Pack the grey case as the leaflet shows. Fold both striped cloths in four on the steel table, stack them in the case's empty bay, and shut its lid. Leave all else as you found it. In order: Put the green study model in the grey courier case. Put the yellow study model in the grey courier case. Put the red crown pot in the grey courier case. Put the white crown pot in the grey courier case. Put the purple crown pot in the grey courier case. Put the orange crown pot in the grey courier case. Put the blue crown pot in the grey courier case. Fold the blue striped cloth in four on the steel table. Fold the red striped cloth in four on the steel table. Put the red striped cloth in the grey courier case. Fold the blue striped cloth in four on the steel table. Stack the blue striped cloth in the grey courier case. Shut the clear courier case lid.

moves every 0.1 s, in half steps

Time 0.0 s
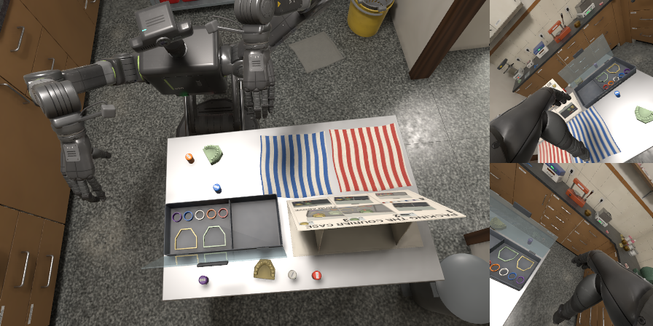C567 R390677318500600500500500400096t515488623i521606624m504606625r487607622l472604602e339671386 L488674371500600501500499600096t515512623i521394624m504394625r487393622l472396602e534663448

R500498503 L500498503
hold
L508500504
R497498502 L522502506500500503500
L539506509499498506500e523524518
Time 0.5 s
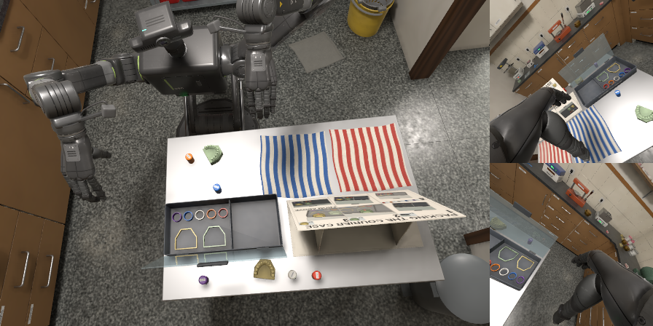C567 R390677318500600500500500400096t515488623i521606624m504606625r487607622l472604602e339671386 L490675371499600501499499600096t515512623i521394624m504394625r487393622l472396602e535665448

L554510513499498508500e529534526
L566518516497500510500e538546529
L573528516498502511500e546560526
L576538517499504513500e550572525
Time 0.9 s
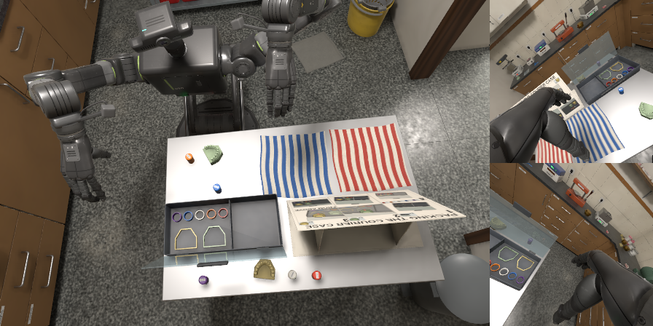C567 R390677318500600500500500400096t515488623i521606624m504606625r487607622l472604602e339671386 L502679374492600499499501600096t515512623i521394624m504394625r487393622l472396602e542674454

L574552513499508516500e550584518
L564562510500514517500e550594511
L550574504500520517500e548604498
L530580498500526517500e543606481
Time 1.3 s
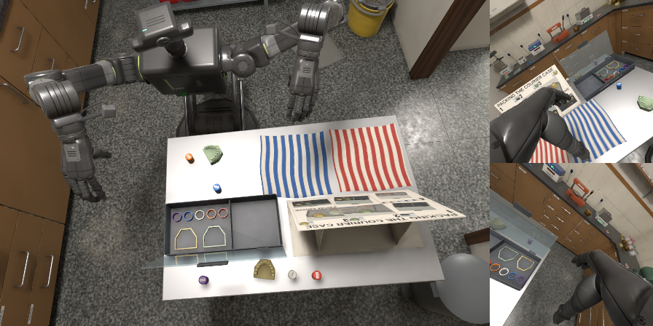C567 R390677318500600500500500400096t515488623i521606624m504606625r487607622l472604602e339671386 L515691376480598499508502600096t515512623i521394624m504394625r487393622l472396602e552692457

L506586488499532516500e537610466
L483584480499540513500e527604448
L457582474497546510500
L435572471495552506500e507588418
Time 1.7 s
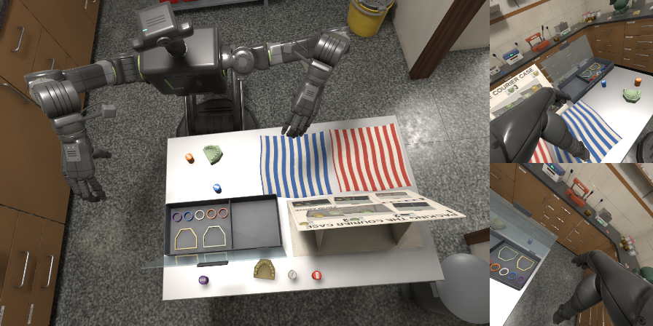C567 R390677318500600500500500400096t515488623i521606624m504606625r487607622l472604602e339671386 L514708372471596505533505594096t515512623i521394624m504394625r487393622l472396602e558714448

L413562472491556501500e499576402
L399552477490560497500e487562393
L388538482488560494500e478542390
L386530489486558491500e471524395
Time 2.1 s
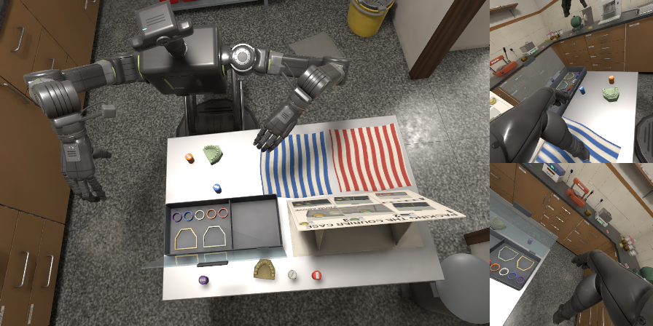C567 R390677318500600500500500400096t515488623i521606624m504606625r487607622l472604602e339671386 L495719367475596510567510573096t515512623i521394624m504394625r487393622l472396602e557726427

L387522498485556489500e466510401
L393516506485554486500e463498408
L404512510485550486500e459486416
L416512514485544486500e461482429
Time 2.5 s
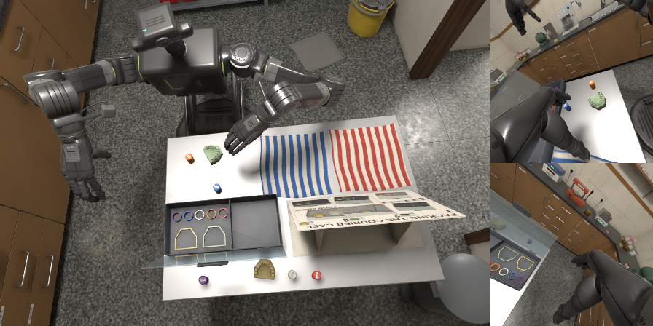C567 R390677318500600500500500400096t515488623i521606624m504606625r487607622l472604602e339671386 L475724366488599507590508542096t515512623i521394624m504394625r487393622l472396602e550726408

L430508516487536485500e466480443
L445506515488530487500e469478453
L458504513490524490500e475482466
L473504510495516494500e484488477
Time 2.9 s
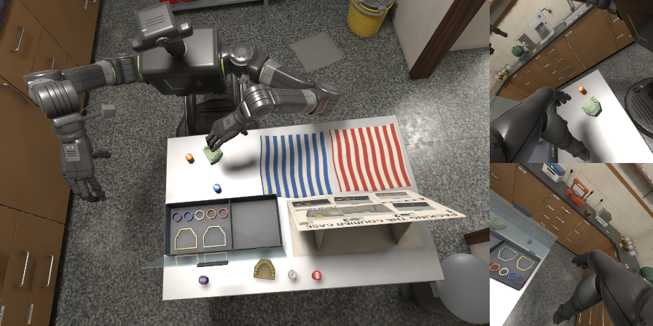C567 R390677318500600500500500400096t515488623i521606624m504606625r487607622l472604602e339671387 L463726368499600501598501521096t515512623i521394624m504394625r487393622l472396602e544722398

L485500506498508497500
hold
hold
hold
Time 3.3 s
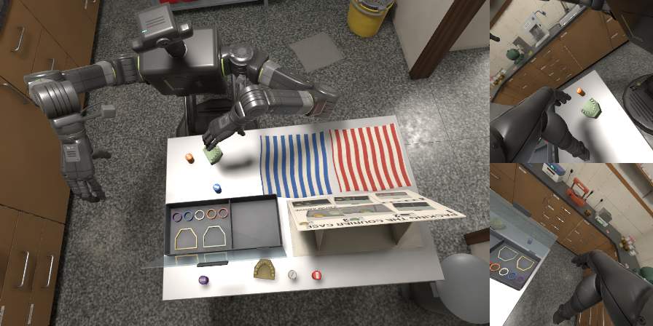C567 R390677318500600500500500400096t515488623i521606624m504606625r487607622l472604602e339671386 L462726368500600500599500517096t515512623i521394624m504394625r487393622l472396602e543721396

hold
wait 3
L498496504
hold
hold
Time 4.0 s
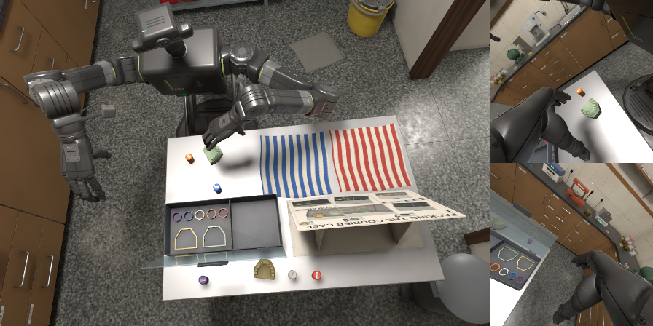C567 R390677318500600500500500400096t515488623i521606624m504606625r487607622l472604602e339671386 L462726368500600500598500517096t515512623i521394624m504394625r487393622l472396602e543721396

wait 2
Li501500500r500505501
Lm501500500r500528499l501515506
Li502500500m502500500r501560478l505546502
Lr502558452l507563477
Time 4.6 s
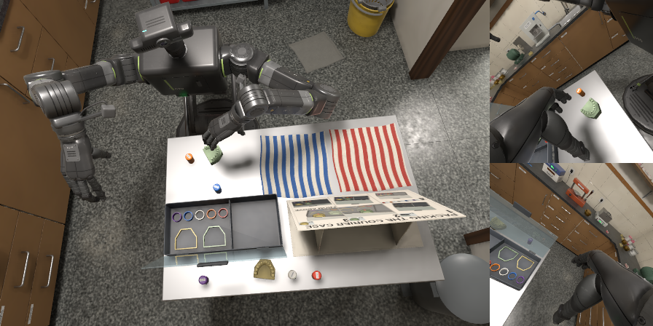C567 R390677318500600500500500400096t515488623i521606624m504606625r487607622l472604602e339671386 L462726368500600500598500517096t515512623i522395624m505394625r486428619l473416609e543721396

Lr504532448l506546454
Lr502507468l503517460
Lr500500489l501501482
Ll500498495
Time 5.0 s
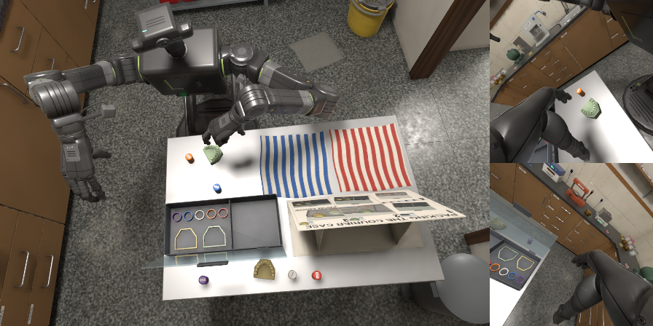C567 R390677318500600500500500400096t515488623i521606624m504606625r487607622l472604602e339671386 L462726368500600500598500517096t515512623i523394624m506394625r490460567l478462564e543721396

L495496504500504500500t500496501i500507501m500504500r500500499l501499496
L488490504497514500500t500495501i500508501m500505500
L478484504497526500500i501507501m500505500
L465478503494540499500t500494500m500505500
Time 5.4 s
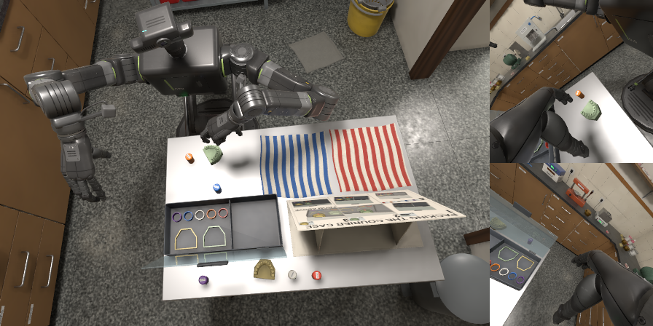C567 R390677318500600500500500400096t515488623i521606624m504606625r487607622l472604602e339671386 L460725369500600499600500509092t515508624i523402625m506399625r490460566l479461560e541721393

L458480503494552499500i500501500m500505500
L458490503493560500500t500491501i500504500r500500499l500500499
L464506504494562502500t500499500i500500499r500499500l500501500
L469526505492562503500i500499500r500499500
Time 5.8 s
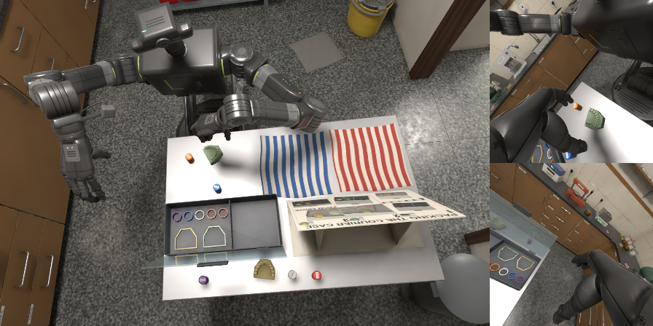C567 R390677318500600500500500400096t515488623i521606624m504606625r487607622l472604602e339671386 L452723368499600495595500470081t515500625i524406625m506403625r490460566l479461559e530721383

L474542504492562503500e459532470
L475552506494564505500e460536475
L476554505495562504500r500501500l500499500
L477558502495560504500
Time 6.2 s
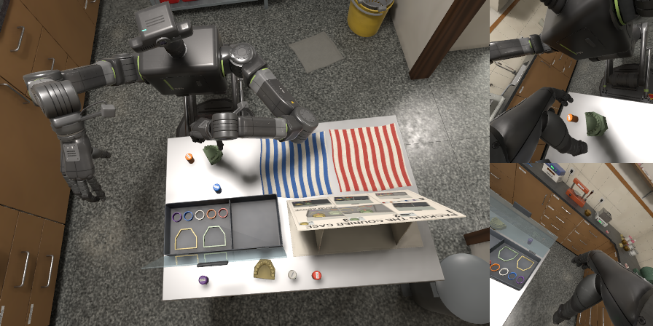C567 R390677318500600500500500400096t515488623i521606624m504606625r487607622l472604602e339670387 L447733369493599493574500433084t515502624i524404626m506403625r490459566l479461560e523728377

L478558501496554505500e465536483
L484560502496544505500e485520493
L490556503497530502500e497514500
L497540502498516501500
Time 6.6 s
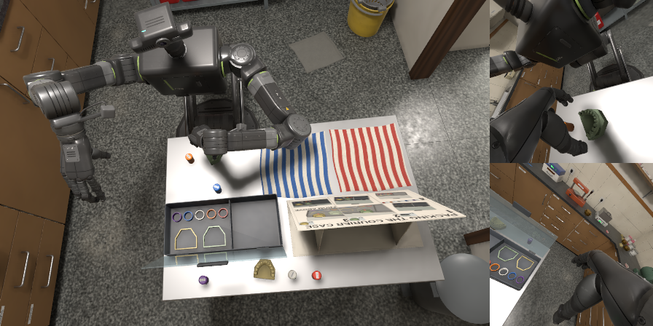C567 R390677318500600500500500400096t515488623i521606624m504606625r487607622l472604602e339671387 L443745369488599493550500413084t515502624i524404626m506403625r490460566l479461560e519733375

L500524503
hold
L500502503
hold
hold
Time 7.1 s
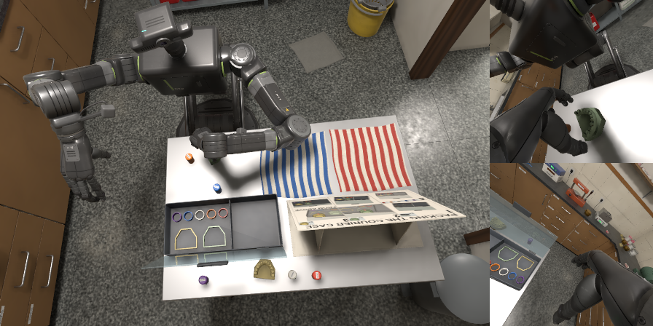C567 R390677318500600500500500400096t515488623i521606624m504606625r487607622l472604602e339671387 L443748369487599494548500412084t515502624i524404626m506403625r490460566l479461560e519735375

L498514501
L498528501
L500542503
L501544502499500498500
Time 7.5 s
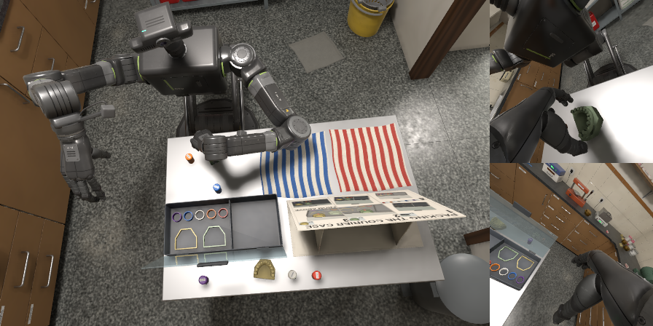C567 R390677318500600500500500400096t515488623i521606624m504606625r487607622l472604602e339671387 L443753369487599494548500412084t515502624i524404626m506403625r490460566l479461560e519738376

L501540502
L500532503
L500520503
L498512501
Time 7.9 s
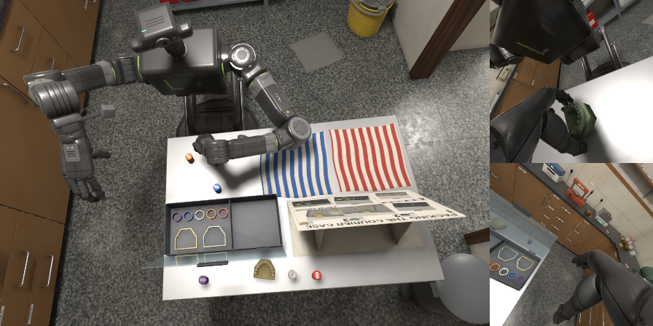C567 R390677318500600500500500400096t515488623i521606624m504606625r487607622l472604602e339671387 L443760369488599493548500412084t515502624i524404626m506403625r490460566l479461560e520742378

L500504500
hold
L500498503
Lt500496500i500502500m500503500
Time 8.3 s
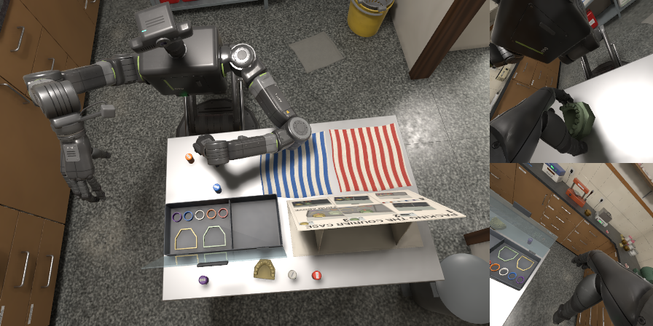C567 R390677318500600500500500400096t515488623i521606624m504606625r487607622l472604602e339671387 L443761369488599493548500412084t515502624i524404626m506403625r490460566l479461560e520743378

Lt500490500i500507500m500508500
Lt500487500i500511500m500512500
Lt500489500i500511500m501512500
Lt500501500i500509500m501505500
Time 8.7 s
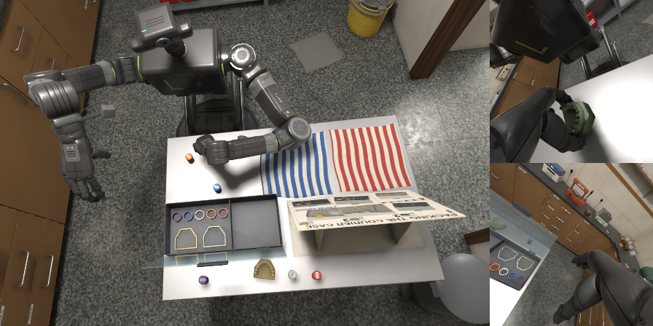C567 R390677318500600500500500400096t515488623i521606624m504606625r487607622l472604602e339671387 L443761369488599493548500412065t515493624i524413626m506413625r490460566l479461560e520743378

Lt500489500i500502500m500504499r500499499l500500499
Lt501474498i499506500m499508499r500500497l500500497
Lt502463494i499511500m499513498l501500497
Lt502467494i499514499m500515497r500500497
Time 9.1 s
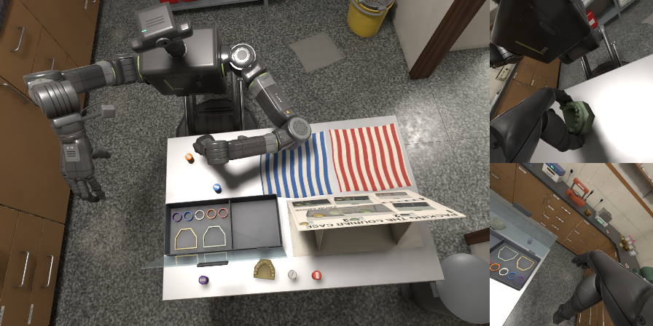C567 R390677318500600500500500400096t515488623i521606624m504606625r487607622l472604602e339671387 L443761369488599493548500412062t515490624i524413626m506413625r490460563l479461557e520743378

Lt502468494i499517499m500518497r500500497l501499498
Lr500500497l501500498
Lr500500497l500500498
Lr500500497l500500498
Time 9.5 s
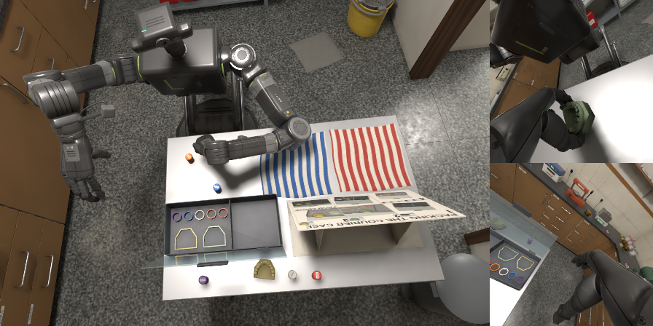C567 R390677318500600500500500400096t515488623i521606624m504606625r487607622l472604602e339671387 L443761369488599493548500412062t516490625i524413626m506413625r491460560l479460555e520743378

hold
L500488500r500499498l500499498
L500470497500498500500
L500448483500492500500
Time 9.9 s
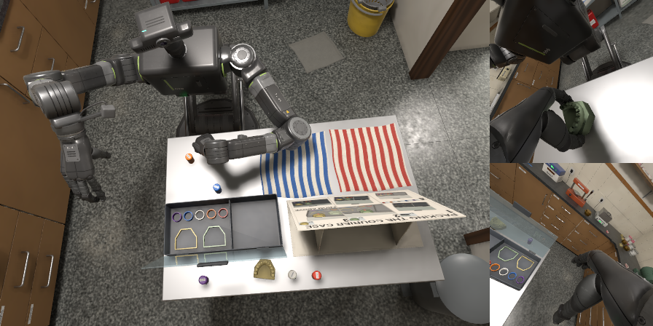C567 R390677318500600500500500400096t515488623i521606624m504606625r487607622l472604602e339671387 L443758368488599493549500413062t516490625i524413626m506413625r491459558l479459552e520742377

L502432462500484500500r499499499l500499498e493458487
L502434434500472500500e492454486
L503446412500462500500e492460489
L502464397500456500500r500499499e486470488
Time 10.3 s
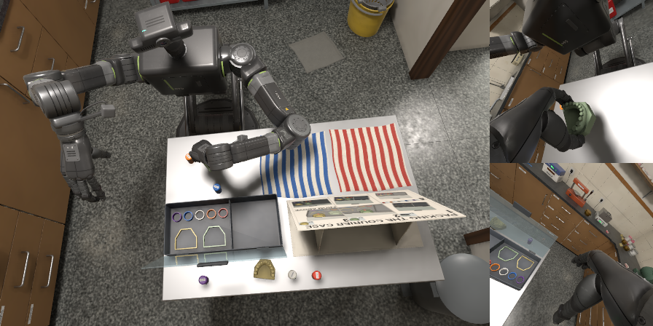C567 R390677318500600500500500400096t515488623i521606624m504606625r487607622l472604602e339671387 L444747354490599492565500424062t516490625i524413626m506413625r490459557l478458551e518734375

L502470390498454501500e483472487
L502476387498452501500e478474486
L504480386497450500500e475474486
L501486386497450500500e469474485
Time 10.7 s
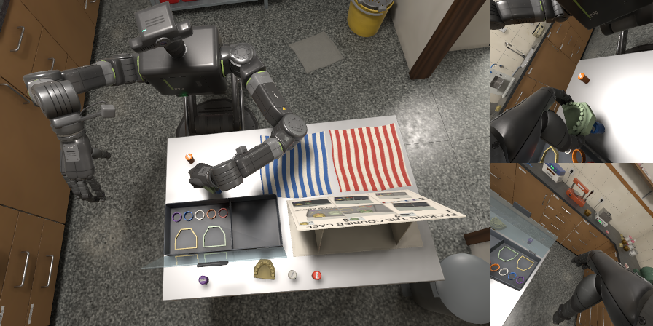C567 R390677318500600500500500400096t515488623i521606624m504606625r487607622l472604602e339670387 L445743331493599489586500450062t516490625i524413626m506413625r490458556l478458551e514728372

L502492383497450500500e464474481
L502498383497452500500e457474482
L503502384497452500500e452476481
L502508387497452500500e444476481
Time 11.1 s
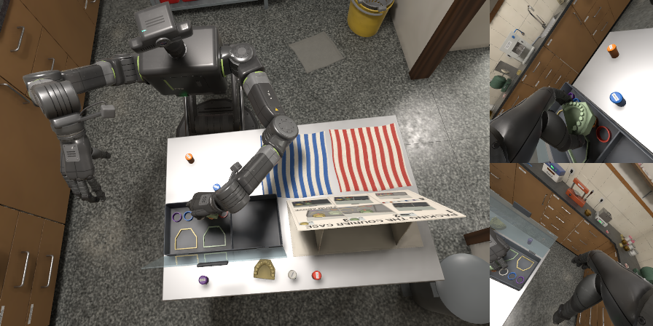C567 R390677318500600500500500400096t515488623i521606624m504606625r487607622l472604602e339670387 L447743308497599487598500480062t516490625i524413626m506413625r490458556l478458551e507723368

L503520392497454500500e439480480
L502532407497462500500
L500546436497472500500
L500546463497484500500
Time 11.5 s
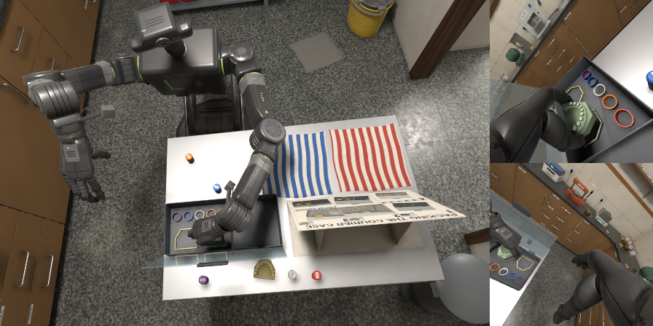C567 R390677318500600500500500400096t515488623i521606624m504606625r487607622l472604602e339670387 L448750291500599487600500504062t516490625i524413626m506413625r490458556l478458551e497721365

L501538484497492500500
L500520497
L500508503
hold
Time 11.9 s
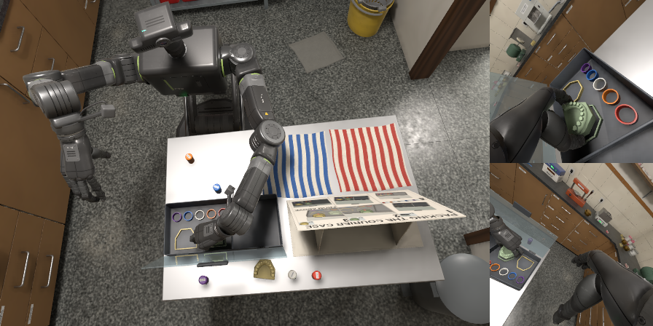C567 R390677318500600500500500400096t515488623i521606624m504606625r487607622l472604602e339670387 L448755290501599486600500506062t516490625i524413626m506413625r490458556l478458551e496724365

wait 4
L501496504
hold
L501496504
hold
hold
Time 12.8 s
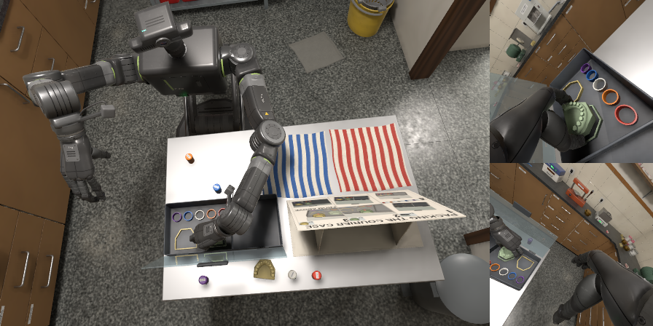C567 R390677318500600500500500400096t515488623i521606624m504606625r487607622l472604602e339670387 L448755290501599486600500506062t516490625i524413626m506413625r490458556l478458551e496724365

L504498505
L507500507
L507504507
L504510505
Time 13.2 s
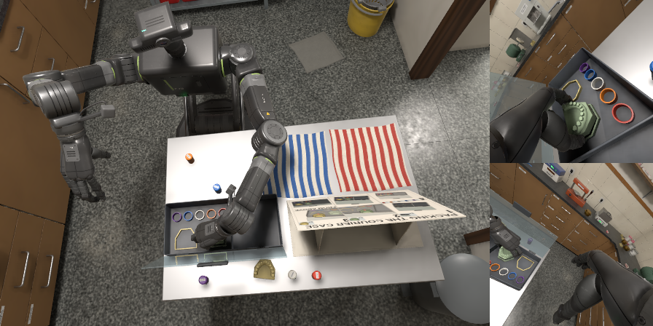C567 R390677318500600500500500400096t515488623i521606624m504606625r487607622l472604602e339670387 L449756290501599486600500506062t516490625i524413626m506413625r490458556l478458551e498725366

L501514502
L500514500
L500510500
L499508498
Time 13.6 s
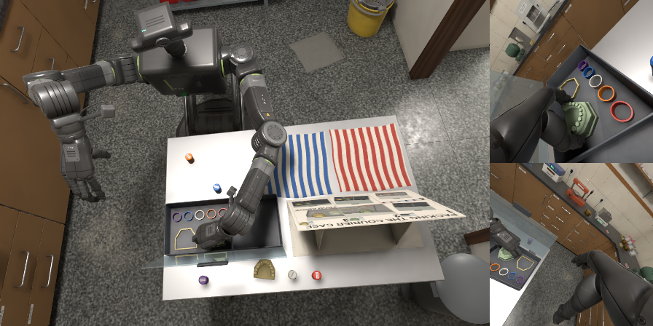C567 R390677318500600500500500400096t515488623i521606624m504606625r487607622l472604602e339670387 L449758290501599486600500506062t515490625i524413626m506413626r490458556l478458551e498726366

L499508498
L500508500500502500500t502475497i499512500m500513498r500499500
Lt501491499i500504500m500504499
Lt500501500i500499500m500499500r500501500
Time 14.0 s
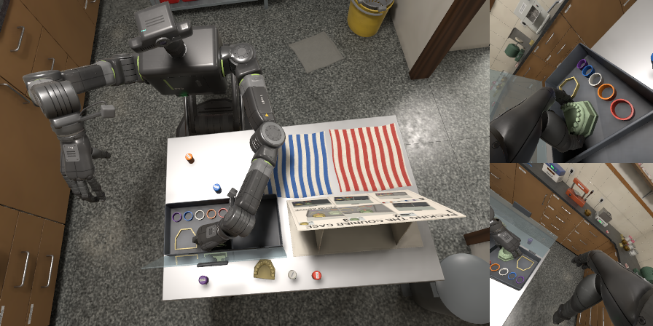C567 R390677318500600500500500400096t515488623i521606624m504606625r487607622l472604602e339670387 L449760289500599486600500505064t516491624i524413626m506413626r490457556l478458551e496726365

L500500503t500501500i500499500m500499500r500501500
Lt500501500i500498500m500498500
Lt500501500i500497500m500498500
Lt500501500m500498500
Li500497500m500499500
Lm500501500
hold
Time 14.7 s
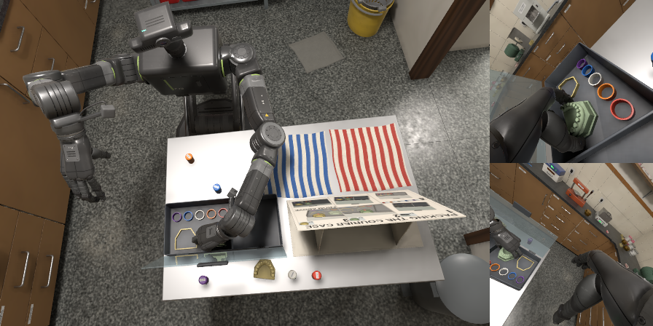C567 R390677318500600500500500400096t515488623i521606624m504606625r487607622l472604602e339670387 L449760289500599486600500505070t516494625i524408626m506410626r490458556l478458551e496727365

Lt499501500i500501500r500502510l501503508
Lt499497500m500501499l501503509
L501488504500498500500t499500500
L502470506t500497500i500501500m500502500
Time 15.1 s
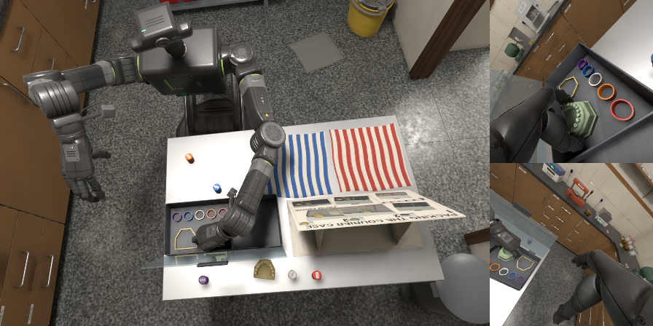C567 R390677318500600500500500400096t515488623i521606624m504606625r487607622l472604602e339670387 L449759289501599486600500506069t515494625i524409626m506411625r490460566l479461559e497726365

L508446514500494500500t501491500i500504500m500505500r500499498l500499499
L515426524500488500500t501489500i500505500m500506500r500500497l501500497
L524416540503480500500r500500497l501500497e555472515
L531414554504474502500t499508500i500500499m500498500r500500502l500500502e571476523
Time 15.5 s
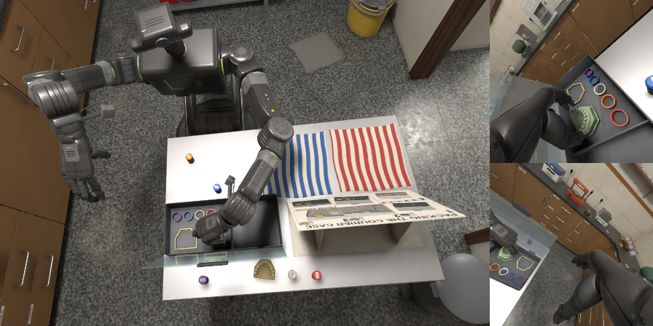C567 R390677318500600500500500400096t515488623i521606624m504606625r487607622l472604602e339670387 L452745295502599487599500515054t516484625i524414625m506417625r490460563l480461557e503722367

L538418566504468502500i500498500r500500502e581478530
L542420571504466502500l500500502e580476536
L544424574506464501500r500500501e573476539
L546426578507462503500
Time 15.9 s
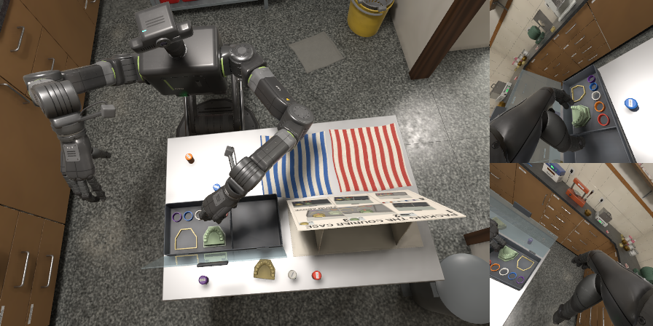C567 R390677318500600500500500400096t515488623i521606624m504606625r487607622l472604602e339671387 L460730309504599490592500538067t515494625i524411625m506412625r490460566l479461559e519717375

L547434582507460503500
L552446589507456503500
L554464592505456504500
L557484597505456504500
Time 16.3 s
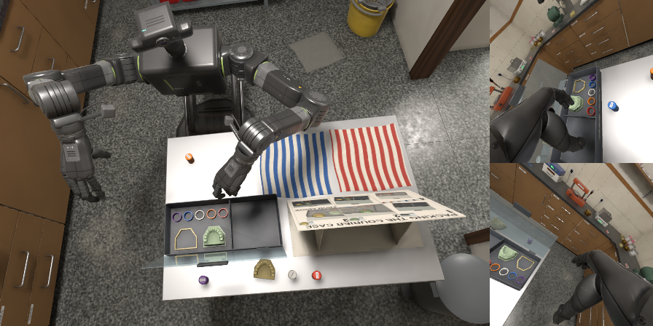C567 R390677318500600500500500400096t515488623i521606624m504606625r487607622l472604602e339670387 L469721324504600494579501561068t515494625i524411625m506412625r490460566l479461559e533715386

L557506597505456504500e576506578
L556524595505458504500e571508584
L554538592505462504500
L552544589505464504500
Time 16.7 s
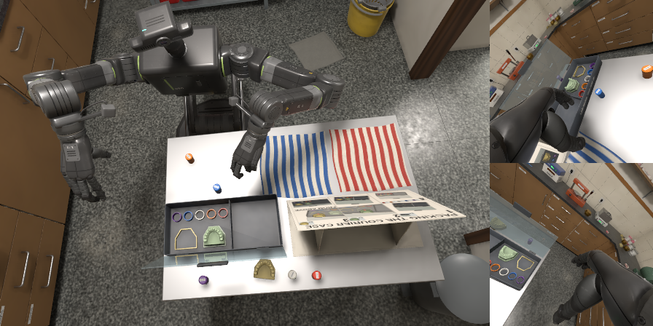C567 R390677318500600500500500400096t515488623i521606624m504606625r487607622l472604602e339670387 L481726346502600497556501583068t515494625i524411625m506412625r490460566l479461559e547716403

L545542579505466504500
L537536565504472502500
L528526549503480500500
L516516533501488502500
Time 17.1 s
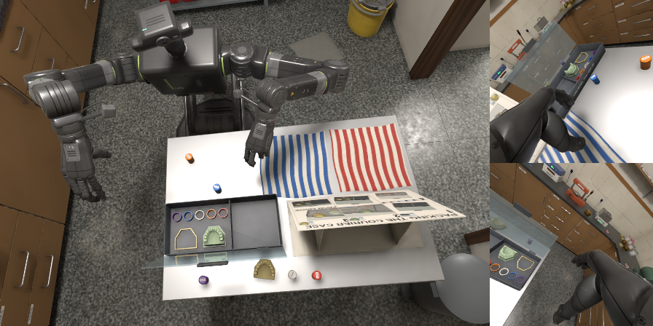C567 R390677318500600500500500400096t515488623i521606624m504606625r487607622l472604602e339670387 L488733358501600499541500591068t515494625i524411625m506412625r490460566l479461559e555719419

L508506519501492502500
L503502510
hold
L498498501
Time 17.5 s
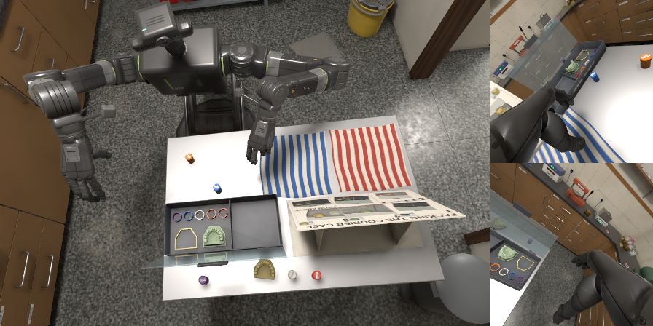C567 R390677318500600500500500400096t515488623i521606624m504606625r487607622l472604602e339671386 L488734359500600500538500592068t515494625i524411625m506412625r490460566l479461559e556719422

hold
R498496504 L498496501
R499488506 L498488504
R499474508497500500500e504484502 L498474504e496486498
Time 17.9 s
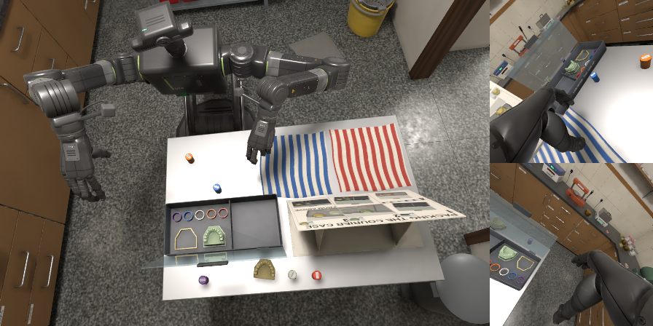C567 R390676319500600500500500400096t515488623i521606624m504606625r487607622l472604602e339670387 L488733359500600500538500592068t515494625i524411625m506412625r490460566l479461559e556719422

R497458510e505470506 L499460506497500500500e496474501
R497444510e510456510 L499448506e494464502
R497440507e519452509 L497442507e492462496
R500444503e517450510 L497442502e490458497
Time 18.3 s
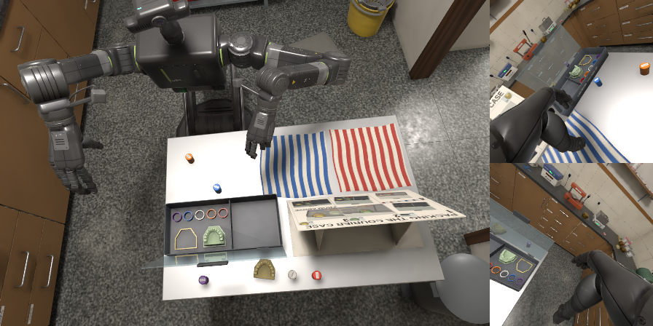C567 R390664320500600499500499400096t515488623i521606624m504606625r487607622l472604602e341662389 L488722360500600498538501592068t515494625i524411625m506412625r490460566l479461559e555713422

R498450501e513452511 L497448500e493456500
R497450500e513452511 L497448500e492456503
R498450501e514450512 L498448501e494456505
R498452501e511452512 L498450501e494458505
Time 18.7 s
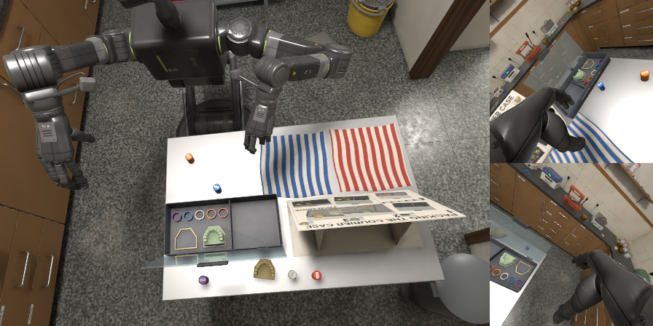C567 R390656320500600499500499400096t515488623i521606624m504606625r487607622l472604602e344652391 L488713360500600499538501592068t515494625i524411625m506412625r490460566l479461559e553704422

R496452501e513452511 L498450501e494458505
R497452500e513454511 L497452500e492458503
R497456500e511454509 L498454501e494460505
R497456500e511456509 L497456502e494460505
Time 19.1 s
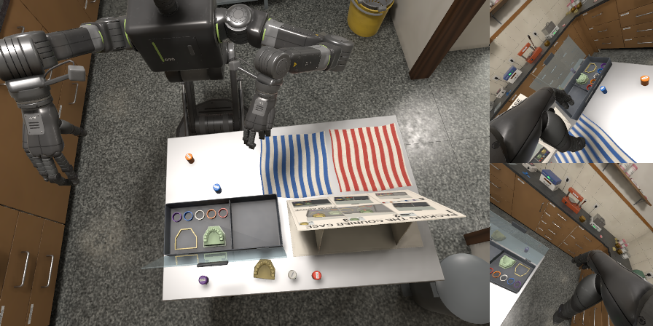C567 R390646319500600499500499400096t515488623i521606624m504606625r487607622l472604602e346643393 L488703360500600499538501592068t515494625i524411625m506412625r490460566l479461559e552696423

R497458500e510456507 L498456501e495460504
R498458501e512458506 L498456501e493464500
R498460501e512460506 L497458500e492466499
R497462500500500500500e512462503 L497460500e492470499
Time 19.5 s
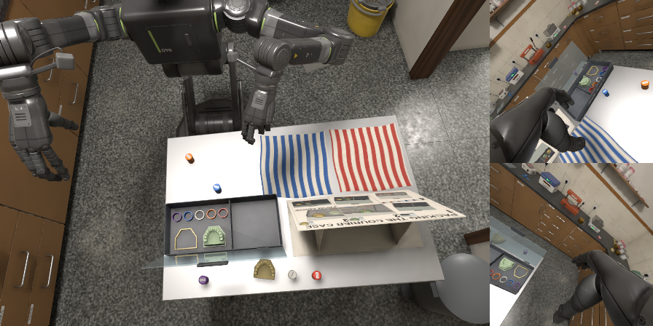C567 R390638319500600499500499400096t515488623i521606624m504606625r487607622l472604602e349634395 L488695359500600499538501592068t515494625i524411625m506412625r490460566l479461559e550688423

R496470498e507466503 L498468501502500499500e494472502
R497478500e498470501 L498476501e495478504
R497490500500500500500e497484500 Le496492501
L497496502500500500500
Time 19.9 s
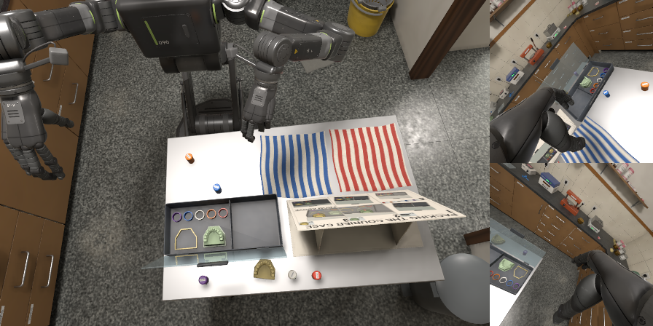C567 R390635318499600500500500400096t515488623i521606624m504606625r487607622l472604602e349629395 L488692359500600500538500592068t515494625i524411625m506412625r490460566l479461559e549684424

hold
L498496501
hold
hold
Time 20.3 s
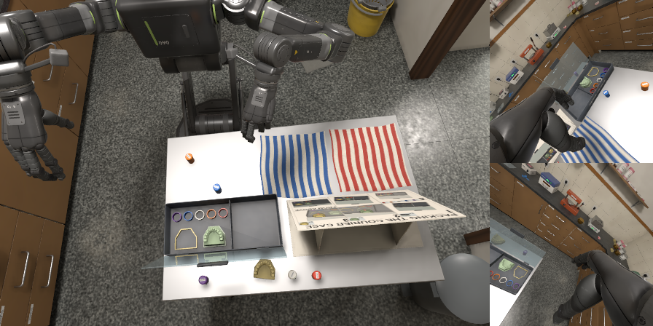C567 R390635318499600500500500400096t515488623i521606624m504606625r487607622l472604602e349629395 L488692359500600500538500592068t515494625i524411625m506412625r490460566l479461559e549684423

B499497503
B494490510
R495498504 B488478521
B482466531
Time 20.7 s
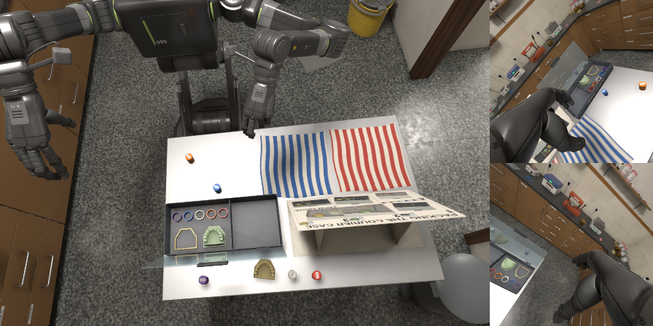C567 R392635319499600500503500400096t515488623i521606624m504606625r487607622l472604602e346629396 L488693363500600500536500593068t515494625i524411625m506412625r490460566l479461559e546684429

B478456541
B474448548
B472444552
B471441555
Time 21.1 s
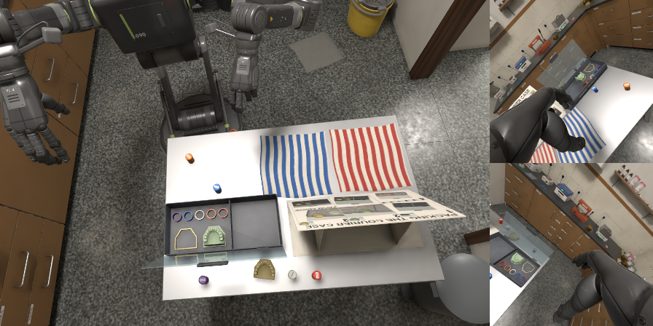C567 R388635328500600500518500402096t515488623i521606624m504606625r487607622l472604602e335629396 L477692386501600500521500598068t515494625i524411625m506412625r490460566l479461559e529684456

B472442554
B473445551
B476451546
B479459538
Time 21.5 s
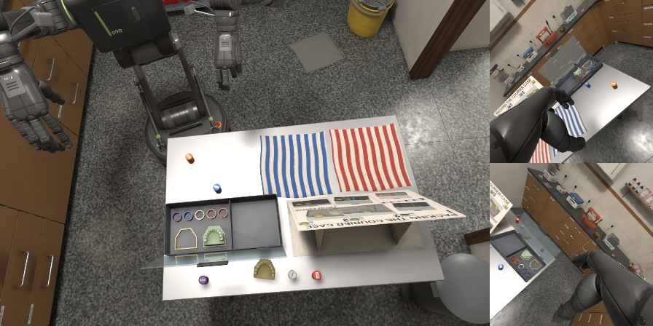C567 R386635335500600500532500405096t515488623i521606624m504606625r487607622l472604602e324629395 L466691405501600500507500600068t515494625i524411625m506412625r490460566l479461559e506684483

B484468530
B489480519
B495491509
B500495505
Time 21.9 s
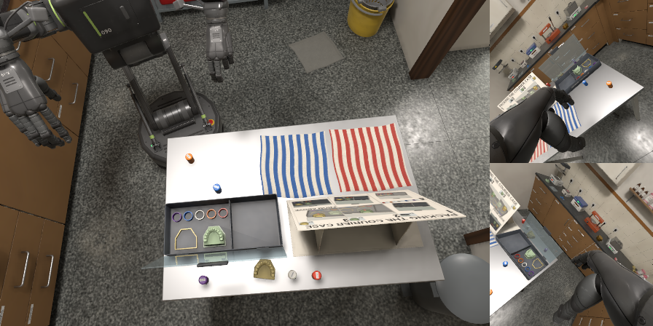C567 R385635337500600500537500407096t515488623i521606624m504606625r487607622l472604602e319629394 L461691411501600500502500600068t515494625i524411625m506412625r490460566l479461559e495684493

B503492509
B504485516
B505478523
B506471530
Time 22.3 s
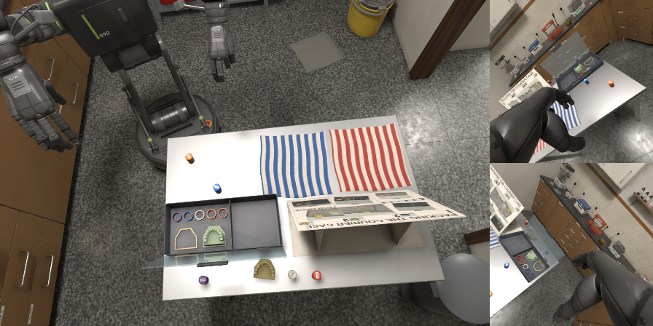C567 R388635334499600500542500409096t515488623i521606624m504606625r487607622l472604602e318629388 L460692412500600500496500600068t515494625i524411625m506412625r490460566l479461559e490684495

B508465536
B510459543
B511455548
B513450554
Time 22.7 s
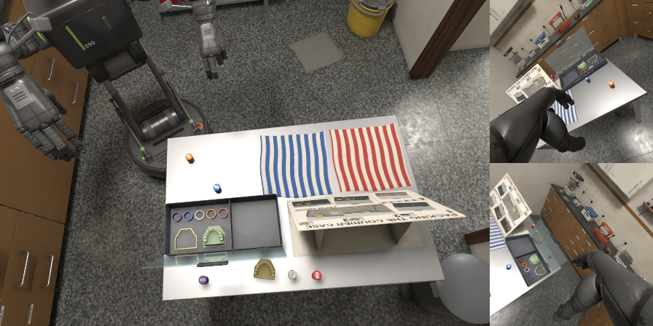C567 R392635329500600500551500414096t515488623i521606624m504606625r487607622l472604602e317629374 L455692415500600500486500599068t515494625i524411625m506412625r490460566l479461559e474684501

B514445559
B516440564
B516438566
B518434570
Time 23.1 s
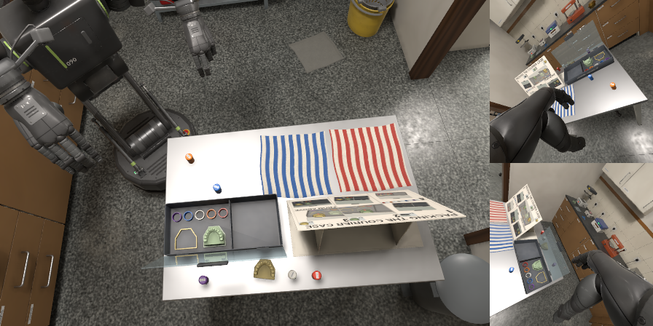C567 R401635321500600500568500427096t515488623i521606624m504606625r487607622l472604602e318629352 L445692418501600500465500594068t515494625i524411625m506412625r490460566l479461559e450684505

B519431574
B520430575
B520429577
B520428577
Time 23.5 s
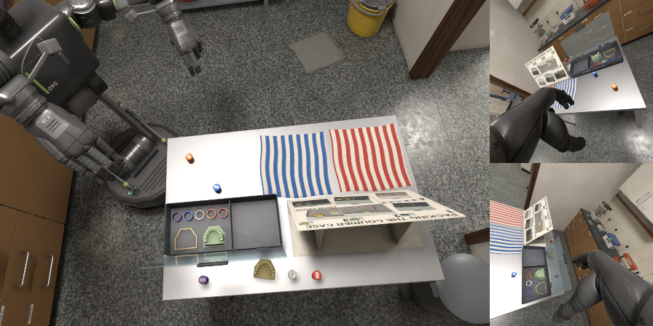C567 R413635315500600500583500444096t515488623i521606624m504606625r487607622l472604602e325629327 L435692419500600500445500584068t515494625i524411625m506412625r490460566l479461559e420684505

B520428577
B520427578
B520428577
B519430575
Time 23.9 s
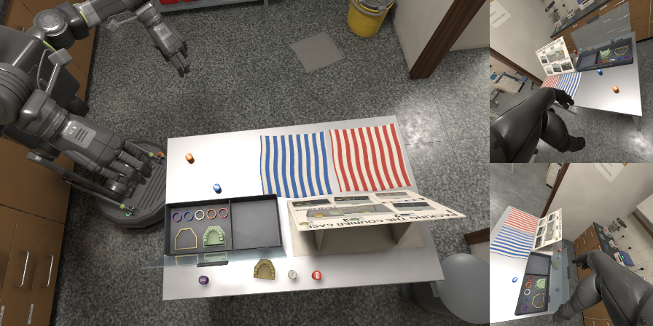C567 R426635310500600499593500464096t515488623i521606624m504606625r487607622l472604602e338629303 L424692417500600500428500569068t515494625i524411625m506412625r490460566l479461559e390684498

B519432573
B518435570
B516438566
B515442562
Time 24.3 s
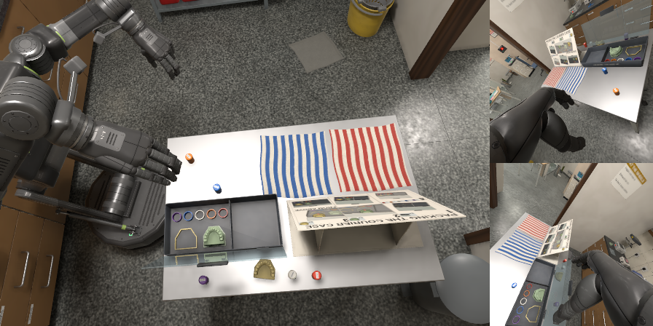C567 R438635309500600500599500483096t515488623i521606624m504606625r487607622l472604602e354629284 L415692413500600500416500554068t515494625i524411625m506412625r490460566l479461559e365684486

B514446558
B513450554
B511455547
B509461540
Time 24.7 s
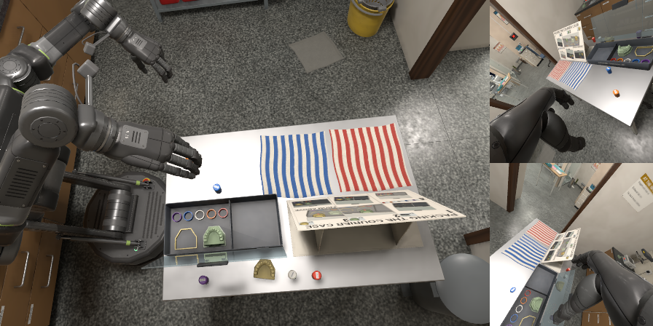C567 R447635310500600500600500497096t515488623i521606624m504606625r487607622l472604602e368629272 L409692410500600501409500542068t515494625i524411625m506412625r490460566l479461559e347684473

B508467535
B507473529
B505480522
B503486515
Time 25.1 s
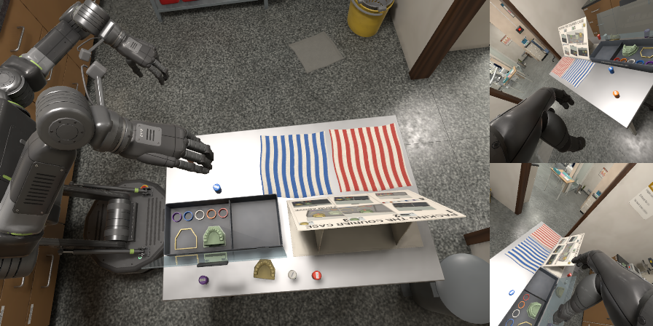C567 R453635311500600500600500506096t515488623i521606624m504606625r487607622l472604602e377629267 L406692407500600501406500533068t515494625i524411625m506412625r490460566l479461559e339684465

B501493508
hold
hold
hold
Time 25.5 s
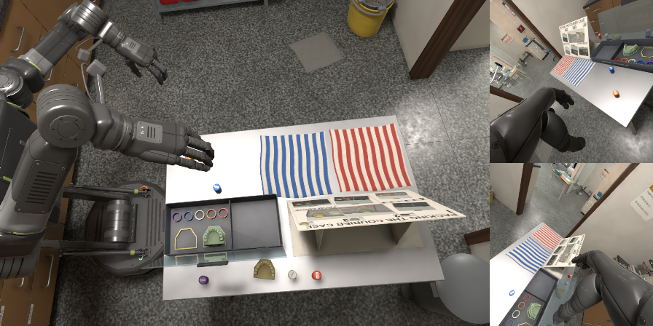C567 R452635312500600500600500507096t515488623i521606624m504606625r487607622l472604602e379629266 L405692408500600500405500532068t515494625i524411625m506412625r490460566l479461559e337684464

hold
hold
hold
hold
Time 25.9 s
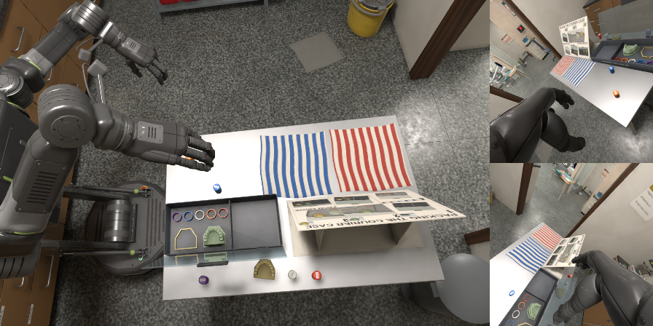C567 R453635312500600500600500507096t515488623i521606624m504606625r487607622l472604602e379629266 L405692407500600500405500532068t515494625i524411625m506412625r490460566l479461559e337684464

hold
hold
B499497503
B498490512
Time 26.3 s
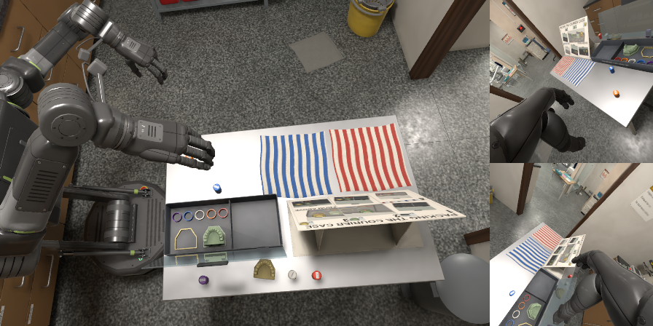C567 R453635313500600499600500507096t515488623i521606624m504606625r487607622l472604602e379629266 L405692408500600500405500532068t515494625i524411625m506412625r490460566l479461559e337684464

B496479525
B494467539
B492457551
B491449561
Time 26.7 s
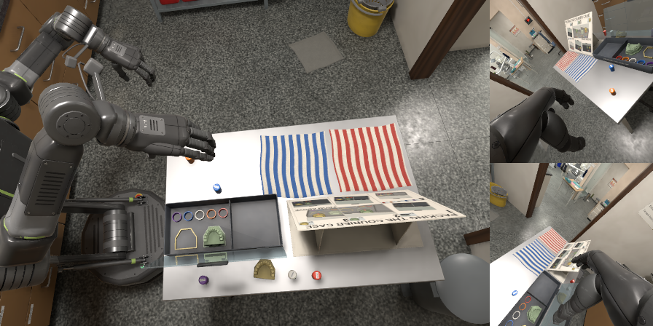C567 R453635316500600500598500520096t515488623i521606624m504606625r487607622l472604602e384629260 L393692404500600500402500520068t515494625i524411625m506412625r490460566l479461559e323684454

B490442569
B490438574
B489434578
B490435577
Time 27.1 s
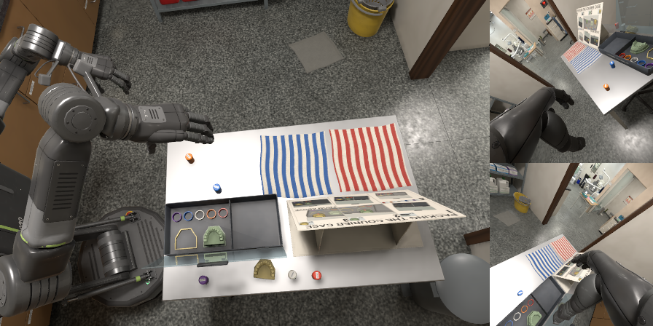C567 R451635322500600500592500540096t515488623i521606624m504606625r487607622l472604602e396629254 L374692395500600500400500498068t515494625i524411625m506412625r490460566l479461559e295684429

B490435576
B491440572
B491446564
B492454554
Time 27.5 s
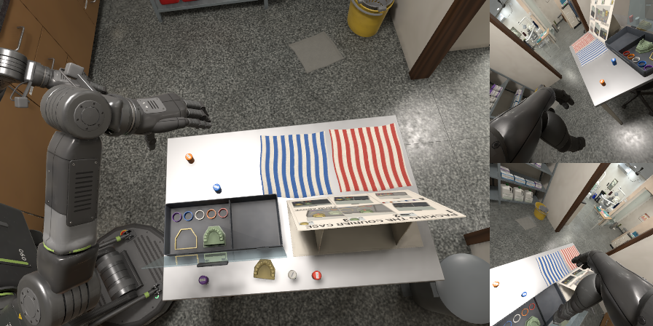C567 R450635327500600500582500558096t515488623i521606624m504606625r487607622l472604602e409629250 L360691383500600501402500478068t515494625i524411625m506412625r490460566l479461559e273684400

B493463544
B495475531
B497486518
hold
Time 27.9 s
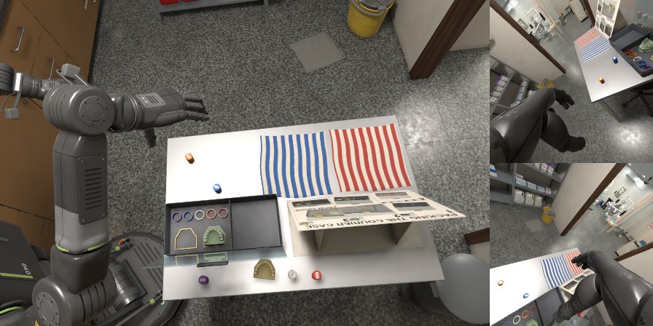C567 R449635329500600500577500564096t515488623i521606624m504606625r487607622l472604602e416629249 L354692378500600501405500470068t515494625i524411625m506412625r490460566l479461559e266684385

hold
hold
hold
hold
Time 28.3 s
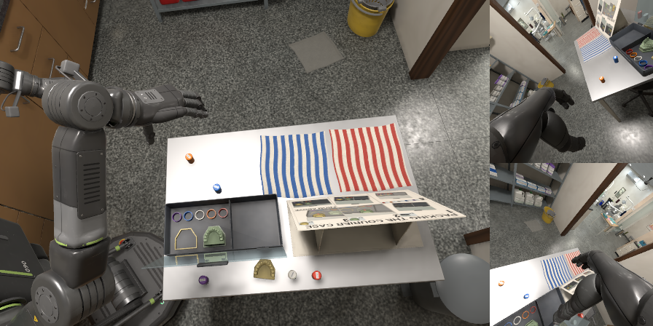C567 R448635331500600500577500564096t515488623i521606624m504606625r487607622l472604602e416629249 L354692379500600500405500470068t515494625i524411625m506412625r490460566l479461559e266684385

hold
hold
hold
hold
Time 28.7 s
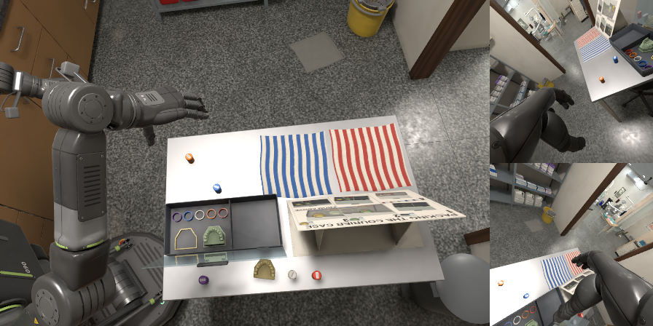C567 R448635330500600500577500564096t515488623i521606624m504606625r487607622l472604602e416629249 L354692379500600500405500470068t515494625i524411625m506412625r490460566l479461559e266684385

hold
Ri501500500r500494501l500499500
R501498494i502500500m501500500r500467498l502482507
Rm502500500r502439474l505451500
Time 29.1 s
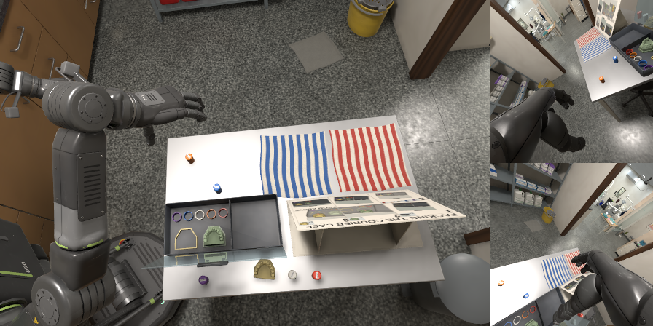C567 R448635330500600500577500564096t515488623i523605624m505606625r487583622l473593607e416629249 L354692379500600500405500470068t515494625i524411625m506412625r490460566l479461559e266684385

Ri502500500m502500500r502446453l507438474
Rr504471452l505458454
Rr502493474
Rr500499492l501500481
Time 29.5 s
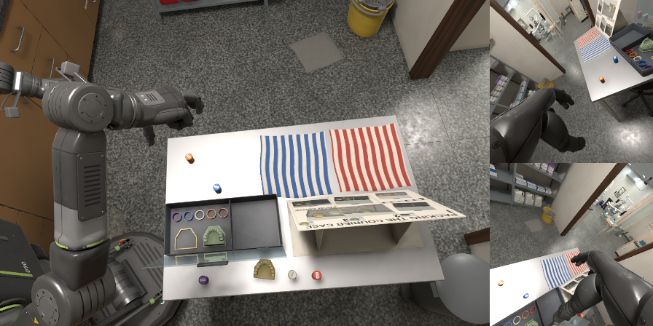C567 R448635330500600500577500564096t515488623i524605624m506606625r490539571l478539565e416629249 L354692379500600500405500470068t515494625i524411625m506412625r490460566l479461559e266684385

Rr500500495l501501493
R499504488t500505501i500492501m500495500
R498516474503504500500
R498532452505508504500t500504501i500493500m500495500
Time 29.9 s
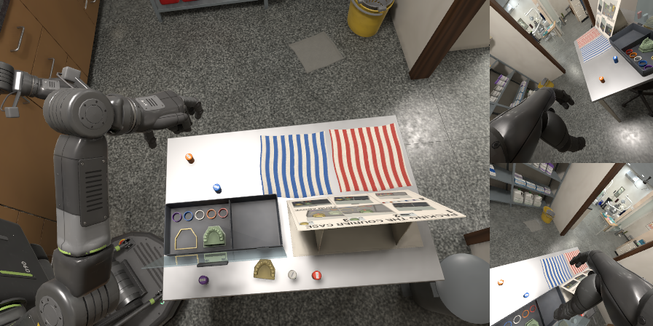C567 R448637327500600501578499563092t515492624i524598625m506602625r490540567l479540560e417629246 L354692379500600500405500470068t515494625i524411625m506412625r490460566l479461559e266684385

R498550430507512507500t500505500i500498500m500495500
R500562414509514509500t500505500m500495500 L501496494
R498570405510516507500t500510502i500496501r500501499
R495572405510516507500t500501500i500499500
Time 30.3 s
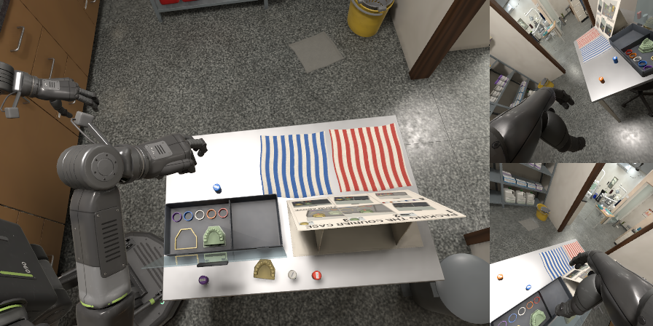C567 R448650311496600507584499555081t515500625i524594626m506597625r490540566l479540560e427637227 L354692379500600500405500470068t515494625i524411625m506412625r490460566l479461559e266684385

R494572403510516507500i500501500l500499500
R495572405507516507500
R495572405509516506500
R498574405509516506500
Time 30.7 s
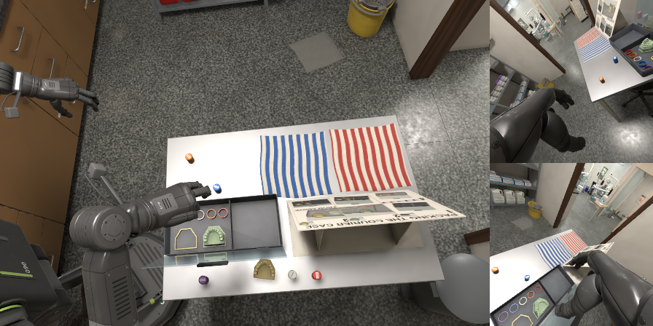C567 R448665293494599515589499545084t515497624i524597626m506597625r490541566l479539560e431649205 L354692379500600500405500470068t515494625i524411625m506412625r490460566l479461559e266684385

R500572404510516507500
R505574405510518507500
R515572408512518506500
R528572408511518505500
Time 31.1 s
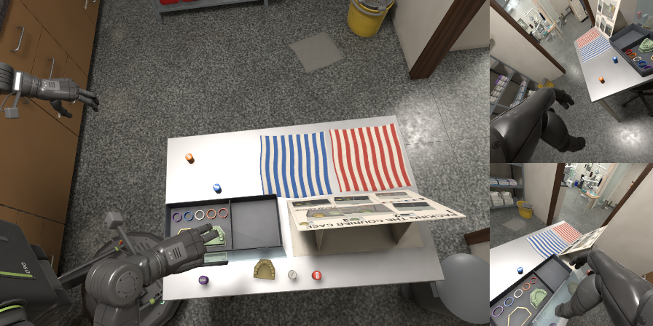C567 R451679275492597524594500534084t515497624i524597626m506597625r490541566l479539560e427661184 L354692379500600500405500470068t515494625i524411625m506412625r490460566l479461559e266684385

R540570412511516505500
R551566416511516505500
R561562421512518503500
R569560428511518502500
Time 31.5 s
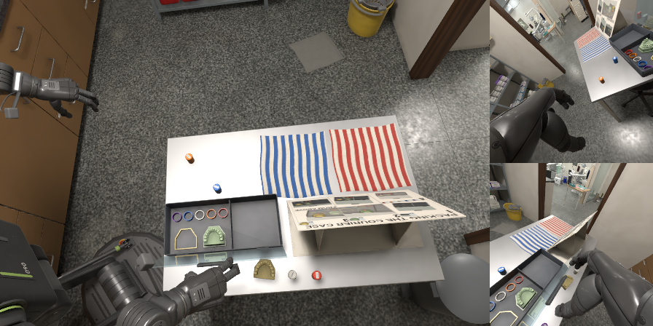C567 R462693259492594532597500523084t515497624i524597626m506597625r490541566l479539560e418671168 L354692378500600500405500470068t515494625i524411625m506412625r490460566l479461559e266684385

R574562432511518502500
R573566437511518502500
R570574447513518501500
R566586458514518499500
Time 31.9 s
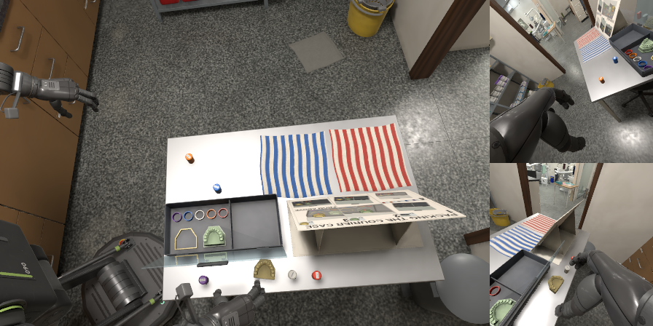C567 R477707248495591541599500511084t515497624i524597626m506597625r490541566l479539560e412675161 L354691378500600501405500470068t515494625i524411625m506412625r490460566l479461559e266684385

R558596471514520499500
R545604487513520501500
R534610505512520499500
R524612520512518499500
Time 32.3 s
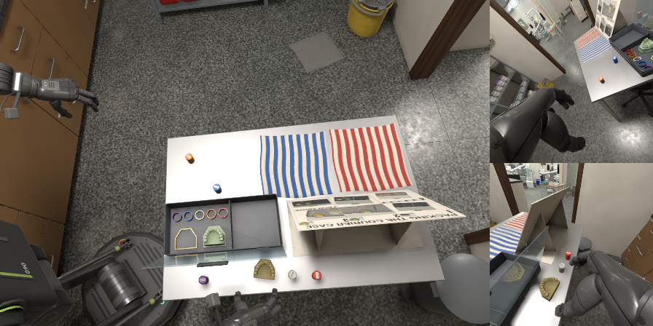C567 R486728247501587549600500498084t515497624i524597626m506597625r490541566l479539560e412676161 L354691378500600501405500470068t515494625i524411625m506412625r490460566l479461559e266684385

R517608527512516499500
R513600528509514499500e537508535
R510584527506510498500
R509560526506506498500
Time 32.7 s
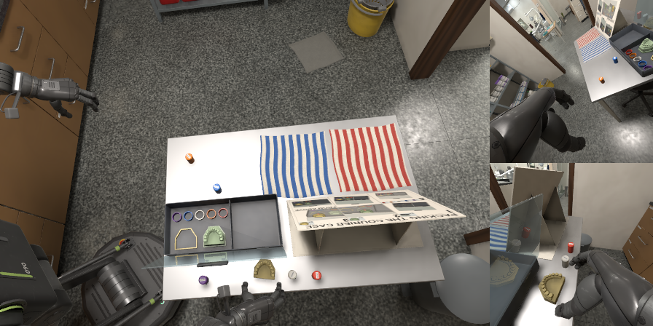C567 R489746252505584554600500490084t515497624i524597626m506597625r490541566l479539560e418678168 L354691378500600501405500470068t515494625i524411625m506412625r490460566l479461559e266684385

R504540519
R502522513
hold
R498500501
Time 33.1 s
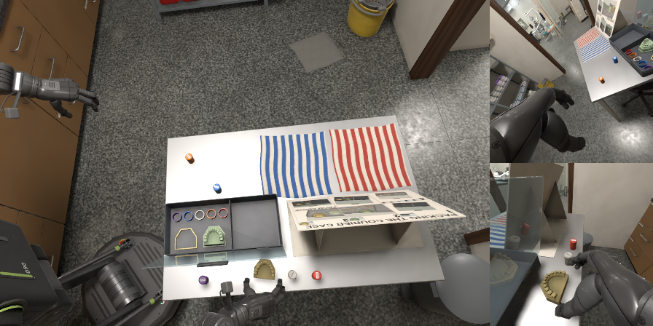C567 R490751254506584554599500489084t515497624i524597626m506597625r490541566l479539560e421680171 L354692379500600501405500470068t515494625i524411625m506412625r490460566l479461559e266684385

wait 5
R498496501
hold
hold
hold
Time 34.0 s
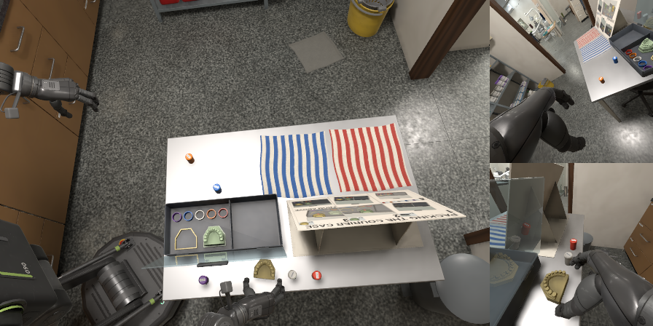C567 R489751254506584554599500489084t515497624i524597626m506597625r490541566l479539560e421680171 L354692379500600501405500470068t515494625i524411625m506412625r490460566l479461559e266684385

R501508509
R504520519499502498500
R505532528
R507536530
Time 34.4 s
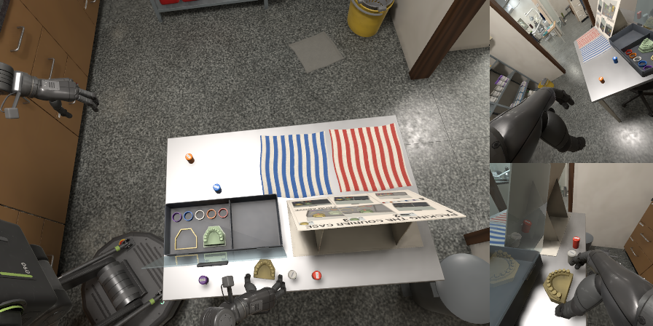C567 R490756258506584554599500489084t515497624i524597626m506597625r490541566l479539560e423681174 L354692379500600501405500470068t515494625i524411625m506412625r490460566l479461559e266684385

R505532524
R502526520
R501516512
R500510507
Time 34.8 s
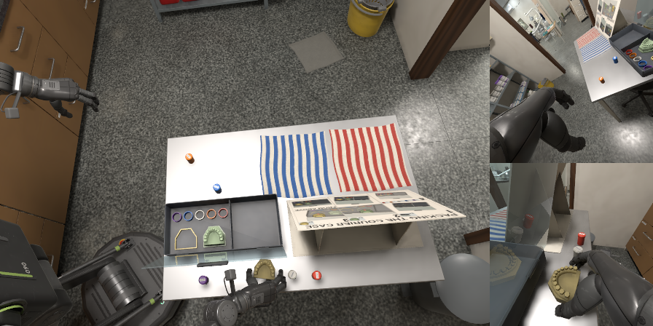C567 R491761262507584554599500488084t515497624i524597626m506597625r490541566l479539560e426684179 L354692379500600501405500470068t515494625i524411625m506412625r490460566l479461559e266684385

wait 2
R498498501
Rt500503500i500498500m500497500
Rt500509500i500492500m500492500
Rt500512500i500489500m500488500
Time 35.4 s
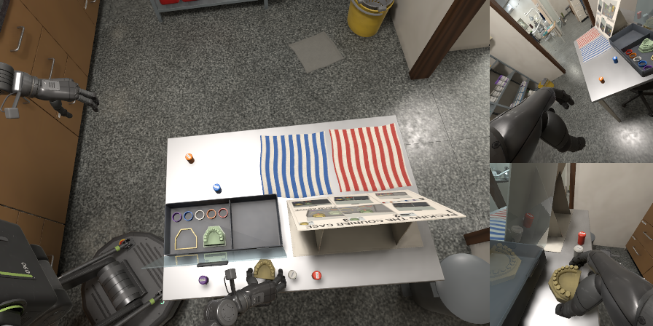C567 R491761262507584554599500488077t515501624i524593626m506593625r490541566l479539560e426684180 L354692379500600501405500470068t515494625i524411625m506412625r490460566l479461559e266684385

Rt500512500i500489500m500488500
Rt500502500i500501500m501500500
Rt500511500i499498500m500497499r500500499l500501499
Rt501524498i499492500m500492498r500500497l501500497
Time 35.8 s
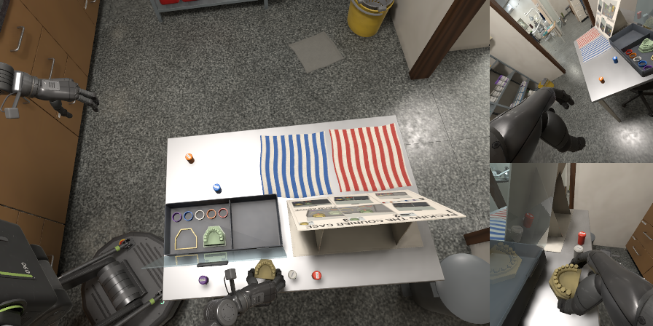C567 R491761262507584554599500488064t515508624i524588626m506588625r490541565l479539559e426684180 L354692379500600501405500470068t515494625i524411625m506412625r490460566l479461559e266684385

Rt502531496i499486500m499486498l501500497
Rt502529496m500485498r500500497l501500497
Rt502531494i499482498m500481497r500500497l500500497
hold
Rm499482497r500500497l500500498
Rt502533494i499484499m499483497l500501498
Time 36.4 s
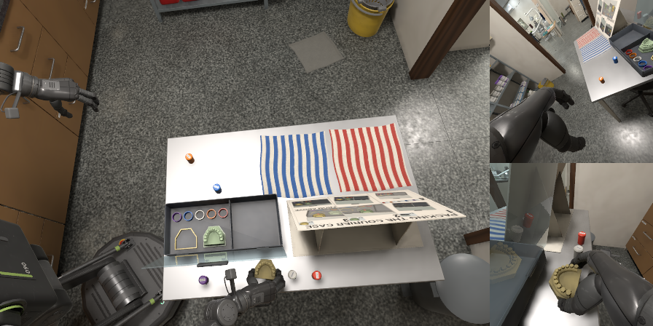C567 R491761262507584554599500488062t515509624i524586625m507586625r490540561l479539554e426684180 L354692379500600501405500470068t515494625i524411625m506412625r490460566l479461559e266684385

Rr500501497
R496488495
R495472486l500501498
R490448475r499501498
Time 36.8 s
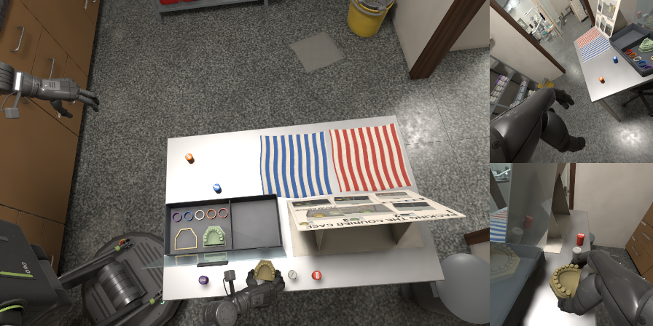C567 R491758260507584554599500488062t515509625i524586625m506586625r490541557l478541552e425684178 L354692379500600500405500470068t515494625i524411625m506412625r490460566l479461559e266684385

R483426466500502500500
R473410463500504500500
R465402466500508500500
R457396472500508500500
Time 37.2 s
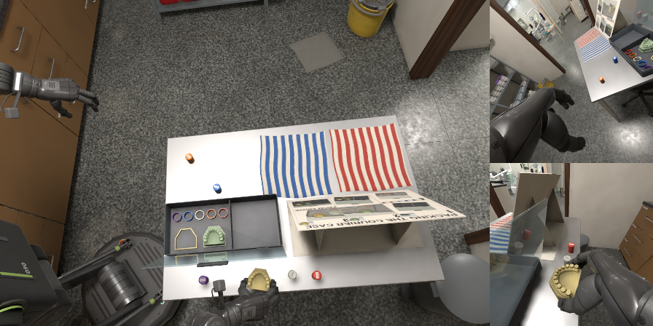C567 R485741253509584553599499484062t515509625i524586625m506586625r490542556l478541551e419679168 L354692378500600501405500470068t515494625i524411625m506412625r490460566l479461559e266684385

R452394475500510500500
R451394476500510500500
R449394477500510500500
R449392477501510502500
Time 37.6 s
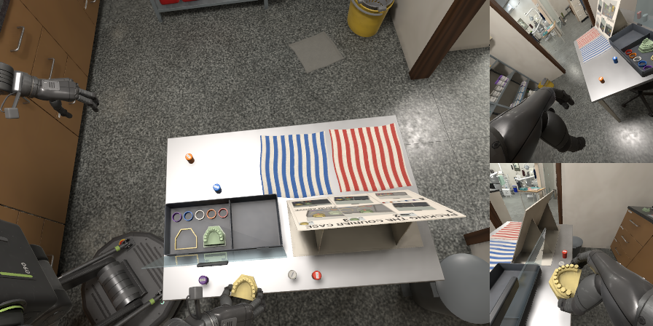C567 R476720248513584553597499477062t515509625i524586625m506586625r490542556l478541551e410676159 L354692378500600500405500470068t515494625i524411625m506412625r490460566l479461559e266684385

R448392483501510502500
R446394494500512500500
R443396509500512500500
R439404532500512500500
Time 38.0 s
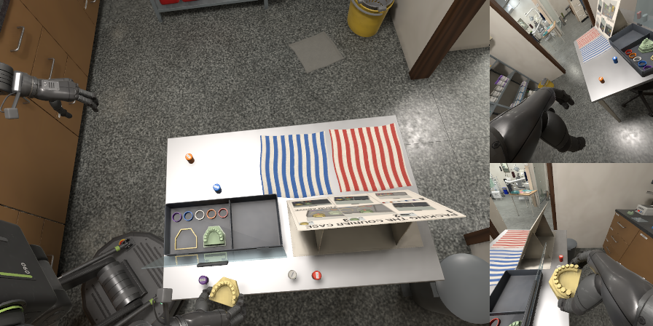C567 R467702246517584552596499470062t515509625i524586625m506586625r490542556l478541551e406675156 L354691378500600501405500470068t515494625i524411625m506412625r490460566l479461559e266684385

R439414556498512501500
R440432578498512501500e577470573 Le500498500
R446450593500512500500e584458595
R449472604500512500500e584454610
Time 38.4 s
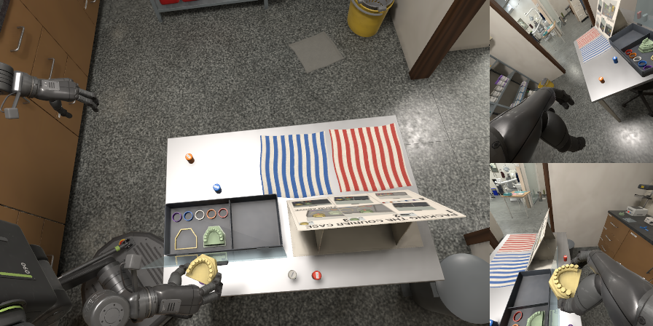C567 R454688261522584550592499461062t515509625i524586625m506586625r490542556l478541551e419670168 L354692378500600501405500470068t515494625i524411625m506412625r490460566l479461559e266684385

R450494608501512502500e577456624
R453518606501512502500
R458536602500512500500
R463554599500512500500
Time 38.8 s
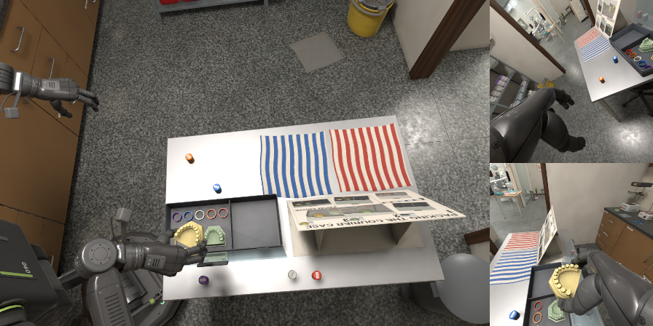C567 R444693282526584548589500454062t515509625i524586625m506586625r490542556l478541551e432664194 L354692379500600501405500470068t515494625i524411625m506412625r490460566l479461559e266684385

R465564592500510500500e530486624
R467570588501510502500e515466620
R469568587500510500500e505458623
R469570584500512500500e495464630
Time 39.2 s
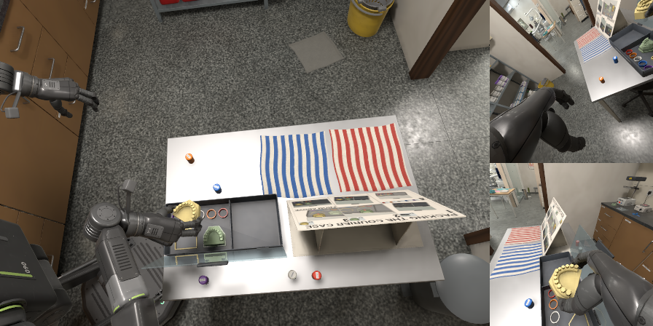C567 R438707300529584546585500447062t515509625i524586625m506586625r490542556l478541551e435659219 L354692379500600501405500470068t515494625i524411625m506412625r490460566l479461559e266684385

R469570584500510500500e488484630
R470570585501510502500e479494628
R470572585501510502500e475516626
R469570584500512500500
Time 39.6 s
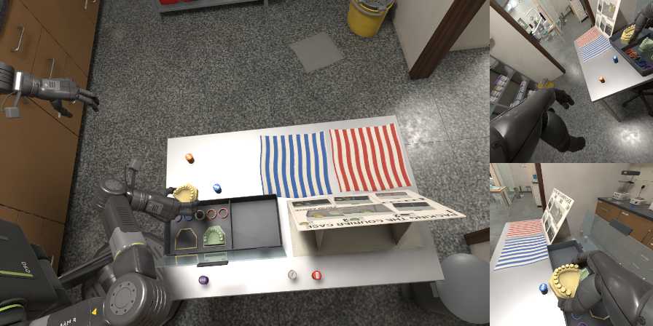C567 R432722317532584544581500441062t515509625i524586625m506586625r490542556l478541551e431657244 L354692379500600500405500470068t515494625i524411625m506412625r490460566l479461559e266684385

R469570584500512500500
R469572584500510500500
R472570584503510500500
R471572580503508500500
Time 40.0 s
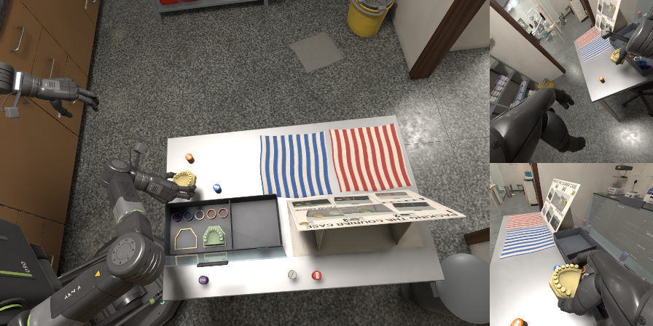C567 R425736335535584541576500435062t515509625i524586625m506586625r490542556l478541551e423668265 L354692379500600500405500470068t515494625i524411625m506412625r490460566l479461559e266684385

R474574570502508499500
R480574554500506500500e451568562
R485570538500504500500e464580536
R492558520e479576515
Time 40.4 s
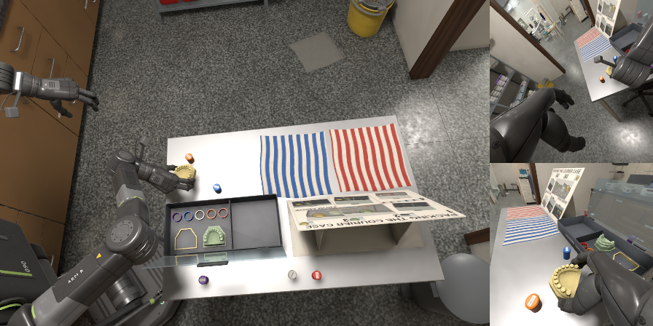C567 R421751345537584539573499432062t515509625i524586625m506586625r490542556l478541551e413682277 L354692379500600500405500470068t515494625i524411625m506412625r490460566l479461559e266684385

R499538506e490556503
R502520499503500500500
hold
hold
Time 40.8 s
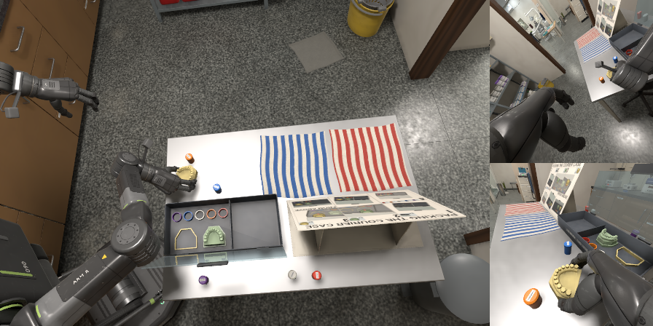C567 R421756346537584540573500432062t515509625i524586625m506586625r490542556l478541551e412689277 L354692379500600500405500470068t515494625i524411625m506412625r490460566l479461559e266684385

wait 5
R499496496
hold
hold
R500498497
hold
R500500497
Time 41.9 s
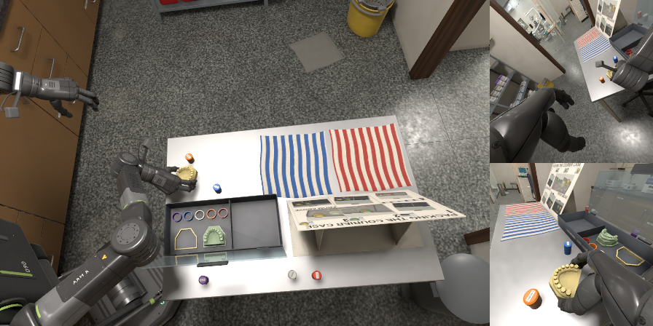C567 R421756345537584540573500432062t515509625i524586625m506586625r490542556l478541551e412689277 L354692379500600500405500470068t515494625i524411625m506412625r490460566l479461559e266684385

R500506497500502497500
R503516498e493528500
R503520498e493536497
R502520496500502500500e493530497
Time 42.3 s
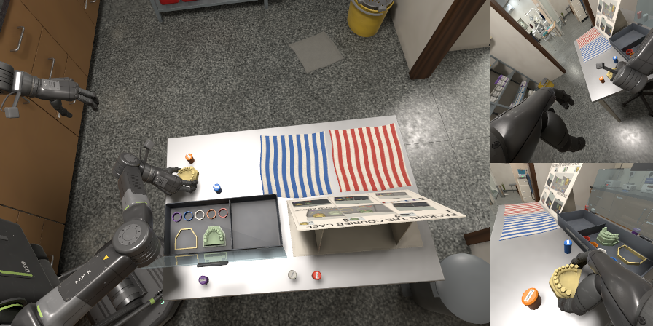C567 R422759346538584539572500431062t515509625i524586625m506586625r490542556l478541551e411694277 L354692379500600500405500470068t515494625i524411625m506412625r490460566l479461559e266684385

R500512497e493520500
R499508498t501525496i500488499m500487498r500501500l500501500e494518499
Rt500508500i500496500m500496500l500501500
Rt500499500i500501500m500501500r500499500l500499500
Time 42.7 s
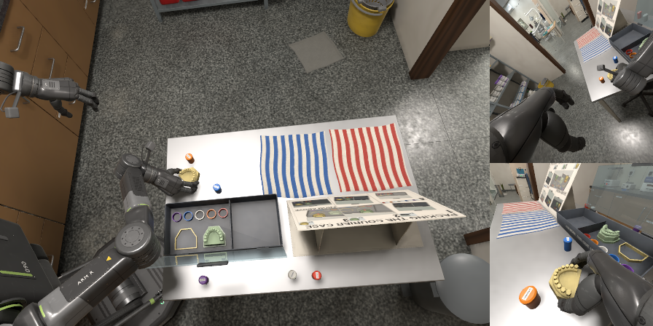C567 R422761346539584539572499430063t515508624i524586625m506586625r490542556l478542551e411697276 L354692379500600500405500470068t515494625i524411625m506412625r490460566l479461559e266684385

Rt500499500i500501500m500501500r500499500l500499500
Rt500499500i500502500m500502500
Rt500499500i500502500m500502500
Rt500494500i500506500m500506500r500500501l501500501
Rt500493500i500506500m500509500r500500504l501498503
Rt500495500i500503500m500509500r500499504l501499505
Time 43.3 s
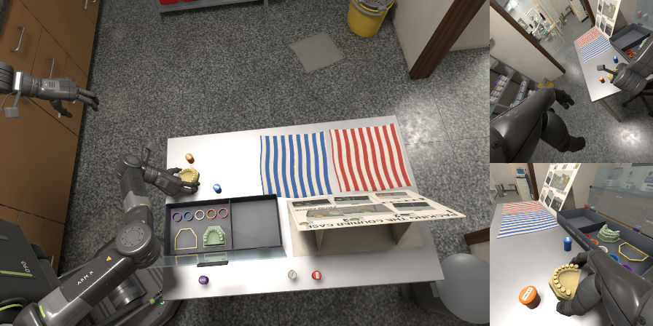C567 R422761346539584539572499430077t515501625i524593625m506593625r490541558l478540552e411697276 L354692379500600500405500470068t515494625i524411625m506412625r490460566l479461559e266684385

Rr500499506l500499503
Rm500501500l500500502
Rt500501500m500498500r500500504l500500502
Rm500497500r500500502l501500502
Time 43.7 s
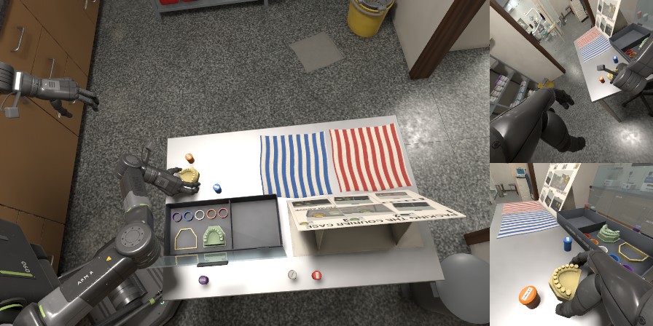C567 R422761346539584539572499430080t515500624i524593625m506597625r490540564l478539557e411697276 L354692379500600500405500470068t515494625i524411625m506412625r490460566l479461559e266684385

Rr500500502
Rl501500502
Rr500500501
R499488496l500500502 L507504493500504500500t500506500i500494500m500494500
R501468494500498500500 L521514485500510500500t500508500i500492500m500492500
R505444484500496500500m500499500 L543530474497520500500m500493500
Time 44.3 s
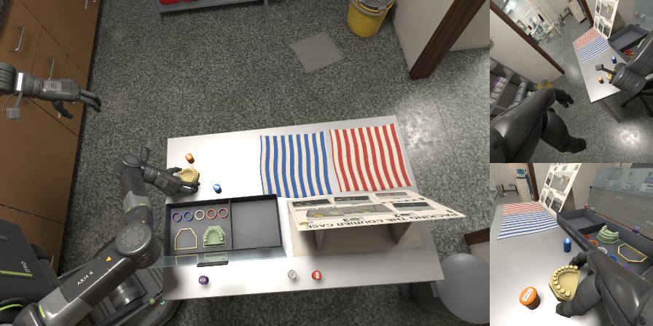C567 R422759345539583539572499431079t515500624i524593625m506596625r490540566l479539559e412695276 L356693378500600500404500473078t515499625i524406626m506407625r490460566l479461559e267685385

R512426469498494501500m500498500 L564544466497528500500
R521418450496490505500 L578554458496534498500
R528418433495486506500 L585560454494538499500
R532422418494482505500e560420419 L586562452494538499500
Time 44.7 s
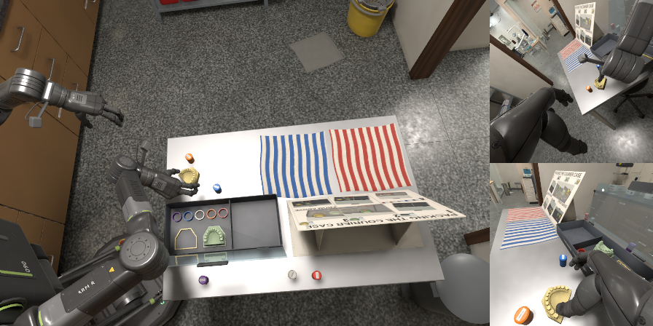C567 R426744337534585540577500436078t515500624i524593625m506594625r490540566l479539560e422685266 L370703371500600497400500495084t515502625i524404626m506404625r490460566l479461559e279692385

R533424409492480506500e553396413 L588564451496540501500
R535428408492480506500e545402401 L588562451496540501500
R535428405490480507500 L588562451496540501500
R535430405490480507500 L588564451494538499500
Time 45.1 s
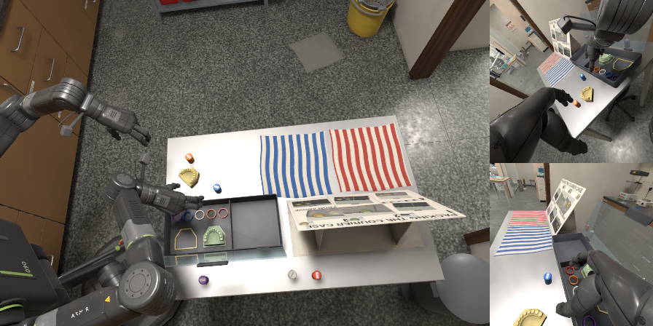C567 R433730320525588539585499447078t515500624i524593625m506594625r490540566l479539560e432668247 L388717363498600493403499522084t515502625i524404626m506404625r490460566l479461559e296699382

R536428407490480507500 L588564451494538499500
R536426407492480506500 L589564453496538501500
R536426407491480504500 L589562453497540502500
R536428407491480504500 L586562455498538501500
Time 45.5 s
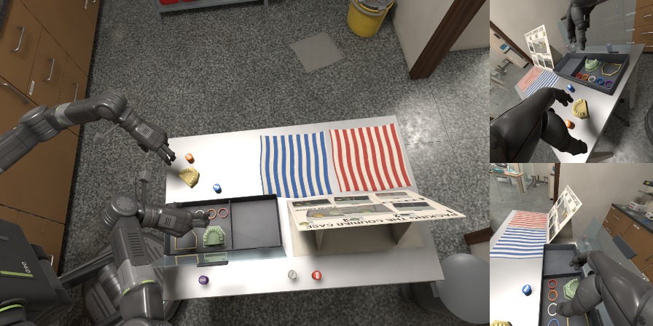C567 R441716301517591537591500459078t515500624i524593625m506594625r490540566l479539560e435659222 L406730354494599490412499548084t515502625i524404626m506404625r490460566l479461559e315704375

R533430409491480504500 L582562456497536500500
R533428409491478504500 L569564462497532500500
R532428411490478503500 L553560471498524501500
R533428412490480503500 L533550484500516500500
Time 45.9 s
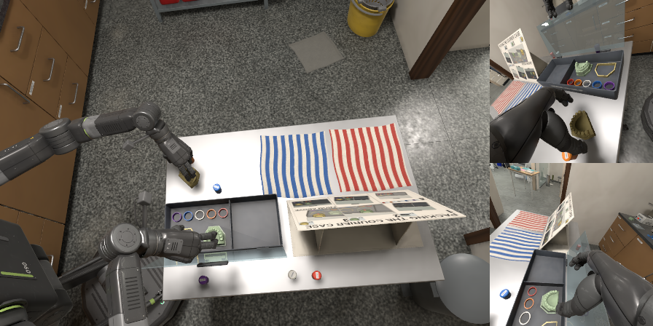C567 R448702283509594533596500473078t515500624i524593625m506594625r490540566l479539560e431657196 L421743347491599490425500566084t515502625i524404626m506404625r490460566l479461559e333705363

R531428413491480501500 L514536492
R529434420491482501500 L503522500
R522444432491484501500 L498508501500500500500
R518458450493488500500
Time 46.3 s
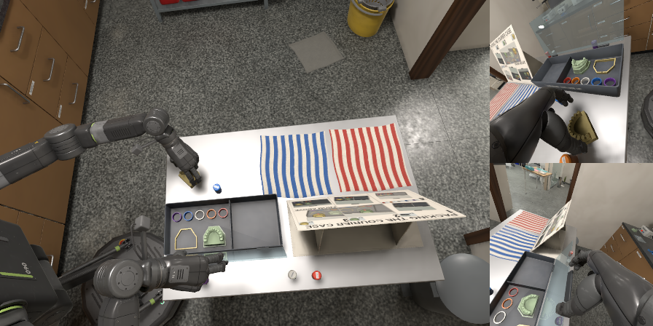C567 R454690267504596528599500485078t515500624i524593625m506594625r490540566l479539560e425660180 L423748346490599490427500568084t515502625i524404626m506404625r490460566l479461559e336706360

R513470466496492501500
R507484483497496500500
hold
R497496500
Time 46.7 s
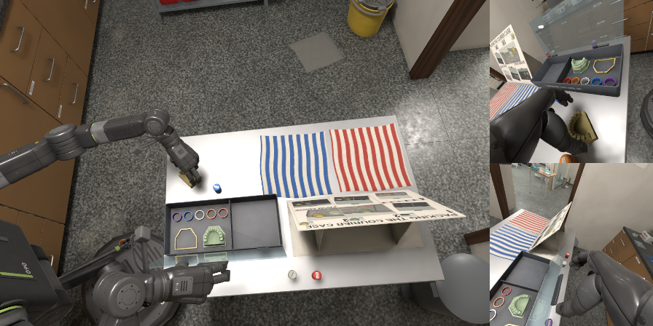C567 R457686262503597526599500489078t515500624i524593625m506594625r490540566l479539560e423661176 L423748346490599490427500569084t515502625i524404626m506404625r490460566l479461559e336706360

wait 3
R496498501
R494498502 L497498502
R492498503
hold
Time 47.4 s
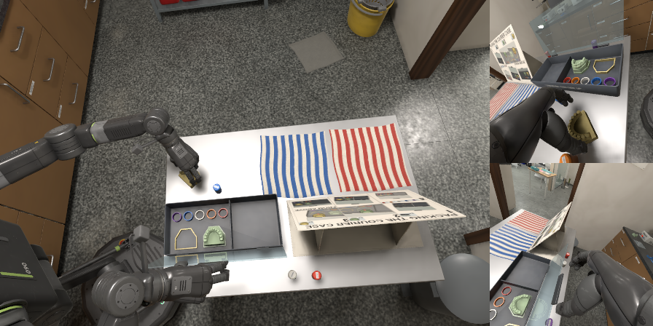C567 R456686263503597526599500489078t515500624i524593625m506594625r490540566l479539560e423661177 L423748346490599490427500569084t515502625i524404626m506404625r490460566l479461559e336706360

hold
L498498501
hold
L497502500
L496516501
L496530501499500498500
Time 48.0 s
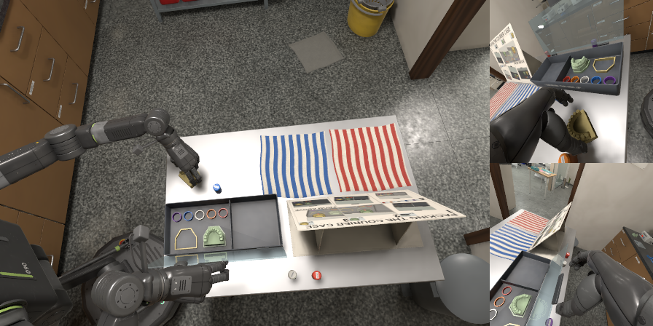C567 R456686263503597526599500489078t515500624i524593625m506594625r490540566l479539560e423661177 L423751346490599490427500569084t515502625i524404626m506404625r490460566l479461559e336706359

L496542501
L496542501
L496538501
L497528500
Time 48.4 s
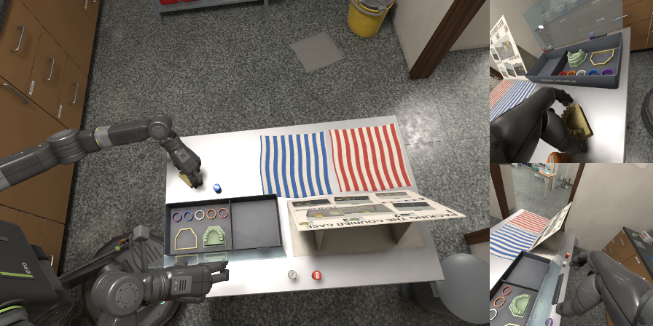C567 R456686263503597526599500489078t515500624i524593625m506594625r490540566l479539560e423661177 L423759346491599489427500569084t515502625i524404626m506404625r490460566l479461559e336710358

L497518500
L497508500
hold
L498498501
L498498501t500497500i500504500m500504500
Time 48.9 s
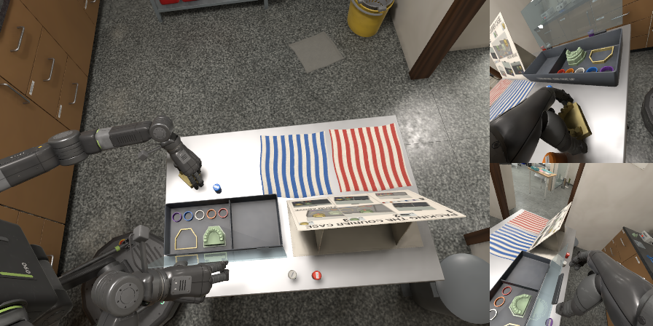C567 R456686263503597526599500489078t515500624i524593625m506594625r490540566l479539560e423661177 L423761346491599490427500569084t515502625i524404626m506404625r490460566l479461559e336711357

Lt500491500i500510500m500510500
Lt500489500i500511500m500512500
Lt500490500i500511500m500511500
Lt500503500i500504500m500505500
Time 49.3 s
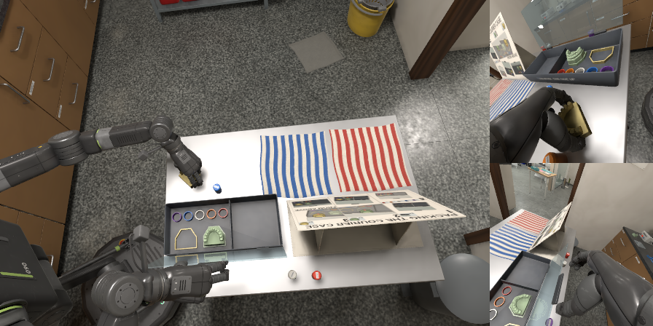C567 R456686263503597526599500489078t515500624i524593625m506594625r490540566l479539560e423661177 L423761346491599489427500569065t515494625i524414626m506414625r490460566l479461559e336711357

Lt501493500r500500499
Lt501478499i499507500m500508499r500500497l500500498
Lt502465495i499513499m500513497l500500497
Li499514499m500514497r500500497
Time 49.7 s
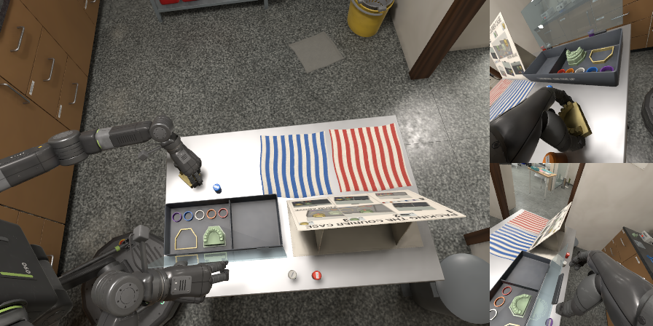C567 R456686263503597526599500489078t515500624i524593625m506594625r490540566l479539560e423661177 L423761346491599489427500569062t515492625i524415626m507415625r490460563l479461557e336711357

Lt502467494i499517498m499517496r500500497l501499497
Lr500500497
L497498500r500500497l501499498
Lr500500497l500500498
L497496500
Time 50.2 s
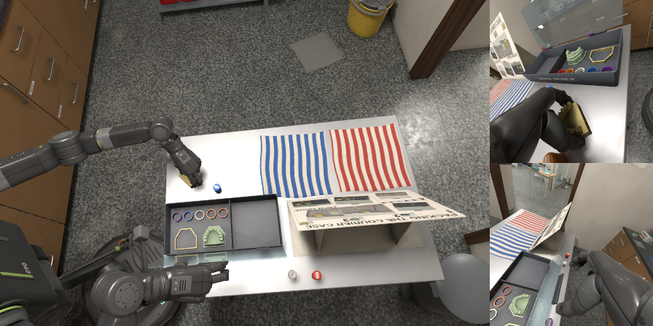C567 R456686263503597526599500489078t515500624i524593625m506594625r490540566l479539560e423661177 L423761346491599489427500569062t515493624i524416625m506416625r491460559l479460554e336711357

L496482498r499499498l500500498
L496464495
L497438482500494500500e491484521
L497422465500486500500r500499499l500499499e484484526
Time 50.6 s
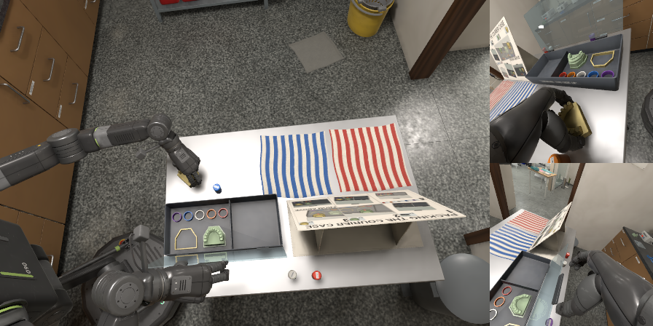C567 R456686263503597526599500489078t515500624i524593625m506594625r490540566l479539560e423661177 L423755345491599489426500568062t515493624i524416625m506416625r490459558l479460552e335709359

L496418444500476500500e480490524
L496426426500468500500e485496516
L496438409500462500500r500499499l500499499e490498510
L496448399499458498500
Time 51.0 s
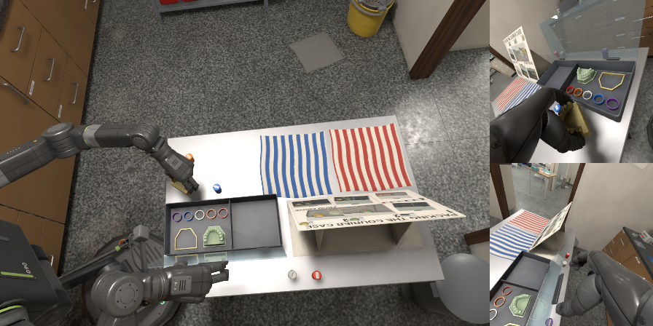C567 R456686263503597526599500489078t515500624i524593625m506594625r490540566l479539560e423661177 L423741331493599489414500552062t515493624i524416625m506416625r490459557l478459551e332708363

L495462390497454500500
L494478389497454500500
L494502386498454501500
L495522390500456500500
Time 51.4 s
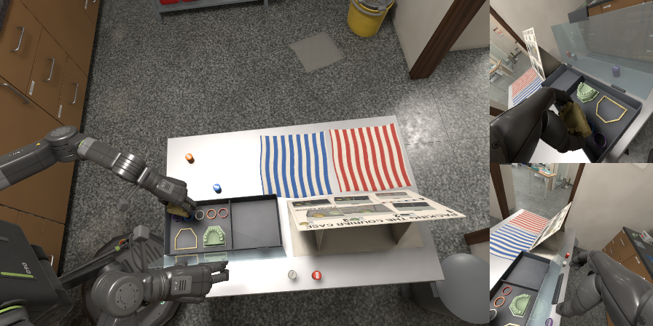C567 R456686263503597526599500489078t515500624i524593625m506594625r490540566l479539560e423661177 L423737309497599487403500523062t515493624i524416625m506416625r490458556l478458551e335710359

L495540400498460501500
L494550410499464498500
L495558435499472498500
L497558458500482500500
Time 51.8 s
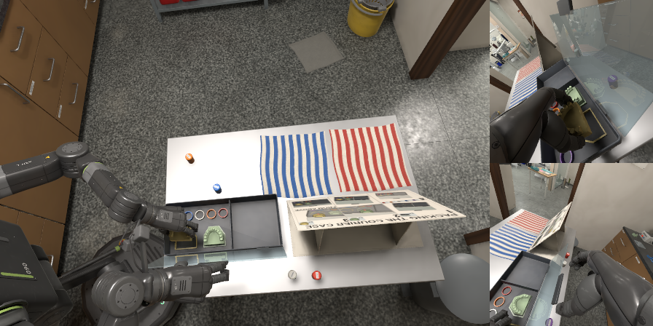C567 R456686263503597526599500489078t515500624i524593625m506594625r490540566l479539560e423661177 L424747291501599486400500498062t515493624i524416625m506416625r490458556l478458551e339718348

L498548480
L499530491500496500500t501467495m500516497r500499500
L497514500
hold
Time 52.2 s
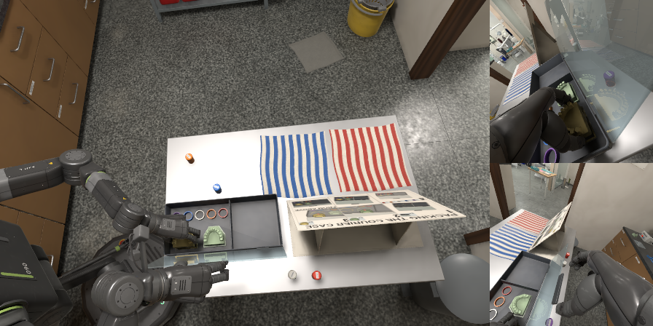C567 R456686263503597526599500489078t515500624i524593625m506594625r490540566l479539560e423661177 L424754288501599486400500494062t514493624i524416625m506416625r490457556l478458551e339721344

hold
L497498500
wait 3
L497504502
L496514505499500498500
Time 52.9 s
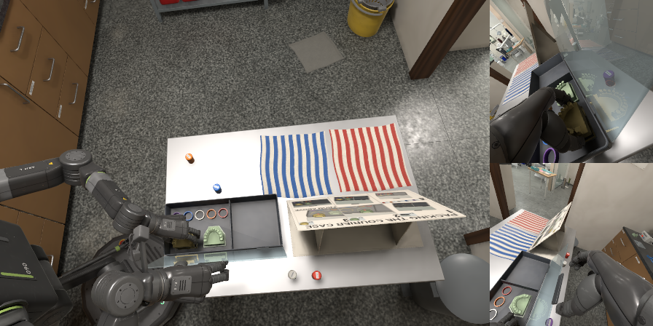C567 R456686263503597526599500489078t515500624i524593625m506594625r490540566l479539560e423661177 L424755288501599486400500494062t514493624i524416625m506416625r490457556l478458551e339722344

L496520505
L497518502
L499512498
L499510498t502475497i499512499m500513498
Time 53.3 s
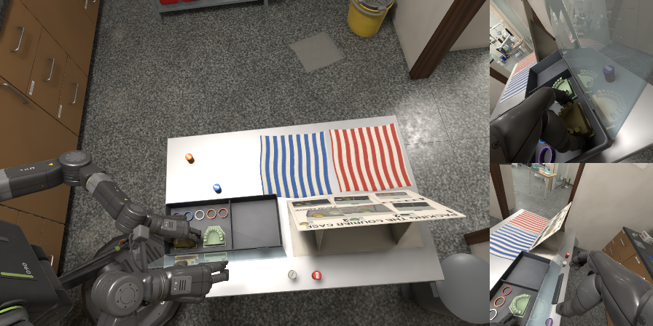C567 R456686263503597526599500489078t515500624i524593625m506594625r490540566l479539560e423661177 L423759289501599486400500494062t514493624i524416625m506416625r490457556l478458551e337724344

Lt500491500i500504500m500504500
Lt500501500i500499500m500499500
Lt500501500i500499500
Lt500501500i500498500m500498500
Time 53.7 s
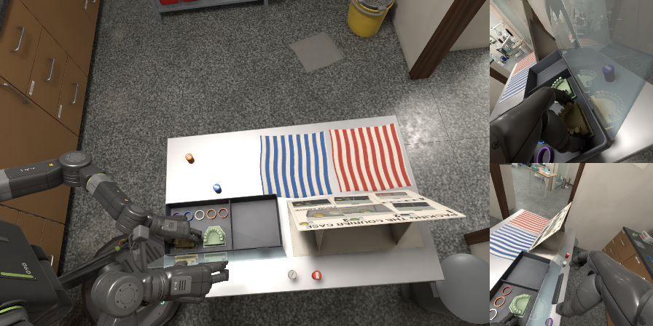C567 R456686263503597526599500489078t515500624i524593625m506594625r490540566l479539560e423661177 L423760289502599486400501494066t514495624i524414625m507414625r490457556l478458551e337724344

Lt500501500i500498500m500497500
Lt500502500i500497500m500496500
Li500498500
L498498501
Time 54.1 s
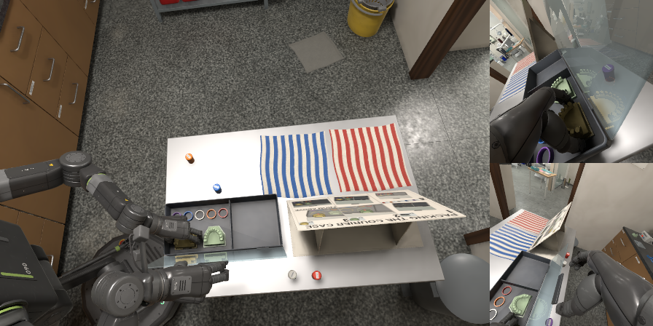C567 R456686263503597526599500489078t515500624i524593625m506594625r490540566l479539560e423661177 L423760289501599486400500494071t514497624i524412625m507410625r490457556l478458551e337724344

Lt501499500m500501500r500501502l500502504
Lr500502506l500501503
Lt501498500r500501504l501502506
R507500500t500505500i500495500m500494500 L498488501l501501503
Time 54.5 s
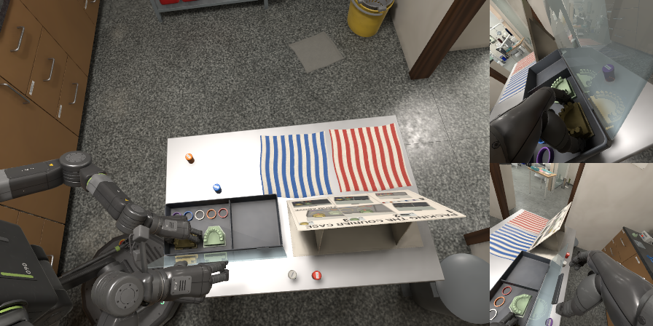C567 R456686263503597526599500489078t515501624i524593625m506593625r490540566l479539560e423661177 L423760289501599486400500494070t515496624i524412625m507411625r490459561l479460556e337724344

R522506496502502499500t500511500i500489500m500489500 L498470501t500498500m500501500r500501505l501501505
R545516490504506499500t500511500i500488500m500488500 L497446500m499500500
R567524486507508500500t500511500i500489500m500488500 L497424500l500500502e520464508
R584532484507510500500t500509500i500495500m500495500 L497408502l500500501e525454511
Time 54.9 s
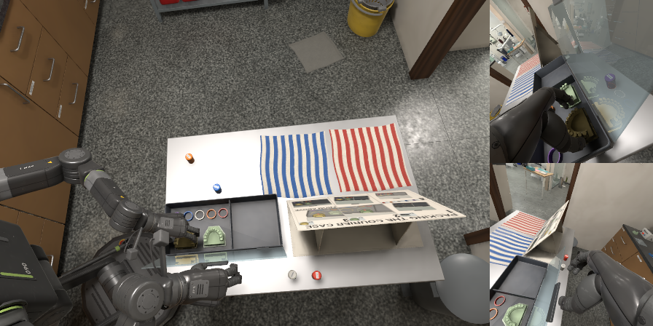C567 R467690261504596529599501485050t515514625i524579626m506579625r490540566l479539560e423663176 L423749289501599486400501494068t515495624i524412625m506412625r490460565l479461559e339720345

R593538482508512497500t500503500i500495500m500495500 L496396505
R595546481509512496500t500502500 L482404520m501500500
R593550482509512496500t500502500 L462420547503500500500
R589554483509514496500t500513498i499494499m500494498r500500498l500500498 L444446573506500501500
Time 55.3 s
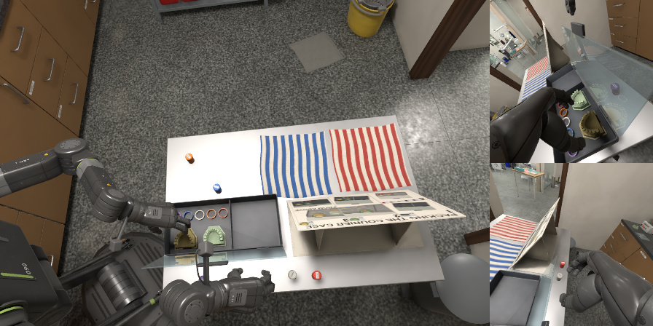C567 R486700258507594534597501478043t515518625i524575625m506575625r490540566l479539560e424666176 L419731295502599487400501494068t515495624i524412625m507412625r490460566l479461560e341712350

R584560484509514496500t500502500i500498500m500498500r500501500l501500500 L435468584506500501500
R580568484509514496500t500498500i500501500m500501500r500500501 L430486590
R577572484509512496500m500503501r500500501l500500501e513512518 L430496590504500502500
R571576486509512496500e515510521 L430498590506500501500
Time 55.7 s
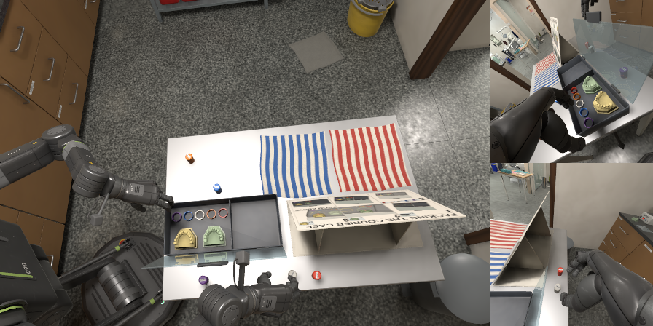C567 R503714256512592539595501469041t515519624i524575625m506575625r490540566l479539560e426669179 L405729312501599490400501494068t515495624i524412625m507412625r490460566l479461560e328712363

R570580484508512494500 L431498592506500501500e417492563
R567584486508512494500 L430500590504500502500e413492558
R567584486508514494500 L431498592506500501500e407488552
R562584490509512496500 L431500589506500501500e404488545
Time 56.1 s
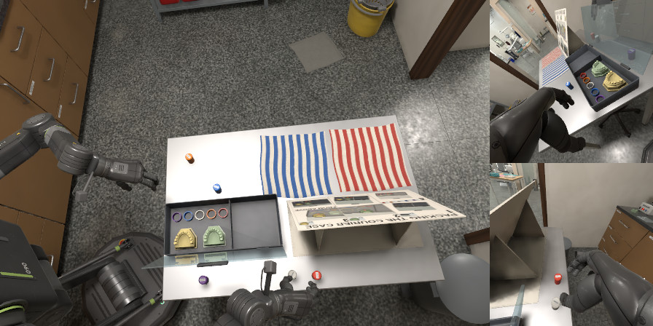C567 R517731253517589542592500462042t515518624i524575625m506575625r490540566l478539560e430672186 L391729329501600494400501493068t515495624i524412625m507412625r490460566l479461560e310711374

R559582492508512494500 L431500589506500501500
R550574498506510495500 L431498589504500502500
R540562504505508496500 L431498589504500502500
R526546508 L431498589506500501500
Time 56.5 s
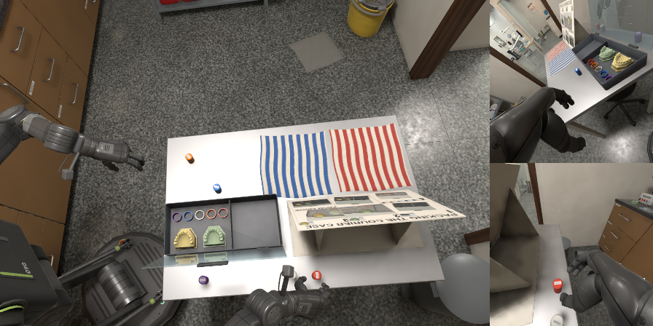C567 R527745253521587545590501456042t515518624i524575625m506575625r490540566l478539560e433678196 L377729347500600497400500493068t515495624i524412625m507412625r490460566l479461560e289707380

R514530509 L432500586506500501500
R506516508 L437498577
L448498565503500500500
L462498550503500500500
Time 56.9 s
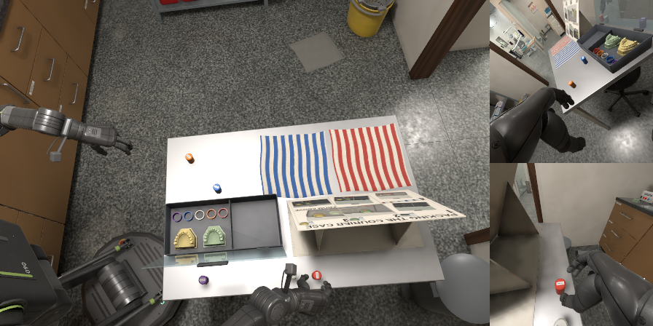C567 R528748254522587545590500456042t515518624i524575625m506575625r490540566l478539560e434681200 L366729361500600499400500494068t515495624i524412625m507412625r490460566l479461560e270702382

L475500533503500500500
L486498518
R497498500 L492500506
L497498502
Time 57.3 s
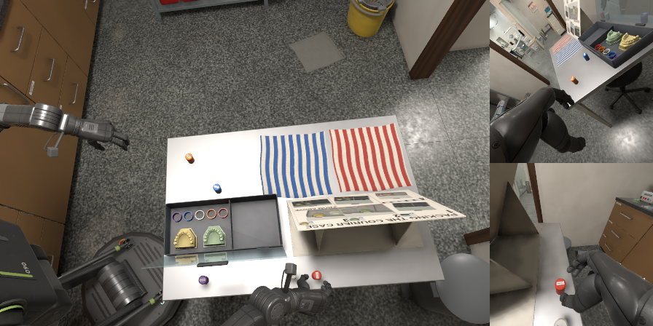C567 R528749255522587545590500456042t515518624i524575625m506575625r490540566l478539560e435681200 L363729365500600500400500493068t515495624i524412625m507412625r490460566l479461560e265700381

hold
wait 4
R500496500
hold
hold
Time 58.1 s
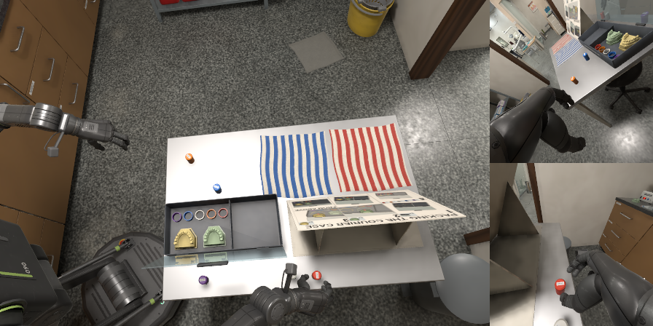C567 R529748255522587545590500456042t515518624i524575625m506575625r490540566l478539560e435681200 L363729365500600500400500493068t515495624i524412625m507412625r490460566l479461560e265700381

R497496500
hold
R497498500
R502512506
R506526515
R510534520
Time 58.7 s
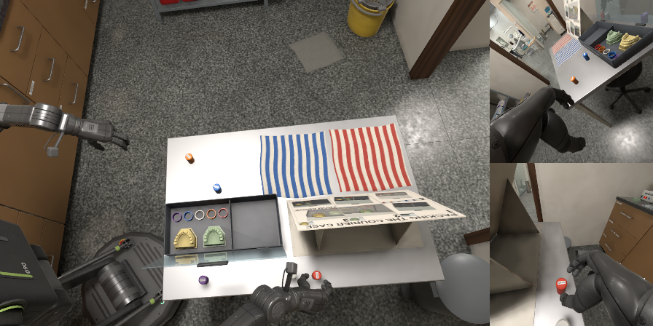C567 R529751256522587545590500456042t515518624i524575625m506575625r490540566l478539560e435683203 L363729364500600500400500493068t515495624i524412625m507412625r490460566l479461560e265700381

R508532519
R505524514
R503514508
R501504504
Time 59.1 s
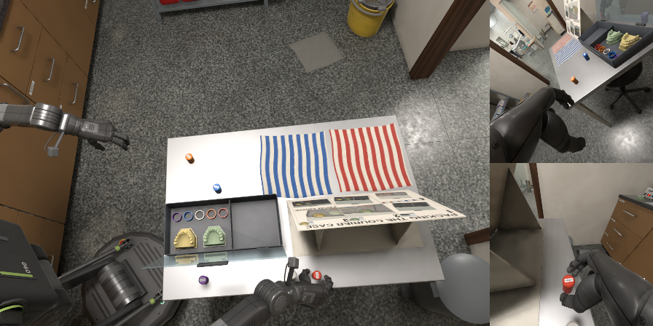C567 R531757259522587545590500456042t515518624i524575625m506575625r490540566l478539560e436686209 L363729365500600500400500493068t515495624i524412625m507412625r490460566l479461560e265700381

hold
hold
Rt500504500i500497500m500497500
Rt500509500i500492500m500492500
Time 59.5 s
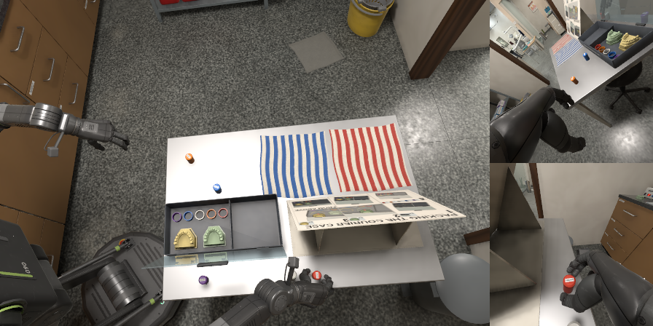C567 R531757259522587545590500456038t515520624i524574625m506573625r490540566l478539560e436687209 L363729365500600500400500493068t515495624i524412625m507412625r490460566l479461560e265700381

Rt500512500i500488500m500488500
Rt500511500i500488500m500489500
Rt500503499i500498499m500498499
Rt501507498i499498499m500498498r500500498l501500498
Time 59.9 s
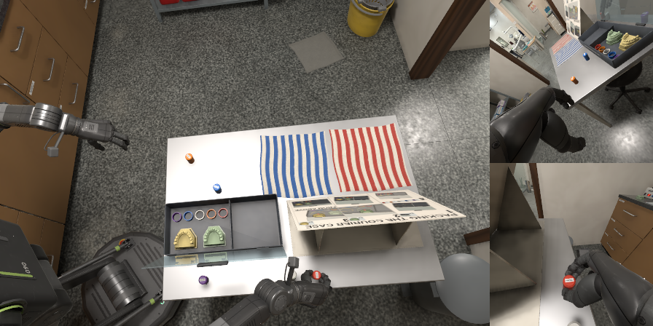C567 R531757259522587545590500456022t515528624i524565625m506565625r490540566l478539559e436687209 L363729365500600500400500493068t515495624i524412625m507412625r490460566l479461560e265700381

Rt501513496i499496498m500496497r500500497
Rm500495498r500500497l501500497
Rt501512497i499493498m499494498r500500497
Rr500500497l501500497
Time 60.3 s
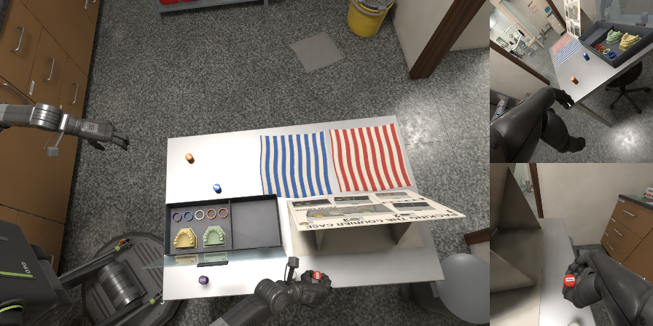C567 R531757259522587545590500456019t516531624i523564625m506565624r490540562l479539556e436687209 L363729365500600500400500493068t515495624i524412625m507412625r490460566l479461560e265700381

Rr500500497
Rr500500497l500500498
Rt500512497r500501497l500500498
hold
R495488494r500501498l500501498
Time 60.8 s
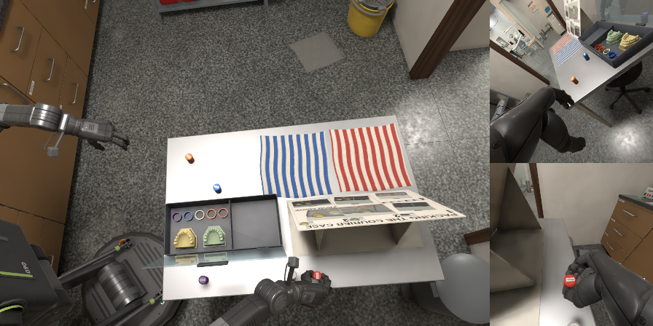C567 R531757259522587545590500456019t515531624i523564625m506564624r490541558l479539553e436687209 L363729365500600500400500493068t515495624i524412625m507412625r490460566l479461560e265700381

R491472487
R486448473
R480428465r499501499l500501499
R476414456
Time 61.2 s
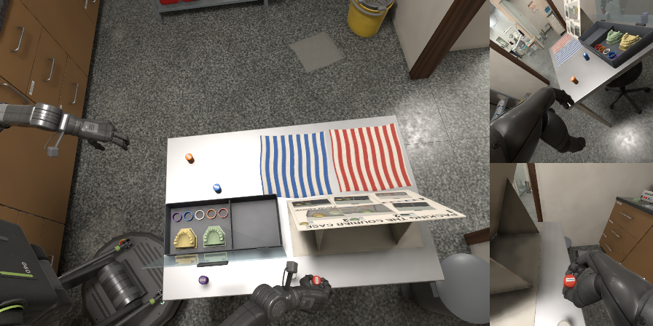C567 R529749255522587545590500456019t515531624i523564625m506564625r490541557l479540552e435682201 L363729365500600500400500493068t515495624i524412625m507412625r490460566l479461560e265700381

R473406456
R472400451r500502499l500501500
R472398451
R470396448
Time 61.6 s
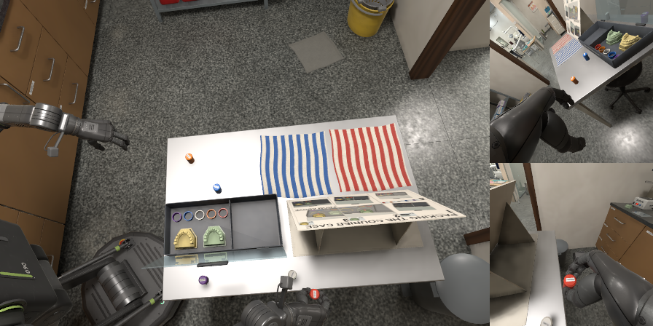C567 R524730245522587545590500456019t515531624i523564625m506564625r490543556l478542551e430674186 L363729365500600500400500493068t515495624i524412625m507412625r490460566l479461560e265700381

R470394448
R469394451500500500500
R469394453
R460396465500504500500
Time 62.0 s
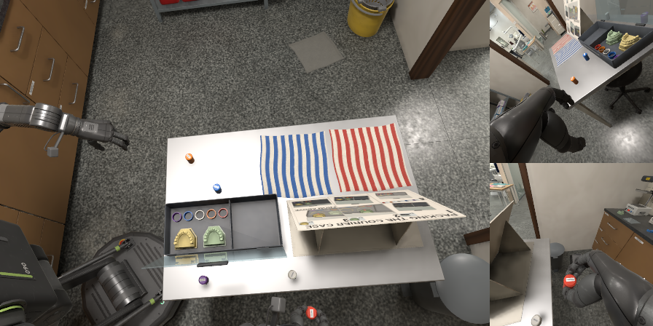C567 R519710235523587545590500456019t515531624i523564625m506564625r490543556l478542551e423671174 L363729364500600500400500493068t515495624i524412625m507412625r490460566l479461560e265700381

R449398485500508500500
R437414518500514500500e489482488 Le500502500
R428436554498520501500
R428462582498524501500
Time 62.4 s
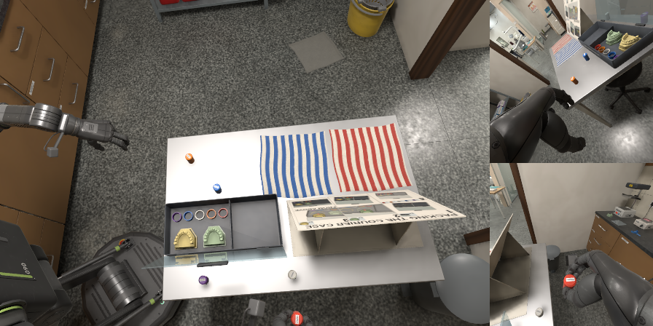C567 R507693236527586543585500448019t515531624i523564625m506564625r490543556l478542551e421668171 L363728364500600500400500493068t515495624i524412625m507412625r490460566l479461560e265700381

R428482599498524501500
R432494604498524501500
R433500605498526501500
R434500607500526500500e540464587
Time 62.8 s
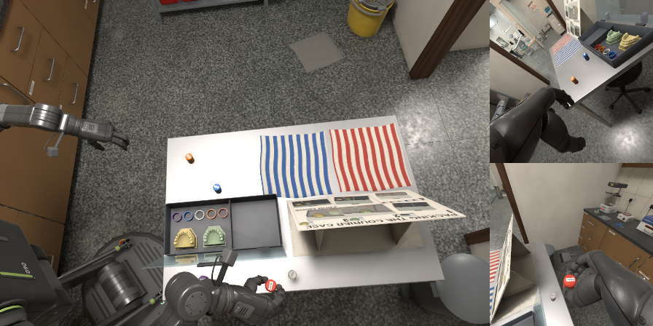C567 R494691254534587537575499434019t515531624i523564625m506564625r490543556l478542551e427663182 L363729364500600500400500493068t515495624i524412625m507412625r490460566l479461560e265700381

R435500604501526502500e536460595
R435498604500526503500
R433498602498526501500
R433500602498524501500e519464622
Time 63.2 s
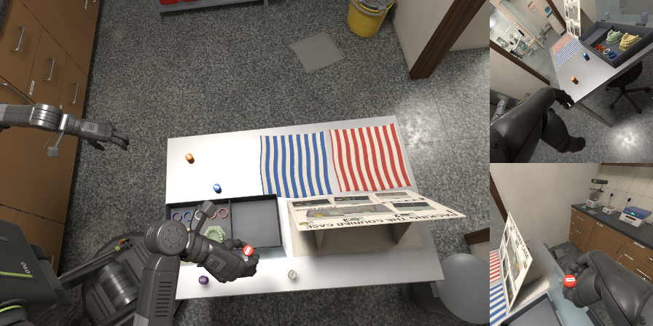C567 R480691274539587530562499421019t515531624i523564625m506564625r490543556l478542551e433656203 L363729365500600500400500493068t515495624i524412625m507412625r490460566l479461560e265700381

R433500602498524501500e503446624
R435498601500524503500e488436630
R434500600500526500500t499512497m501494499e474436635
R436510596500524500500e464446632
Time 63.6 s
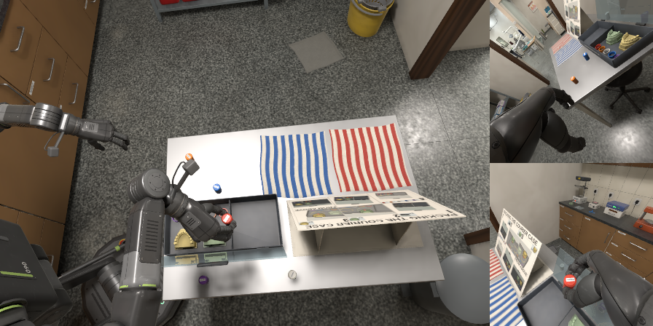C567 R467691294543587523548499412019t515531624i523564625m506565625r490543556l478542551e431645228 L363729365500600500400500493068t515495624i524412625m507412625r490460566l479461560e265700381

R438528592500524500500e454456632
R447554577501520502500e461486617
R460578561501516502500e478524592
R474600536501510502500e495548565
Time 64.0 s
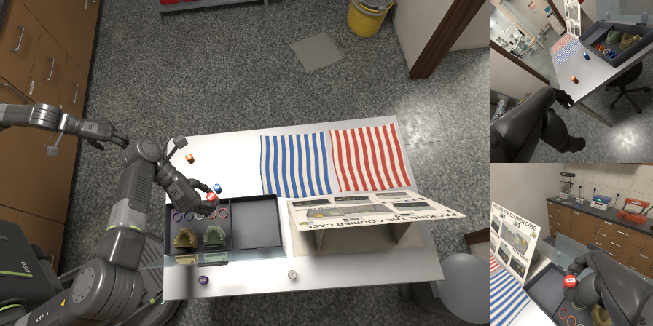C567 R457699309547587517535499406019t514530624i523564625m507565626r490543556l478542551e423642251 L363729365500600500400500493068t515495624i524412625m507412625r490460566l479461560e265700381

R487610517t502512496e506558543
R497614502500500500500
R499614498 L499498496
R498612497e511574519
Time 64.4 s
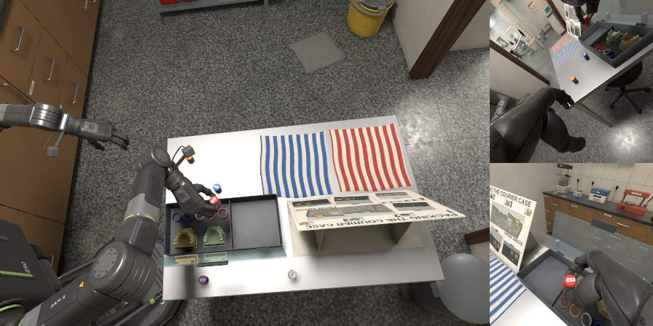C567 R455724312547587515532499405019t514531624i523564625m507565626r490543556l478542551e424654258 L363729365500600500400500493068t515495624i524412625m507412625r490460566l479461560e265700381

R498606497 Le498496501
R498598497
R500582497
R499566496
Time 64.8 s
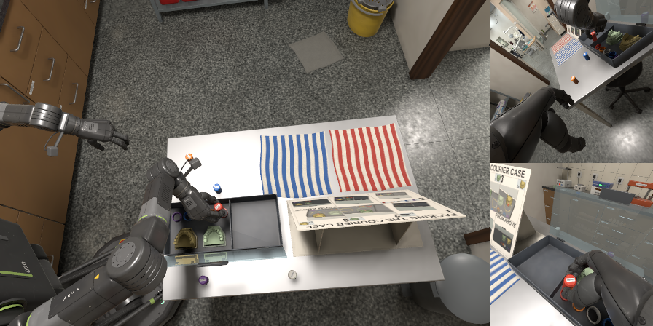C567 R454744312547587515533499405019t514531624i523564625m507565626r490543556l478542551e425667262 L363729365500600500400500493068t515495624i524412625m507412625r490460566l479461560e265699381

R500542497e502540503
R499520498e503528498
hold
R500500497
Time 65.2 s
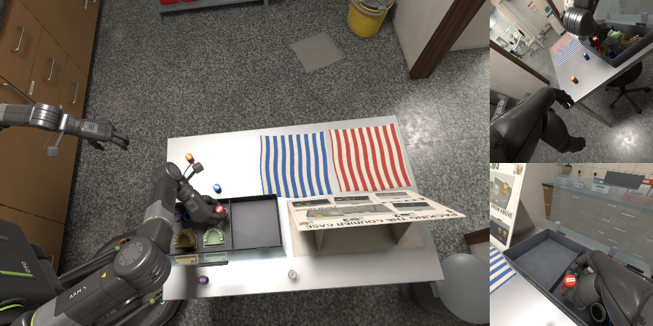C567 R454750312547587515533499405019t514531624i523564625m507565626r490543556l478542551e425672262 L363729365500600500400500493068t515495624i524412625m507412625r490460566l479461560e265699381

hold
Rt502512497i499495499m499493497
hold
hold
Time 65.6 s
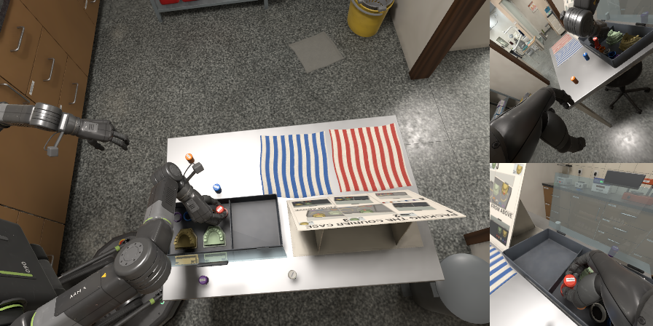C567 R454750312547587515533499406019t515531624i523564625m506564625r490543556l478542551e425672262 L363729365500600500400500493068t515495624i524412625m507412625r490460566l479461560e265699381

hold
hold
R501498494
hold
hold
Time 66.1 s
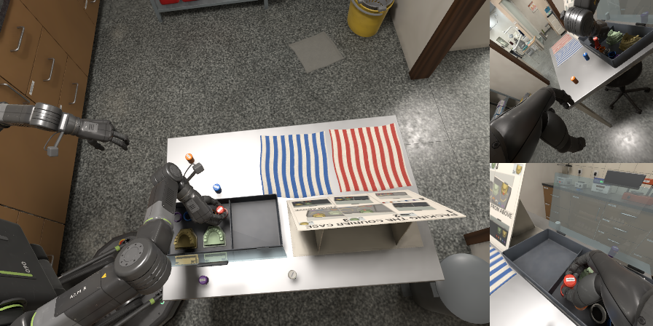C567 R455750312547587515533499405019t516531624i523564625m506564625r490543556l478542551e425672262 L363729365500600500400500493068t515495624i524412625m507412625r490460566l479461560e265699381

hold
R502504499
R503512498500502500500
R503516498
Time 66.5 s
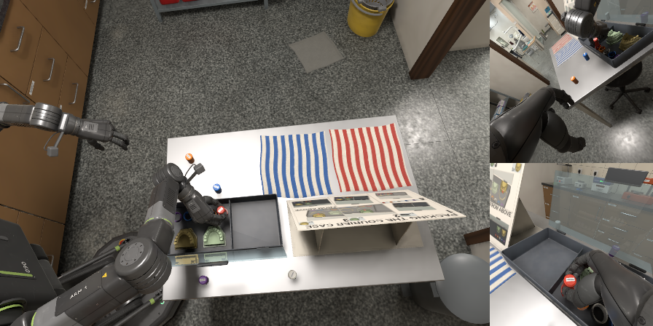C567 R455752312547587515532499405019t516531624i523564625m506564625r490543556l478542551e425673262 L363729365500600500400500493068t515495624i524412625m507412625r490460566l479461560e265699381

R502516496
R500516497
R498516497t500512497e500520497
R500512497e502522496
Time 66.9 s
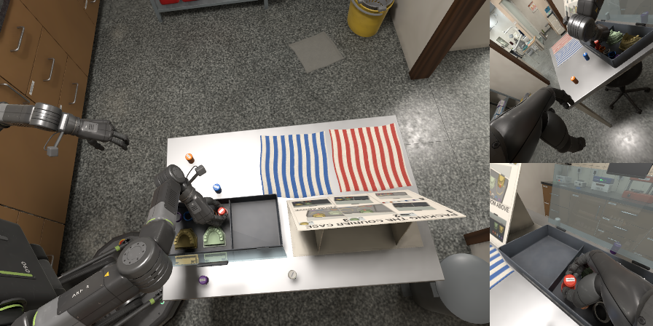C567 R455755312547587515532499405019t516530624i523564625m506564625r490543556l478542551e425676263 L363729365500600500400500493068t515495624i524412625m507412625r490460566l479461560e265699381

R500506497t500509498i500496499m500496499e503516493
R500502497t500503499i500499499m500498499e502510496
Rt500499500i500501500m500501500
Rt500499500i500501500m500501500
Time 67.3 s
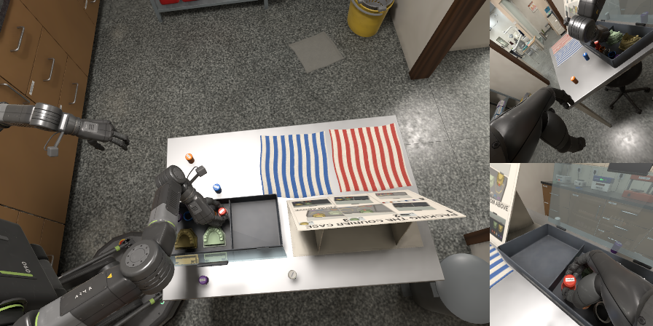C567 R455756312547587515532499405022t516529624i523565625m506565625r490543556l478542551e425679262 L363729365500600500400500493068t515495624i524412625m507412625r490460566l479461560e265700381

Rt500499500i500502500m500502500
Rt500498500i500503500m500503500
Rt500497500m500503500
hold
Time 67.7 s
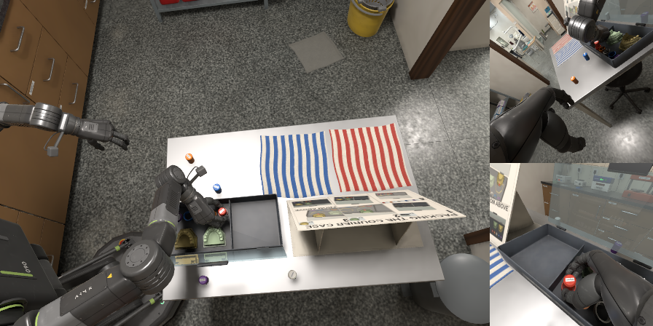C567 R455756312547587515532499405027t515526624i523568625m506568625r490543556l478542551e425679262 L363729365500600500400500493068t515495624i524412625m507412625r490460566l479461560e265700381

Rt500498500r500498503l501498502
Rr500499503l500499502
Rm500501500r500498506l501498505
Rt500499500i500501500r500499504l500499504
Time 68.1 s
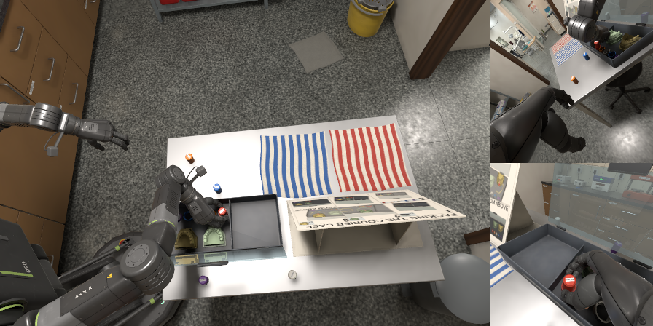C567 R455756312547587515532499405029t515525624i523569625m506569625r490541561l478540555e425679262 L363729365500600500400500493068t515495624i524412625m507412625r490460566l479461560e265700381

hold
Rr500500502l500500502
R499488496r500500502
R499468496500498500500r500500502l501500502
R499442488500496500500r500500502
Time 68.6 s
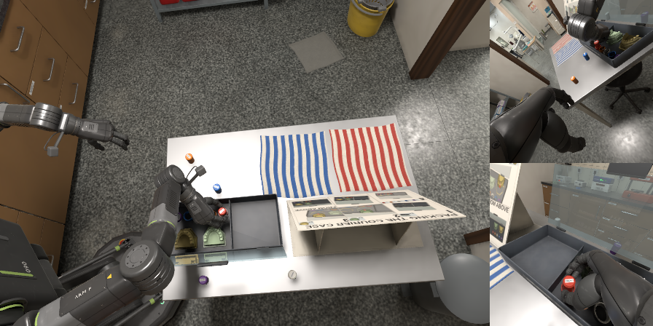C567 R455754312547587515532499405030t515524624i523569625m506569625r490541564l478539558e426677261 L363729365500600500400500493068t515495624i524412625m507412625r490460566l479461560e265700381

R496422478498492501500r500500502
R493408463498486501500t500494500i500506500m500506500l500500501
R490402453498480501500r500499501
R489400444497476502500
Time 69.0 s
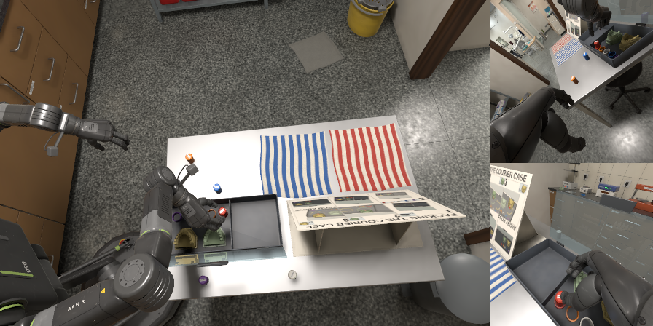C567 R454737306545588518541498409039t515520624i523574625m506574625r490541566l479539559e430664251 L363729365500600500400500493068t515495624i524412625m507412625r490460566l479461560e265700381

R489402437496474501500
R488400432496472501500
R486400433496472501500
R486400433494472502500
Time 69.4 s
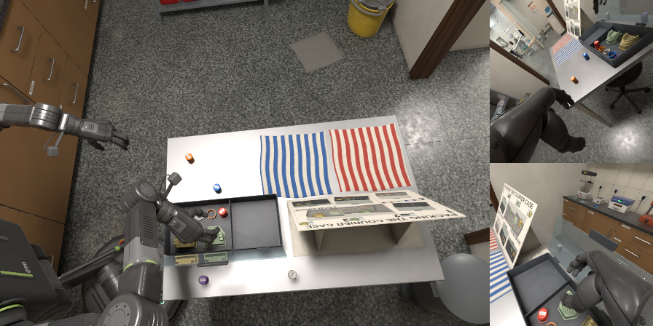C567 R452717294540588524558496418042t515519624i523575625m506575625r490540566l479539559e432651232 L363729365500600500400500493068t515495624i524412625m507412625r490460566l479461560e265700381

R486402433494472502500
R490402431494470499500
R493404429494470499500e473466381
R506414419494466499500
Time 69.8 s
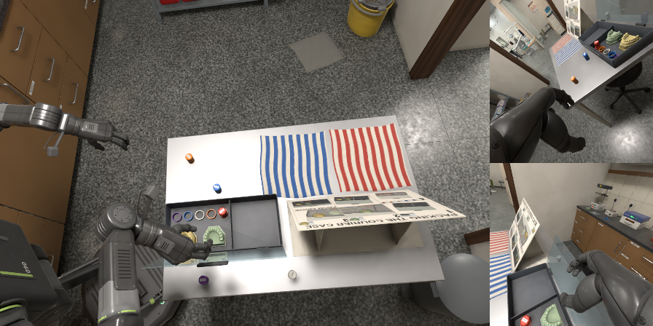C567 R450698280535589528573493432042t515519624i523575625m506575625r490540566l479539559e429643209 L363729365500600500400500493068t515495624i524412625m507412625r490460566l479461560e265700381

R524434411494462499500
R545468406493460497500
R564502407493462497500
R575530416493466497500
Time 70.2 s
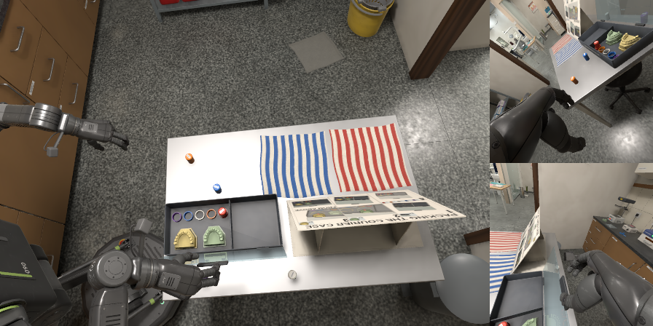C567 R458690263527590533588490454042t515519624i523575625m506575625r490540566l479539559e423653180 L363729364500600500400500493068t515495624i524412625m507412625r490460566l479461560e265700381

R579546428495468496500
R582556439495470496500
R585564446496470495500
R587570460496468495500
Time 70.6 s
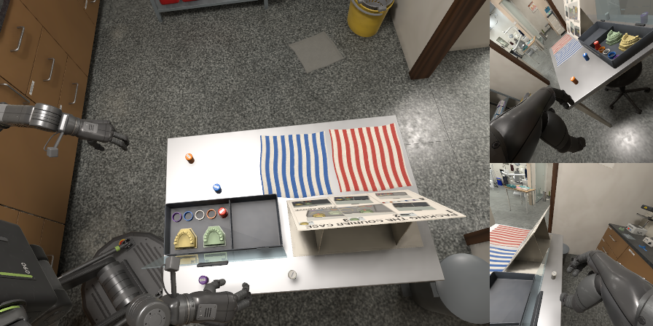C567 R474701250521591535596488474042t515519624i523575625m506575625r490540566l479539559e416669165 L363729364500600500400500493068t515495624i524412625m507412625r490460566l479461560e265700381

R586576475496468495500
R586580492496468495500
R583584509496470495500
R579584524496470495500e538492542 Le500500500
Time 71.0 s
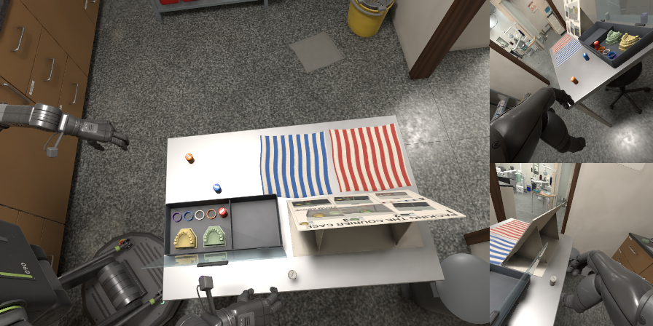C567 R491717248516592537599485496042t515519624i523575625m506575625r490540566l479539559e416672165 L363728364500600500400500493068t515495624i524412625m507412625r490460566l479461560e265700381

R576584537496470495500
R574584541498472494500
R568582540499474496500e551510574
R556580533499478496500e548516574
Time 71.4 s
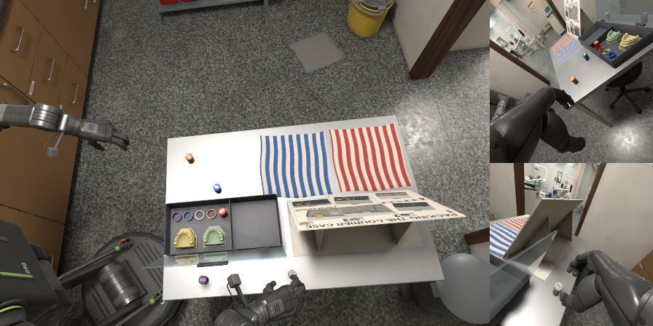C567 R506734255511592538597482516042t515519624i523575625m506575625r490540566l479539559e425672177 L363729364500600500400500493068t515495624i524412625m507412625r490460566l479461560e265700381

R543572528499484496500e538526563
R527556520500490497500e527526547
R514542512e513522528
R504520505502498499500e508512514
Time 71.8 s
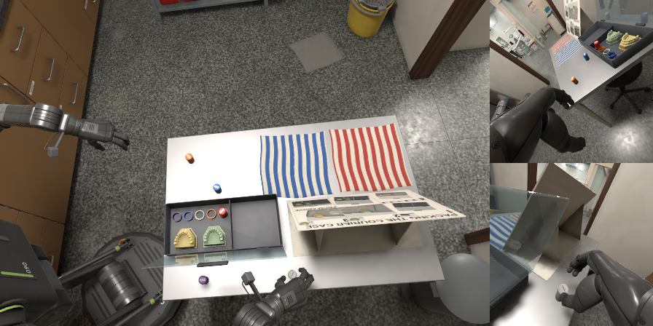C567 R512746259509592538595481524042t515519624i523575625m506575625r490540566l479539559e430676187 L363728364500600500400500493068t515495624i524412625m507412625r490460566l479461560e265700381

R500508503e503502508
hold
hold
R497500500
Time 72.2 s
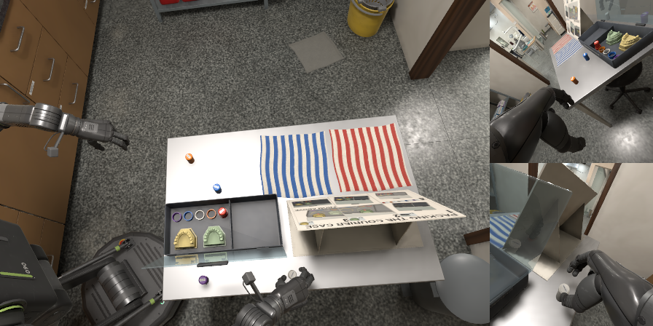C567 R512747259509592539595480525042t515519624i523575625m506575625r490540566l479539559e431676188 L363728364500600500400500493068t515495624i524412625m507412625r490460566l479461560e265699381

hold
hold
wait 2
R497496502
hold
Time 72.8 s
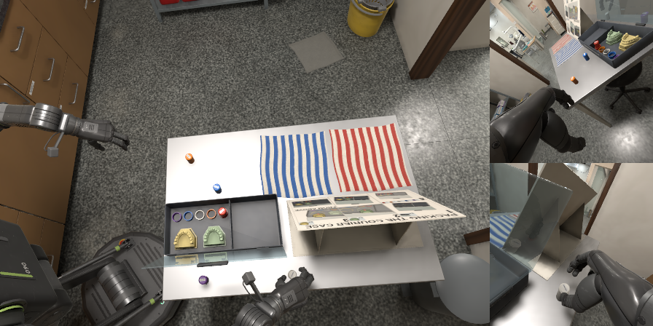C567 R512748259509592539595480525042t515519624i523575625m506575625r490540566l479539559e431676188 L363729364500600500400500493068t515495624i524412625m507412625r490460566l479461560e265700381

R497496502
hold
hold
hold
R498516501
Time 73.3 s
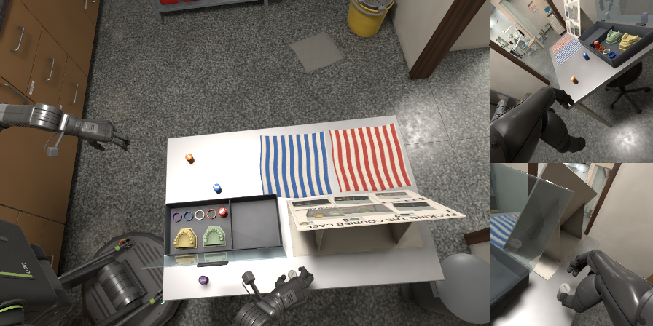C567 R512748259509592539595480525042t515519624i523575625m506575625r490540566l479539559e431676188 L363729364500600500400500493068t515495624i524412625m507412625r490460566l479461560e265699381

R500534503
R500544503
R501538502
R498528501
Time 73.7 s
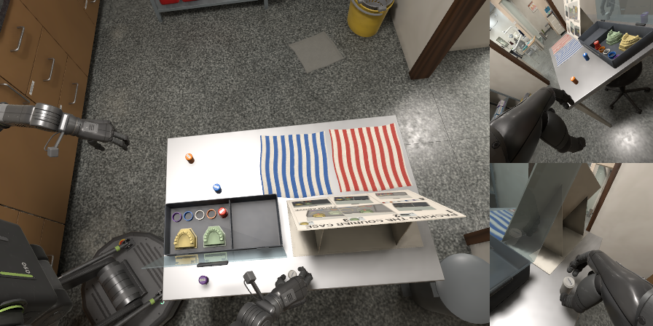C567 R512756260509592538595481525042t515519624i523575625m506575625r490540566l479539559e432680190 L363729364500600500400500493068t515495624i524412625m507412625r490460566l479461560e265700381

R500516500
R499506498
hold
hold
Rt500503500i500498500m500498500
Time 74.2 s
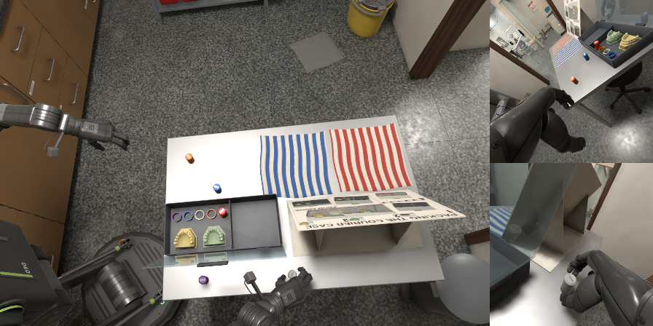C567 R512758260509592539595480525042t515519624i523575625m506575625r490540566l479539559e432681191 L363729364500600500400500493068t515495624i524412625m507412625r490460566l479461560e265699381

Rt500509500i500492500m500492500
Rt500512500i500489500m500488500
Rt500511500i500488500m500488500
Rt500502500i500499500m500499500
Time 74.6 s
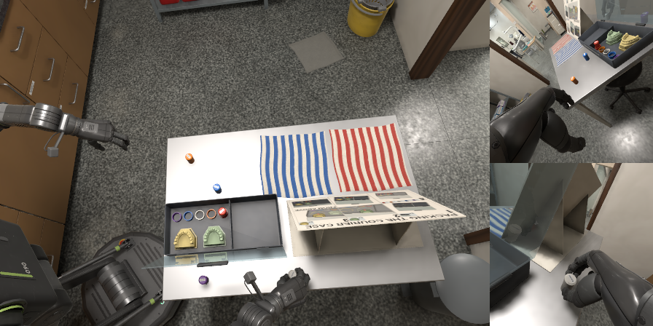C567 R512758260509592539595480525021t515528625i524565626m506564626r490540566l479539559e432681191 L363729364500600500400500493068t515495624i524412625m507412625r490460566l479461560e265699381

Rt501506498i500498499m500499499r500501498l500500499
Rt501512496i499496498m500497498r500500497l501500497
Rt501512496i499494498m500494497r500500497
Rt501511497i499493499m500493498r500500497l501501497
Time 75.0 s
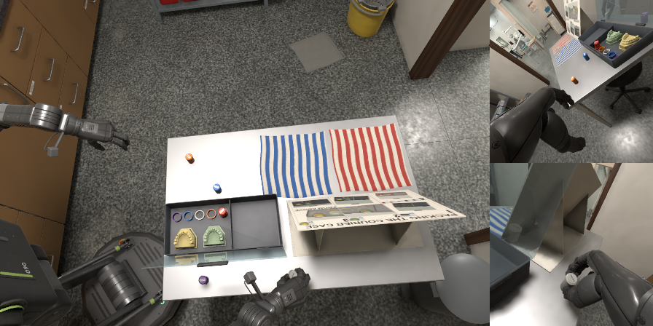C567 R512758260509592539595480525019t515531623i524565625m506565625r490540563l479539557e432681191 L363729364500600500400500493068t515495624i524412625m507412625r490460566l479461560e265700381

Rr500500497
Rr500500497l500500498
Ri499494498r500500497l500500498
Rt501512497l500500498
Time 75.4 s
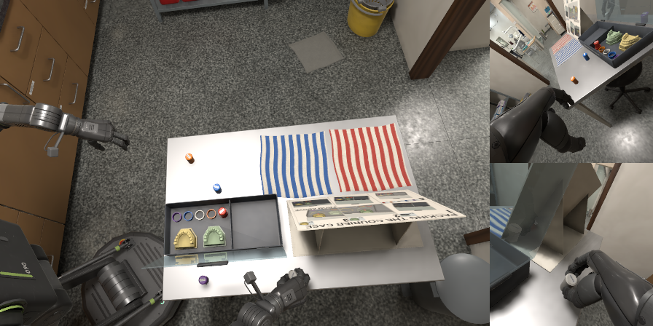C567 R512758260509592539595480525018t515530624i524564625m506564625r490540559l479540554e432681191 L363729364500600500400500493068t515495624i524412625m507412625r490460566l479461560e265699381

Rr500501497l500501498
R497486500
R494468499
R488442497500502500500r499501499l500501498
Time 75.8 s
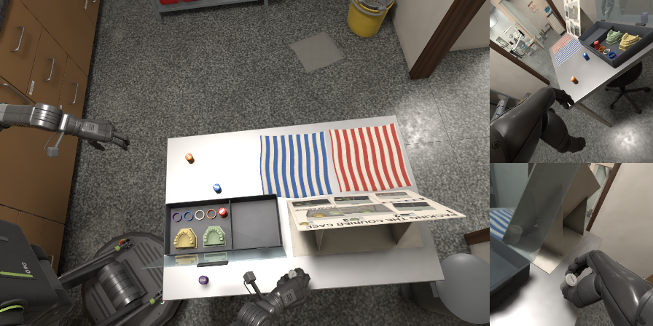C567 R512756260509592538595480525018t515530624i523564625m506564625r490541557l479541552e431680190 L363729364500600500400500493068t515495624i524412625m507412625r490460566l479461560e265700381

R475422493500504500500
R456410487500508500500
R440410482500510500500r500502499
R429410477500512500500
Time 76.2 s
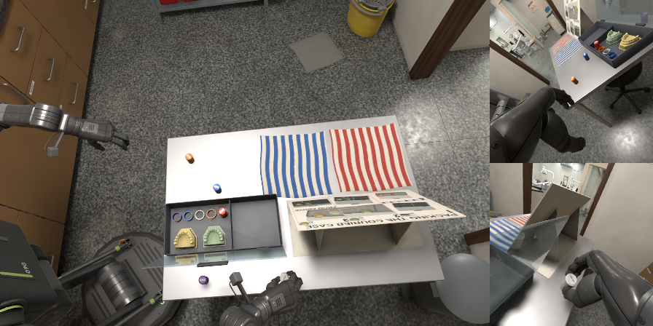C567 R503737256512592538596480519018t515530624i523564625m506564625r490543556l478542551e426676178 L363729364500600500400500493068t515495624i524412625m507412625r490460566l479461560e265699381

R422410475498514501500
R420414474498514501500
R418414475498514501500
R415414475500514500500
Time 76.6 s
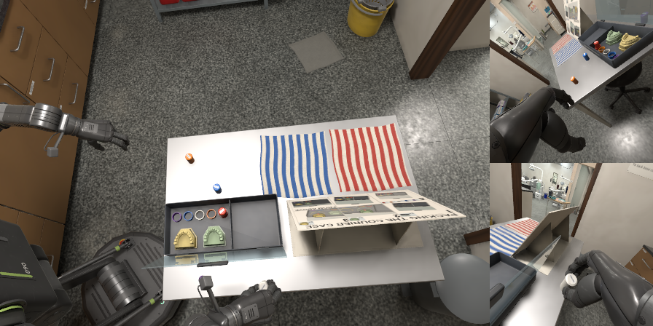C567 R488720251516592536598480509018t515530624i523564625m506564625r490543556l478542551e416675165 L363729364500600500400500493068t515495624i524412625m507412625r490460566l479461560e265700381

R415414475500514500500
R416414479500514503500
R416414486500514503500
R416414504500514503500
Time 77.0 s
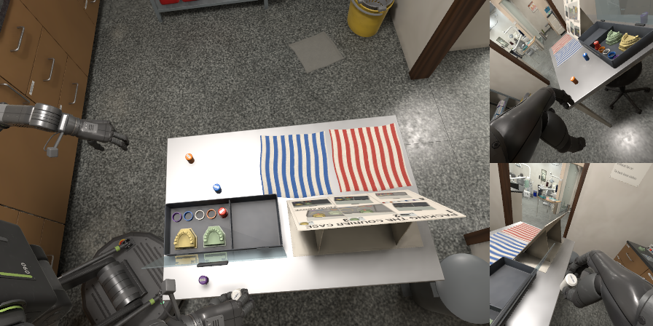C567 R472703246520592535598480498018t515530624i523564625m506564625r490543556l478542551e408676157 L363729364500600500400500493068t515495624i524412625m507412625r490460566l479461560e265700381

R418418523498516501500
R421426547498516501500
R428438572498516501500e565454566
R435456591498516504500e580434593
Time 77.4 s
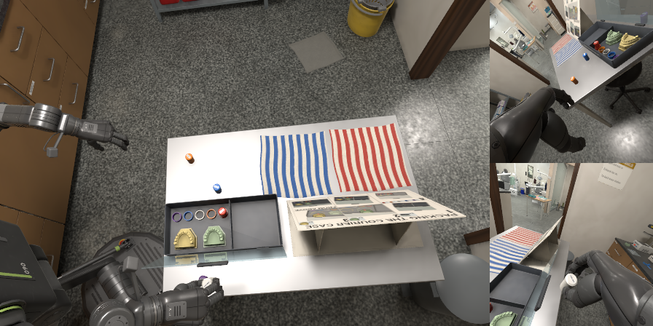C567 R457689255524592532597479487018t515530624i523564625m506564625r490543556l478542551e415672164 L363728364500600500400500493068t515495624i524412625m507412625r490460566l479461560e265699381

R442476604498518504500
R447506607498518501500
R453532603498518501500
R459560594498516501500
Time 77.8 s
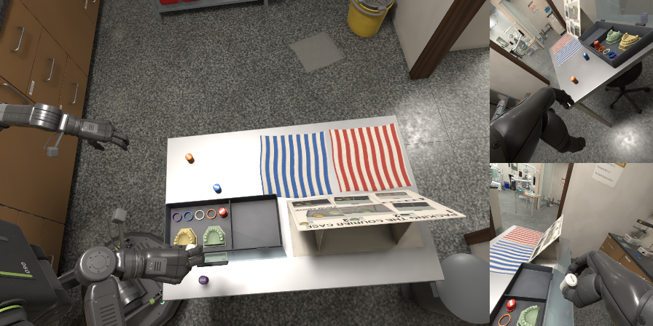C567 R446692275527592528595480475018t515530624i523564625m506564625r490543556l478542551e429660188 L363729365500600500400500493068t515495624i524412625m507412625r490460566l479461560e265699381

R468576582498516501500e541492628
R474588573500516500500e528490621
R476594569501516502500e515478620
R476594566501514502500e505476623
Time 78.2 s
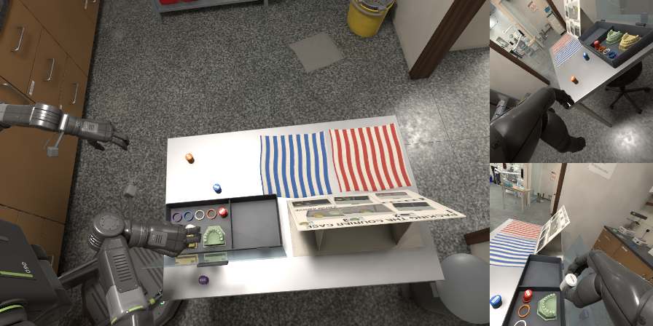C567 R441710290529592525592480465018t515530624i523564625m506564625r490543556l478542551e435657213 L363729365500600500400500493068t515495624i524412625m507412625r490460566l479461560e265700381

R475594565500514500500e500494626
R475594565500514500500e494512628
R477596564500516500500e492532622
R480592561500514500500
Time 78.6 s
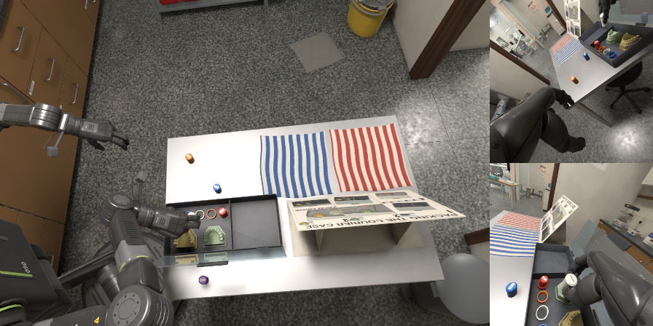C567 R436729303532592522587480456018t515530624i523564625m506564625r490543556l478542551e433658238 L363729365500600500400500493068t515495624i524412625m507412625r490460566l479461560e265700381

R481594553500512500500
R485588541501508502500
R489580525501506502500
R494562512
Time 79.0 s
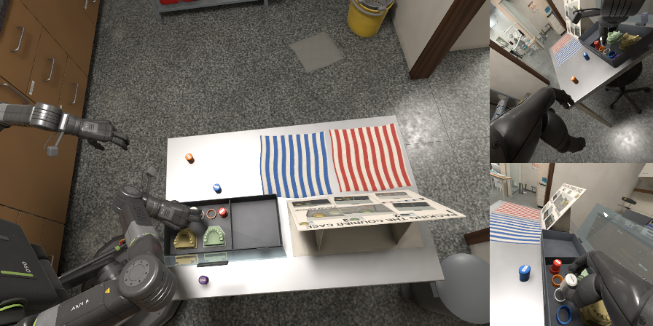C567 R433746311533592520585480451018t515530624i523564625m506564625r490543556l478542551e430670253 L363729365500600500400500493068t515495624i524412625m507412625r490460566l479461560e265700381

R498542504502502499500
R500522500
R499508498
hold
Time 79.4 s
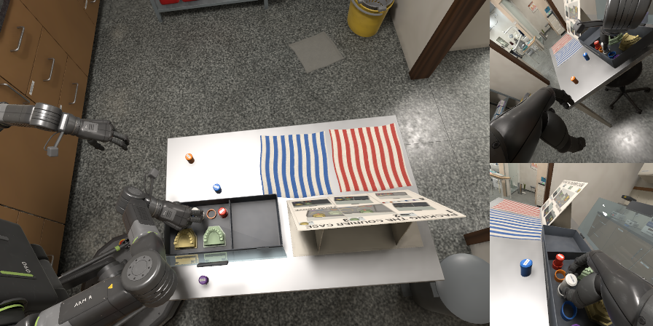C567 R433751311533592520584480450018t515530624i523564625m506564625r490543556l478542551e429675255 L363729365500600500400500493068t515495624i524412625m507412625r490460566l479461560e265700381

hold
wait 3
R502498496
Rt500512497i500496499
hold
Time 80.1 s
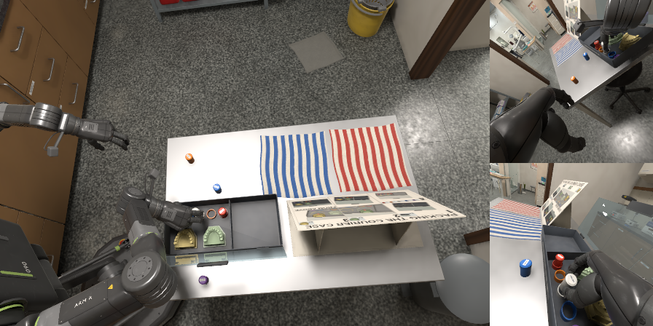C567 R433751311533592520585480450018t515530624i524564625m506564625r490543556l478542551e429675255 L363729365500600500400500493068t515495624i524412625m507412625r490460566l479461560e265700381

hold
R500500497497500502500
R500500497495500504500
R502502499494500505500
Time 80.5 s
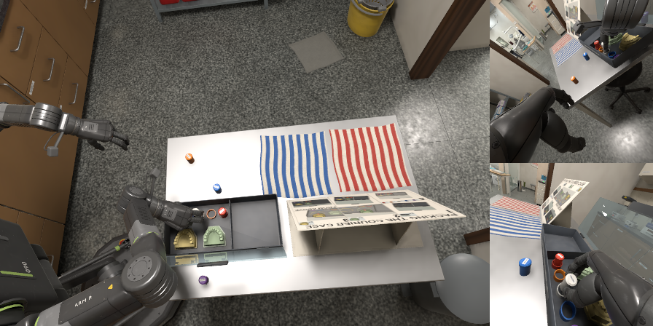C567 R434751311532593518585480451018t515531624i524564625m506564625r490543556l478542551e429675255 L363729365500600500400500493068t515495624i524412625m507412625r490460566l479461560e265700381

R503500500495500504500
R502502499494500505500
R502502499494500505500
R502508499
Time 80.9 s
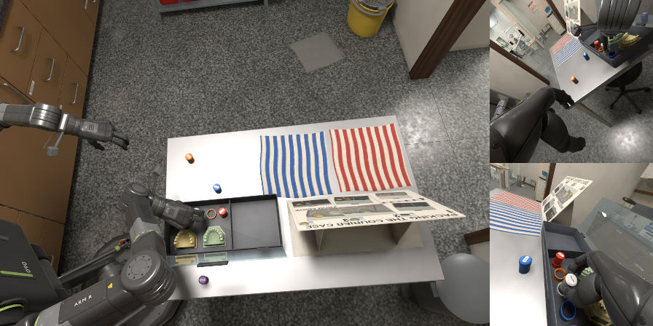C567 R434752311529595514585481452018t515531624i524564625m506564625r490543556l478542551e429675256 L363729365500600500400500493068t515495624i524412625m507412625r490460566l479461560e265700381

R500514497497500500500
R500518497
R500516497500500500500
R500514497
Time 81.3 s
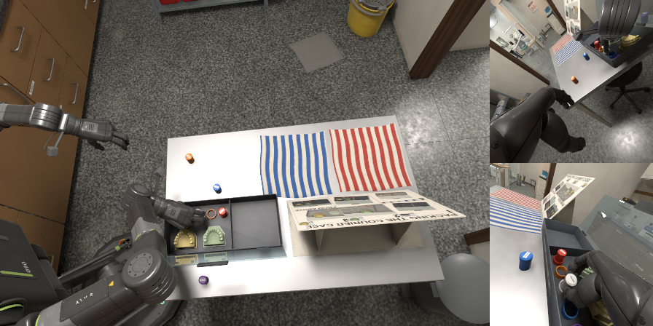C567 R434755311529595513585480452018t515530624i524564625m506564625r490543556l478542551e428677257 L363729365500600500400500493068t515495624i524412625m507412625r490460566l479461560e265700381

R500510497t501509497m500496498
Rt500503499i500499499m500499499
Rt500499500i500501500m500501500
Rt500499500i500501500m500501500
Rt500498500i500502500m500502500
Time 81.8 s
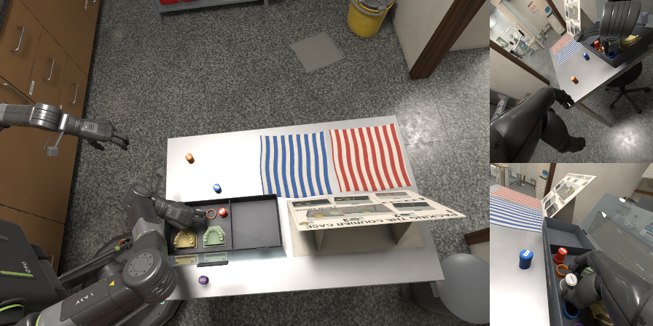C567 R434757311529595513585480452021t515529624i524565625m507565625r490543556l478542551e428678257 L363729365500600500400500493068t515495624i524412625m507412625r490460566l479461560e265700381

Rt500498500i500503500m500502500
Rt500497500i500503500m500503500
Rt500497500r500498502l500499502
Rm500502500r500499504l500499503
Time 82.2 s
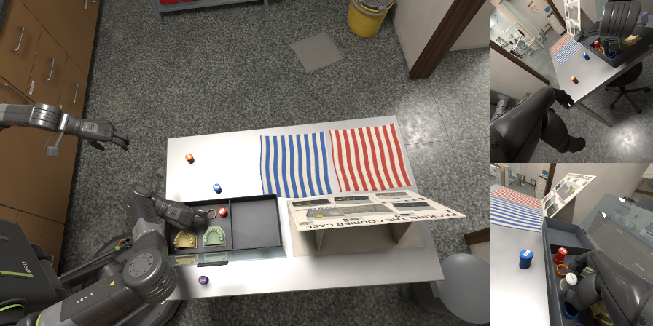C567 R434757311529595513585480452027t515526624i524568625m507568625r490543556l478542551e428678257 L363729365500600500400500493068t515495624i524412625m507412625r490460566l479461560e265700381

Rr500498507l501498506
Rl500499504
Ri499501500r500500504l500500502
Rr500500502l500500502
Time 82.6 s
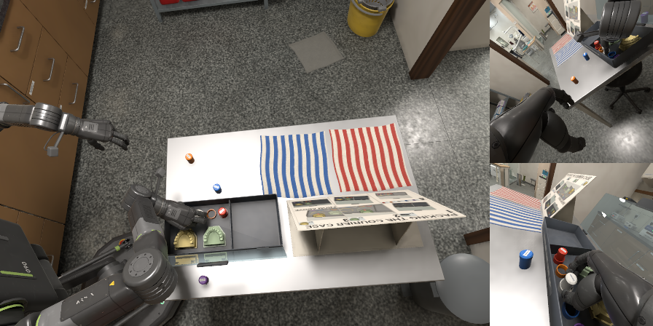C567 R434757311529595513585480452029t515525624i524569625m507569625r490541563l478540556e428678257 L363729365500600500400500493068t515495624i524412625m507412625r490460566l479461560e265700381

Rr500500502
hold
R499484496r500500501l501500502
R501464494500498500500r500499501
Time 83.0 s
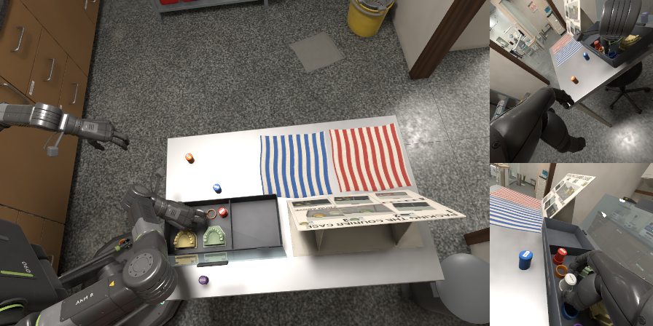C567 R434756311529595513585480452029t515525624i523569625m507569625r490541565l478540558e428677257 L363729365500600500400500493068t515495624i524412625m507412625r490460566l479461560e265700381

R503438488500496500500
R507418475501492502500t500498500i500502500m500502500l500499501
R512404462500486503500t500493500i500506500m500506500
R515400449501482504500
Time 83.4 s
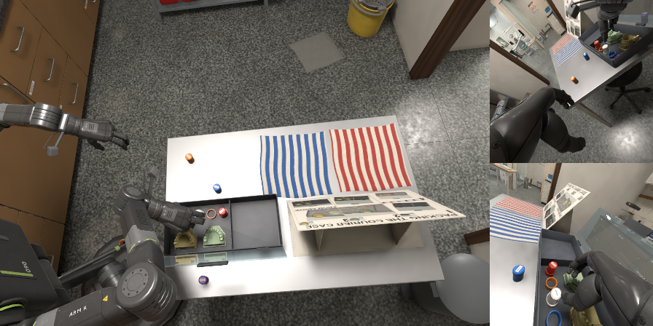C567 R436739306527595515589481458037t515521624i523573625m507573625r490540566l479539560e431667249 L363729365500600500400500493068t515495624i524412625m507412625r490460566l479461560e265700381

R517400441501478504500
R519400437499476506500
R520398436499476506500
R520400436499476506500
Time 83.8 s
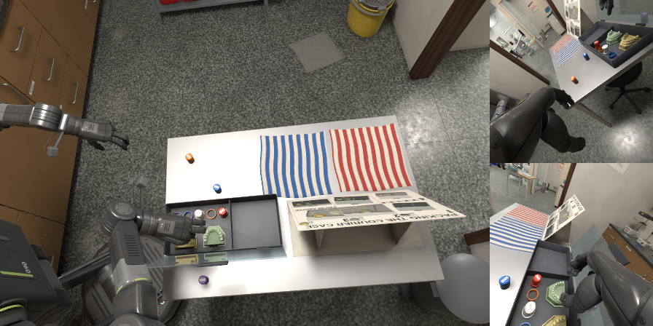C567 R440719294521596519595485473042t515518624i523575625m507575625r490540566l479539560e434654226 L363729365500600500400500493068t515495624i524412625m507412625r490460566l479461560e265700381

R519398434501476504500e480458366
R519398434500476503500
R520400432498474504500
R520406429498474504500
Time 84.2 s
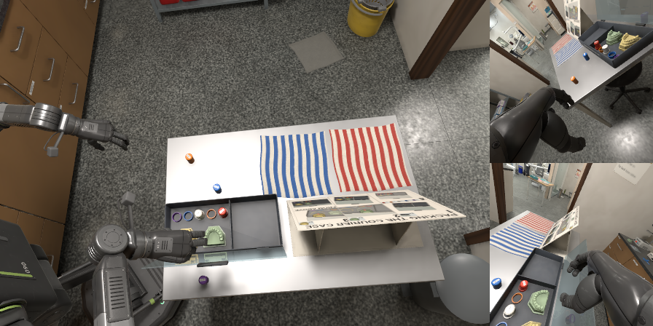C567 R444700281514597521599487490042t515518624i523575625m507575625r490540566l479539560e430648200 L363729365500600500400500493068t515495624i524412625m507412625r490460566l479461560e265700381

R516422417499470506500
R511442403499468506500
R504480393496466505500
R496518392496468505500
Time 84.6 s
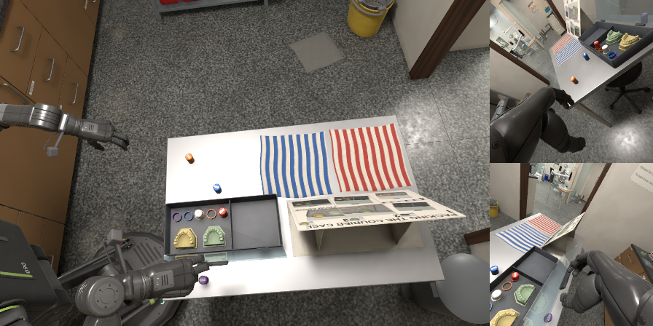C567 R446691262506597522599491512042t515518624i523575625m507575625r490540566l479539560e421659173 L363729364500600500400500493068t515495624i524412625m507412625r490460566l479461560e265700381

R490554401496470505500
R487576413496472505500
R487594441495472504500
R489606464495470504500e434576459
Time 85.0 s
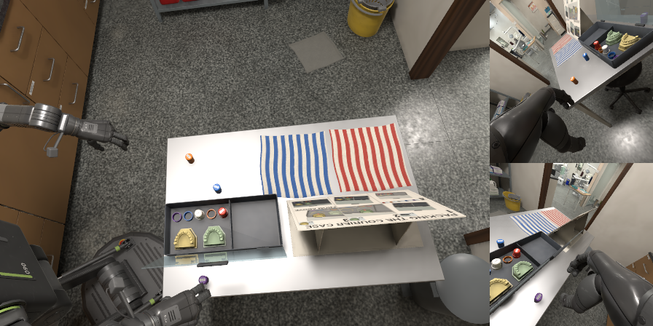C567 R444707246499598520595495531042t515518624i523575625m507575625r490540566l479539560e406680155 L363728364500600500400500493068t515495624i524412625m507412625r490460566l479461560e265700381

R493612493496472505500
R496612518498474504500
R499612533497476502500
R501608539497478502500e537458517
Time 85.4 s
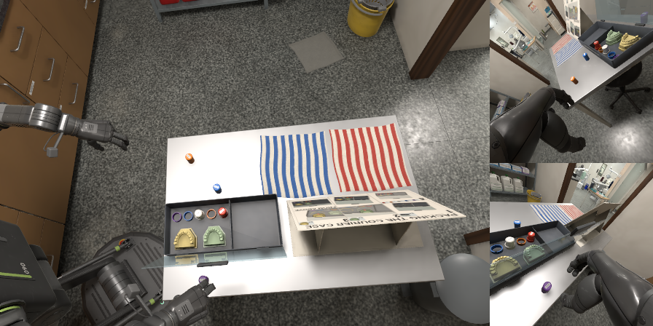C567 R443730249493598517588498548042t515518624i523575625m507575625r490540566l479539560e401684153 L363729364500600500400500493068t515495624i524412625m507412625r490460566l479461560e265699381

R499596536497482502500e543458526
R497582530498488501500e541472530
R497558520500492500500
R497540512
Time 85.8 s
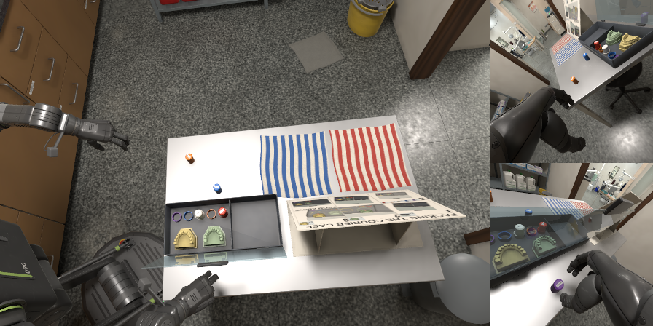C567 R442745254491598515583500556042t515518624i523575625m507575625r490540566l479539560e409678158 L363728364500600500400500493068t515495624i524412625m507412625r490460566l479461560e265699381

R496520505
hold
hold
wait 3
R501498504
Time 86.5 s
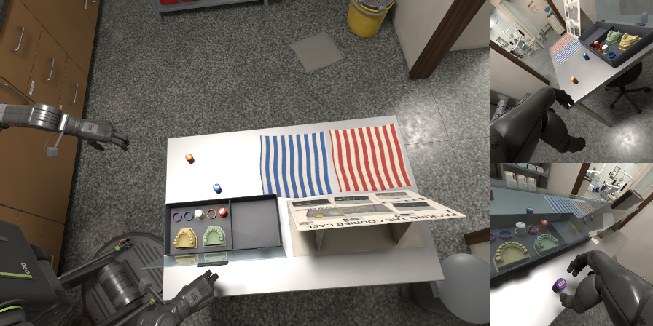C567 R442747254491598515583499556042t515518624i523575625m507575625r490540566l479539560e410678159 L363729364500600500400500493068t515495624i524412625m507412625r490460566l479461560e265699381

hold
hold
hold
R501518504498500501500
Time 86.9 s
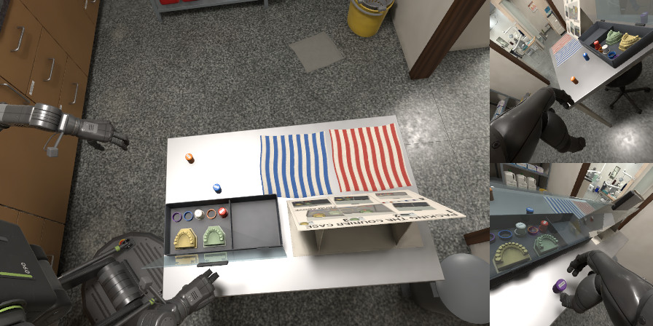C567 R442746255491598515583499556042t515518624i523575625m507575625r490540566l479539560e411678159 L363729364500600500400500493068t515495624i524412625m507412625r490460566l479461560e265699381

R501534509
R500544510
R499540508e517502520
R497530507e511506515
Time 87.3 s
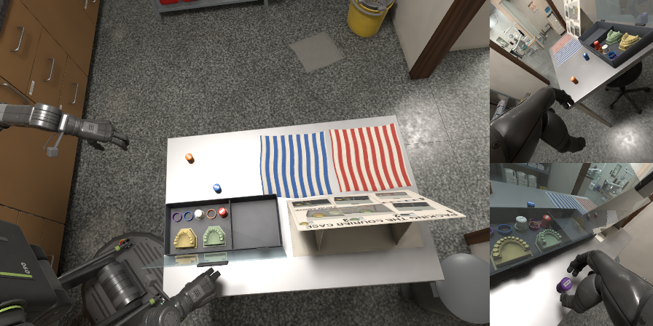C567 R442753256490599514583500556042t515518624i523575625m507575625r490540566l479539560e415677163 L363729364500600500400500493068t515495624i524412625m507412625r490460566l479461560e265700381

R498518504
R498506501
hold
hold
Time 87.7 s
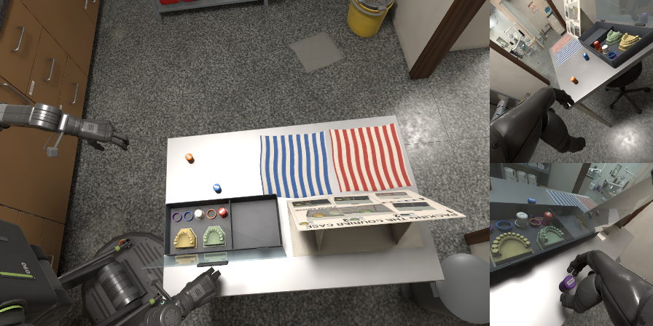C567 R442757257490599514583500556042t515518624i523575625m507575625r490540566l479539560e416678164 L363729364500600500400500493068t515495624i524412625m507412625r490460566l479461560e265700381

Rt500503500i500498500m500498500
Rt500508500i500492500m500492500
Rt500512500i500489500m500489500
Rt500511500i500489500m500488500
Rt501500500i500501500m500499500
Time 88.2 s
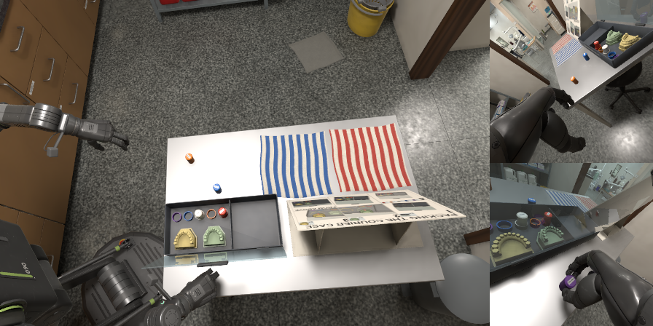C567 R442757257490599514583500556022t515528624i524565625m507565625r490540566l479539560e416678164 L363729364500600500400500493068t515495624i524412625m507412625r490460566l479461560e265700381

Rt501504499i500499500m500499499r500500499l500501499
Rt501510497i499496499m499497498r500500497l501500497
Rt501514496i499492498m499493497l501500497
Rm500493498r500500497l501501497
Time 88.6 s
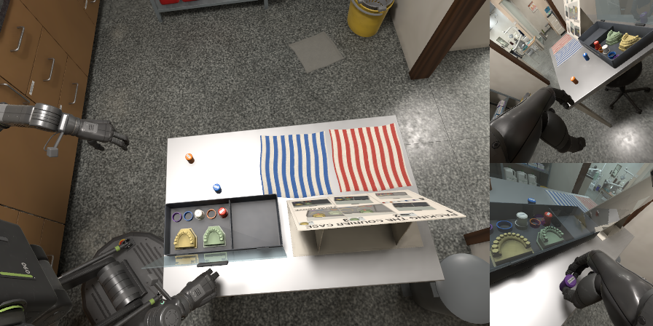C567 R442757257490599514583500556019t515530623i523565625m506564624r490540564l479539558e416678164 L363729364500600500400500493068t515495624i524412625m507412625r490460566l479461560e265700381

Rt501511497r500500497l501500497
Rr500500497l501500498
Rr500500497l500500498
Rr500501497l500500498
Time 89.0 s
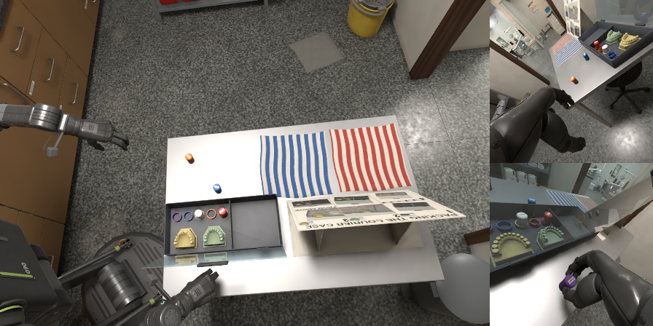C567 R442757257490599514583500556019t515530624i523565625m507563625r490540561l479539555e416678164 L363729364500600500400500493068t515495624i524412625m507412625r490460566l479461560e265700381

hold
R500490500r500501498l500501498
R502472496500502500500
R504448492500506500500
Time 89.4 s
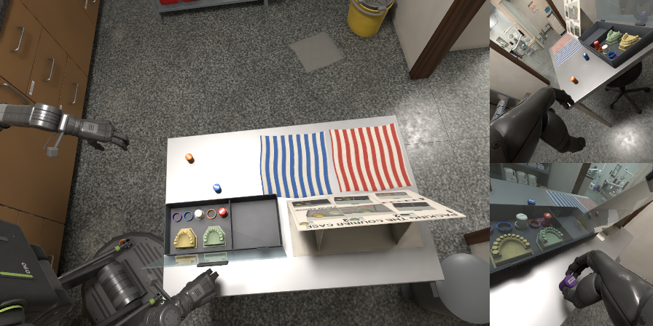C567 R442755257490599514583500555019t515530624i523565625m507563625r490541557l479540552e415678163 L363729364500600500400500493068t515495624i524412625m507412625r490460566l479461560e265700381

R504426485500510500500r499501499l500501499
R503412480500514500500
R503402473500520500500
R501400470498528501500r500502499
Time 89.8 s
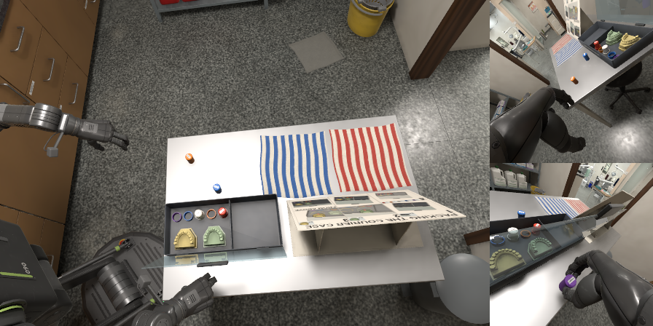C567 R443739253492598515588500547019t515530624i523565625m507563625r490541557l478541551e408678157 L363729364500600500400500493068t515495624i524412625m507412625r490460566l479461560e265700381

R499394468498534501500
R499392471498538501500
R498390474500540500500
R493390487500544500500
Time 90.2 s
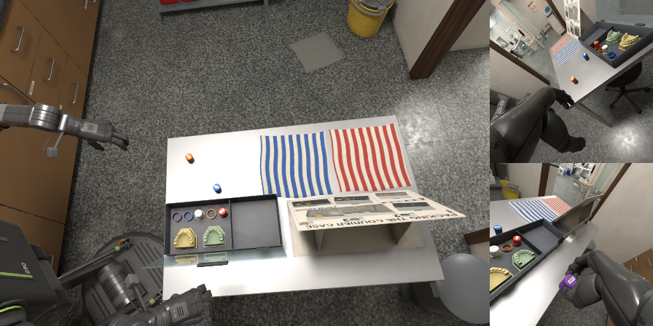C567 R443717247496598517597500524019t515530624i523565625m507563625r490543556l478541551e405678155 L363729364500600500400500493068t515495624i524412625m507412625r490460566l479461560e265700381

R485390506498546501500
R476402535497548500500
R467418563497548500500e596418606
R462444587497546500500e596404633
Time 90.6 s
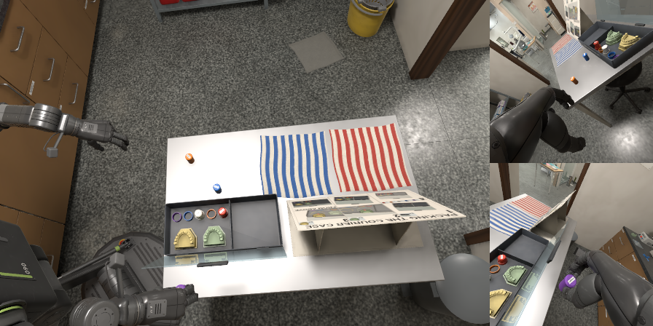C567 R439698251501598518600500492019t515530624i523565625m507563625r490543556l478541551e418669168 L363728364500600500400500493068t515495624i524412625m507412625r490460566l479461560e265700381

R459470601498544501500e580398655
R457498608498544501500e561398663
R456524603498544501500e533398666
R462544594500544500500e509408663
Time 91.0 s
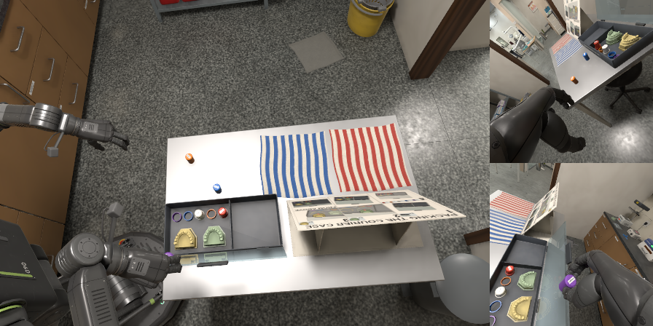C567 R430697271506599515593500463019t515530624i523565625m507563625r490543556l478541551e430649199 L363729365500600500400500493068t515495624i524412625m507412625r490460566l479461560e265700381

R465562585500544500500e495424657
R471572575500542500500e488454651
R473580569500540500500e493494641
R473584569500538500500
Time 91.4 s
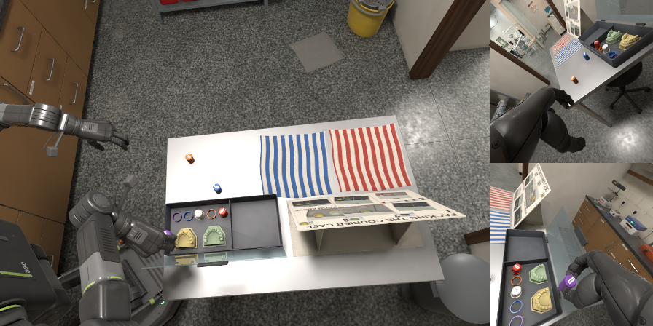C567 R424711287511599512578499437019t515530624i523565625m507563625r490543556l478541551e428639230 L363729365500600500400500493068t515495624i524412625m507412625r490460566l479461560e265699381

R475586568500536500500
R475586568502536499500
R474584566502536499500
R476582559502534499500
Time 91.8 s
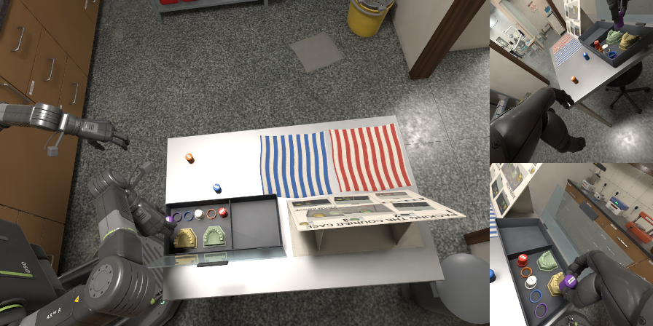C567 R418728301514599509560499420019t515530624i523565625m507563625r490543556l478541551e425650254 L363729365500600500400500493068t515495624i524412625m507412625r490460566l479461560e265699381

R479584552501530502500
R484582539501522502500
R490572524503514500500
R494556512502508499500
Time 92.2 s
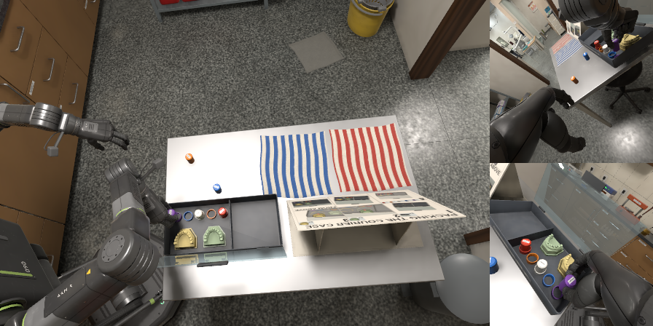C567 R415745309515599506545499411019t515530624i523565625m507563625r490543556l478541551e421663266 L363729365500600500400500493068t515495624i524412625m507412625r490460566l479461560e265699381

R497536502
R497518500
R500506497
hold
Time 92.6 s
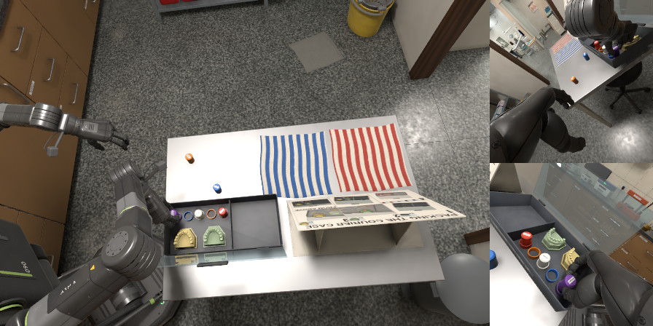C567 R414750310516599507544499410019t515530624i523565625m507563625r490543556l478541551e421666268 L363729365500600500400500493068t515495624i524412625m507412625r490460566l479461560e265699381

hold
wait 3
R499498496
hold
hold
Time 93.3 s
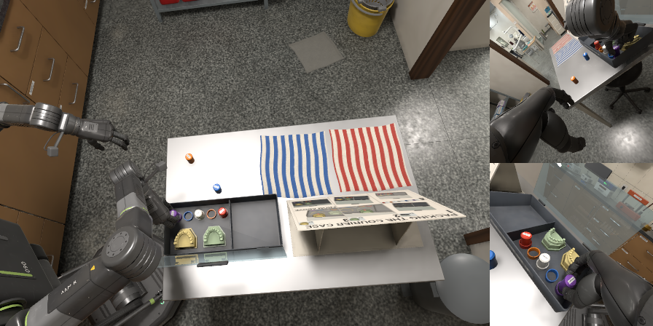C567 R414750310516599507544499410019t515530624i523565625m507563625r490543556l478541551e421666268 L363729365500600500400500493068t515495624i524412625m507412625r490460566l479461560e265699381

hold
R498504497
R496510495503500500500
R496514495
R499514496
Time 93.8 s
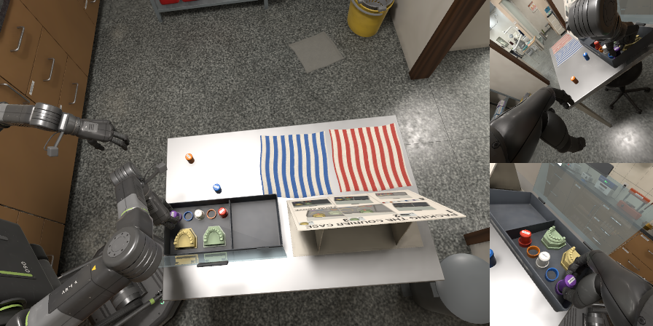C567 R414752309515599508544500410019t515530624i523565625m507563625r490543556l478541551e421667268 L363729365500600500400500493068t515495624i524412625m507412625r490460566l479461560e265699381

R500514497
R499514498
R499510498
R499506498t500508498i500496499m499495498
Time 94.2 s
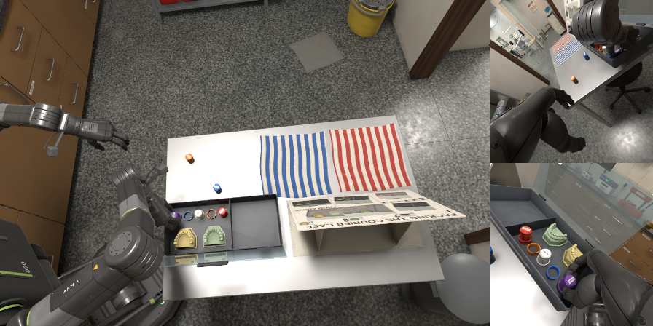C567 R414755309515599508544500410019t515530624i523565625m507563625r490543556l478541551e421669268 L363729365500600500400500493068t515495624i524412625m507412625r490460566l479461560e265699381

R500502497t500503500i500499500m500498500
Rt500499500i500501500m500501500
Rt500499500i500501500
Rt500499500i500502500m500502500
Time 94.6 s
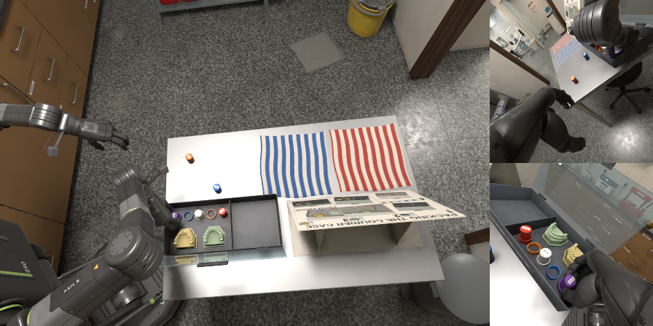C567 R414755309515599508544500410022t515528624i524566625m506565625r490543556l478541551e421670268 L363729365500600500400500493068t515495624i524412625m507412625r490460566l479461560e265699381

Rt500498500i500502500m500502500
Rm500502500
Rm500502500
Rt500499500i500501500m500502500r500499502l501498503
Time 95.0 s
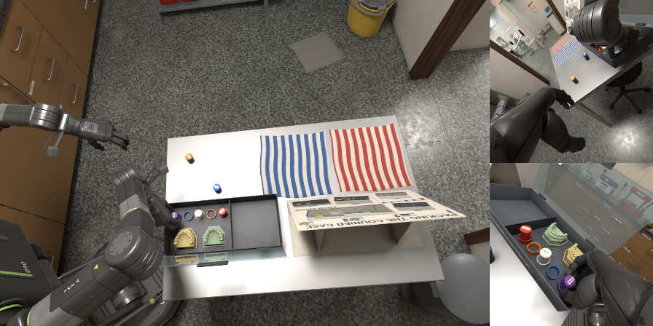C567 R414755309515599508544500410026t515527624i524568625m506567625r490543556l478541551e421670268 L363729365500600500400500493068t515495624i524412625m507412625r490460566l479461560e265699381

Rt500498500m500502500r500498506l500498505
Rr500499504
Ri500501500r500497504
Rr500498504l501500502
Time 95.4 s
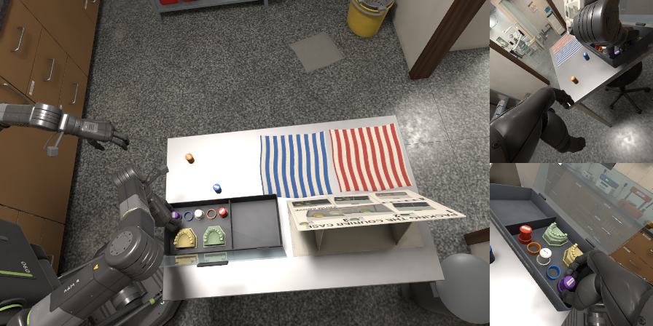C567 R414755309515599508544500410029t515525624i524569625m507569625r490541561l478539556e421670268 L363729365500600500400500493068t515495624i524412625m507412625r490460566l479461560e265699381

hold
R500490497l501500502 L509500496503502500500t500494500i500505500m500506500
R500472497r500501502l500500502 L525502497504506499500t500489500i500511500m500511500
R503450493500496500500 L548506495507512500500t500488500i500512500m500512500
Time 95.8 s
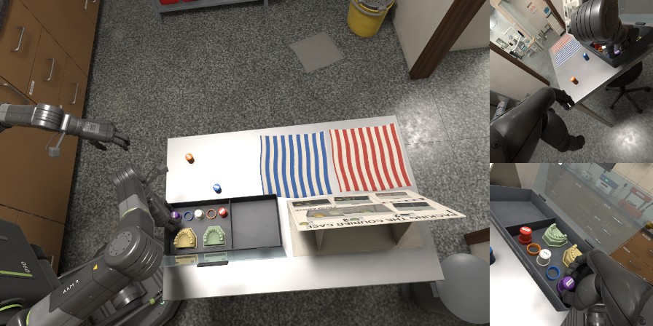C567 R414753309515598508544500410029t515525624i524569625m507569625r490540565l479539558e421668268 L365729365500600501400500495057t515489624i524417626m507417625r490460566l479461560e268700382

R506428488500490503500 L571512493513518501500t500496500i500501500m500502500
R512414482498482504500 L592516490517524500500t501486498i499506499m500506498r500500498l500500498
R516406474498476504500 L601516489518526497500t500498500i500503500m500502500r500500501l501500500
R518402467496468505500 L605518491519526496500t500494499i500506499m500505499r499500500l500500499
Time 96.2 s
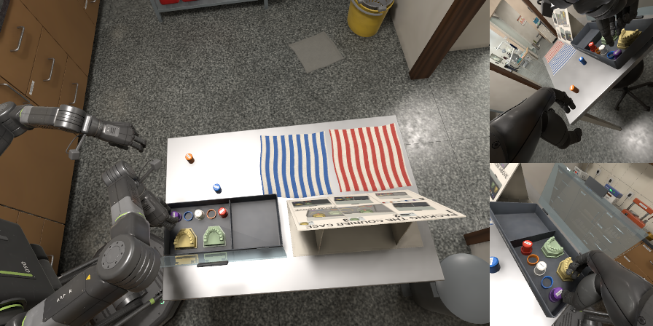C567 R416738307513599508554500416029t515525624i524569625m507569625r490540566l478539559e424657261 L382733365501599510401500510037t515477624i523425625m507425624r490460565l479461559e285705381

R519400464495464506500e503414436 L605518491519526496500t500504501i501500500m500499501r500500501l500500501
R522398462495462506500e497412431 L605518491518528494500i500499500
R522398462495460506500 L603518492517528493500
R524396461494460505500 L601520493519526492500t500502500
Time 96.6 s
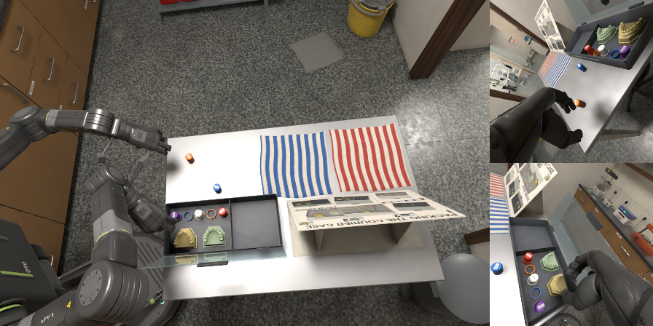C567 R420718300506600508574500432029t515525624i524569625m507569625r490540566l478539559e425641247 L403737365506597521404500528041t515481625i524425625m507424625r490460566l479461559e304707378

R524398461492460506500e495448415 L596524493517524493500
R522400462494460505500e480438418 L581528493514522492500
R519404464492462503500e477442420 L562534497510516493500
R517412468494466502500e483462428 L539532499508510494500
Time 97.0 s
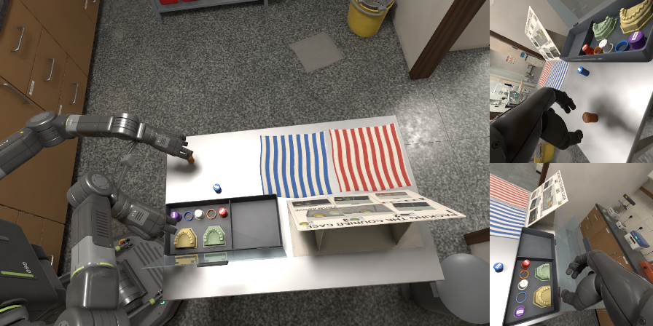C567 R425698292502600504589500455029t515525624i524569625m507569625r490540566l478539559e422630229 L420742364513595529409499542042t515482624i524425625m507424625r490460566l479461559e317708372

R513426473494472502500e489480441 L517526500
R510444480494478502500 L506516501
R506464488496486501500 L500508500
R503480493498492501500
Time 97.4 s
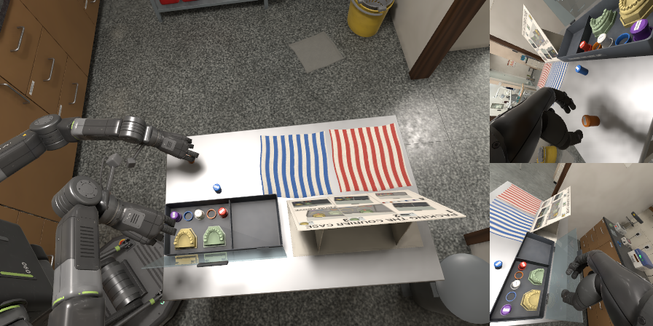C567 R428687288500600500595500469029t515525624i524569625m507569625r490540566l478539559e421627220 L423747364515594531410500544042t515482624i524425625m507424625r490460566l479461559e319709371

hold
hold
R497498500
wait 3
R496498501
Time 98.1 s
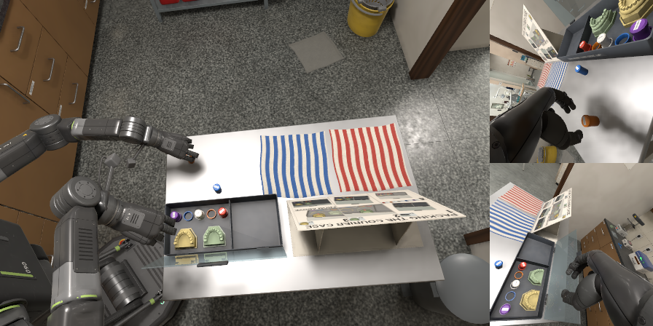C567 R428686288500600500596500471029t515525624i524569625m507569625r490540566l478539559e421627219 L423747364515594531410500544042t515482624i524425625m507424625r490460566l479461559e319709371

hold
hold
hold
L498514501500502500500
L497532502
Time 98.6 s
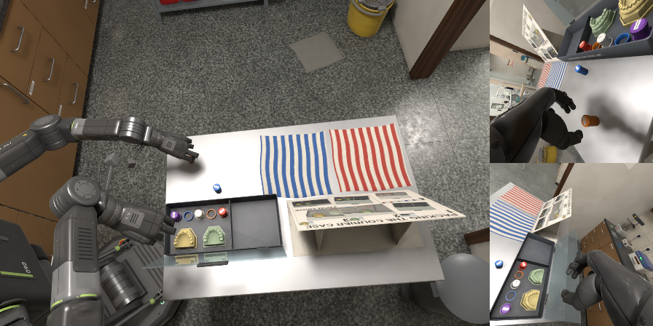C567 R427686288500600500596500471029t515525624i524569625m507569625r490540566l478539559e421627219 L423747364515594531410500544042t515482624i524425625m507424625r490460566l479461559e318710371

L497544502
R498498501 L498538501
L500528500
L499518498
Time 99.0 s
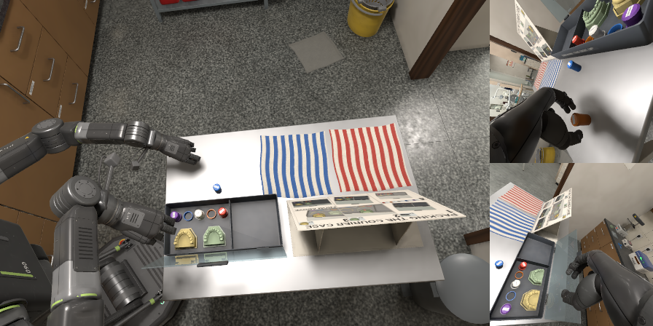C567 R428686288500600500596500471029t515525624i524569625m507569625r490540566l478539559e421627219 L422755365515594531410500545042t515482624i524425625m507424625r490460566l479461559e318713369

hold
hold
hold
Lt500494500i500505500m500506500
Lt500488500i500510500m500511500
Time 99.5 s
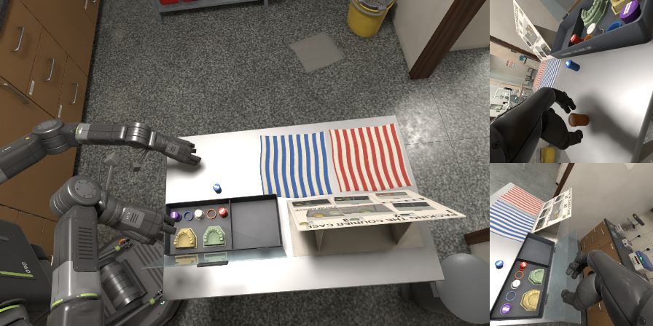C567 R428686288500600500596500471029t515525624i524569625m507569625r490540566l478539559e421627219 L423757365515594531411500545040t515481624i524426625m507426625r490460566l479461559e318714369

Lt500488500i500511500m500512500
Lt500495500i500505500m500505500
Lt500496499m500502499l500500499
Lt501491497i499503499m499503498r500500497l500500498
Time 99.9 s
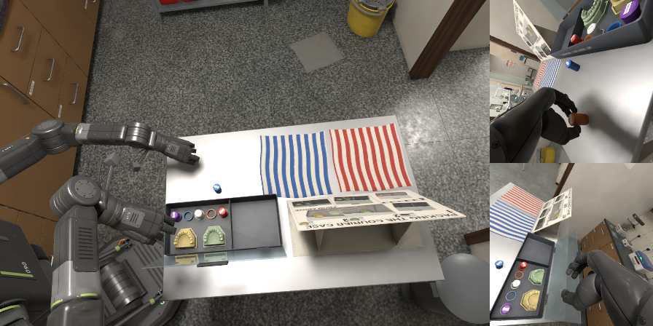C567 R428686288500600500596500471029t515525624i524569625m507569625r490540566l478539559e421627219 L423757365515594531411500545022t515472625i524434625m507435625r490460566l479461559e318713369

Lt501487496i499506498m499505497l501500497
Lr500500497
Lt501488497i499508498m500506498r500500497l501499497
hold
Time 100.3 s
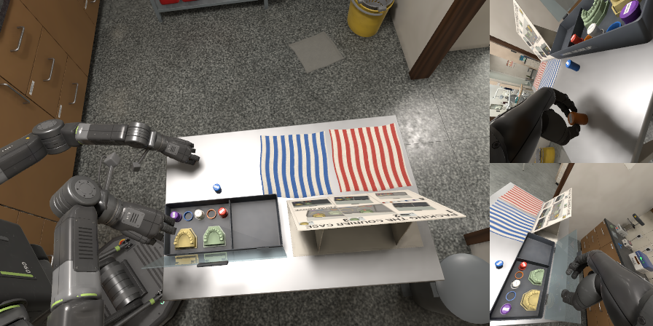C567 R428686288500600500596500471029t515525624i524569625m507569625r490540566l478539559e421627219 L423757365515594531410500545020t515470624i524435625m506436624r491460561l479460555e318713369

Lr500500497l500500498
Lr500500497l500500498
hold
L499496498m500505499r499499498l500499498
L498480497500502500500
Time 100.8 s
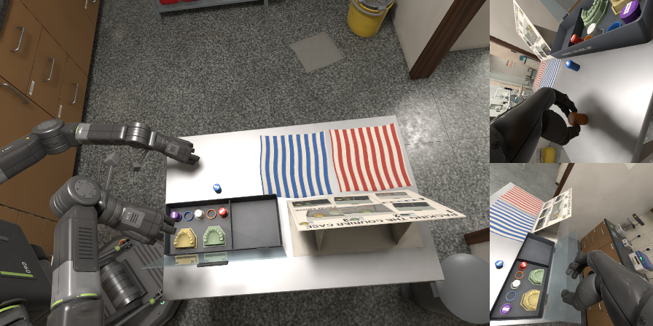C567 R428686288500600500596500471029t515525624i524569625m507569625r490540566l478539559e421627219 L423757365515594531410500545020t515470624i524435625m506436625r490460558l479460553e318713369

L500460493
L506436481500506500500t500488496i499507498r500499499l500499499
L511424465500510500500
L518422443500516500500e533462498
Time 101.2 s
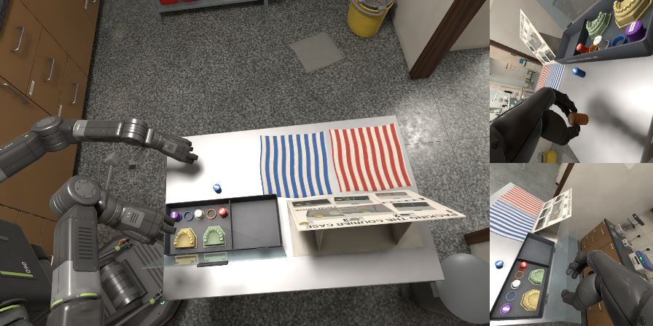C567 R427686288500600500596500471029t515525624i524569625m507569625r490540566l478539559e421627219 L424748362516594530412500547020t515470624i524435625m506436625r490459557l478459552e320709370

L523428426500522500500t501488497r500499499
L528438413500526500500
L533448405498528501500
L536466400498528501500
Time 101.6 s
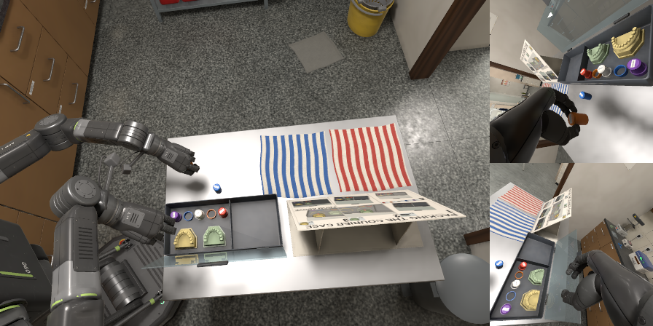C567 R428686288500600500596500471029t515525624i524569625m507569625r490540566l478539559e421627219 L430734345521594527421500562020t515470624i524435625m506436625r490458556l478459551e329703367

L535482395500530500500
L534506397500528500500
L533524399499528498500
L532544411499524498500
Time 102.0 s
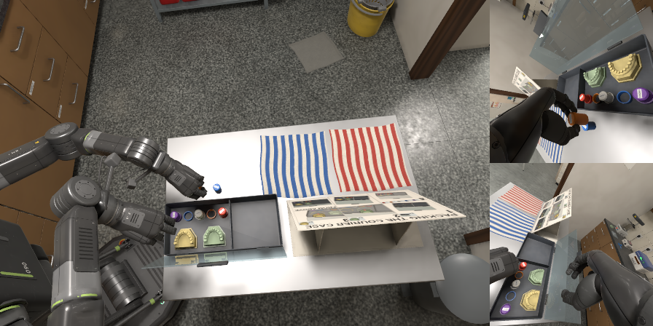C567 R428686288500600500596500471029t515525624i524569625m507569625r490540566l478539559e421627219 L439734325525594522435500576020t515470624i524435625m506436625r490458556l478459551e341703357

L525554422499520498500
L517558446500516500500e521514460
L510558466500510500500e512502479
L504544485e505496494
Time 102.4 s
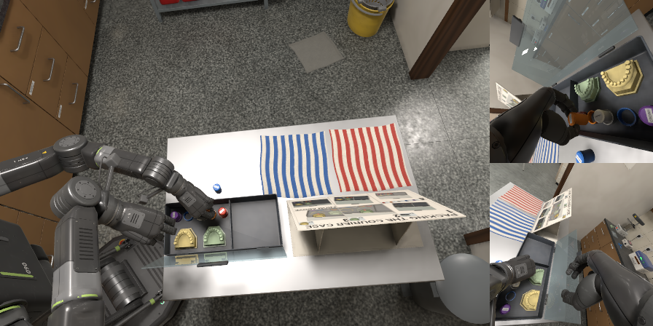C567 R428686288500600500596500471029t515525624i524569625m507569625r490540566l478539559e421627220 L444746313527594519444500583020t515470624i524435625m506436625r490458556l478459551e346705349

L500528493499502498500e502498499
hold
L497502500
hold
hold
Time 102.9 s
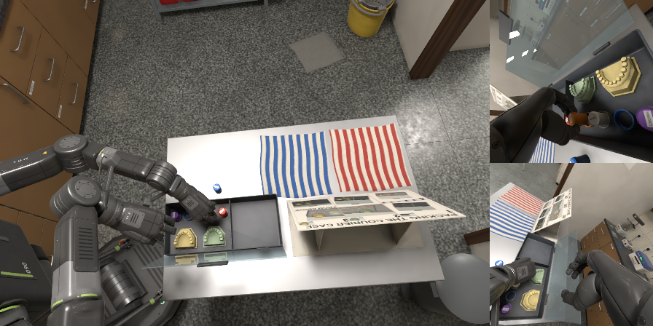C567 R428686288500600500596500471029t515525624i524569625m507569625r490540566l478539559e421627219 L444750312528594518445500584020t515470624i524435625m506436625r490458556l478459551e346705348

L496504501
L496512501e501496502
L496516501e502492503
L498514501e503492500
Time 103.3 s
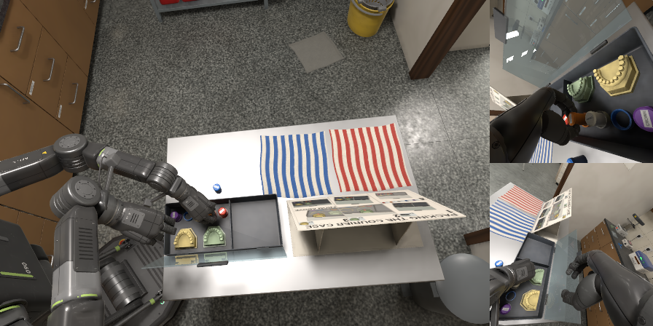C567 R428686288500600500596500471029t515525624i524569625m507569625r490540566l478539559e421627219 L444752312528594518445500584020t515470624i524435625m506436625r490458556l478459551e346704349

L498516501e502500499
L497516500
L497510500
L497504500t501491498i499505499m500504499r500499500
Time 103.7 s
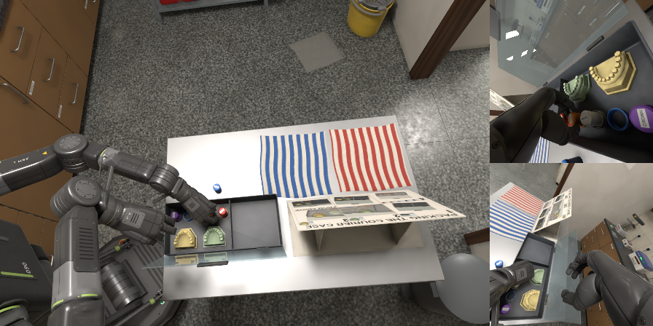C567 R428686288500600500596500471029t515525624i524569625m507569625r490540566l478539559e421627219 L444756312528594518445500584020t515470624i524435625m506436625r490458556l478459551e346705349

L497502500t500497499i500502499m500501499e503494500
Lt500501500i500499500m500499500r500501500
Lt500501500i500498500r500501500
Lt500501500i500498500m500498500
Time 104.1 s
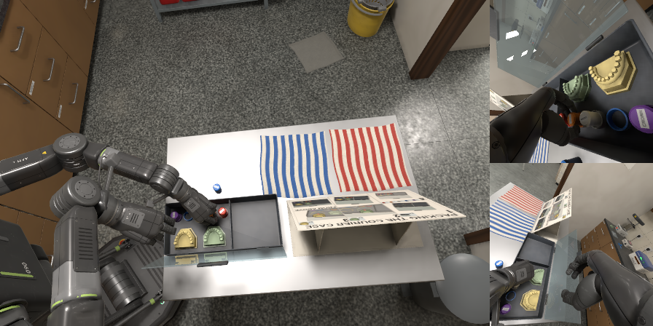C567 R428686288500600500596500471029t515525624i524569625m507569625r490540566l478539559e421627219 L444756312528594518445500584023t514472624i524434625m506435625r490458556l478459551e346704349

Lt501502500i500497500m500497500
Lt501502500i500498500
Li500499500m500498500r500500501l500501501
Lt500502500r500502503l500501504
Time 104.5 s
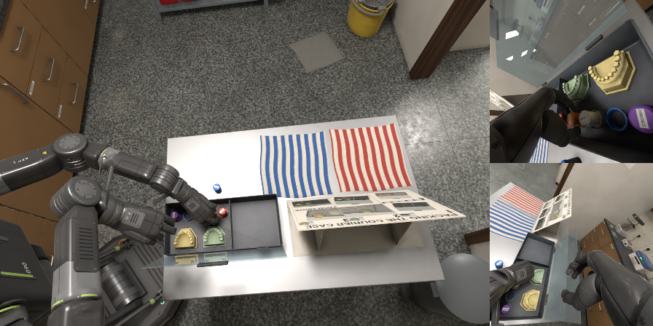C567 R428686288500600500596500471029t515525624i524569625m507569625r490540566l478539559e421627219 L444756312528594518445500584027t515474624i524431625m506432625r490459557l478459552e346704349

Lm500499500r500501506l500501503
Ll501501506
Lr500500503
Li500499500r500500502l501501504
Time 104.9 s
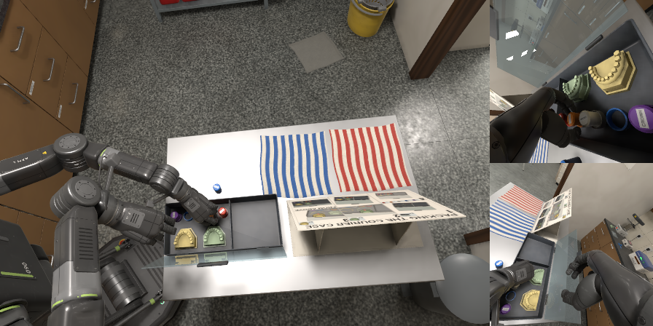C567 R428686288500600500596500471029t515525624i524569625m507569625r490540566l478539559e421627219 L444756312528594518445500584029t515475624i524431625m506431625r490460563l479461558e346704349

Lr500500502
L497486502500498500500r500500502l500500501
L498468504r500500502
L503446518500488503500
L513434538495474506500
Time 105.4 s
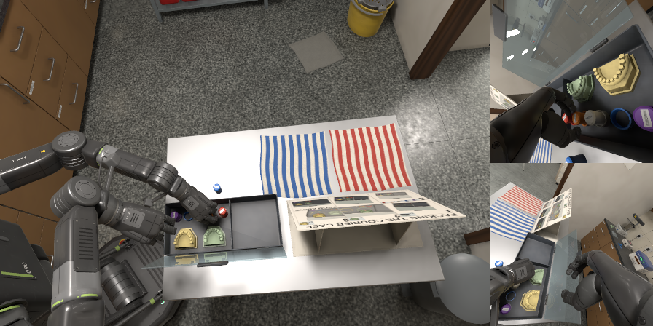C567 R428686288500600500596500471029t515525624i524569625m507569625r490540566l478539559e421627219 L444751313527594519443500582030t515475624i524430625m506431625r490460565l479461560e347701350

L520438562491458511500t500507500i500494500m500494500
L525458578487446512500
L525482578487444512500m500495500
L522502571489452508500e508482494
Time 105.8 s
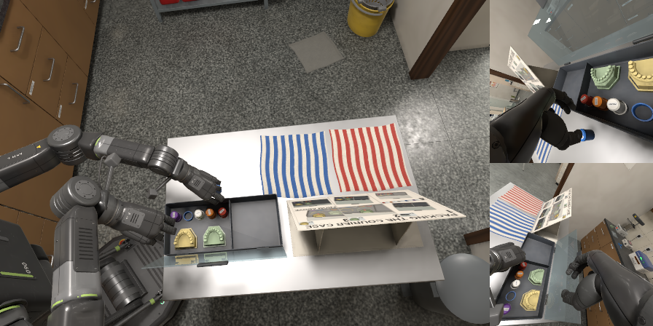C567 R428686288500600500596500471029t515525624i524569625m507569625r490540566l478539559e421627219 L448743327513598518419500558041t514481624i524425625m506425625r490460566l479461560e348695351

L515514548492466506500e508484494
L507518527497482502500e506490495
L500516510e502498496
L497506502500498500500
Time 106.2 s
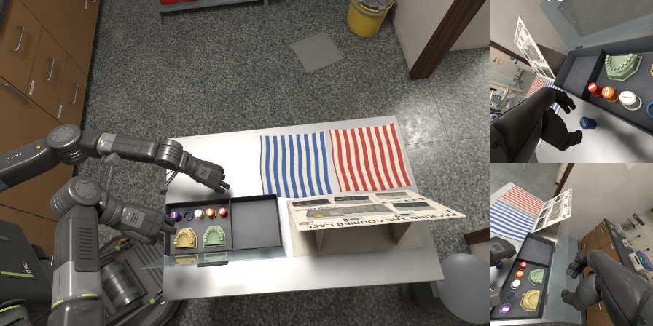C567 R428686288500600500596500471029t515525624i524569625m507569625r490540566l478539559e421627219 L450746334508598516411500545042t514482624i524425625m506425625r490460566l479461560e349693350

hold
hold
hold
L497516500
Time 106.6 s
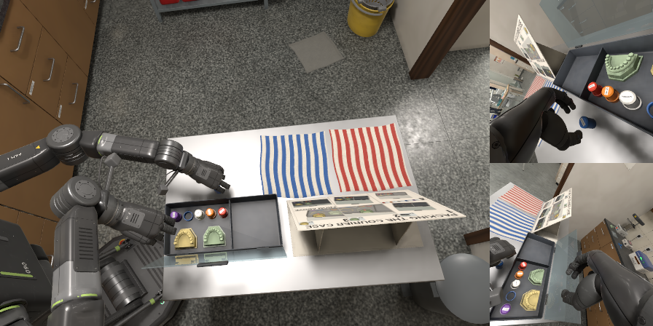C567 R428686288500600500596500471029t515525624i524569625m507569625r490540566l478539559e421627219 L450747334507599516410500544042t514482624i524425625m506425625r490460566l479461560e349693350

L497532502
L495544504
L497538502500500497500
L497530500
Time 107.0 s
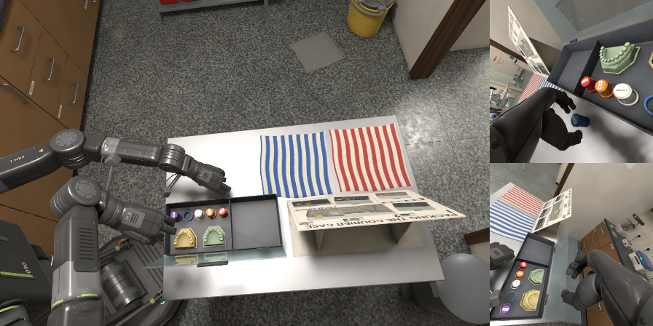C567 R428686288500600500596500471029t515525624i524569625m507569625r490540566l478539559e421627219 L450755334508598516410500545042t514482624i524425625m506425625r490460566l479461560e349697349

L497516500
L497506500
hold
hold
Lt501497500i500502500m500503500
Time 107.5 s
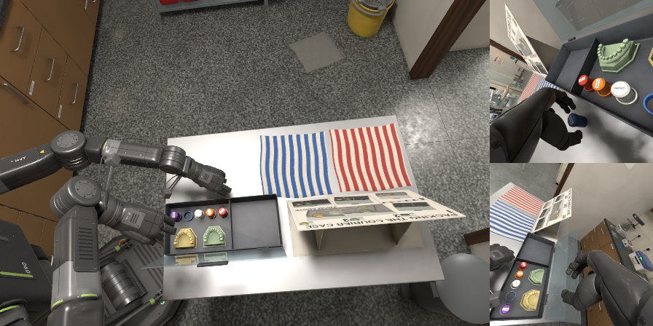C567 R428686288500600500596500471029t515525624i524569625m507569625r490540566l478539559e421627219 L450757334508598516410500545042t514482624i524425625m506425625r490460566l479461560e349699348

Lt501492500i500508500m500508500
Lt500488500i500511500m500512500
Lt500490500i500511500m500512500
Lt500492500i500504500m500505500
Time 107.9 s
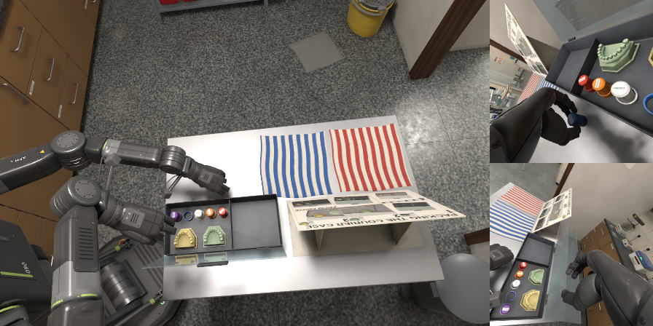C567 R428686288500600500596500471029t515525624i524569625m507569625r490540566l478539559e421627219 L450757334508598516410500545021t515472624i524436625m506436626r490460566l479461560e349699348

Lt500503500i500502500m500500499
Lt500496499m500503499
Lt501491497i499504499m500506498r500500497l500500498
Lt501485496i499505499m500507498l501500497
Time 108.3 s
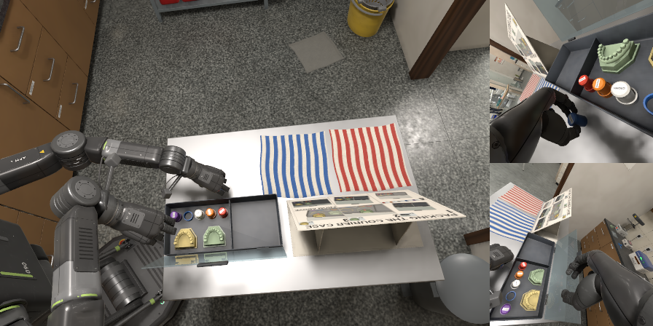C567 R428686288500600500596500471029t515525624i524569625m507569625r490540566l478539559e421627219 L450757334508598516410500545020t515472624i524436625m506437625r490460564l479461558e349699348

Li499505498r500500497
Li499507498m500508497r500500497l501499497
hold
Lr500500497l500500498
Lr499500497l500500498
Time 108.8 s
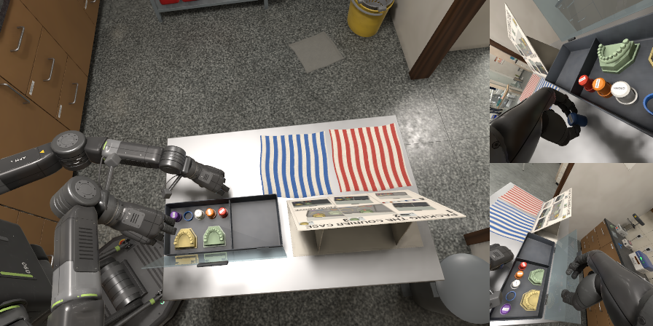C567 R428686288500600500596500471029t515525624i524569625m507569625r490540566l478539559e421627219 L450757334508598516410500545019t515471624i524437625m507437625r491460561l479460555e349699348

L496488501
L496472501500502500500r500499498l500499498
L489450495500506500500
L478432484500512500500
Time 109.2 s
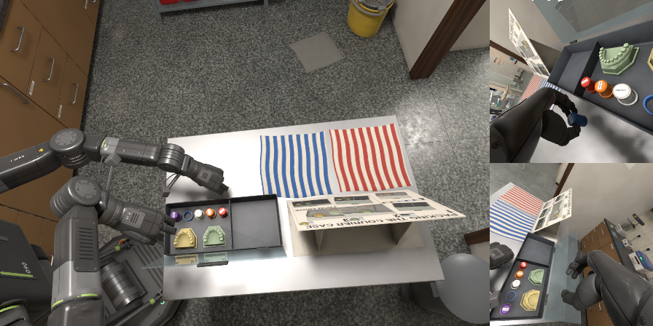C567 R428686288500600500596500471029t515525624i524569625m507569625r490540566l478539559e421627219 L449752334508598516411500546019t515471624i524437625m507437625r490459557l479459552e348697350

L462426471500520500500r499499499l500499499e480468541
L443432455500530500500
L427450444498540501500
L417468437498546501500r500498499l500500499
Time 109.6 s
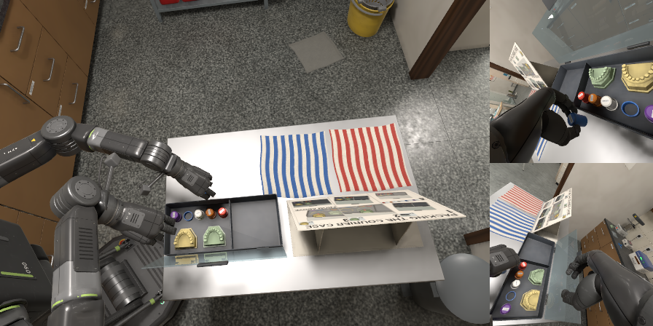C567 R428686288500600500596500471029t515525624i524569625m507569625r490540566l478539559e421627219 L440740325512598514421500562019t515471624i524437625m507437625r490458557l478458552e343692358

R497498500 L417492437498544501500
L423518437500540503500e475520520
L438538448500532503500e483526510
L458552466498522501500e487530502
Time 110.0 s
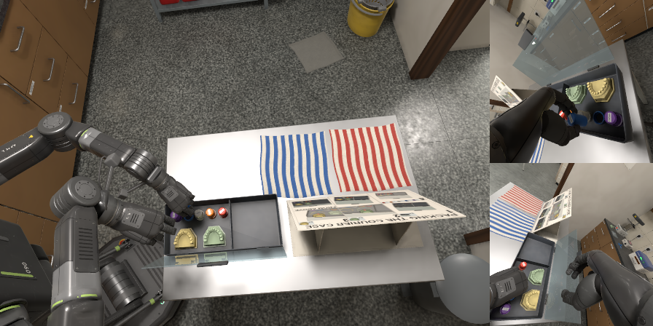C567 R428686288500600500596500471029t515525624i524569625m507569625r490540566l478539559e421627219 L426742313514598511441500581019t515471624i524437625m507437625r490457556l478458551e338696363

L478548484498512501500
L489536495
L494520499
hold
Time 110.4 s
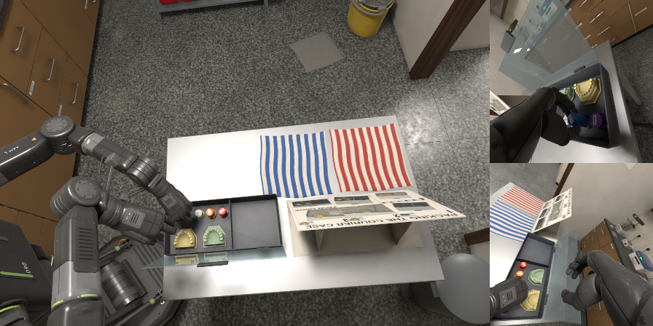C567 R428686288500600500596500471029t515525624i524569625m507569625r490540566l478539559e421627219 L424750311514599509445500584019t515471624i524437625m507437625r490457556l478458551e337700362

hold
hold
L499504498
L498510497
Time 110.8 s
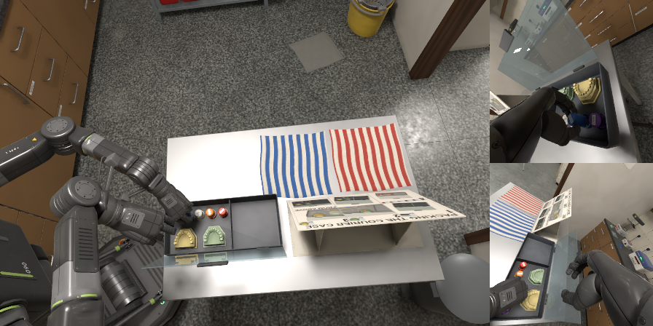C567 R428686288500600500596500471029t515525624i524569625m507569625r490540566l478539559e421627219 L424751311514599509445500584019t515471624i524437625m507437625r490457556l478458551e337700362

L498516497
L498516497500500497500
L497516500
L497514500
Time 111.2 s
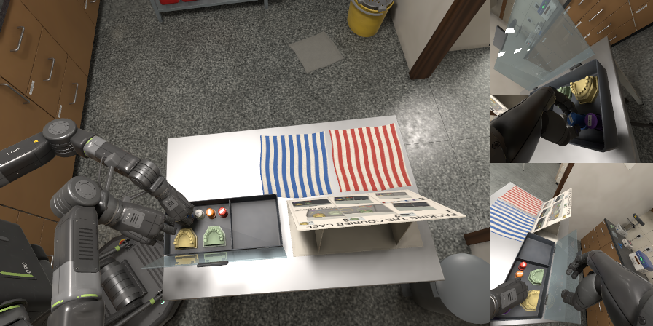C567 R428686288500600500596500471029t515525624i524569625m507569625r490540566l478539559e421627219 L424754310515598509445500584019t515471624i524437625m507437625r490457556l478458551e336702361

L498510501500500500500
L497506500t501490498i499504499m499506498
Lt500497499i500501499m500502499
Lt500501500i500499500m500499500
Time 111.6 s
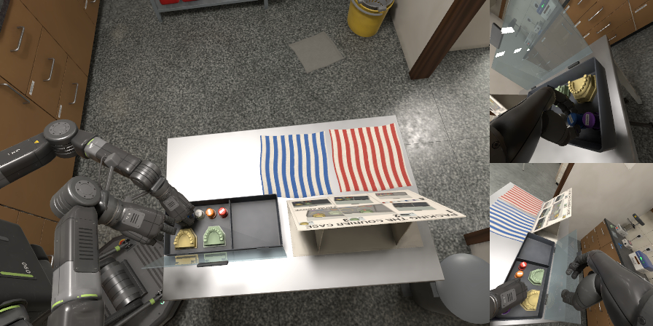C567 R428686288500600500596500471029t515525624i524569625m507569625r490540566l478539559e421627219 L424756310515598509445500584021t515472624i524436625m507437625r490457556l478458551e336703361

Lt500501500i500499500
Lt500501500i500498500m500498500
Lt500502500i500497500m500498500
Lt500503500i500497500m500497500
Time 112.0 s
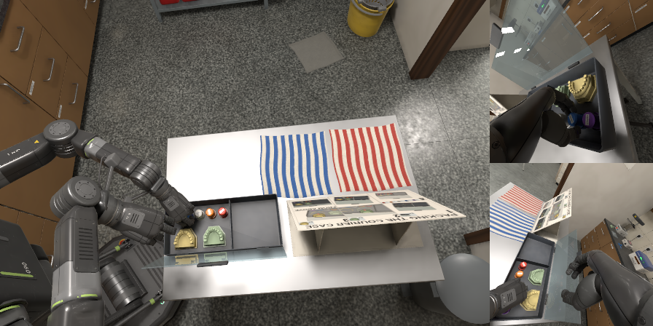C567 R428686288500600500596500471029t515525624i524569625m507569625r490540566l478539559e421627219 L424756310515598509445500584025t515474624i524433625m507434625r490457556l478458551e336703361

Lt500502500m500497500r500501501l500500501
Lm500497500r500502504l500501504
Li500499500r500501503l500501503
Lr500501506l501502505
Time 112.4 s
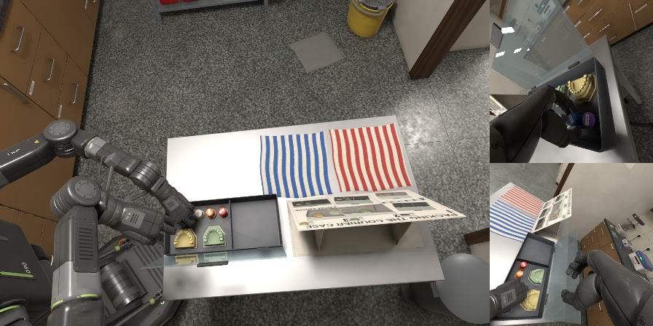C567 R428686288500600500596500471029t515525624i524569625m507569625r490540566l478539559e421627219 L424756310515598509445500584029t515476624i524432625m507431626r490458559l478460554e336703361

Ll501500503
Ll500499503
Lr500500502l500500502
L498490501r500500502
L497472502500498500500
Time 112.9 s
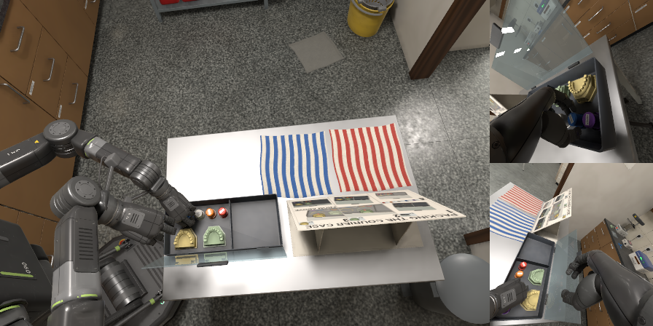C567 R428686288500600500596500471029t515525624i524569625m507569625r490540566l478539559e421627219 L424755310515598509445500584030t515476624i524431625m507431626r490459564l478460558e336703361

L488452511500492500500r500500502l501500501
L474436526498482501500r500501501l501500501
L458438548497466502500
L445452564498454504500l500501501
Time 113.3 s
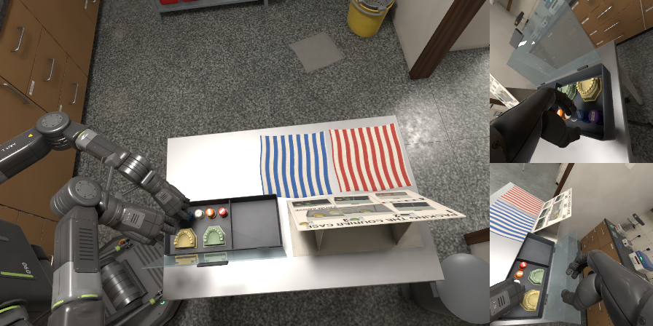C567 R428686288500600500596500471029t515525624i524569625m507569625r490540566l478539559e421627219 L419745315513599510435501576030t515476624i524431625m507431626r490460566l479460559e331698367

L433464575496446505500e427474560
L430470578495442504500e421476557
L430472580494440505500
L430474580494440505500
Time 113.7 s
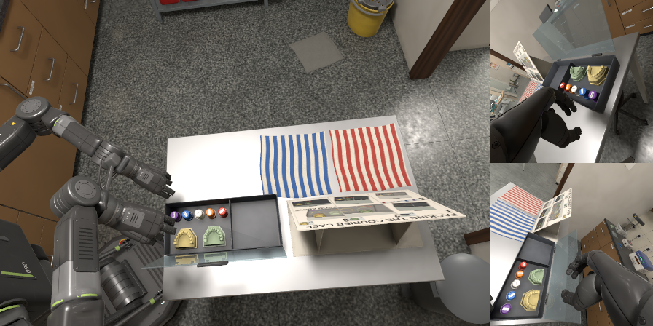C567 R428686288500600500596500471029t515525624i524569625m507569625r490540566l478539559e421627219 L405739330506599511411501546030t515476624i524431625m507431626r490460566l479461560e316694378

L430472580494440502500
L430472580494440502500
L431472579494442502500
L431472582494442502500
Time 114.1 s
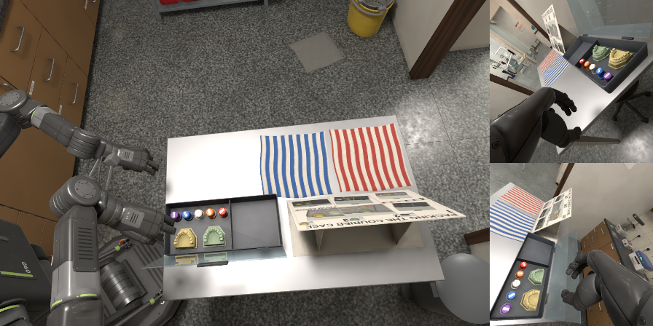C567 R427686288500600500596500471029t515525624i524569625m507569625r490540566l478539559e421627219 L391733346501600508400501506030t515476624i524431625m507431626r490460566l479461560e299692384

L430472580494440502500
L430474580493440500500e425478512
L431474579494442499500
L432472576494444499500
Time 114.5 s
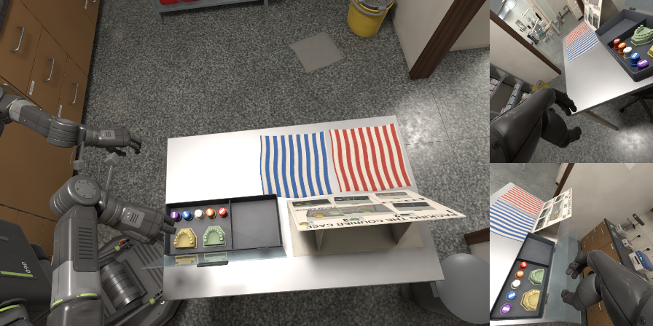C567 R427686288500600500596500471029t515525624i524569625m507569625r490540566l478539559e421627219 L377728362500600504406501466030t515476624i524431625m507431626r490460566l479461560e283689386

L439474569494448499500
L448480557496456501500
L463486541497468500500
L476490528500480500500
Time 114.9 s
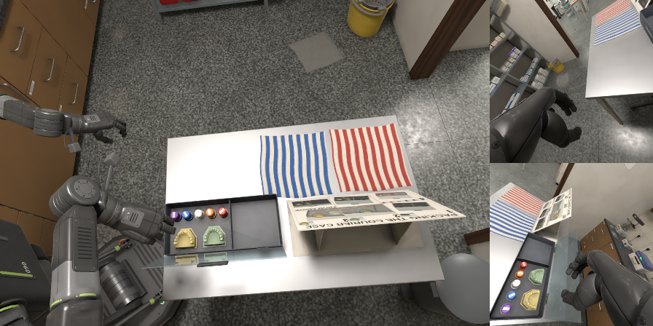C567 R427686288500600500596500471029t515525624i524569625m507569625r490540566l478539559e421627219 L366724373500600500421500439030t515476624i524431625m507431626r490460566l479461560e272686386

L486492515500490500500
hold
L499496498500498500500
hold
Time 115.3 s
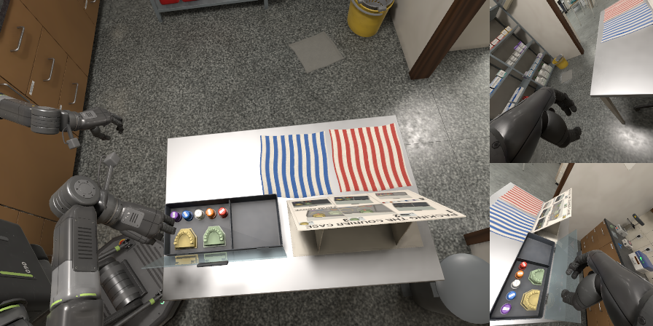C567 R427686288500600500596500471029t515525624i524569625m507569625r490540566l478539559e421627219 L364724375500600500424500435030t515476624i524431625m507431626r490460566l479461560e271686385

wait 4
L500498497
hold
hold
hold
B501502499
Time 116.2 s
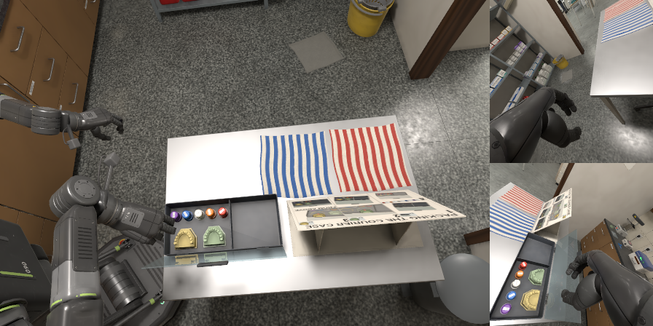C567 R427686288500600500596500471029t515525624i524569625m507569625r490540566l478539559e421627219 L364724375500600500424500435030t515476624i524431625m507431626r490460566l479461560e271686386

B503507496
B506515491
B509523486
R497498507499500498500 B513532481
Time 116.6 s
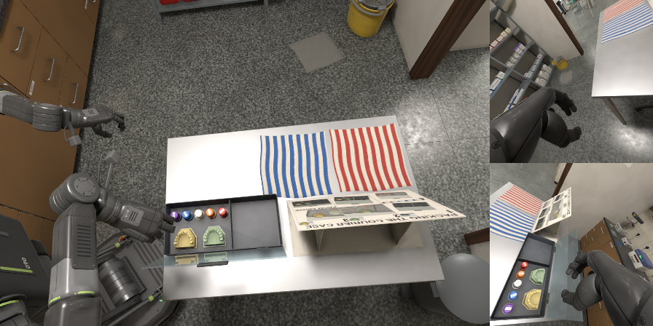C567 R427686290500600500595500468029t515525624i524569625m507569625r490540566l478539559e418627223 L365723378500600500422500437030t515476624i524431625m507431626r490460566l479461560e272686392

R496498508 B516539477
B519545473
B522550469
L502500499 B524555466
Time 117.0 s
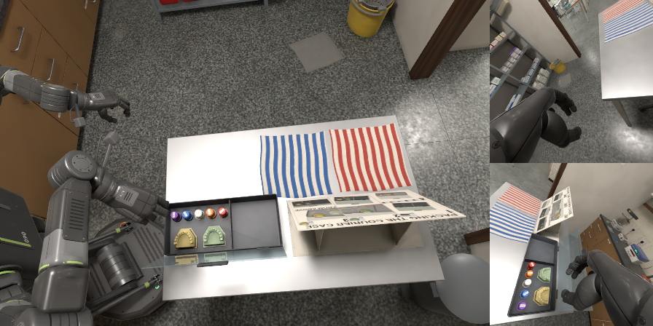C567 R422686301500600500592500461029t515525624i524569625m507569625r490540566l478539559e410627234 L368724394500600500418500443030t515476624i524431625m507431626r490460566l479461560e277686414

B526560464
B527563462
B528564461
B529566460
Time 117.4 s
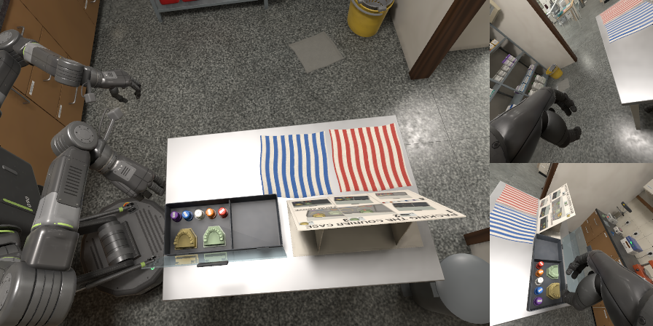C567 R419686316500600500587500451029t515525624i524569625m507569625r490540566l478539559e399627251 L375724415500600500412500452030t515476624i524431625m507431626r490460566l479461560e287686445

B529565460
B528564461
B527563462
B526560464
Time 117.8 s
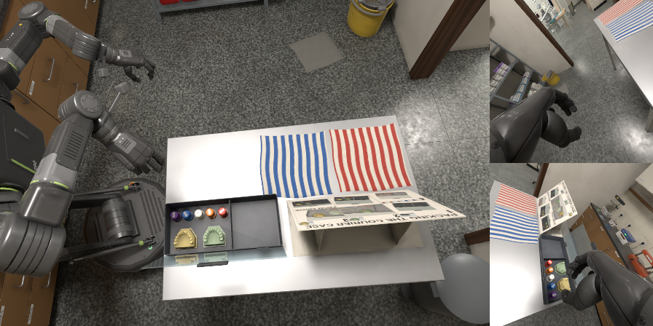C567 R417686333500600500581499442029t515525624i524569625m507569625r490540566l478539559e390627270 L385724435500600500407500463030t515476624i524431625m507431626r490460566l479461560e301686475

B524556466
B522551469
B519545473
B517539476
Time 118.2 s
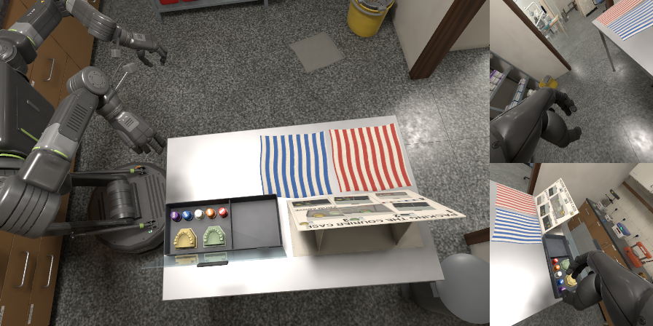C567 R417686346500600499575499434029t515525624i524569625m507569625r490540566l478539559e384627286 L395724451500600500404500472030t515476624i524431625m507431626r490460566l479461560e314686498

B513532480
B510524485
B507516490
B503508496
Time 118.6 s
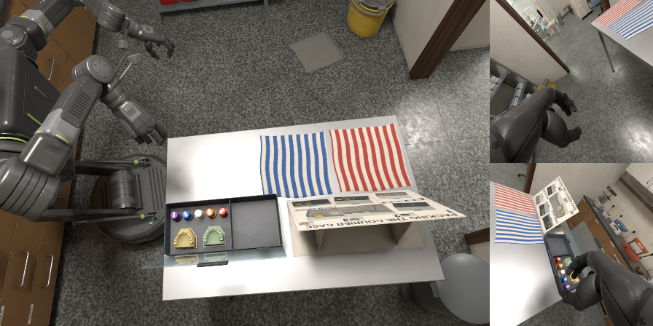C567 R418686353500600499572499431029t515525624i524569625m507569625r490540566l478539559e381627293 L400724458500600500403500476030t515476624i524431625m507431626r490460566l479461560e322686509

B501504497
B502505495
B504509490
B506514484
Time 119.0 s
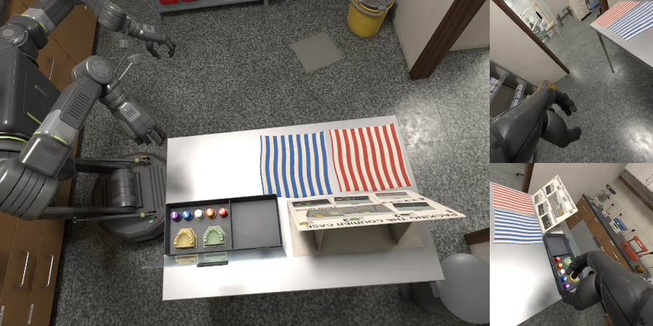C567 R417686352500600500571500430029t515525624i524569625m507569625r490540566l478539559e380627295 L402723458500600500403500478030t515476624i524431625m507431626r490460566l479461560e324686512

B509520479
B512525474
B513529469
B515533464
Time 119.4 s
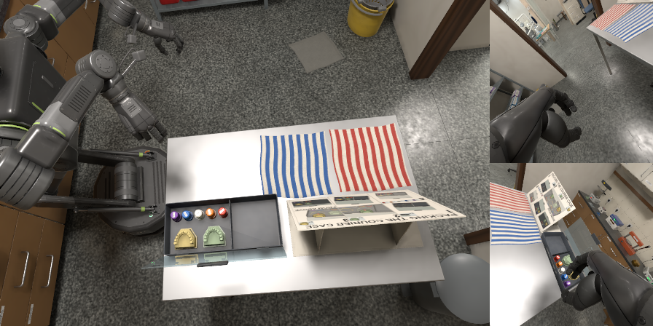C567 R418686355500600500566500425029t515525624i524569625m507569625r490540566l478539559e376627300 L410724462500600500401500485030t515476624i524431625m507431626r490460566l479461560e336686520

B517537459
B519541455
B521544452
B524549447
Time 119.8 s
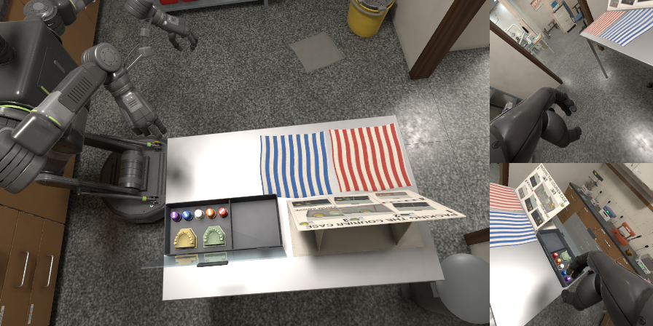C567 R418686358500600500556500417029t515525624i524569625m507569625r490540566l478539559e370627310 L424724466500600500400500498030t515476624i524431625m507431626r490460566l479461560e359686533

B525552444
B527555440
B528557437
B530559434
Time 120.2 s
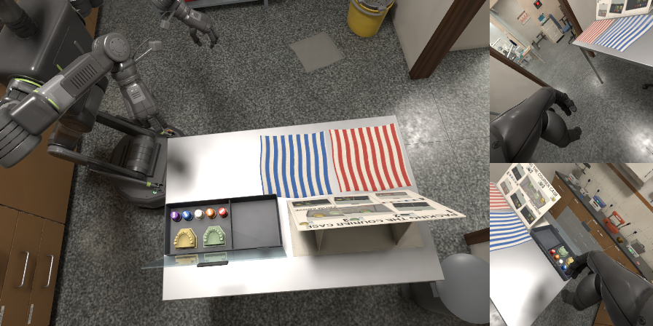C567 R419686364500600500540500409029t515525624i524569625m507569625r490540566l478539559e364627324 L444724468500600500401500515030t515476624i524431625m507431626r490460566l479461560e391686546

B531562432
B532564430
B533566427
B534567426
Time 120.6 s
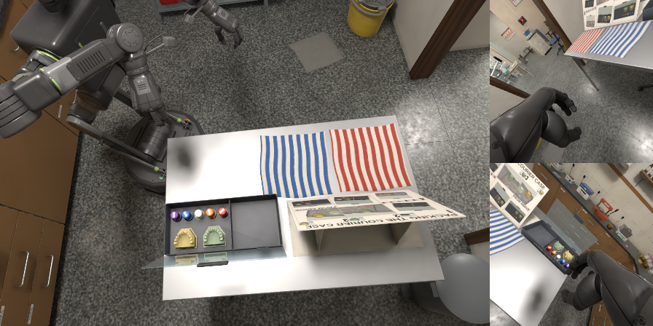C567 R422686369500600500521500402029t515525624i524569625m507569625r490540566l478539559e360627341 L467724467500600500406500535030t515476624i524431625m507431626r490460566l479461560e431686553

B534568425
B534568425
B535568424
B535568425
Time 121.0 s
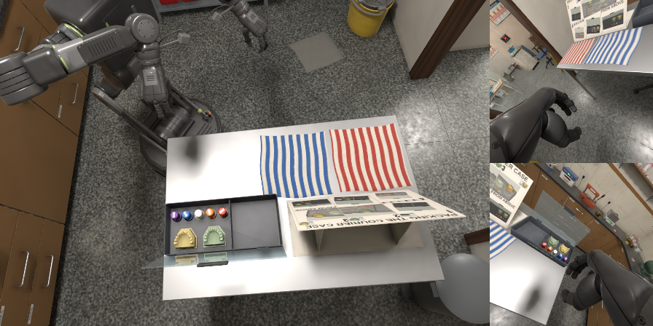C567 R427686375500600499499499400029t515525624i524569625m507569625r490540566l478539559e359627361 L492724460500600500416500555030t515476624i524431625m507431626r490460566l479461560e476686551

B534568425
B534568425
B533566427
B533565428
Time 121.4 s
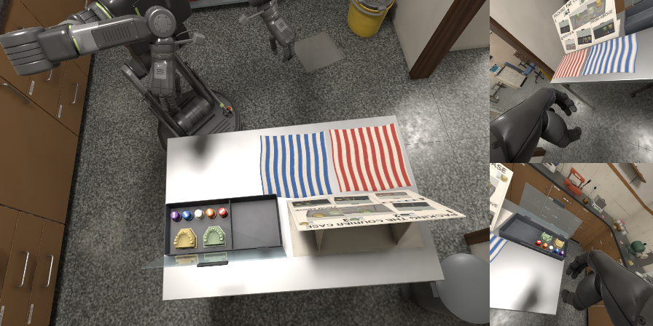C567 R432686379500600499477499403029t515525624i524569625m507569625r490540566l478539559e363627380 L514724447500600500430500571030t515476624i524431625m507431626r490460566l479461560e518686540

B532563430
B531561433
B530560434
B528557437
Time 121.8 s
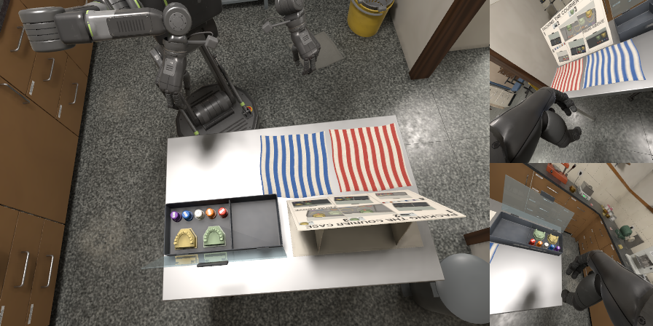C567 R437686381500600500458500409029t515525624i524569625m507569625r490540566l478539559e370627396 L531724432500600500446500584030t515476624i524431625m507431626r490460566l479461560e554686522

B526555440
B524552444
B523547449
B521543453
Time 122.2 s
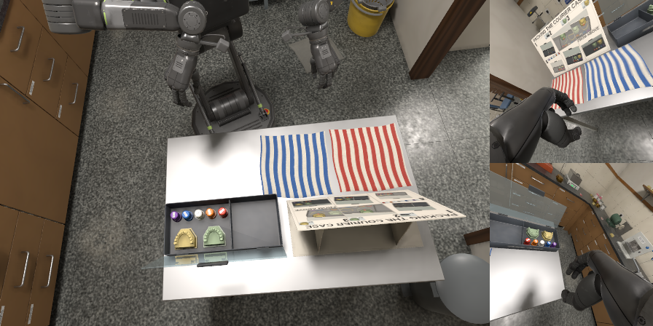C567 R443686382499600500444499417029t515525624i524569625m507569625r490540566l478539559e378627408 L544724417500600500460500592030t515476624i524431625m507431626r490460566l479461560e581686502

B519541455
B517537459
B515533465
B513528470
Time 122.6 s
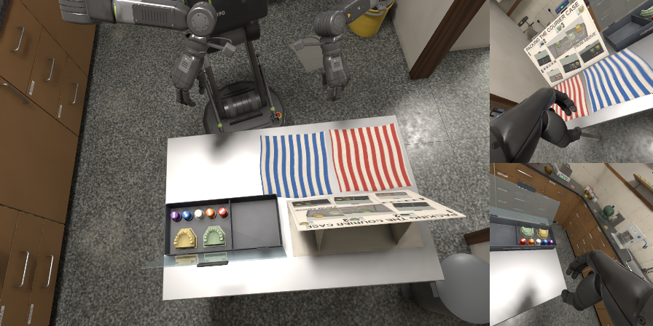C567 R446686382500600500434500425029t515525624i524569625m507569625r490540566l478539559e385627416 L551724404500600500472500596030t515476624i524431625m507431626r490460566l479461560e598686485

B511523475
B509519479
B506515484
B504510490
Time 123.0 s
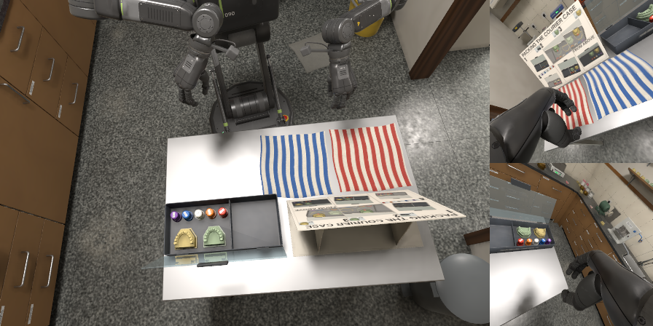C567 R447686382500600500430500429029t515525624i524569625m507569625r490540566l478539559e389627420 L553724397500600500478500598030t515476624i524431625m507431626r490460566l479461560e606686475

B502504495
hold
hold
hold
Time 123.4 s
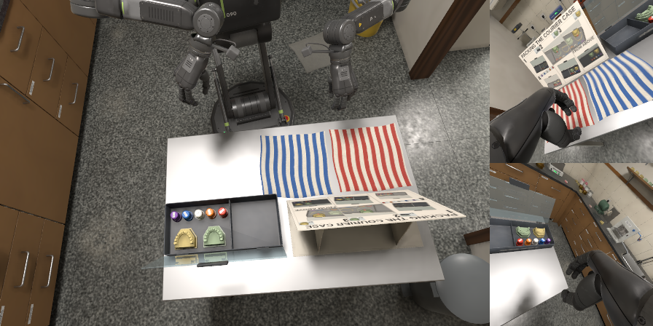C567 R447686382500600500429500430029t515525624i524569625m507569625r490540566l478539559e390627420 L553724397500600500479500598030t515476624i524431625m507431626r490460566l479461560e607686473

hold
hold
hold
hold
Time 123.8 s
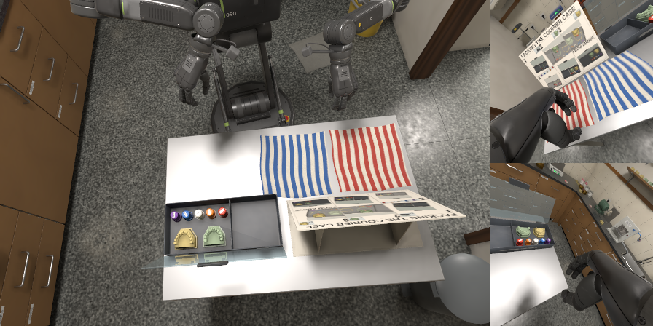C567 R447686382500600500429500430029t515525624i524569625m507569625r490540566l478539559e390627420 L554724397500600500479500598030t515476624i524431625m507431626r490460566l479461560e607686474

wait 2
R500500503500502497500
R506506505501504492500
R513512511505508484500e496502501
R520518518508512477500e494502502
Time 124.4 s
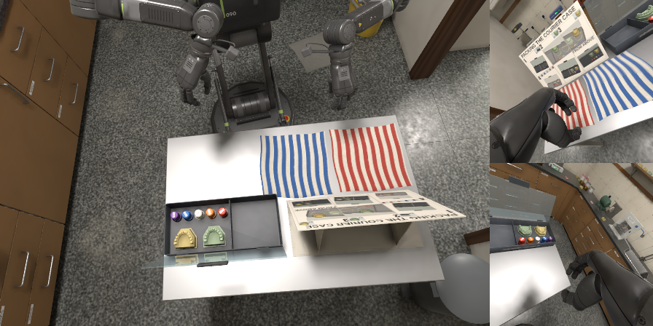C567 R449687383503600501428503431029t515525624i524569625m507569625r490540566l478539559e390628420 L554724397500600500479500598030t515476624i524431625m507431626r490460566l479461560e607686474

R528522522511518470500e492502503
R535526529515524462500e490508500
R543526533517532456500e487506502
R551524537523540449500e484508502
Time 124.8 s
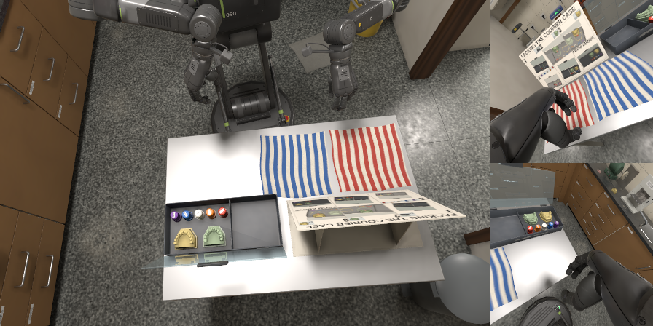C567 R457692389530595508421529445029t515525624i524569625m507569625r490540566l478539559e388628420 L554724397500600500479500598030t515476624i524431625m507431626r490460566l479461560e607686474

R559518541527550446500e484510502
R566510544534558441500e481514501
R569500544540566439500e480514502
R574488541550576436500e478514504
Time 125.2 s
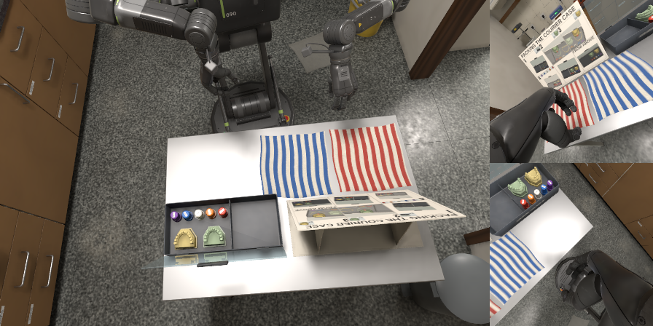C567 R471695397566574509427567486029t515525624i524569625m507569625r490540566l478539559e385630420 L554724397500600500479500598030t515476624i524431625m507431626r490460566l479461560e607686474

R575474535559586438500e478516504
R572462524568594441500e475520503
R565452512579600443500e475520503
R558444495588602444500e474520504
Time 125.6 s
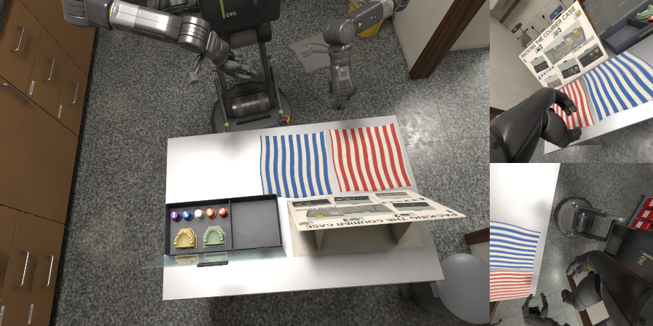C567 R487687402588544484471578556029t515525624i524569625m507569625r490540566l478539559e381633421 L554724397500600500479500598030t515476624i524431625m507431626r490460566l479461560e607686474

R548438478597606447500e474522504
R534436461607608447500e472524505
R519440444616606448500e472524505
R503444429617604447500
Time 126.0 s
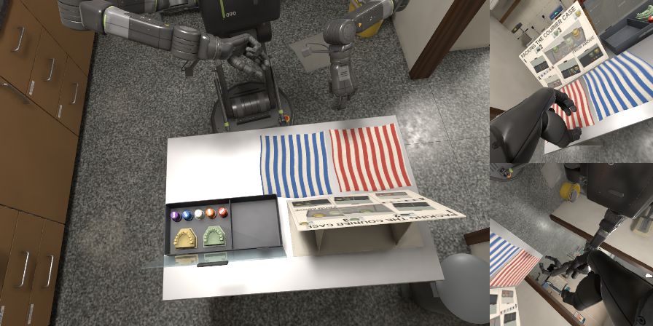C567 R494675394577541450547518587029t515525624i524569625m507569625r490540566l478539559e376637422 L554724397500600500479500598030t515476624i524431625m507431626r490460566l479461560e607686474

R490452414607598447500
R477458400589592448500
R462470397569586455500
R447486400559584465500e487508507
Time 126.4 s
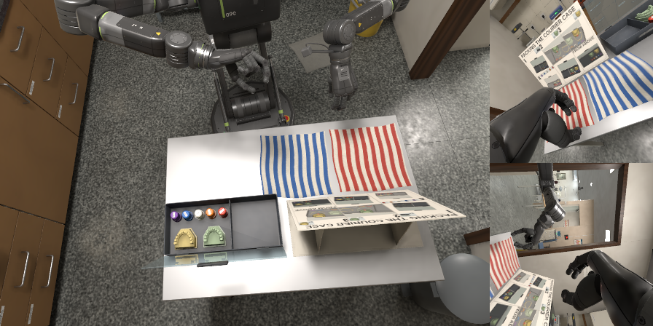C567 R491668374556556439582453532029t515525624i524569625m507569625r490540566l478539559e372640423 L554724397500600500479500598030t515476624i524431625m507431626r490460566l479461560e607686474

R433504408557582473500e490504507
R422524423558580481500e489508505
R415540440557574486500e492510503
R415552460555568490500e491508504
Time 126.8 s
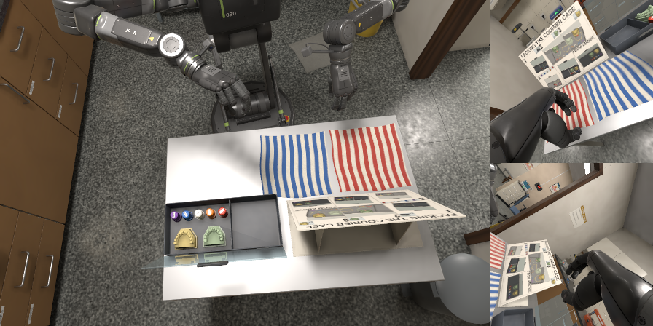C567 R476672358532575442574442467029t515525624i524569625m507569625r490540566l478539559e370641424 L554724397500600500479500598030t515476624i524431625m507431626r490460566l479461560e607686474

R415560478555564495500e492508503
R419562494553558499500e494508502
R425560509551554503500e497502502
R434556521545546504500e497502502
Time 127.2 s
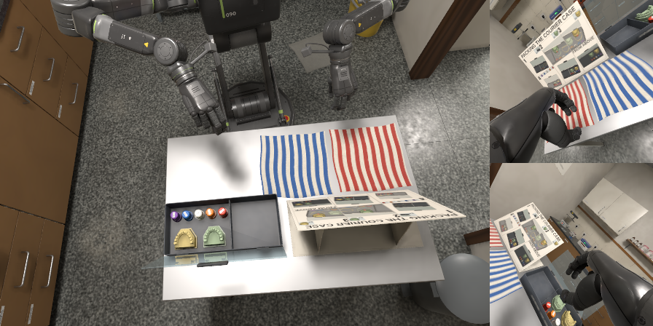C567 R460685356514592464550462422029t515525624i524569625m507569625r490540566l478539559e369643425 L554724397500600500479500598030t515476624i524431625m507431626r490460566l479461560e607686474

R442550529542540507500e497500502
R449544532539534506500
R457534533534528505500
R465526530529522506500
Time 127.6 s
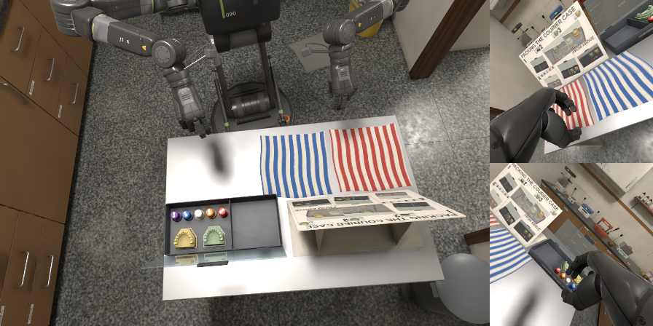C567 R449695362504599487530487405029t515525624i524569625m507569625r490540566l478539559e368643425 L554724397500600500479500598030t515476624i524431625m507431626r490460566l479461560e607686474

R473520527522516506500
R482512520515512504500
R491506514510506503500
R496502508506502501500
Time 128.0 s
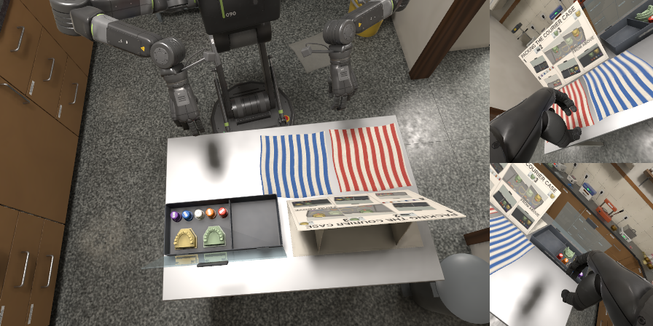C567 R444698366500600499521499402029t515525624i524569625m507569625r490540566l478539559e367643426 L554724397500600500479500598030t515476624i524431625m507431626r490460566l479461560e607686474

hold
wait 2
Li500499501
Lt500506501i500491502m500496500r500501503
Lt500519502i499482502m499484502r499500520l501502510
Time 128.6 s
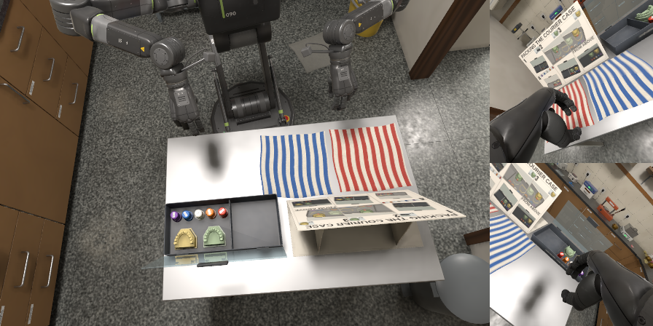C567 R444699367500600500521500402029t515525624i524569625m507569625r490540566l478539559e367643426 L554724397500600500479500598031t515476624i524430626m507431626r490460566l479461560e607686474

Lt500530500i498471499m498473501r498479547l500495533
Lt501529497i497473497m498470499r498449551l496466546
Lt501519497m498478498r498437532l490438531
Li499493498r500461510l493447510
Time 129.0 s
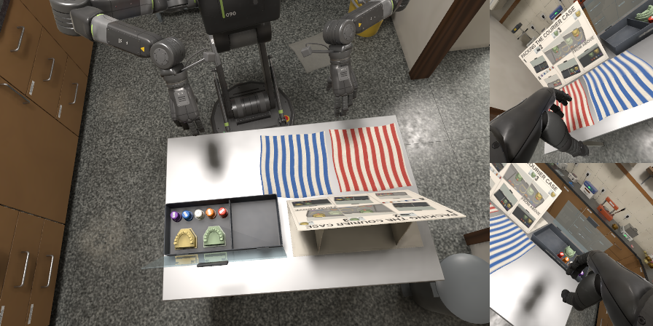C567 R444699367500600500521500402029t515525624i524569625m507569625r490540566l478539559e368643426 L554724397500600500479500598096t515510624i521396625m504397626r488415623l474429609e607686474

Lr500482498l498470495
Lr500491498l501488495
hold
Rt500498501i500502501 Ll500496498
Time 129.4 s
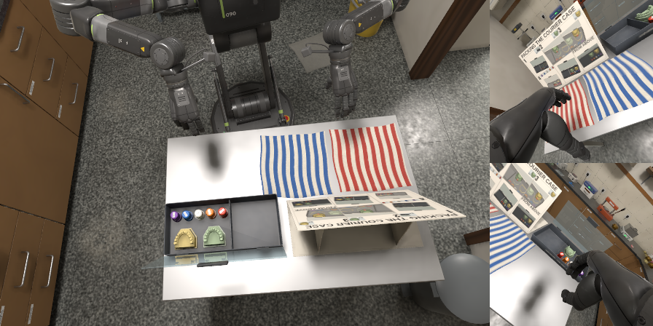C567 R444699367500600500521500402029t515525624i524569625m507569625r490540566l478539559e368643426 L554724397500600500479500598096t515513623i521394624m504393625r488395622l472398603e607686474

Rt500491502i500511502m500506501r500499505l501499501
Rt500479502i499521502m499518502r499501525l501497515
Rt500470499i498530499m498528502r497526550l499510538
Rt500473497i497522498m498528500r497554548l495543546
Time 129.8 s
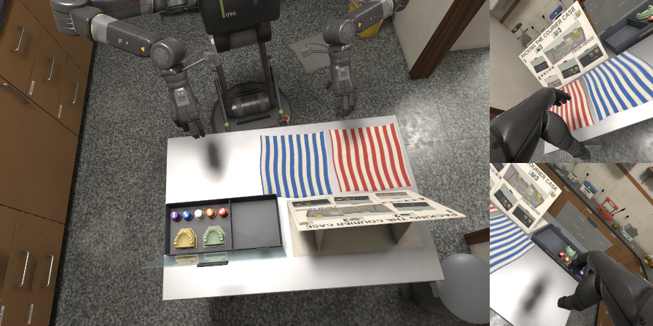C567 R444699367500600500521500402070t515505626i523592627m506587627r489542595l480536578e368643426 L554724397500600500479500598096t515513623i521394624m504393625r488393622l472396602e607686474

Ri498514497m498520498r498563527l492565526
Rm499510498r500535507l492553503
Rr501516498l498524494
Rr500507498l500508496
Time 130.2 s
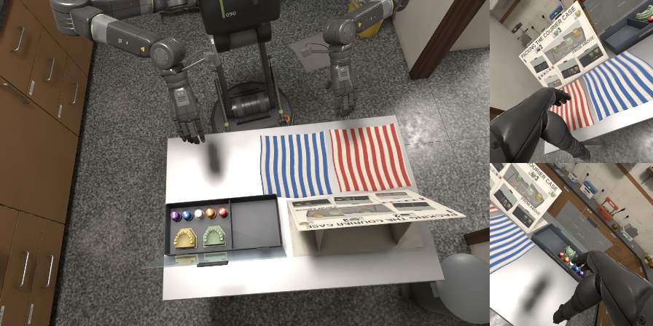C567 R444699367500600500521500402096t515488623i521604625m504606625r488600623l471601604e368643426 L554724397500600500479500598096t515513623i521394624m504393625r488393622l472396602e607686474

B500503499
B502510496
B505521493
B507533489
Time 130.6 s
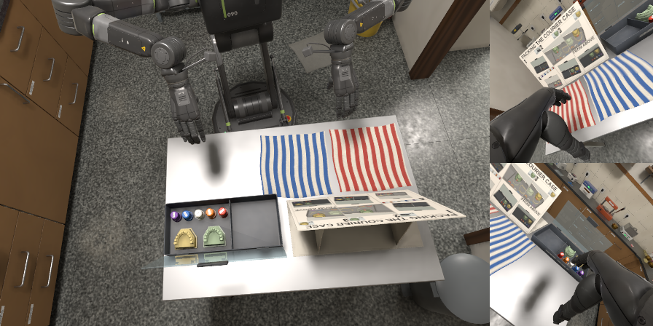C567 R445699367501600500521500402096t515488623i521604625m504606625r487606621l472603603e371643427 L554723396500600500479500598096t515513623i521394624m504393625r488393622l472396602e611686472

B509544485
B510551482
B512557480
B513561479
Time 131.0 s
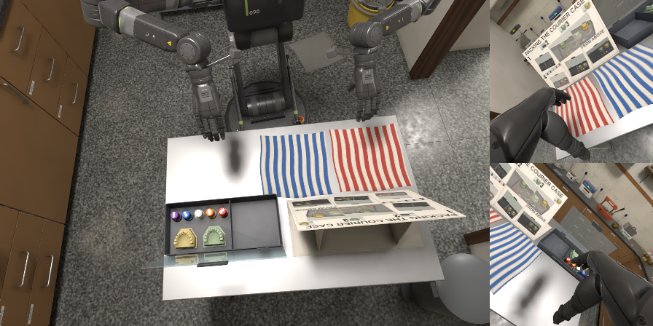C567 R462699369500600500515500401096t515488623i521604625m504606625r487606621l472603603e389643432 L573724392500600500485500599096t515513623i521394624m504393625r488393622l472396602e631686466

B514563479
B513563479
B513560479
B512554481
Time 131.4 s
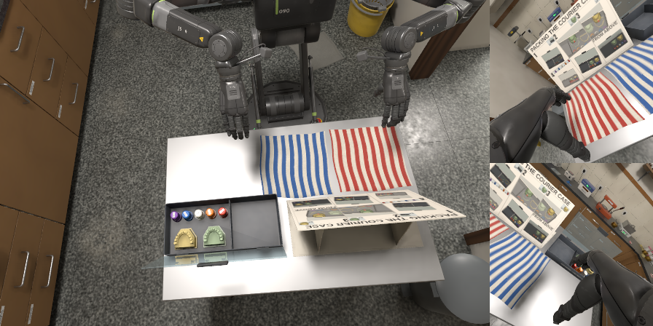C567 R481699369500600500509500400096t515488623i521604625m504606625r487606621l472603603e411643437 L593724386500600500491500600096t515513623i521394624m504393625r488393622l472396602e655686456

B510548483
B507537487
B505528490
B503516495
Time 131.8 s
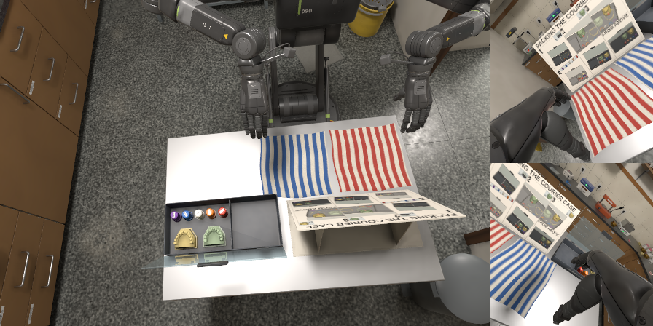C567 R493699369500600500505500400096t515488623i521604625m504606625r487606621l472603603e426643440 L606724381500600500495500600096t515513623i521394624m504393625r488393622l472396602e670686448

hold
hold
hold
hold
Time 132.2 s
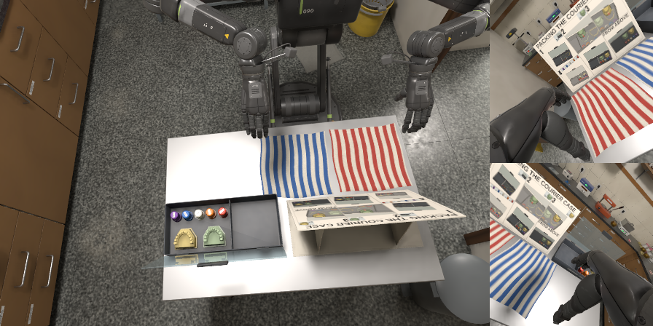C567 R493699369500600500505500400096t515488623i521604625m504606625r487606621l472603603e428643440 L606724381500600500495500600096t515513623i521394624m504393625r488393622l472396602e672686447

hold
hold
hold
hold
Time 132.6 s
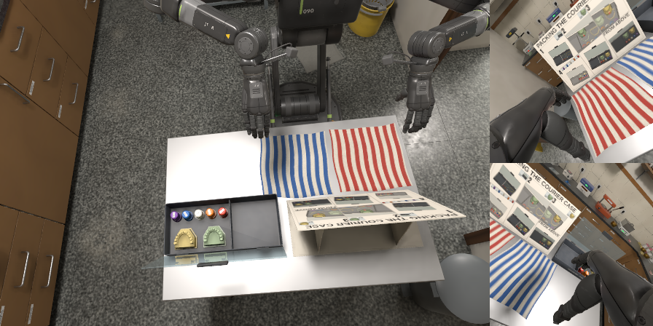C567 R494699369500600500505500400096t515488623i521604625m504606625r487606621l472603603e428643440 L607724381500600500495500600096t515513623i521394624m504393625r488393622l472396602e672686448

hold
R499514498500498500500t500504501i500496501m500496500r500495500l500496502 L482506496500502500500t500496501i500509501m500505500r500504500l500503502
R500534493500496500500t500509501i500490501m500490500r500489500l500492504 L465514489500504500500t500490502i500515502m500510500r500510500l500507504
R499564486500494500500t500514501i500490500m500488500r500487500l500490505 L439526480500506500500t500487501i500515501m500512500r500512500l501508504
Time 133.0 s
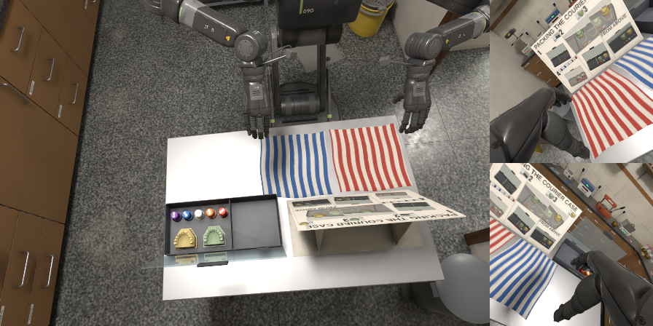C567 R494702368500600500506500400093t515493624i521599626m504602625r487601621l472597606e428644439 L603725379500600500496500600092t516508624i521403625m504398625r488398622l472399604e670687445

R499582481500492500500t500513500i500493499m500488500r500487500l500488503 L421534473500508500500t499487500i500512500m500512500r500512500l501509504
R498598480500490500500t500511500i500492499m500488500r500487500l500488502 L406542469500510500500t499490500i500511500m500512500r500512500l501509504
R498602477499490498500t500512500i500489500m500488500r500488500l500494500e497558472 L403544469500512500500t500489500i500504500m500512500r500512500l500507503
R499604478499490498500t500506500i500489500m500490500r500495500l500497500e500556473 L401542468498512501500t500494500i500505500m500510500r500510500l500508501
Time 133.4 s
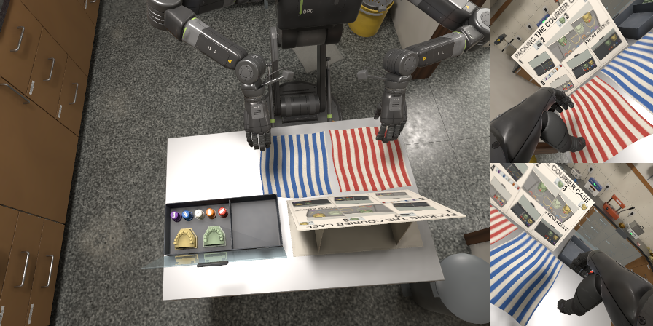C567 R494720364500600501512501401063t515508624i521586625m504586625r487584621l472583609e428653434 L587733373500600501503499600062t515493625i521417626m504414625r488414622l473410609e659693432

R499604478497490500500t500504500i500495500m500495500r500496500e506552471 L401542468497512500500t500496500m500505500r500505500l500504500e422524443
R500600480498490501500t501500500i500500499m500499500e512544469 L401542468497510500500t500497500i500503500m500503500r500502500l500503500e417522447
R500596480500490500500t500505500i500498500m500499500e513544471 L401542468498510501500t500496500r500501500l500503500e417522454
R498582484500492500500t500501500i500498500 L405544470500510500500t500498500i500502500
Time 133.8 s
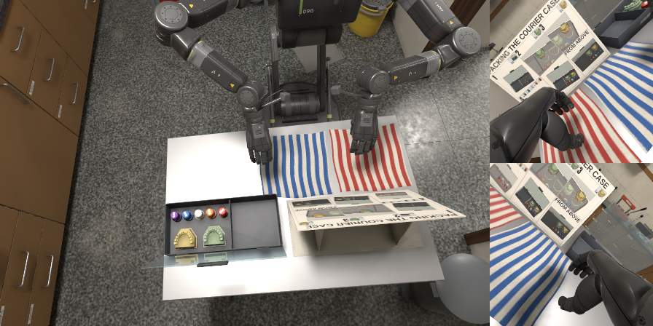C567 R494741359500600501519501402053t515513624i521581625m504581625r487580621l472582609e430662427 L567742365500600500510500599052t515488625i521420626m504420625r488420622l473416609e643698421

R498564487497494500500t500503500m500498500 L410540471500512500500t500494499i500504499m500503499
R501542492497496500500t499500500m500499500e505536489 L421534476498510501500t500499500i501500500m500501500
R502524496e501532494 L437528481498508501500i500499500
R502510499 L458518486m500499500
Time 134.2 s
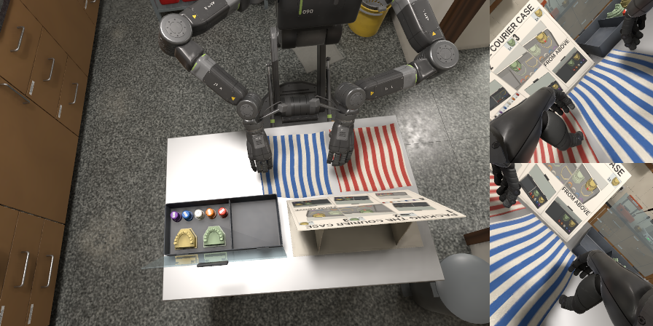C567 R493751357500600500523500403050t515514624i521579625m504579625r487580621l472582609e431669425 L551750359501600500517500599049t515485624i521422625m504421625r488420622l473418609e628702415

L475510493498502501500i500499500m500499500
L490502497498502501500
Rt501500500
hold
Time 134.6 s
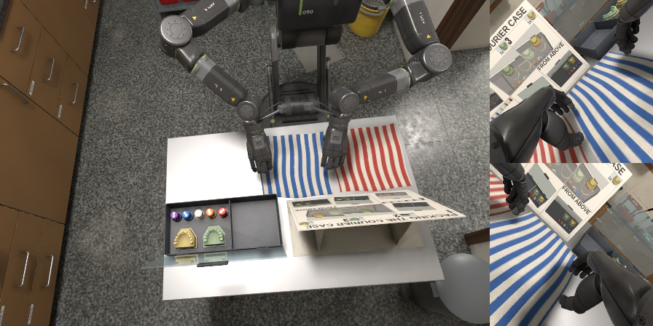C567 R493752357500600500523500403050t515514624i521579625m504579625r487580621l472582609e431670425 L547752358500600500519500598050t515486625i521421625m504421625r488420622l473418609e625703414

L501498502
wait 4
L504496502
hold
hold
hold
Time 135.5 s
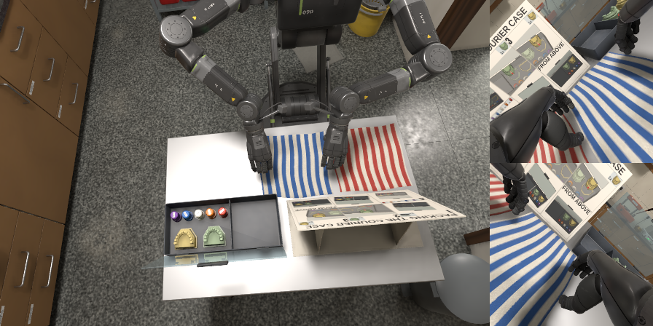C567 R493752357500600500522500403050t515515624i521579625m504579625r487580621l472582609e431670425 L548751358500600500519500598050t515486625i521421625m504421625r488420622l473418609e625703414

R501510502 L501512502
R498526501 L500526503
R497538502 L498540501e492514506
R496540501 L498540501
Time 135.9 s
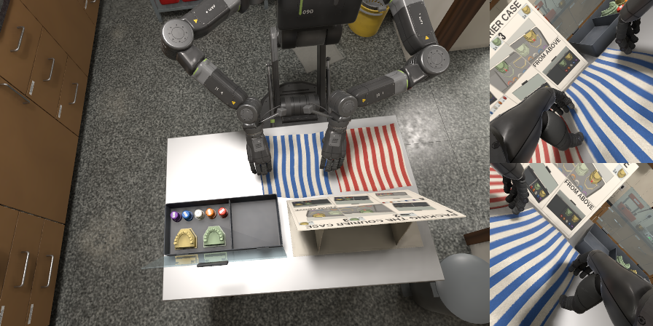C567 R493757357500600500522500403050t515515624i521579625m504579625r487580621l472582609e432672425 L547757358500600500519500598050t515486625i521421625m504421625r488420622l473418609e625705415

R498536501 L498538501
R500530503 L500532503
R501518502 L501518502
R501510502 L502510503
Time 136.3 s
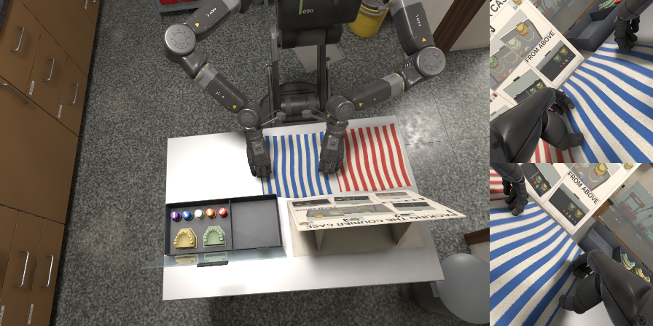C567 R493762356500600500523499403050t515514624i521579625m504578625r487580621l472582609e432676424 L547763358500600500519500598050t515486624i521421625m504421625r488420622l473418609e624708416

L501504502
hold
hold
Rt500503500i500498500m500498500r500497500l500497500 Lt501497500i500503500m500503500r500503500l500502500
Rt500505500i500495500m500496500r500495500l500495500 Lt501495500i500505500m500505500r500505500l500504500
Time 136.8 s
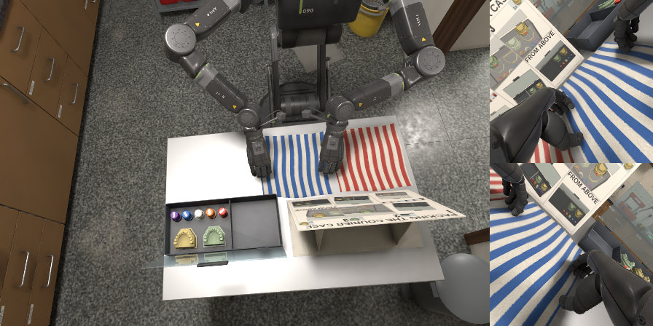C567 R493762356500600500522499403049t515514624i521578625m504578625r487579621l472582609e433676424 L547763358500600500519500598049t515485624i521421625m504421625r488421622l473418609e623709416

Rm500496500l500495500 Li500505500r500505500l500504500
Rt500505500i500495500m500496500r500495500l500495500 Lt500495500i500505500m500505500r500505500l500504500
Rt500505500i500495500m500496500r500495500l500495500 Lt500496500i500505500m500505500r500505500l500504500
Rm500496501r500495500l500495500 L503502500t500496500i500505500m500505500r500505500l500504500
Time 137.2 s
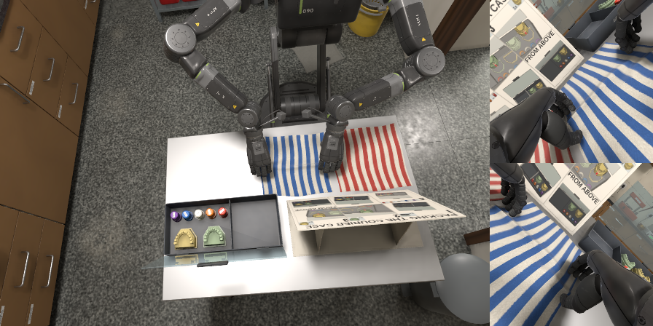C567 R493762356500600500523500403041t515517624i521573625m504573625r487573621l472575609e433676424 L547763358500600500519500598039t515481624i521428625m504428625r488428622l473424609e623709416

Rt500505500i500496500m500496501r500495500l500495500 Lt500495500i500505500m500505500r500505500l500504500
Rt501505500i500496500m500496500r500496500l500495500 Li500505500m500505500r500505500l500504500
Rt501505500i500496500m500495500r500496500l500495500 Lt501495500i500505500m500505500r500505500l500504500
Rt501505500i500496500m500496500r500496500l501495500 Lt501495500i500505500m500505500r500505500l500505500
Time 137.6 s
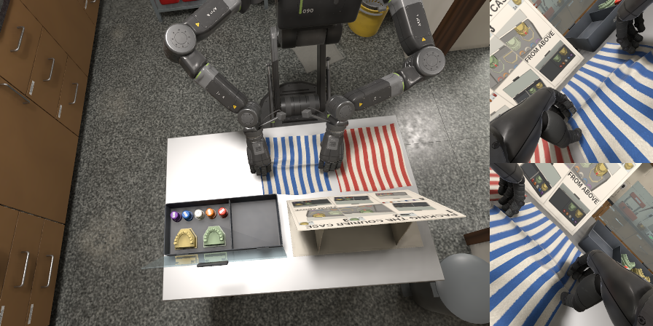C567 R493762356500600500523500403033t515520624i521568625m504568625r487568621l472569609e433676424 L547763358500600500519500598030t514478624i521433625m504433625r488433622l473428609e623709416

Rt500505500i500495500m500496500r500496500l501495500 Lt501495500i500505500m500505500r500505500l500505500
Rt500505500i500496500m500496500r500496500l500495500 Lt500495500i500505500m500505500r500505500l500505500
Rt500506500i500495500m500496500r500496500l500495500 Lt500495500i500505500m500505500r500505500l500505500
Rt500506500i500495500m500496500r500496500l500495500 Lt500494500i500505500m500505500r500506500l500505500
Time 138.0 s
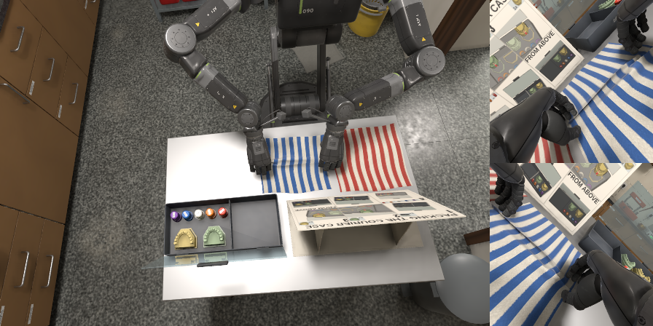C567 R493762357500600500523500403023t514525625i521563625m504562625r487562621l472562609e433676424 L547763358500600500519500598017t515472625i521440626m504440625r488440622l472435609e623709416

Rt501506500i500495500m500496500r500495500l500495500 Lt500494500i500506500m500505500r500506500l500505500
Rt501506500i500495500m500496501r500495500l500495500 Lt500494500i500506500m500505500r500506500l500506500
Rt501506500i500495500m500496500r500495500l500495500 Lt500494500i500506500m500505500r500506500l500506500
Rt500506500i500495500m500495500r500495500l500495500 Lt500494500i500507499m500505500r500506500l500506500
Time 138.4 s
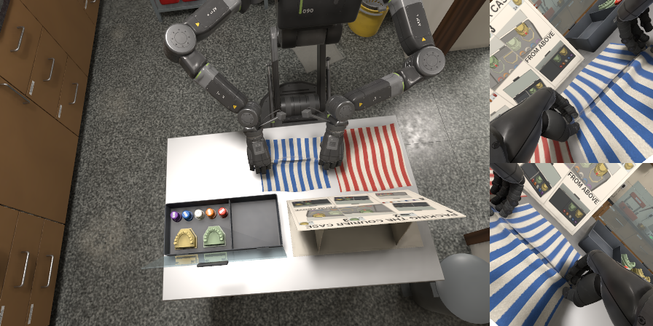C567 R493762356500600500523500403012t515530625i521557626m504558625r487557621l472556609e433676424 L547763358500600500519500598006t515466625i521446626m504445625r488447622l472441609e623709416

Rt500506500i500494500m500495500r500495500l500494500 Lt500493500i500507498m500505500r500505500l500506500
Rt500506500i500494500m500495500r500495500l500495500 Lt500492499m500505499l500506500
Rt500507500i500493499m500495500r500495500 Lt501492498i499505498m500502499l501505500
Rt501503499i500494498m500495500r500496500 Lt502484494i498510496m500505497
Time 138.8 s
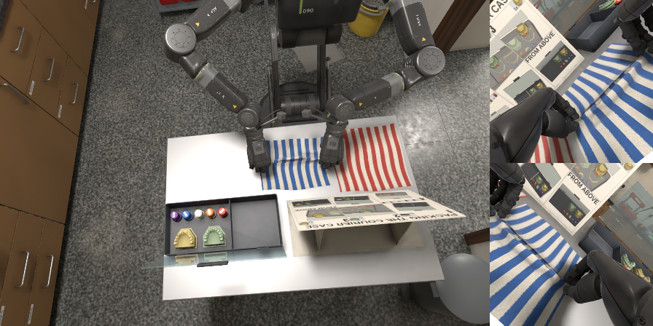C567 R493762357501600500523500403002t514535625i521551626m504552626r487550622l472549609e433676424 L547763358500600500519500598000t515464626i522449626m504449626r488452622l472450610e623709416

R497510502m500494500 Lt503477491i498514495m500507497
Rt502512497i499494498m500498499 Lt503475490i498515494m501507497
Rt502521494i499491497m500498498
Rt503528490i498487495m500497497 Lt502475490m501506497
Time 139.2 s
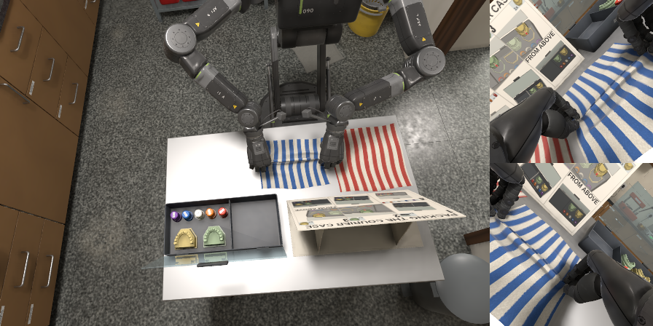C567 R493762356500600500523500403000t514536625i521550625m504550626r487547622l472549609e433676424 L547763358500600500519500598000t516463625i524450626m504450625r488453622l473451610e623709416

hold
Rm501494497
hold
hold
R496492501496500501500 L502486499494500499500
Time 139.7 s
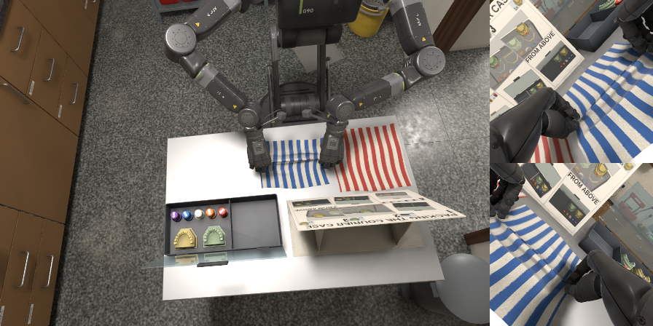C567 R493762356501600500523499403000t512537625i518550625m505550625r487547622l472549609e433676424 L547763358500600500519500598000t516463625i524450626m504451625r488453622l473451610e623709416

R496474498488500501500 L502468496490500500500
R499450491481500501500 L503446490483500500500
R499434488477500502500 L505432489476498500500e513476493
R501428484473500500500 L504428485471500501500
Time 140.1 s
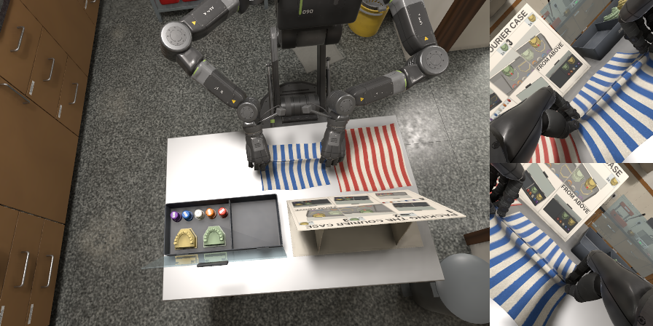C567 R492754354500599489523489403000t512537625i518550625m505550625r487547622l472549609e429675427 L547754356500599489518511598000t516462625i524450626m504451625r488453622l473451610e625706415

R500434480470500499500 L503434480468500501500
R500442473466500500500e486508518 L503444473466500500500
R499448468464500501500e491512511 L502450469464500501500
R501454470463500500500e493518510 L502454469466500500500
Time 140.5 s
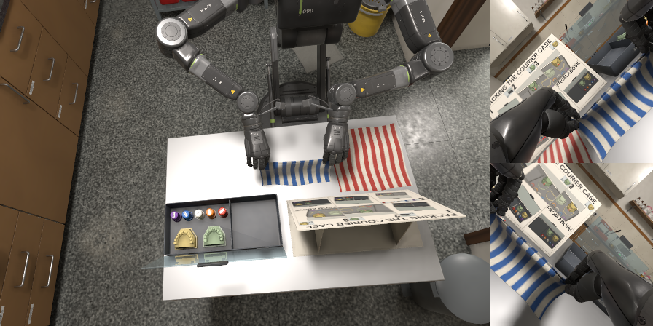C567 R492742348501594467523468408000t512537625i518550625m505550625r487547622l472549609e426676430 L547742349501594467519533593000t516462625i524450626m504451625r488453622l473451610e627703415

R501458470464500501500e496518505 L503458470466500500500
R500462476468500501500e498516504 L502462476468500501500
R500470480476500500500e498518504 L503472480476500500500
R501480487483500500500e498516504 L502480486483500500500
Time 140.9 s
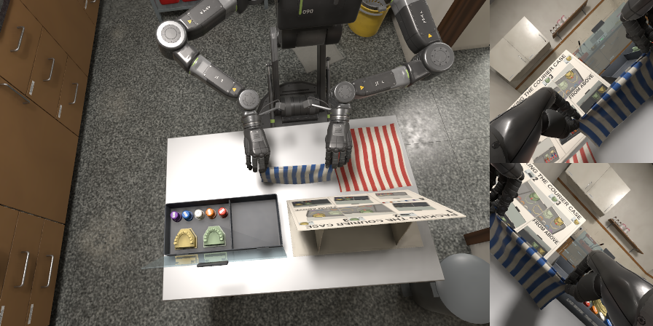C567 R492735342501585448523449417000t512537625i518550625m505550625r487547622l472549609e426680431 L547735343501585448519551584000t516462625i524450626m504451625r488453622l473451610e627703415

R501486492488500501500 L501486492488500501500
L502494499
R502496499
hold
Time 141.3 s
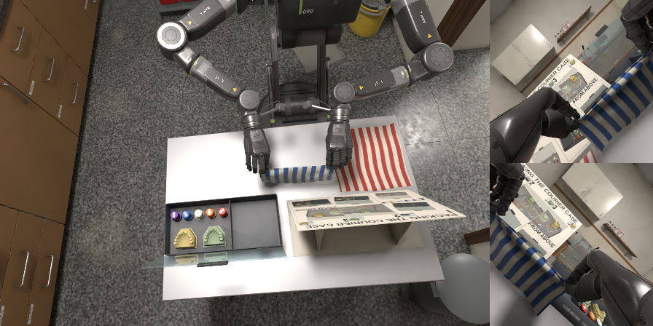C567 R492733341501583444523445420000t512537625i518550625m505550625r487547622l472549609e426681432 L547733342501583444519555581000t516462625i524450626m504451625r488453622l473451610e627704415

hold
hold
hold
hold
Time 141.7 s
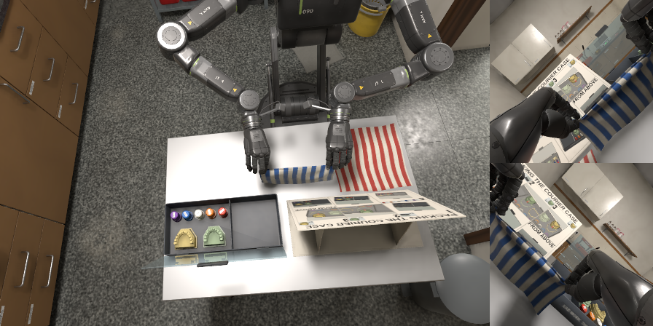C567 R492733340501583444523445420000t512537625i518550625m505550625r487547622l472549609e426681431 L547733342501583444519555581000t516462625i524450626m504451625r488453622l473451610e627704415

hold
hold
hold
hold
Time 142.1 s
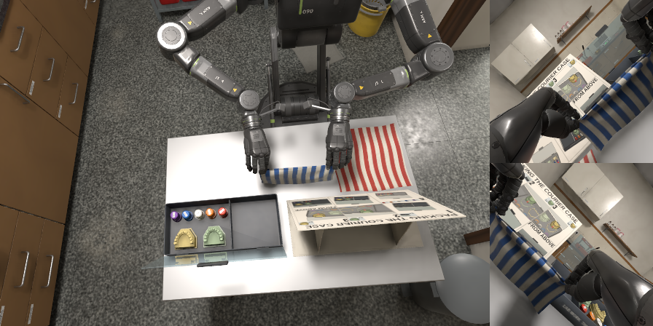C567 R492733340501583444523445420000t512537625i518550625m505550625r487547622l472549609e426681431 L547733342501583444519555581000t516462625i524450626m504451625r488453622l473451610e627704415

R501512514494500499500 L502512513494500499500
R502526526490500500500 L503526525490500500500
R502536543490500500500 L503538542490500500500
R501536553491500501500 L504538554493500500500e509530516
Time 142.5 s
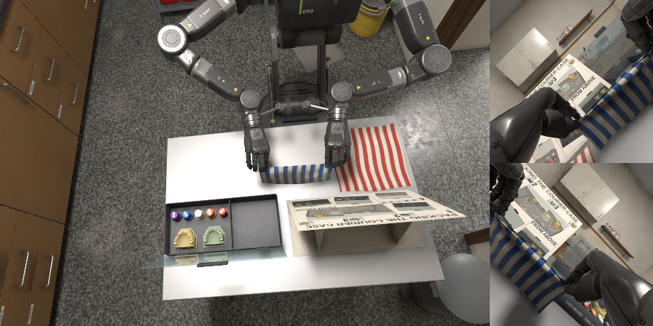C567 R492738345502580440522441422000t512537625i518550625m505550625r487547622l472549609e424685434 L547738346502580440519559579000t516462625i524450626m504451625r488453622l473451610e628708417

R502536560 L503538562496500501500e509528516
R501536563 L503536562e507528517
R501536563 L503538562e504530519
R501540563 L503540562e504530519
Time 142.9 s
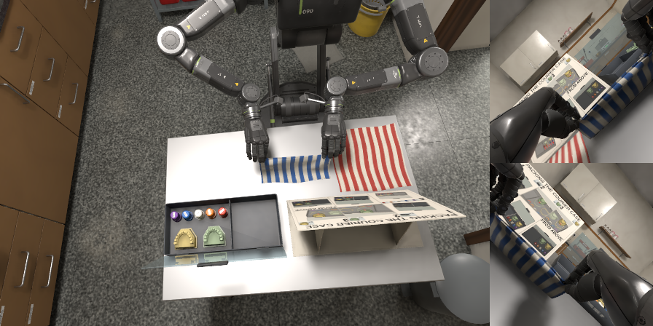C567 R492745357501579438523440423000t512537625i518550625m505550625r487547622l472549609e422690439 L547745358501579438519560577000t516462625i524450626m504451625r488453622l473451610e629714421

R503540559 L502540560e502530520
R502540558 L502540558e501530519
R501536553 L503538552
R502534548 L504536546
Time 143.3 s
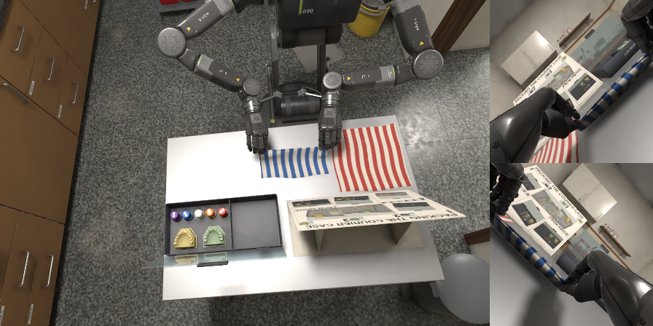C567 R492753367501579438523440423000t512537625i518550625m505550625r487547622l472549609e420694443 L547752368501579438519560577000t516462625i524450626m504451625r488453622l473451610e630720424

R502530540 L503532542
R502528533e501510504 L503528535
R502522526 L502520526
R502512516 L502514516
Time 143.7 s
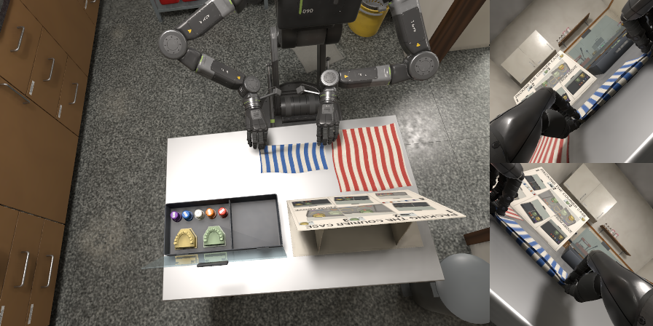C567 R492759375501579438523440424000t512537625i518550625m505550625r487547622l472549609e420696444 L547759376501579438519560577000t516462625i524450626m504451625r488453622l473451610e630724428

R501506509 L503506508
hold
hold
hold
Rt505522491i502488495m500497497r500501500l500502500 Lt502478491i496512495m500504497r500499500l499498500
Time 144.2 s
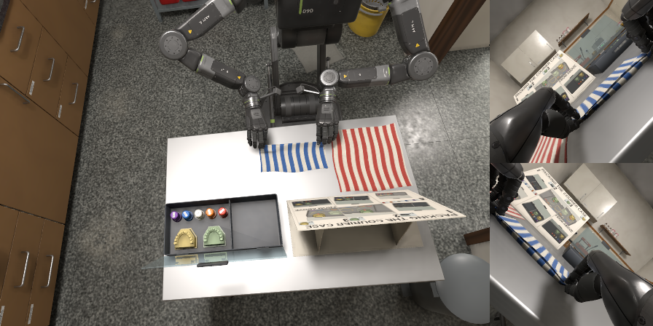C567 R492760376501579438523440423000t512537625i518550625m505550625r487547622l472549609e420697444 L547760377501579438519560577000t516462625i524450626m504451625r488453622l473451610e630725428

Rt504510496i503498499m499505499r500509501l499507500 Lt500491496i497502498m500495499r499492500l499493500
Rt503496499i503512501m499513500r500514501l499517501 Lt500505499i497489500m500487500r500485500l498485501
Rt502491500i501512500m499514501r500516500l500518500 Lt500511500i499485501m500485501r500483500l500482500
Rt502487501i501517500m500512501l501511499 Lt500514500i499485499m500487500r500489500l501488499
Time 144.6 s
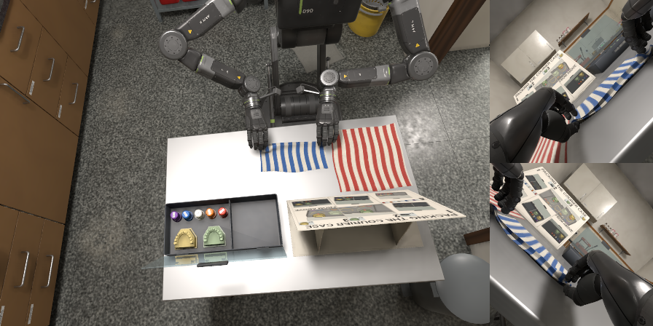C567 R491760376501579438523440423014t515532624i521560626m504563625r487562622l471566610e420697444 L547760377502579438519560577016t515468624i522437626m504437625r487437622l472435610e630725428

Rt500492500i500509499m500506500r500507499l501505499 Lt500508500i499493499m500494500r500494500l501494499
Ri500504500m500502500r500503500 L501498502
Rt500495501
Li500501500
hold
R500498507t501495501 L503496508
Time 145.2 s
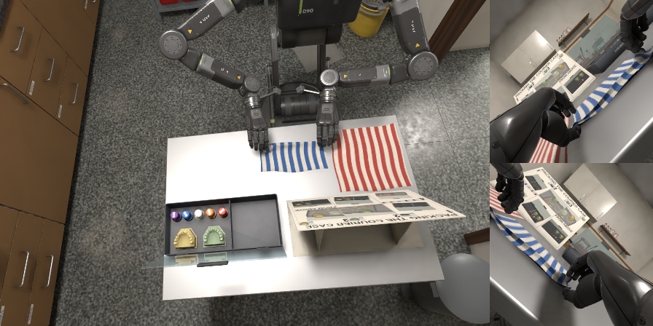C567 R492760376501579438523440423022t515529624i521567626m504567625r487567622l472569609e420697444 L547760377502579438519560577025t515473624i521434625m504433625r487433622l472431609e630725428

R497494517504500499500t501494501 L507490520504500499500
R493486527509500499500 L512478526512500499500e512490496
R491474531514500499500 L513462528520500500500e515478489
R490456524523500501500t500499500 L510450517530506501500t500506500i500493500m500493500r500493500l500493500e519464482
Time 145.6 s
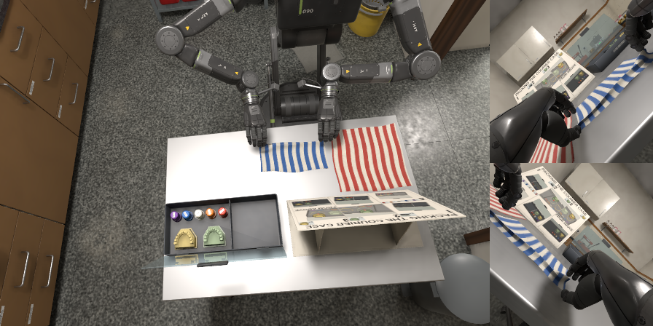C567 R490758380502582443522444420027t515524625i521567626m504567625r487567622l472569609e417694448 L548757381502583444519555582025t515473624i521434625m504433625r487433622l472431609e632723428

R494434512536502501500t500502500 L498446501538516497500t500512500i500487500m500488500r500489500l500487500e520448473
R497418507543502501500t500498500i500505500m500505500r500505500l501505500 L486454488539530496500t500513500i500486500m500487500r500488500l501489500
R501406512546500499500t500492500i500510500m500510500r500510500l501511500 L471472477531544495500r500491500l501493500
R501402519545500497500t499489500i500512500m500512500r500512500 L462492471523556494500l500496500
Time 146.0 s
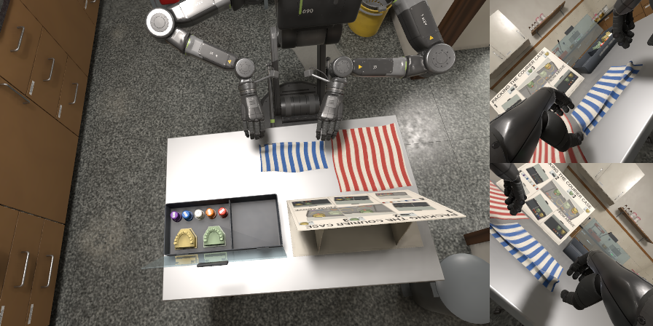C567 R489746383500593462522463410030t515524625i521569626m504569625r487570622l472572609e414682452 L546749381496593464531535588049t515485624i521421625m504421625r487421622l473419609e636712423

R503404525540502498500l500508500e494444509 L456502470518560494500
R503412525539502499500 L453502470517564493500
R504426522534500500500 L453502470516564491500
R503444518527500500500 L455504468516562491500
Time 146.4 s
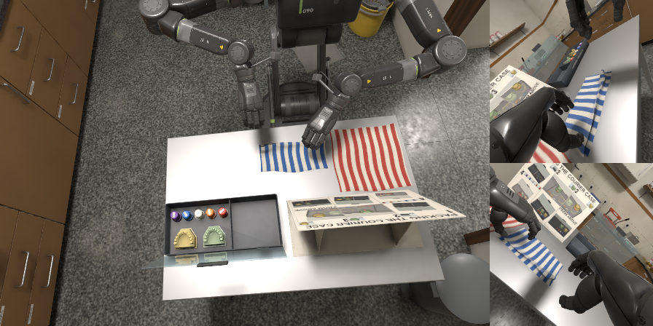C567 R489727388500600491521491403050t515514625i521579626m504579625r487580622l473582609e413673453 L536750375489598482571520568054t515487624i521419625m504419625r487418622l472416609e635699417

R503462510517500500500 L459504470513556491500
R503476508510500500500 L462502471510554490500
R504488505 L463502473507550490500
R502494503503500500500 L462500471506550488500
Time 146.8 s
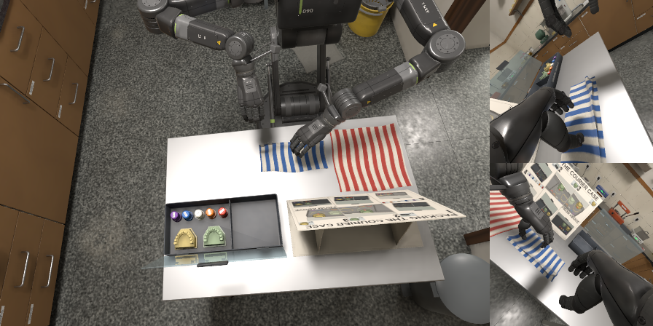C567 R489721390500600499521499402050t515514625i521579626m504580625r487580622l473582609e413671452 L528750369492599494592510539054t515487624i521419625m504419625r487418622l472416609e624687410

L461500476506550488500
L464500481505546489500
L472500488504538492500
L483500493501526494500
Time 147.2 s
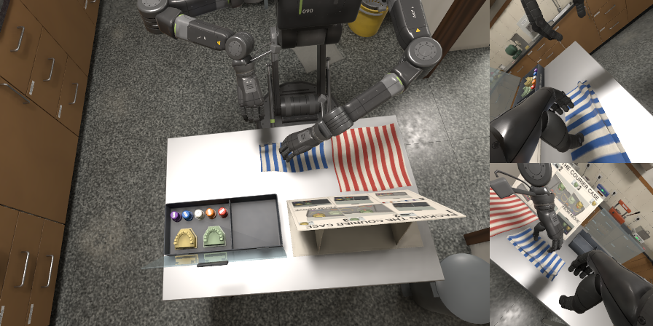C567 R489721390500600500521500402050t515514625i521579626m504580625r487580622l473582609e414670452 L521751365498600500600502509054t515487624i521419625m504419625r487418622l472416609e609690407

L490500497499516496500
L499498498499506498500
hold
L503498500
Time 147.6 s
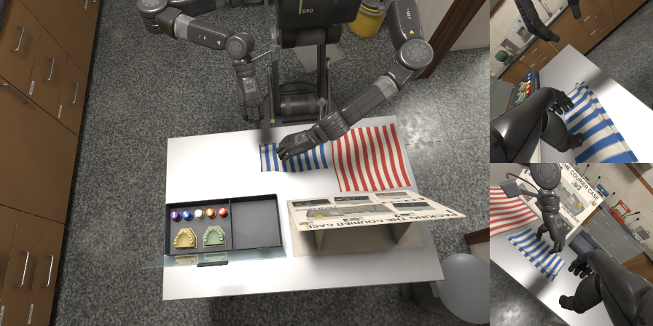C567 R489721390500600500521500402050t515514625i521579626m504580625r487580622l473582609e414670452 L520751364500600500600500502054t515487624i521419625m504419625r487418622l472416609e605691407

hold
hold
L503512500
L503526500
L504538499
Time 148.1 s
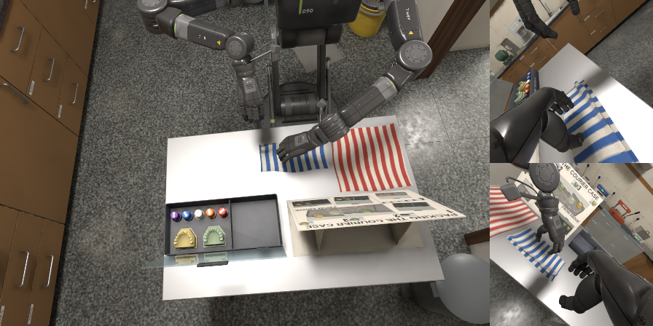C567 R489721390500600500521500402050t515514625i521579626m504580625r487580622l473582609e414670452 L520754364500600500600500502054t515487624i521419625m504419625r487418622l472416609e605693408

L503540498
L504538499
L503528500
L501518502e493504500
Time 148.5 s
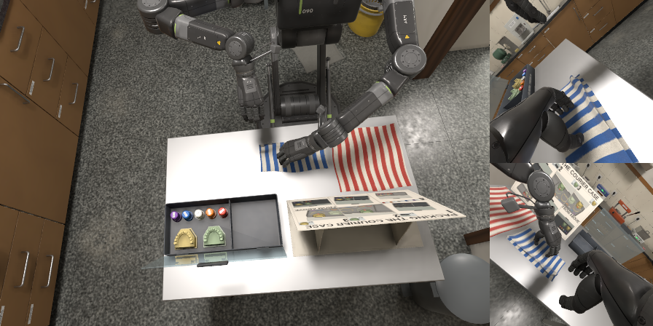C567 R489721390500600500521500402050t515514625i521579626m504580625r487580622l473582609e414670452 L520761363500600500600500502054t515487624i521419625m504419625r487418622l472416609e603698409

L501510502
hold
hold
Lt500496500i500503500m500503500r500503500l500502500
Lt500494500i500505500m500505500r500505500l500504500
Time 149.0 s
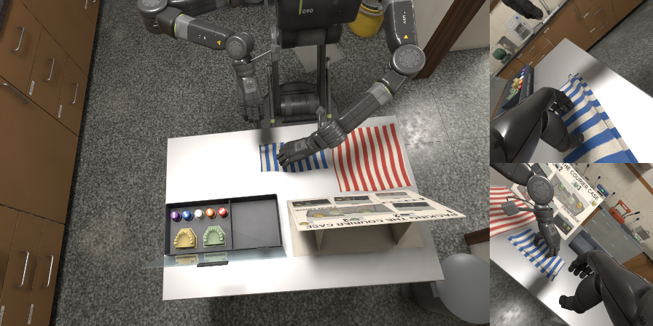C567 R489721390500600500521500402050t515514625i521579626m504580625r487580622l473582609e414670452 L520763363499600500600501502053t515487624i521419625m504419625r487419622l472417609e603697408

Ll500504500
Lt500496500i500505500m500505500r500506500l500504500
Lt500497500i500504500m500505500r500506500l500504500
Lt500497500i500504500r500506499l500504500
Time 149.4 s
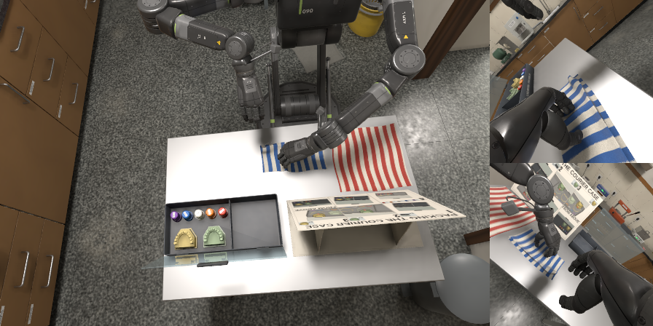C567 R489721390500600500521500402050t515514625i521579626m504580625r487580622l473582609e414670452 L520763363499600500600501502041t515482624i521425625m504426625r487426622l472422609e603697408

Lt500497500i500504500m500504500r500506499l500504500
Lt500497500i500504500m500504500r500506500l500504500
Lt500497500i500504500m500504500l500505500
Lt500496500i500504500m500504500r500505500l500505500
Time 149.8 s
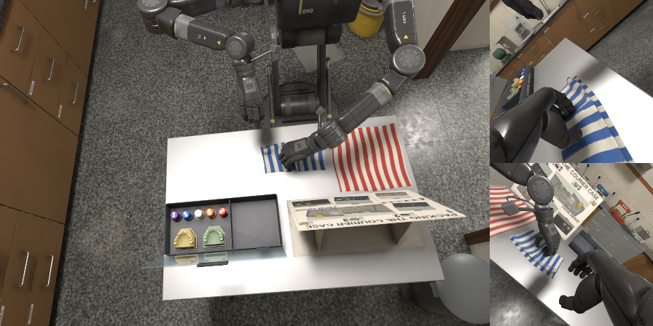C567 R489721390500600500521500402050t515514625i521579626m504580625r487580622l473582609e414670452 L520763363500600500600500502034t515479624i521429625m504431625r487433622l472428609e603697408

Li500504500m500504500r500505500l500505500
Lt500496500i500504500m500504500r500505500l500505500
Lt500496500i500504500m500504500r500505500l500506500
Lt500496500i500504500m500504500r500505500l501506500
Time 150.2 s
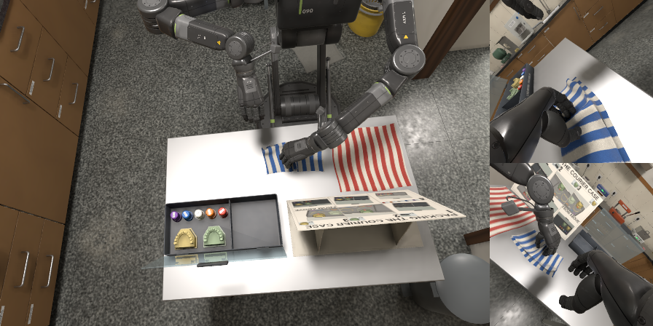C567 R489721390500600500521500402050t515514625i521579626m504580625r487580622l473582609e414670452 L520763363500600500600500502025t515475624i521434625m504436625r487439622l472434609e603697408

Lt500496500i500504500m500504500r500505500l501506500
Lt500496500i500504500m500504500r500505500l500506500
Lt500496500i500504500m500504500r500506500l500506500
Lt500495500i500504500m500504500r500506500l500506500
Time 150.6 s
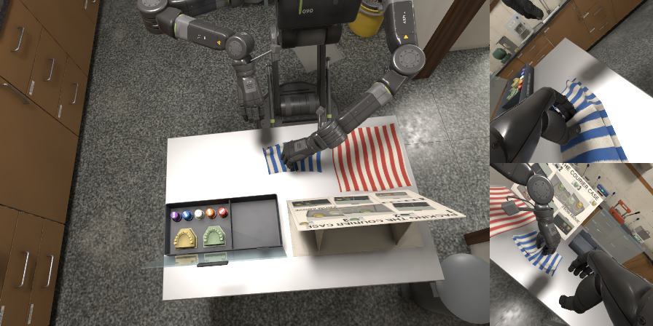C567 R489721390500600500521500402050t515514625i521579626m504580625r487580622l473582609e414670452 L520763363500600500600500502016t515470624i521439625m504441625r487446622l472442610e603697408

Lt500495500i500504500m500504500r500506500l500506500
Lt500495500i500504500m500504500r500505500l500506500
Lt500495500i500504500m500504500l500505500
L502502503t500495500i500504500m500504500
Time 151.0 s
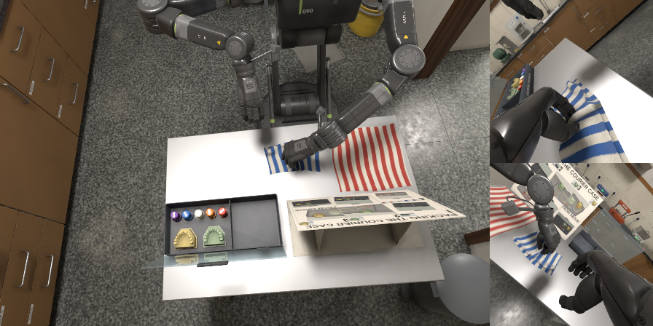C567 R489721390500600500521500402050t515514625i521579626m504580625r487580622l473582609e414670452 L520763363500600500600500502005t515465624i521444625m504446625r487452622l472449610e603697408

Lt500495500i500504500m500504500
Lt500494500i500505500m500505500
Lt500493500i501505500m500505500
Lt500497499i500506499m500506499
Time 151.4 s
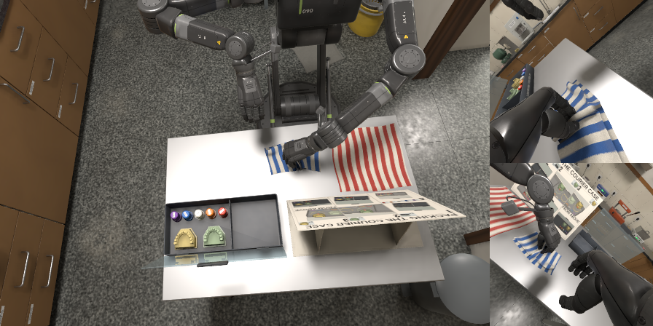C567 R489721390500600500521500402050t515514625i521579626m504580625r487580622l473582609e414670452 L520762363499600500600501502002t515464626i521446626m504448626r487453622l472451610e603697408

Lt501491497i500505498m500503498
Lt501481494i499509497m501506497
Lt502473490i499512495m501507496
Lt503470489i499512495m501508496
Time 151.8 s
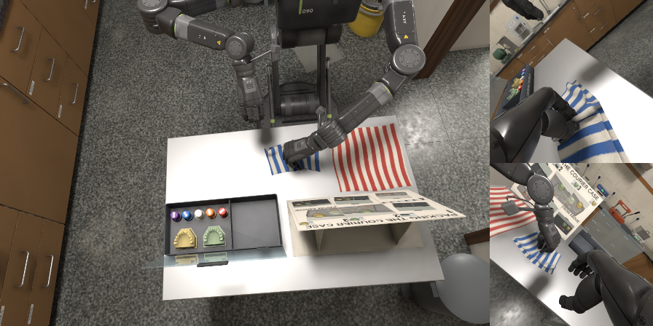C567 R489721390500600500521500402050t515514625i521579626m504580625r487580622l473582609e414670452 L520762363500600500600501502000t515464626i522449626m504449626r487453622l472451610e603697408

hold
hold
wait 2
L500490503501500504500
L497474502501500512500
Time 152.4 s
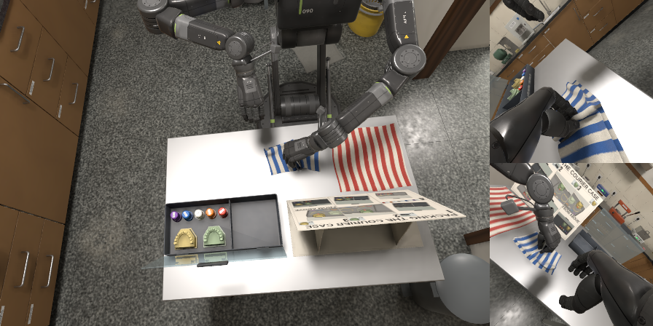C567 R489721390500600500521500402050t515514625i521579626m504580625r487580622l473582609e414671452 L520762363498600500600502502000t516463626i523447626m504449626r487453622l472451610e603697408

L494454502501500519500
R502496503 L494444502499500523500
L490442503500500527500
L487444502501500529500
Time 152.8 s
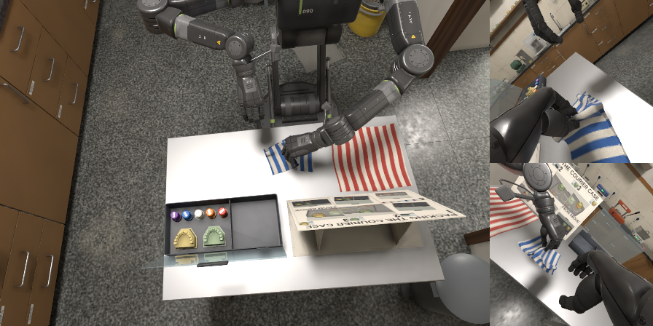C567 R489721390500600500521500402050t515514625i521579626m504580625r487580622l473582609e414670452 L517751363482598499598518502000t516462626i523447626m504449626r487453622l472451610e609698409

L482450503501500532500
L480456502500500534500
L478460504500500537500e510532510
L478462501501500536500
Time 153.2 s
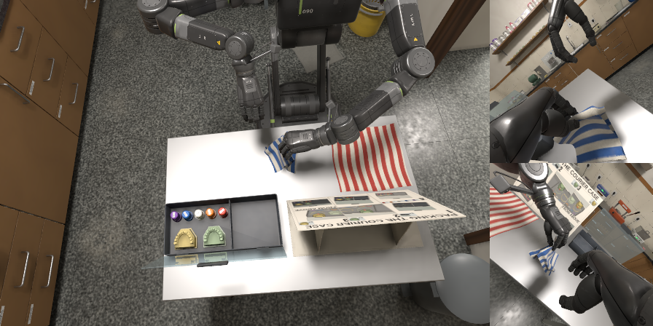C567 R489721390500600500521500402050t515514625i521579626m504580625r487580622l473582609e414671452 L513744363462593499593538502000t516462626i523447627m504449626r487453622l472451610e612703411

L478464501500500534500
L478468504500500534500
L482472503499500530500
L487478502500500524500
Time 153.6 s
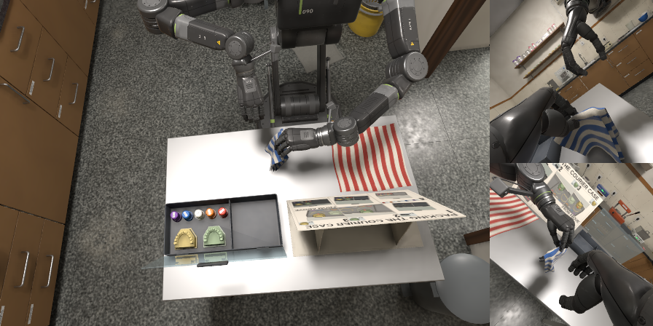C567 R489721390500600500521500402050t515514625i521579626m504580625r487580622l473582609e414671452 L507736363441581498581559502000t516462626i523447627m504449626r487453622l472451610e611711414

L491484501499500516500
L494490502500500510500
hold
hold
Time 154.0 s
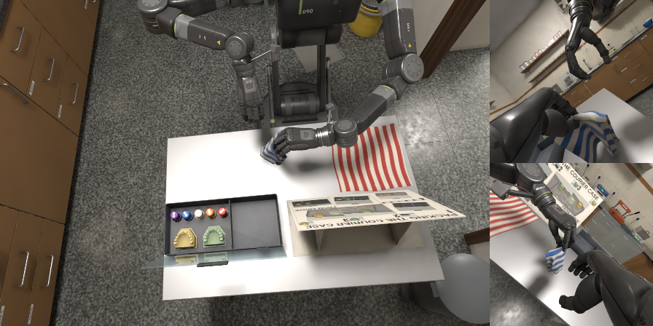C567 R489721390500600500521500402050t515514625i521579626m504580625r487580622l473582609e414671452 L506735363436577498577564502000t516462626i523447627m504449626r487453622l472451610e609714415

hold
hold
hold
hold
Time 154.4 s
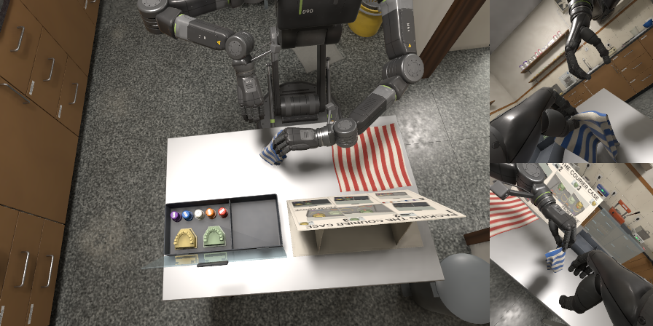C567 R489721390500600500521500402050t515514625i521579626m504580625r487580622l473582609e414671452 L506735363436577498577564502000t516462626i523447627m504449626r487453622l472451610e609714415

hold
hold
hold
hold
hold
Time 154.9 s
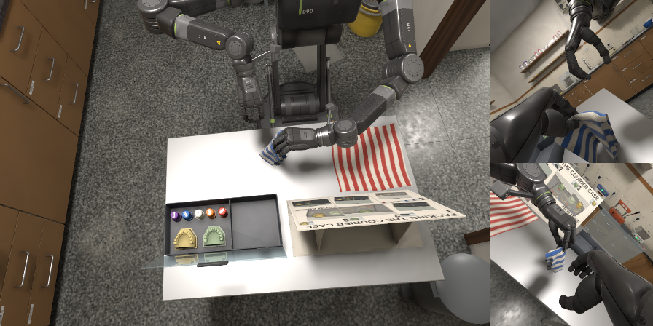C567 R489721390500600500521500402050t515514625i521579626m504580625r487580622l473582609e414671452 L506735363436577498577564502000t516462626i523447627m504449626r487453622l472451610e609714415

L514512502500500507500
L528528502499500513500
L547542500501500512500
L559540499501500509500
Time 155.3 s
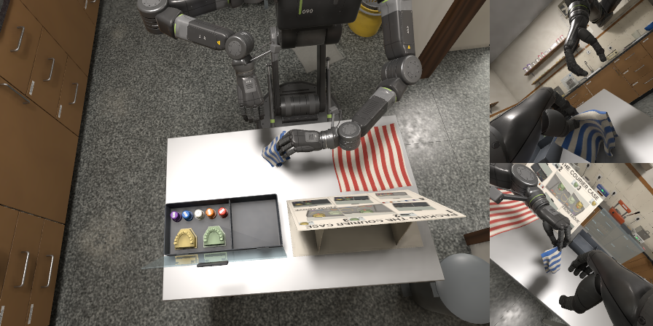C567 R489721390500600500521500402050t515514625i521579626m504580625r487580622l473582609e414671452 L510739363432573498573568502000t516462626i523447627m504449626r487453622l472451610e611719419

L567540501501500504500e537524520
L568540502e538518519
L567540501e536514519
L567544501e530516521
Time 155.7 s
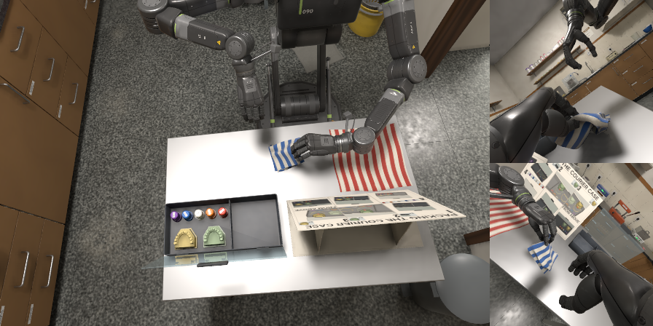C567 R489721390500600500521500402050t515514625i521579626m504580625r487580622l473582609e414671452 L523748363430572498572570502000t516462626i523447627m504449626r487453622l472451610e619724423

L564542500
L557540501
L550534501
L543530501
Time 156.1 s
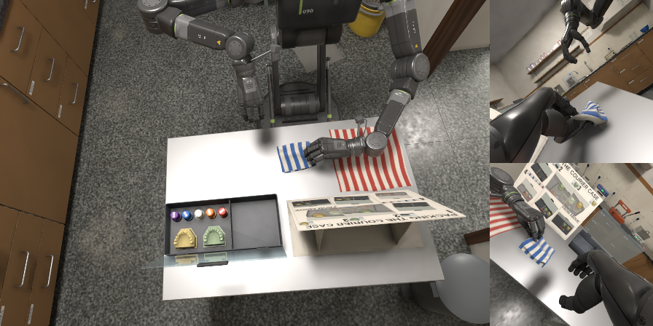C567 R489721390500600500521500402050t515514625i521579626m504580625r487580622l473582609e413671452 L534756363430572498572570502000t516462626i523447627m504449626r487453622l472451610e623727427

L531520502
L521514502
L511504502
L506500501
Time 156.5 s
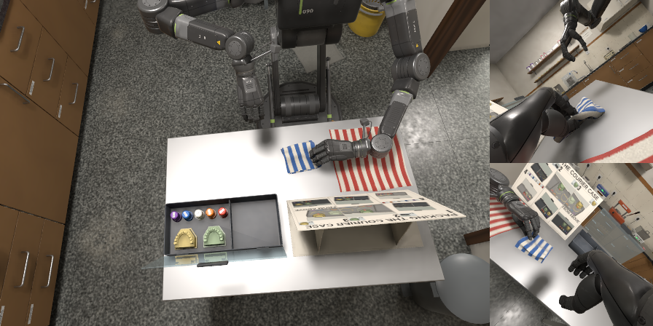C567 R489721390500600500521500402050t515514625i521579626m504580625r487580622l473582609e413671452 L539760364430572498572570502000t516462626i523447627m504449626r487453622l472451610e624728428

hold
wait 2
Lt501476491i497513495m501507496r500499500l500499500
Lt500490496i498503498m500498498r500492500l499491501
Lt499505498i499491499m500488499r499485500l499485501
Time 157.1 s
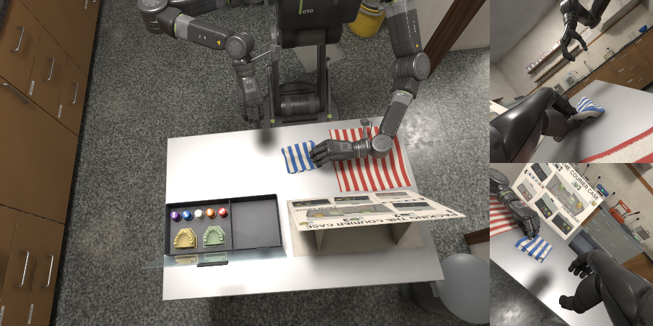C567 R489721390500600500521500402050t515514625i521579626m504580625r487580622l473582609e413671452 L539760364430572498572570502000t516461625i523446627m504447626r487451622l472448610e624728428

Lt499511499i499489499m500487499r500483500l500484500
Lt499514500i498487499m500488500l501491499
Lt500509500i499493500m500495500r501494500l501494499
Lt500503500
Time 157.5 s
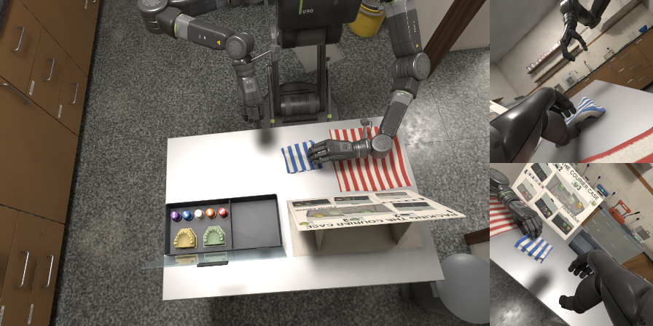C567 R489721390500600500521500402050t515514625i521579626m504580625r487580622l473582609e413671452 L539760364430572498572570502025t515473624i521433625m504433625r487434622l472433610e624728428

hold
Lt500499500
hold
R510502497 L508494501499500498500
R527508490 L520490500499500496500
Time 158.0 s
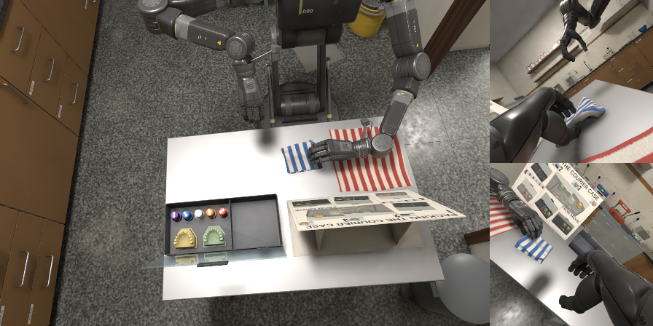C567 R489721390500600500521500402050t515514625i521579626m504580625r487580622l473582609e414671452 L539760364431572498572569502024t515473624i521433625m504433625r488433622l472431609e624728428

R552518480e526488437 L528482502500500490500
R575528471 L531470502500500480500e545464490
R591536462498498501500 L528456502499498468500e555440480
R598538459 L526440498500492456500
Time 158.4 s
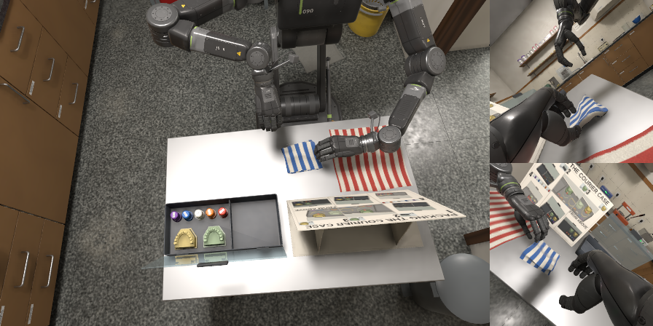C567 R505728383500600500522500403050t515514625i521579626m504580625r487580622l473582609e423668436 L546753364444583498583556503024t515473624i521433625m504433625r488433622l472431609e633721427

R598540459500498500500 L538450502503478456500t500506500i500494500m500494500r500494500l500494500
R601540459 L566468502503460466500t500512500i500489500m500489500r500489500l500488500
R604540459499498498500 L591490503504448475500t500512500i500489500m500489500r500488500l500489500
R606540458 L601498503506444481500m500493500l500493500
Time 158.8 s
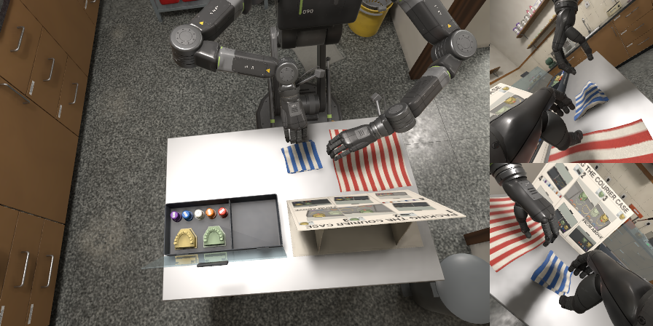C567 R525736375500600501523501403050t515514625i521579626m504580625r487580622l473582609e440672417 L560749363467594489589535529046t515484624i521422626m504422625r488422622l472420610e649707428

R603538458497498500500e598524434 L599498500507442485500e578434540
R600540457e599524443 L594500501509442486500e566438536
R599540456e601526452 L596500500511442485500
R596542458500498500500e600532460 L596502500513442483500
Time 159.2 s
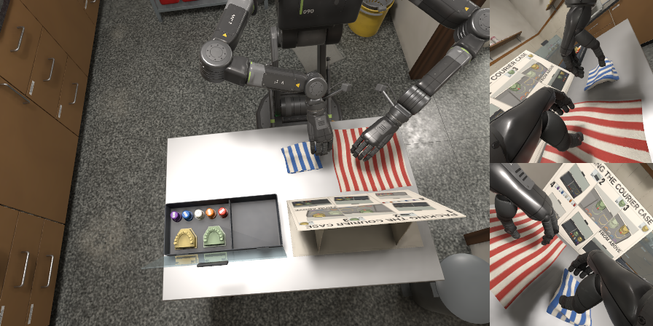C567 R546745367500600500524500403050t515514625i521579626m504580625r487580622l473582609e460677406 L580750364482597485574523563050t515486624i521421626m504421625r488420622l472418610e662695437

R588534461e591528472 L595500495512442486500
R574530469e579526480 L595502495513440488500
R556520475 L597502494516440488500
R534514485 L594502496517444490500
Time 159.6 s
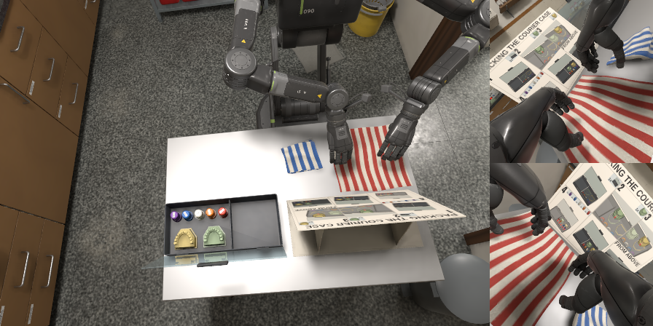C567 R560751362499600501525501403050t515514625i521579626m504580625r487580622l473582609e477682402 L600751364495599491544511589050t515486624i521421626m504421625r488420622l472418610e668693444

R517506493499498498500 L584500496516450491500
R506502498 L569500497513458493500
L548500498509470496500
L533500498506480498500
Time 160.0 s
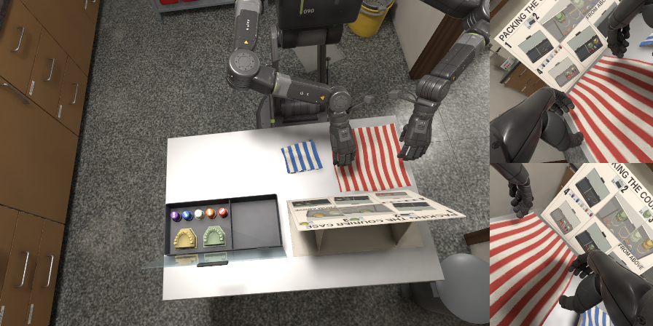C567 R562751361500600500526500403050t515514625i521579626m504580625r487580622l473582609e479684402 L614751363500600498519502598050t515486624i521421626m504421625r488420622l472418610e670692447

L517498500504488499500
L506498501
hold
hold
hold
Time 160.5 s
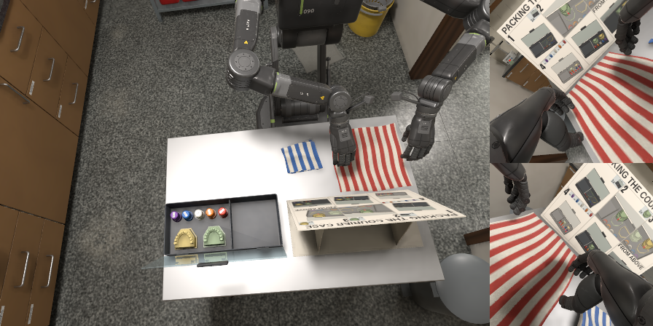C567 R562751361500600500526500403050t515514625i521579626m504580625r487580622l473582609e479684402 L615751363500600500516500599050t515486624i521421626m504421625r488420622l472418610e670692447

hold
R496496501 L497498502
L494498502
hold
L497496502
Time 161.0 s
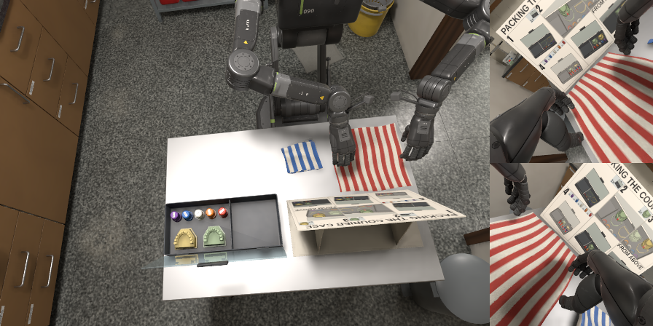C567 R561751361500600500526500403050t515514625i521579626m504580625r487580622l473582609e479683402 L615751363500600500516500599050t515486624i521421626m504421625r488420622l472418610e670692447

hold
hold
R496512501 L497510500
R494526499 L494526499
R494540499 L492540499
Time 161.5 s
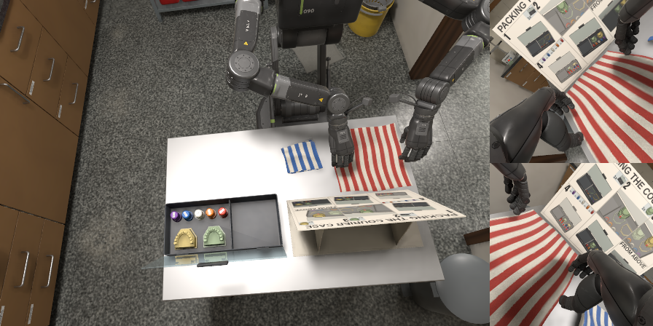C567 R561755360500600500526500403050t515514625i521579626m504580625r487580622l473582609e479685402 L614755363500600500516500599050t515486624i521421626m504421625r488420622l472418610e670693446

R496540498 L492542499
R497538500e507520503 L494538499
R497530500e506512501 L496530501
R497520502 L498518501
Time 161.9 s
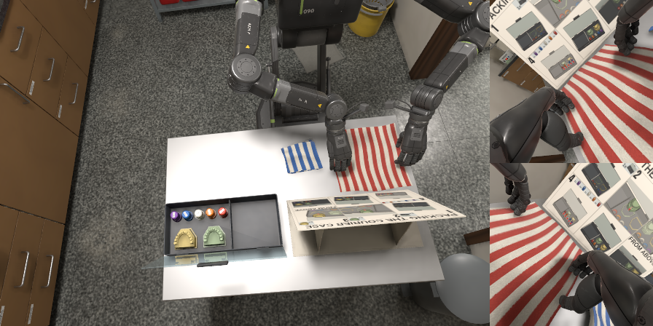C567 R561762360500600500526500403050t514514625i521579626m504579625r487580622l473582609e480689402 L614762363500600500516500599050t515486624i521421626m504421625r488420622l472418610e668696445

R497512502 L497510502
L498504501
Rt501501500
hold
Rt501504500i500497500m500498501r500497500l500498500 Lt500496500i500503500m500503500r500503500l500501500
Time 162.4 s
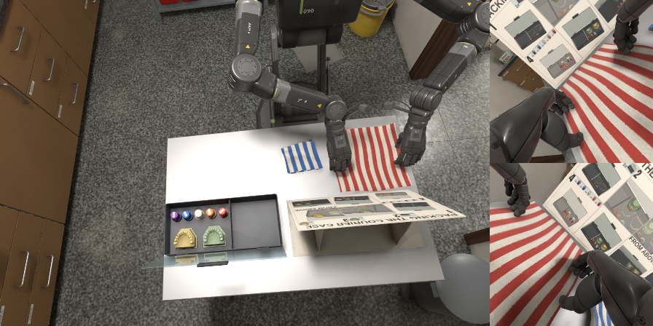C567 R561762360500600500526500403050t515514625i521579626m504579625r487580622l473582609e480689402 L614763363500600500516500599050t515486624i521421626m504421625r488420622l472418610e668697445

Rt500506500i500495500m500496501r500495500l500495500 Lt500494500i500505500m500505500r500505500l500503500
Ri500495500r500495500 Li500505500r500505500
Rt500505500i500495500m500495500r500494500l500495500 Lt500496500i500506500m500505500r500505500l500503500
Rt500505500i500494500m500495500r500494500l500495500 Lt500496500i500506500m500505500r500506500l500503500
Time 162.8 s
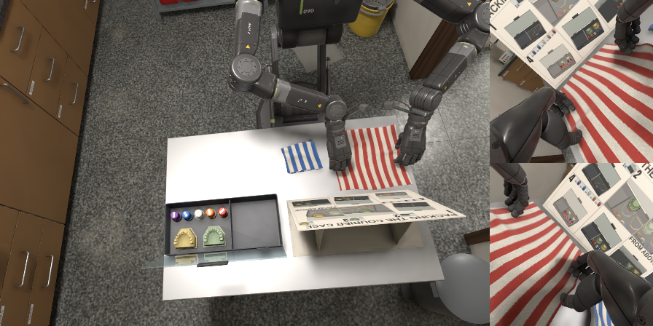C567 R561762360500600500526500403042t515518625i521574626m504575625r487574622l472577609e480689402 L614763363500600500516500599040t514481624i521427626m504426625r488426622l472421610e668697445

Ri500494500m500495500r500494500l500495500 Li500506500m500505500r500506500l500503500
Rt501505500i500494500m500495500r500494500l500495500 Lt501496500i500506500m500505500r500506500l500503500
Rt501506500i500494500m500495501r500494500l500495500 Lt501496500i500506500m500505500r500506500l501504500
Rt501506500i500494500m500495501r500494500l500495500 Li500506500m500505500r500506500
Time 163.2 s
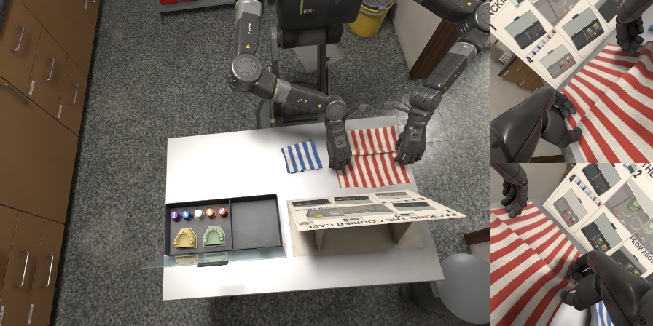C567 R561762360500600500526500403029t515523625i521567626m504567625r487565622l472569609e480689402 L613763362500600500516500599028t515477624i522434626m504433625r488434622l472426610e668697445

Rt500506500i500494500m500495500r500494500l500495500 Lt500496500i500507499m500505500r500506500l500504500
Rt500506500i500493500m500495500r500494500l500495500 Lt500496500i499507499m500505500r500506500l500504500
Rt500506500i500493500m500495500r500494500l500495500 Lt500496500i499506500m500505500r500506500l500504500
Rt500506500i500493500m500495500r500494500l500494500 Lt500496500i500504500m500505500r500506500l500505500
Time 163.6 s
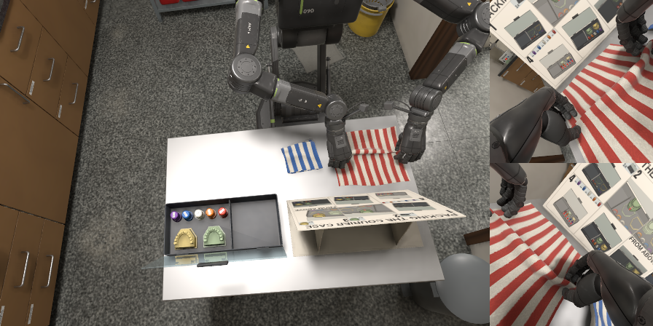C567 R561762360500600500526500403015t515529625i521559626m504561625r487558622l472563609e480689402 L614763363500600500516500599017t515473624i521442626m504440625r488442622l473431610e668697445

R497508502t500507500i500493500m500495500r500494500l500495500 Lt500496500i500505500m500505500r500506500l500505500
Rt500507499i500493499m500495500r500494500l500494500 Lt500495500i500505500m500505500r500506499l500506500
Rt500507499i500493499m500495500r500494499l500494500 Lt500495500i500505500m500505500r500506499l500506500
Rt501506500i500494499m500495500r500494499l501494500 Lt500495500i500506500m500505500r500506500l500506500
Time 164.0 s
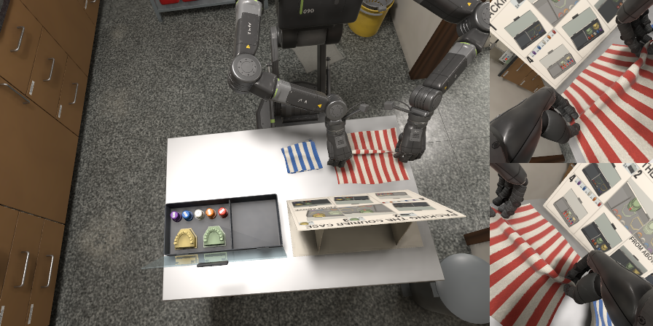C567 R561762360500600500526500403002t514536624i521551626m504554625r487550622l472555609e480690402 L613763363500600500516500599006t515468624i521447626m504446625r488449621l472438610e668697445

Ri500495499m500495500l501494500 Lt500495500i500506499m500505500l500506499
Rt501501500m500495500l500494500 Lt500495500i500505499m500505500r500503500l500506499
Ri499497499m500494500 Lt500494500m500505500l500506500
Rt501508498i499495498m500498499 Ll500505500
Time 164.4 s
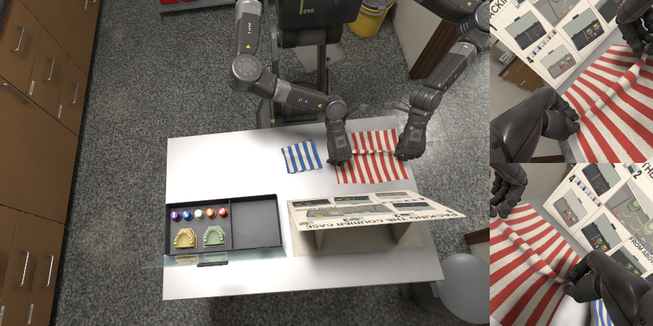C567 R561762360500600500526500403000t515535625i522551626m504550626r487547621l472549610e480689402 L613762362500600499516501599001t515466625i521450625m504450626r488453622l472446609e668697445

Rt501517495i498491497m500498498 Lt501489497i499506498m500503499l501506500
Rt503525491i498488495m501496497 Lt501480493i498511495m500505497
Rt503527490i498486495 Lt502474490i498515494m501507496
Ll500501500
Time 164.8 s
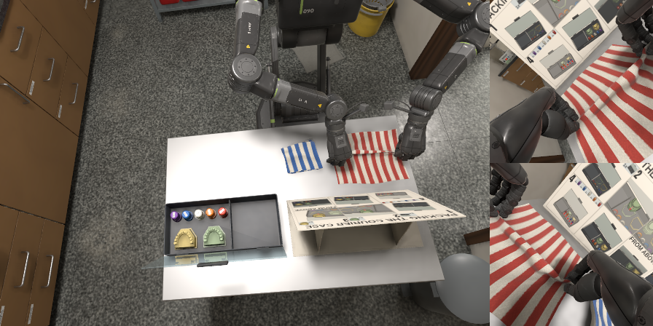C567 R561762360500600500526500403000t514537625i520552626m504552626r487547621l472548609e480689402 L613763363500600499516501599000t515465625i520450625m504451626r488453622l473451609e668697445

Rm500494497
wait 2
R494490499494502499500 L500486500496500498500
R494472495488502501500 L500468497489500498500
R496448491481500501500 L500444490482500498500e514480512
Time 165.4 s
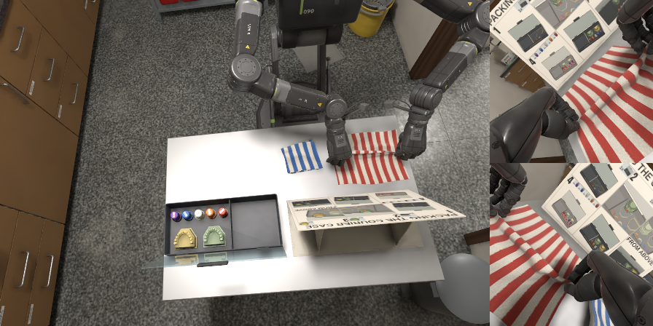C567 R561761360500600498525498403000t513537625i518551626m504552626r487547621l472548609e480689402 L614761362500600498516502599000t515464625i520450626m505451626r488453622l472451609e669697446

R497432490477500499500 L502432489477500499500
R497428485472500498500 L501428484473500500500
R496434478469500498500e496474498 L499434481468500501500
R497442472466500500500 L500440476466500500500
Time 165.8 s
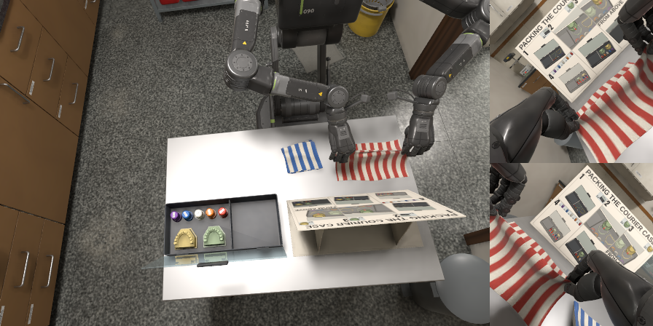C567 R561747355502598479525479405000t513537625i518551626m504552626r487547621l472548609e478684402 L614747358501598479516521596000t515464625i520450626m505451626r488453622l472451609e671694449

R497448468463502500500 L501448470464498499500
R497454468463500500500 L501454467464498499500
R496458471466500500500 L499456468464500499500
R497464475470500499500 L501462474467502499500
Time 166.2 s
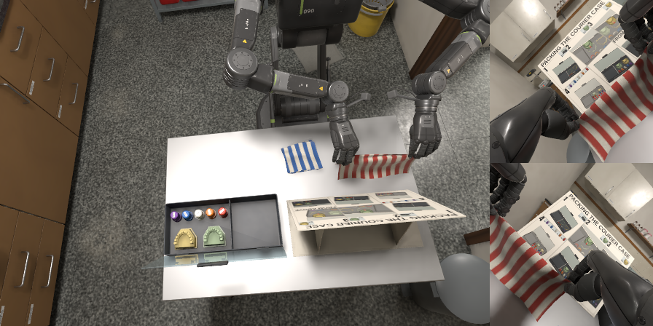C567 R561738348502590456525457413000t513537625i518551626m504552626r487547621l472548609e478682402 L614738350502590456516543589000t515464625i520450626m505451626r488453622l472451609e671696451

R498470480474500499500 L500470480474500499500
R497480485483500500500 L501480487483500500500
R496488491488500501500 L500486493490500500500
R496494498e502494499 L500492497494500499500
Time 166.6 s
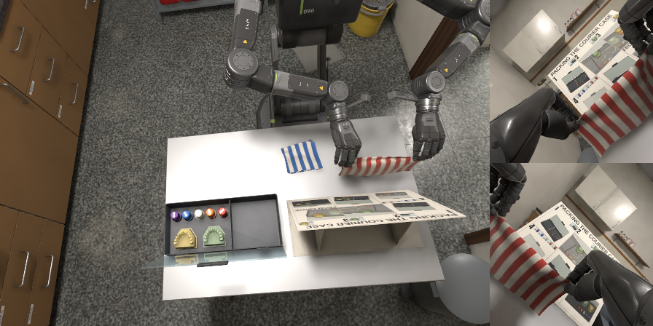C567 R561733344503583444525446420000t513537625i518551626m504552626r487547621l472548609e478683402 L615733347502583445517554582000t515464625i520450626m505451626r488453622l472451609e671698451

hold
hold
hold
hold
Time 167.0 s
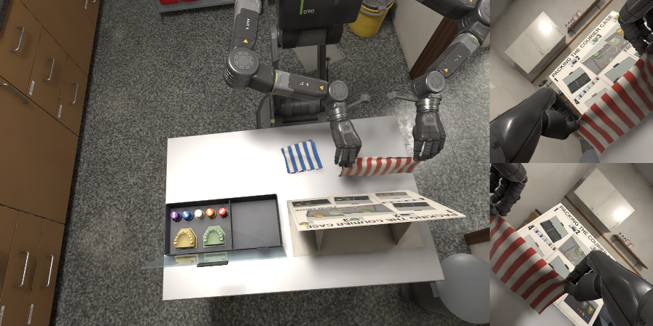C567 R561732344503582444525445420000t513537625i518551626m504552626r487547621l472548609e478682402 L615732346503582443517555582000t515464625i520450626m505451626r488453622l472451609e671699451

R496500501
hold
hold
hold
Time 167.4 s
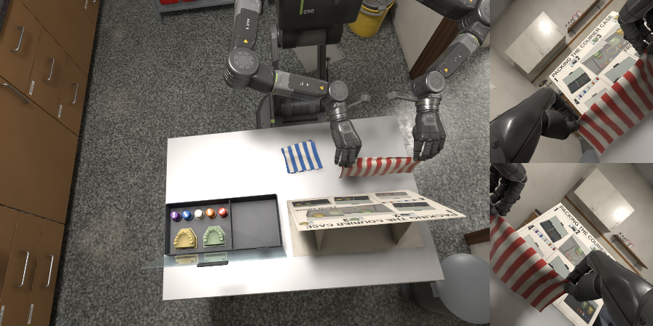C567 R561733344503582443525445420000t513537625i518551626m504552626r487547621l472548609e478682402 L615732346503582443517555582000t515464625i520450626m505451626r488453622l472451609e671699451

hold
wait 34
R497514512496500501500 L499514513494500499500
R496528525490500500500 L499528526490500500500
R496540545490500500500 L500540544490500500500e509520533
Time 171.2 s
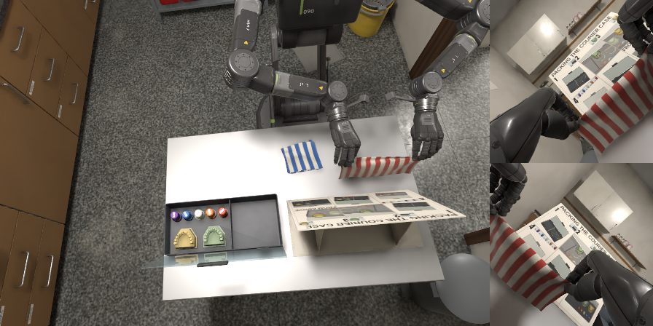C567 R561735346503581441525442422000t513537625i518551626m504552626r487547621l472548609e478684402 L614735348503581441517558580000t515464625i520450626m505451626r488453622l472451609e671701454

R495540555493500500500 L500538554493500500500
R496538562e501528504 L498538563
R494540564e504528505 L498540566
R494538564e504528505 L500540564
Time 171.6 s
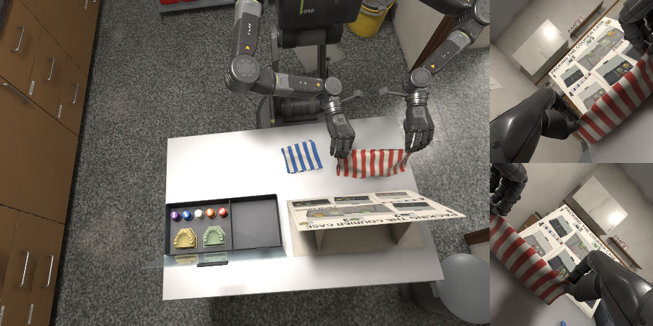C567 R560743357503579438525440424000t513537625i518551626m504552626r487547621l472548609e478691403 L614743359503578438517561578000t515464625i520450626m505451626r488453622l472451609e674703461

R496540562e506534505 L500542564
R497540561e509536506 L500542562
R496540560e509538509 L499542560
R497538554e505546514 L500540554
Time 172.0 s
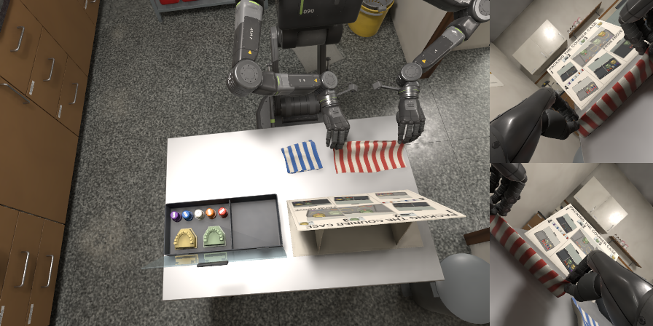C567 R560751369503579438525440424000t513537625i518551626m504552626r487547621l472548609e480698404 L613751371503578438517561578000t515464625i520450626m505451626r488453622l472451609e675705468

R495538548e498554518 L498538548
R496534542e498550518 L499534543
R496530535e498546518 L500530537
R497522527e497538517 L500522527
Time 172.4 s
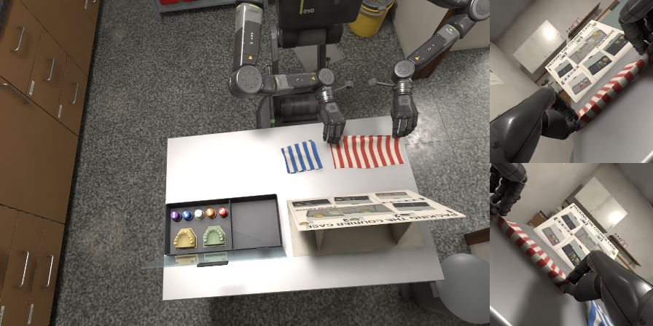C567 R559758377503579438525440424000t513537625i518551626m504552626r487547621l472548609e479707408 L613758380503578438517561578000t515464625i520450626m505451626r488453622l472451609e676706472

R497516517e496532515 L500516517
L501508509
L501504504
hold
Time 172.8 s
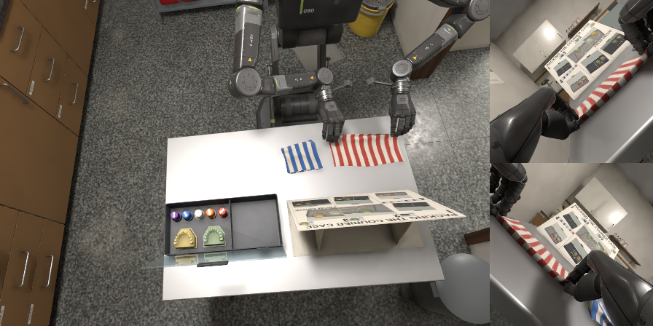C567 R559760380503579438525440424000t513537625i518551626m504552626r487547621l472548609e479711409 L613760382502578438517561578000t515464625i520450626m505451626r488453622l472451609e676707473

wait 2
Rt504522491i501487495m500495497r500502501l500502500 Lt502478492i499513495m500505497r500498500l500498500
Rt503510496i502500500m500503499r500509501l499509501 Lt501490496i500501499m499496499r499492501l498492501
Rt502495498i502511500m500511499r500514501l499516501 Lt500504499i501488501m499487500r500484501l499484501
Rt501490499i502515500m500513500r500515500l500516500 Lt500509500i501484501m500487500r500481501l500483500
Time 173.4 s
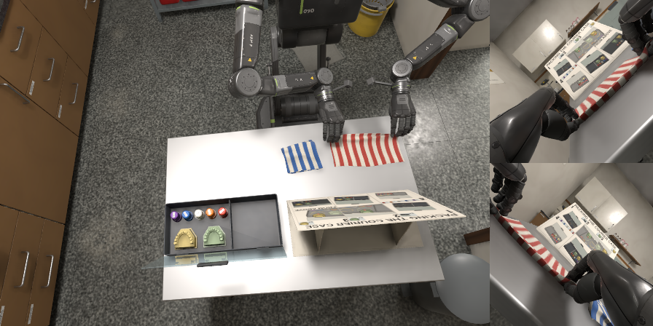C567 R559760379503579438525440424005t515537623i520556626m504559625r487558622l471560610e479711410 L613760382503579438517561578005t515464624i521445627m504443625r487442622l471439610e676707473

Rt500487500i501513498m500511500r500511499l501510499 Lt500512500i500485499m500487500r501488500l501489499
R498498501t500493501i501508499r500507499l501506499 Lt500507500i500492499m500493500r500495499l501495499
Rt500496501m500502500 Lm500497500
hold
Rt500496501
Ri500499500
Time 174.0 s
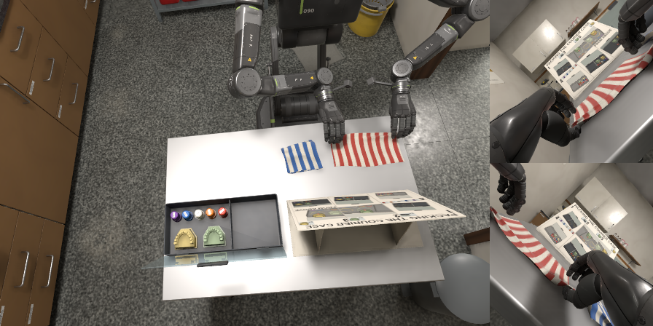C567 R559760379503579438525440424022t515529624i521567625m504567625r487567621l472569609e478711409 L613760382503579438517560578024t515473624i521433626m504434625r487433622l472432609e676707473

R496498508502500499500t500495501 L499494506
R491492519504500499500 L503490518504500499500
R487480527512500499500t500495501 L507482527510500500500
R488464528520500500500 L509470530517500500500
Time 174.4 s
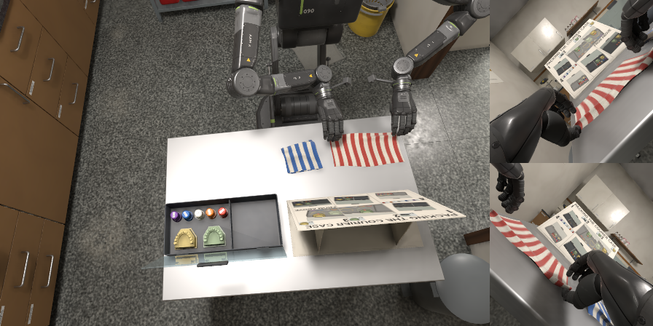C567 R558759382503580440525442423025t515526624i521566625m504567625r487567621l472569609e477711410 L614759384503580440517559579025t515473624i521433626m504434625r487433622l472432609e677704474

R493446517528496502500t500494500i500507500m500506500r500506500l500506500 L512456523526498501500
R501430502534486503500t500490499i500512500m500511500r500512500l501512500e470438482 L515444514536498499500
R509422489536478501500t500489499i500514500m500513500r500513500l501513500e466420480 L517438507542500500500t500502500i500498500m500497500r500497500l500497500
R522434482530466503500l500509500 L529440509547500500500t500508500i500493500m500492500r500492500l500492500
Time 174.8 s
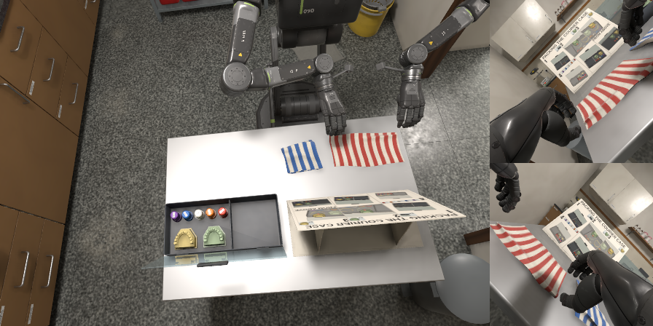C567 R558749385504590457530458414042t515518624i521575625m504575625r487576621l472578610e471700407 L616751389503590456516543589025t515473624i521433626m504434625r487433622l472431609e680692476

R531456478522454504500t500496500 L543450518548498502500t500513500i500487500m500487500r500488500l500487500
R539474472518444504500 L548456522548498502500t500513500i500487500m500487500r500487500l501490500
R542484470516440505500e485438493 L545462522541498502500l501494500
R545492467517438507500e505432489 L530472518531500502500l500496500
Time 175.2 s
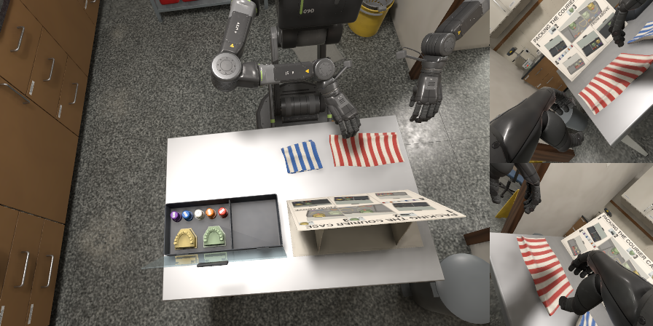C567 R566741380511596476562475426054t515512624i521581625m504581625r487581621l472584610e466688405 L626741394501599489514511598054t515487624i521419626m504419626r487418622l473418609e682682480

R545498467516436508500e524424485 L522482514523500501500
R542498470513440508500e543426484 L510490507
R537498473510448507500e549432486
R533498474509454509500e553466489 L500496503502500499500
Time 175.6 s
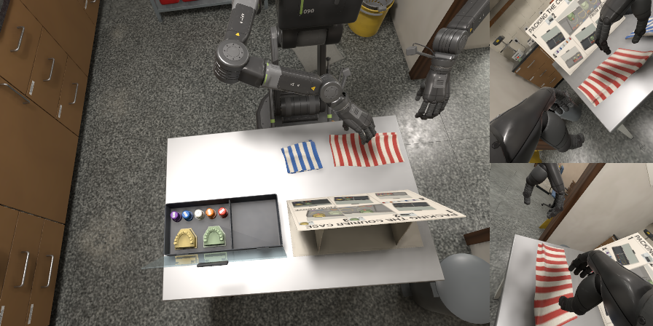C567 R575741375511599490588486455054t515512624i521581625m504581625r487581621l472584610e473674402 L629738396500600499514501599056t515488624i521418626m504418625r487417622l472416609e682681481

R532506477507456510500e552508490
R535516477507454510500e553550491
R535524480505454511500e560576494
R532532482505456511500
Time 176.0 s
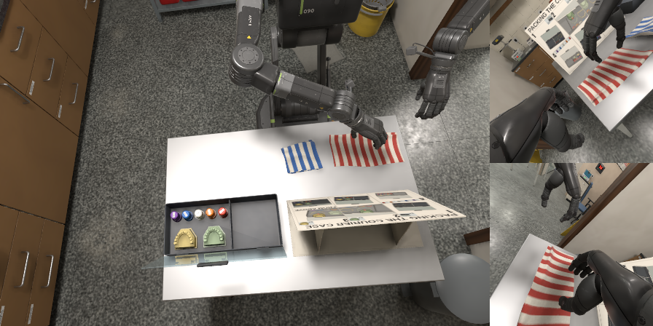C567 R582744370505600498598494483054t515512624i521581625m504581625r487581621l472584610e484680401 L629738396500600500514500599056t515488624i521418626m504418625r487417622l472416609e682681481

R528538487504460509500
R520532490502470506500
R514524495500482503500
R504510499498492501500
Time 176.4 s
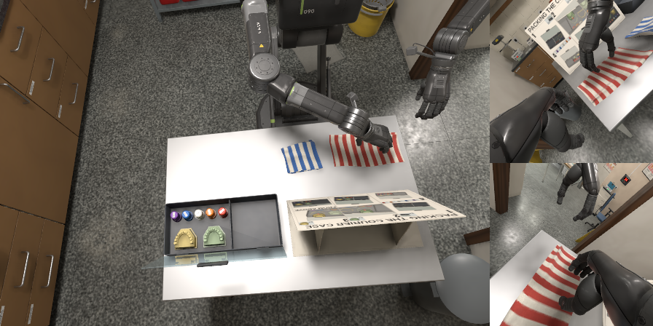C567 R586750368500600501600500504054t515512624i521581625m504581625r487581621l472584610e495690402 L629739396500600500514500599056t515488624i521418626m504418625r487417622l472416609e682681480

R498502501
hold
hold
hold
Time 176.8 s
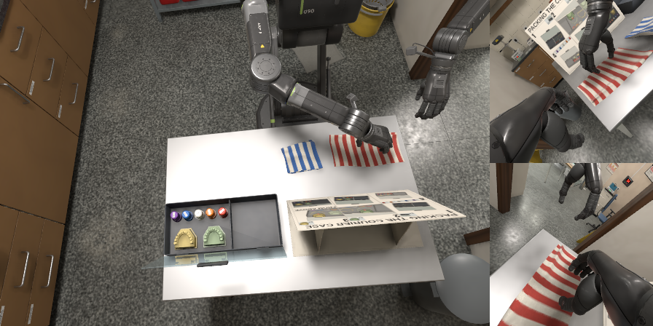C567 R586751368500600500600500505054t515512624i521581625m504581625r487581621l472584610e496690402 L629738396500600500514500599056t515488624i521418626m504418625r487417622l472416609e682681480

R498512501 L498498501
R497526500
R494538499
R494540499
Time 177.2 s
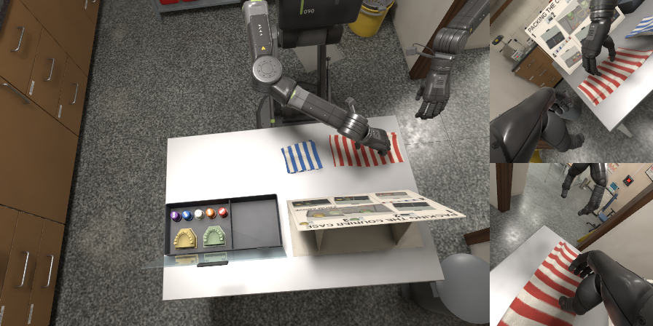C567 R586757368500600500600500505054t515512624i521581625m504581625r487581621l472584610e497693403 L629739396500600500514500599056t515488624i521418626m504418625r487417622l472416609e682681480

R496538501
R497528502
R498518501
R498510501
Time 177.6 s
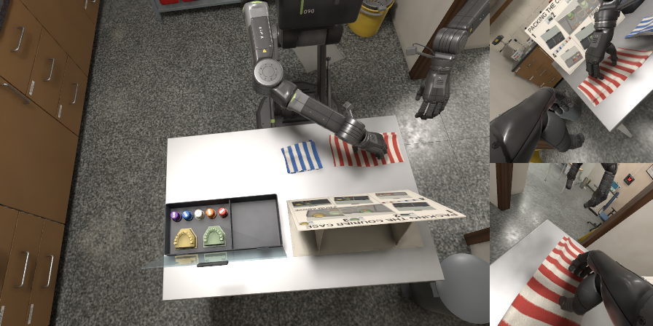C567 R586762367500600500600500505054t515512624i521581625m504581625r487581621l472584610e498697404 L629738396500600500514500599056t515488624i521418626m504418625r487417622l472416609e682681480

R498504501
hold
Rt500506500i500495500m500496500r500495500l500496500
hold
Rt500506500i500495500m500496500r500495500l500496500
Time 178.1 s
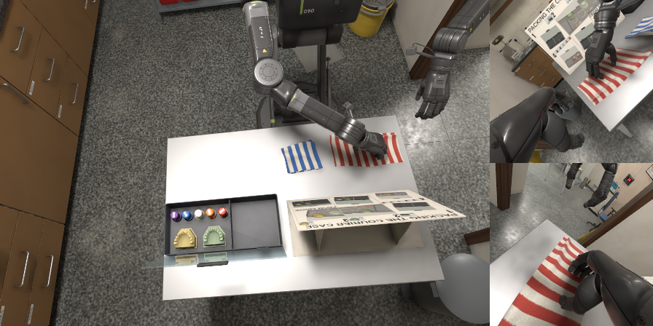C567 R586762367500600500600500505048t515515624i521578625m504578625r487578621l472581610e498697404 L629738396500600500514500599056t515488624i521418626m504418625r487417622l472416609e682681480

Rt500505500i500495500m500496500r500495500l500496500
Rm500496500r500495500
Rt500504500i500496500m500496500r500496500l500496500
Rt500504500i500496500m500496500r500496500l500496500
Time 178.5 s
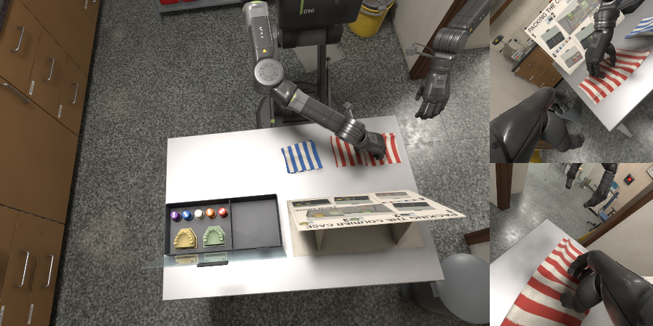C567 R586762367500600500600500505040t515518624i521573625m504573625r487572621l472576610e498697404 L629738396500600500514500599056t515488624i521418626m504418625r487417622l472416609e682681480

Rt500504500i500496500m500496500r500496500l500496500
Rt500504500i500496500m500496500r500496500l500496500
Rt500505500i500496500m500496500r500496500l500495500
Ri500496500m500496500r500496500l501495500
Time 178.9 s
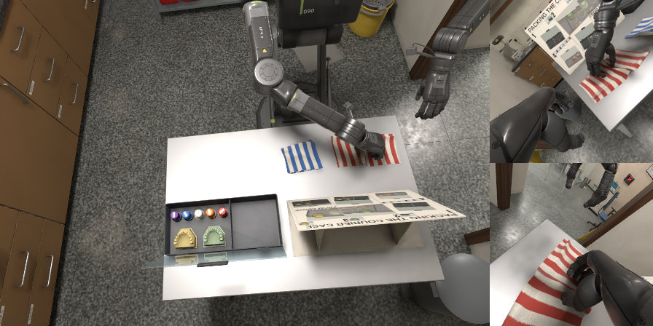C567 R586762367500600500600500505032t514521624i521569625m504568625r487567621l472571610e498697404 L629738396500600500514500599056t515488624i521418626m504418625r487417622l472416609e682681480

Rt501505500i500496500r500496500l501494500
Rt501505500i500496500m500496500r500496500l500494500
Ri500496500m500496501r500496500l500494500
Rt500505500i500496500m500496501r500496500l500494500
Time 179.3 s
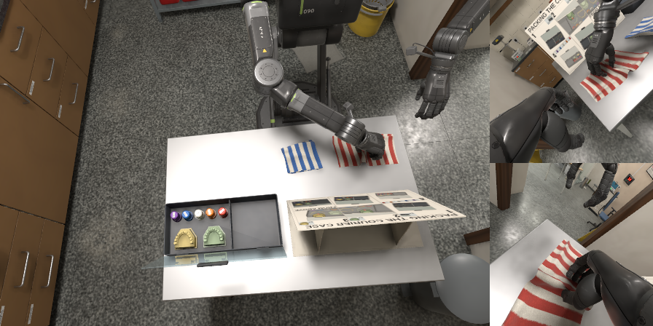C567 R586762367500600500600500505023t515525624i521564625m504564625r487562621l472563610e498697404 L629738396500600500514500599056t515488624i521418626m504418625r487417622l472416609e682681480

Rt500505500i500496500m500496500r500496500l500494500
Rt500505500i500496500m500495500r500496500l500494500
Rt500505500i500496500m500495500r500496500l500494500
Rt500505500i500496500m500495500r500496500l500494500
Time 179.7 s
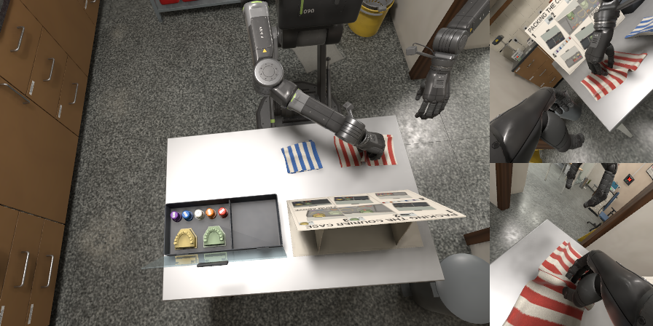C567 R586762367500600500600500505013t515531624i521559625m504558625r487557621l472556610e498697404 L629738396500600500514500599056t515488624i521418626m504418625r487417622l472416609e682681480

Rt500505500i500496500m500495500r500495500l500494499
Rt500505500i500495500m500495500r500495500l500495499
Rt500505500i500495500m500495500r500495500
Rt500506500i500495500m500495500r500495500
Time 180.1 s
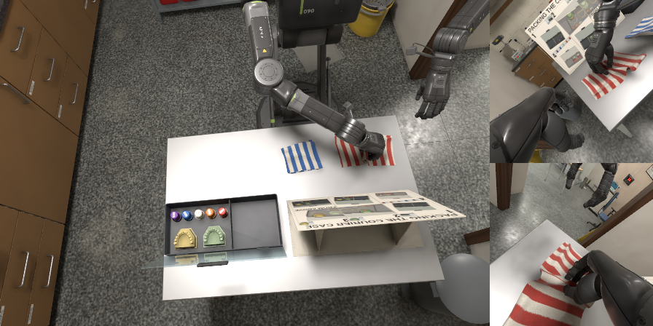C567 R586762367500600500600500505004t514534625i521555626m504552626r487551621l472549609e498697404 L629738396500600500514500599056t515488624i521418626m504418625r487417622l472416609e682681480

Rt501502499i500494499m500494499
Ri500493498m500495499
Rt501509498i499496499m500498499
Rt502518495i499493497m501497498
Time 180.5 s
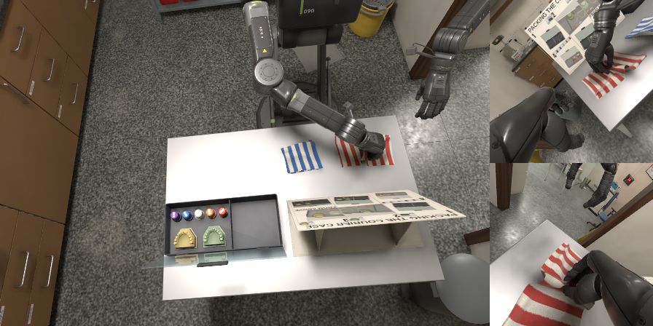C567 R586762367500600500600500505002t515533625i522551626m504549626r487548621l472549609e498697404 L629738396500600500514500599056t515488624i521418626m504418625r487417622l472416609e682681480

Rt503525492i498489496m501495497
Rt503526490i499488494
hold
hold
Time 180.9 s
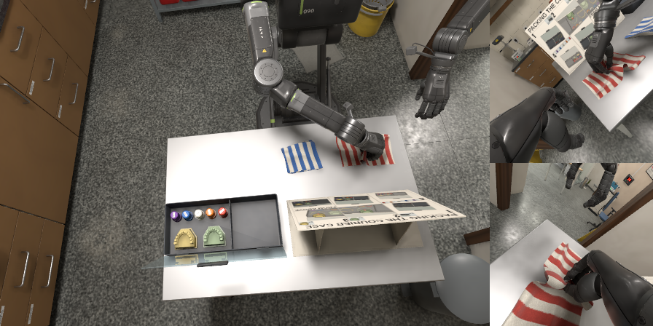C567 R586762367500600500600500505000t515537625i522552626m504550626r487547621l472549609e498697404 L629738396500600500514500599056t515488624i521418626m504418625r487417622l472416609e682681480

hold
Ri497488495
hold
R500502503
R500488503501500494500i498487495e494494499
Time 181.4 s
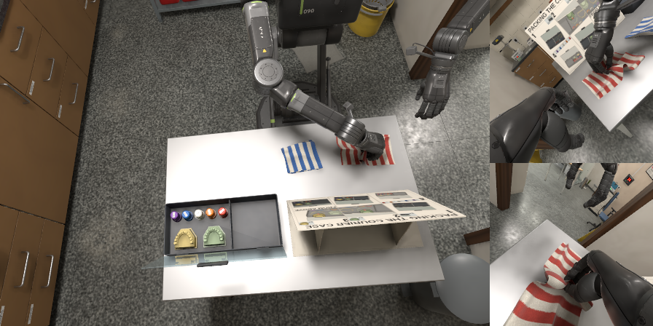C567 R586762367500600500600500505000t515538624i522552626m504550626r487547621l472549609e498697404 L629738396500600500514500599056t515488624i521418626m504418625r487417622l472416609e682681480

R502472503501500487500e483492497
R504452502500500480500
R507444503501500477500
R511440502500500473500
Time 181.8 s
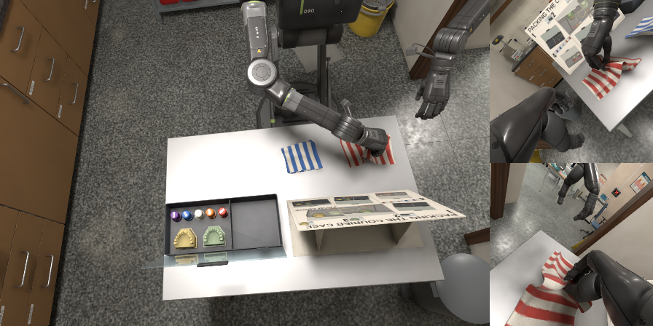C567 R588753368514599501599486505000t515538624i522552626m504550626r487547621l472549609e493696403 L629739396500600500514500599056t515488624i521418626m504418625r487417622l472416609e682681480

R514444502501500470500
R517450503501500467500
R518456502501500467500
R521460502501500464500
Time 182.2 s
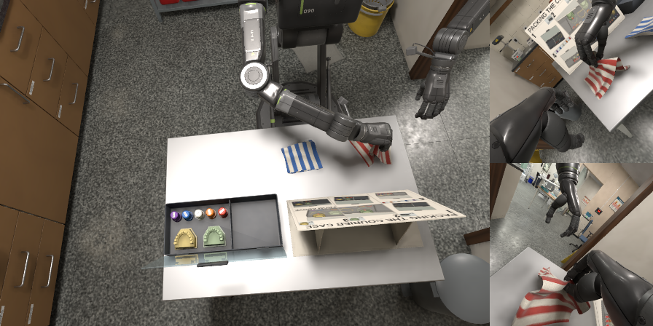C567 R593744368535594502594465504000t515539624i522552626m504550626r487547621l472549609e488701405 L629739396500600500514500599056t515488624i521418626m504418625r487417622l472416609e682681480

R523462501500500463500e497536512
R524464502500500463500e503538515
R521466502501500467500e508538514
R517472503500500473500
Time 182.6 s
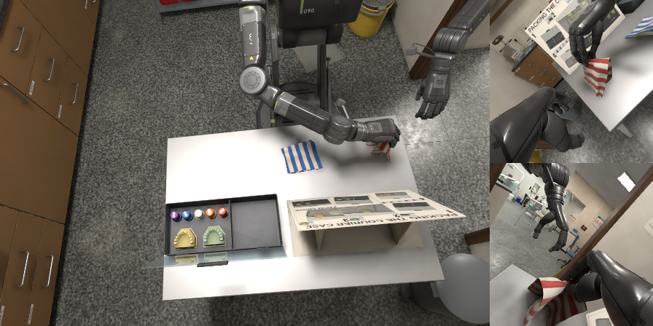C567 R598737368556583503583444504000t515539624i522552626m504550626r487547621l472549609e488708407 L629739396500600500514500599056t515488624i521418626m504418625r487417622l472416609e682681480

R514478502501500477500m501493496
R508482501500500483500
R504490502500500490500
hold
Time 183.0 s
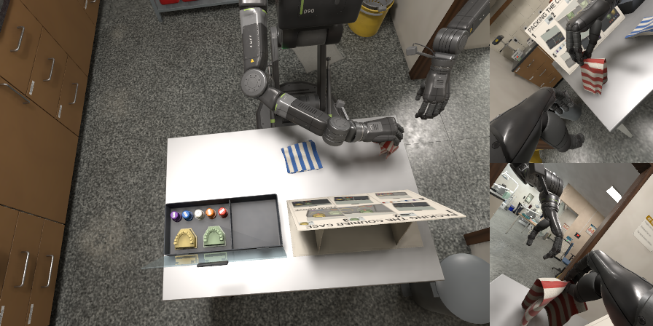C567 R600734368564577503577436504000t515539624i522552626m505550626r487547621l472549609e490713409 L629738396500600500514500599056t515488624i521418626m504418625r487417622l472416609e682681480

hold
R500498503
hold
hold
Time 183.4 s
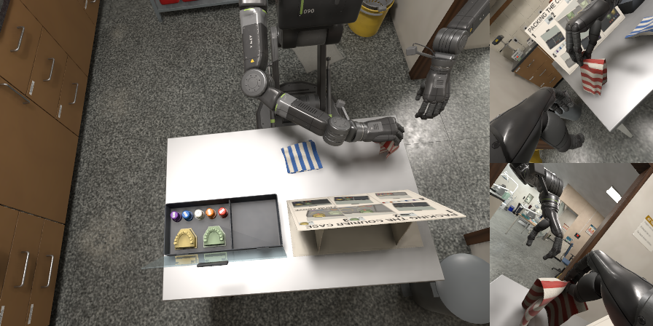C567 R600734368564577503577436504000t515539624i522552626m505550626r487547621l472549609e490713410 L629739396500600500514500599056t515488624i521418626m504418625r487417622l472416609e682681480

hold
hold
hold
hold
hold
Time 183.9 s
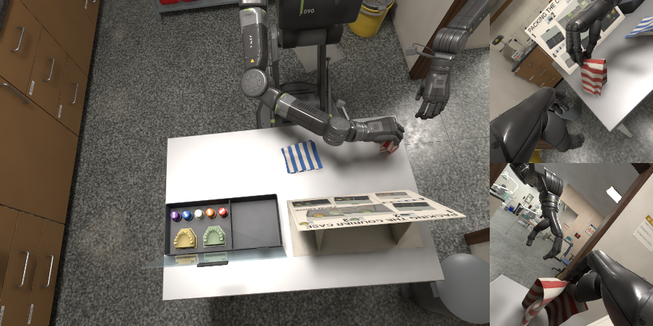C567 R600734368564577503577436504000t515539624i522552626m505550626r487547621l472549609e490713410 L629739396500600500514500599056t515488624i521418626m504418625r487417622l472416609e682681480

R488510501500500493500
R476524500499500488500
R458536500499500488500
R447536501500500490500
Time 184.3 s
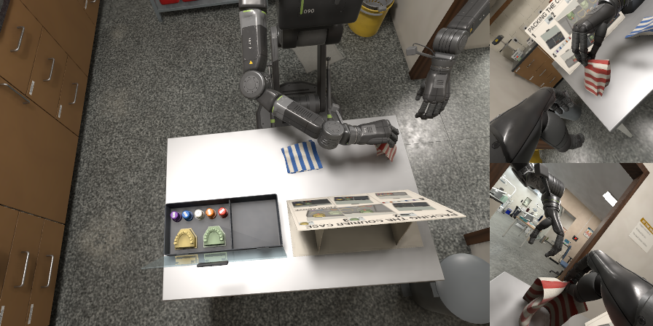C567 R597738368568573503573432504000t515539624i522552626m505550626r487547621l472549609e488718413 L629739396500600500514500599056t515488624i521418626m504418625r487417622l472416609e682681480

R440538502
R438536500e463518517
R438536500
R440536502
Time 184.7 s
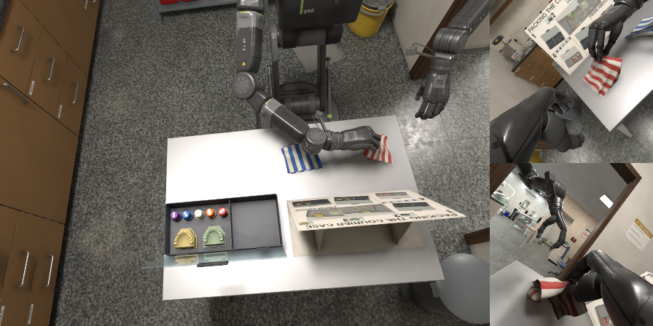C567 R585745367570572503572430503000t515539624i522552626m505550626r487547621l472549609e480723416 L629738396500600500514500599056t515488624i521418626m504418625r487417622l472416609e682681480

R441538501
R443536499
R446538500
R451534501
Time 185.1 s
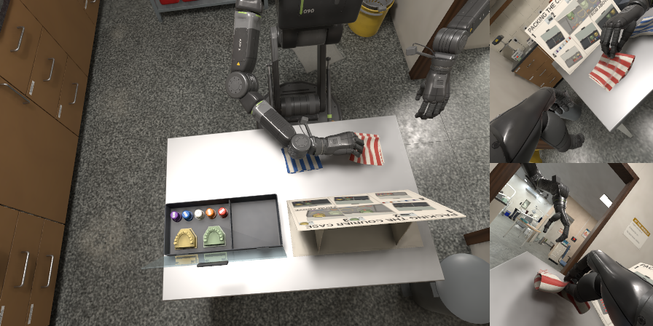C567 R574753367570572503572430503000t515539624i522552626m505550626r487547621l472549609e475727420 L629739396500600500514500599056t515488624i521418626m504418625r487417622l472416609e682681480

R458530500
R463526500
R474518502
R483510500
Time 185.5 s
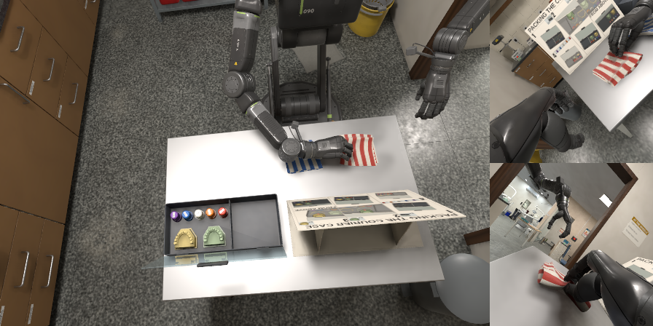C567 R567759367570572504572430503000t515539624i522552626m505550626r487547621l472549609e472729422 L629739396500600500514500599056t515488624i521418626m504418625r487417622l472416609e682681481

R491504501
hold
hold
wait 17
Rt502518493i498491496m500496497r500502501l500503501
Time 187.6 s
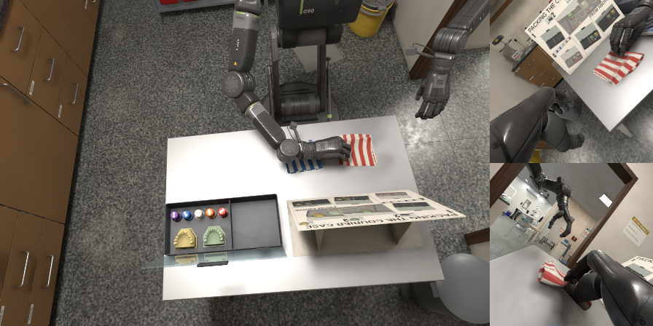C567 R566760367569572504572430503000t515539624i522552626m505550626r487547621l472549609e472729423 L629739396500600500514500599056t515488624i521418626m504418625r487417622l472416609e682681480

Rt501504498i499501499m499506499r500509501l500508501
Rt500492500i500511500m499513500r500513500l500517501
Rt500487501i500513500m500513500r500515500l500514500
Rt500486501i500512499m500511500r501511500l501507499
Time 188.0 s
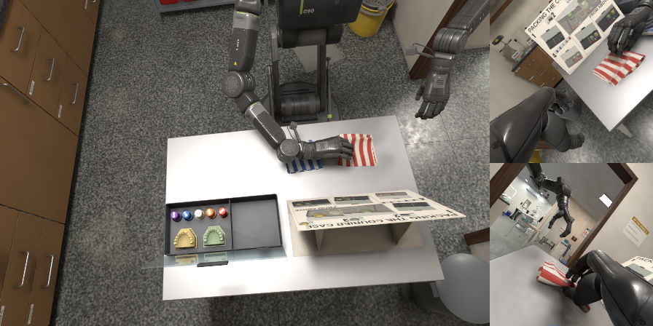C567 R566760367569572504572430503018t515531624i521564626m504563625r487562622l472565610e472729423 L629739396500600500514500599056t515488624i521418626m504418625r487417622l472416609e682681480

Rt500493500i500505499m500505500r500507500l501505499
Rt500498500i500501500
hold
hold
hold
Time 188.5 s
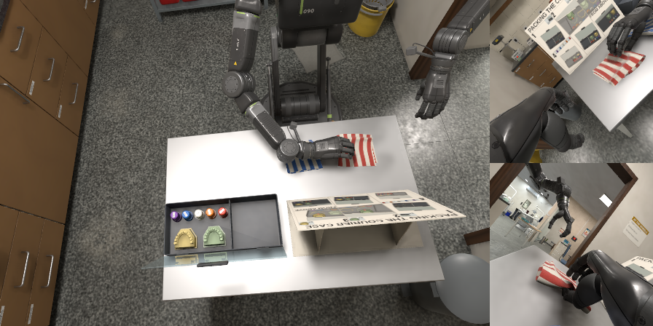C567 R566760367569572504572430503024t515528624i521567626m504567625r487567622l473568609e472729423 L629738396500600500514500599056t515488624i521418626m504418625r487417622l472416609e682681481

R490494500500500503500e488490497
R477490499499500506500e475484496
R470476499499500516500
R471460501499500526500
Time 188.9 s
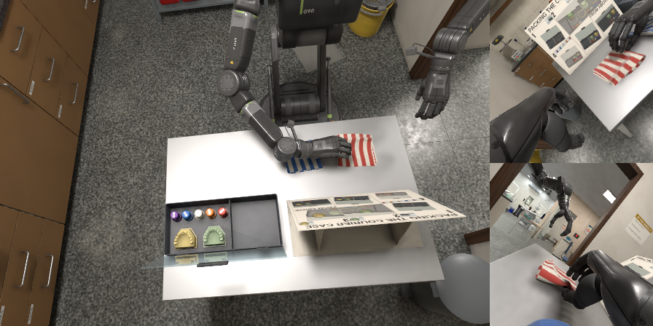C567 R563758366566575503575434504024t515527624i521566626m504567625r487567622l473568609e468726422 L629739396500600500514500599056t515488624i521418626m504418625r487417622l472416609e682681480

R484446502499500540500
R500440503500500554500l500501500
R517452503500498562500t500494500i500506500m500506500r500506500l500507500
R524470502498500563500t500492500i500508500m500508500r500508500l500508500e533388437
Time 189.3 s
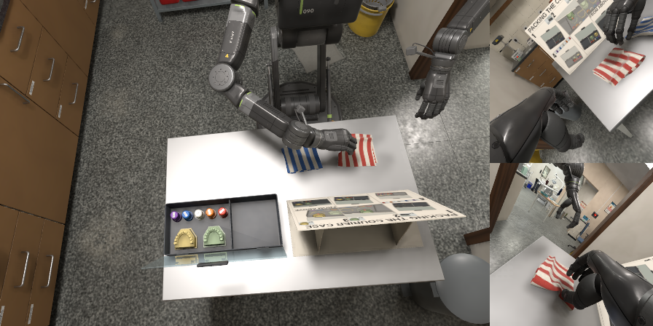C567 R561748366532595502594468505031t515524624i521570626m504570625r487570622l473573609e463709412 L629738396500600500514500599056t515488624i521418626m504418625r487417622l472416609e682681481

R527488503500500554500e551408448
R524492502500500547500
R516496501500500534500
R508494501499502523500
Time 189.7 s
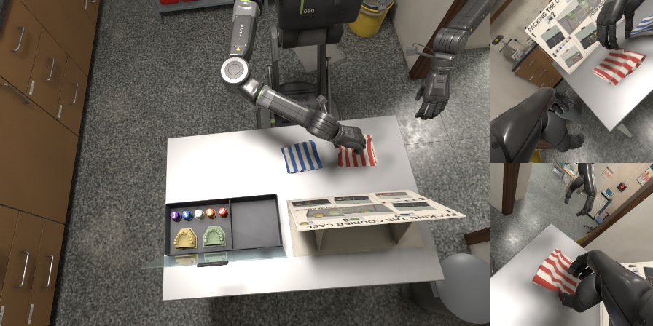C567 R565748366503600501600497505040t515519624i521574626m504574625r487575622l473576609e474694404 L629739396500600500514500599056t515488624i521418626m504418625r487417622l472416609e682681480

R503496500498502511500
hold
hold
R498516504500498500500
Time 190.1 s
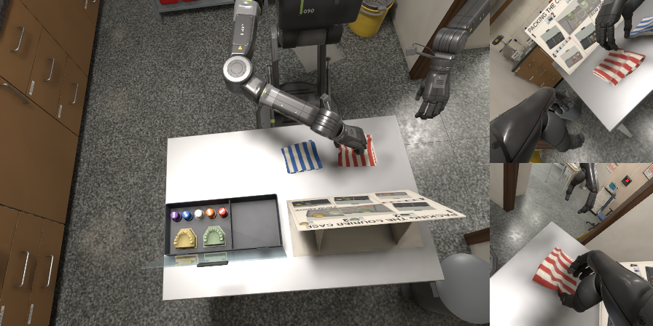C567 R565747366500600500600500504040t515519624i521574626m504574625r487575622l473576609e476692403 L629738396500600500514500599056t515488624i521418626m504418625r487417622l472416609e682681480

R497534507500496500500
R497550510500494500500
R497552510
R497550507500496500500
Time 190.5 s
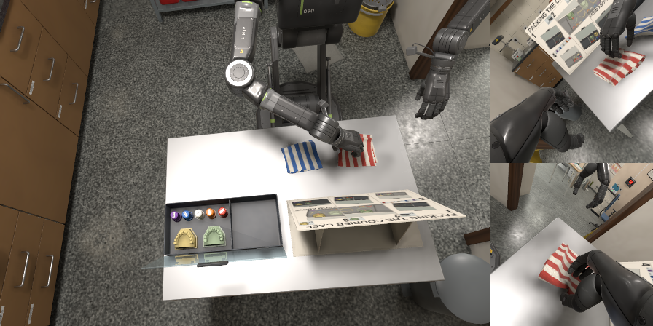C567 R565757368500600500600500507040t515519624i521574626m504574625r487575622l473576609e477697405 L629739396500600500514500599056t515488624i521418626m504418625r487417622l472416609e682681480

R498540504
R500524503
R500516503
hold
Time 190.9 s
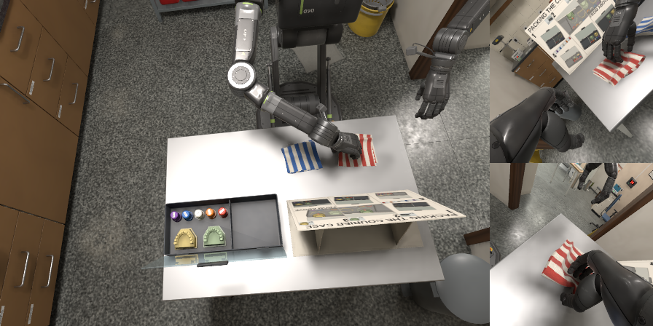C567 R565762368500600500600500508039t515519624i521573625m504573625r487575622l473576609e478700405 L629738396500600500514500599056t515488624i521418626m504418625r487417622l472416609e682681480

R497506502500500500500
hold
Rt500506500i500495500m500496501r500494500l500495500
hold
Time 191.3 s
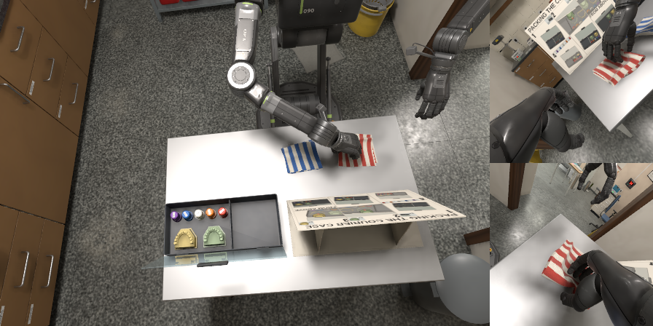C567 R565762368501600500600499508035t515522624i521571625m504572625r487572622l473574609e478701406 L629739396500600500514500599056t515488624i521418626m504418625r487417622l472416609e682681480

Rt500506500i500495500m500496500r500494500l500495500
Rt500505500i500495500m500495500r500494500l500495500
Rt500504500i500495500m500495500r500494500l500495500
Rt500504500i500495500r500494500l500495500
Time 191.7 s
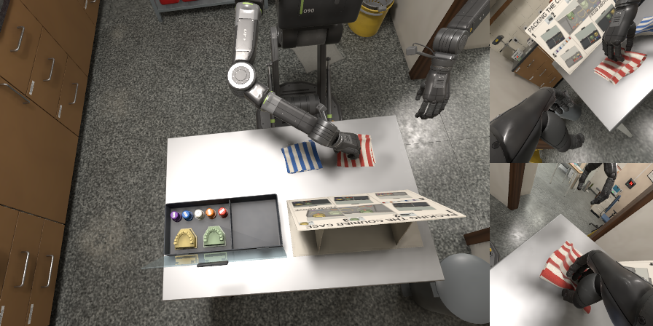C567 R565762368501600500600499508022t515528624i521565625m504565625r487564622l473568609e478701406 L629738396500600500514500599056t515488624i521418626m504418625r487417622l472416609e682681480

Rt500505500i500495500m500496500r500494500l500495500
Ri500496500m500496500r500494500l500495500
Rt500505500i500495500m500496501r500494500l500495500
Rt500505500i500496500m500496501r500494500l500495500
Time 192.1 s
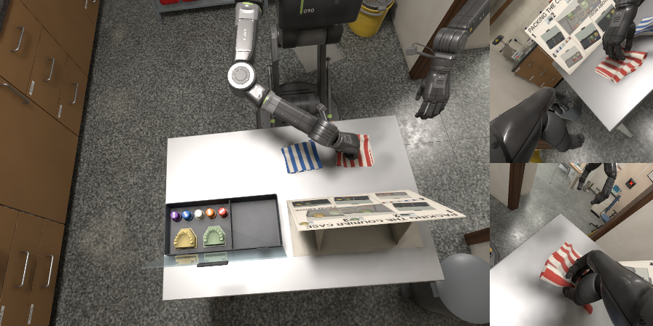C567 R565762368501600500600499508012t515533625i521560625m504560625r487557622l472561609e478701406 L629738396500600500514500599056t515488624i521418626m504418625r487417622l472416609e682681480

Rt500505500i500496500m500496500r500494500l500495500
Rt500505500i500496500m500495500r500494500l500495500
Rt500506499i500496500m500496500r501494499l500495500
Rt500507499i500495500m500496500r501495499l500495500
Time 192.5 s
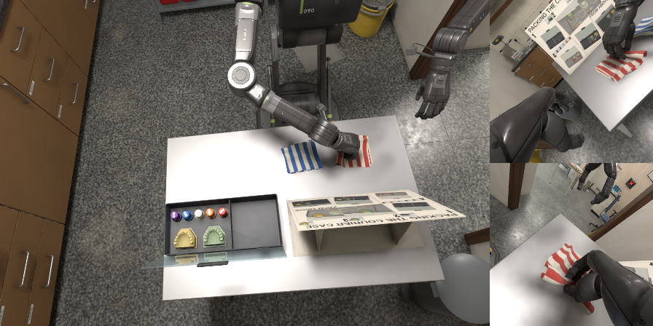C567 R565762368501600500600499508005t514536625i521556626m504555625r487549622l472555609e478701405 L629738396500600500514500599056t515488624i521418626m504418625r487417622l472416609e682681480

Rt500507499i500494500m500495500l500495500
Rt501502499i500499499m500495500l500495500
Ri500500499m500494500
Rt501509498i500495499m500498499
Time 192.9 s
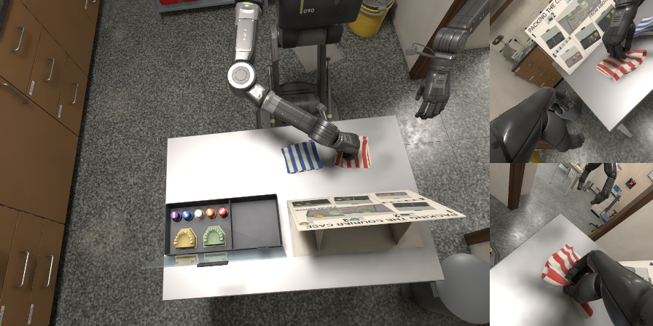C567 R565762368501600500600499508003t515535625i521555625m504551626r488547621l472549609e478701405 L629738396500600500514500599056t515488624i521418626m504418625r487417622l472416609e682681480

Rt502518495i499490498m500498498
Rt502526491i499487495m501496497
Rt503527489i499486494m501494497
hold
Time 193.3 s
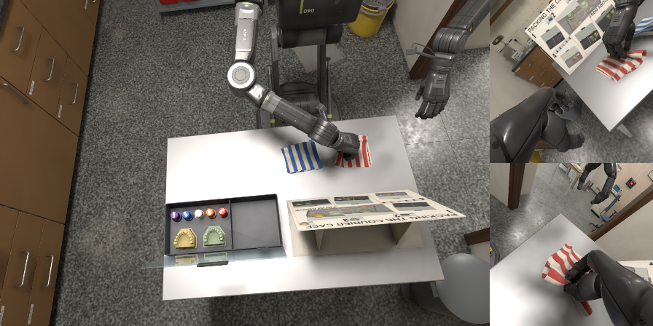C567 R565762368500600500600500508001t515538625i522553626m504553625r488547621l472549609e478701405 L629738396500600500514500599056t515488624i521418626m504418625r487417622l472416609e682681480

hold
hold
R500488503e499486496
R502468503
R508442504
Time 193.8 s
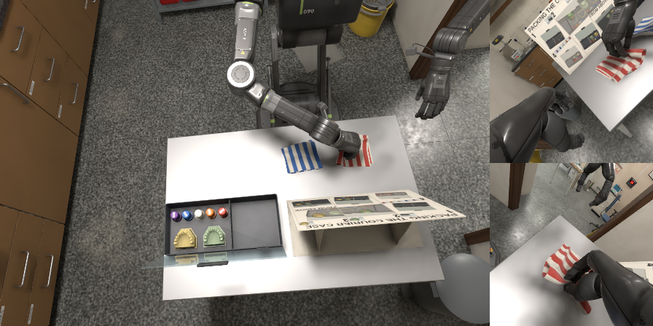C567 R565758368500600500600500508000t515538625i523553626m504554626r488547621l472549609e478698405 L629739396500600500514500599056t515488624i521418626m504418625r487417622l472416609e682681480

R510424507
R511414515
R509412523e491450491
R509414533e486448495
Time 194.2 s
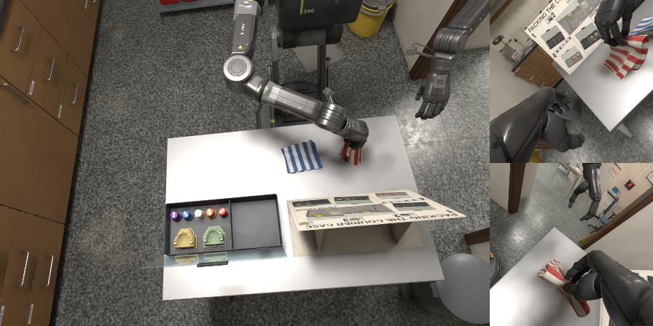C567 R568742371500600500600500508000t515538625i523553626m504554626r488547621l472549609e476690403 L629738396500600500514500599056t515488624i521418626m504418625r487417622l472416609e682681481

R506416540e485450496
R504424544e486456498
R503432542
R503450532
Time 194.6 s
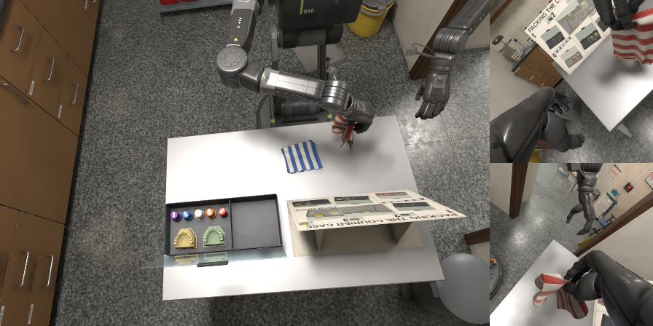C567 R569729378500600500600500508000t515538625i523553626m504554626r488547621l472549609e473681403 L629739396500600500514500599056t515488624i521418626m504418625r487417622l472416609e682681480

R502468520
R500484510
hold
hold
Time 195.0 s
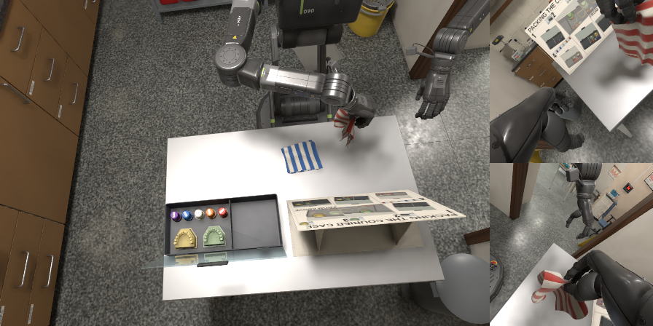C567 R569725381500600500600500508000t515538625i523553626m504554626r488547621l472549609e472679403 L629739396500600500514500599056t515488624i521418626m504418625r487417622l472416609e682681480

hold
hold
hold
hold
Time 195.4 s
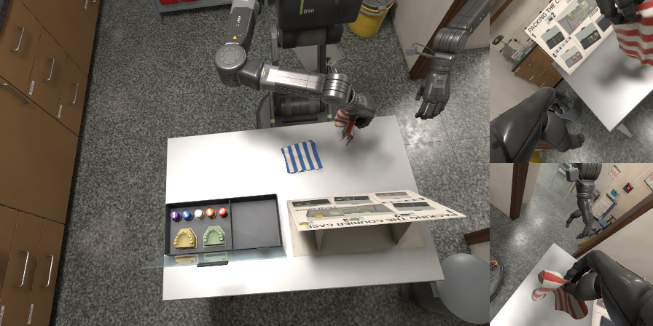C567 R569725381500600500600500508000t515538625i523553626m504554626r488547621l472549609e472679403 L629738396500600500514500599056t515488624i521418626m504418625r487417622l472416609e682681480

hold
hold
hold
hold
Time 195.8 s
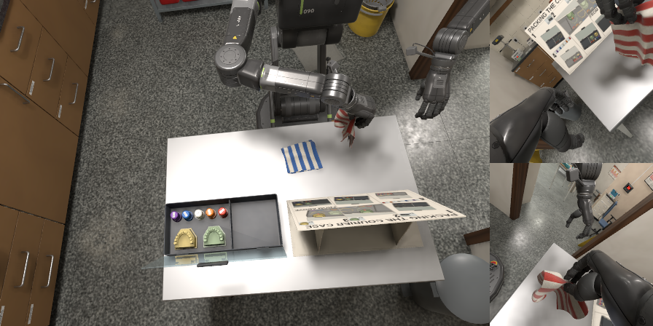C567 R569725381500600500600500508000t515538625i523553626m504554626r488547621l472549609e472679403 L629739396500600500514500599056t515488624i521418626m504418625r487417622l472416609e682681480

hold
hold
B501499500
B505493496
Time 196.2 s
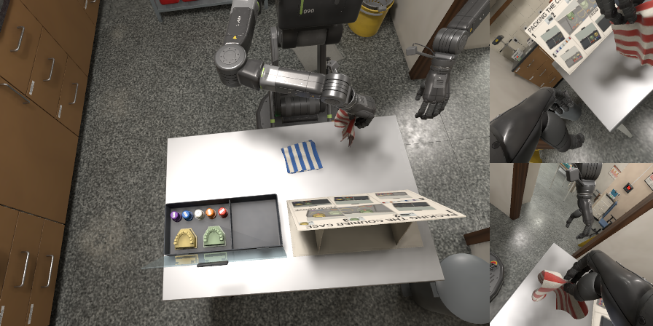C567 R569725381500600500600500508000t515538625i523553626m504554626r488547621l472549609e472679402 L629739396500600500514500599056t515488624i521418626m504418625r487417622l472416609e682681480

B512482490
L493498497500500500500 B519470484
B526459478
L488498494 B530452474
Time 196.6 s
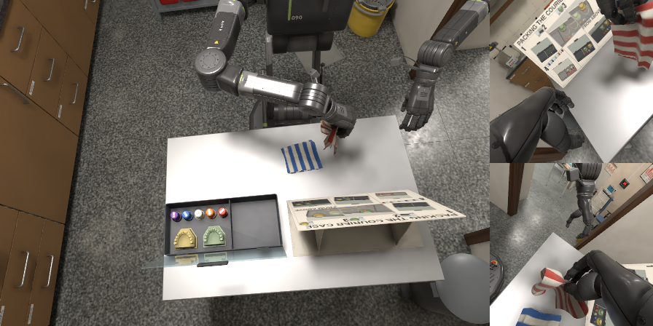C567 R554725373500600500600500504000t515538625i523553626m504554626r488547621l472549609e457679398 L614738385500600499518501598056t515488624i521418626m504418625r487417622l472416609e671681466

B533447472
B533446472
B531450473
B528455476
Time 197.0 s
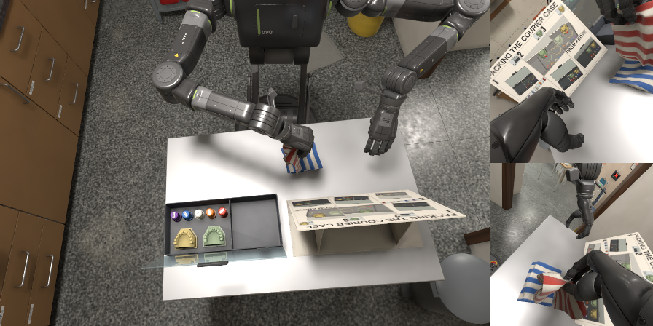C567 R518725356500600501600500495000t515538625i523553626m504554626r488547621l472549609e429679391 L579739363500600500527500596056t515488624i521418626m504417625r487417622l472416609e647681442

B523464480
B516475486
B509486492
hold
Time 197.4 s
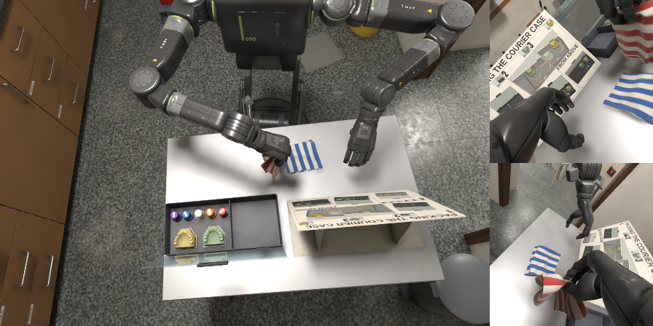C567 R504725351501600500600499491000t515538625i523553626m504554626r488547621l472549609e413679389 L565738356500600500531500595056t515488624i521418626m504417625r487417622l472416609e633680431

hold
hold
hold
hold
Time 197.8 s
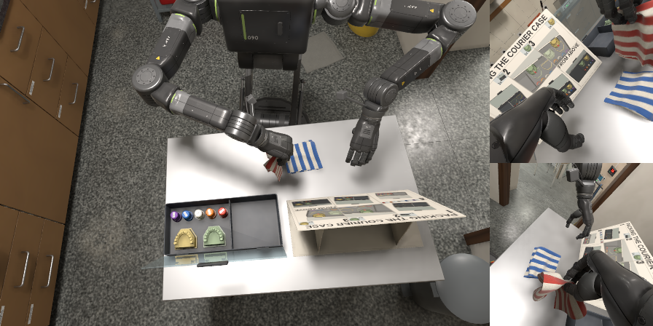C567 R505725351500600500600500492000t515538625i523553626m504554626r488547621l472549609e413679389 L567739356500600500531500595056t515488624i521418626m504417625r487417622l472416609e633681430

hold
hold
hold
hold
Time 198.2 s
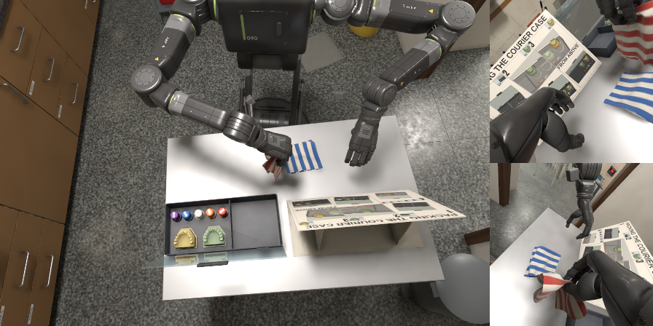C567 R505725351500600500600500491000t515538625i523553626m504554626r488547621l472549609e413679389 L566739356500600500531500595056t515488624i521418626m504417625r487417622l472416609e633681430

hold
hold
hold
hold
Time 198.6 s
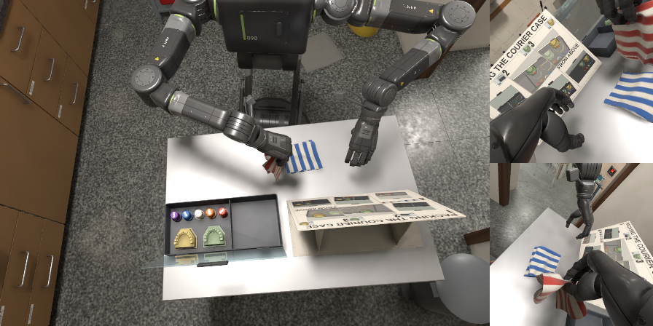C567 R505725351500600500600500491000t515538625i523553626m504554626r488547621l472549609e413679389 L566739356500600500531500595056t515488624i521418626m504417625r487417622l472416609e633681430

hold
hold
R492492489500510500500
R486488473499520498500
R477480455498534497500
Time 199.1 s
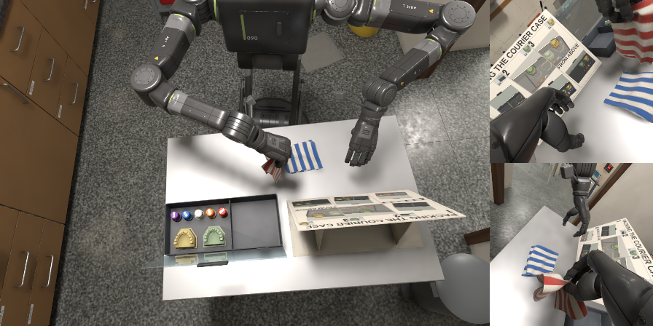C567 R504724348500600500599500485000t515538625i523553626m504554626r488547621l472549609e412678389 L566739356500600500531500595056t515488624i521418626m504417625r487417622l472416609e633681430

R472474441499546496500
R466468429498554497500
R465468424498558497500e498464501
R465470421498560497500e503462500
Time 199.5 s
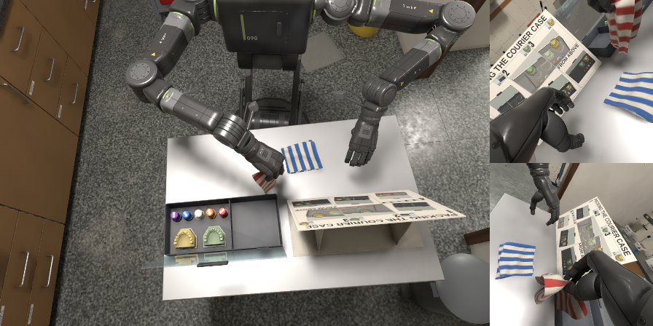C567 R498719334503600499588497452000t514538625i523553626m504554626r488547621l472549609e411674389 L566739356500600500531500595056t515488624i521418626m504417625r487417622l472416609e633681430

R467476423498560497500
R467486423495558496500
R464496423494558499500
R464506423494560499500
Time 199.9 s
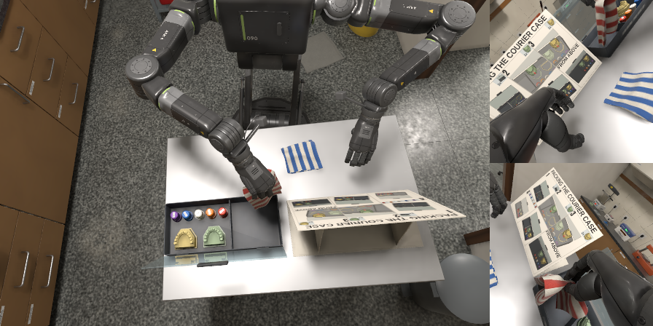C567 R492716318504600496562494422000t514539625i523553626m504554626r488547621l472549609e414669389 L566739356500600500531500595056t515488624i521418626m504417625r487417622l472416609e633681430

R465512421494560499500
R466518426494558499500e544494486
R468518429494556499500
R474514440496548501500
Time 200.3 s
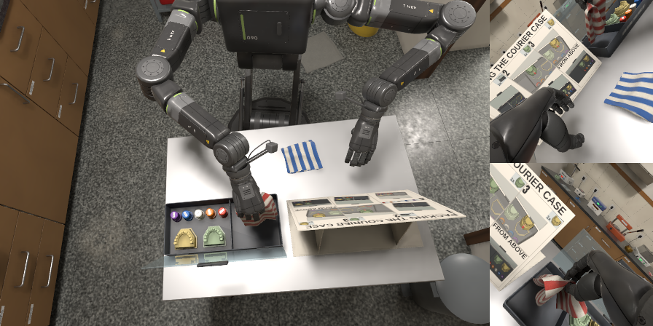C567 R486719302503600492527491404000t513539625i523553626m504554626r488547621l472549609e422668386 L566738356500600500531500595056t515488624i521418626m504417625r487417622l472416609e633680430

R479514454496538501500
R485508469497526500500
R489506481498516501500 L497496502
hold
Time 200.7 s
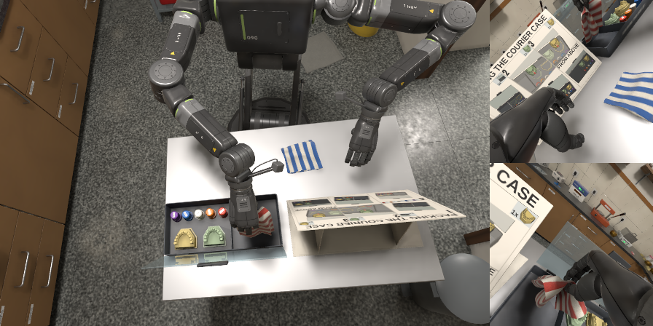C567 R483721295501599490507490401000t513539625i523553626m504554626r488547621l472549609e429670384 L566739356500600500531500595056t515488624i521418626m504417625r487417622l472416609e633680430

hold
hold
hold
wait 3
R499498498494500499500
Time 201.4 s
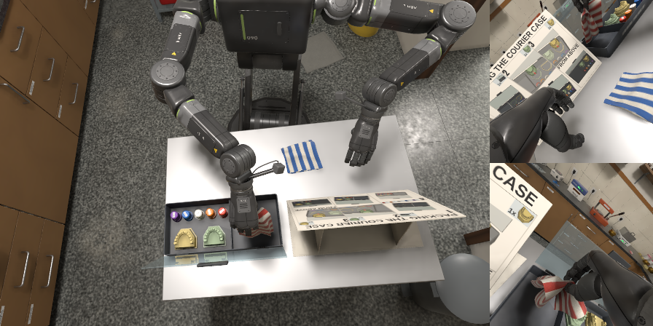C567 R483722294500599489507489401000t513539625i523553626m504554626r488547621l472549609e429670384 L566739356500600500531500595056t515488624i521418626m504417625r487417622l472416609e633680430

R498500494487500499500
R497504492482502498500
R499504491479500498500
R500504490477500499500
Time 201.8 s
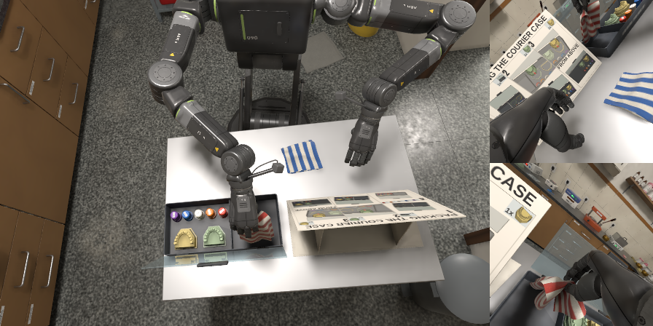C567 R483723292501597477506477403000t513539625i523553626m504554626r488547621l472549609e427671385 L566739356500600500531500595056t515488624i521418626m504417625r487417622l472416609e633680430

R500504490476500500500
R500504490474500499500e491510501
R499508491476500498500
R500510493479500498500
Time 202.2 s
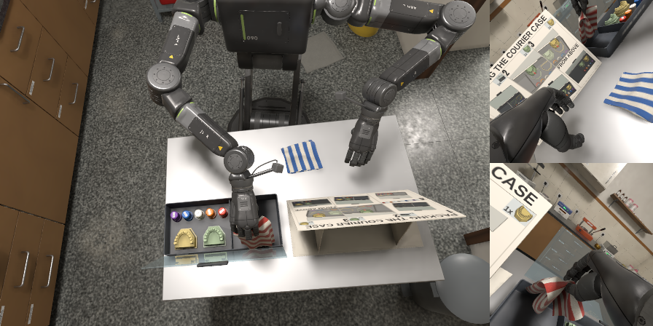C567 R484724289502592462506462408000t513539625i523553626m504555626r488547621l472549609e425673385 L566739356500600500531500595056t515488624i521418626m504417625r487417622l472416609e633681430

R500512493480500500500
R499514491480500500500
R499516491479500498500
R497516492479500498500
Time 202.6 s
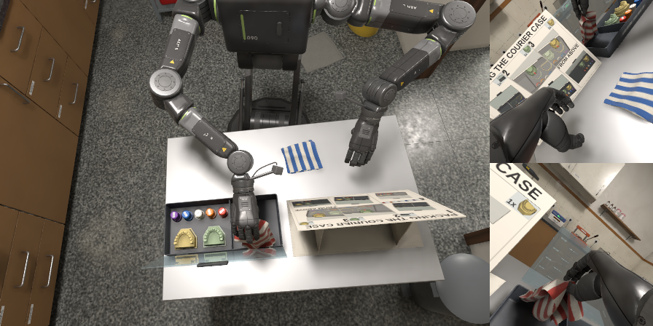C567 R484727286503586449506449414000t513539625i523553626m504555627r488547621l472549609e424679385 L566738356500600500531500595056t515488624i521418626m504417625r487417622l472416609e633681430

R498514494480500500500
R498512494483500500500
R499510496484500499500
R498506497490500500500
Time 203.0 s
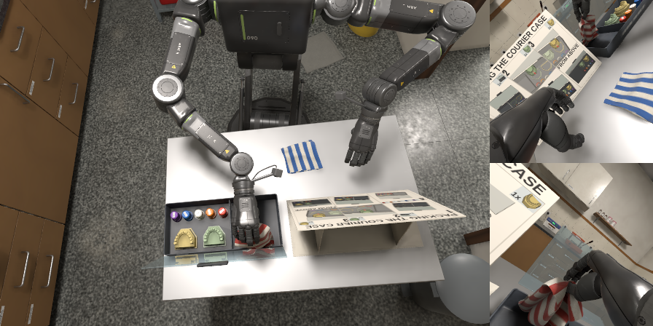C567 R484730284504580440505440420000t513539624i523553626m504555627r488547621l472549609e424686386 L566739356500600500531500595056t515488624i521418626m504417625r487417622l472416609e633681430

R497504500493500500500
hold
hold
hold
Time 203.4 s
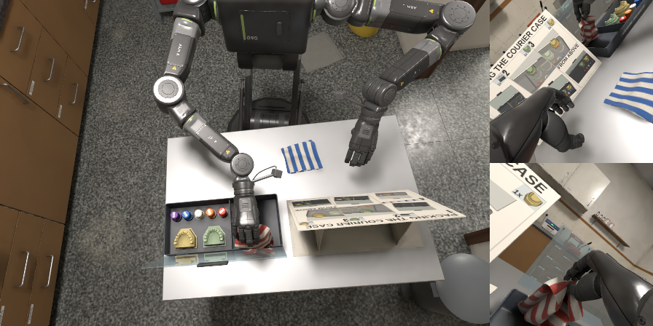C567 R484730284504579439505438421000t513539624i523553626m504555627r488547621l472549609e424688386 L566739356500600500531500595056t515488624i521418626m504417625r487417622l472416609e633681430

hold
hold
R499492506504500499500e500482497
R498488511512500499500
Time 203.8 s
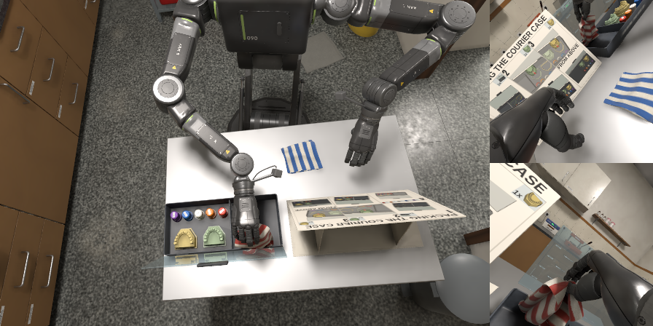C567 R484730285504580440505440420000t513539624i523553626m504555627r488547621l472549609e424687386 L566739356500600500531500595056t515488624i521418626m504417625r487417622l472416609e633681430

R498482514516500501500
R497484517518500502500
R497482517518500502500
R497484517517500500500
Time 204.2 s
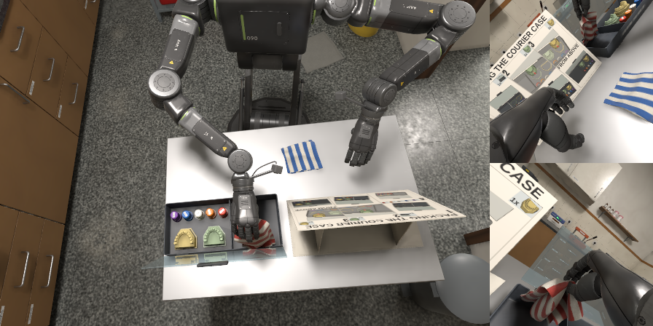C567 R484727288503587450506450414000t513539624i523553626m504555627r488547621l472549609e423680385 L566738356500600500531500595056t515488624i521418626m504417625r487417622l472416609e633681430

R498482518517500500500
R498482518517500500500
R500480520518500502500
R498480521520500500500
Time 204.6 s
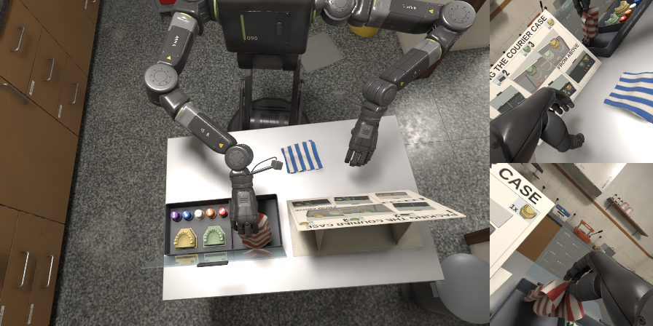C567 R483724291502592461506461408000t513539624i523553626m504555627r488547621l472549609e423675385 L566739356500600500531500595056t515488624i521418626m504417625r487417622l472416609e633681430

R499478523520500500500
R498478524520500500500e503466500
R499476526521500502500
R499476526523500501500
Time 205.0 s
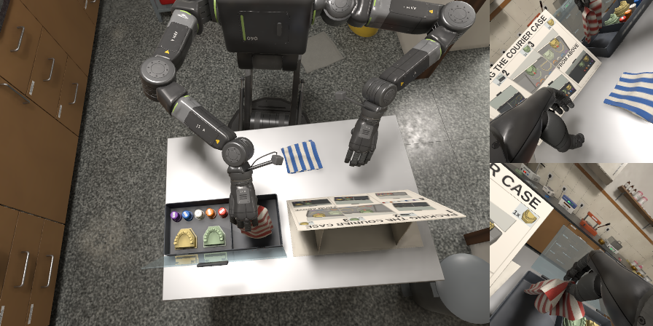C567 R483721296501597474506474404000t513539625i523553626m504555626r488547621l472549609e423668386 L566739356500600500531500595056t515488624i521418626m504417625r487417622l472416609e633681430

R499478523520500500500
R498482521517500500500
R497486517513500501500
R498488511510500500500
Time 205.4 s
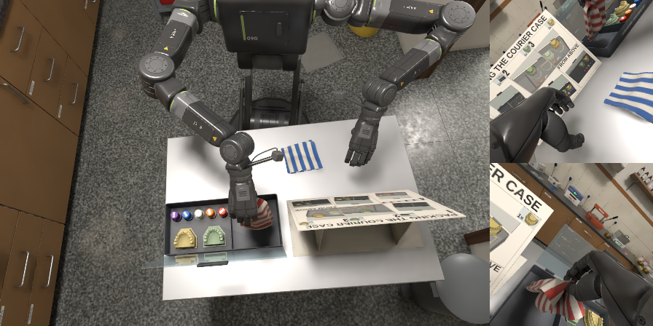C567 R483718300501599485506485401000t513539625i523553626m504555626r488547621l472549609e423665386 L566738356500600500531500595056t515488624i521418626m504417625r487417622l472416609e633681430

R497494507
hold
hold
hold
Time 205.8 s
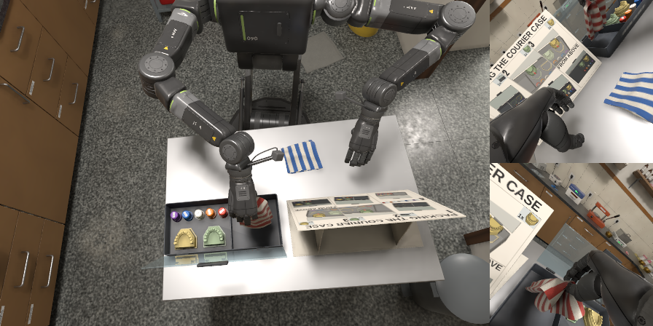C567 R483718300501599486506486401000t513539625i523553626m504555626r488547621l472549609e423665386 L566739356500600500531500595056t515488624i521418626m504417625r487417622l472416609e633681430

hold
hold
hold
hold
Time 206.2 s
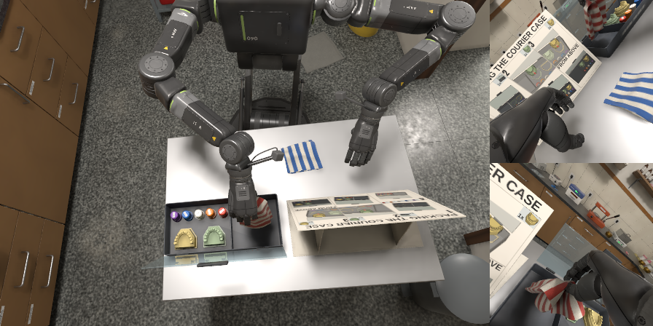C567 R483718300501599486506486401000t513539625i523553626m504555626r488547621l472549609e423665386 L566739356500600500531500595056t515488624i521418626m504417625r487417622l472416609e633681430

hold
hold
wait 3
R498494521
R497492544502500499500
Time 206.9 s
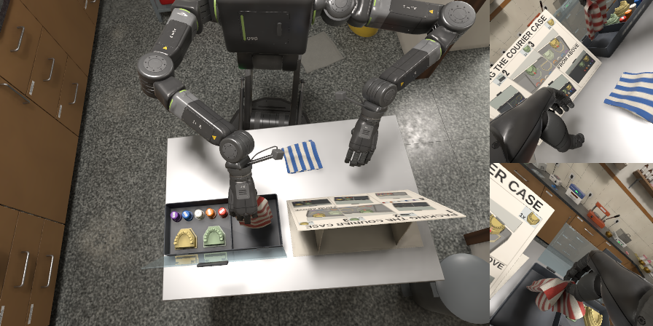C567 R483717303501599486506486401000t513539625i523553626m504555626r488547621l472549609e422665386 L566739356500600500531500595056t515488624i521418626m504417625r487417622l472416609e633681430

R496488570503500500500e460472519
R495486585504500499500
R496490594
R496496594504500499500
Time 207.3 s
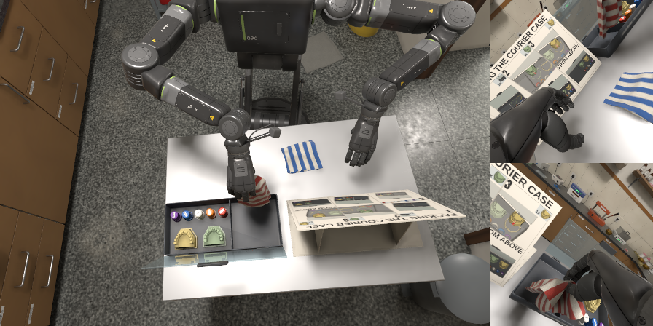C567 R482716319501599488506488401000t513539625i523553626m504555626r488547621l472549609e413660390 L566738356500600500531500595056t515488624i521418626m504417625r487417622l472416609e633681430

R496504590
R495514582e470494517
R496532567500500500500e477504512
R497546544498500501500e490514503
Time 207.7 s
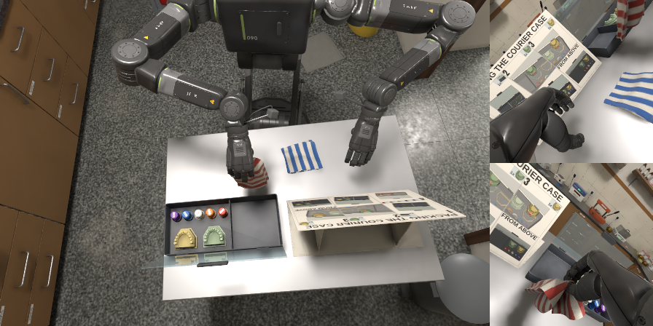C567 R481720334501599488506488401000t513539625i523553626m504555626r488547621l472549609e406659393 L566738356500600500531500595056t515488624i521418626m504417625r487417622l472416609e633681430

R498554514496500501500
R499552486496500501500
R500542458494500499500
R499532441494500499500
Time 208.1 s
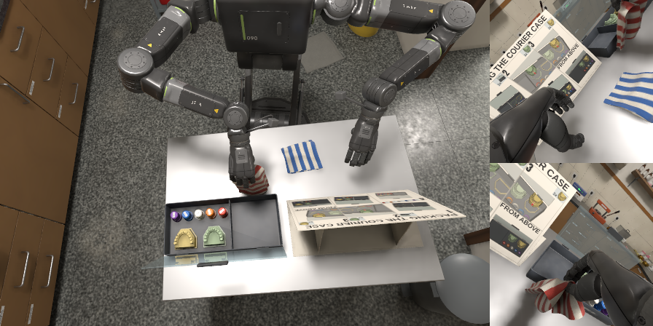C567 R481730329501599485506485401000t513539625i523553626m504555626r488547621l472549609e407665392 L566739356500600500531500595056t515488624i521418626m504417625r487417622l472416609e633681430

R500526436493500500500
R502528434493500500500e530524483
R500534436492500499500e528530485
R500538436489500498500e531532485
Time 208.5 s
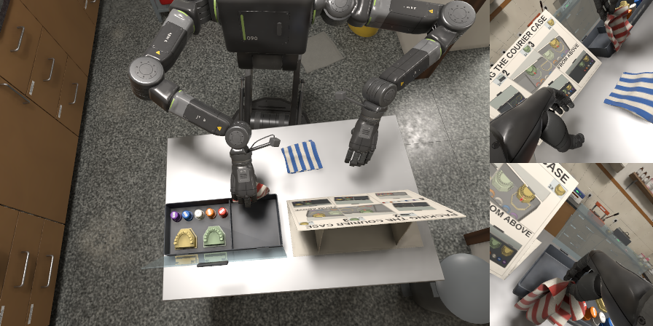C567 R482736316501598480506480402000t513539625i523553626m504555626r488547621l472549609e413671389 L566739356500600500531500595056t515488624i521418626m504417625r487417622l472416609e633681430

R501542440487500499500
R501538443487500499500
R501542447487500499500
R500540448486500498500
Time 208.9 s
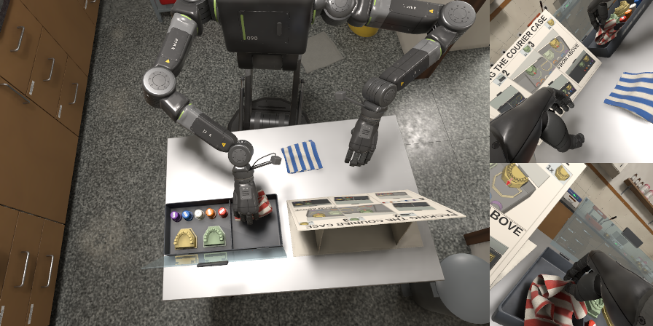C567 R483745304501596473506473404000t513539625i523553626m504555626r488547621l472549609e419679386 L566739356500600500531500595056t515488624i521418626m504417625r487417622l472416609e633681430

R500540453484500499500
R500540456484500499500
R499538464487500499500
R499536471490500500500e530534498
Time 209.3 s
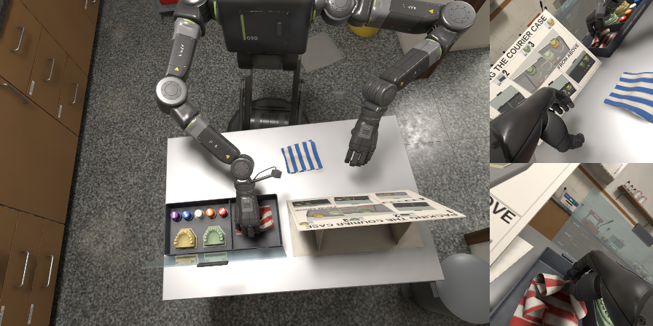C567 R483753295502594465507465407000t513539624i523553626m504555627r488547621l472549609e425688386 L566739356500600500531500595056t515488624i521418626m504417625r487417622l472416609e633681430

R500532476490500500500e530530498
R499530478492500499500
R498522484492500499500
R499514491
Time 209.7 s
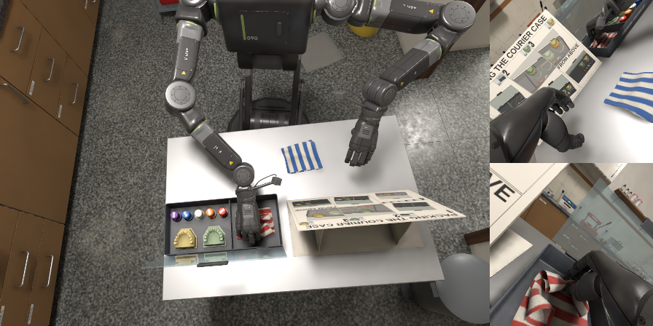C567 R484759290502592460507460409000t513539624i523553626m504555627r488547621l472549609e430694386 L566739356500600500531500595056t515488624i521418626m504417625r487417622l472416609e633681430

R500506497
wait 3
Rt504523491i497487495
R498500504t504515494i498493497m500496497r499505501l499504501
Rt503500498i499504499m500505498r499511501l499511501
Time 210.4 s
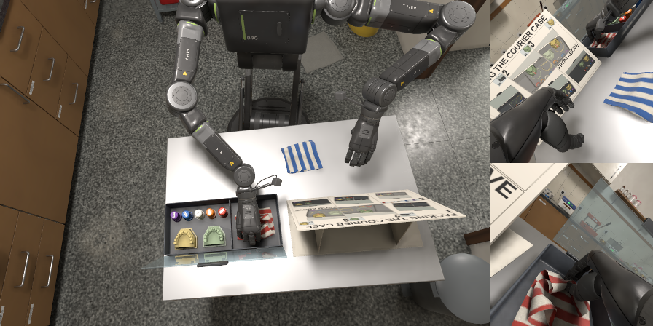C567 R484759290503591460507459409000t512540624i522554626m504555627r488548621l472550609e431695386 L566739356500600500531500595056t515488624i521418626m504417625r487417622l472416609e633681430

R496500505t503489500i499512500m500510499r500516501l500517500
R497498507t502486500i499512499m500510499r501510499
R497494507t500487501i500510500m500507500r500509499
R499494506t500491501i500503500l501504500
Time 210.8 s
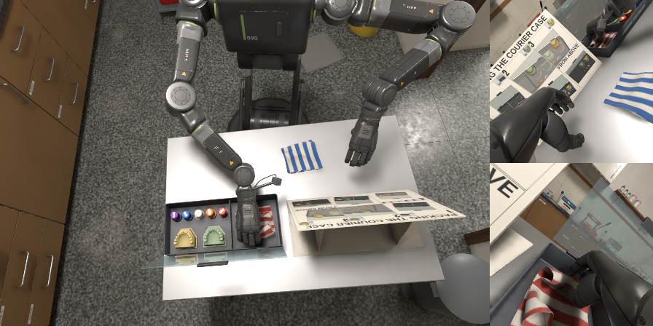C567 R484759291503591460506459409020t515531623i521566625m504566625r488563621l472566609e430695386 L566739356500600500531500595056t515488624i521418626m504417625r487417622l472416609e633681430

R498492504t500493501
R500484503503500500500
R500474503504500499500t500495501
R499462506507500500500t500499501
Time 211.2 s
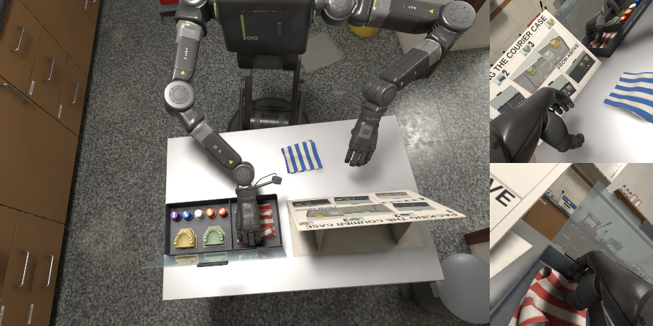C567 R484757291503592461506461408028t515524624i521566626m504567625r487566621l473568610e429693386 L566739356500600500531500595056t515488624i521418626m504417625r487417622l472416609e633681430

R497454507513500501500t500503500
R497446510516500501500e497444492
R499442516520500500500
R497446517518500502500
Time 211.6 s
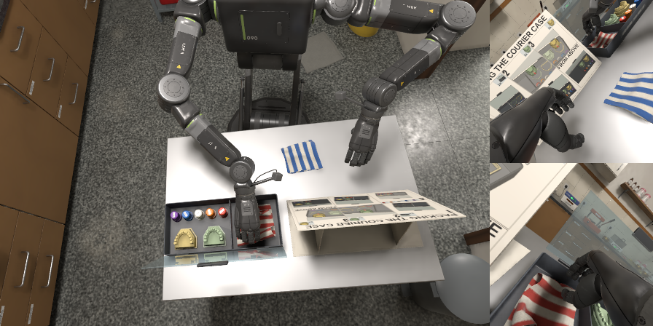C567 R484749293502595468507468405025t515526624i521566626m504567625r487567621l473568610e428683385 L566738356500600500531500595056t515488624i521418626m504417625r487417622l472416609e633681430

R499456516517500500500t500501500
R498470511512500499500
R500478507507500500500
hold
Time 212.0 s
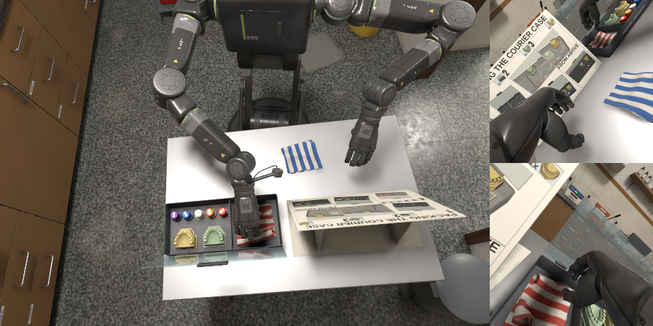C567 R484741296502598479506479403024t515527624i521566626m504567625r487567621l473568610e427678384 L566739356500600500531500595056t515488624i521418626m504417625r487417622l472416609e633681430

R500494503
hold
hold
R481486501497500500500t500494500i500506500m500505500r500506500l500506500 L489500505500510500500t500494500i500505500m500505500r500505500l500505500
R461472501496500501500t500490500i500510500m500509500r500510500l500511500 L480504510500522500500
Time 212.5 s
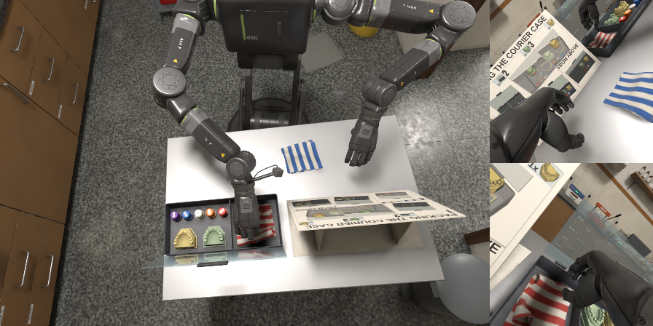C567 R483740296501598479507479403027t515526624i521568626m504568625r487568621l473570610e426677385 L566739356500600500533500595054t515487624i521419626m504418626r487418622l472417609e633681430

R434454498493500500500e449470515 L466508515500538500500t500494500i500505500m500505500r500505500l500505500
R420444499490500500500m500505500e436466521 L457510519500550500500t500499500i500501500m500501500r500504500l500504500
R407436498489500498500e428468527 L449512522500558500500t500494499i500504499m500502499
R406432499487500499500e427466535 L448514520500560500500t500499500i500503500m500503500l500501500
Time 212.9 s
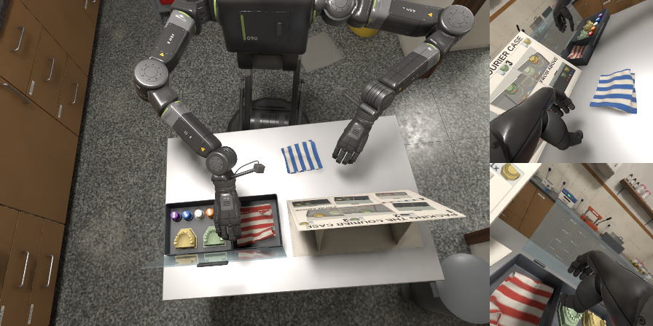C567 R468730294501596473507473404044t515518624i521576626m504576625r487576621l473579610e414671388 L558741359500600500560500580043t515482624i521424625m504423625r487424622l472423609e632683428

R402428497487500499500 L446514521500562500500t500496500i500503500m500502500
R403430499487500499500 L446516521500562500500t501489498i500506499m500504499
R403434499489500498500 L448516523498562501500t500501500i500499500m500501500
R406434499487500499500e446478539 L451514521498558501500i500498500
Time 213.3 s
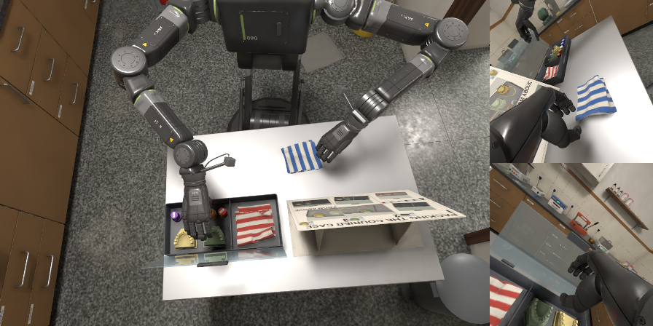C567 R449717292502593464506464407044t515518624i521576626m504576625r487576621l473579610e400666396 L547745362500600500588500548031t516474623i521429625m504427625r487425622l472423609e629688421

R417440498489500498500e457476536 L457512519500552500500
R434452501492500499500 L465508516499540498500
R453466500494500499500 L475506510499528498500
R471478501496500501500 L485502506500518500500
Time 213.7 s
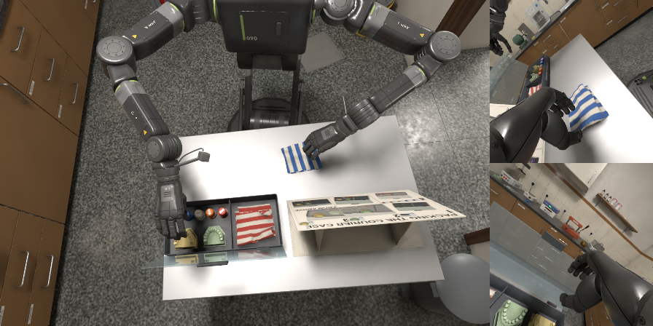C567 R436707291503591459506459409044t515518624i521576626m504576625r487576621l473579610e393662401 L540747365500600500598500522040t515481624i521426625m504426625r487425622l472423609e625692414

R487488502 L492500503
hold
L500498503
hold
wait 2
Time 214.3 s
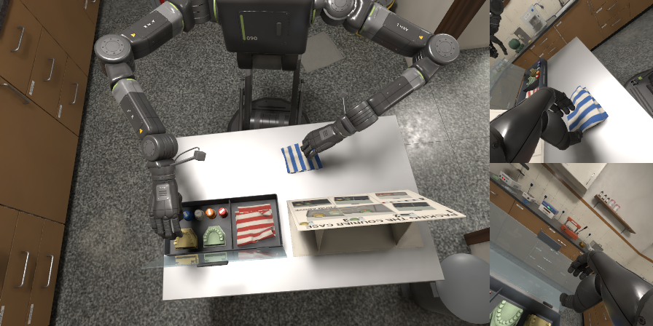C567 R434706291503591458506458410044t515518624i521576626m504576625r487576621l473579610e392662402 L539747365500600500599500517040t515481624i521426625m504426625r487425622l472423609e625693413

L500516503
L500534503
L498550504500498500500
L497554502500496500500
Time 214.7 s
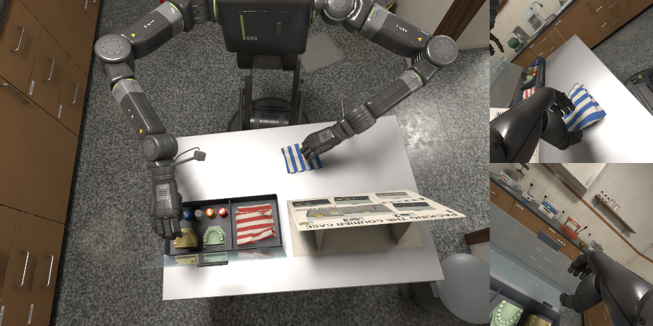C567 R434706291503591458506458410044t515518624i521576626m504576625r487576621l473579610e392662402 L539753365500600500599500517040t515481624i521426625m504426625r487425622l472423609e624695413

L498550504
L500538503
L501526502
L498516501
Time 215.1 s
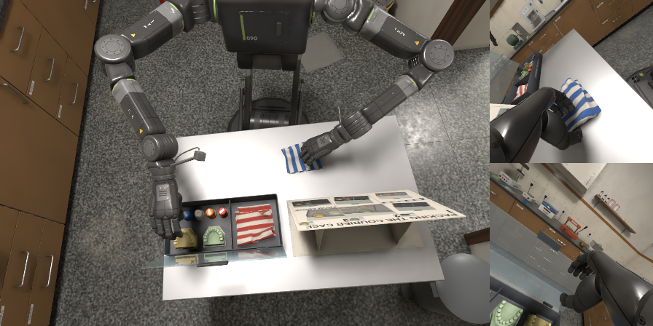C567 R434706291503591458506458410044t515518624i521576626m504576625r487576621l473579610e392662402 L539762366500600501598500519040t515481624i521426625m504426625r487425622l472423609e623698413

L498506501
L500502503
Lm500499500
Lt500498500i500501500m500502500r500503500l500502500
L500502503499500498500t500496500i500504500m500504500r500505500l500505500
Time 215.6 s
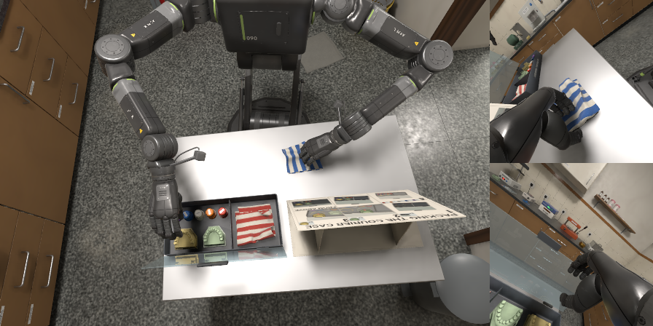C567 R434706291503591458506458410044t515518624i521576626m504576625r487576621l473579610e392662402 L539762366499600500598501519039t515480624i521426625m504427625r487425622l472423609e623699413

Lm500504500r500505500
Lt500497500m500504500r500505500l500505500
Lt500497500i500503500m500504500r500505500l500505500
Lt500497500i500503500m500504500r500505500l500505500
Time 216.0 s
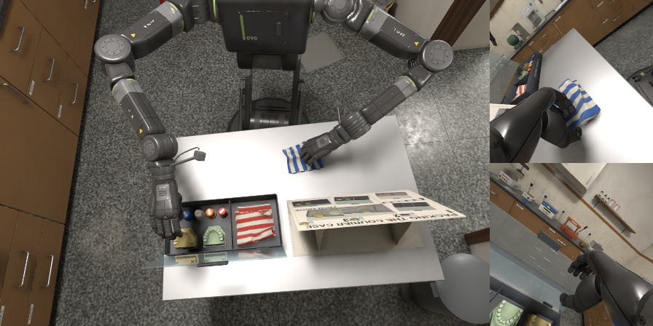C567 R434706291503591458506458410044t515518624i521576626m504576625r487576621l473579610e392662402 L538762366499600500598501519030t515476624i521430625m504432625r487432622l472430609e623699413

Lt500497500m500504500r500505500l500505500
Lt500497500i500503500m500504500r500505500l500505500
Lt500497500m500504500r500505500l500506500
Lt500496500m500504500r500505500l500506500
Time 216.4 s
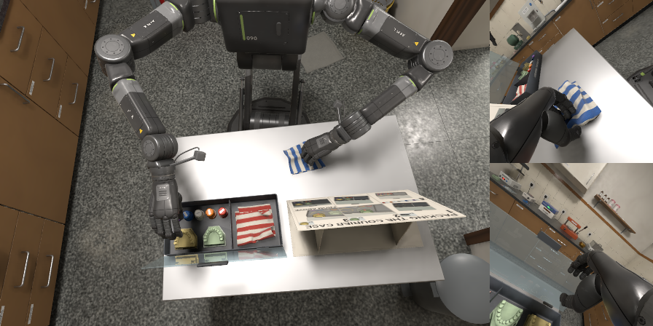C567 R434706291503591458506458410044t515518624i521576626m504576625r487576621l473579610e392662402 L538762366499600500598501519024t515473624i521433625m504436625r487438622l472437609e623699413

Lt500496500i500503500m500504500r500505500l500506500
Lt500496500i500502501m500504500r500506500l501506500
Lt500496500i500502501m500504500r500506500l501506500
Lt500495500i500503500m500504500r500506500l500506500
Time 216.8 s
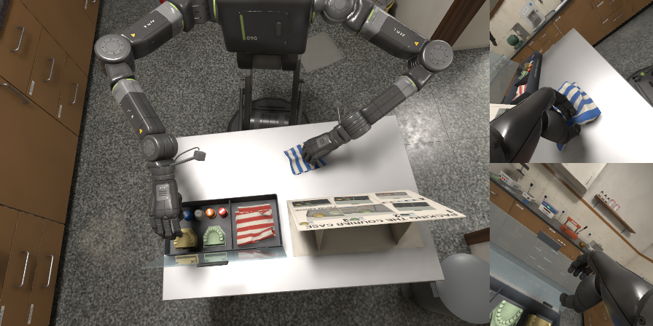C567 R434706291503591458506458410044t515518624i521576626m504576625r487576621l473579610e392662402 L538762366499600500598501519016t515469624i521436625m504441625r487445622l473444609e623699413

Lt500495500i500505500m500505500r500506500l500506500
Lt500495500m500505500r500506500l500505500
Lt500495500i500504500m500505500
Lt499494500i501505500m500505500
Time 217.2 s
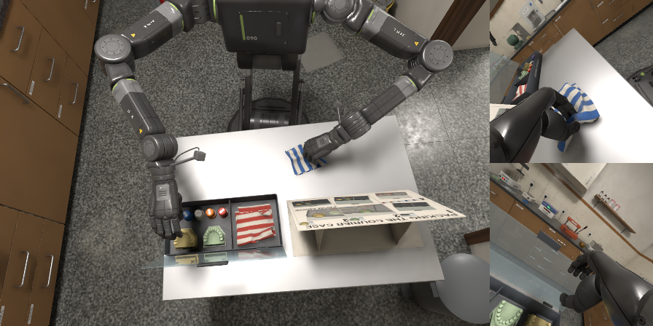C567 R434706291503591458506458410044t515518624i521576626m504576625r487576621l473579610e392662402 L538762365499600500598501519007t516465625i520441625m504446625r487452622l472451610e623699413

Lt499494500m500505500
Lt500492499i500505500m500506500
Lt500497499i500506500m500501499
Li500506500
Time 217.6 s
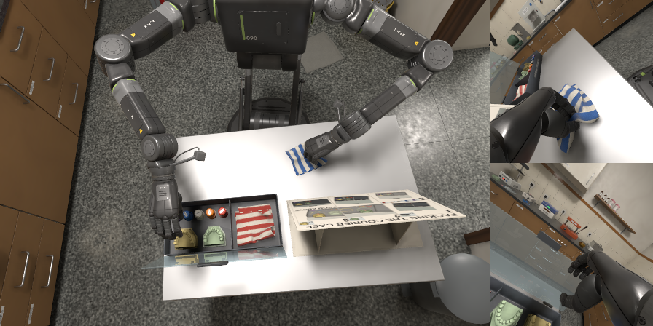C567 R434706291503591458506458410044t515518624i521576626m504576625r487576621l473579610e392662402 L538762365499600500598501519003t515464626i521445626m504448626r487453622l472451610e623699413

Li500507499
Lt500491498i499504498m500502499
Lt501482495i499507497m500504499
Lt502475491i499511495m500506497
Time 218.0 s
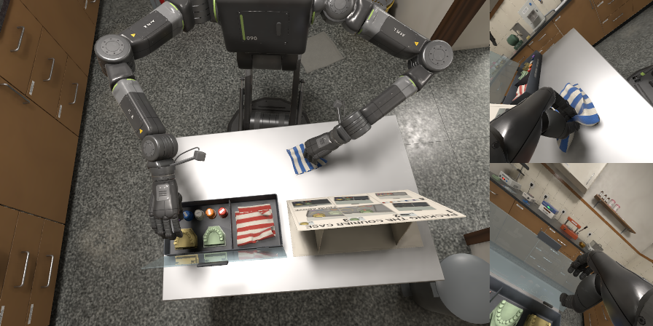C567 R434706291503591458506458410044t515518624i521576626m504576625r487576621l473579610e392662402 L538762365500600500598500519002t515464626i521447626m504448626r487453622l472451610e623699413

Lt503473489i499513494m500507496
hold
Lm501507497
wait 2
L502498503t502479492i499511496m501504498r500497500l499497500
L502492503t501496497i500497499m500492500r499489501l497488502
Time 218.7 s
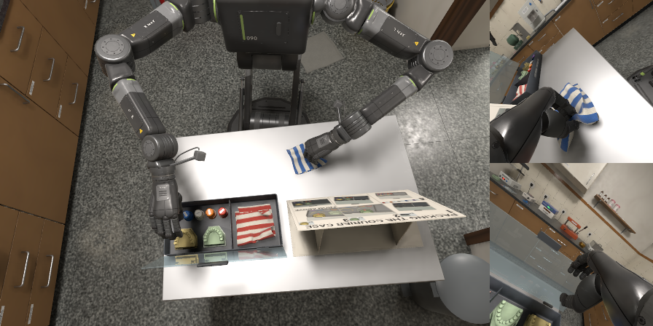C567 R434706291503591458506458410044t515518624i521576626m504576625r487576621l473579610e392662402 L539762365500600500598500519000t515462625i522446626m504448626r487453622l472451609e623698413

L500490503t500516499i500481500m500484500r498470502l498477501
L500488503t500523500i499477500m500481500r499473500l501472499
L498488501t500524501i499479500m500485500r501482499
L500490503t500512500i499491499m500488500r502493498
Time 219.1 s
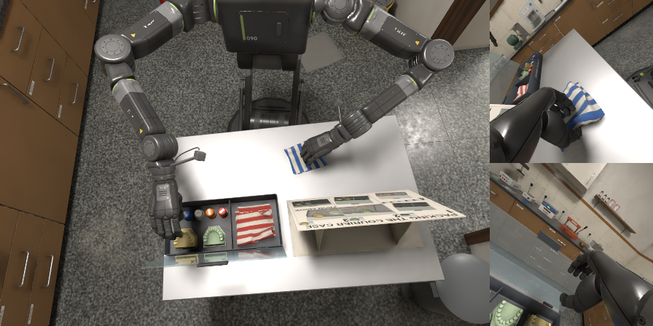C567 R434706291503591458506458410044t515518624i521576626m504576625r487576621l473579610e392662402 L539760366500600500598500519040t515481625i521424626m504428626r486424623l471422610e624698413

L498492501t500504500
L501492502l501499500
Lm500499500
hold
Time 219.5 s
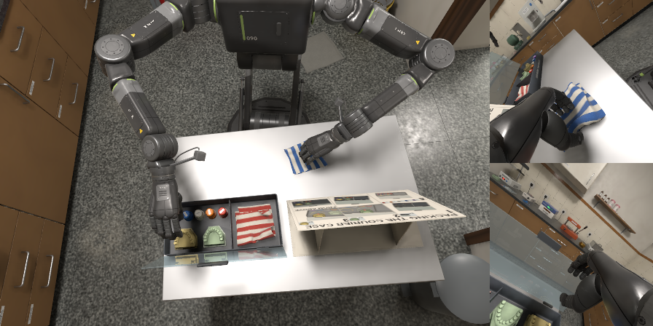C567 R434706291503591458506458410044t515518624i521576626m504576625r487576621l473579610e392662402 L539759366500600500598500519049t515485625i521422625m504421626r488421622l473419609e624697413

L498498501
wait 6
L500500503
L500508503
L500516503
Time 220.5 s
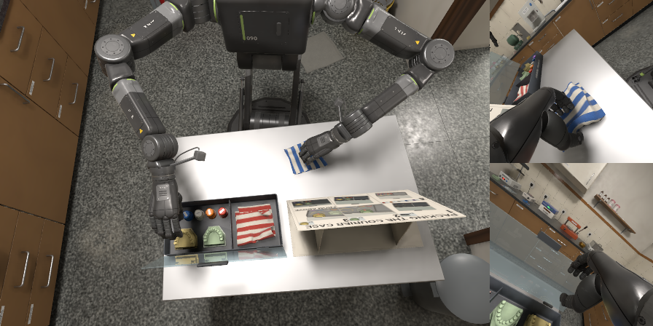C567 R434706291503591458506458410044t515518624i521576626m504576625r487576621l473579610e392662402 L539760366500600500598500519049t515485625i521422625m504421626r488421622l473419609e624698413

L498518501
L498514501
hold
Li501499501
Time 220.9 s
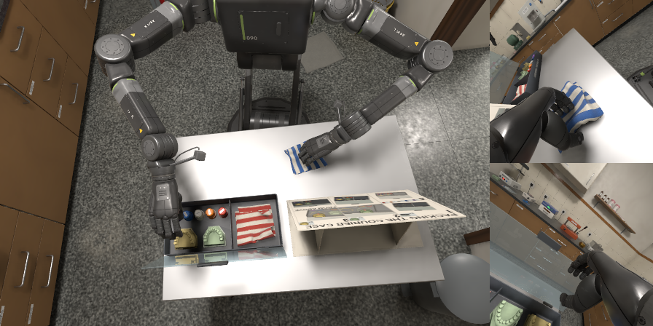C567 R434706291503591458506458410044t515518624i521576626m504576625r487576621l473579610e392662402 L538762366499600500598501519048t515485625i521422625m504422625r488421622l473419609e623699413

R500498500 L501504502
Lt500497500i500502501m500503500r500503500l500502500
Lt500495500i500505500m500505500r500505500l500505500
Lt500495500i500505500m500505500r500505500
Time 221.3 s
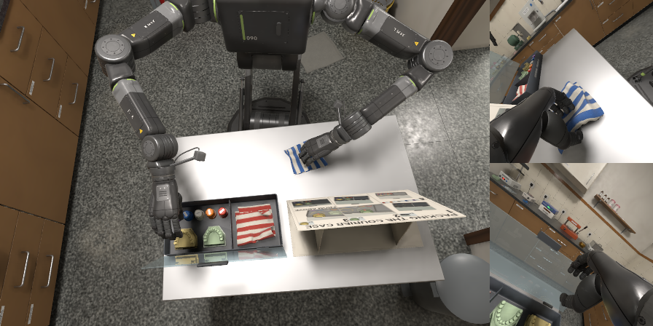C567 R434706291503591458506458410044t515518624i521576626m504576625r487576621l473579610e392662402 L538762365499600500598501519042t515482625i521425626m504425625r488425622l473422609e623699413

Lt500495500i500506500m500505500r500505500l500505500
Lt500495500i500505500m500505500r500505500l500505500
Lt500495500i500505500m500505500r500505500l500505500
Lt500495500i500506500m500505500r500505500l500505500
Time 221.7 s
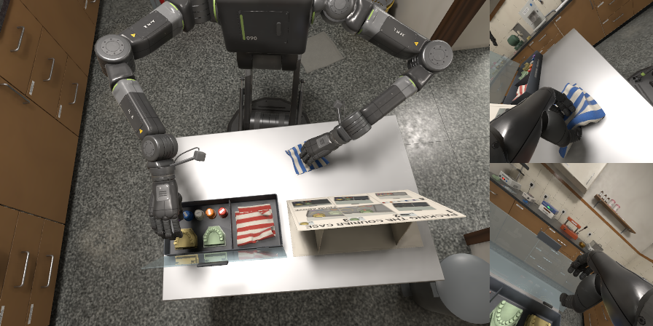C567 R434706291503591458506458410044t515518624i521576626m504576625r487576621l473579610e392662402 L538762365499600500598501519031t515476625i521430625m504431625r488431622l473428609e623699413

Lt500495500i500505500m500505500r500505500l500505500
Lt500495500i500505500m500505500r500505500l500505500
Lt500495500i500505500m500505500r500505500l500505500
Lt500495500i500505500m500505500r500505500l500505500
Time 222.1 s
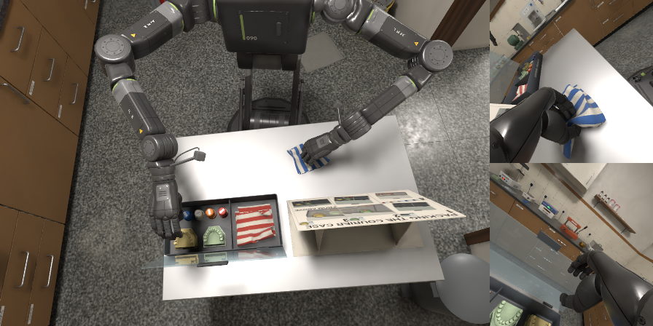C567 R434706291503591458506458410044t515518624i521576626m504576625r487576621l473579610e392662402 L538762365499600500598501519019t515471625i521436625m504437625r488437622l472435609e623699413

Lt500495500i500505500m500505500r500505500l500505500
Lt500494500i500505500m500505500r500505500l500505500
Lt500494500i500505500m500505500r500505500l500505500
Lt500494500i500505500m500505500r500505500l500505500
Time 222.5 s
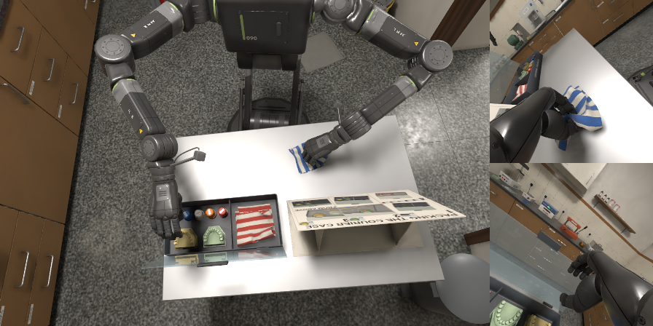C567 R434706291503591458506458410044t515518624i521576626m504576625r487576621l473579610e392662402 L538762365499600500598501519008t516465625i521442625m504442626r488443622l472441609e623699413

Lt500493499i500505500m500506500r500506500l500505500
Lt499492499i500505500m500506500r500506500l500505500
Lt499491499i500506500m500506499r500506500l500506500
Lt499496499i500507499m500502499r500505500l500506500
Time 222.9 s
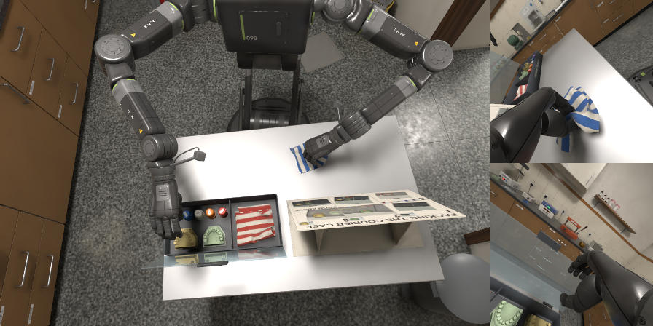C567 R434706291503591458506458410044t515518624i521576626m504576625r487576621l473579610e392662402 L538762365499600500598501519003t515464626i521446627m504446627r487451622l472448609e623699413

Lt500493498i500504499m500503498
Lt501484495i500507497m500506497
Lt502476492i499511496m500508497
Lt502471488i499514494m500509496
hold
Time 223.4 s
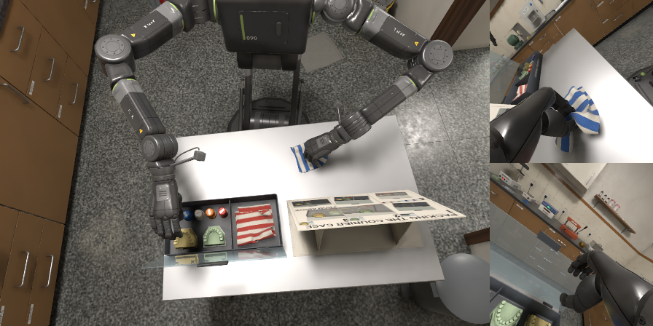C567 R434706291503591458506458410044t515518624i521576626m504576625r487576621l473579610e392662402 L538762365499600500598501519001t515463626i521446626m503447626r487453622l472451609e623699413

hold
Lt502472489
hold
L501496504
L495478504
L491454501e501482492
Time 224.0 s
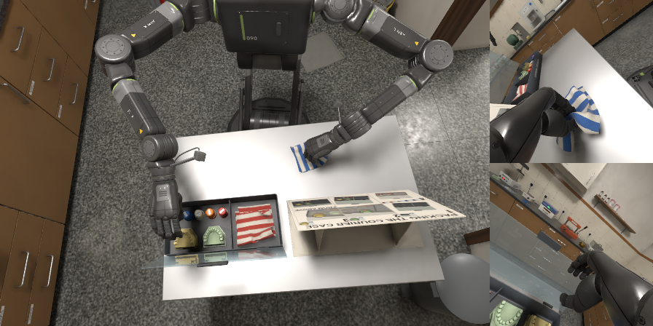C567 R434706291503591458506458410044t515518624i521576626m504576625r487576621l473579610e392662402 L538761366500600500598500519001t516462626i522446626m503448626r487453622l472451609e623698413

L487434499t502473489e499478488
L483424500500496500500e499478488
L480418500500492500500e499478488
L474418499500488500500
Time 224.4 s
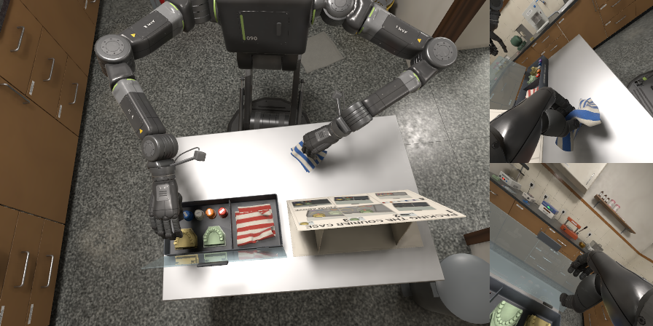C567 R434706291503591458506458410044t515518624i521576626m504576625r487576621l473579610e392662402 L535747365500600500598500521001t516462626i522446626m503447626r487453622l472451609e623694411

L470418497500482500500
L465422496500474500500
L460430492500470500500
L457448489500468503500
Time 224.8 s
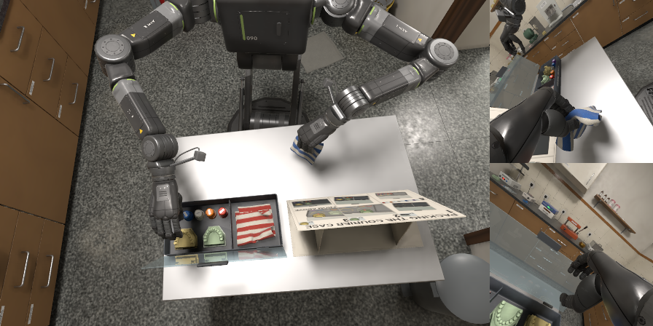C567 R434706291503591458506458410044t515518624i521576626m504576625r487576621l473579610e392662402 L529732363500600500593500536001t515462626i522446626m503447626r487453622l472451609e621691406

L456464483500468503500
L454478481500466503500
L453488480498466501500
L455492478497468502500
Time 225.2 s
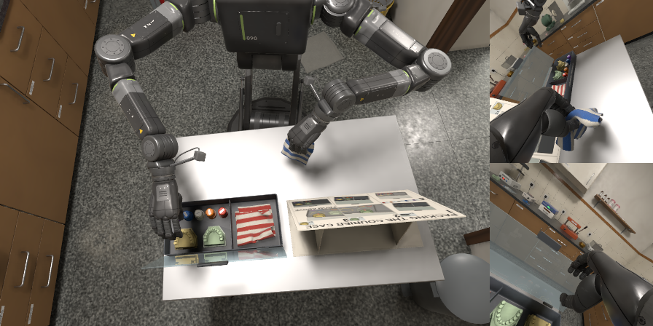C567 R434706291503591458506458410044t515518624i521576626m504576625r487576621l473579610e392662402 L520727359499600500583501556001t515462626i522446626m503447626r487453622l472451609e614693397

L455492478497468502500
L455492478498466504500
L453494480498466504500
L455494478497466502500
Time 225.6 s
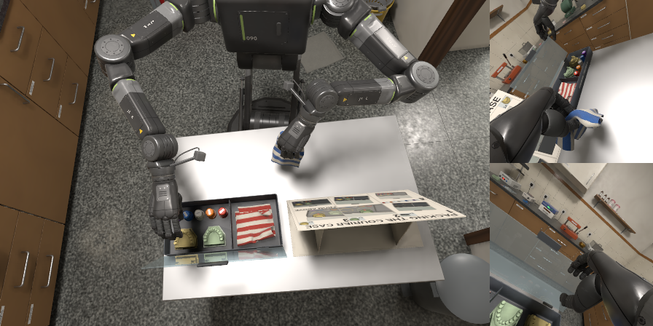C567 R434706291503591458506458410044t515518624i521576626m504576625r487576621l473579610e392662402 L511726354497600498568504574001t515462626i522446626m503447626r487453622l472451609e605695389

L455492478498466501500
L455492478498468501500e437500461
L455492478496468501500
L455494478496466501500
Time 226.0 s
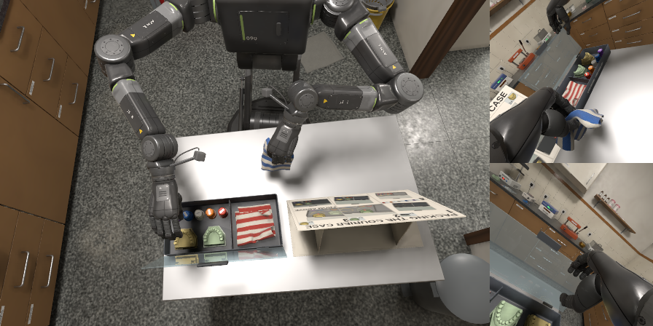C567 R434706291503591458506458410044t515518624i521576626m504576625r487576621l473579610e392662402 L503725349497600496552505585001t514462626i522446626m503447626r487453622l472451609e593696381

L455492478497466502500
L455492478497466502500
L455492478496468501500
L455494478497468500500
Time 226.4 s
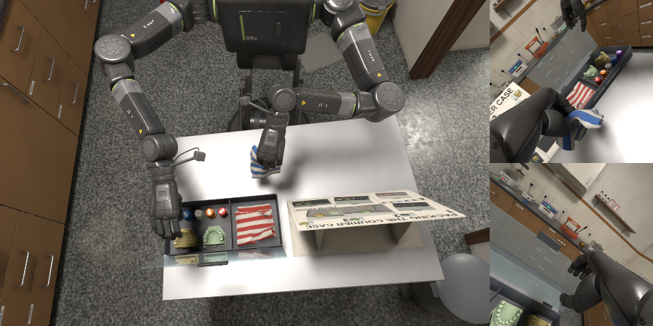C567 R434706291503591458506458410044t515518624i521576626m504576625r487576621l473579610e392662402 L493724344497600493528508596001t514462626i522446626m503447626r487453622l472451609e578697375

L455492478497466500500
L458492479496468501500
L460494482496470501500
L465496483497474500500
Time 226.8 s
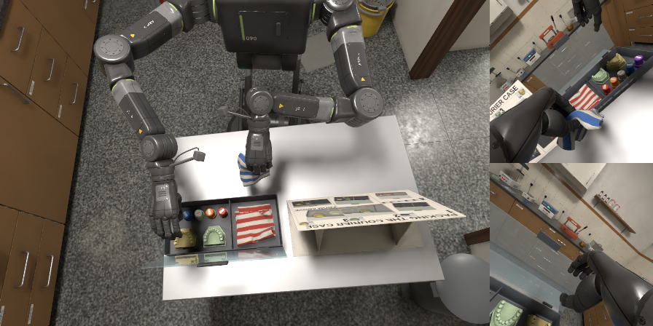C567 R434706291503591458506458410044t515518624i521576626m504576625r487576621l473579610e392662402 L485723339499600491506509599001t514462626i522446626m503447626r487453622l472451609e564696372

L472494486498478501500
L480494490498484501500e466486495
L488496494498490501500e479480495
Le490486497
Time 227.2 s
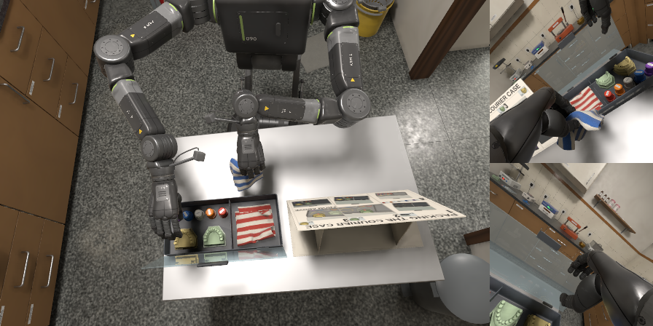C567 R434706291503591458506458410044t515518624i521576626m504576625r487576621l473579610e392662402 L480723336500599490495510599001t514462626i522446626m503447626r487453622l472451609e556694371

L500496500500498500500
hold
hold
hold
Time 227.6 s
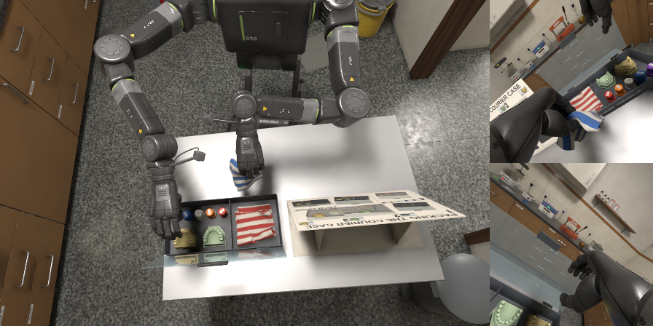C567 R434706291503591458506458410044t515518624i521576626m504576625r487576621l473579610e392662402 L480723336501599490493510599001t514462626i522446626m503447626r487453622l472451609e555693371

hold
hold
L504498502
L507500503
hold
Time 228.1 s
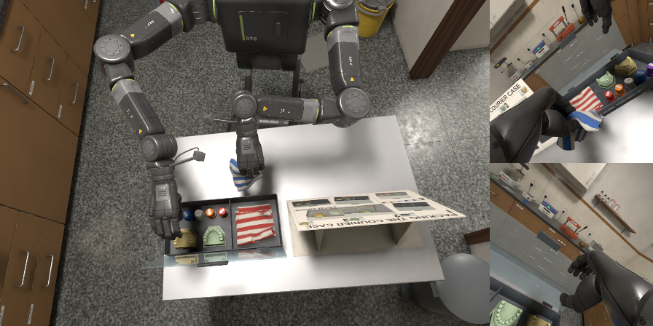C567 R434706291503591458506458410044t515518624i521576626m504576625r487576621l473579610e392662402 L480723336501599490494510599001t514462626i522446626m503447626r487453622l472451609e556693371

hold
hold
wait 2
L502514503497500500500
L502532503
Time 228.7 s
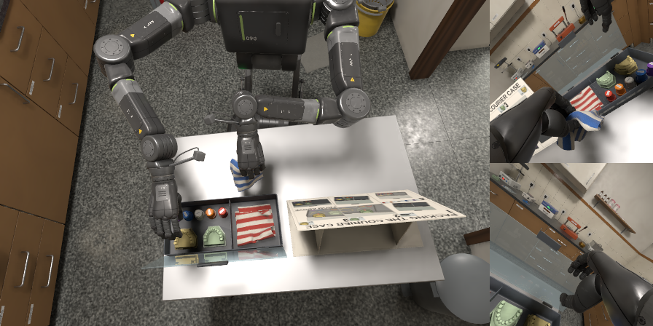C567 R434706291503591458506458410044t515518624i521576626m504576625r487576621l473579610e392662402 L480725336501599489494511599001t514462626i522446626m503447626r487453622l472451609e556694371

L502550503496500501500
L503554500496500501500e507524507
L502552486493500500500
L503542466493500500500
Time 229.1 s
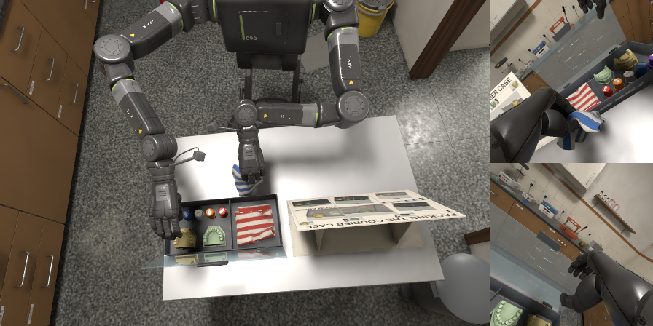C567 R434706291503591458506458410044t515518624i521576626m504576625r487576621l473579610e392662402 L480735334501599485494515599001t514462626i522446626m503447626r487453622l472451609e557699372

L504530450494500499500
L504518440496500501500
L503516436493500500500
L505518435491500501500
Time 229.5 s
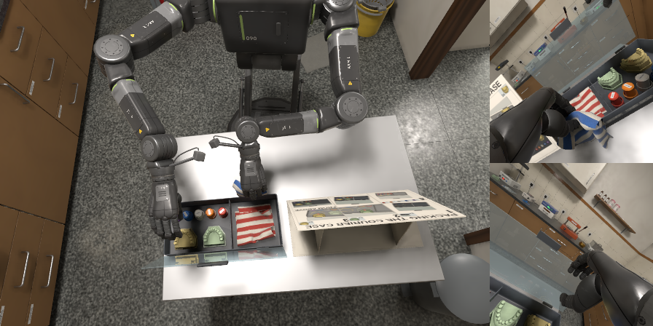C567 R434706291503591458506458410044t515518624i521576626m504576625r487576621l473579610e392662402 L481740322502598482494518598001t514462626i522446626m503447626r487452622l472451609e557700373

L504520438491500501500e493500500
L505522439493500500500e490500500
L503524443493500500500e486502501
L503526443491500501500e484508502
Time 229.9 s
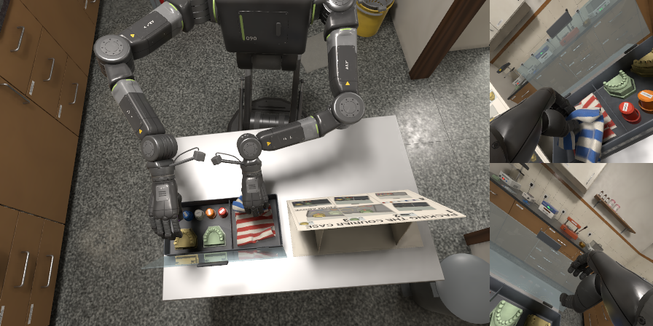C567 R434706291503591458506458410044t515518624i521576626m504576625r487576621l473579610e392662402 L482745309502597477494523597001t514462626i522446626m503447626r487452622l472451609e555701373

L503526449491500501500
L505528452490500500500
L504528460
L503528466493500500500
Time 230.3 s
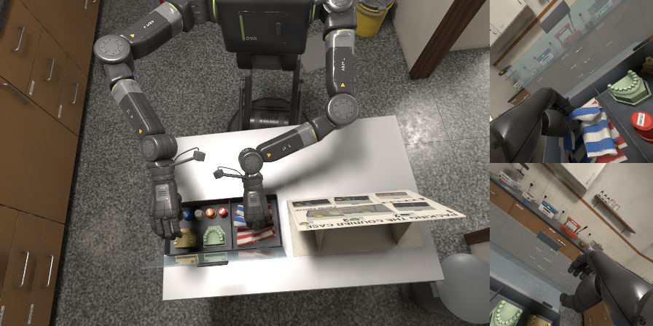C567 R434706291503591458506458410044t515518624i521576626m504576625r487576621l473579610e392662402 L482751300502596473494527596001t514462626i522446626m503447626r487452622l472451609e551703373

L501526474493500500500
L503526480
L502522489496500501500
L504514492
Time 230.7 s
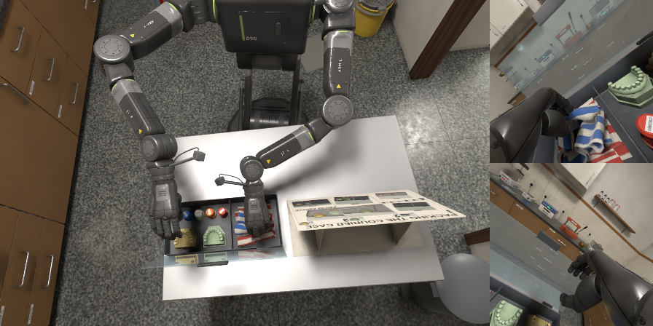C567 R434706291503591458506458410044t515518624i521576626m504576625r487576621l473579610e392662402 L483756296502595469494531595001t514462625i522446626m503447626r487452622l472451609e548705374

hold
hold
hold
L503498500
L502500499t503479492i498510496m501505497r500498500l500497500
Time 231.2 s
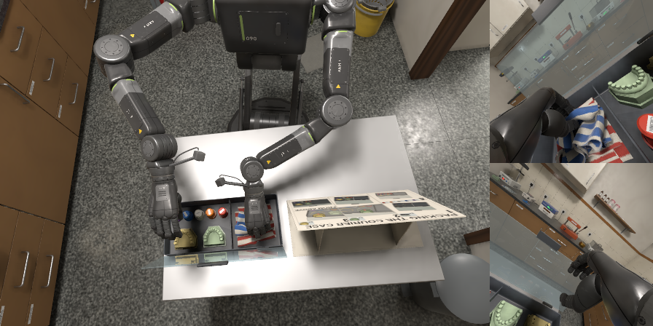C567 R434706291503591458506458410044t515518624i521576626m504576625r487576621l473579610e392662402 L483757295502595469494531595001t514462625i522446626m503447626r487452622l472451609e548706375

L502500499t502494497i499499499m501495499r500493499l501493500
L502500499t501509498i499486500m501487499r499483500l499483500
L502498496t501514499i500487499m501486499r500486500l500481500
L502496496t500516500i500488499m501489500r501491499l500487500
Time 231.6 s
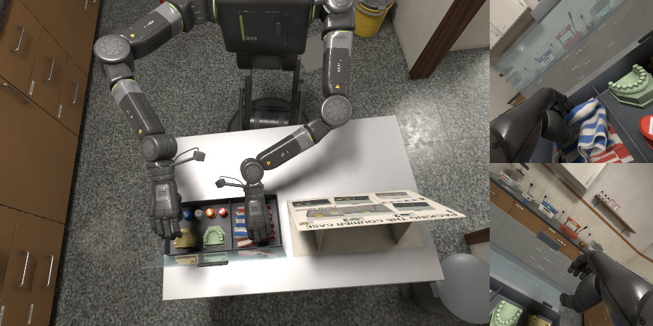C567 R434706291503591458506458410044t515518624i521576626m504576625r487576621l473579610e392662402 L483757294502595469494531595022t515471624i521434626m504433625r487437622l472433610e547706375

L502494496t500508500i500496499m500496500r501493500l501494500
L500490497t500502500r500495500
L502482499
L502472499
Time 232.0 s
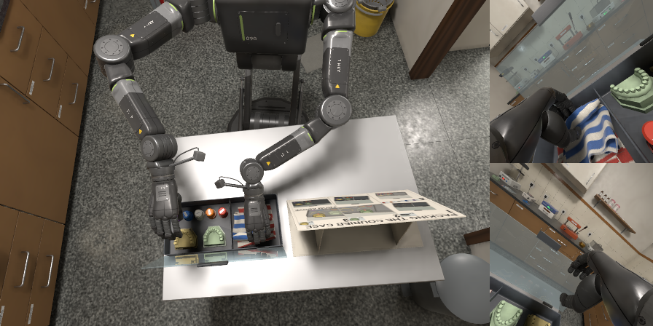C567 R434706291503591458506458410044t515518624i521576626m504576625r487576621l473579610e392662402 L483755293502595469494531595029t515475624i521431625m504431625r487432622l473430610e547705374

L503464500e504478492
L502458503503500500500
L503448508510500500500
L504442512516500501500
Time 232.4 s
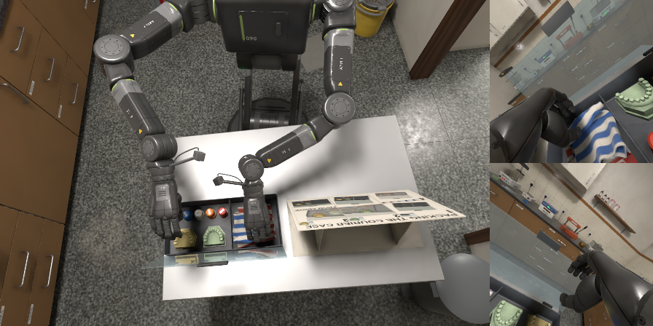C567 R434706291503591458506458410044t515518624i521576626m504576625r487576621l473579610e392662402 L483748294502596472494529596029t515475624i521431625m504431625r487431622l473430610e548700373

L503442515517500500500
L503452515514500499500
L501464512510500500500
L500478507506500501500
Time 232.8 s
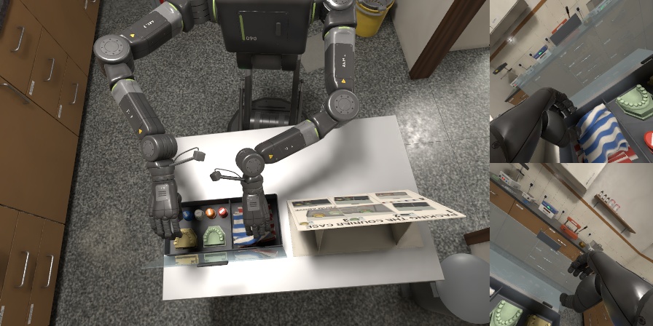C567 R434706291503591458506458410044t515518624i521576626m504576625r487576621l473579610e392662402 L483738297501598482493518598029t515475624i521431625m504431625r487431622l473430610e549695371

L502488503
hold
hold
hold
R513492491 L506486515503500500500
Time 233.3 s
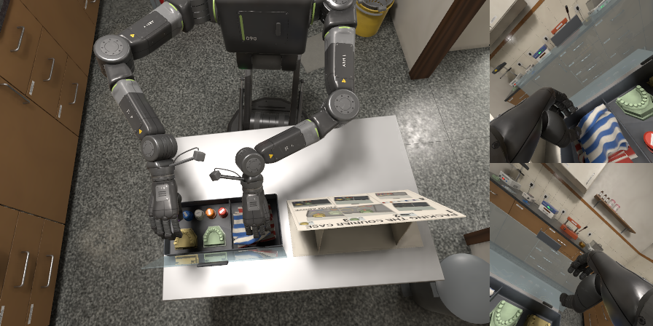C567 R434706291503591458506458410044t515518624i521576626m504576625r487576621l473579610e392662402 L483738297501598482493518598029t515475624i521431625m504431625r487431622l473430610e549695371

R524488478497500500500 L512472531506500501500
R544482461496500501500 L520458548508500501500e535482494
R553480450496500501500 L531454559510500500500e545480494
R564476439493500500500 L540456572510500500500e554484496
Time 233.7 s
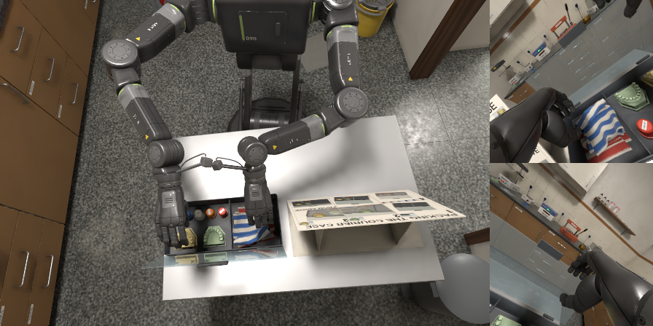C567 R440703284503590456506456410044t515518624i521576626m504576625r487576621l473579610e400662396 L485731305501599487493513599029t515475624i521431625m504431625r487431622l473430610e556692370

R565474433493500500500 L549464578510500500500
R568474434493500500500 L557472582509500499500
R562472438493500500500 L563478583507500500500
R551478448493500500500 L565482586507500500500
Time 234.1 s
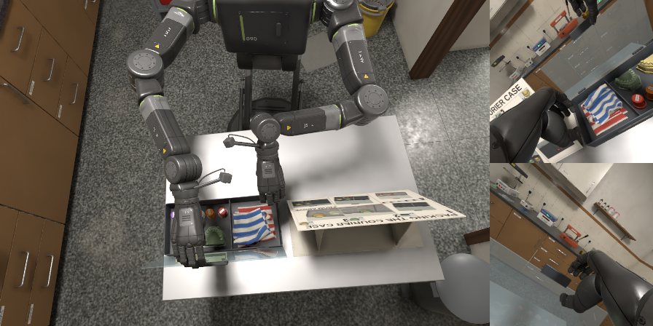C567 R453698271503588453506452412044t515518624i521576626m504576625r487576621l473579610e418664388 L495725321500600492493508599029t515475624i521431625m504431625r487431622l473430610e569692372

R540482459 L565484586507502500500e571498516
R527486473 L565488586507504500500e573496519
R517490485497502500500 L565492586507508500500
R506496495 L565498586506510498500
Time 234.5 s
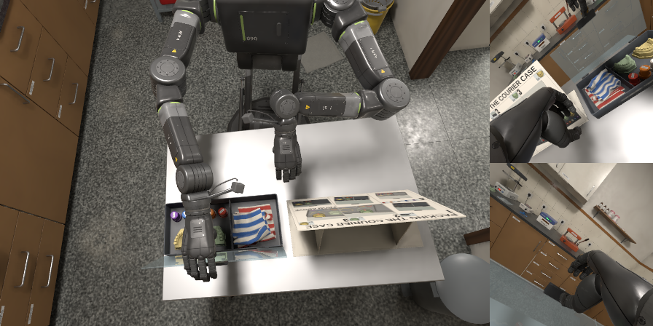C567 R460696264503587451506451413044t515518624i521576626m504576625r487576621l473579610e431667384 L508723338500600495496505600029t515475624i521431625m504431625r487431622l473430610e584692376

L565500586506514498500
L565504584506516498500
L564506582504518499500
L555506573504516499500
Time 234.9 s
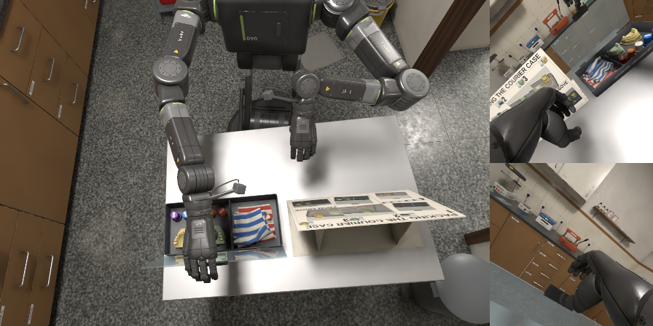C567 R460696264503587450505450413044t515518624i521576626m504576625r487576621l473579610e432667384 L520723355500600498506502600029t515475624i521431625m504431625r487431622l473430610e599693384

L546504560504514499500e559490541
L530502542504510499500
L517500527502506499500
L506500515
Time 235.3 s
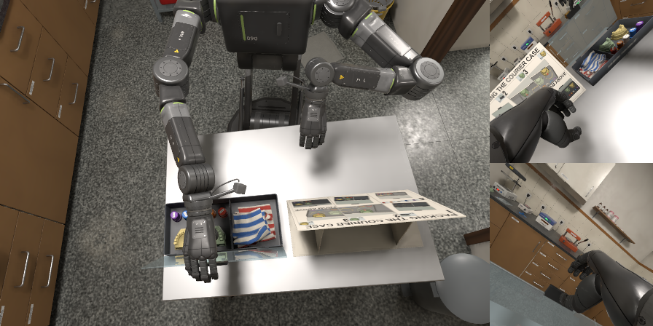C567 R460696264503587450505450414044t515518624i521576626m504576625r487576621l473579610e432667384 L527724364500600500514501599029t515475624i521431625m504431625r487431622l473430610e608692391

hold
hold
R500496503
hold
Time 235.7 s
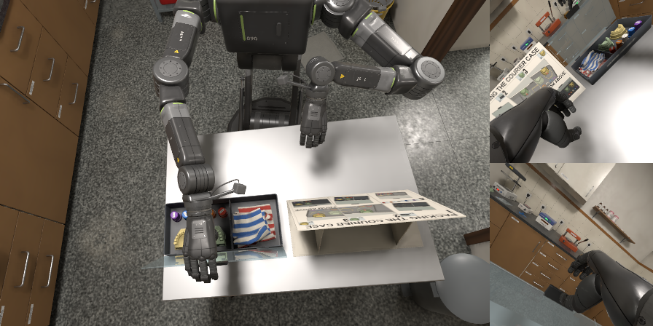C567 R460696264503587450505450413044t515518624i521576626m504576625r487576621l473579610e432667384 L527724365500600500514500599029t515475624i521431625m504431625r487431622l473430610e609692392

hold
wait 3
L495498504
hold
hold
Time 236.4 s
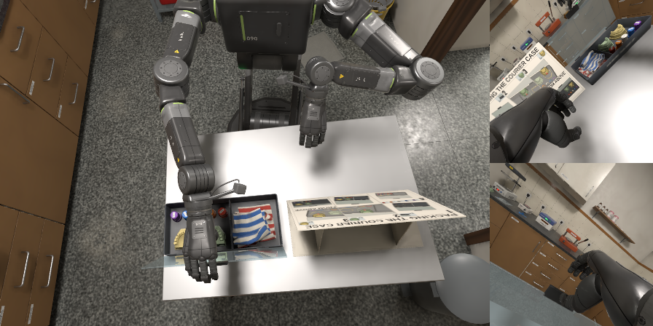C567 R460696264503587450505450413044t515518624i521576626m504576625r487576621l473579610e432667384 L527725365500600500514500599029t515475624i521431625m504431625r487431622l473430610e608692391

hold
R497512507t500506500i500494500m500495500r500495500l500497500
R497530510m500490500r500490500l500491500 L498498501
R497544512t500506500i500494500m500493500r500495500l500490500
R498542514t500504500i500494500m500495500r500496500l500497500e482508503
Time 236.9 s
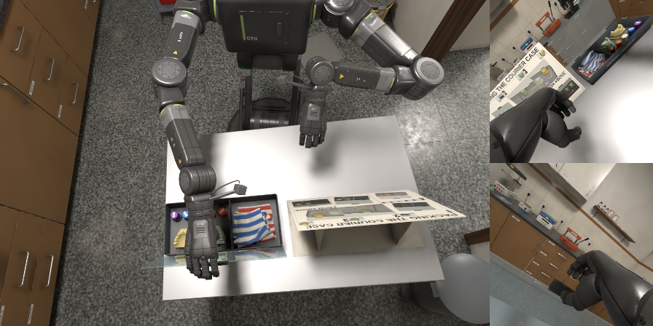C567 R460701265503587450505450414031t515523624i521570626m504569625r487569621l472571610e430669384 L527725365500600500514500599029t515475624i521431625m504431625r487431622l473430610e608692391

R498534524498500501500t500504500m500497500r500497500l500497500e469498508
R497522537497500500500t500501500i500499500m500499500e451490514
R495510555494500499500t500504499i500497499m500498500e429486522
R496502570494500499500t500504499r501499500
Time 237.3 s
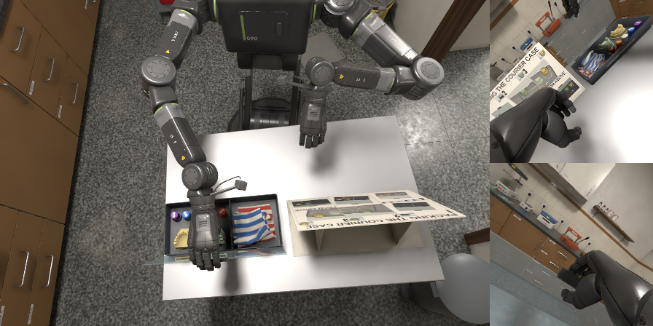C567 R460706271503586448506448415025t515526624i521567625m504566625r487568622l472570610e421667386 L527725365500600500514500599029t515475624i521431625m504431625r487431622l473430610e608692391

R494500581494500499500
R495506585494500499500r500499500
R495516585494500499500t500501500i500498500
R495524582494500499500t500498501i500500501m500501500e439518535
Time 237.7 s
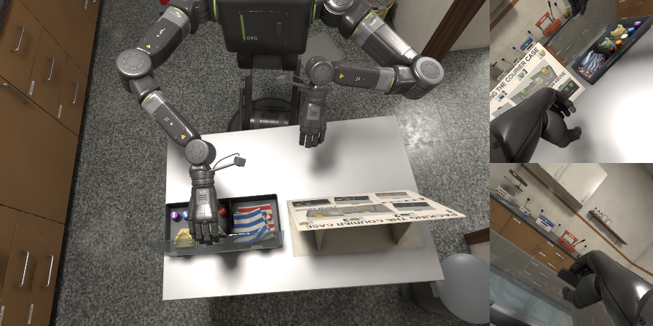C567 R459707287503583444506444418020t515530624i521564625m504565625r487567622l473569610e404668393 L527725365500600500514500599029t515475624i521431625m504431625r487431622l473430610e608692391

R496526580493500497500i500501501m500501500e444518535
R497530578493500497500
R497540578494500499500
R497544571493500500500
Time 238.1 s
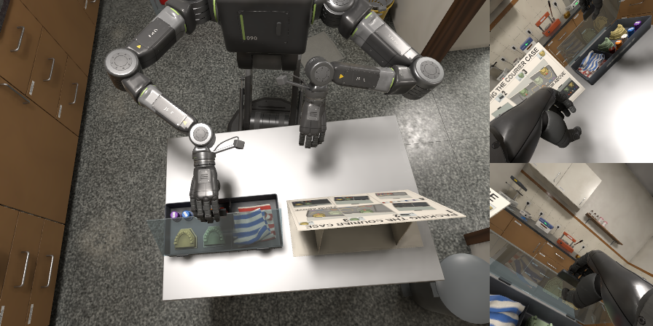C567 R458713302504580440505440421023t515528624i521565626m504566625r487567622l472568610e394673399 L527725365500600500514500599029t515475624i521431625m504431625r487431622l473430610e608692391

R496552567492500499500
R497556561490500500500e475546523
R498562556490500500500e481548521
R499564550490500500500t499501500e487550519
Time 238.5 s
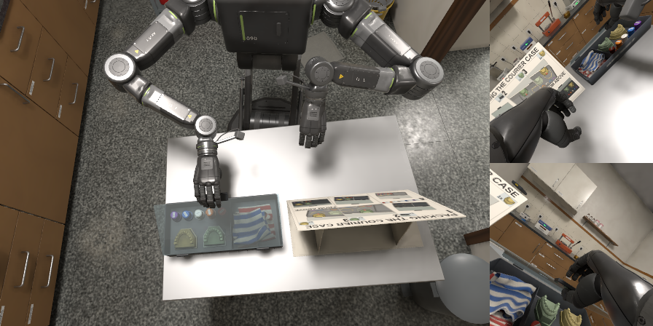C567 R457722313504576435505435424024t515527625i521565626m504566625r487567622l472568610e388682404 L527725365500600500514500599029t515475624i521431625m504431625r487431622l473430610e608692391

R498564541492500499500e493552517
R499560533493500500500t499502499e495546514 L500498503
R499552526493500500500e500542510
R501544519493500500500t500502499e503538508
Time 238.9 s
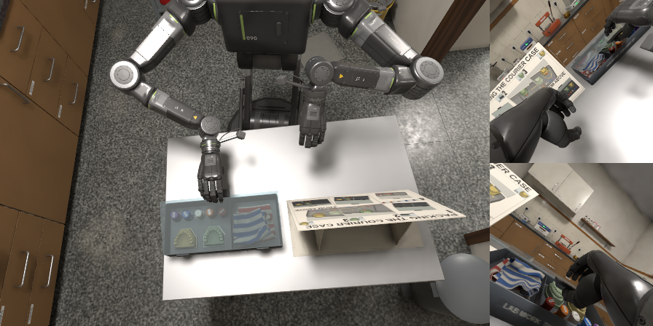C567 R457736320504572431505430428023t515527624i521565626m504566625r487567622l472568610e387692407 L527725365500600500514500599029t515475624i521431625m504431625r487431622l473430610e608692391

R499536513494500499500e504528505
R500532510496500501500
R499528508
R500524507497500500500
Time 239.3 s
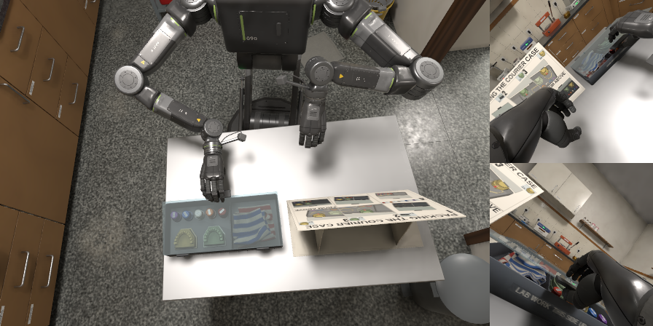C567 R457743322504569428505428431023t515528624i521565626m504566625r487567622l472568610e388697408 L527724365500600500514500599029t515475624i521431625m504431625r487431622l473430610e608692391

R499522506497500500500
R499518506497500500500t500501500
R499518506497500500500
R501516504497500500500
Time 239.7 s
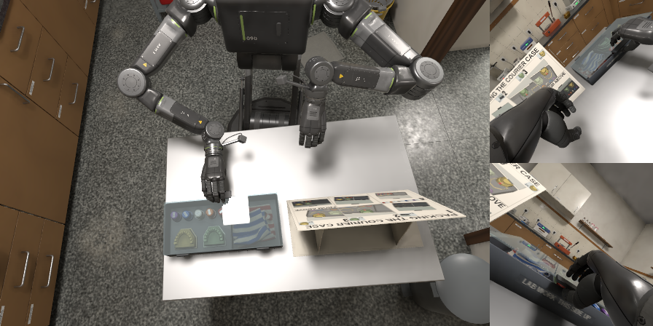C567 R456748323505568427504427432023t515528624i521565626m504566625r487567622l472568610e389701408 L527724365500600500514500599029t515475624i521431625m504431625r487431622l473430610e608692391

R500516503
R500514503497500500500t501501501
R500512503e505504496
R500508503
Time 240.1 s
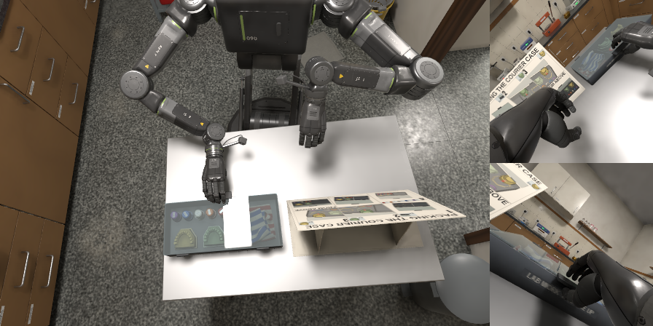C567 R456751323505567426504426433022t515529625i521565626m504566625r487567622l472568610e390703409 L527724365500600500514500599029t515475624i521431625m504431625r487431622l473430610e608692391

Rt500499500
R500500503
Ri500500499
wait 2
Rm500499500
R500498503t500498499i500503500m500502500r500502500l500502500
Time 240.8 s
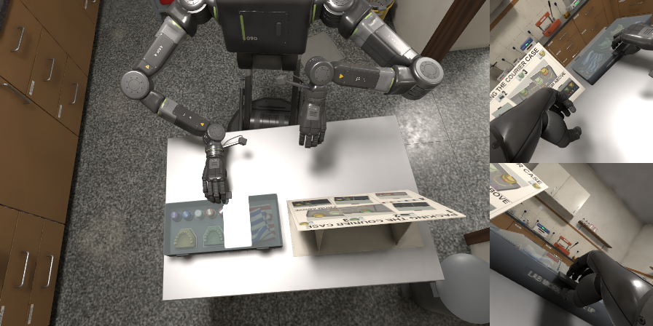C567 R456751323505567426504426433024t515528625i521566625m504567625r487567622l472568610e390703408 L527724365500600500514500599029t515475624i521431625m504431625r487431622l473430610e608692391

R501496514t500495500i500505501m500506500r500505500l500505500
R498494528t500495500
R498490548i500503500m500503500
R497484564503500500500
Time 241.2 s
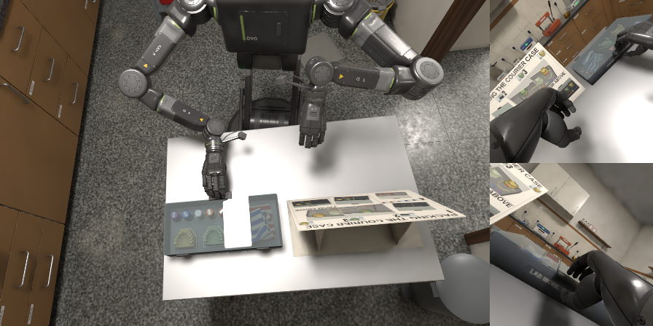C567 R456751330505567426504426433034t515523625i521571626m504572625r487572622l473573610e388703411 L527724365500600500514500599029t515475624i521431625m504431625r487431622l473430610e608692391

R499468570513500501500e469472525
R498450568523500501500e465450520
R498434558530500501500e466434515
R499432550536500501500e469430512
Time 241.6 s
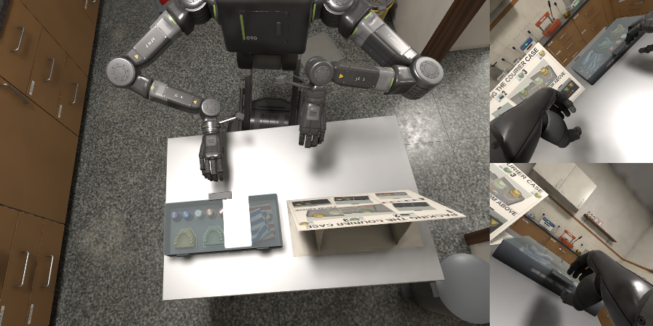C567 R455741343504578437505437422034t515523625i521571625m504572625r487572622l473573610e381695415 L527725365500600500514500599029t515475624i521431625m504431625r487431622l473430610e608692391

R500428544538500502500e476422508
R499428543538498502500
R498438538536500501500
R499448533530500501500
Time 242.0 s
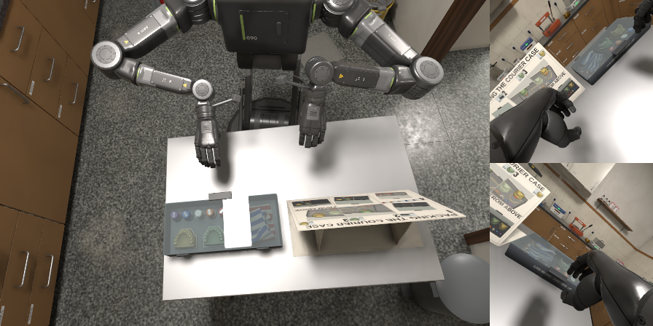C567 R454729351503591458506458409034t515523625i521571625m504572625r487572622l473573610e377681417 L527724365500600500514500599029t515475624i521431625m504431625r487431622l473430610e608692391

R500464524521500502500
R502478516513498501500
R501488509
hold
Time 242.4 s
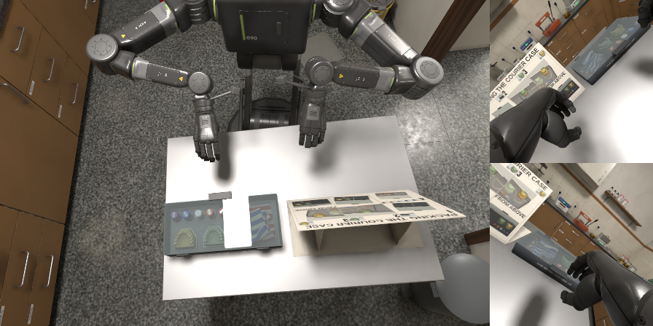C567 R454725354502594466507466406034t515523625i521571625m504572625r487572622l473573610e376676417 L527724365500600500514500599029t515475624i521431625m504431625r487431622l473430610e608692391

hold
R500498500
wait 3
R500498500
hold
hold
R501500502
hold
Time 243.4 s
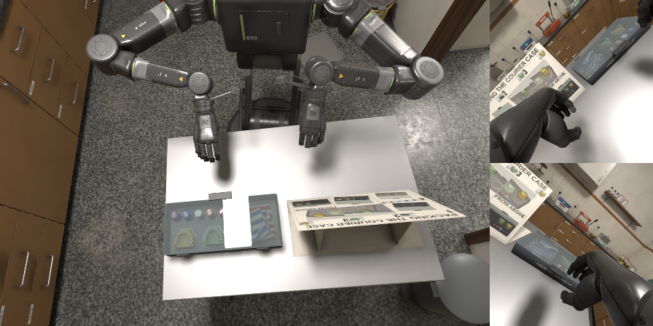C567 R454725354502594466507466406034t515523625i521571625m504572625r487572622l473573610e376676417 L527724365500600500514500599029t515475624i521431625m504431625r487431622l473430610e608692391

hold
hold
hold
hold
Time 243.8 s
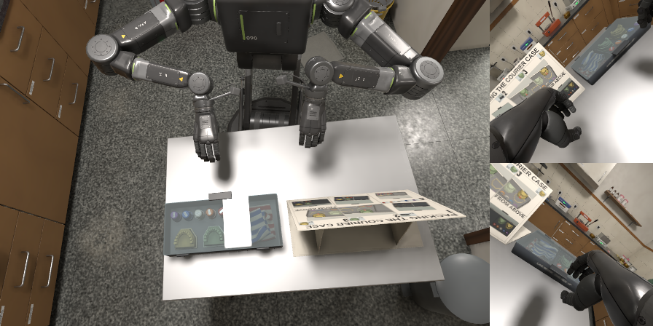C567 R454725354502594466506466406034t515523625i521571625m504572625r487572622l473573610e376676417 L527724365500600500514500599029t515475624i521431625m504431625r487431622l473430610e608692391

hold
hold
hold
hold
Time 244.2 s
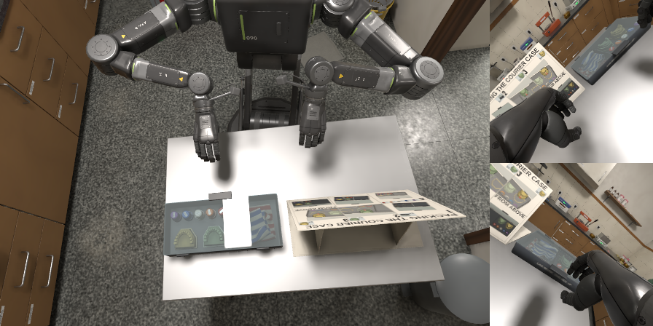C567 R454725354502594466507466406034t515523625i521571625m504572625r487572622l473573610e376676417 L527724365500600500514500599029t515475624i521431625m504431625r487431622l473430610e608692391

done
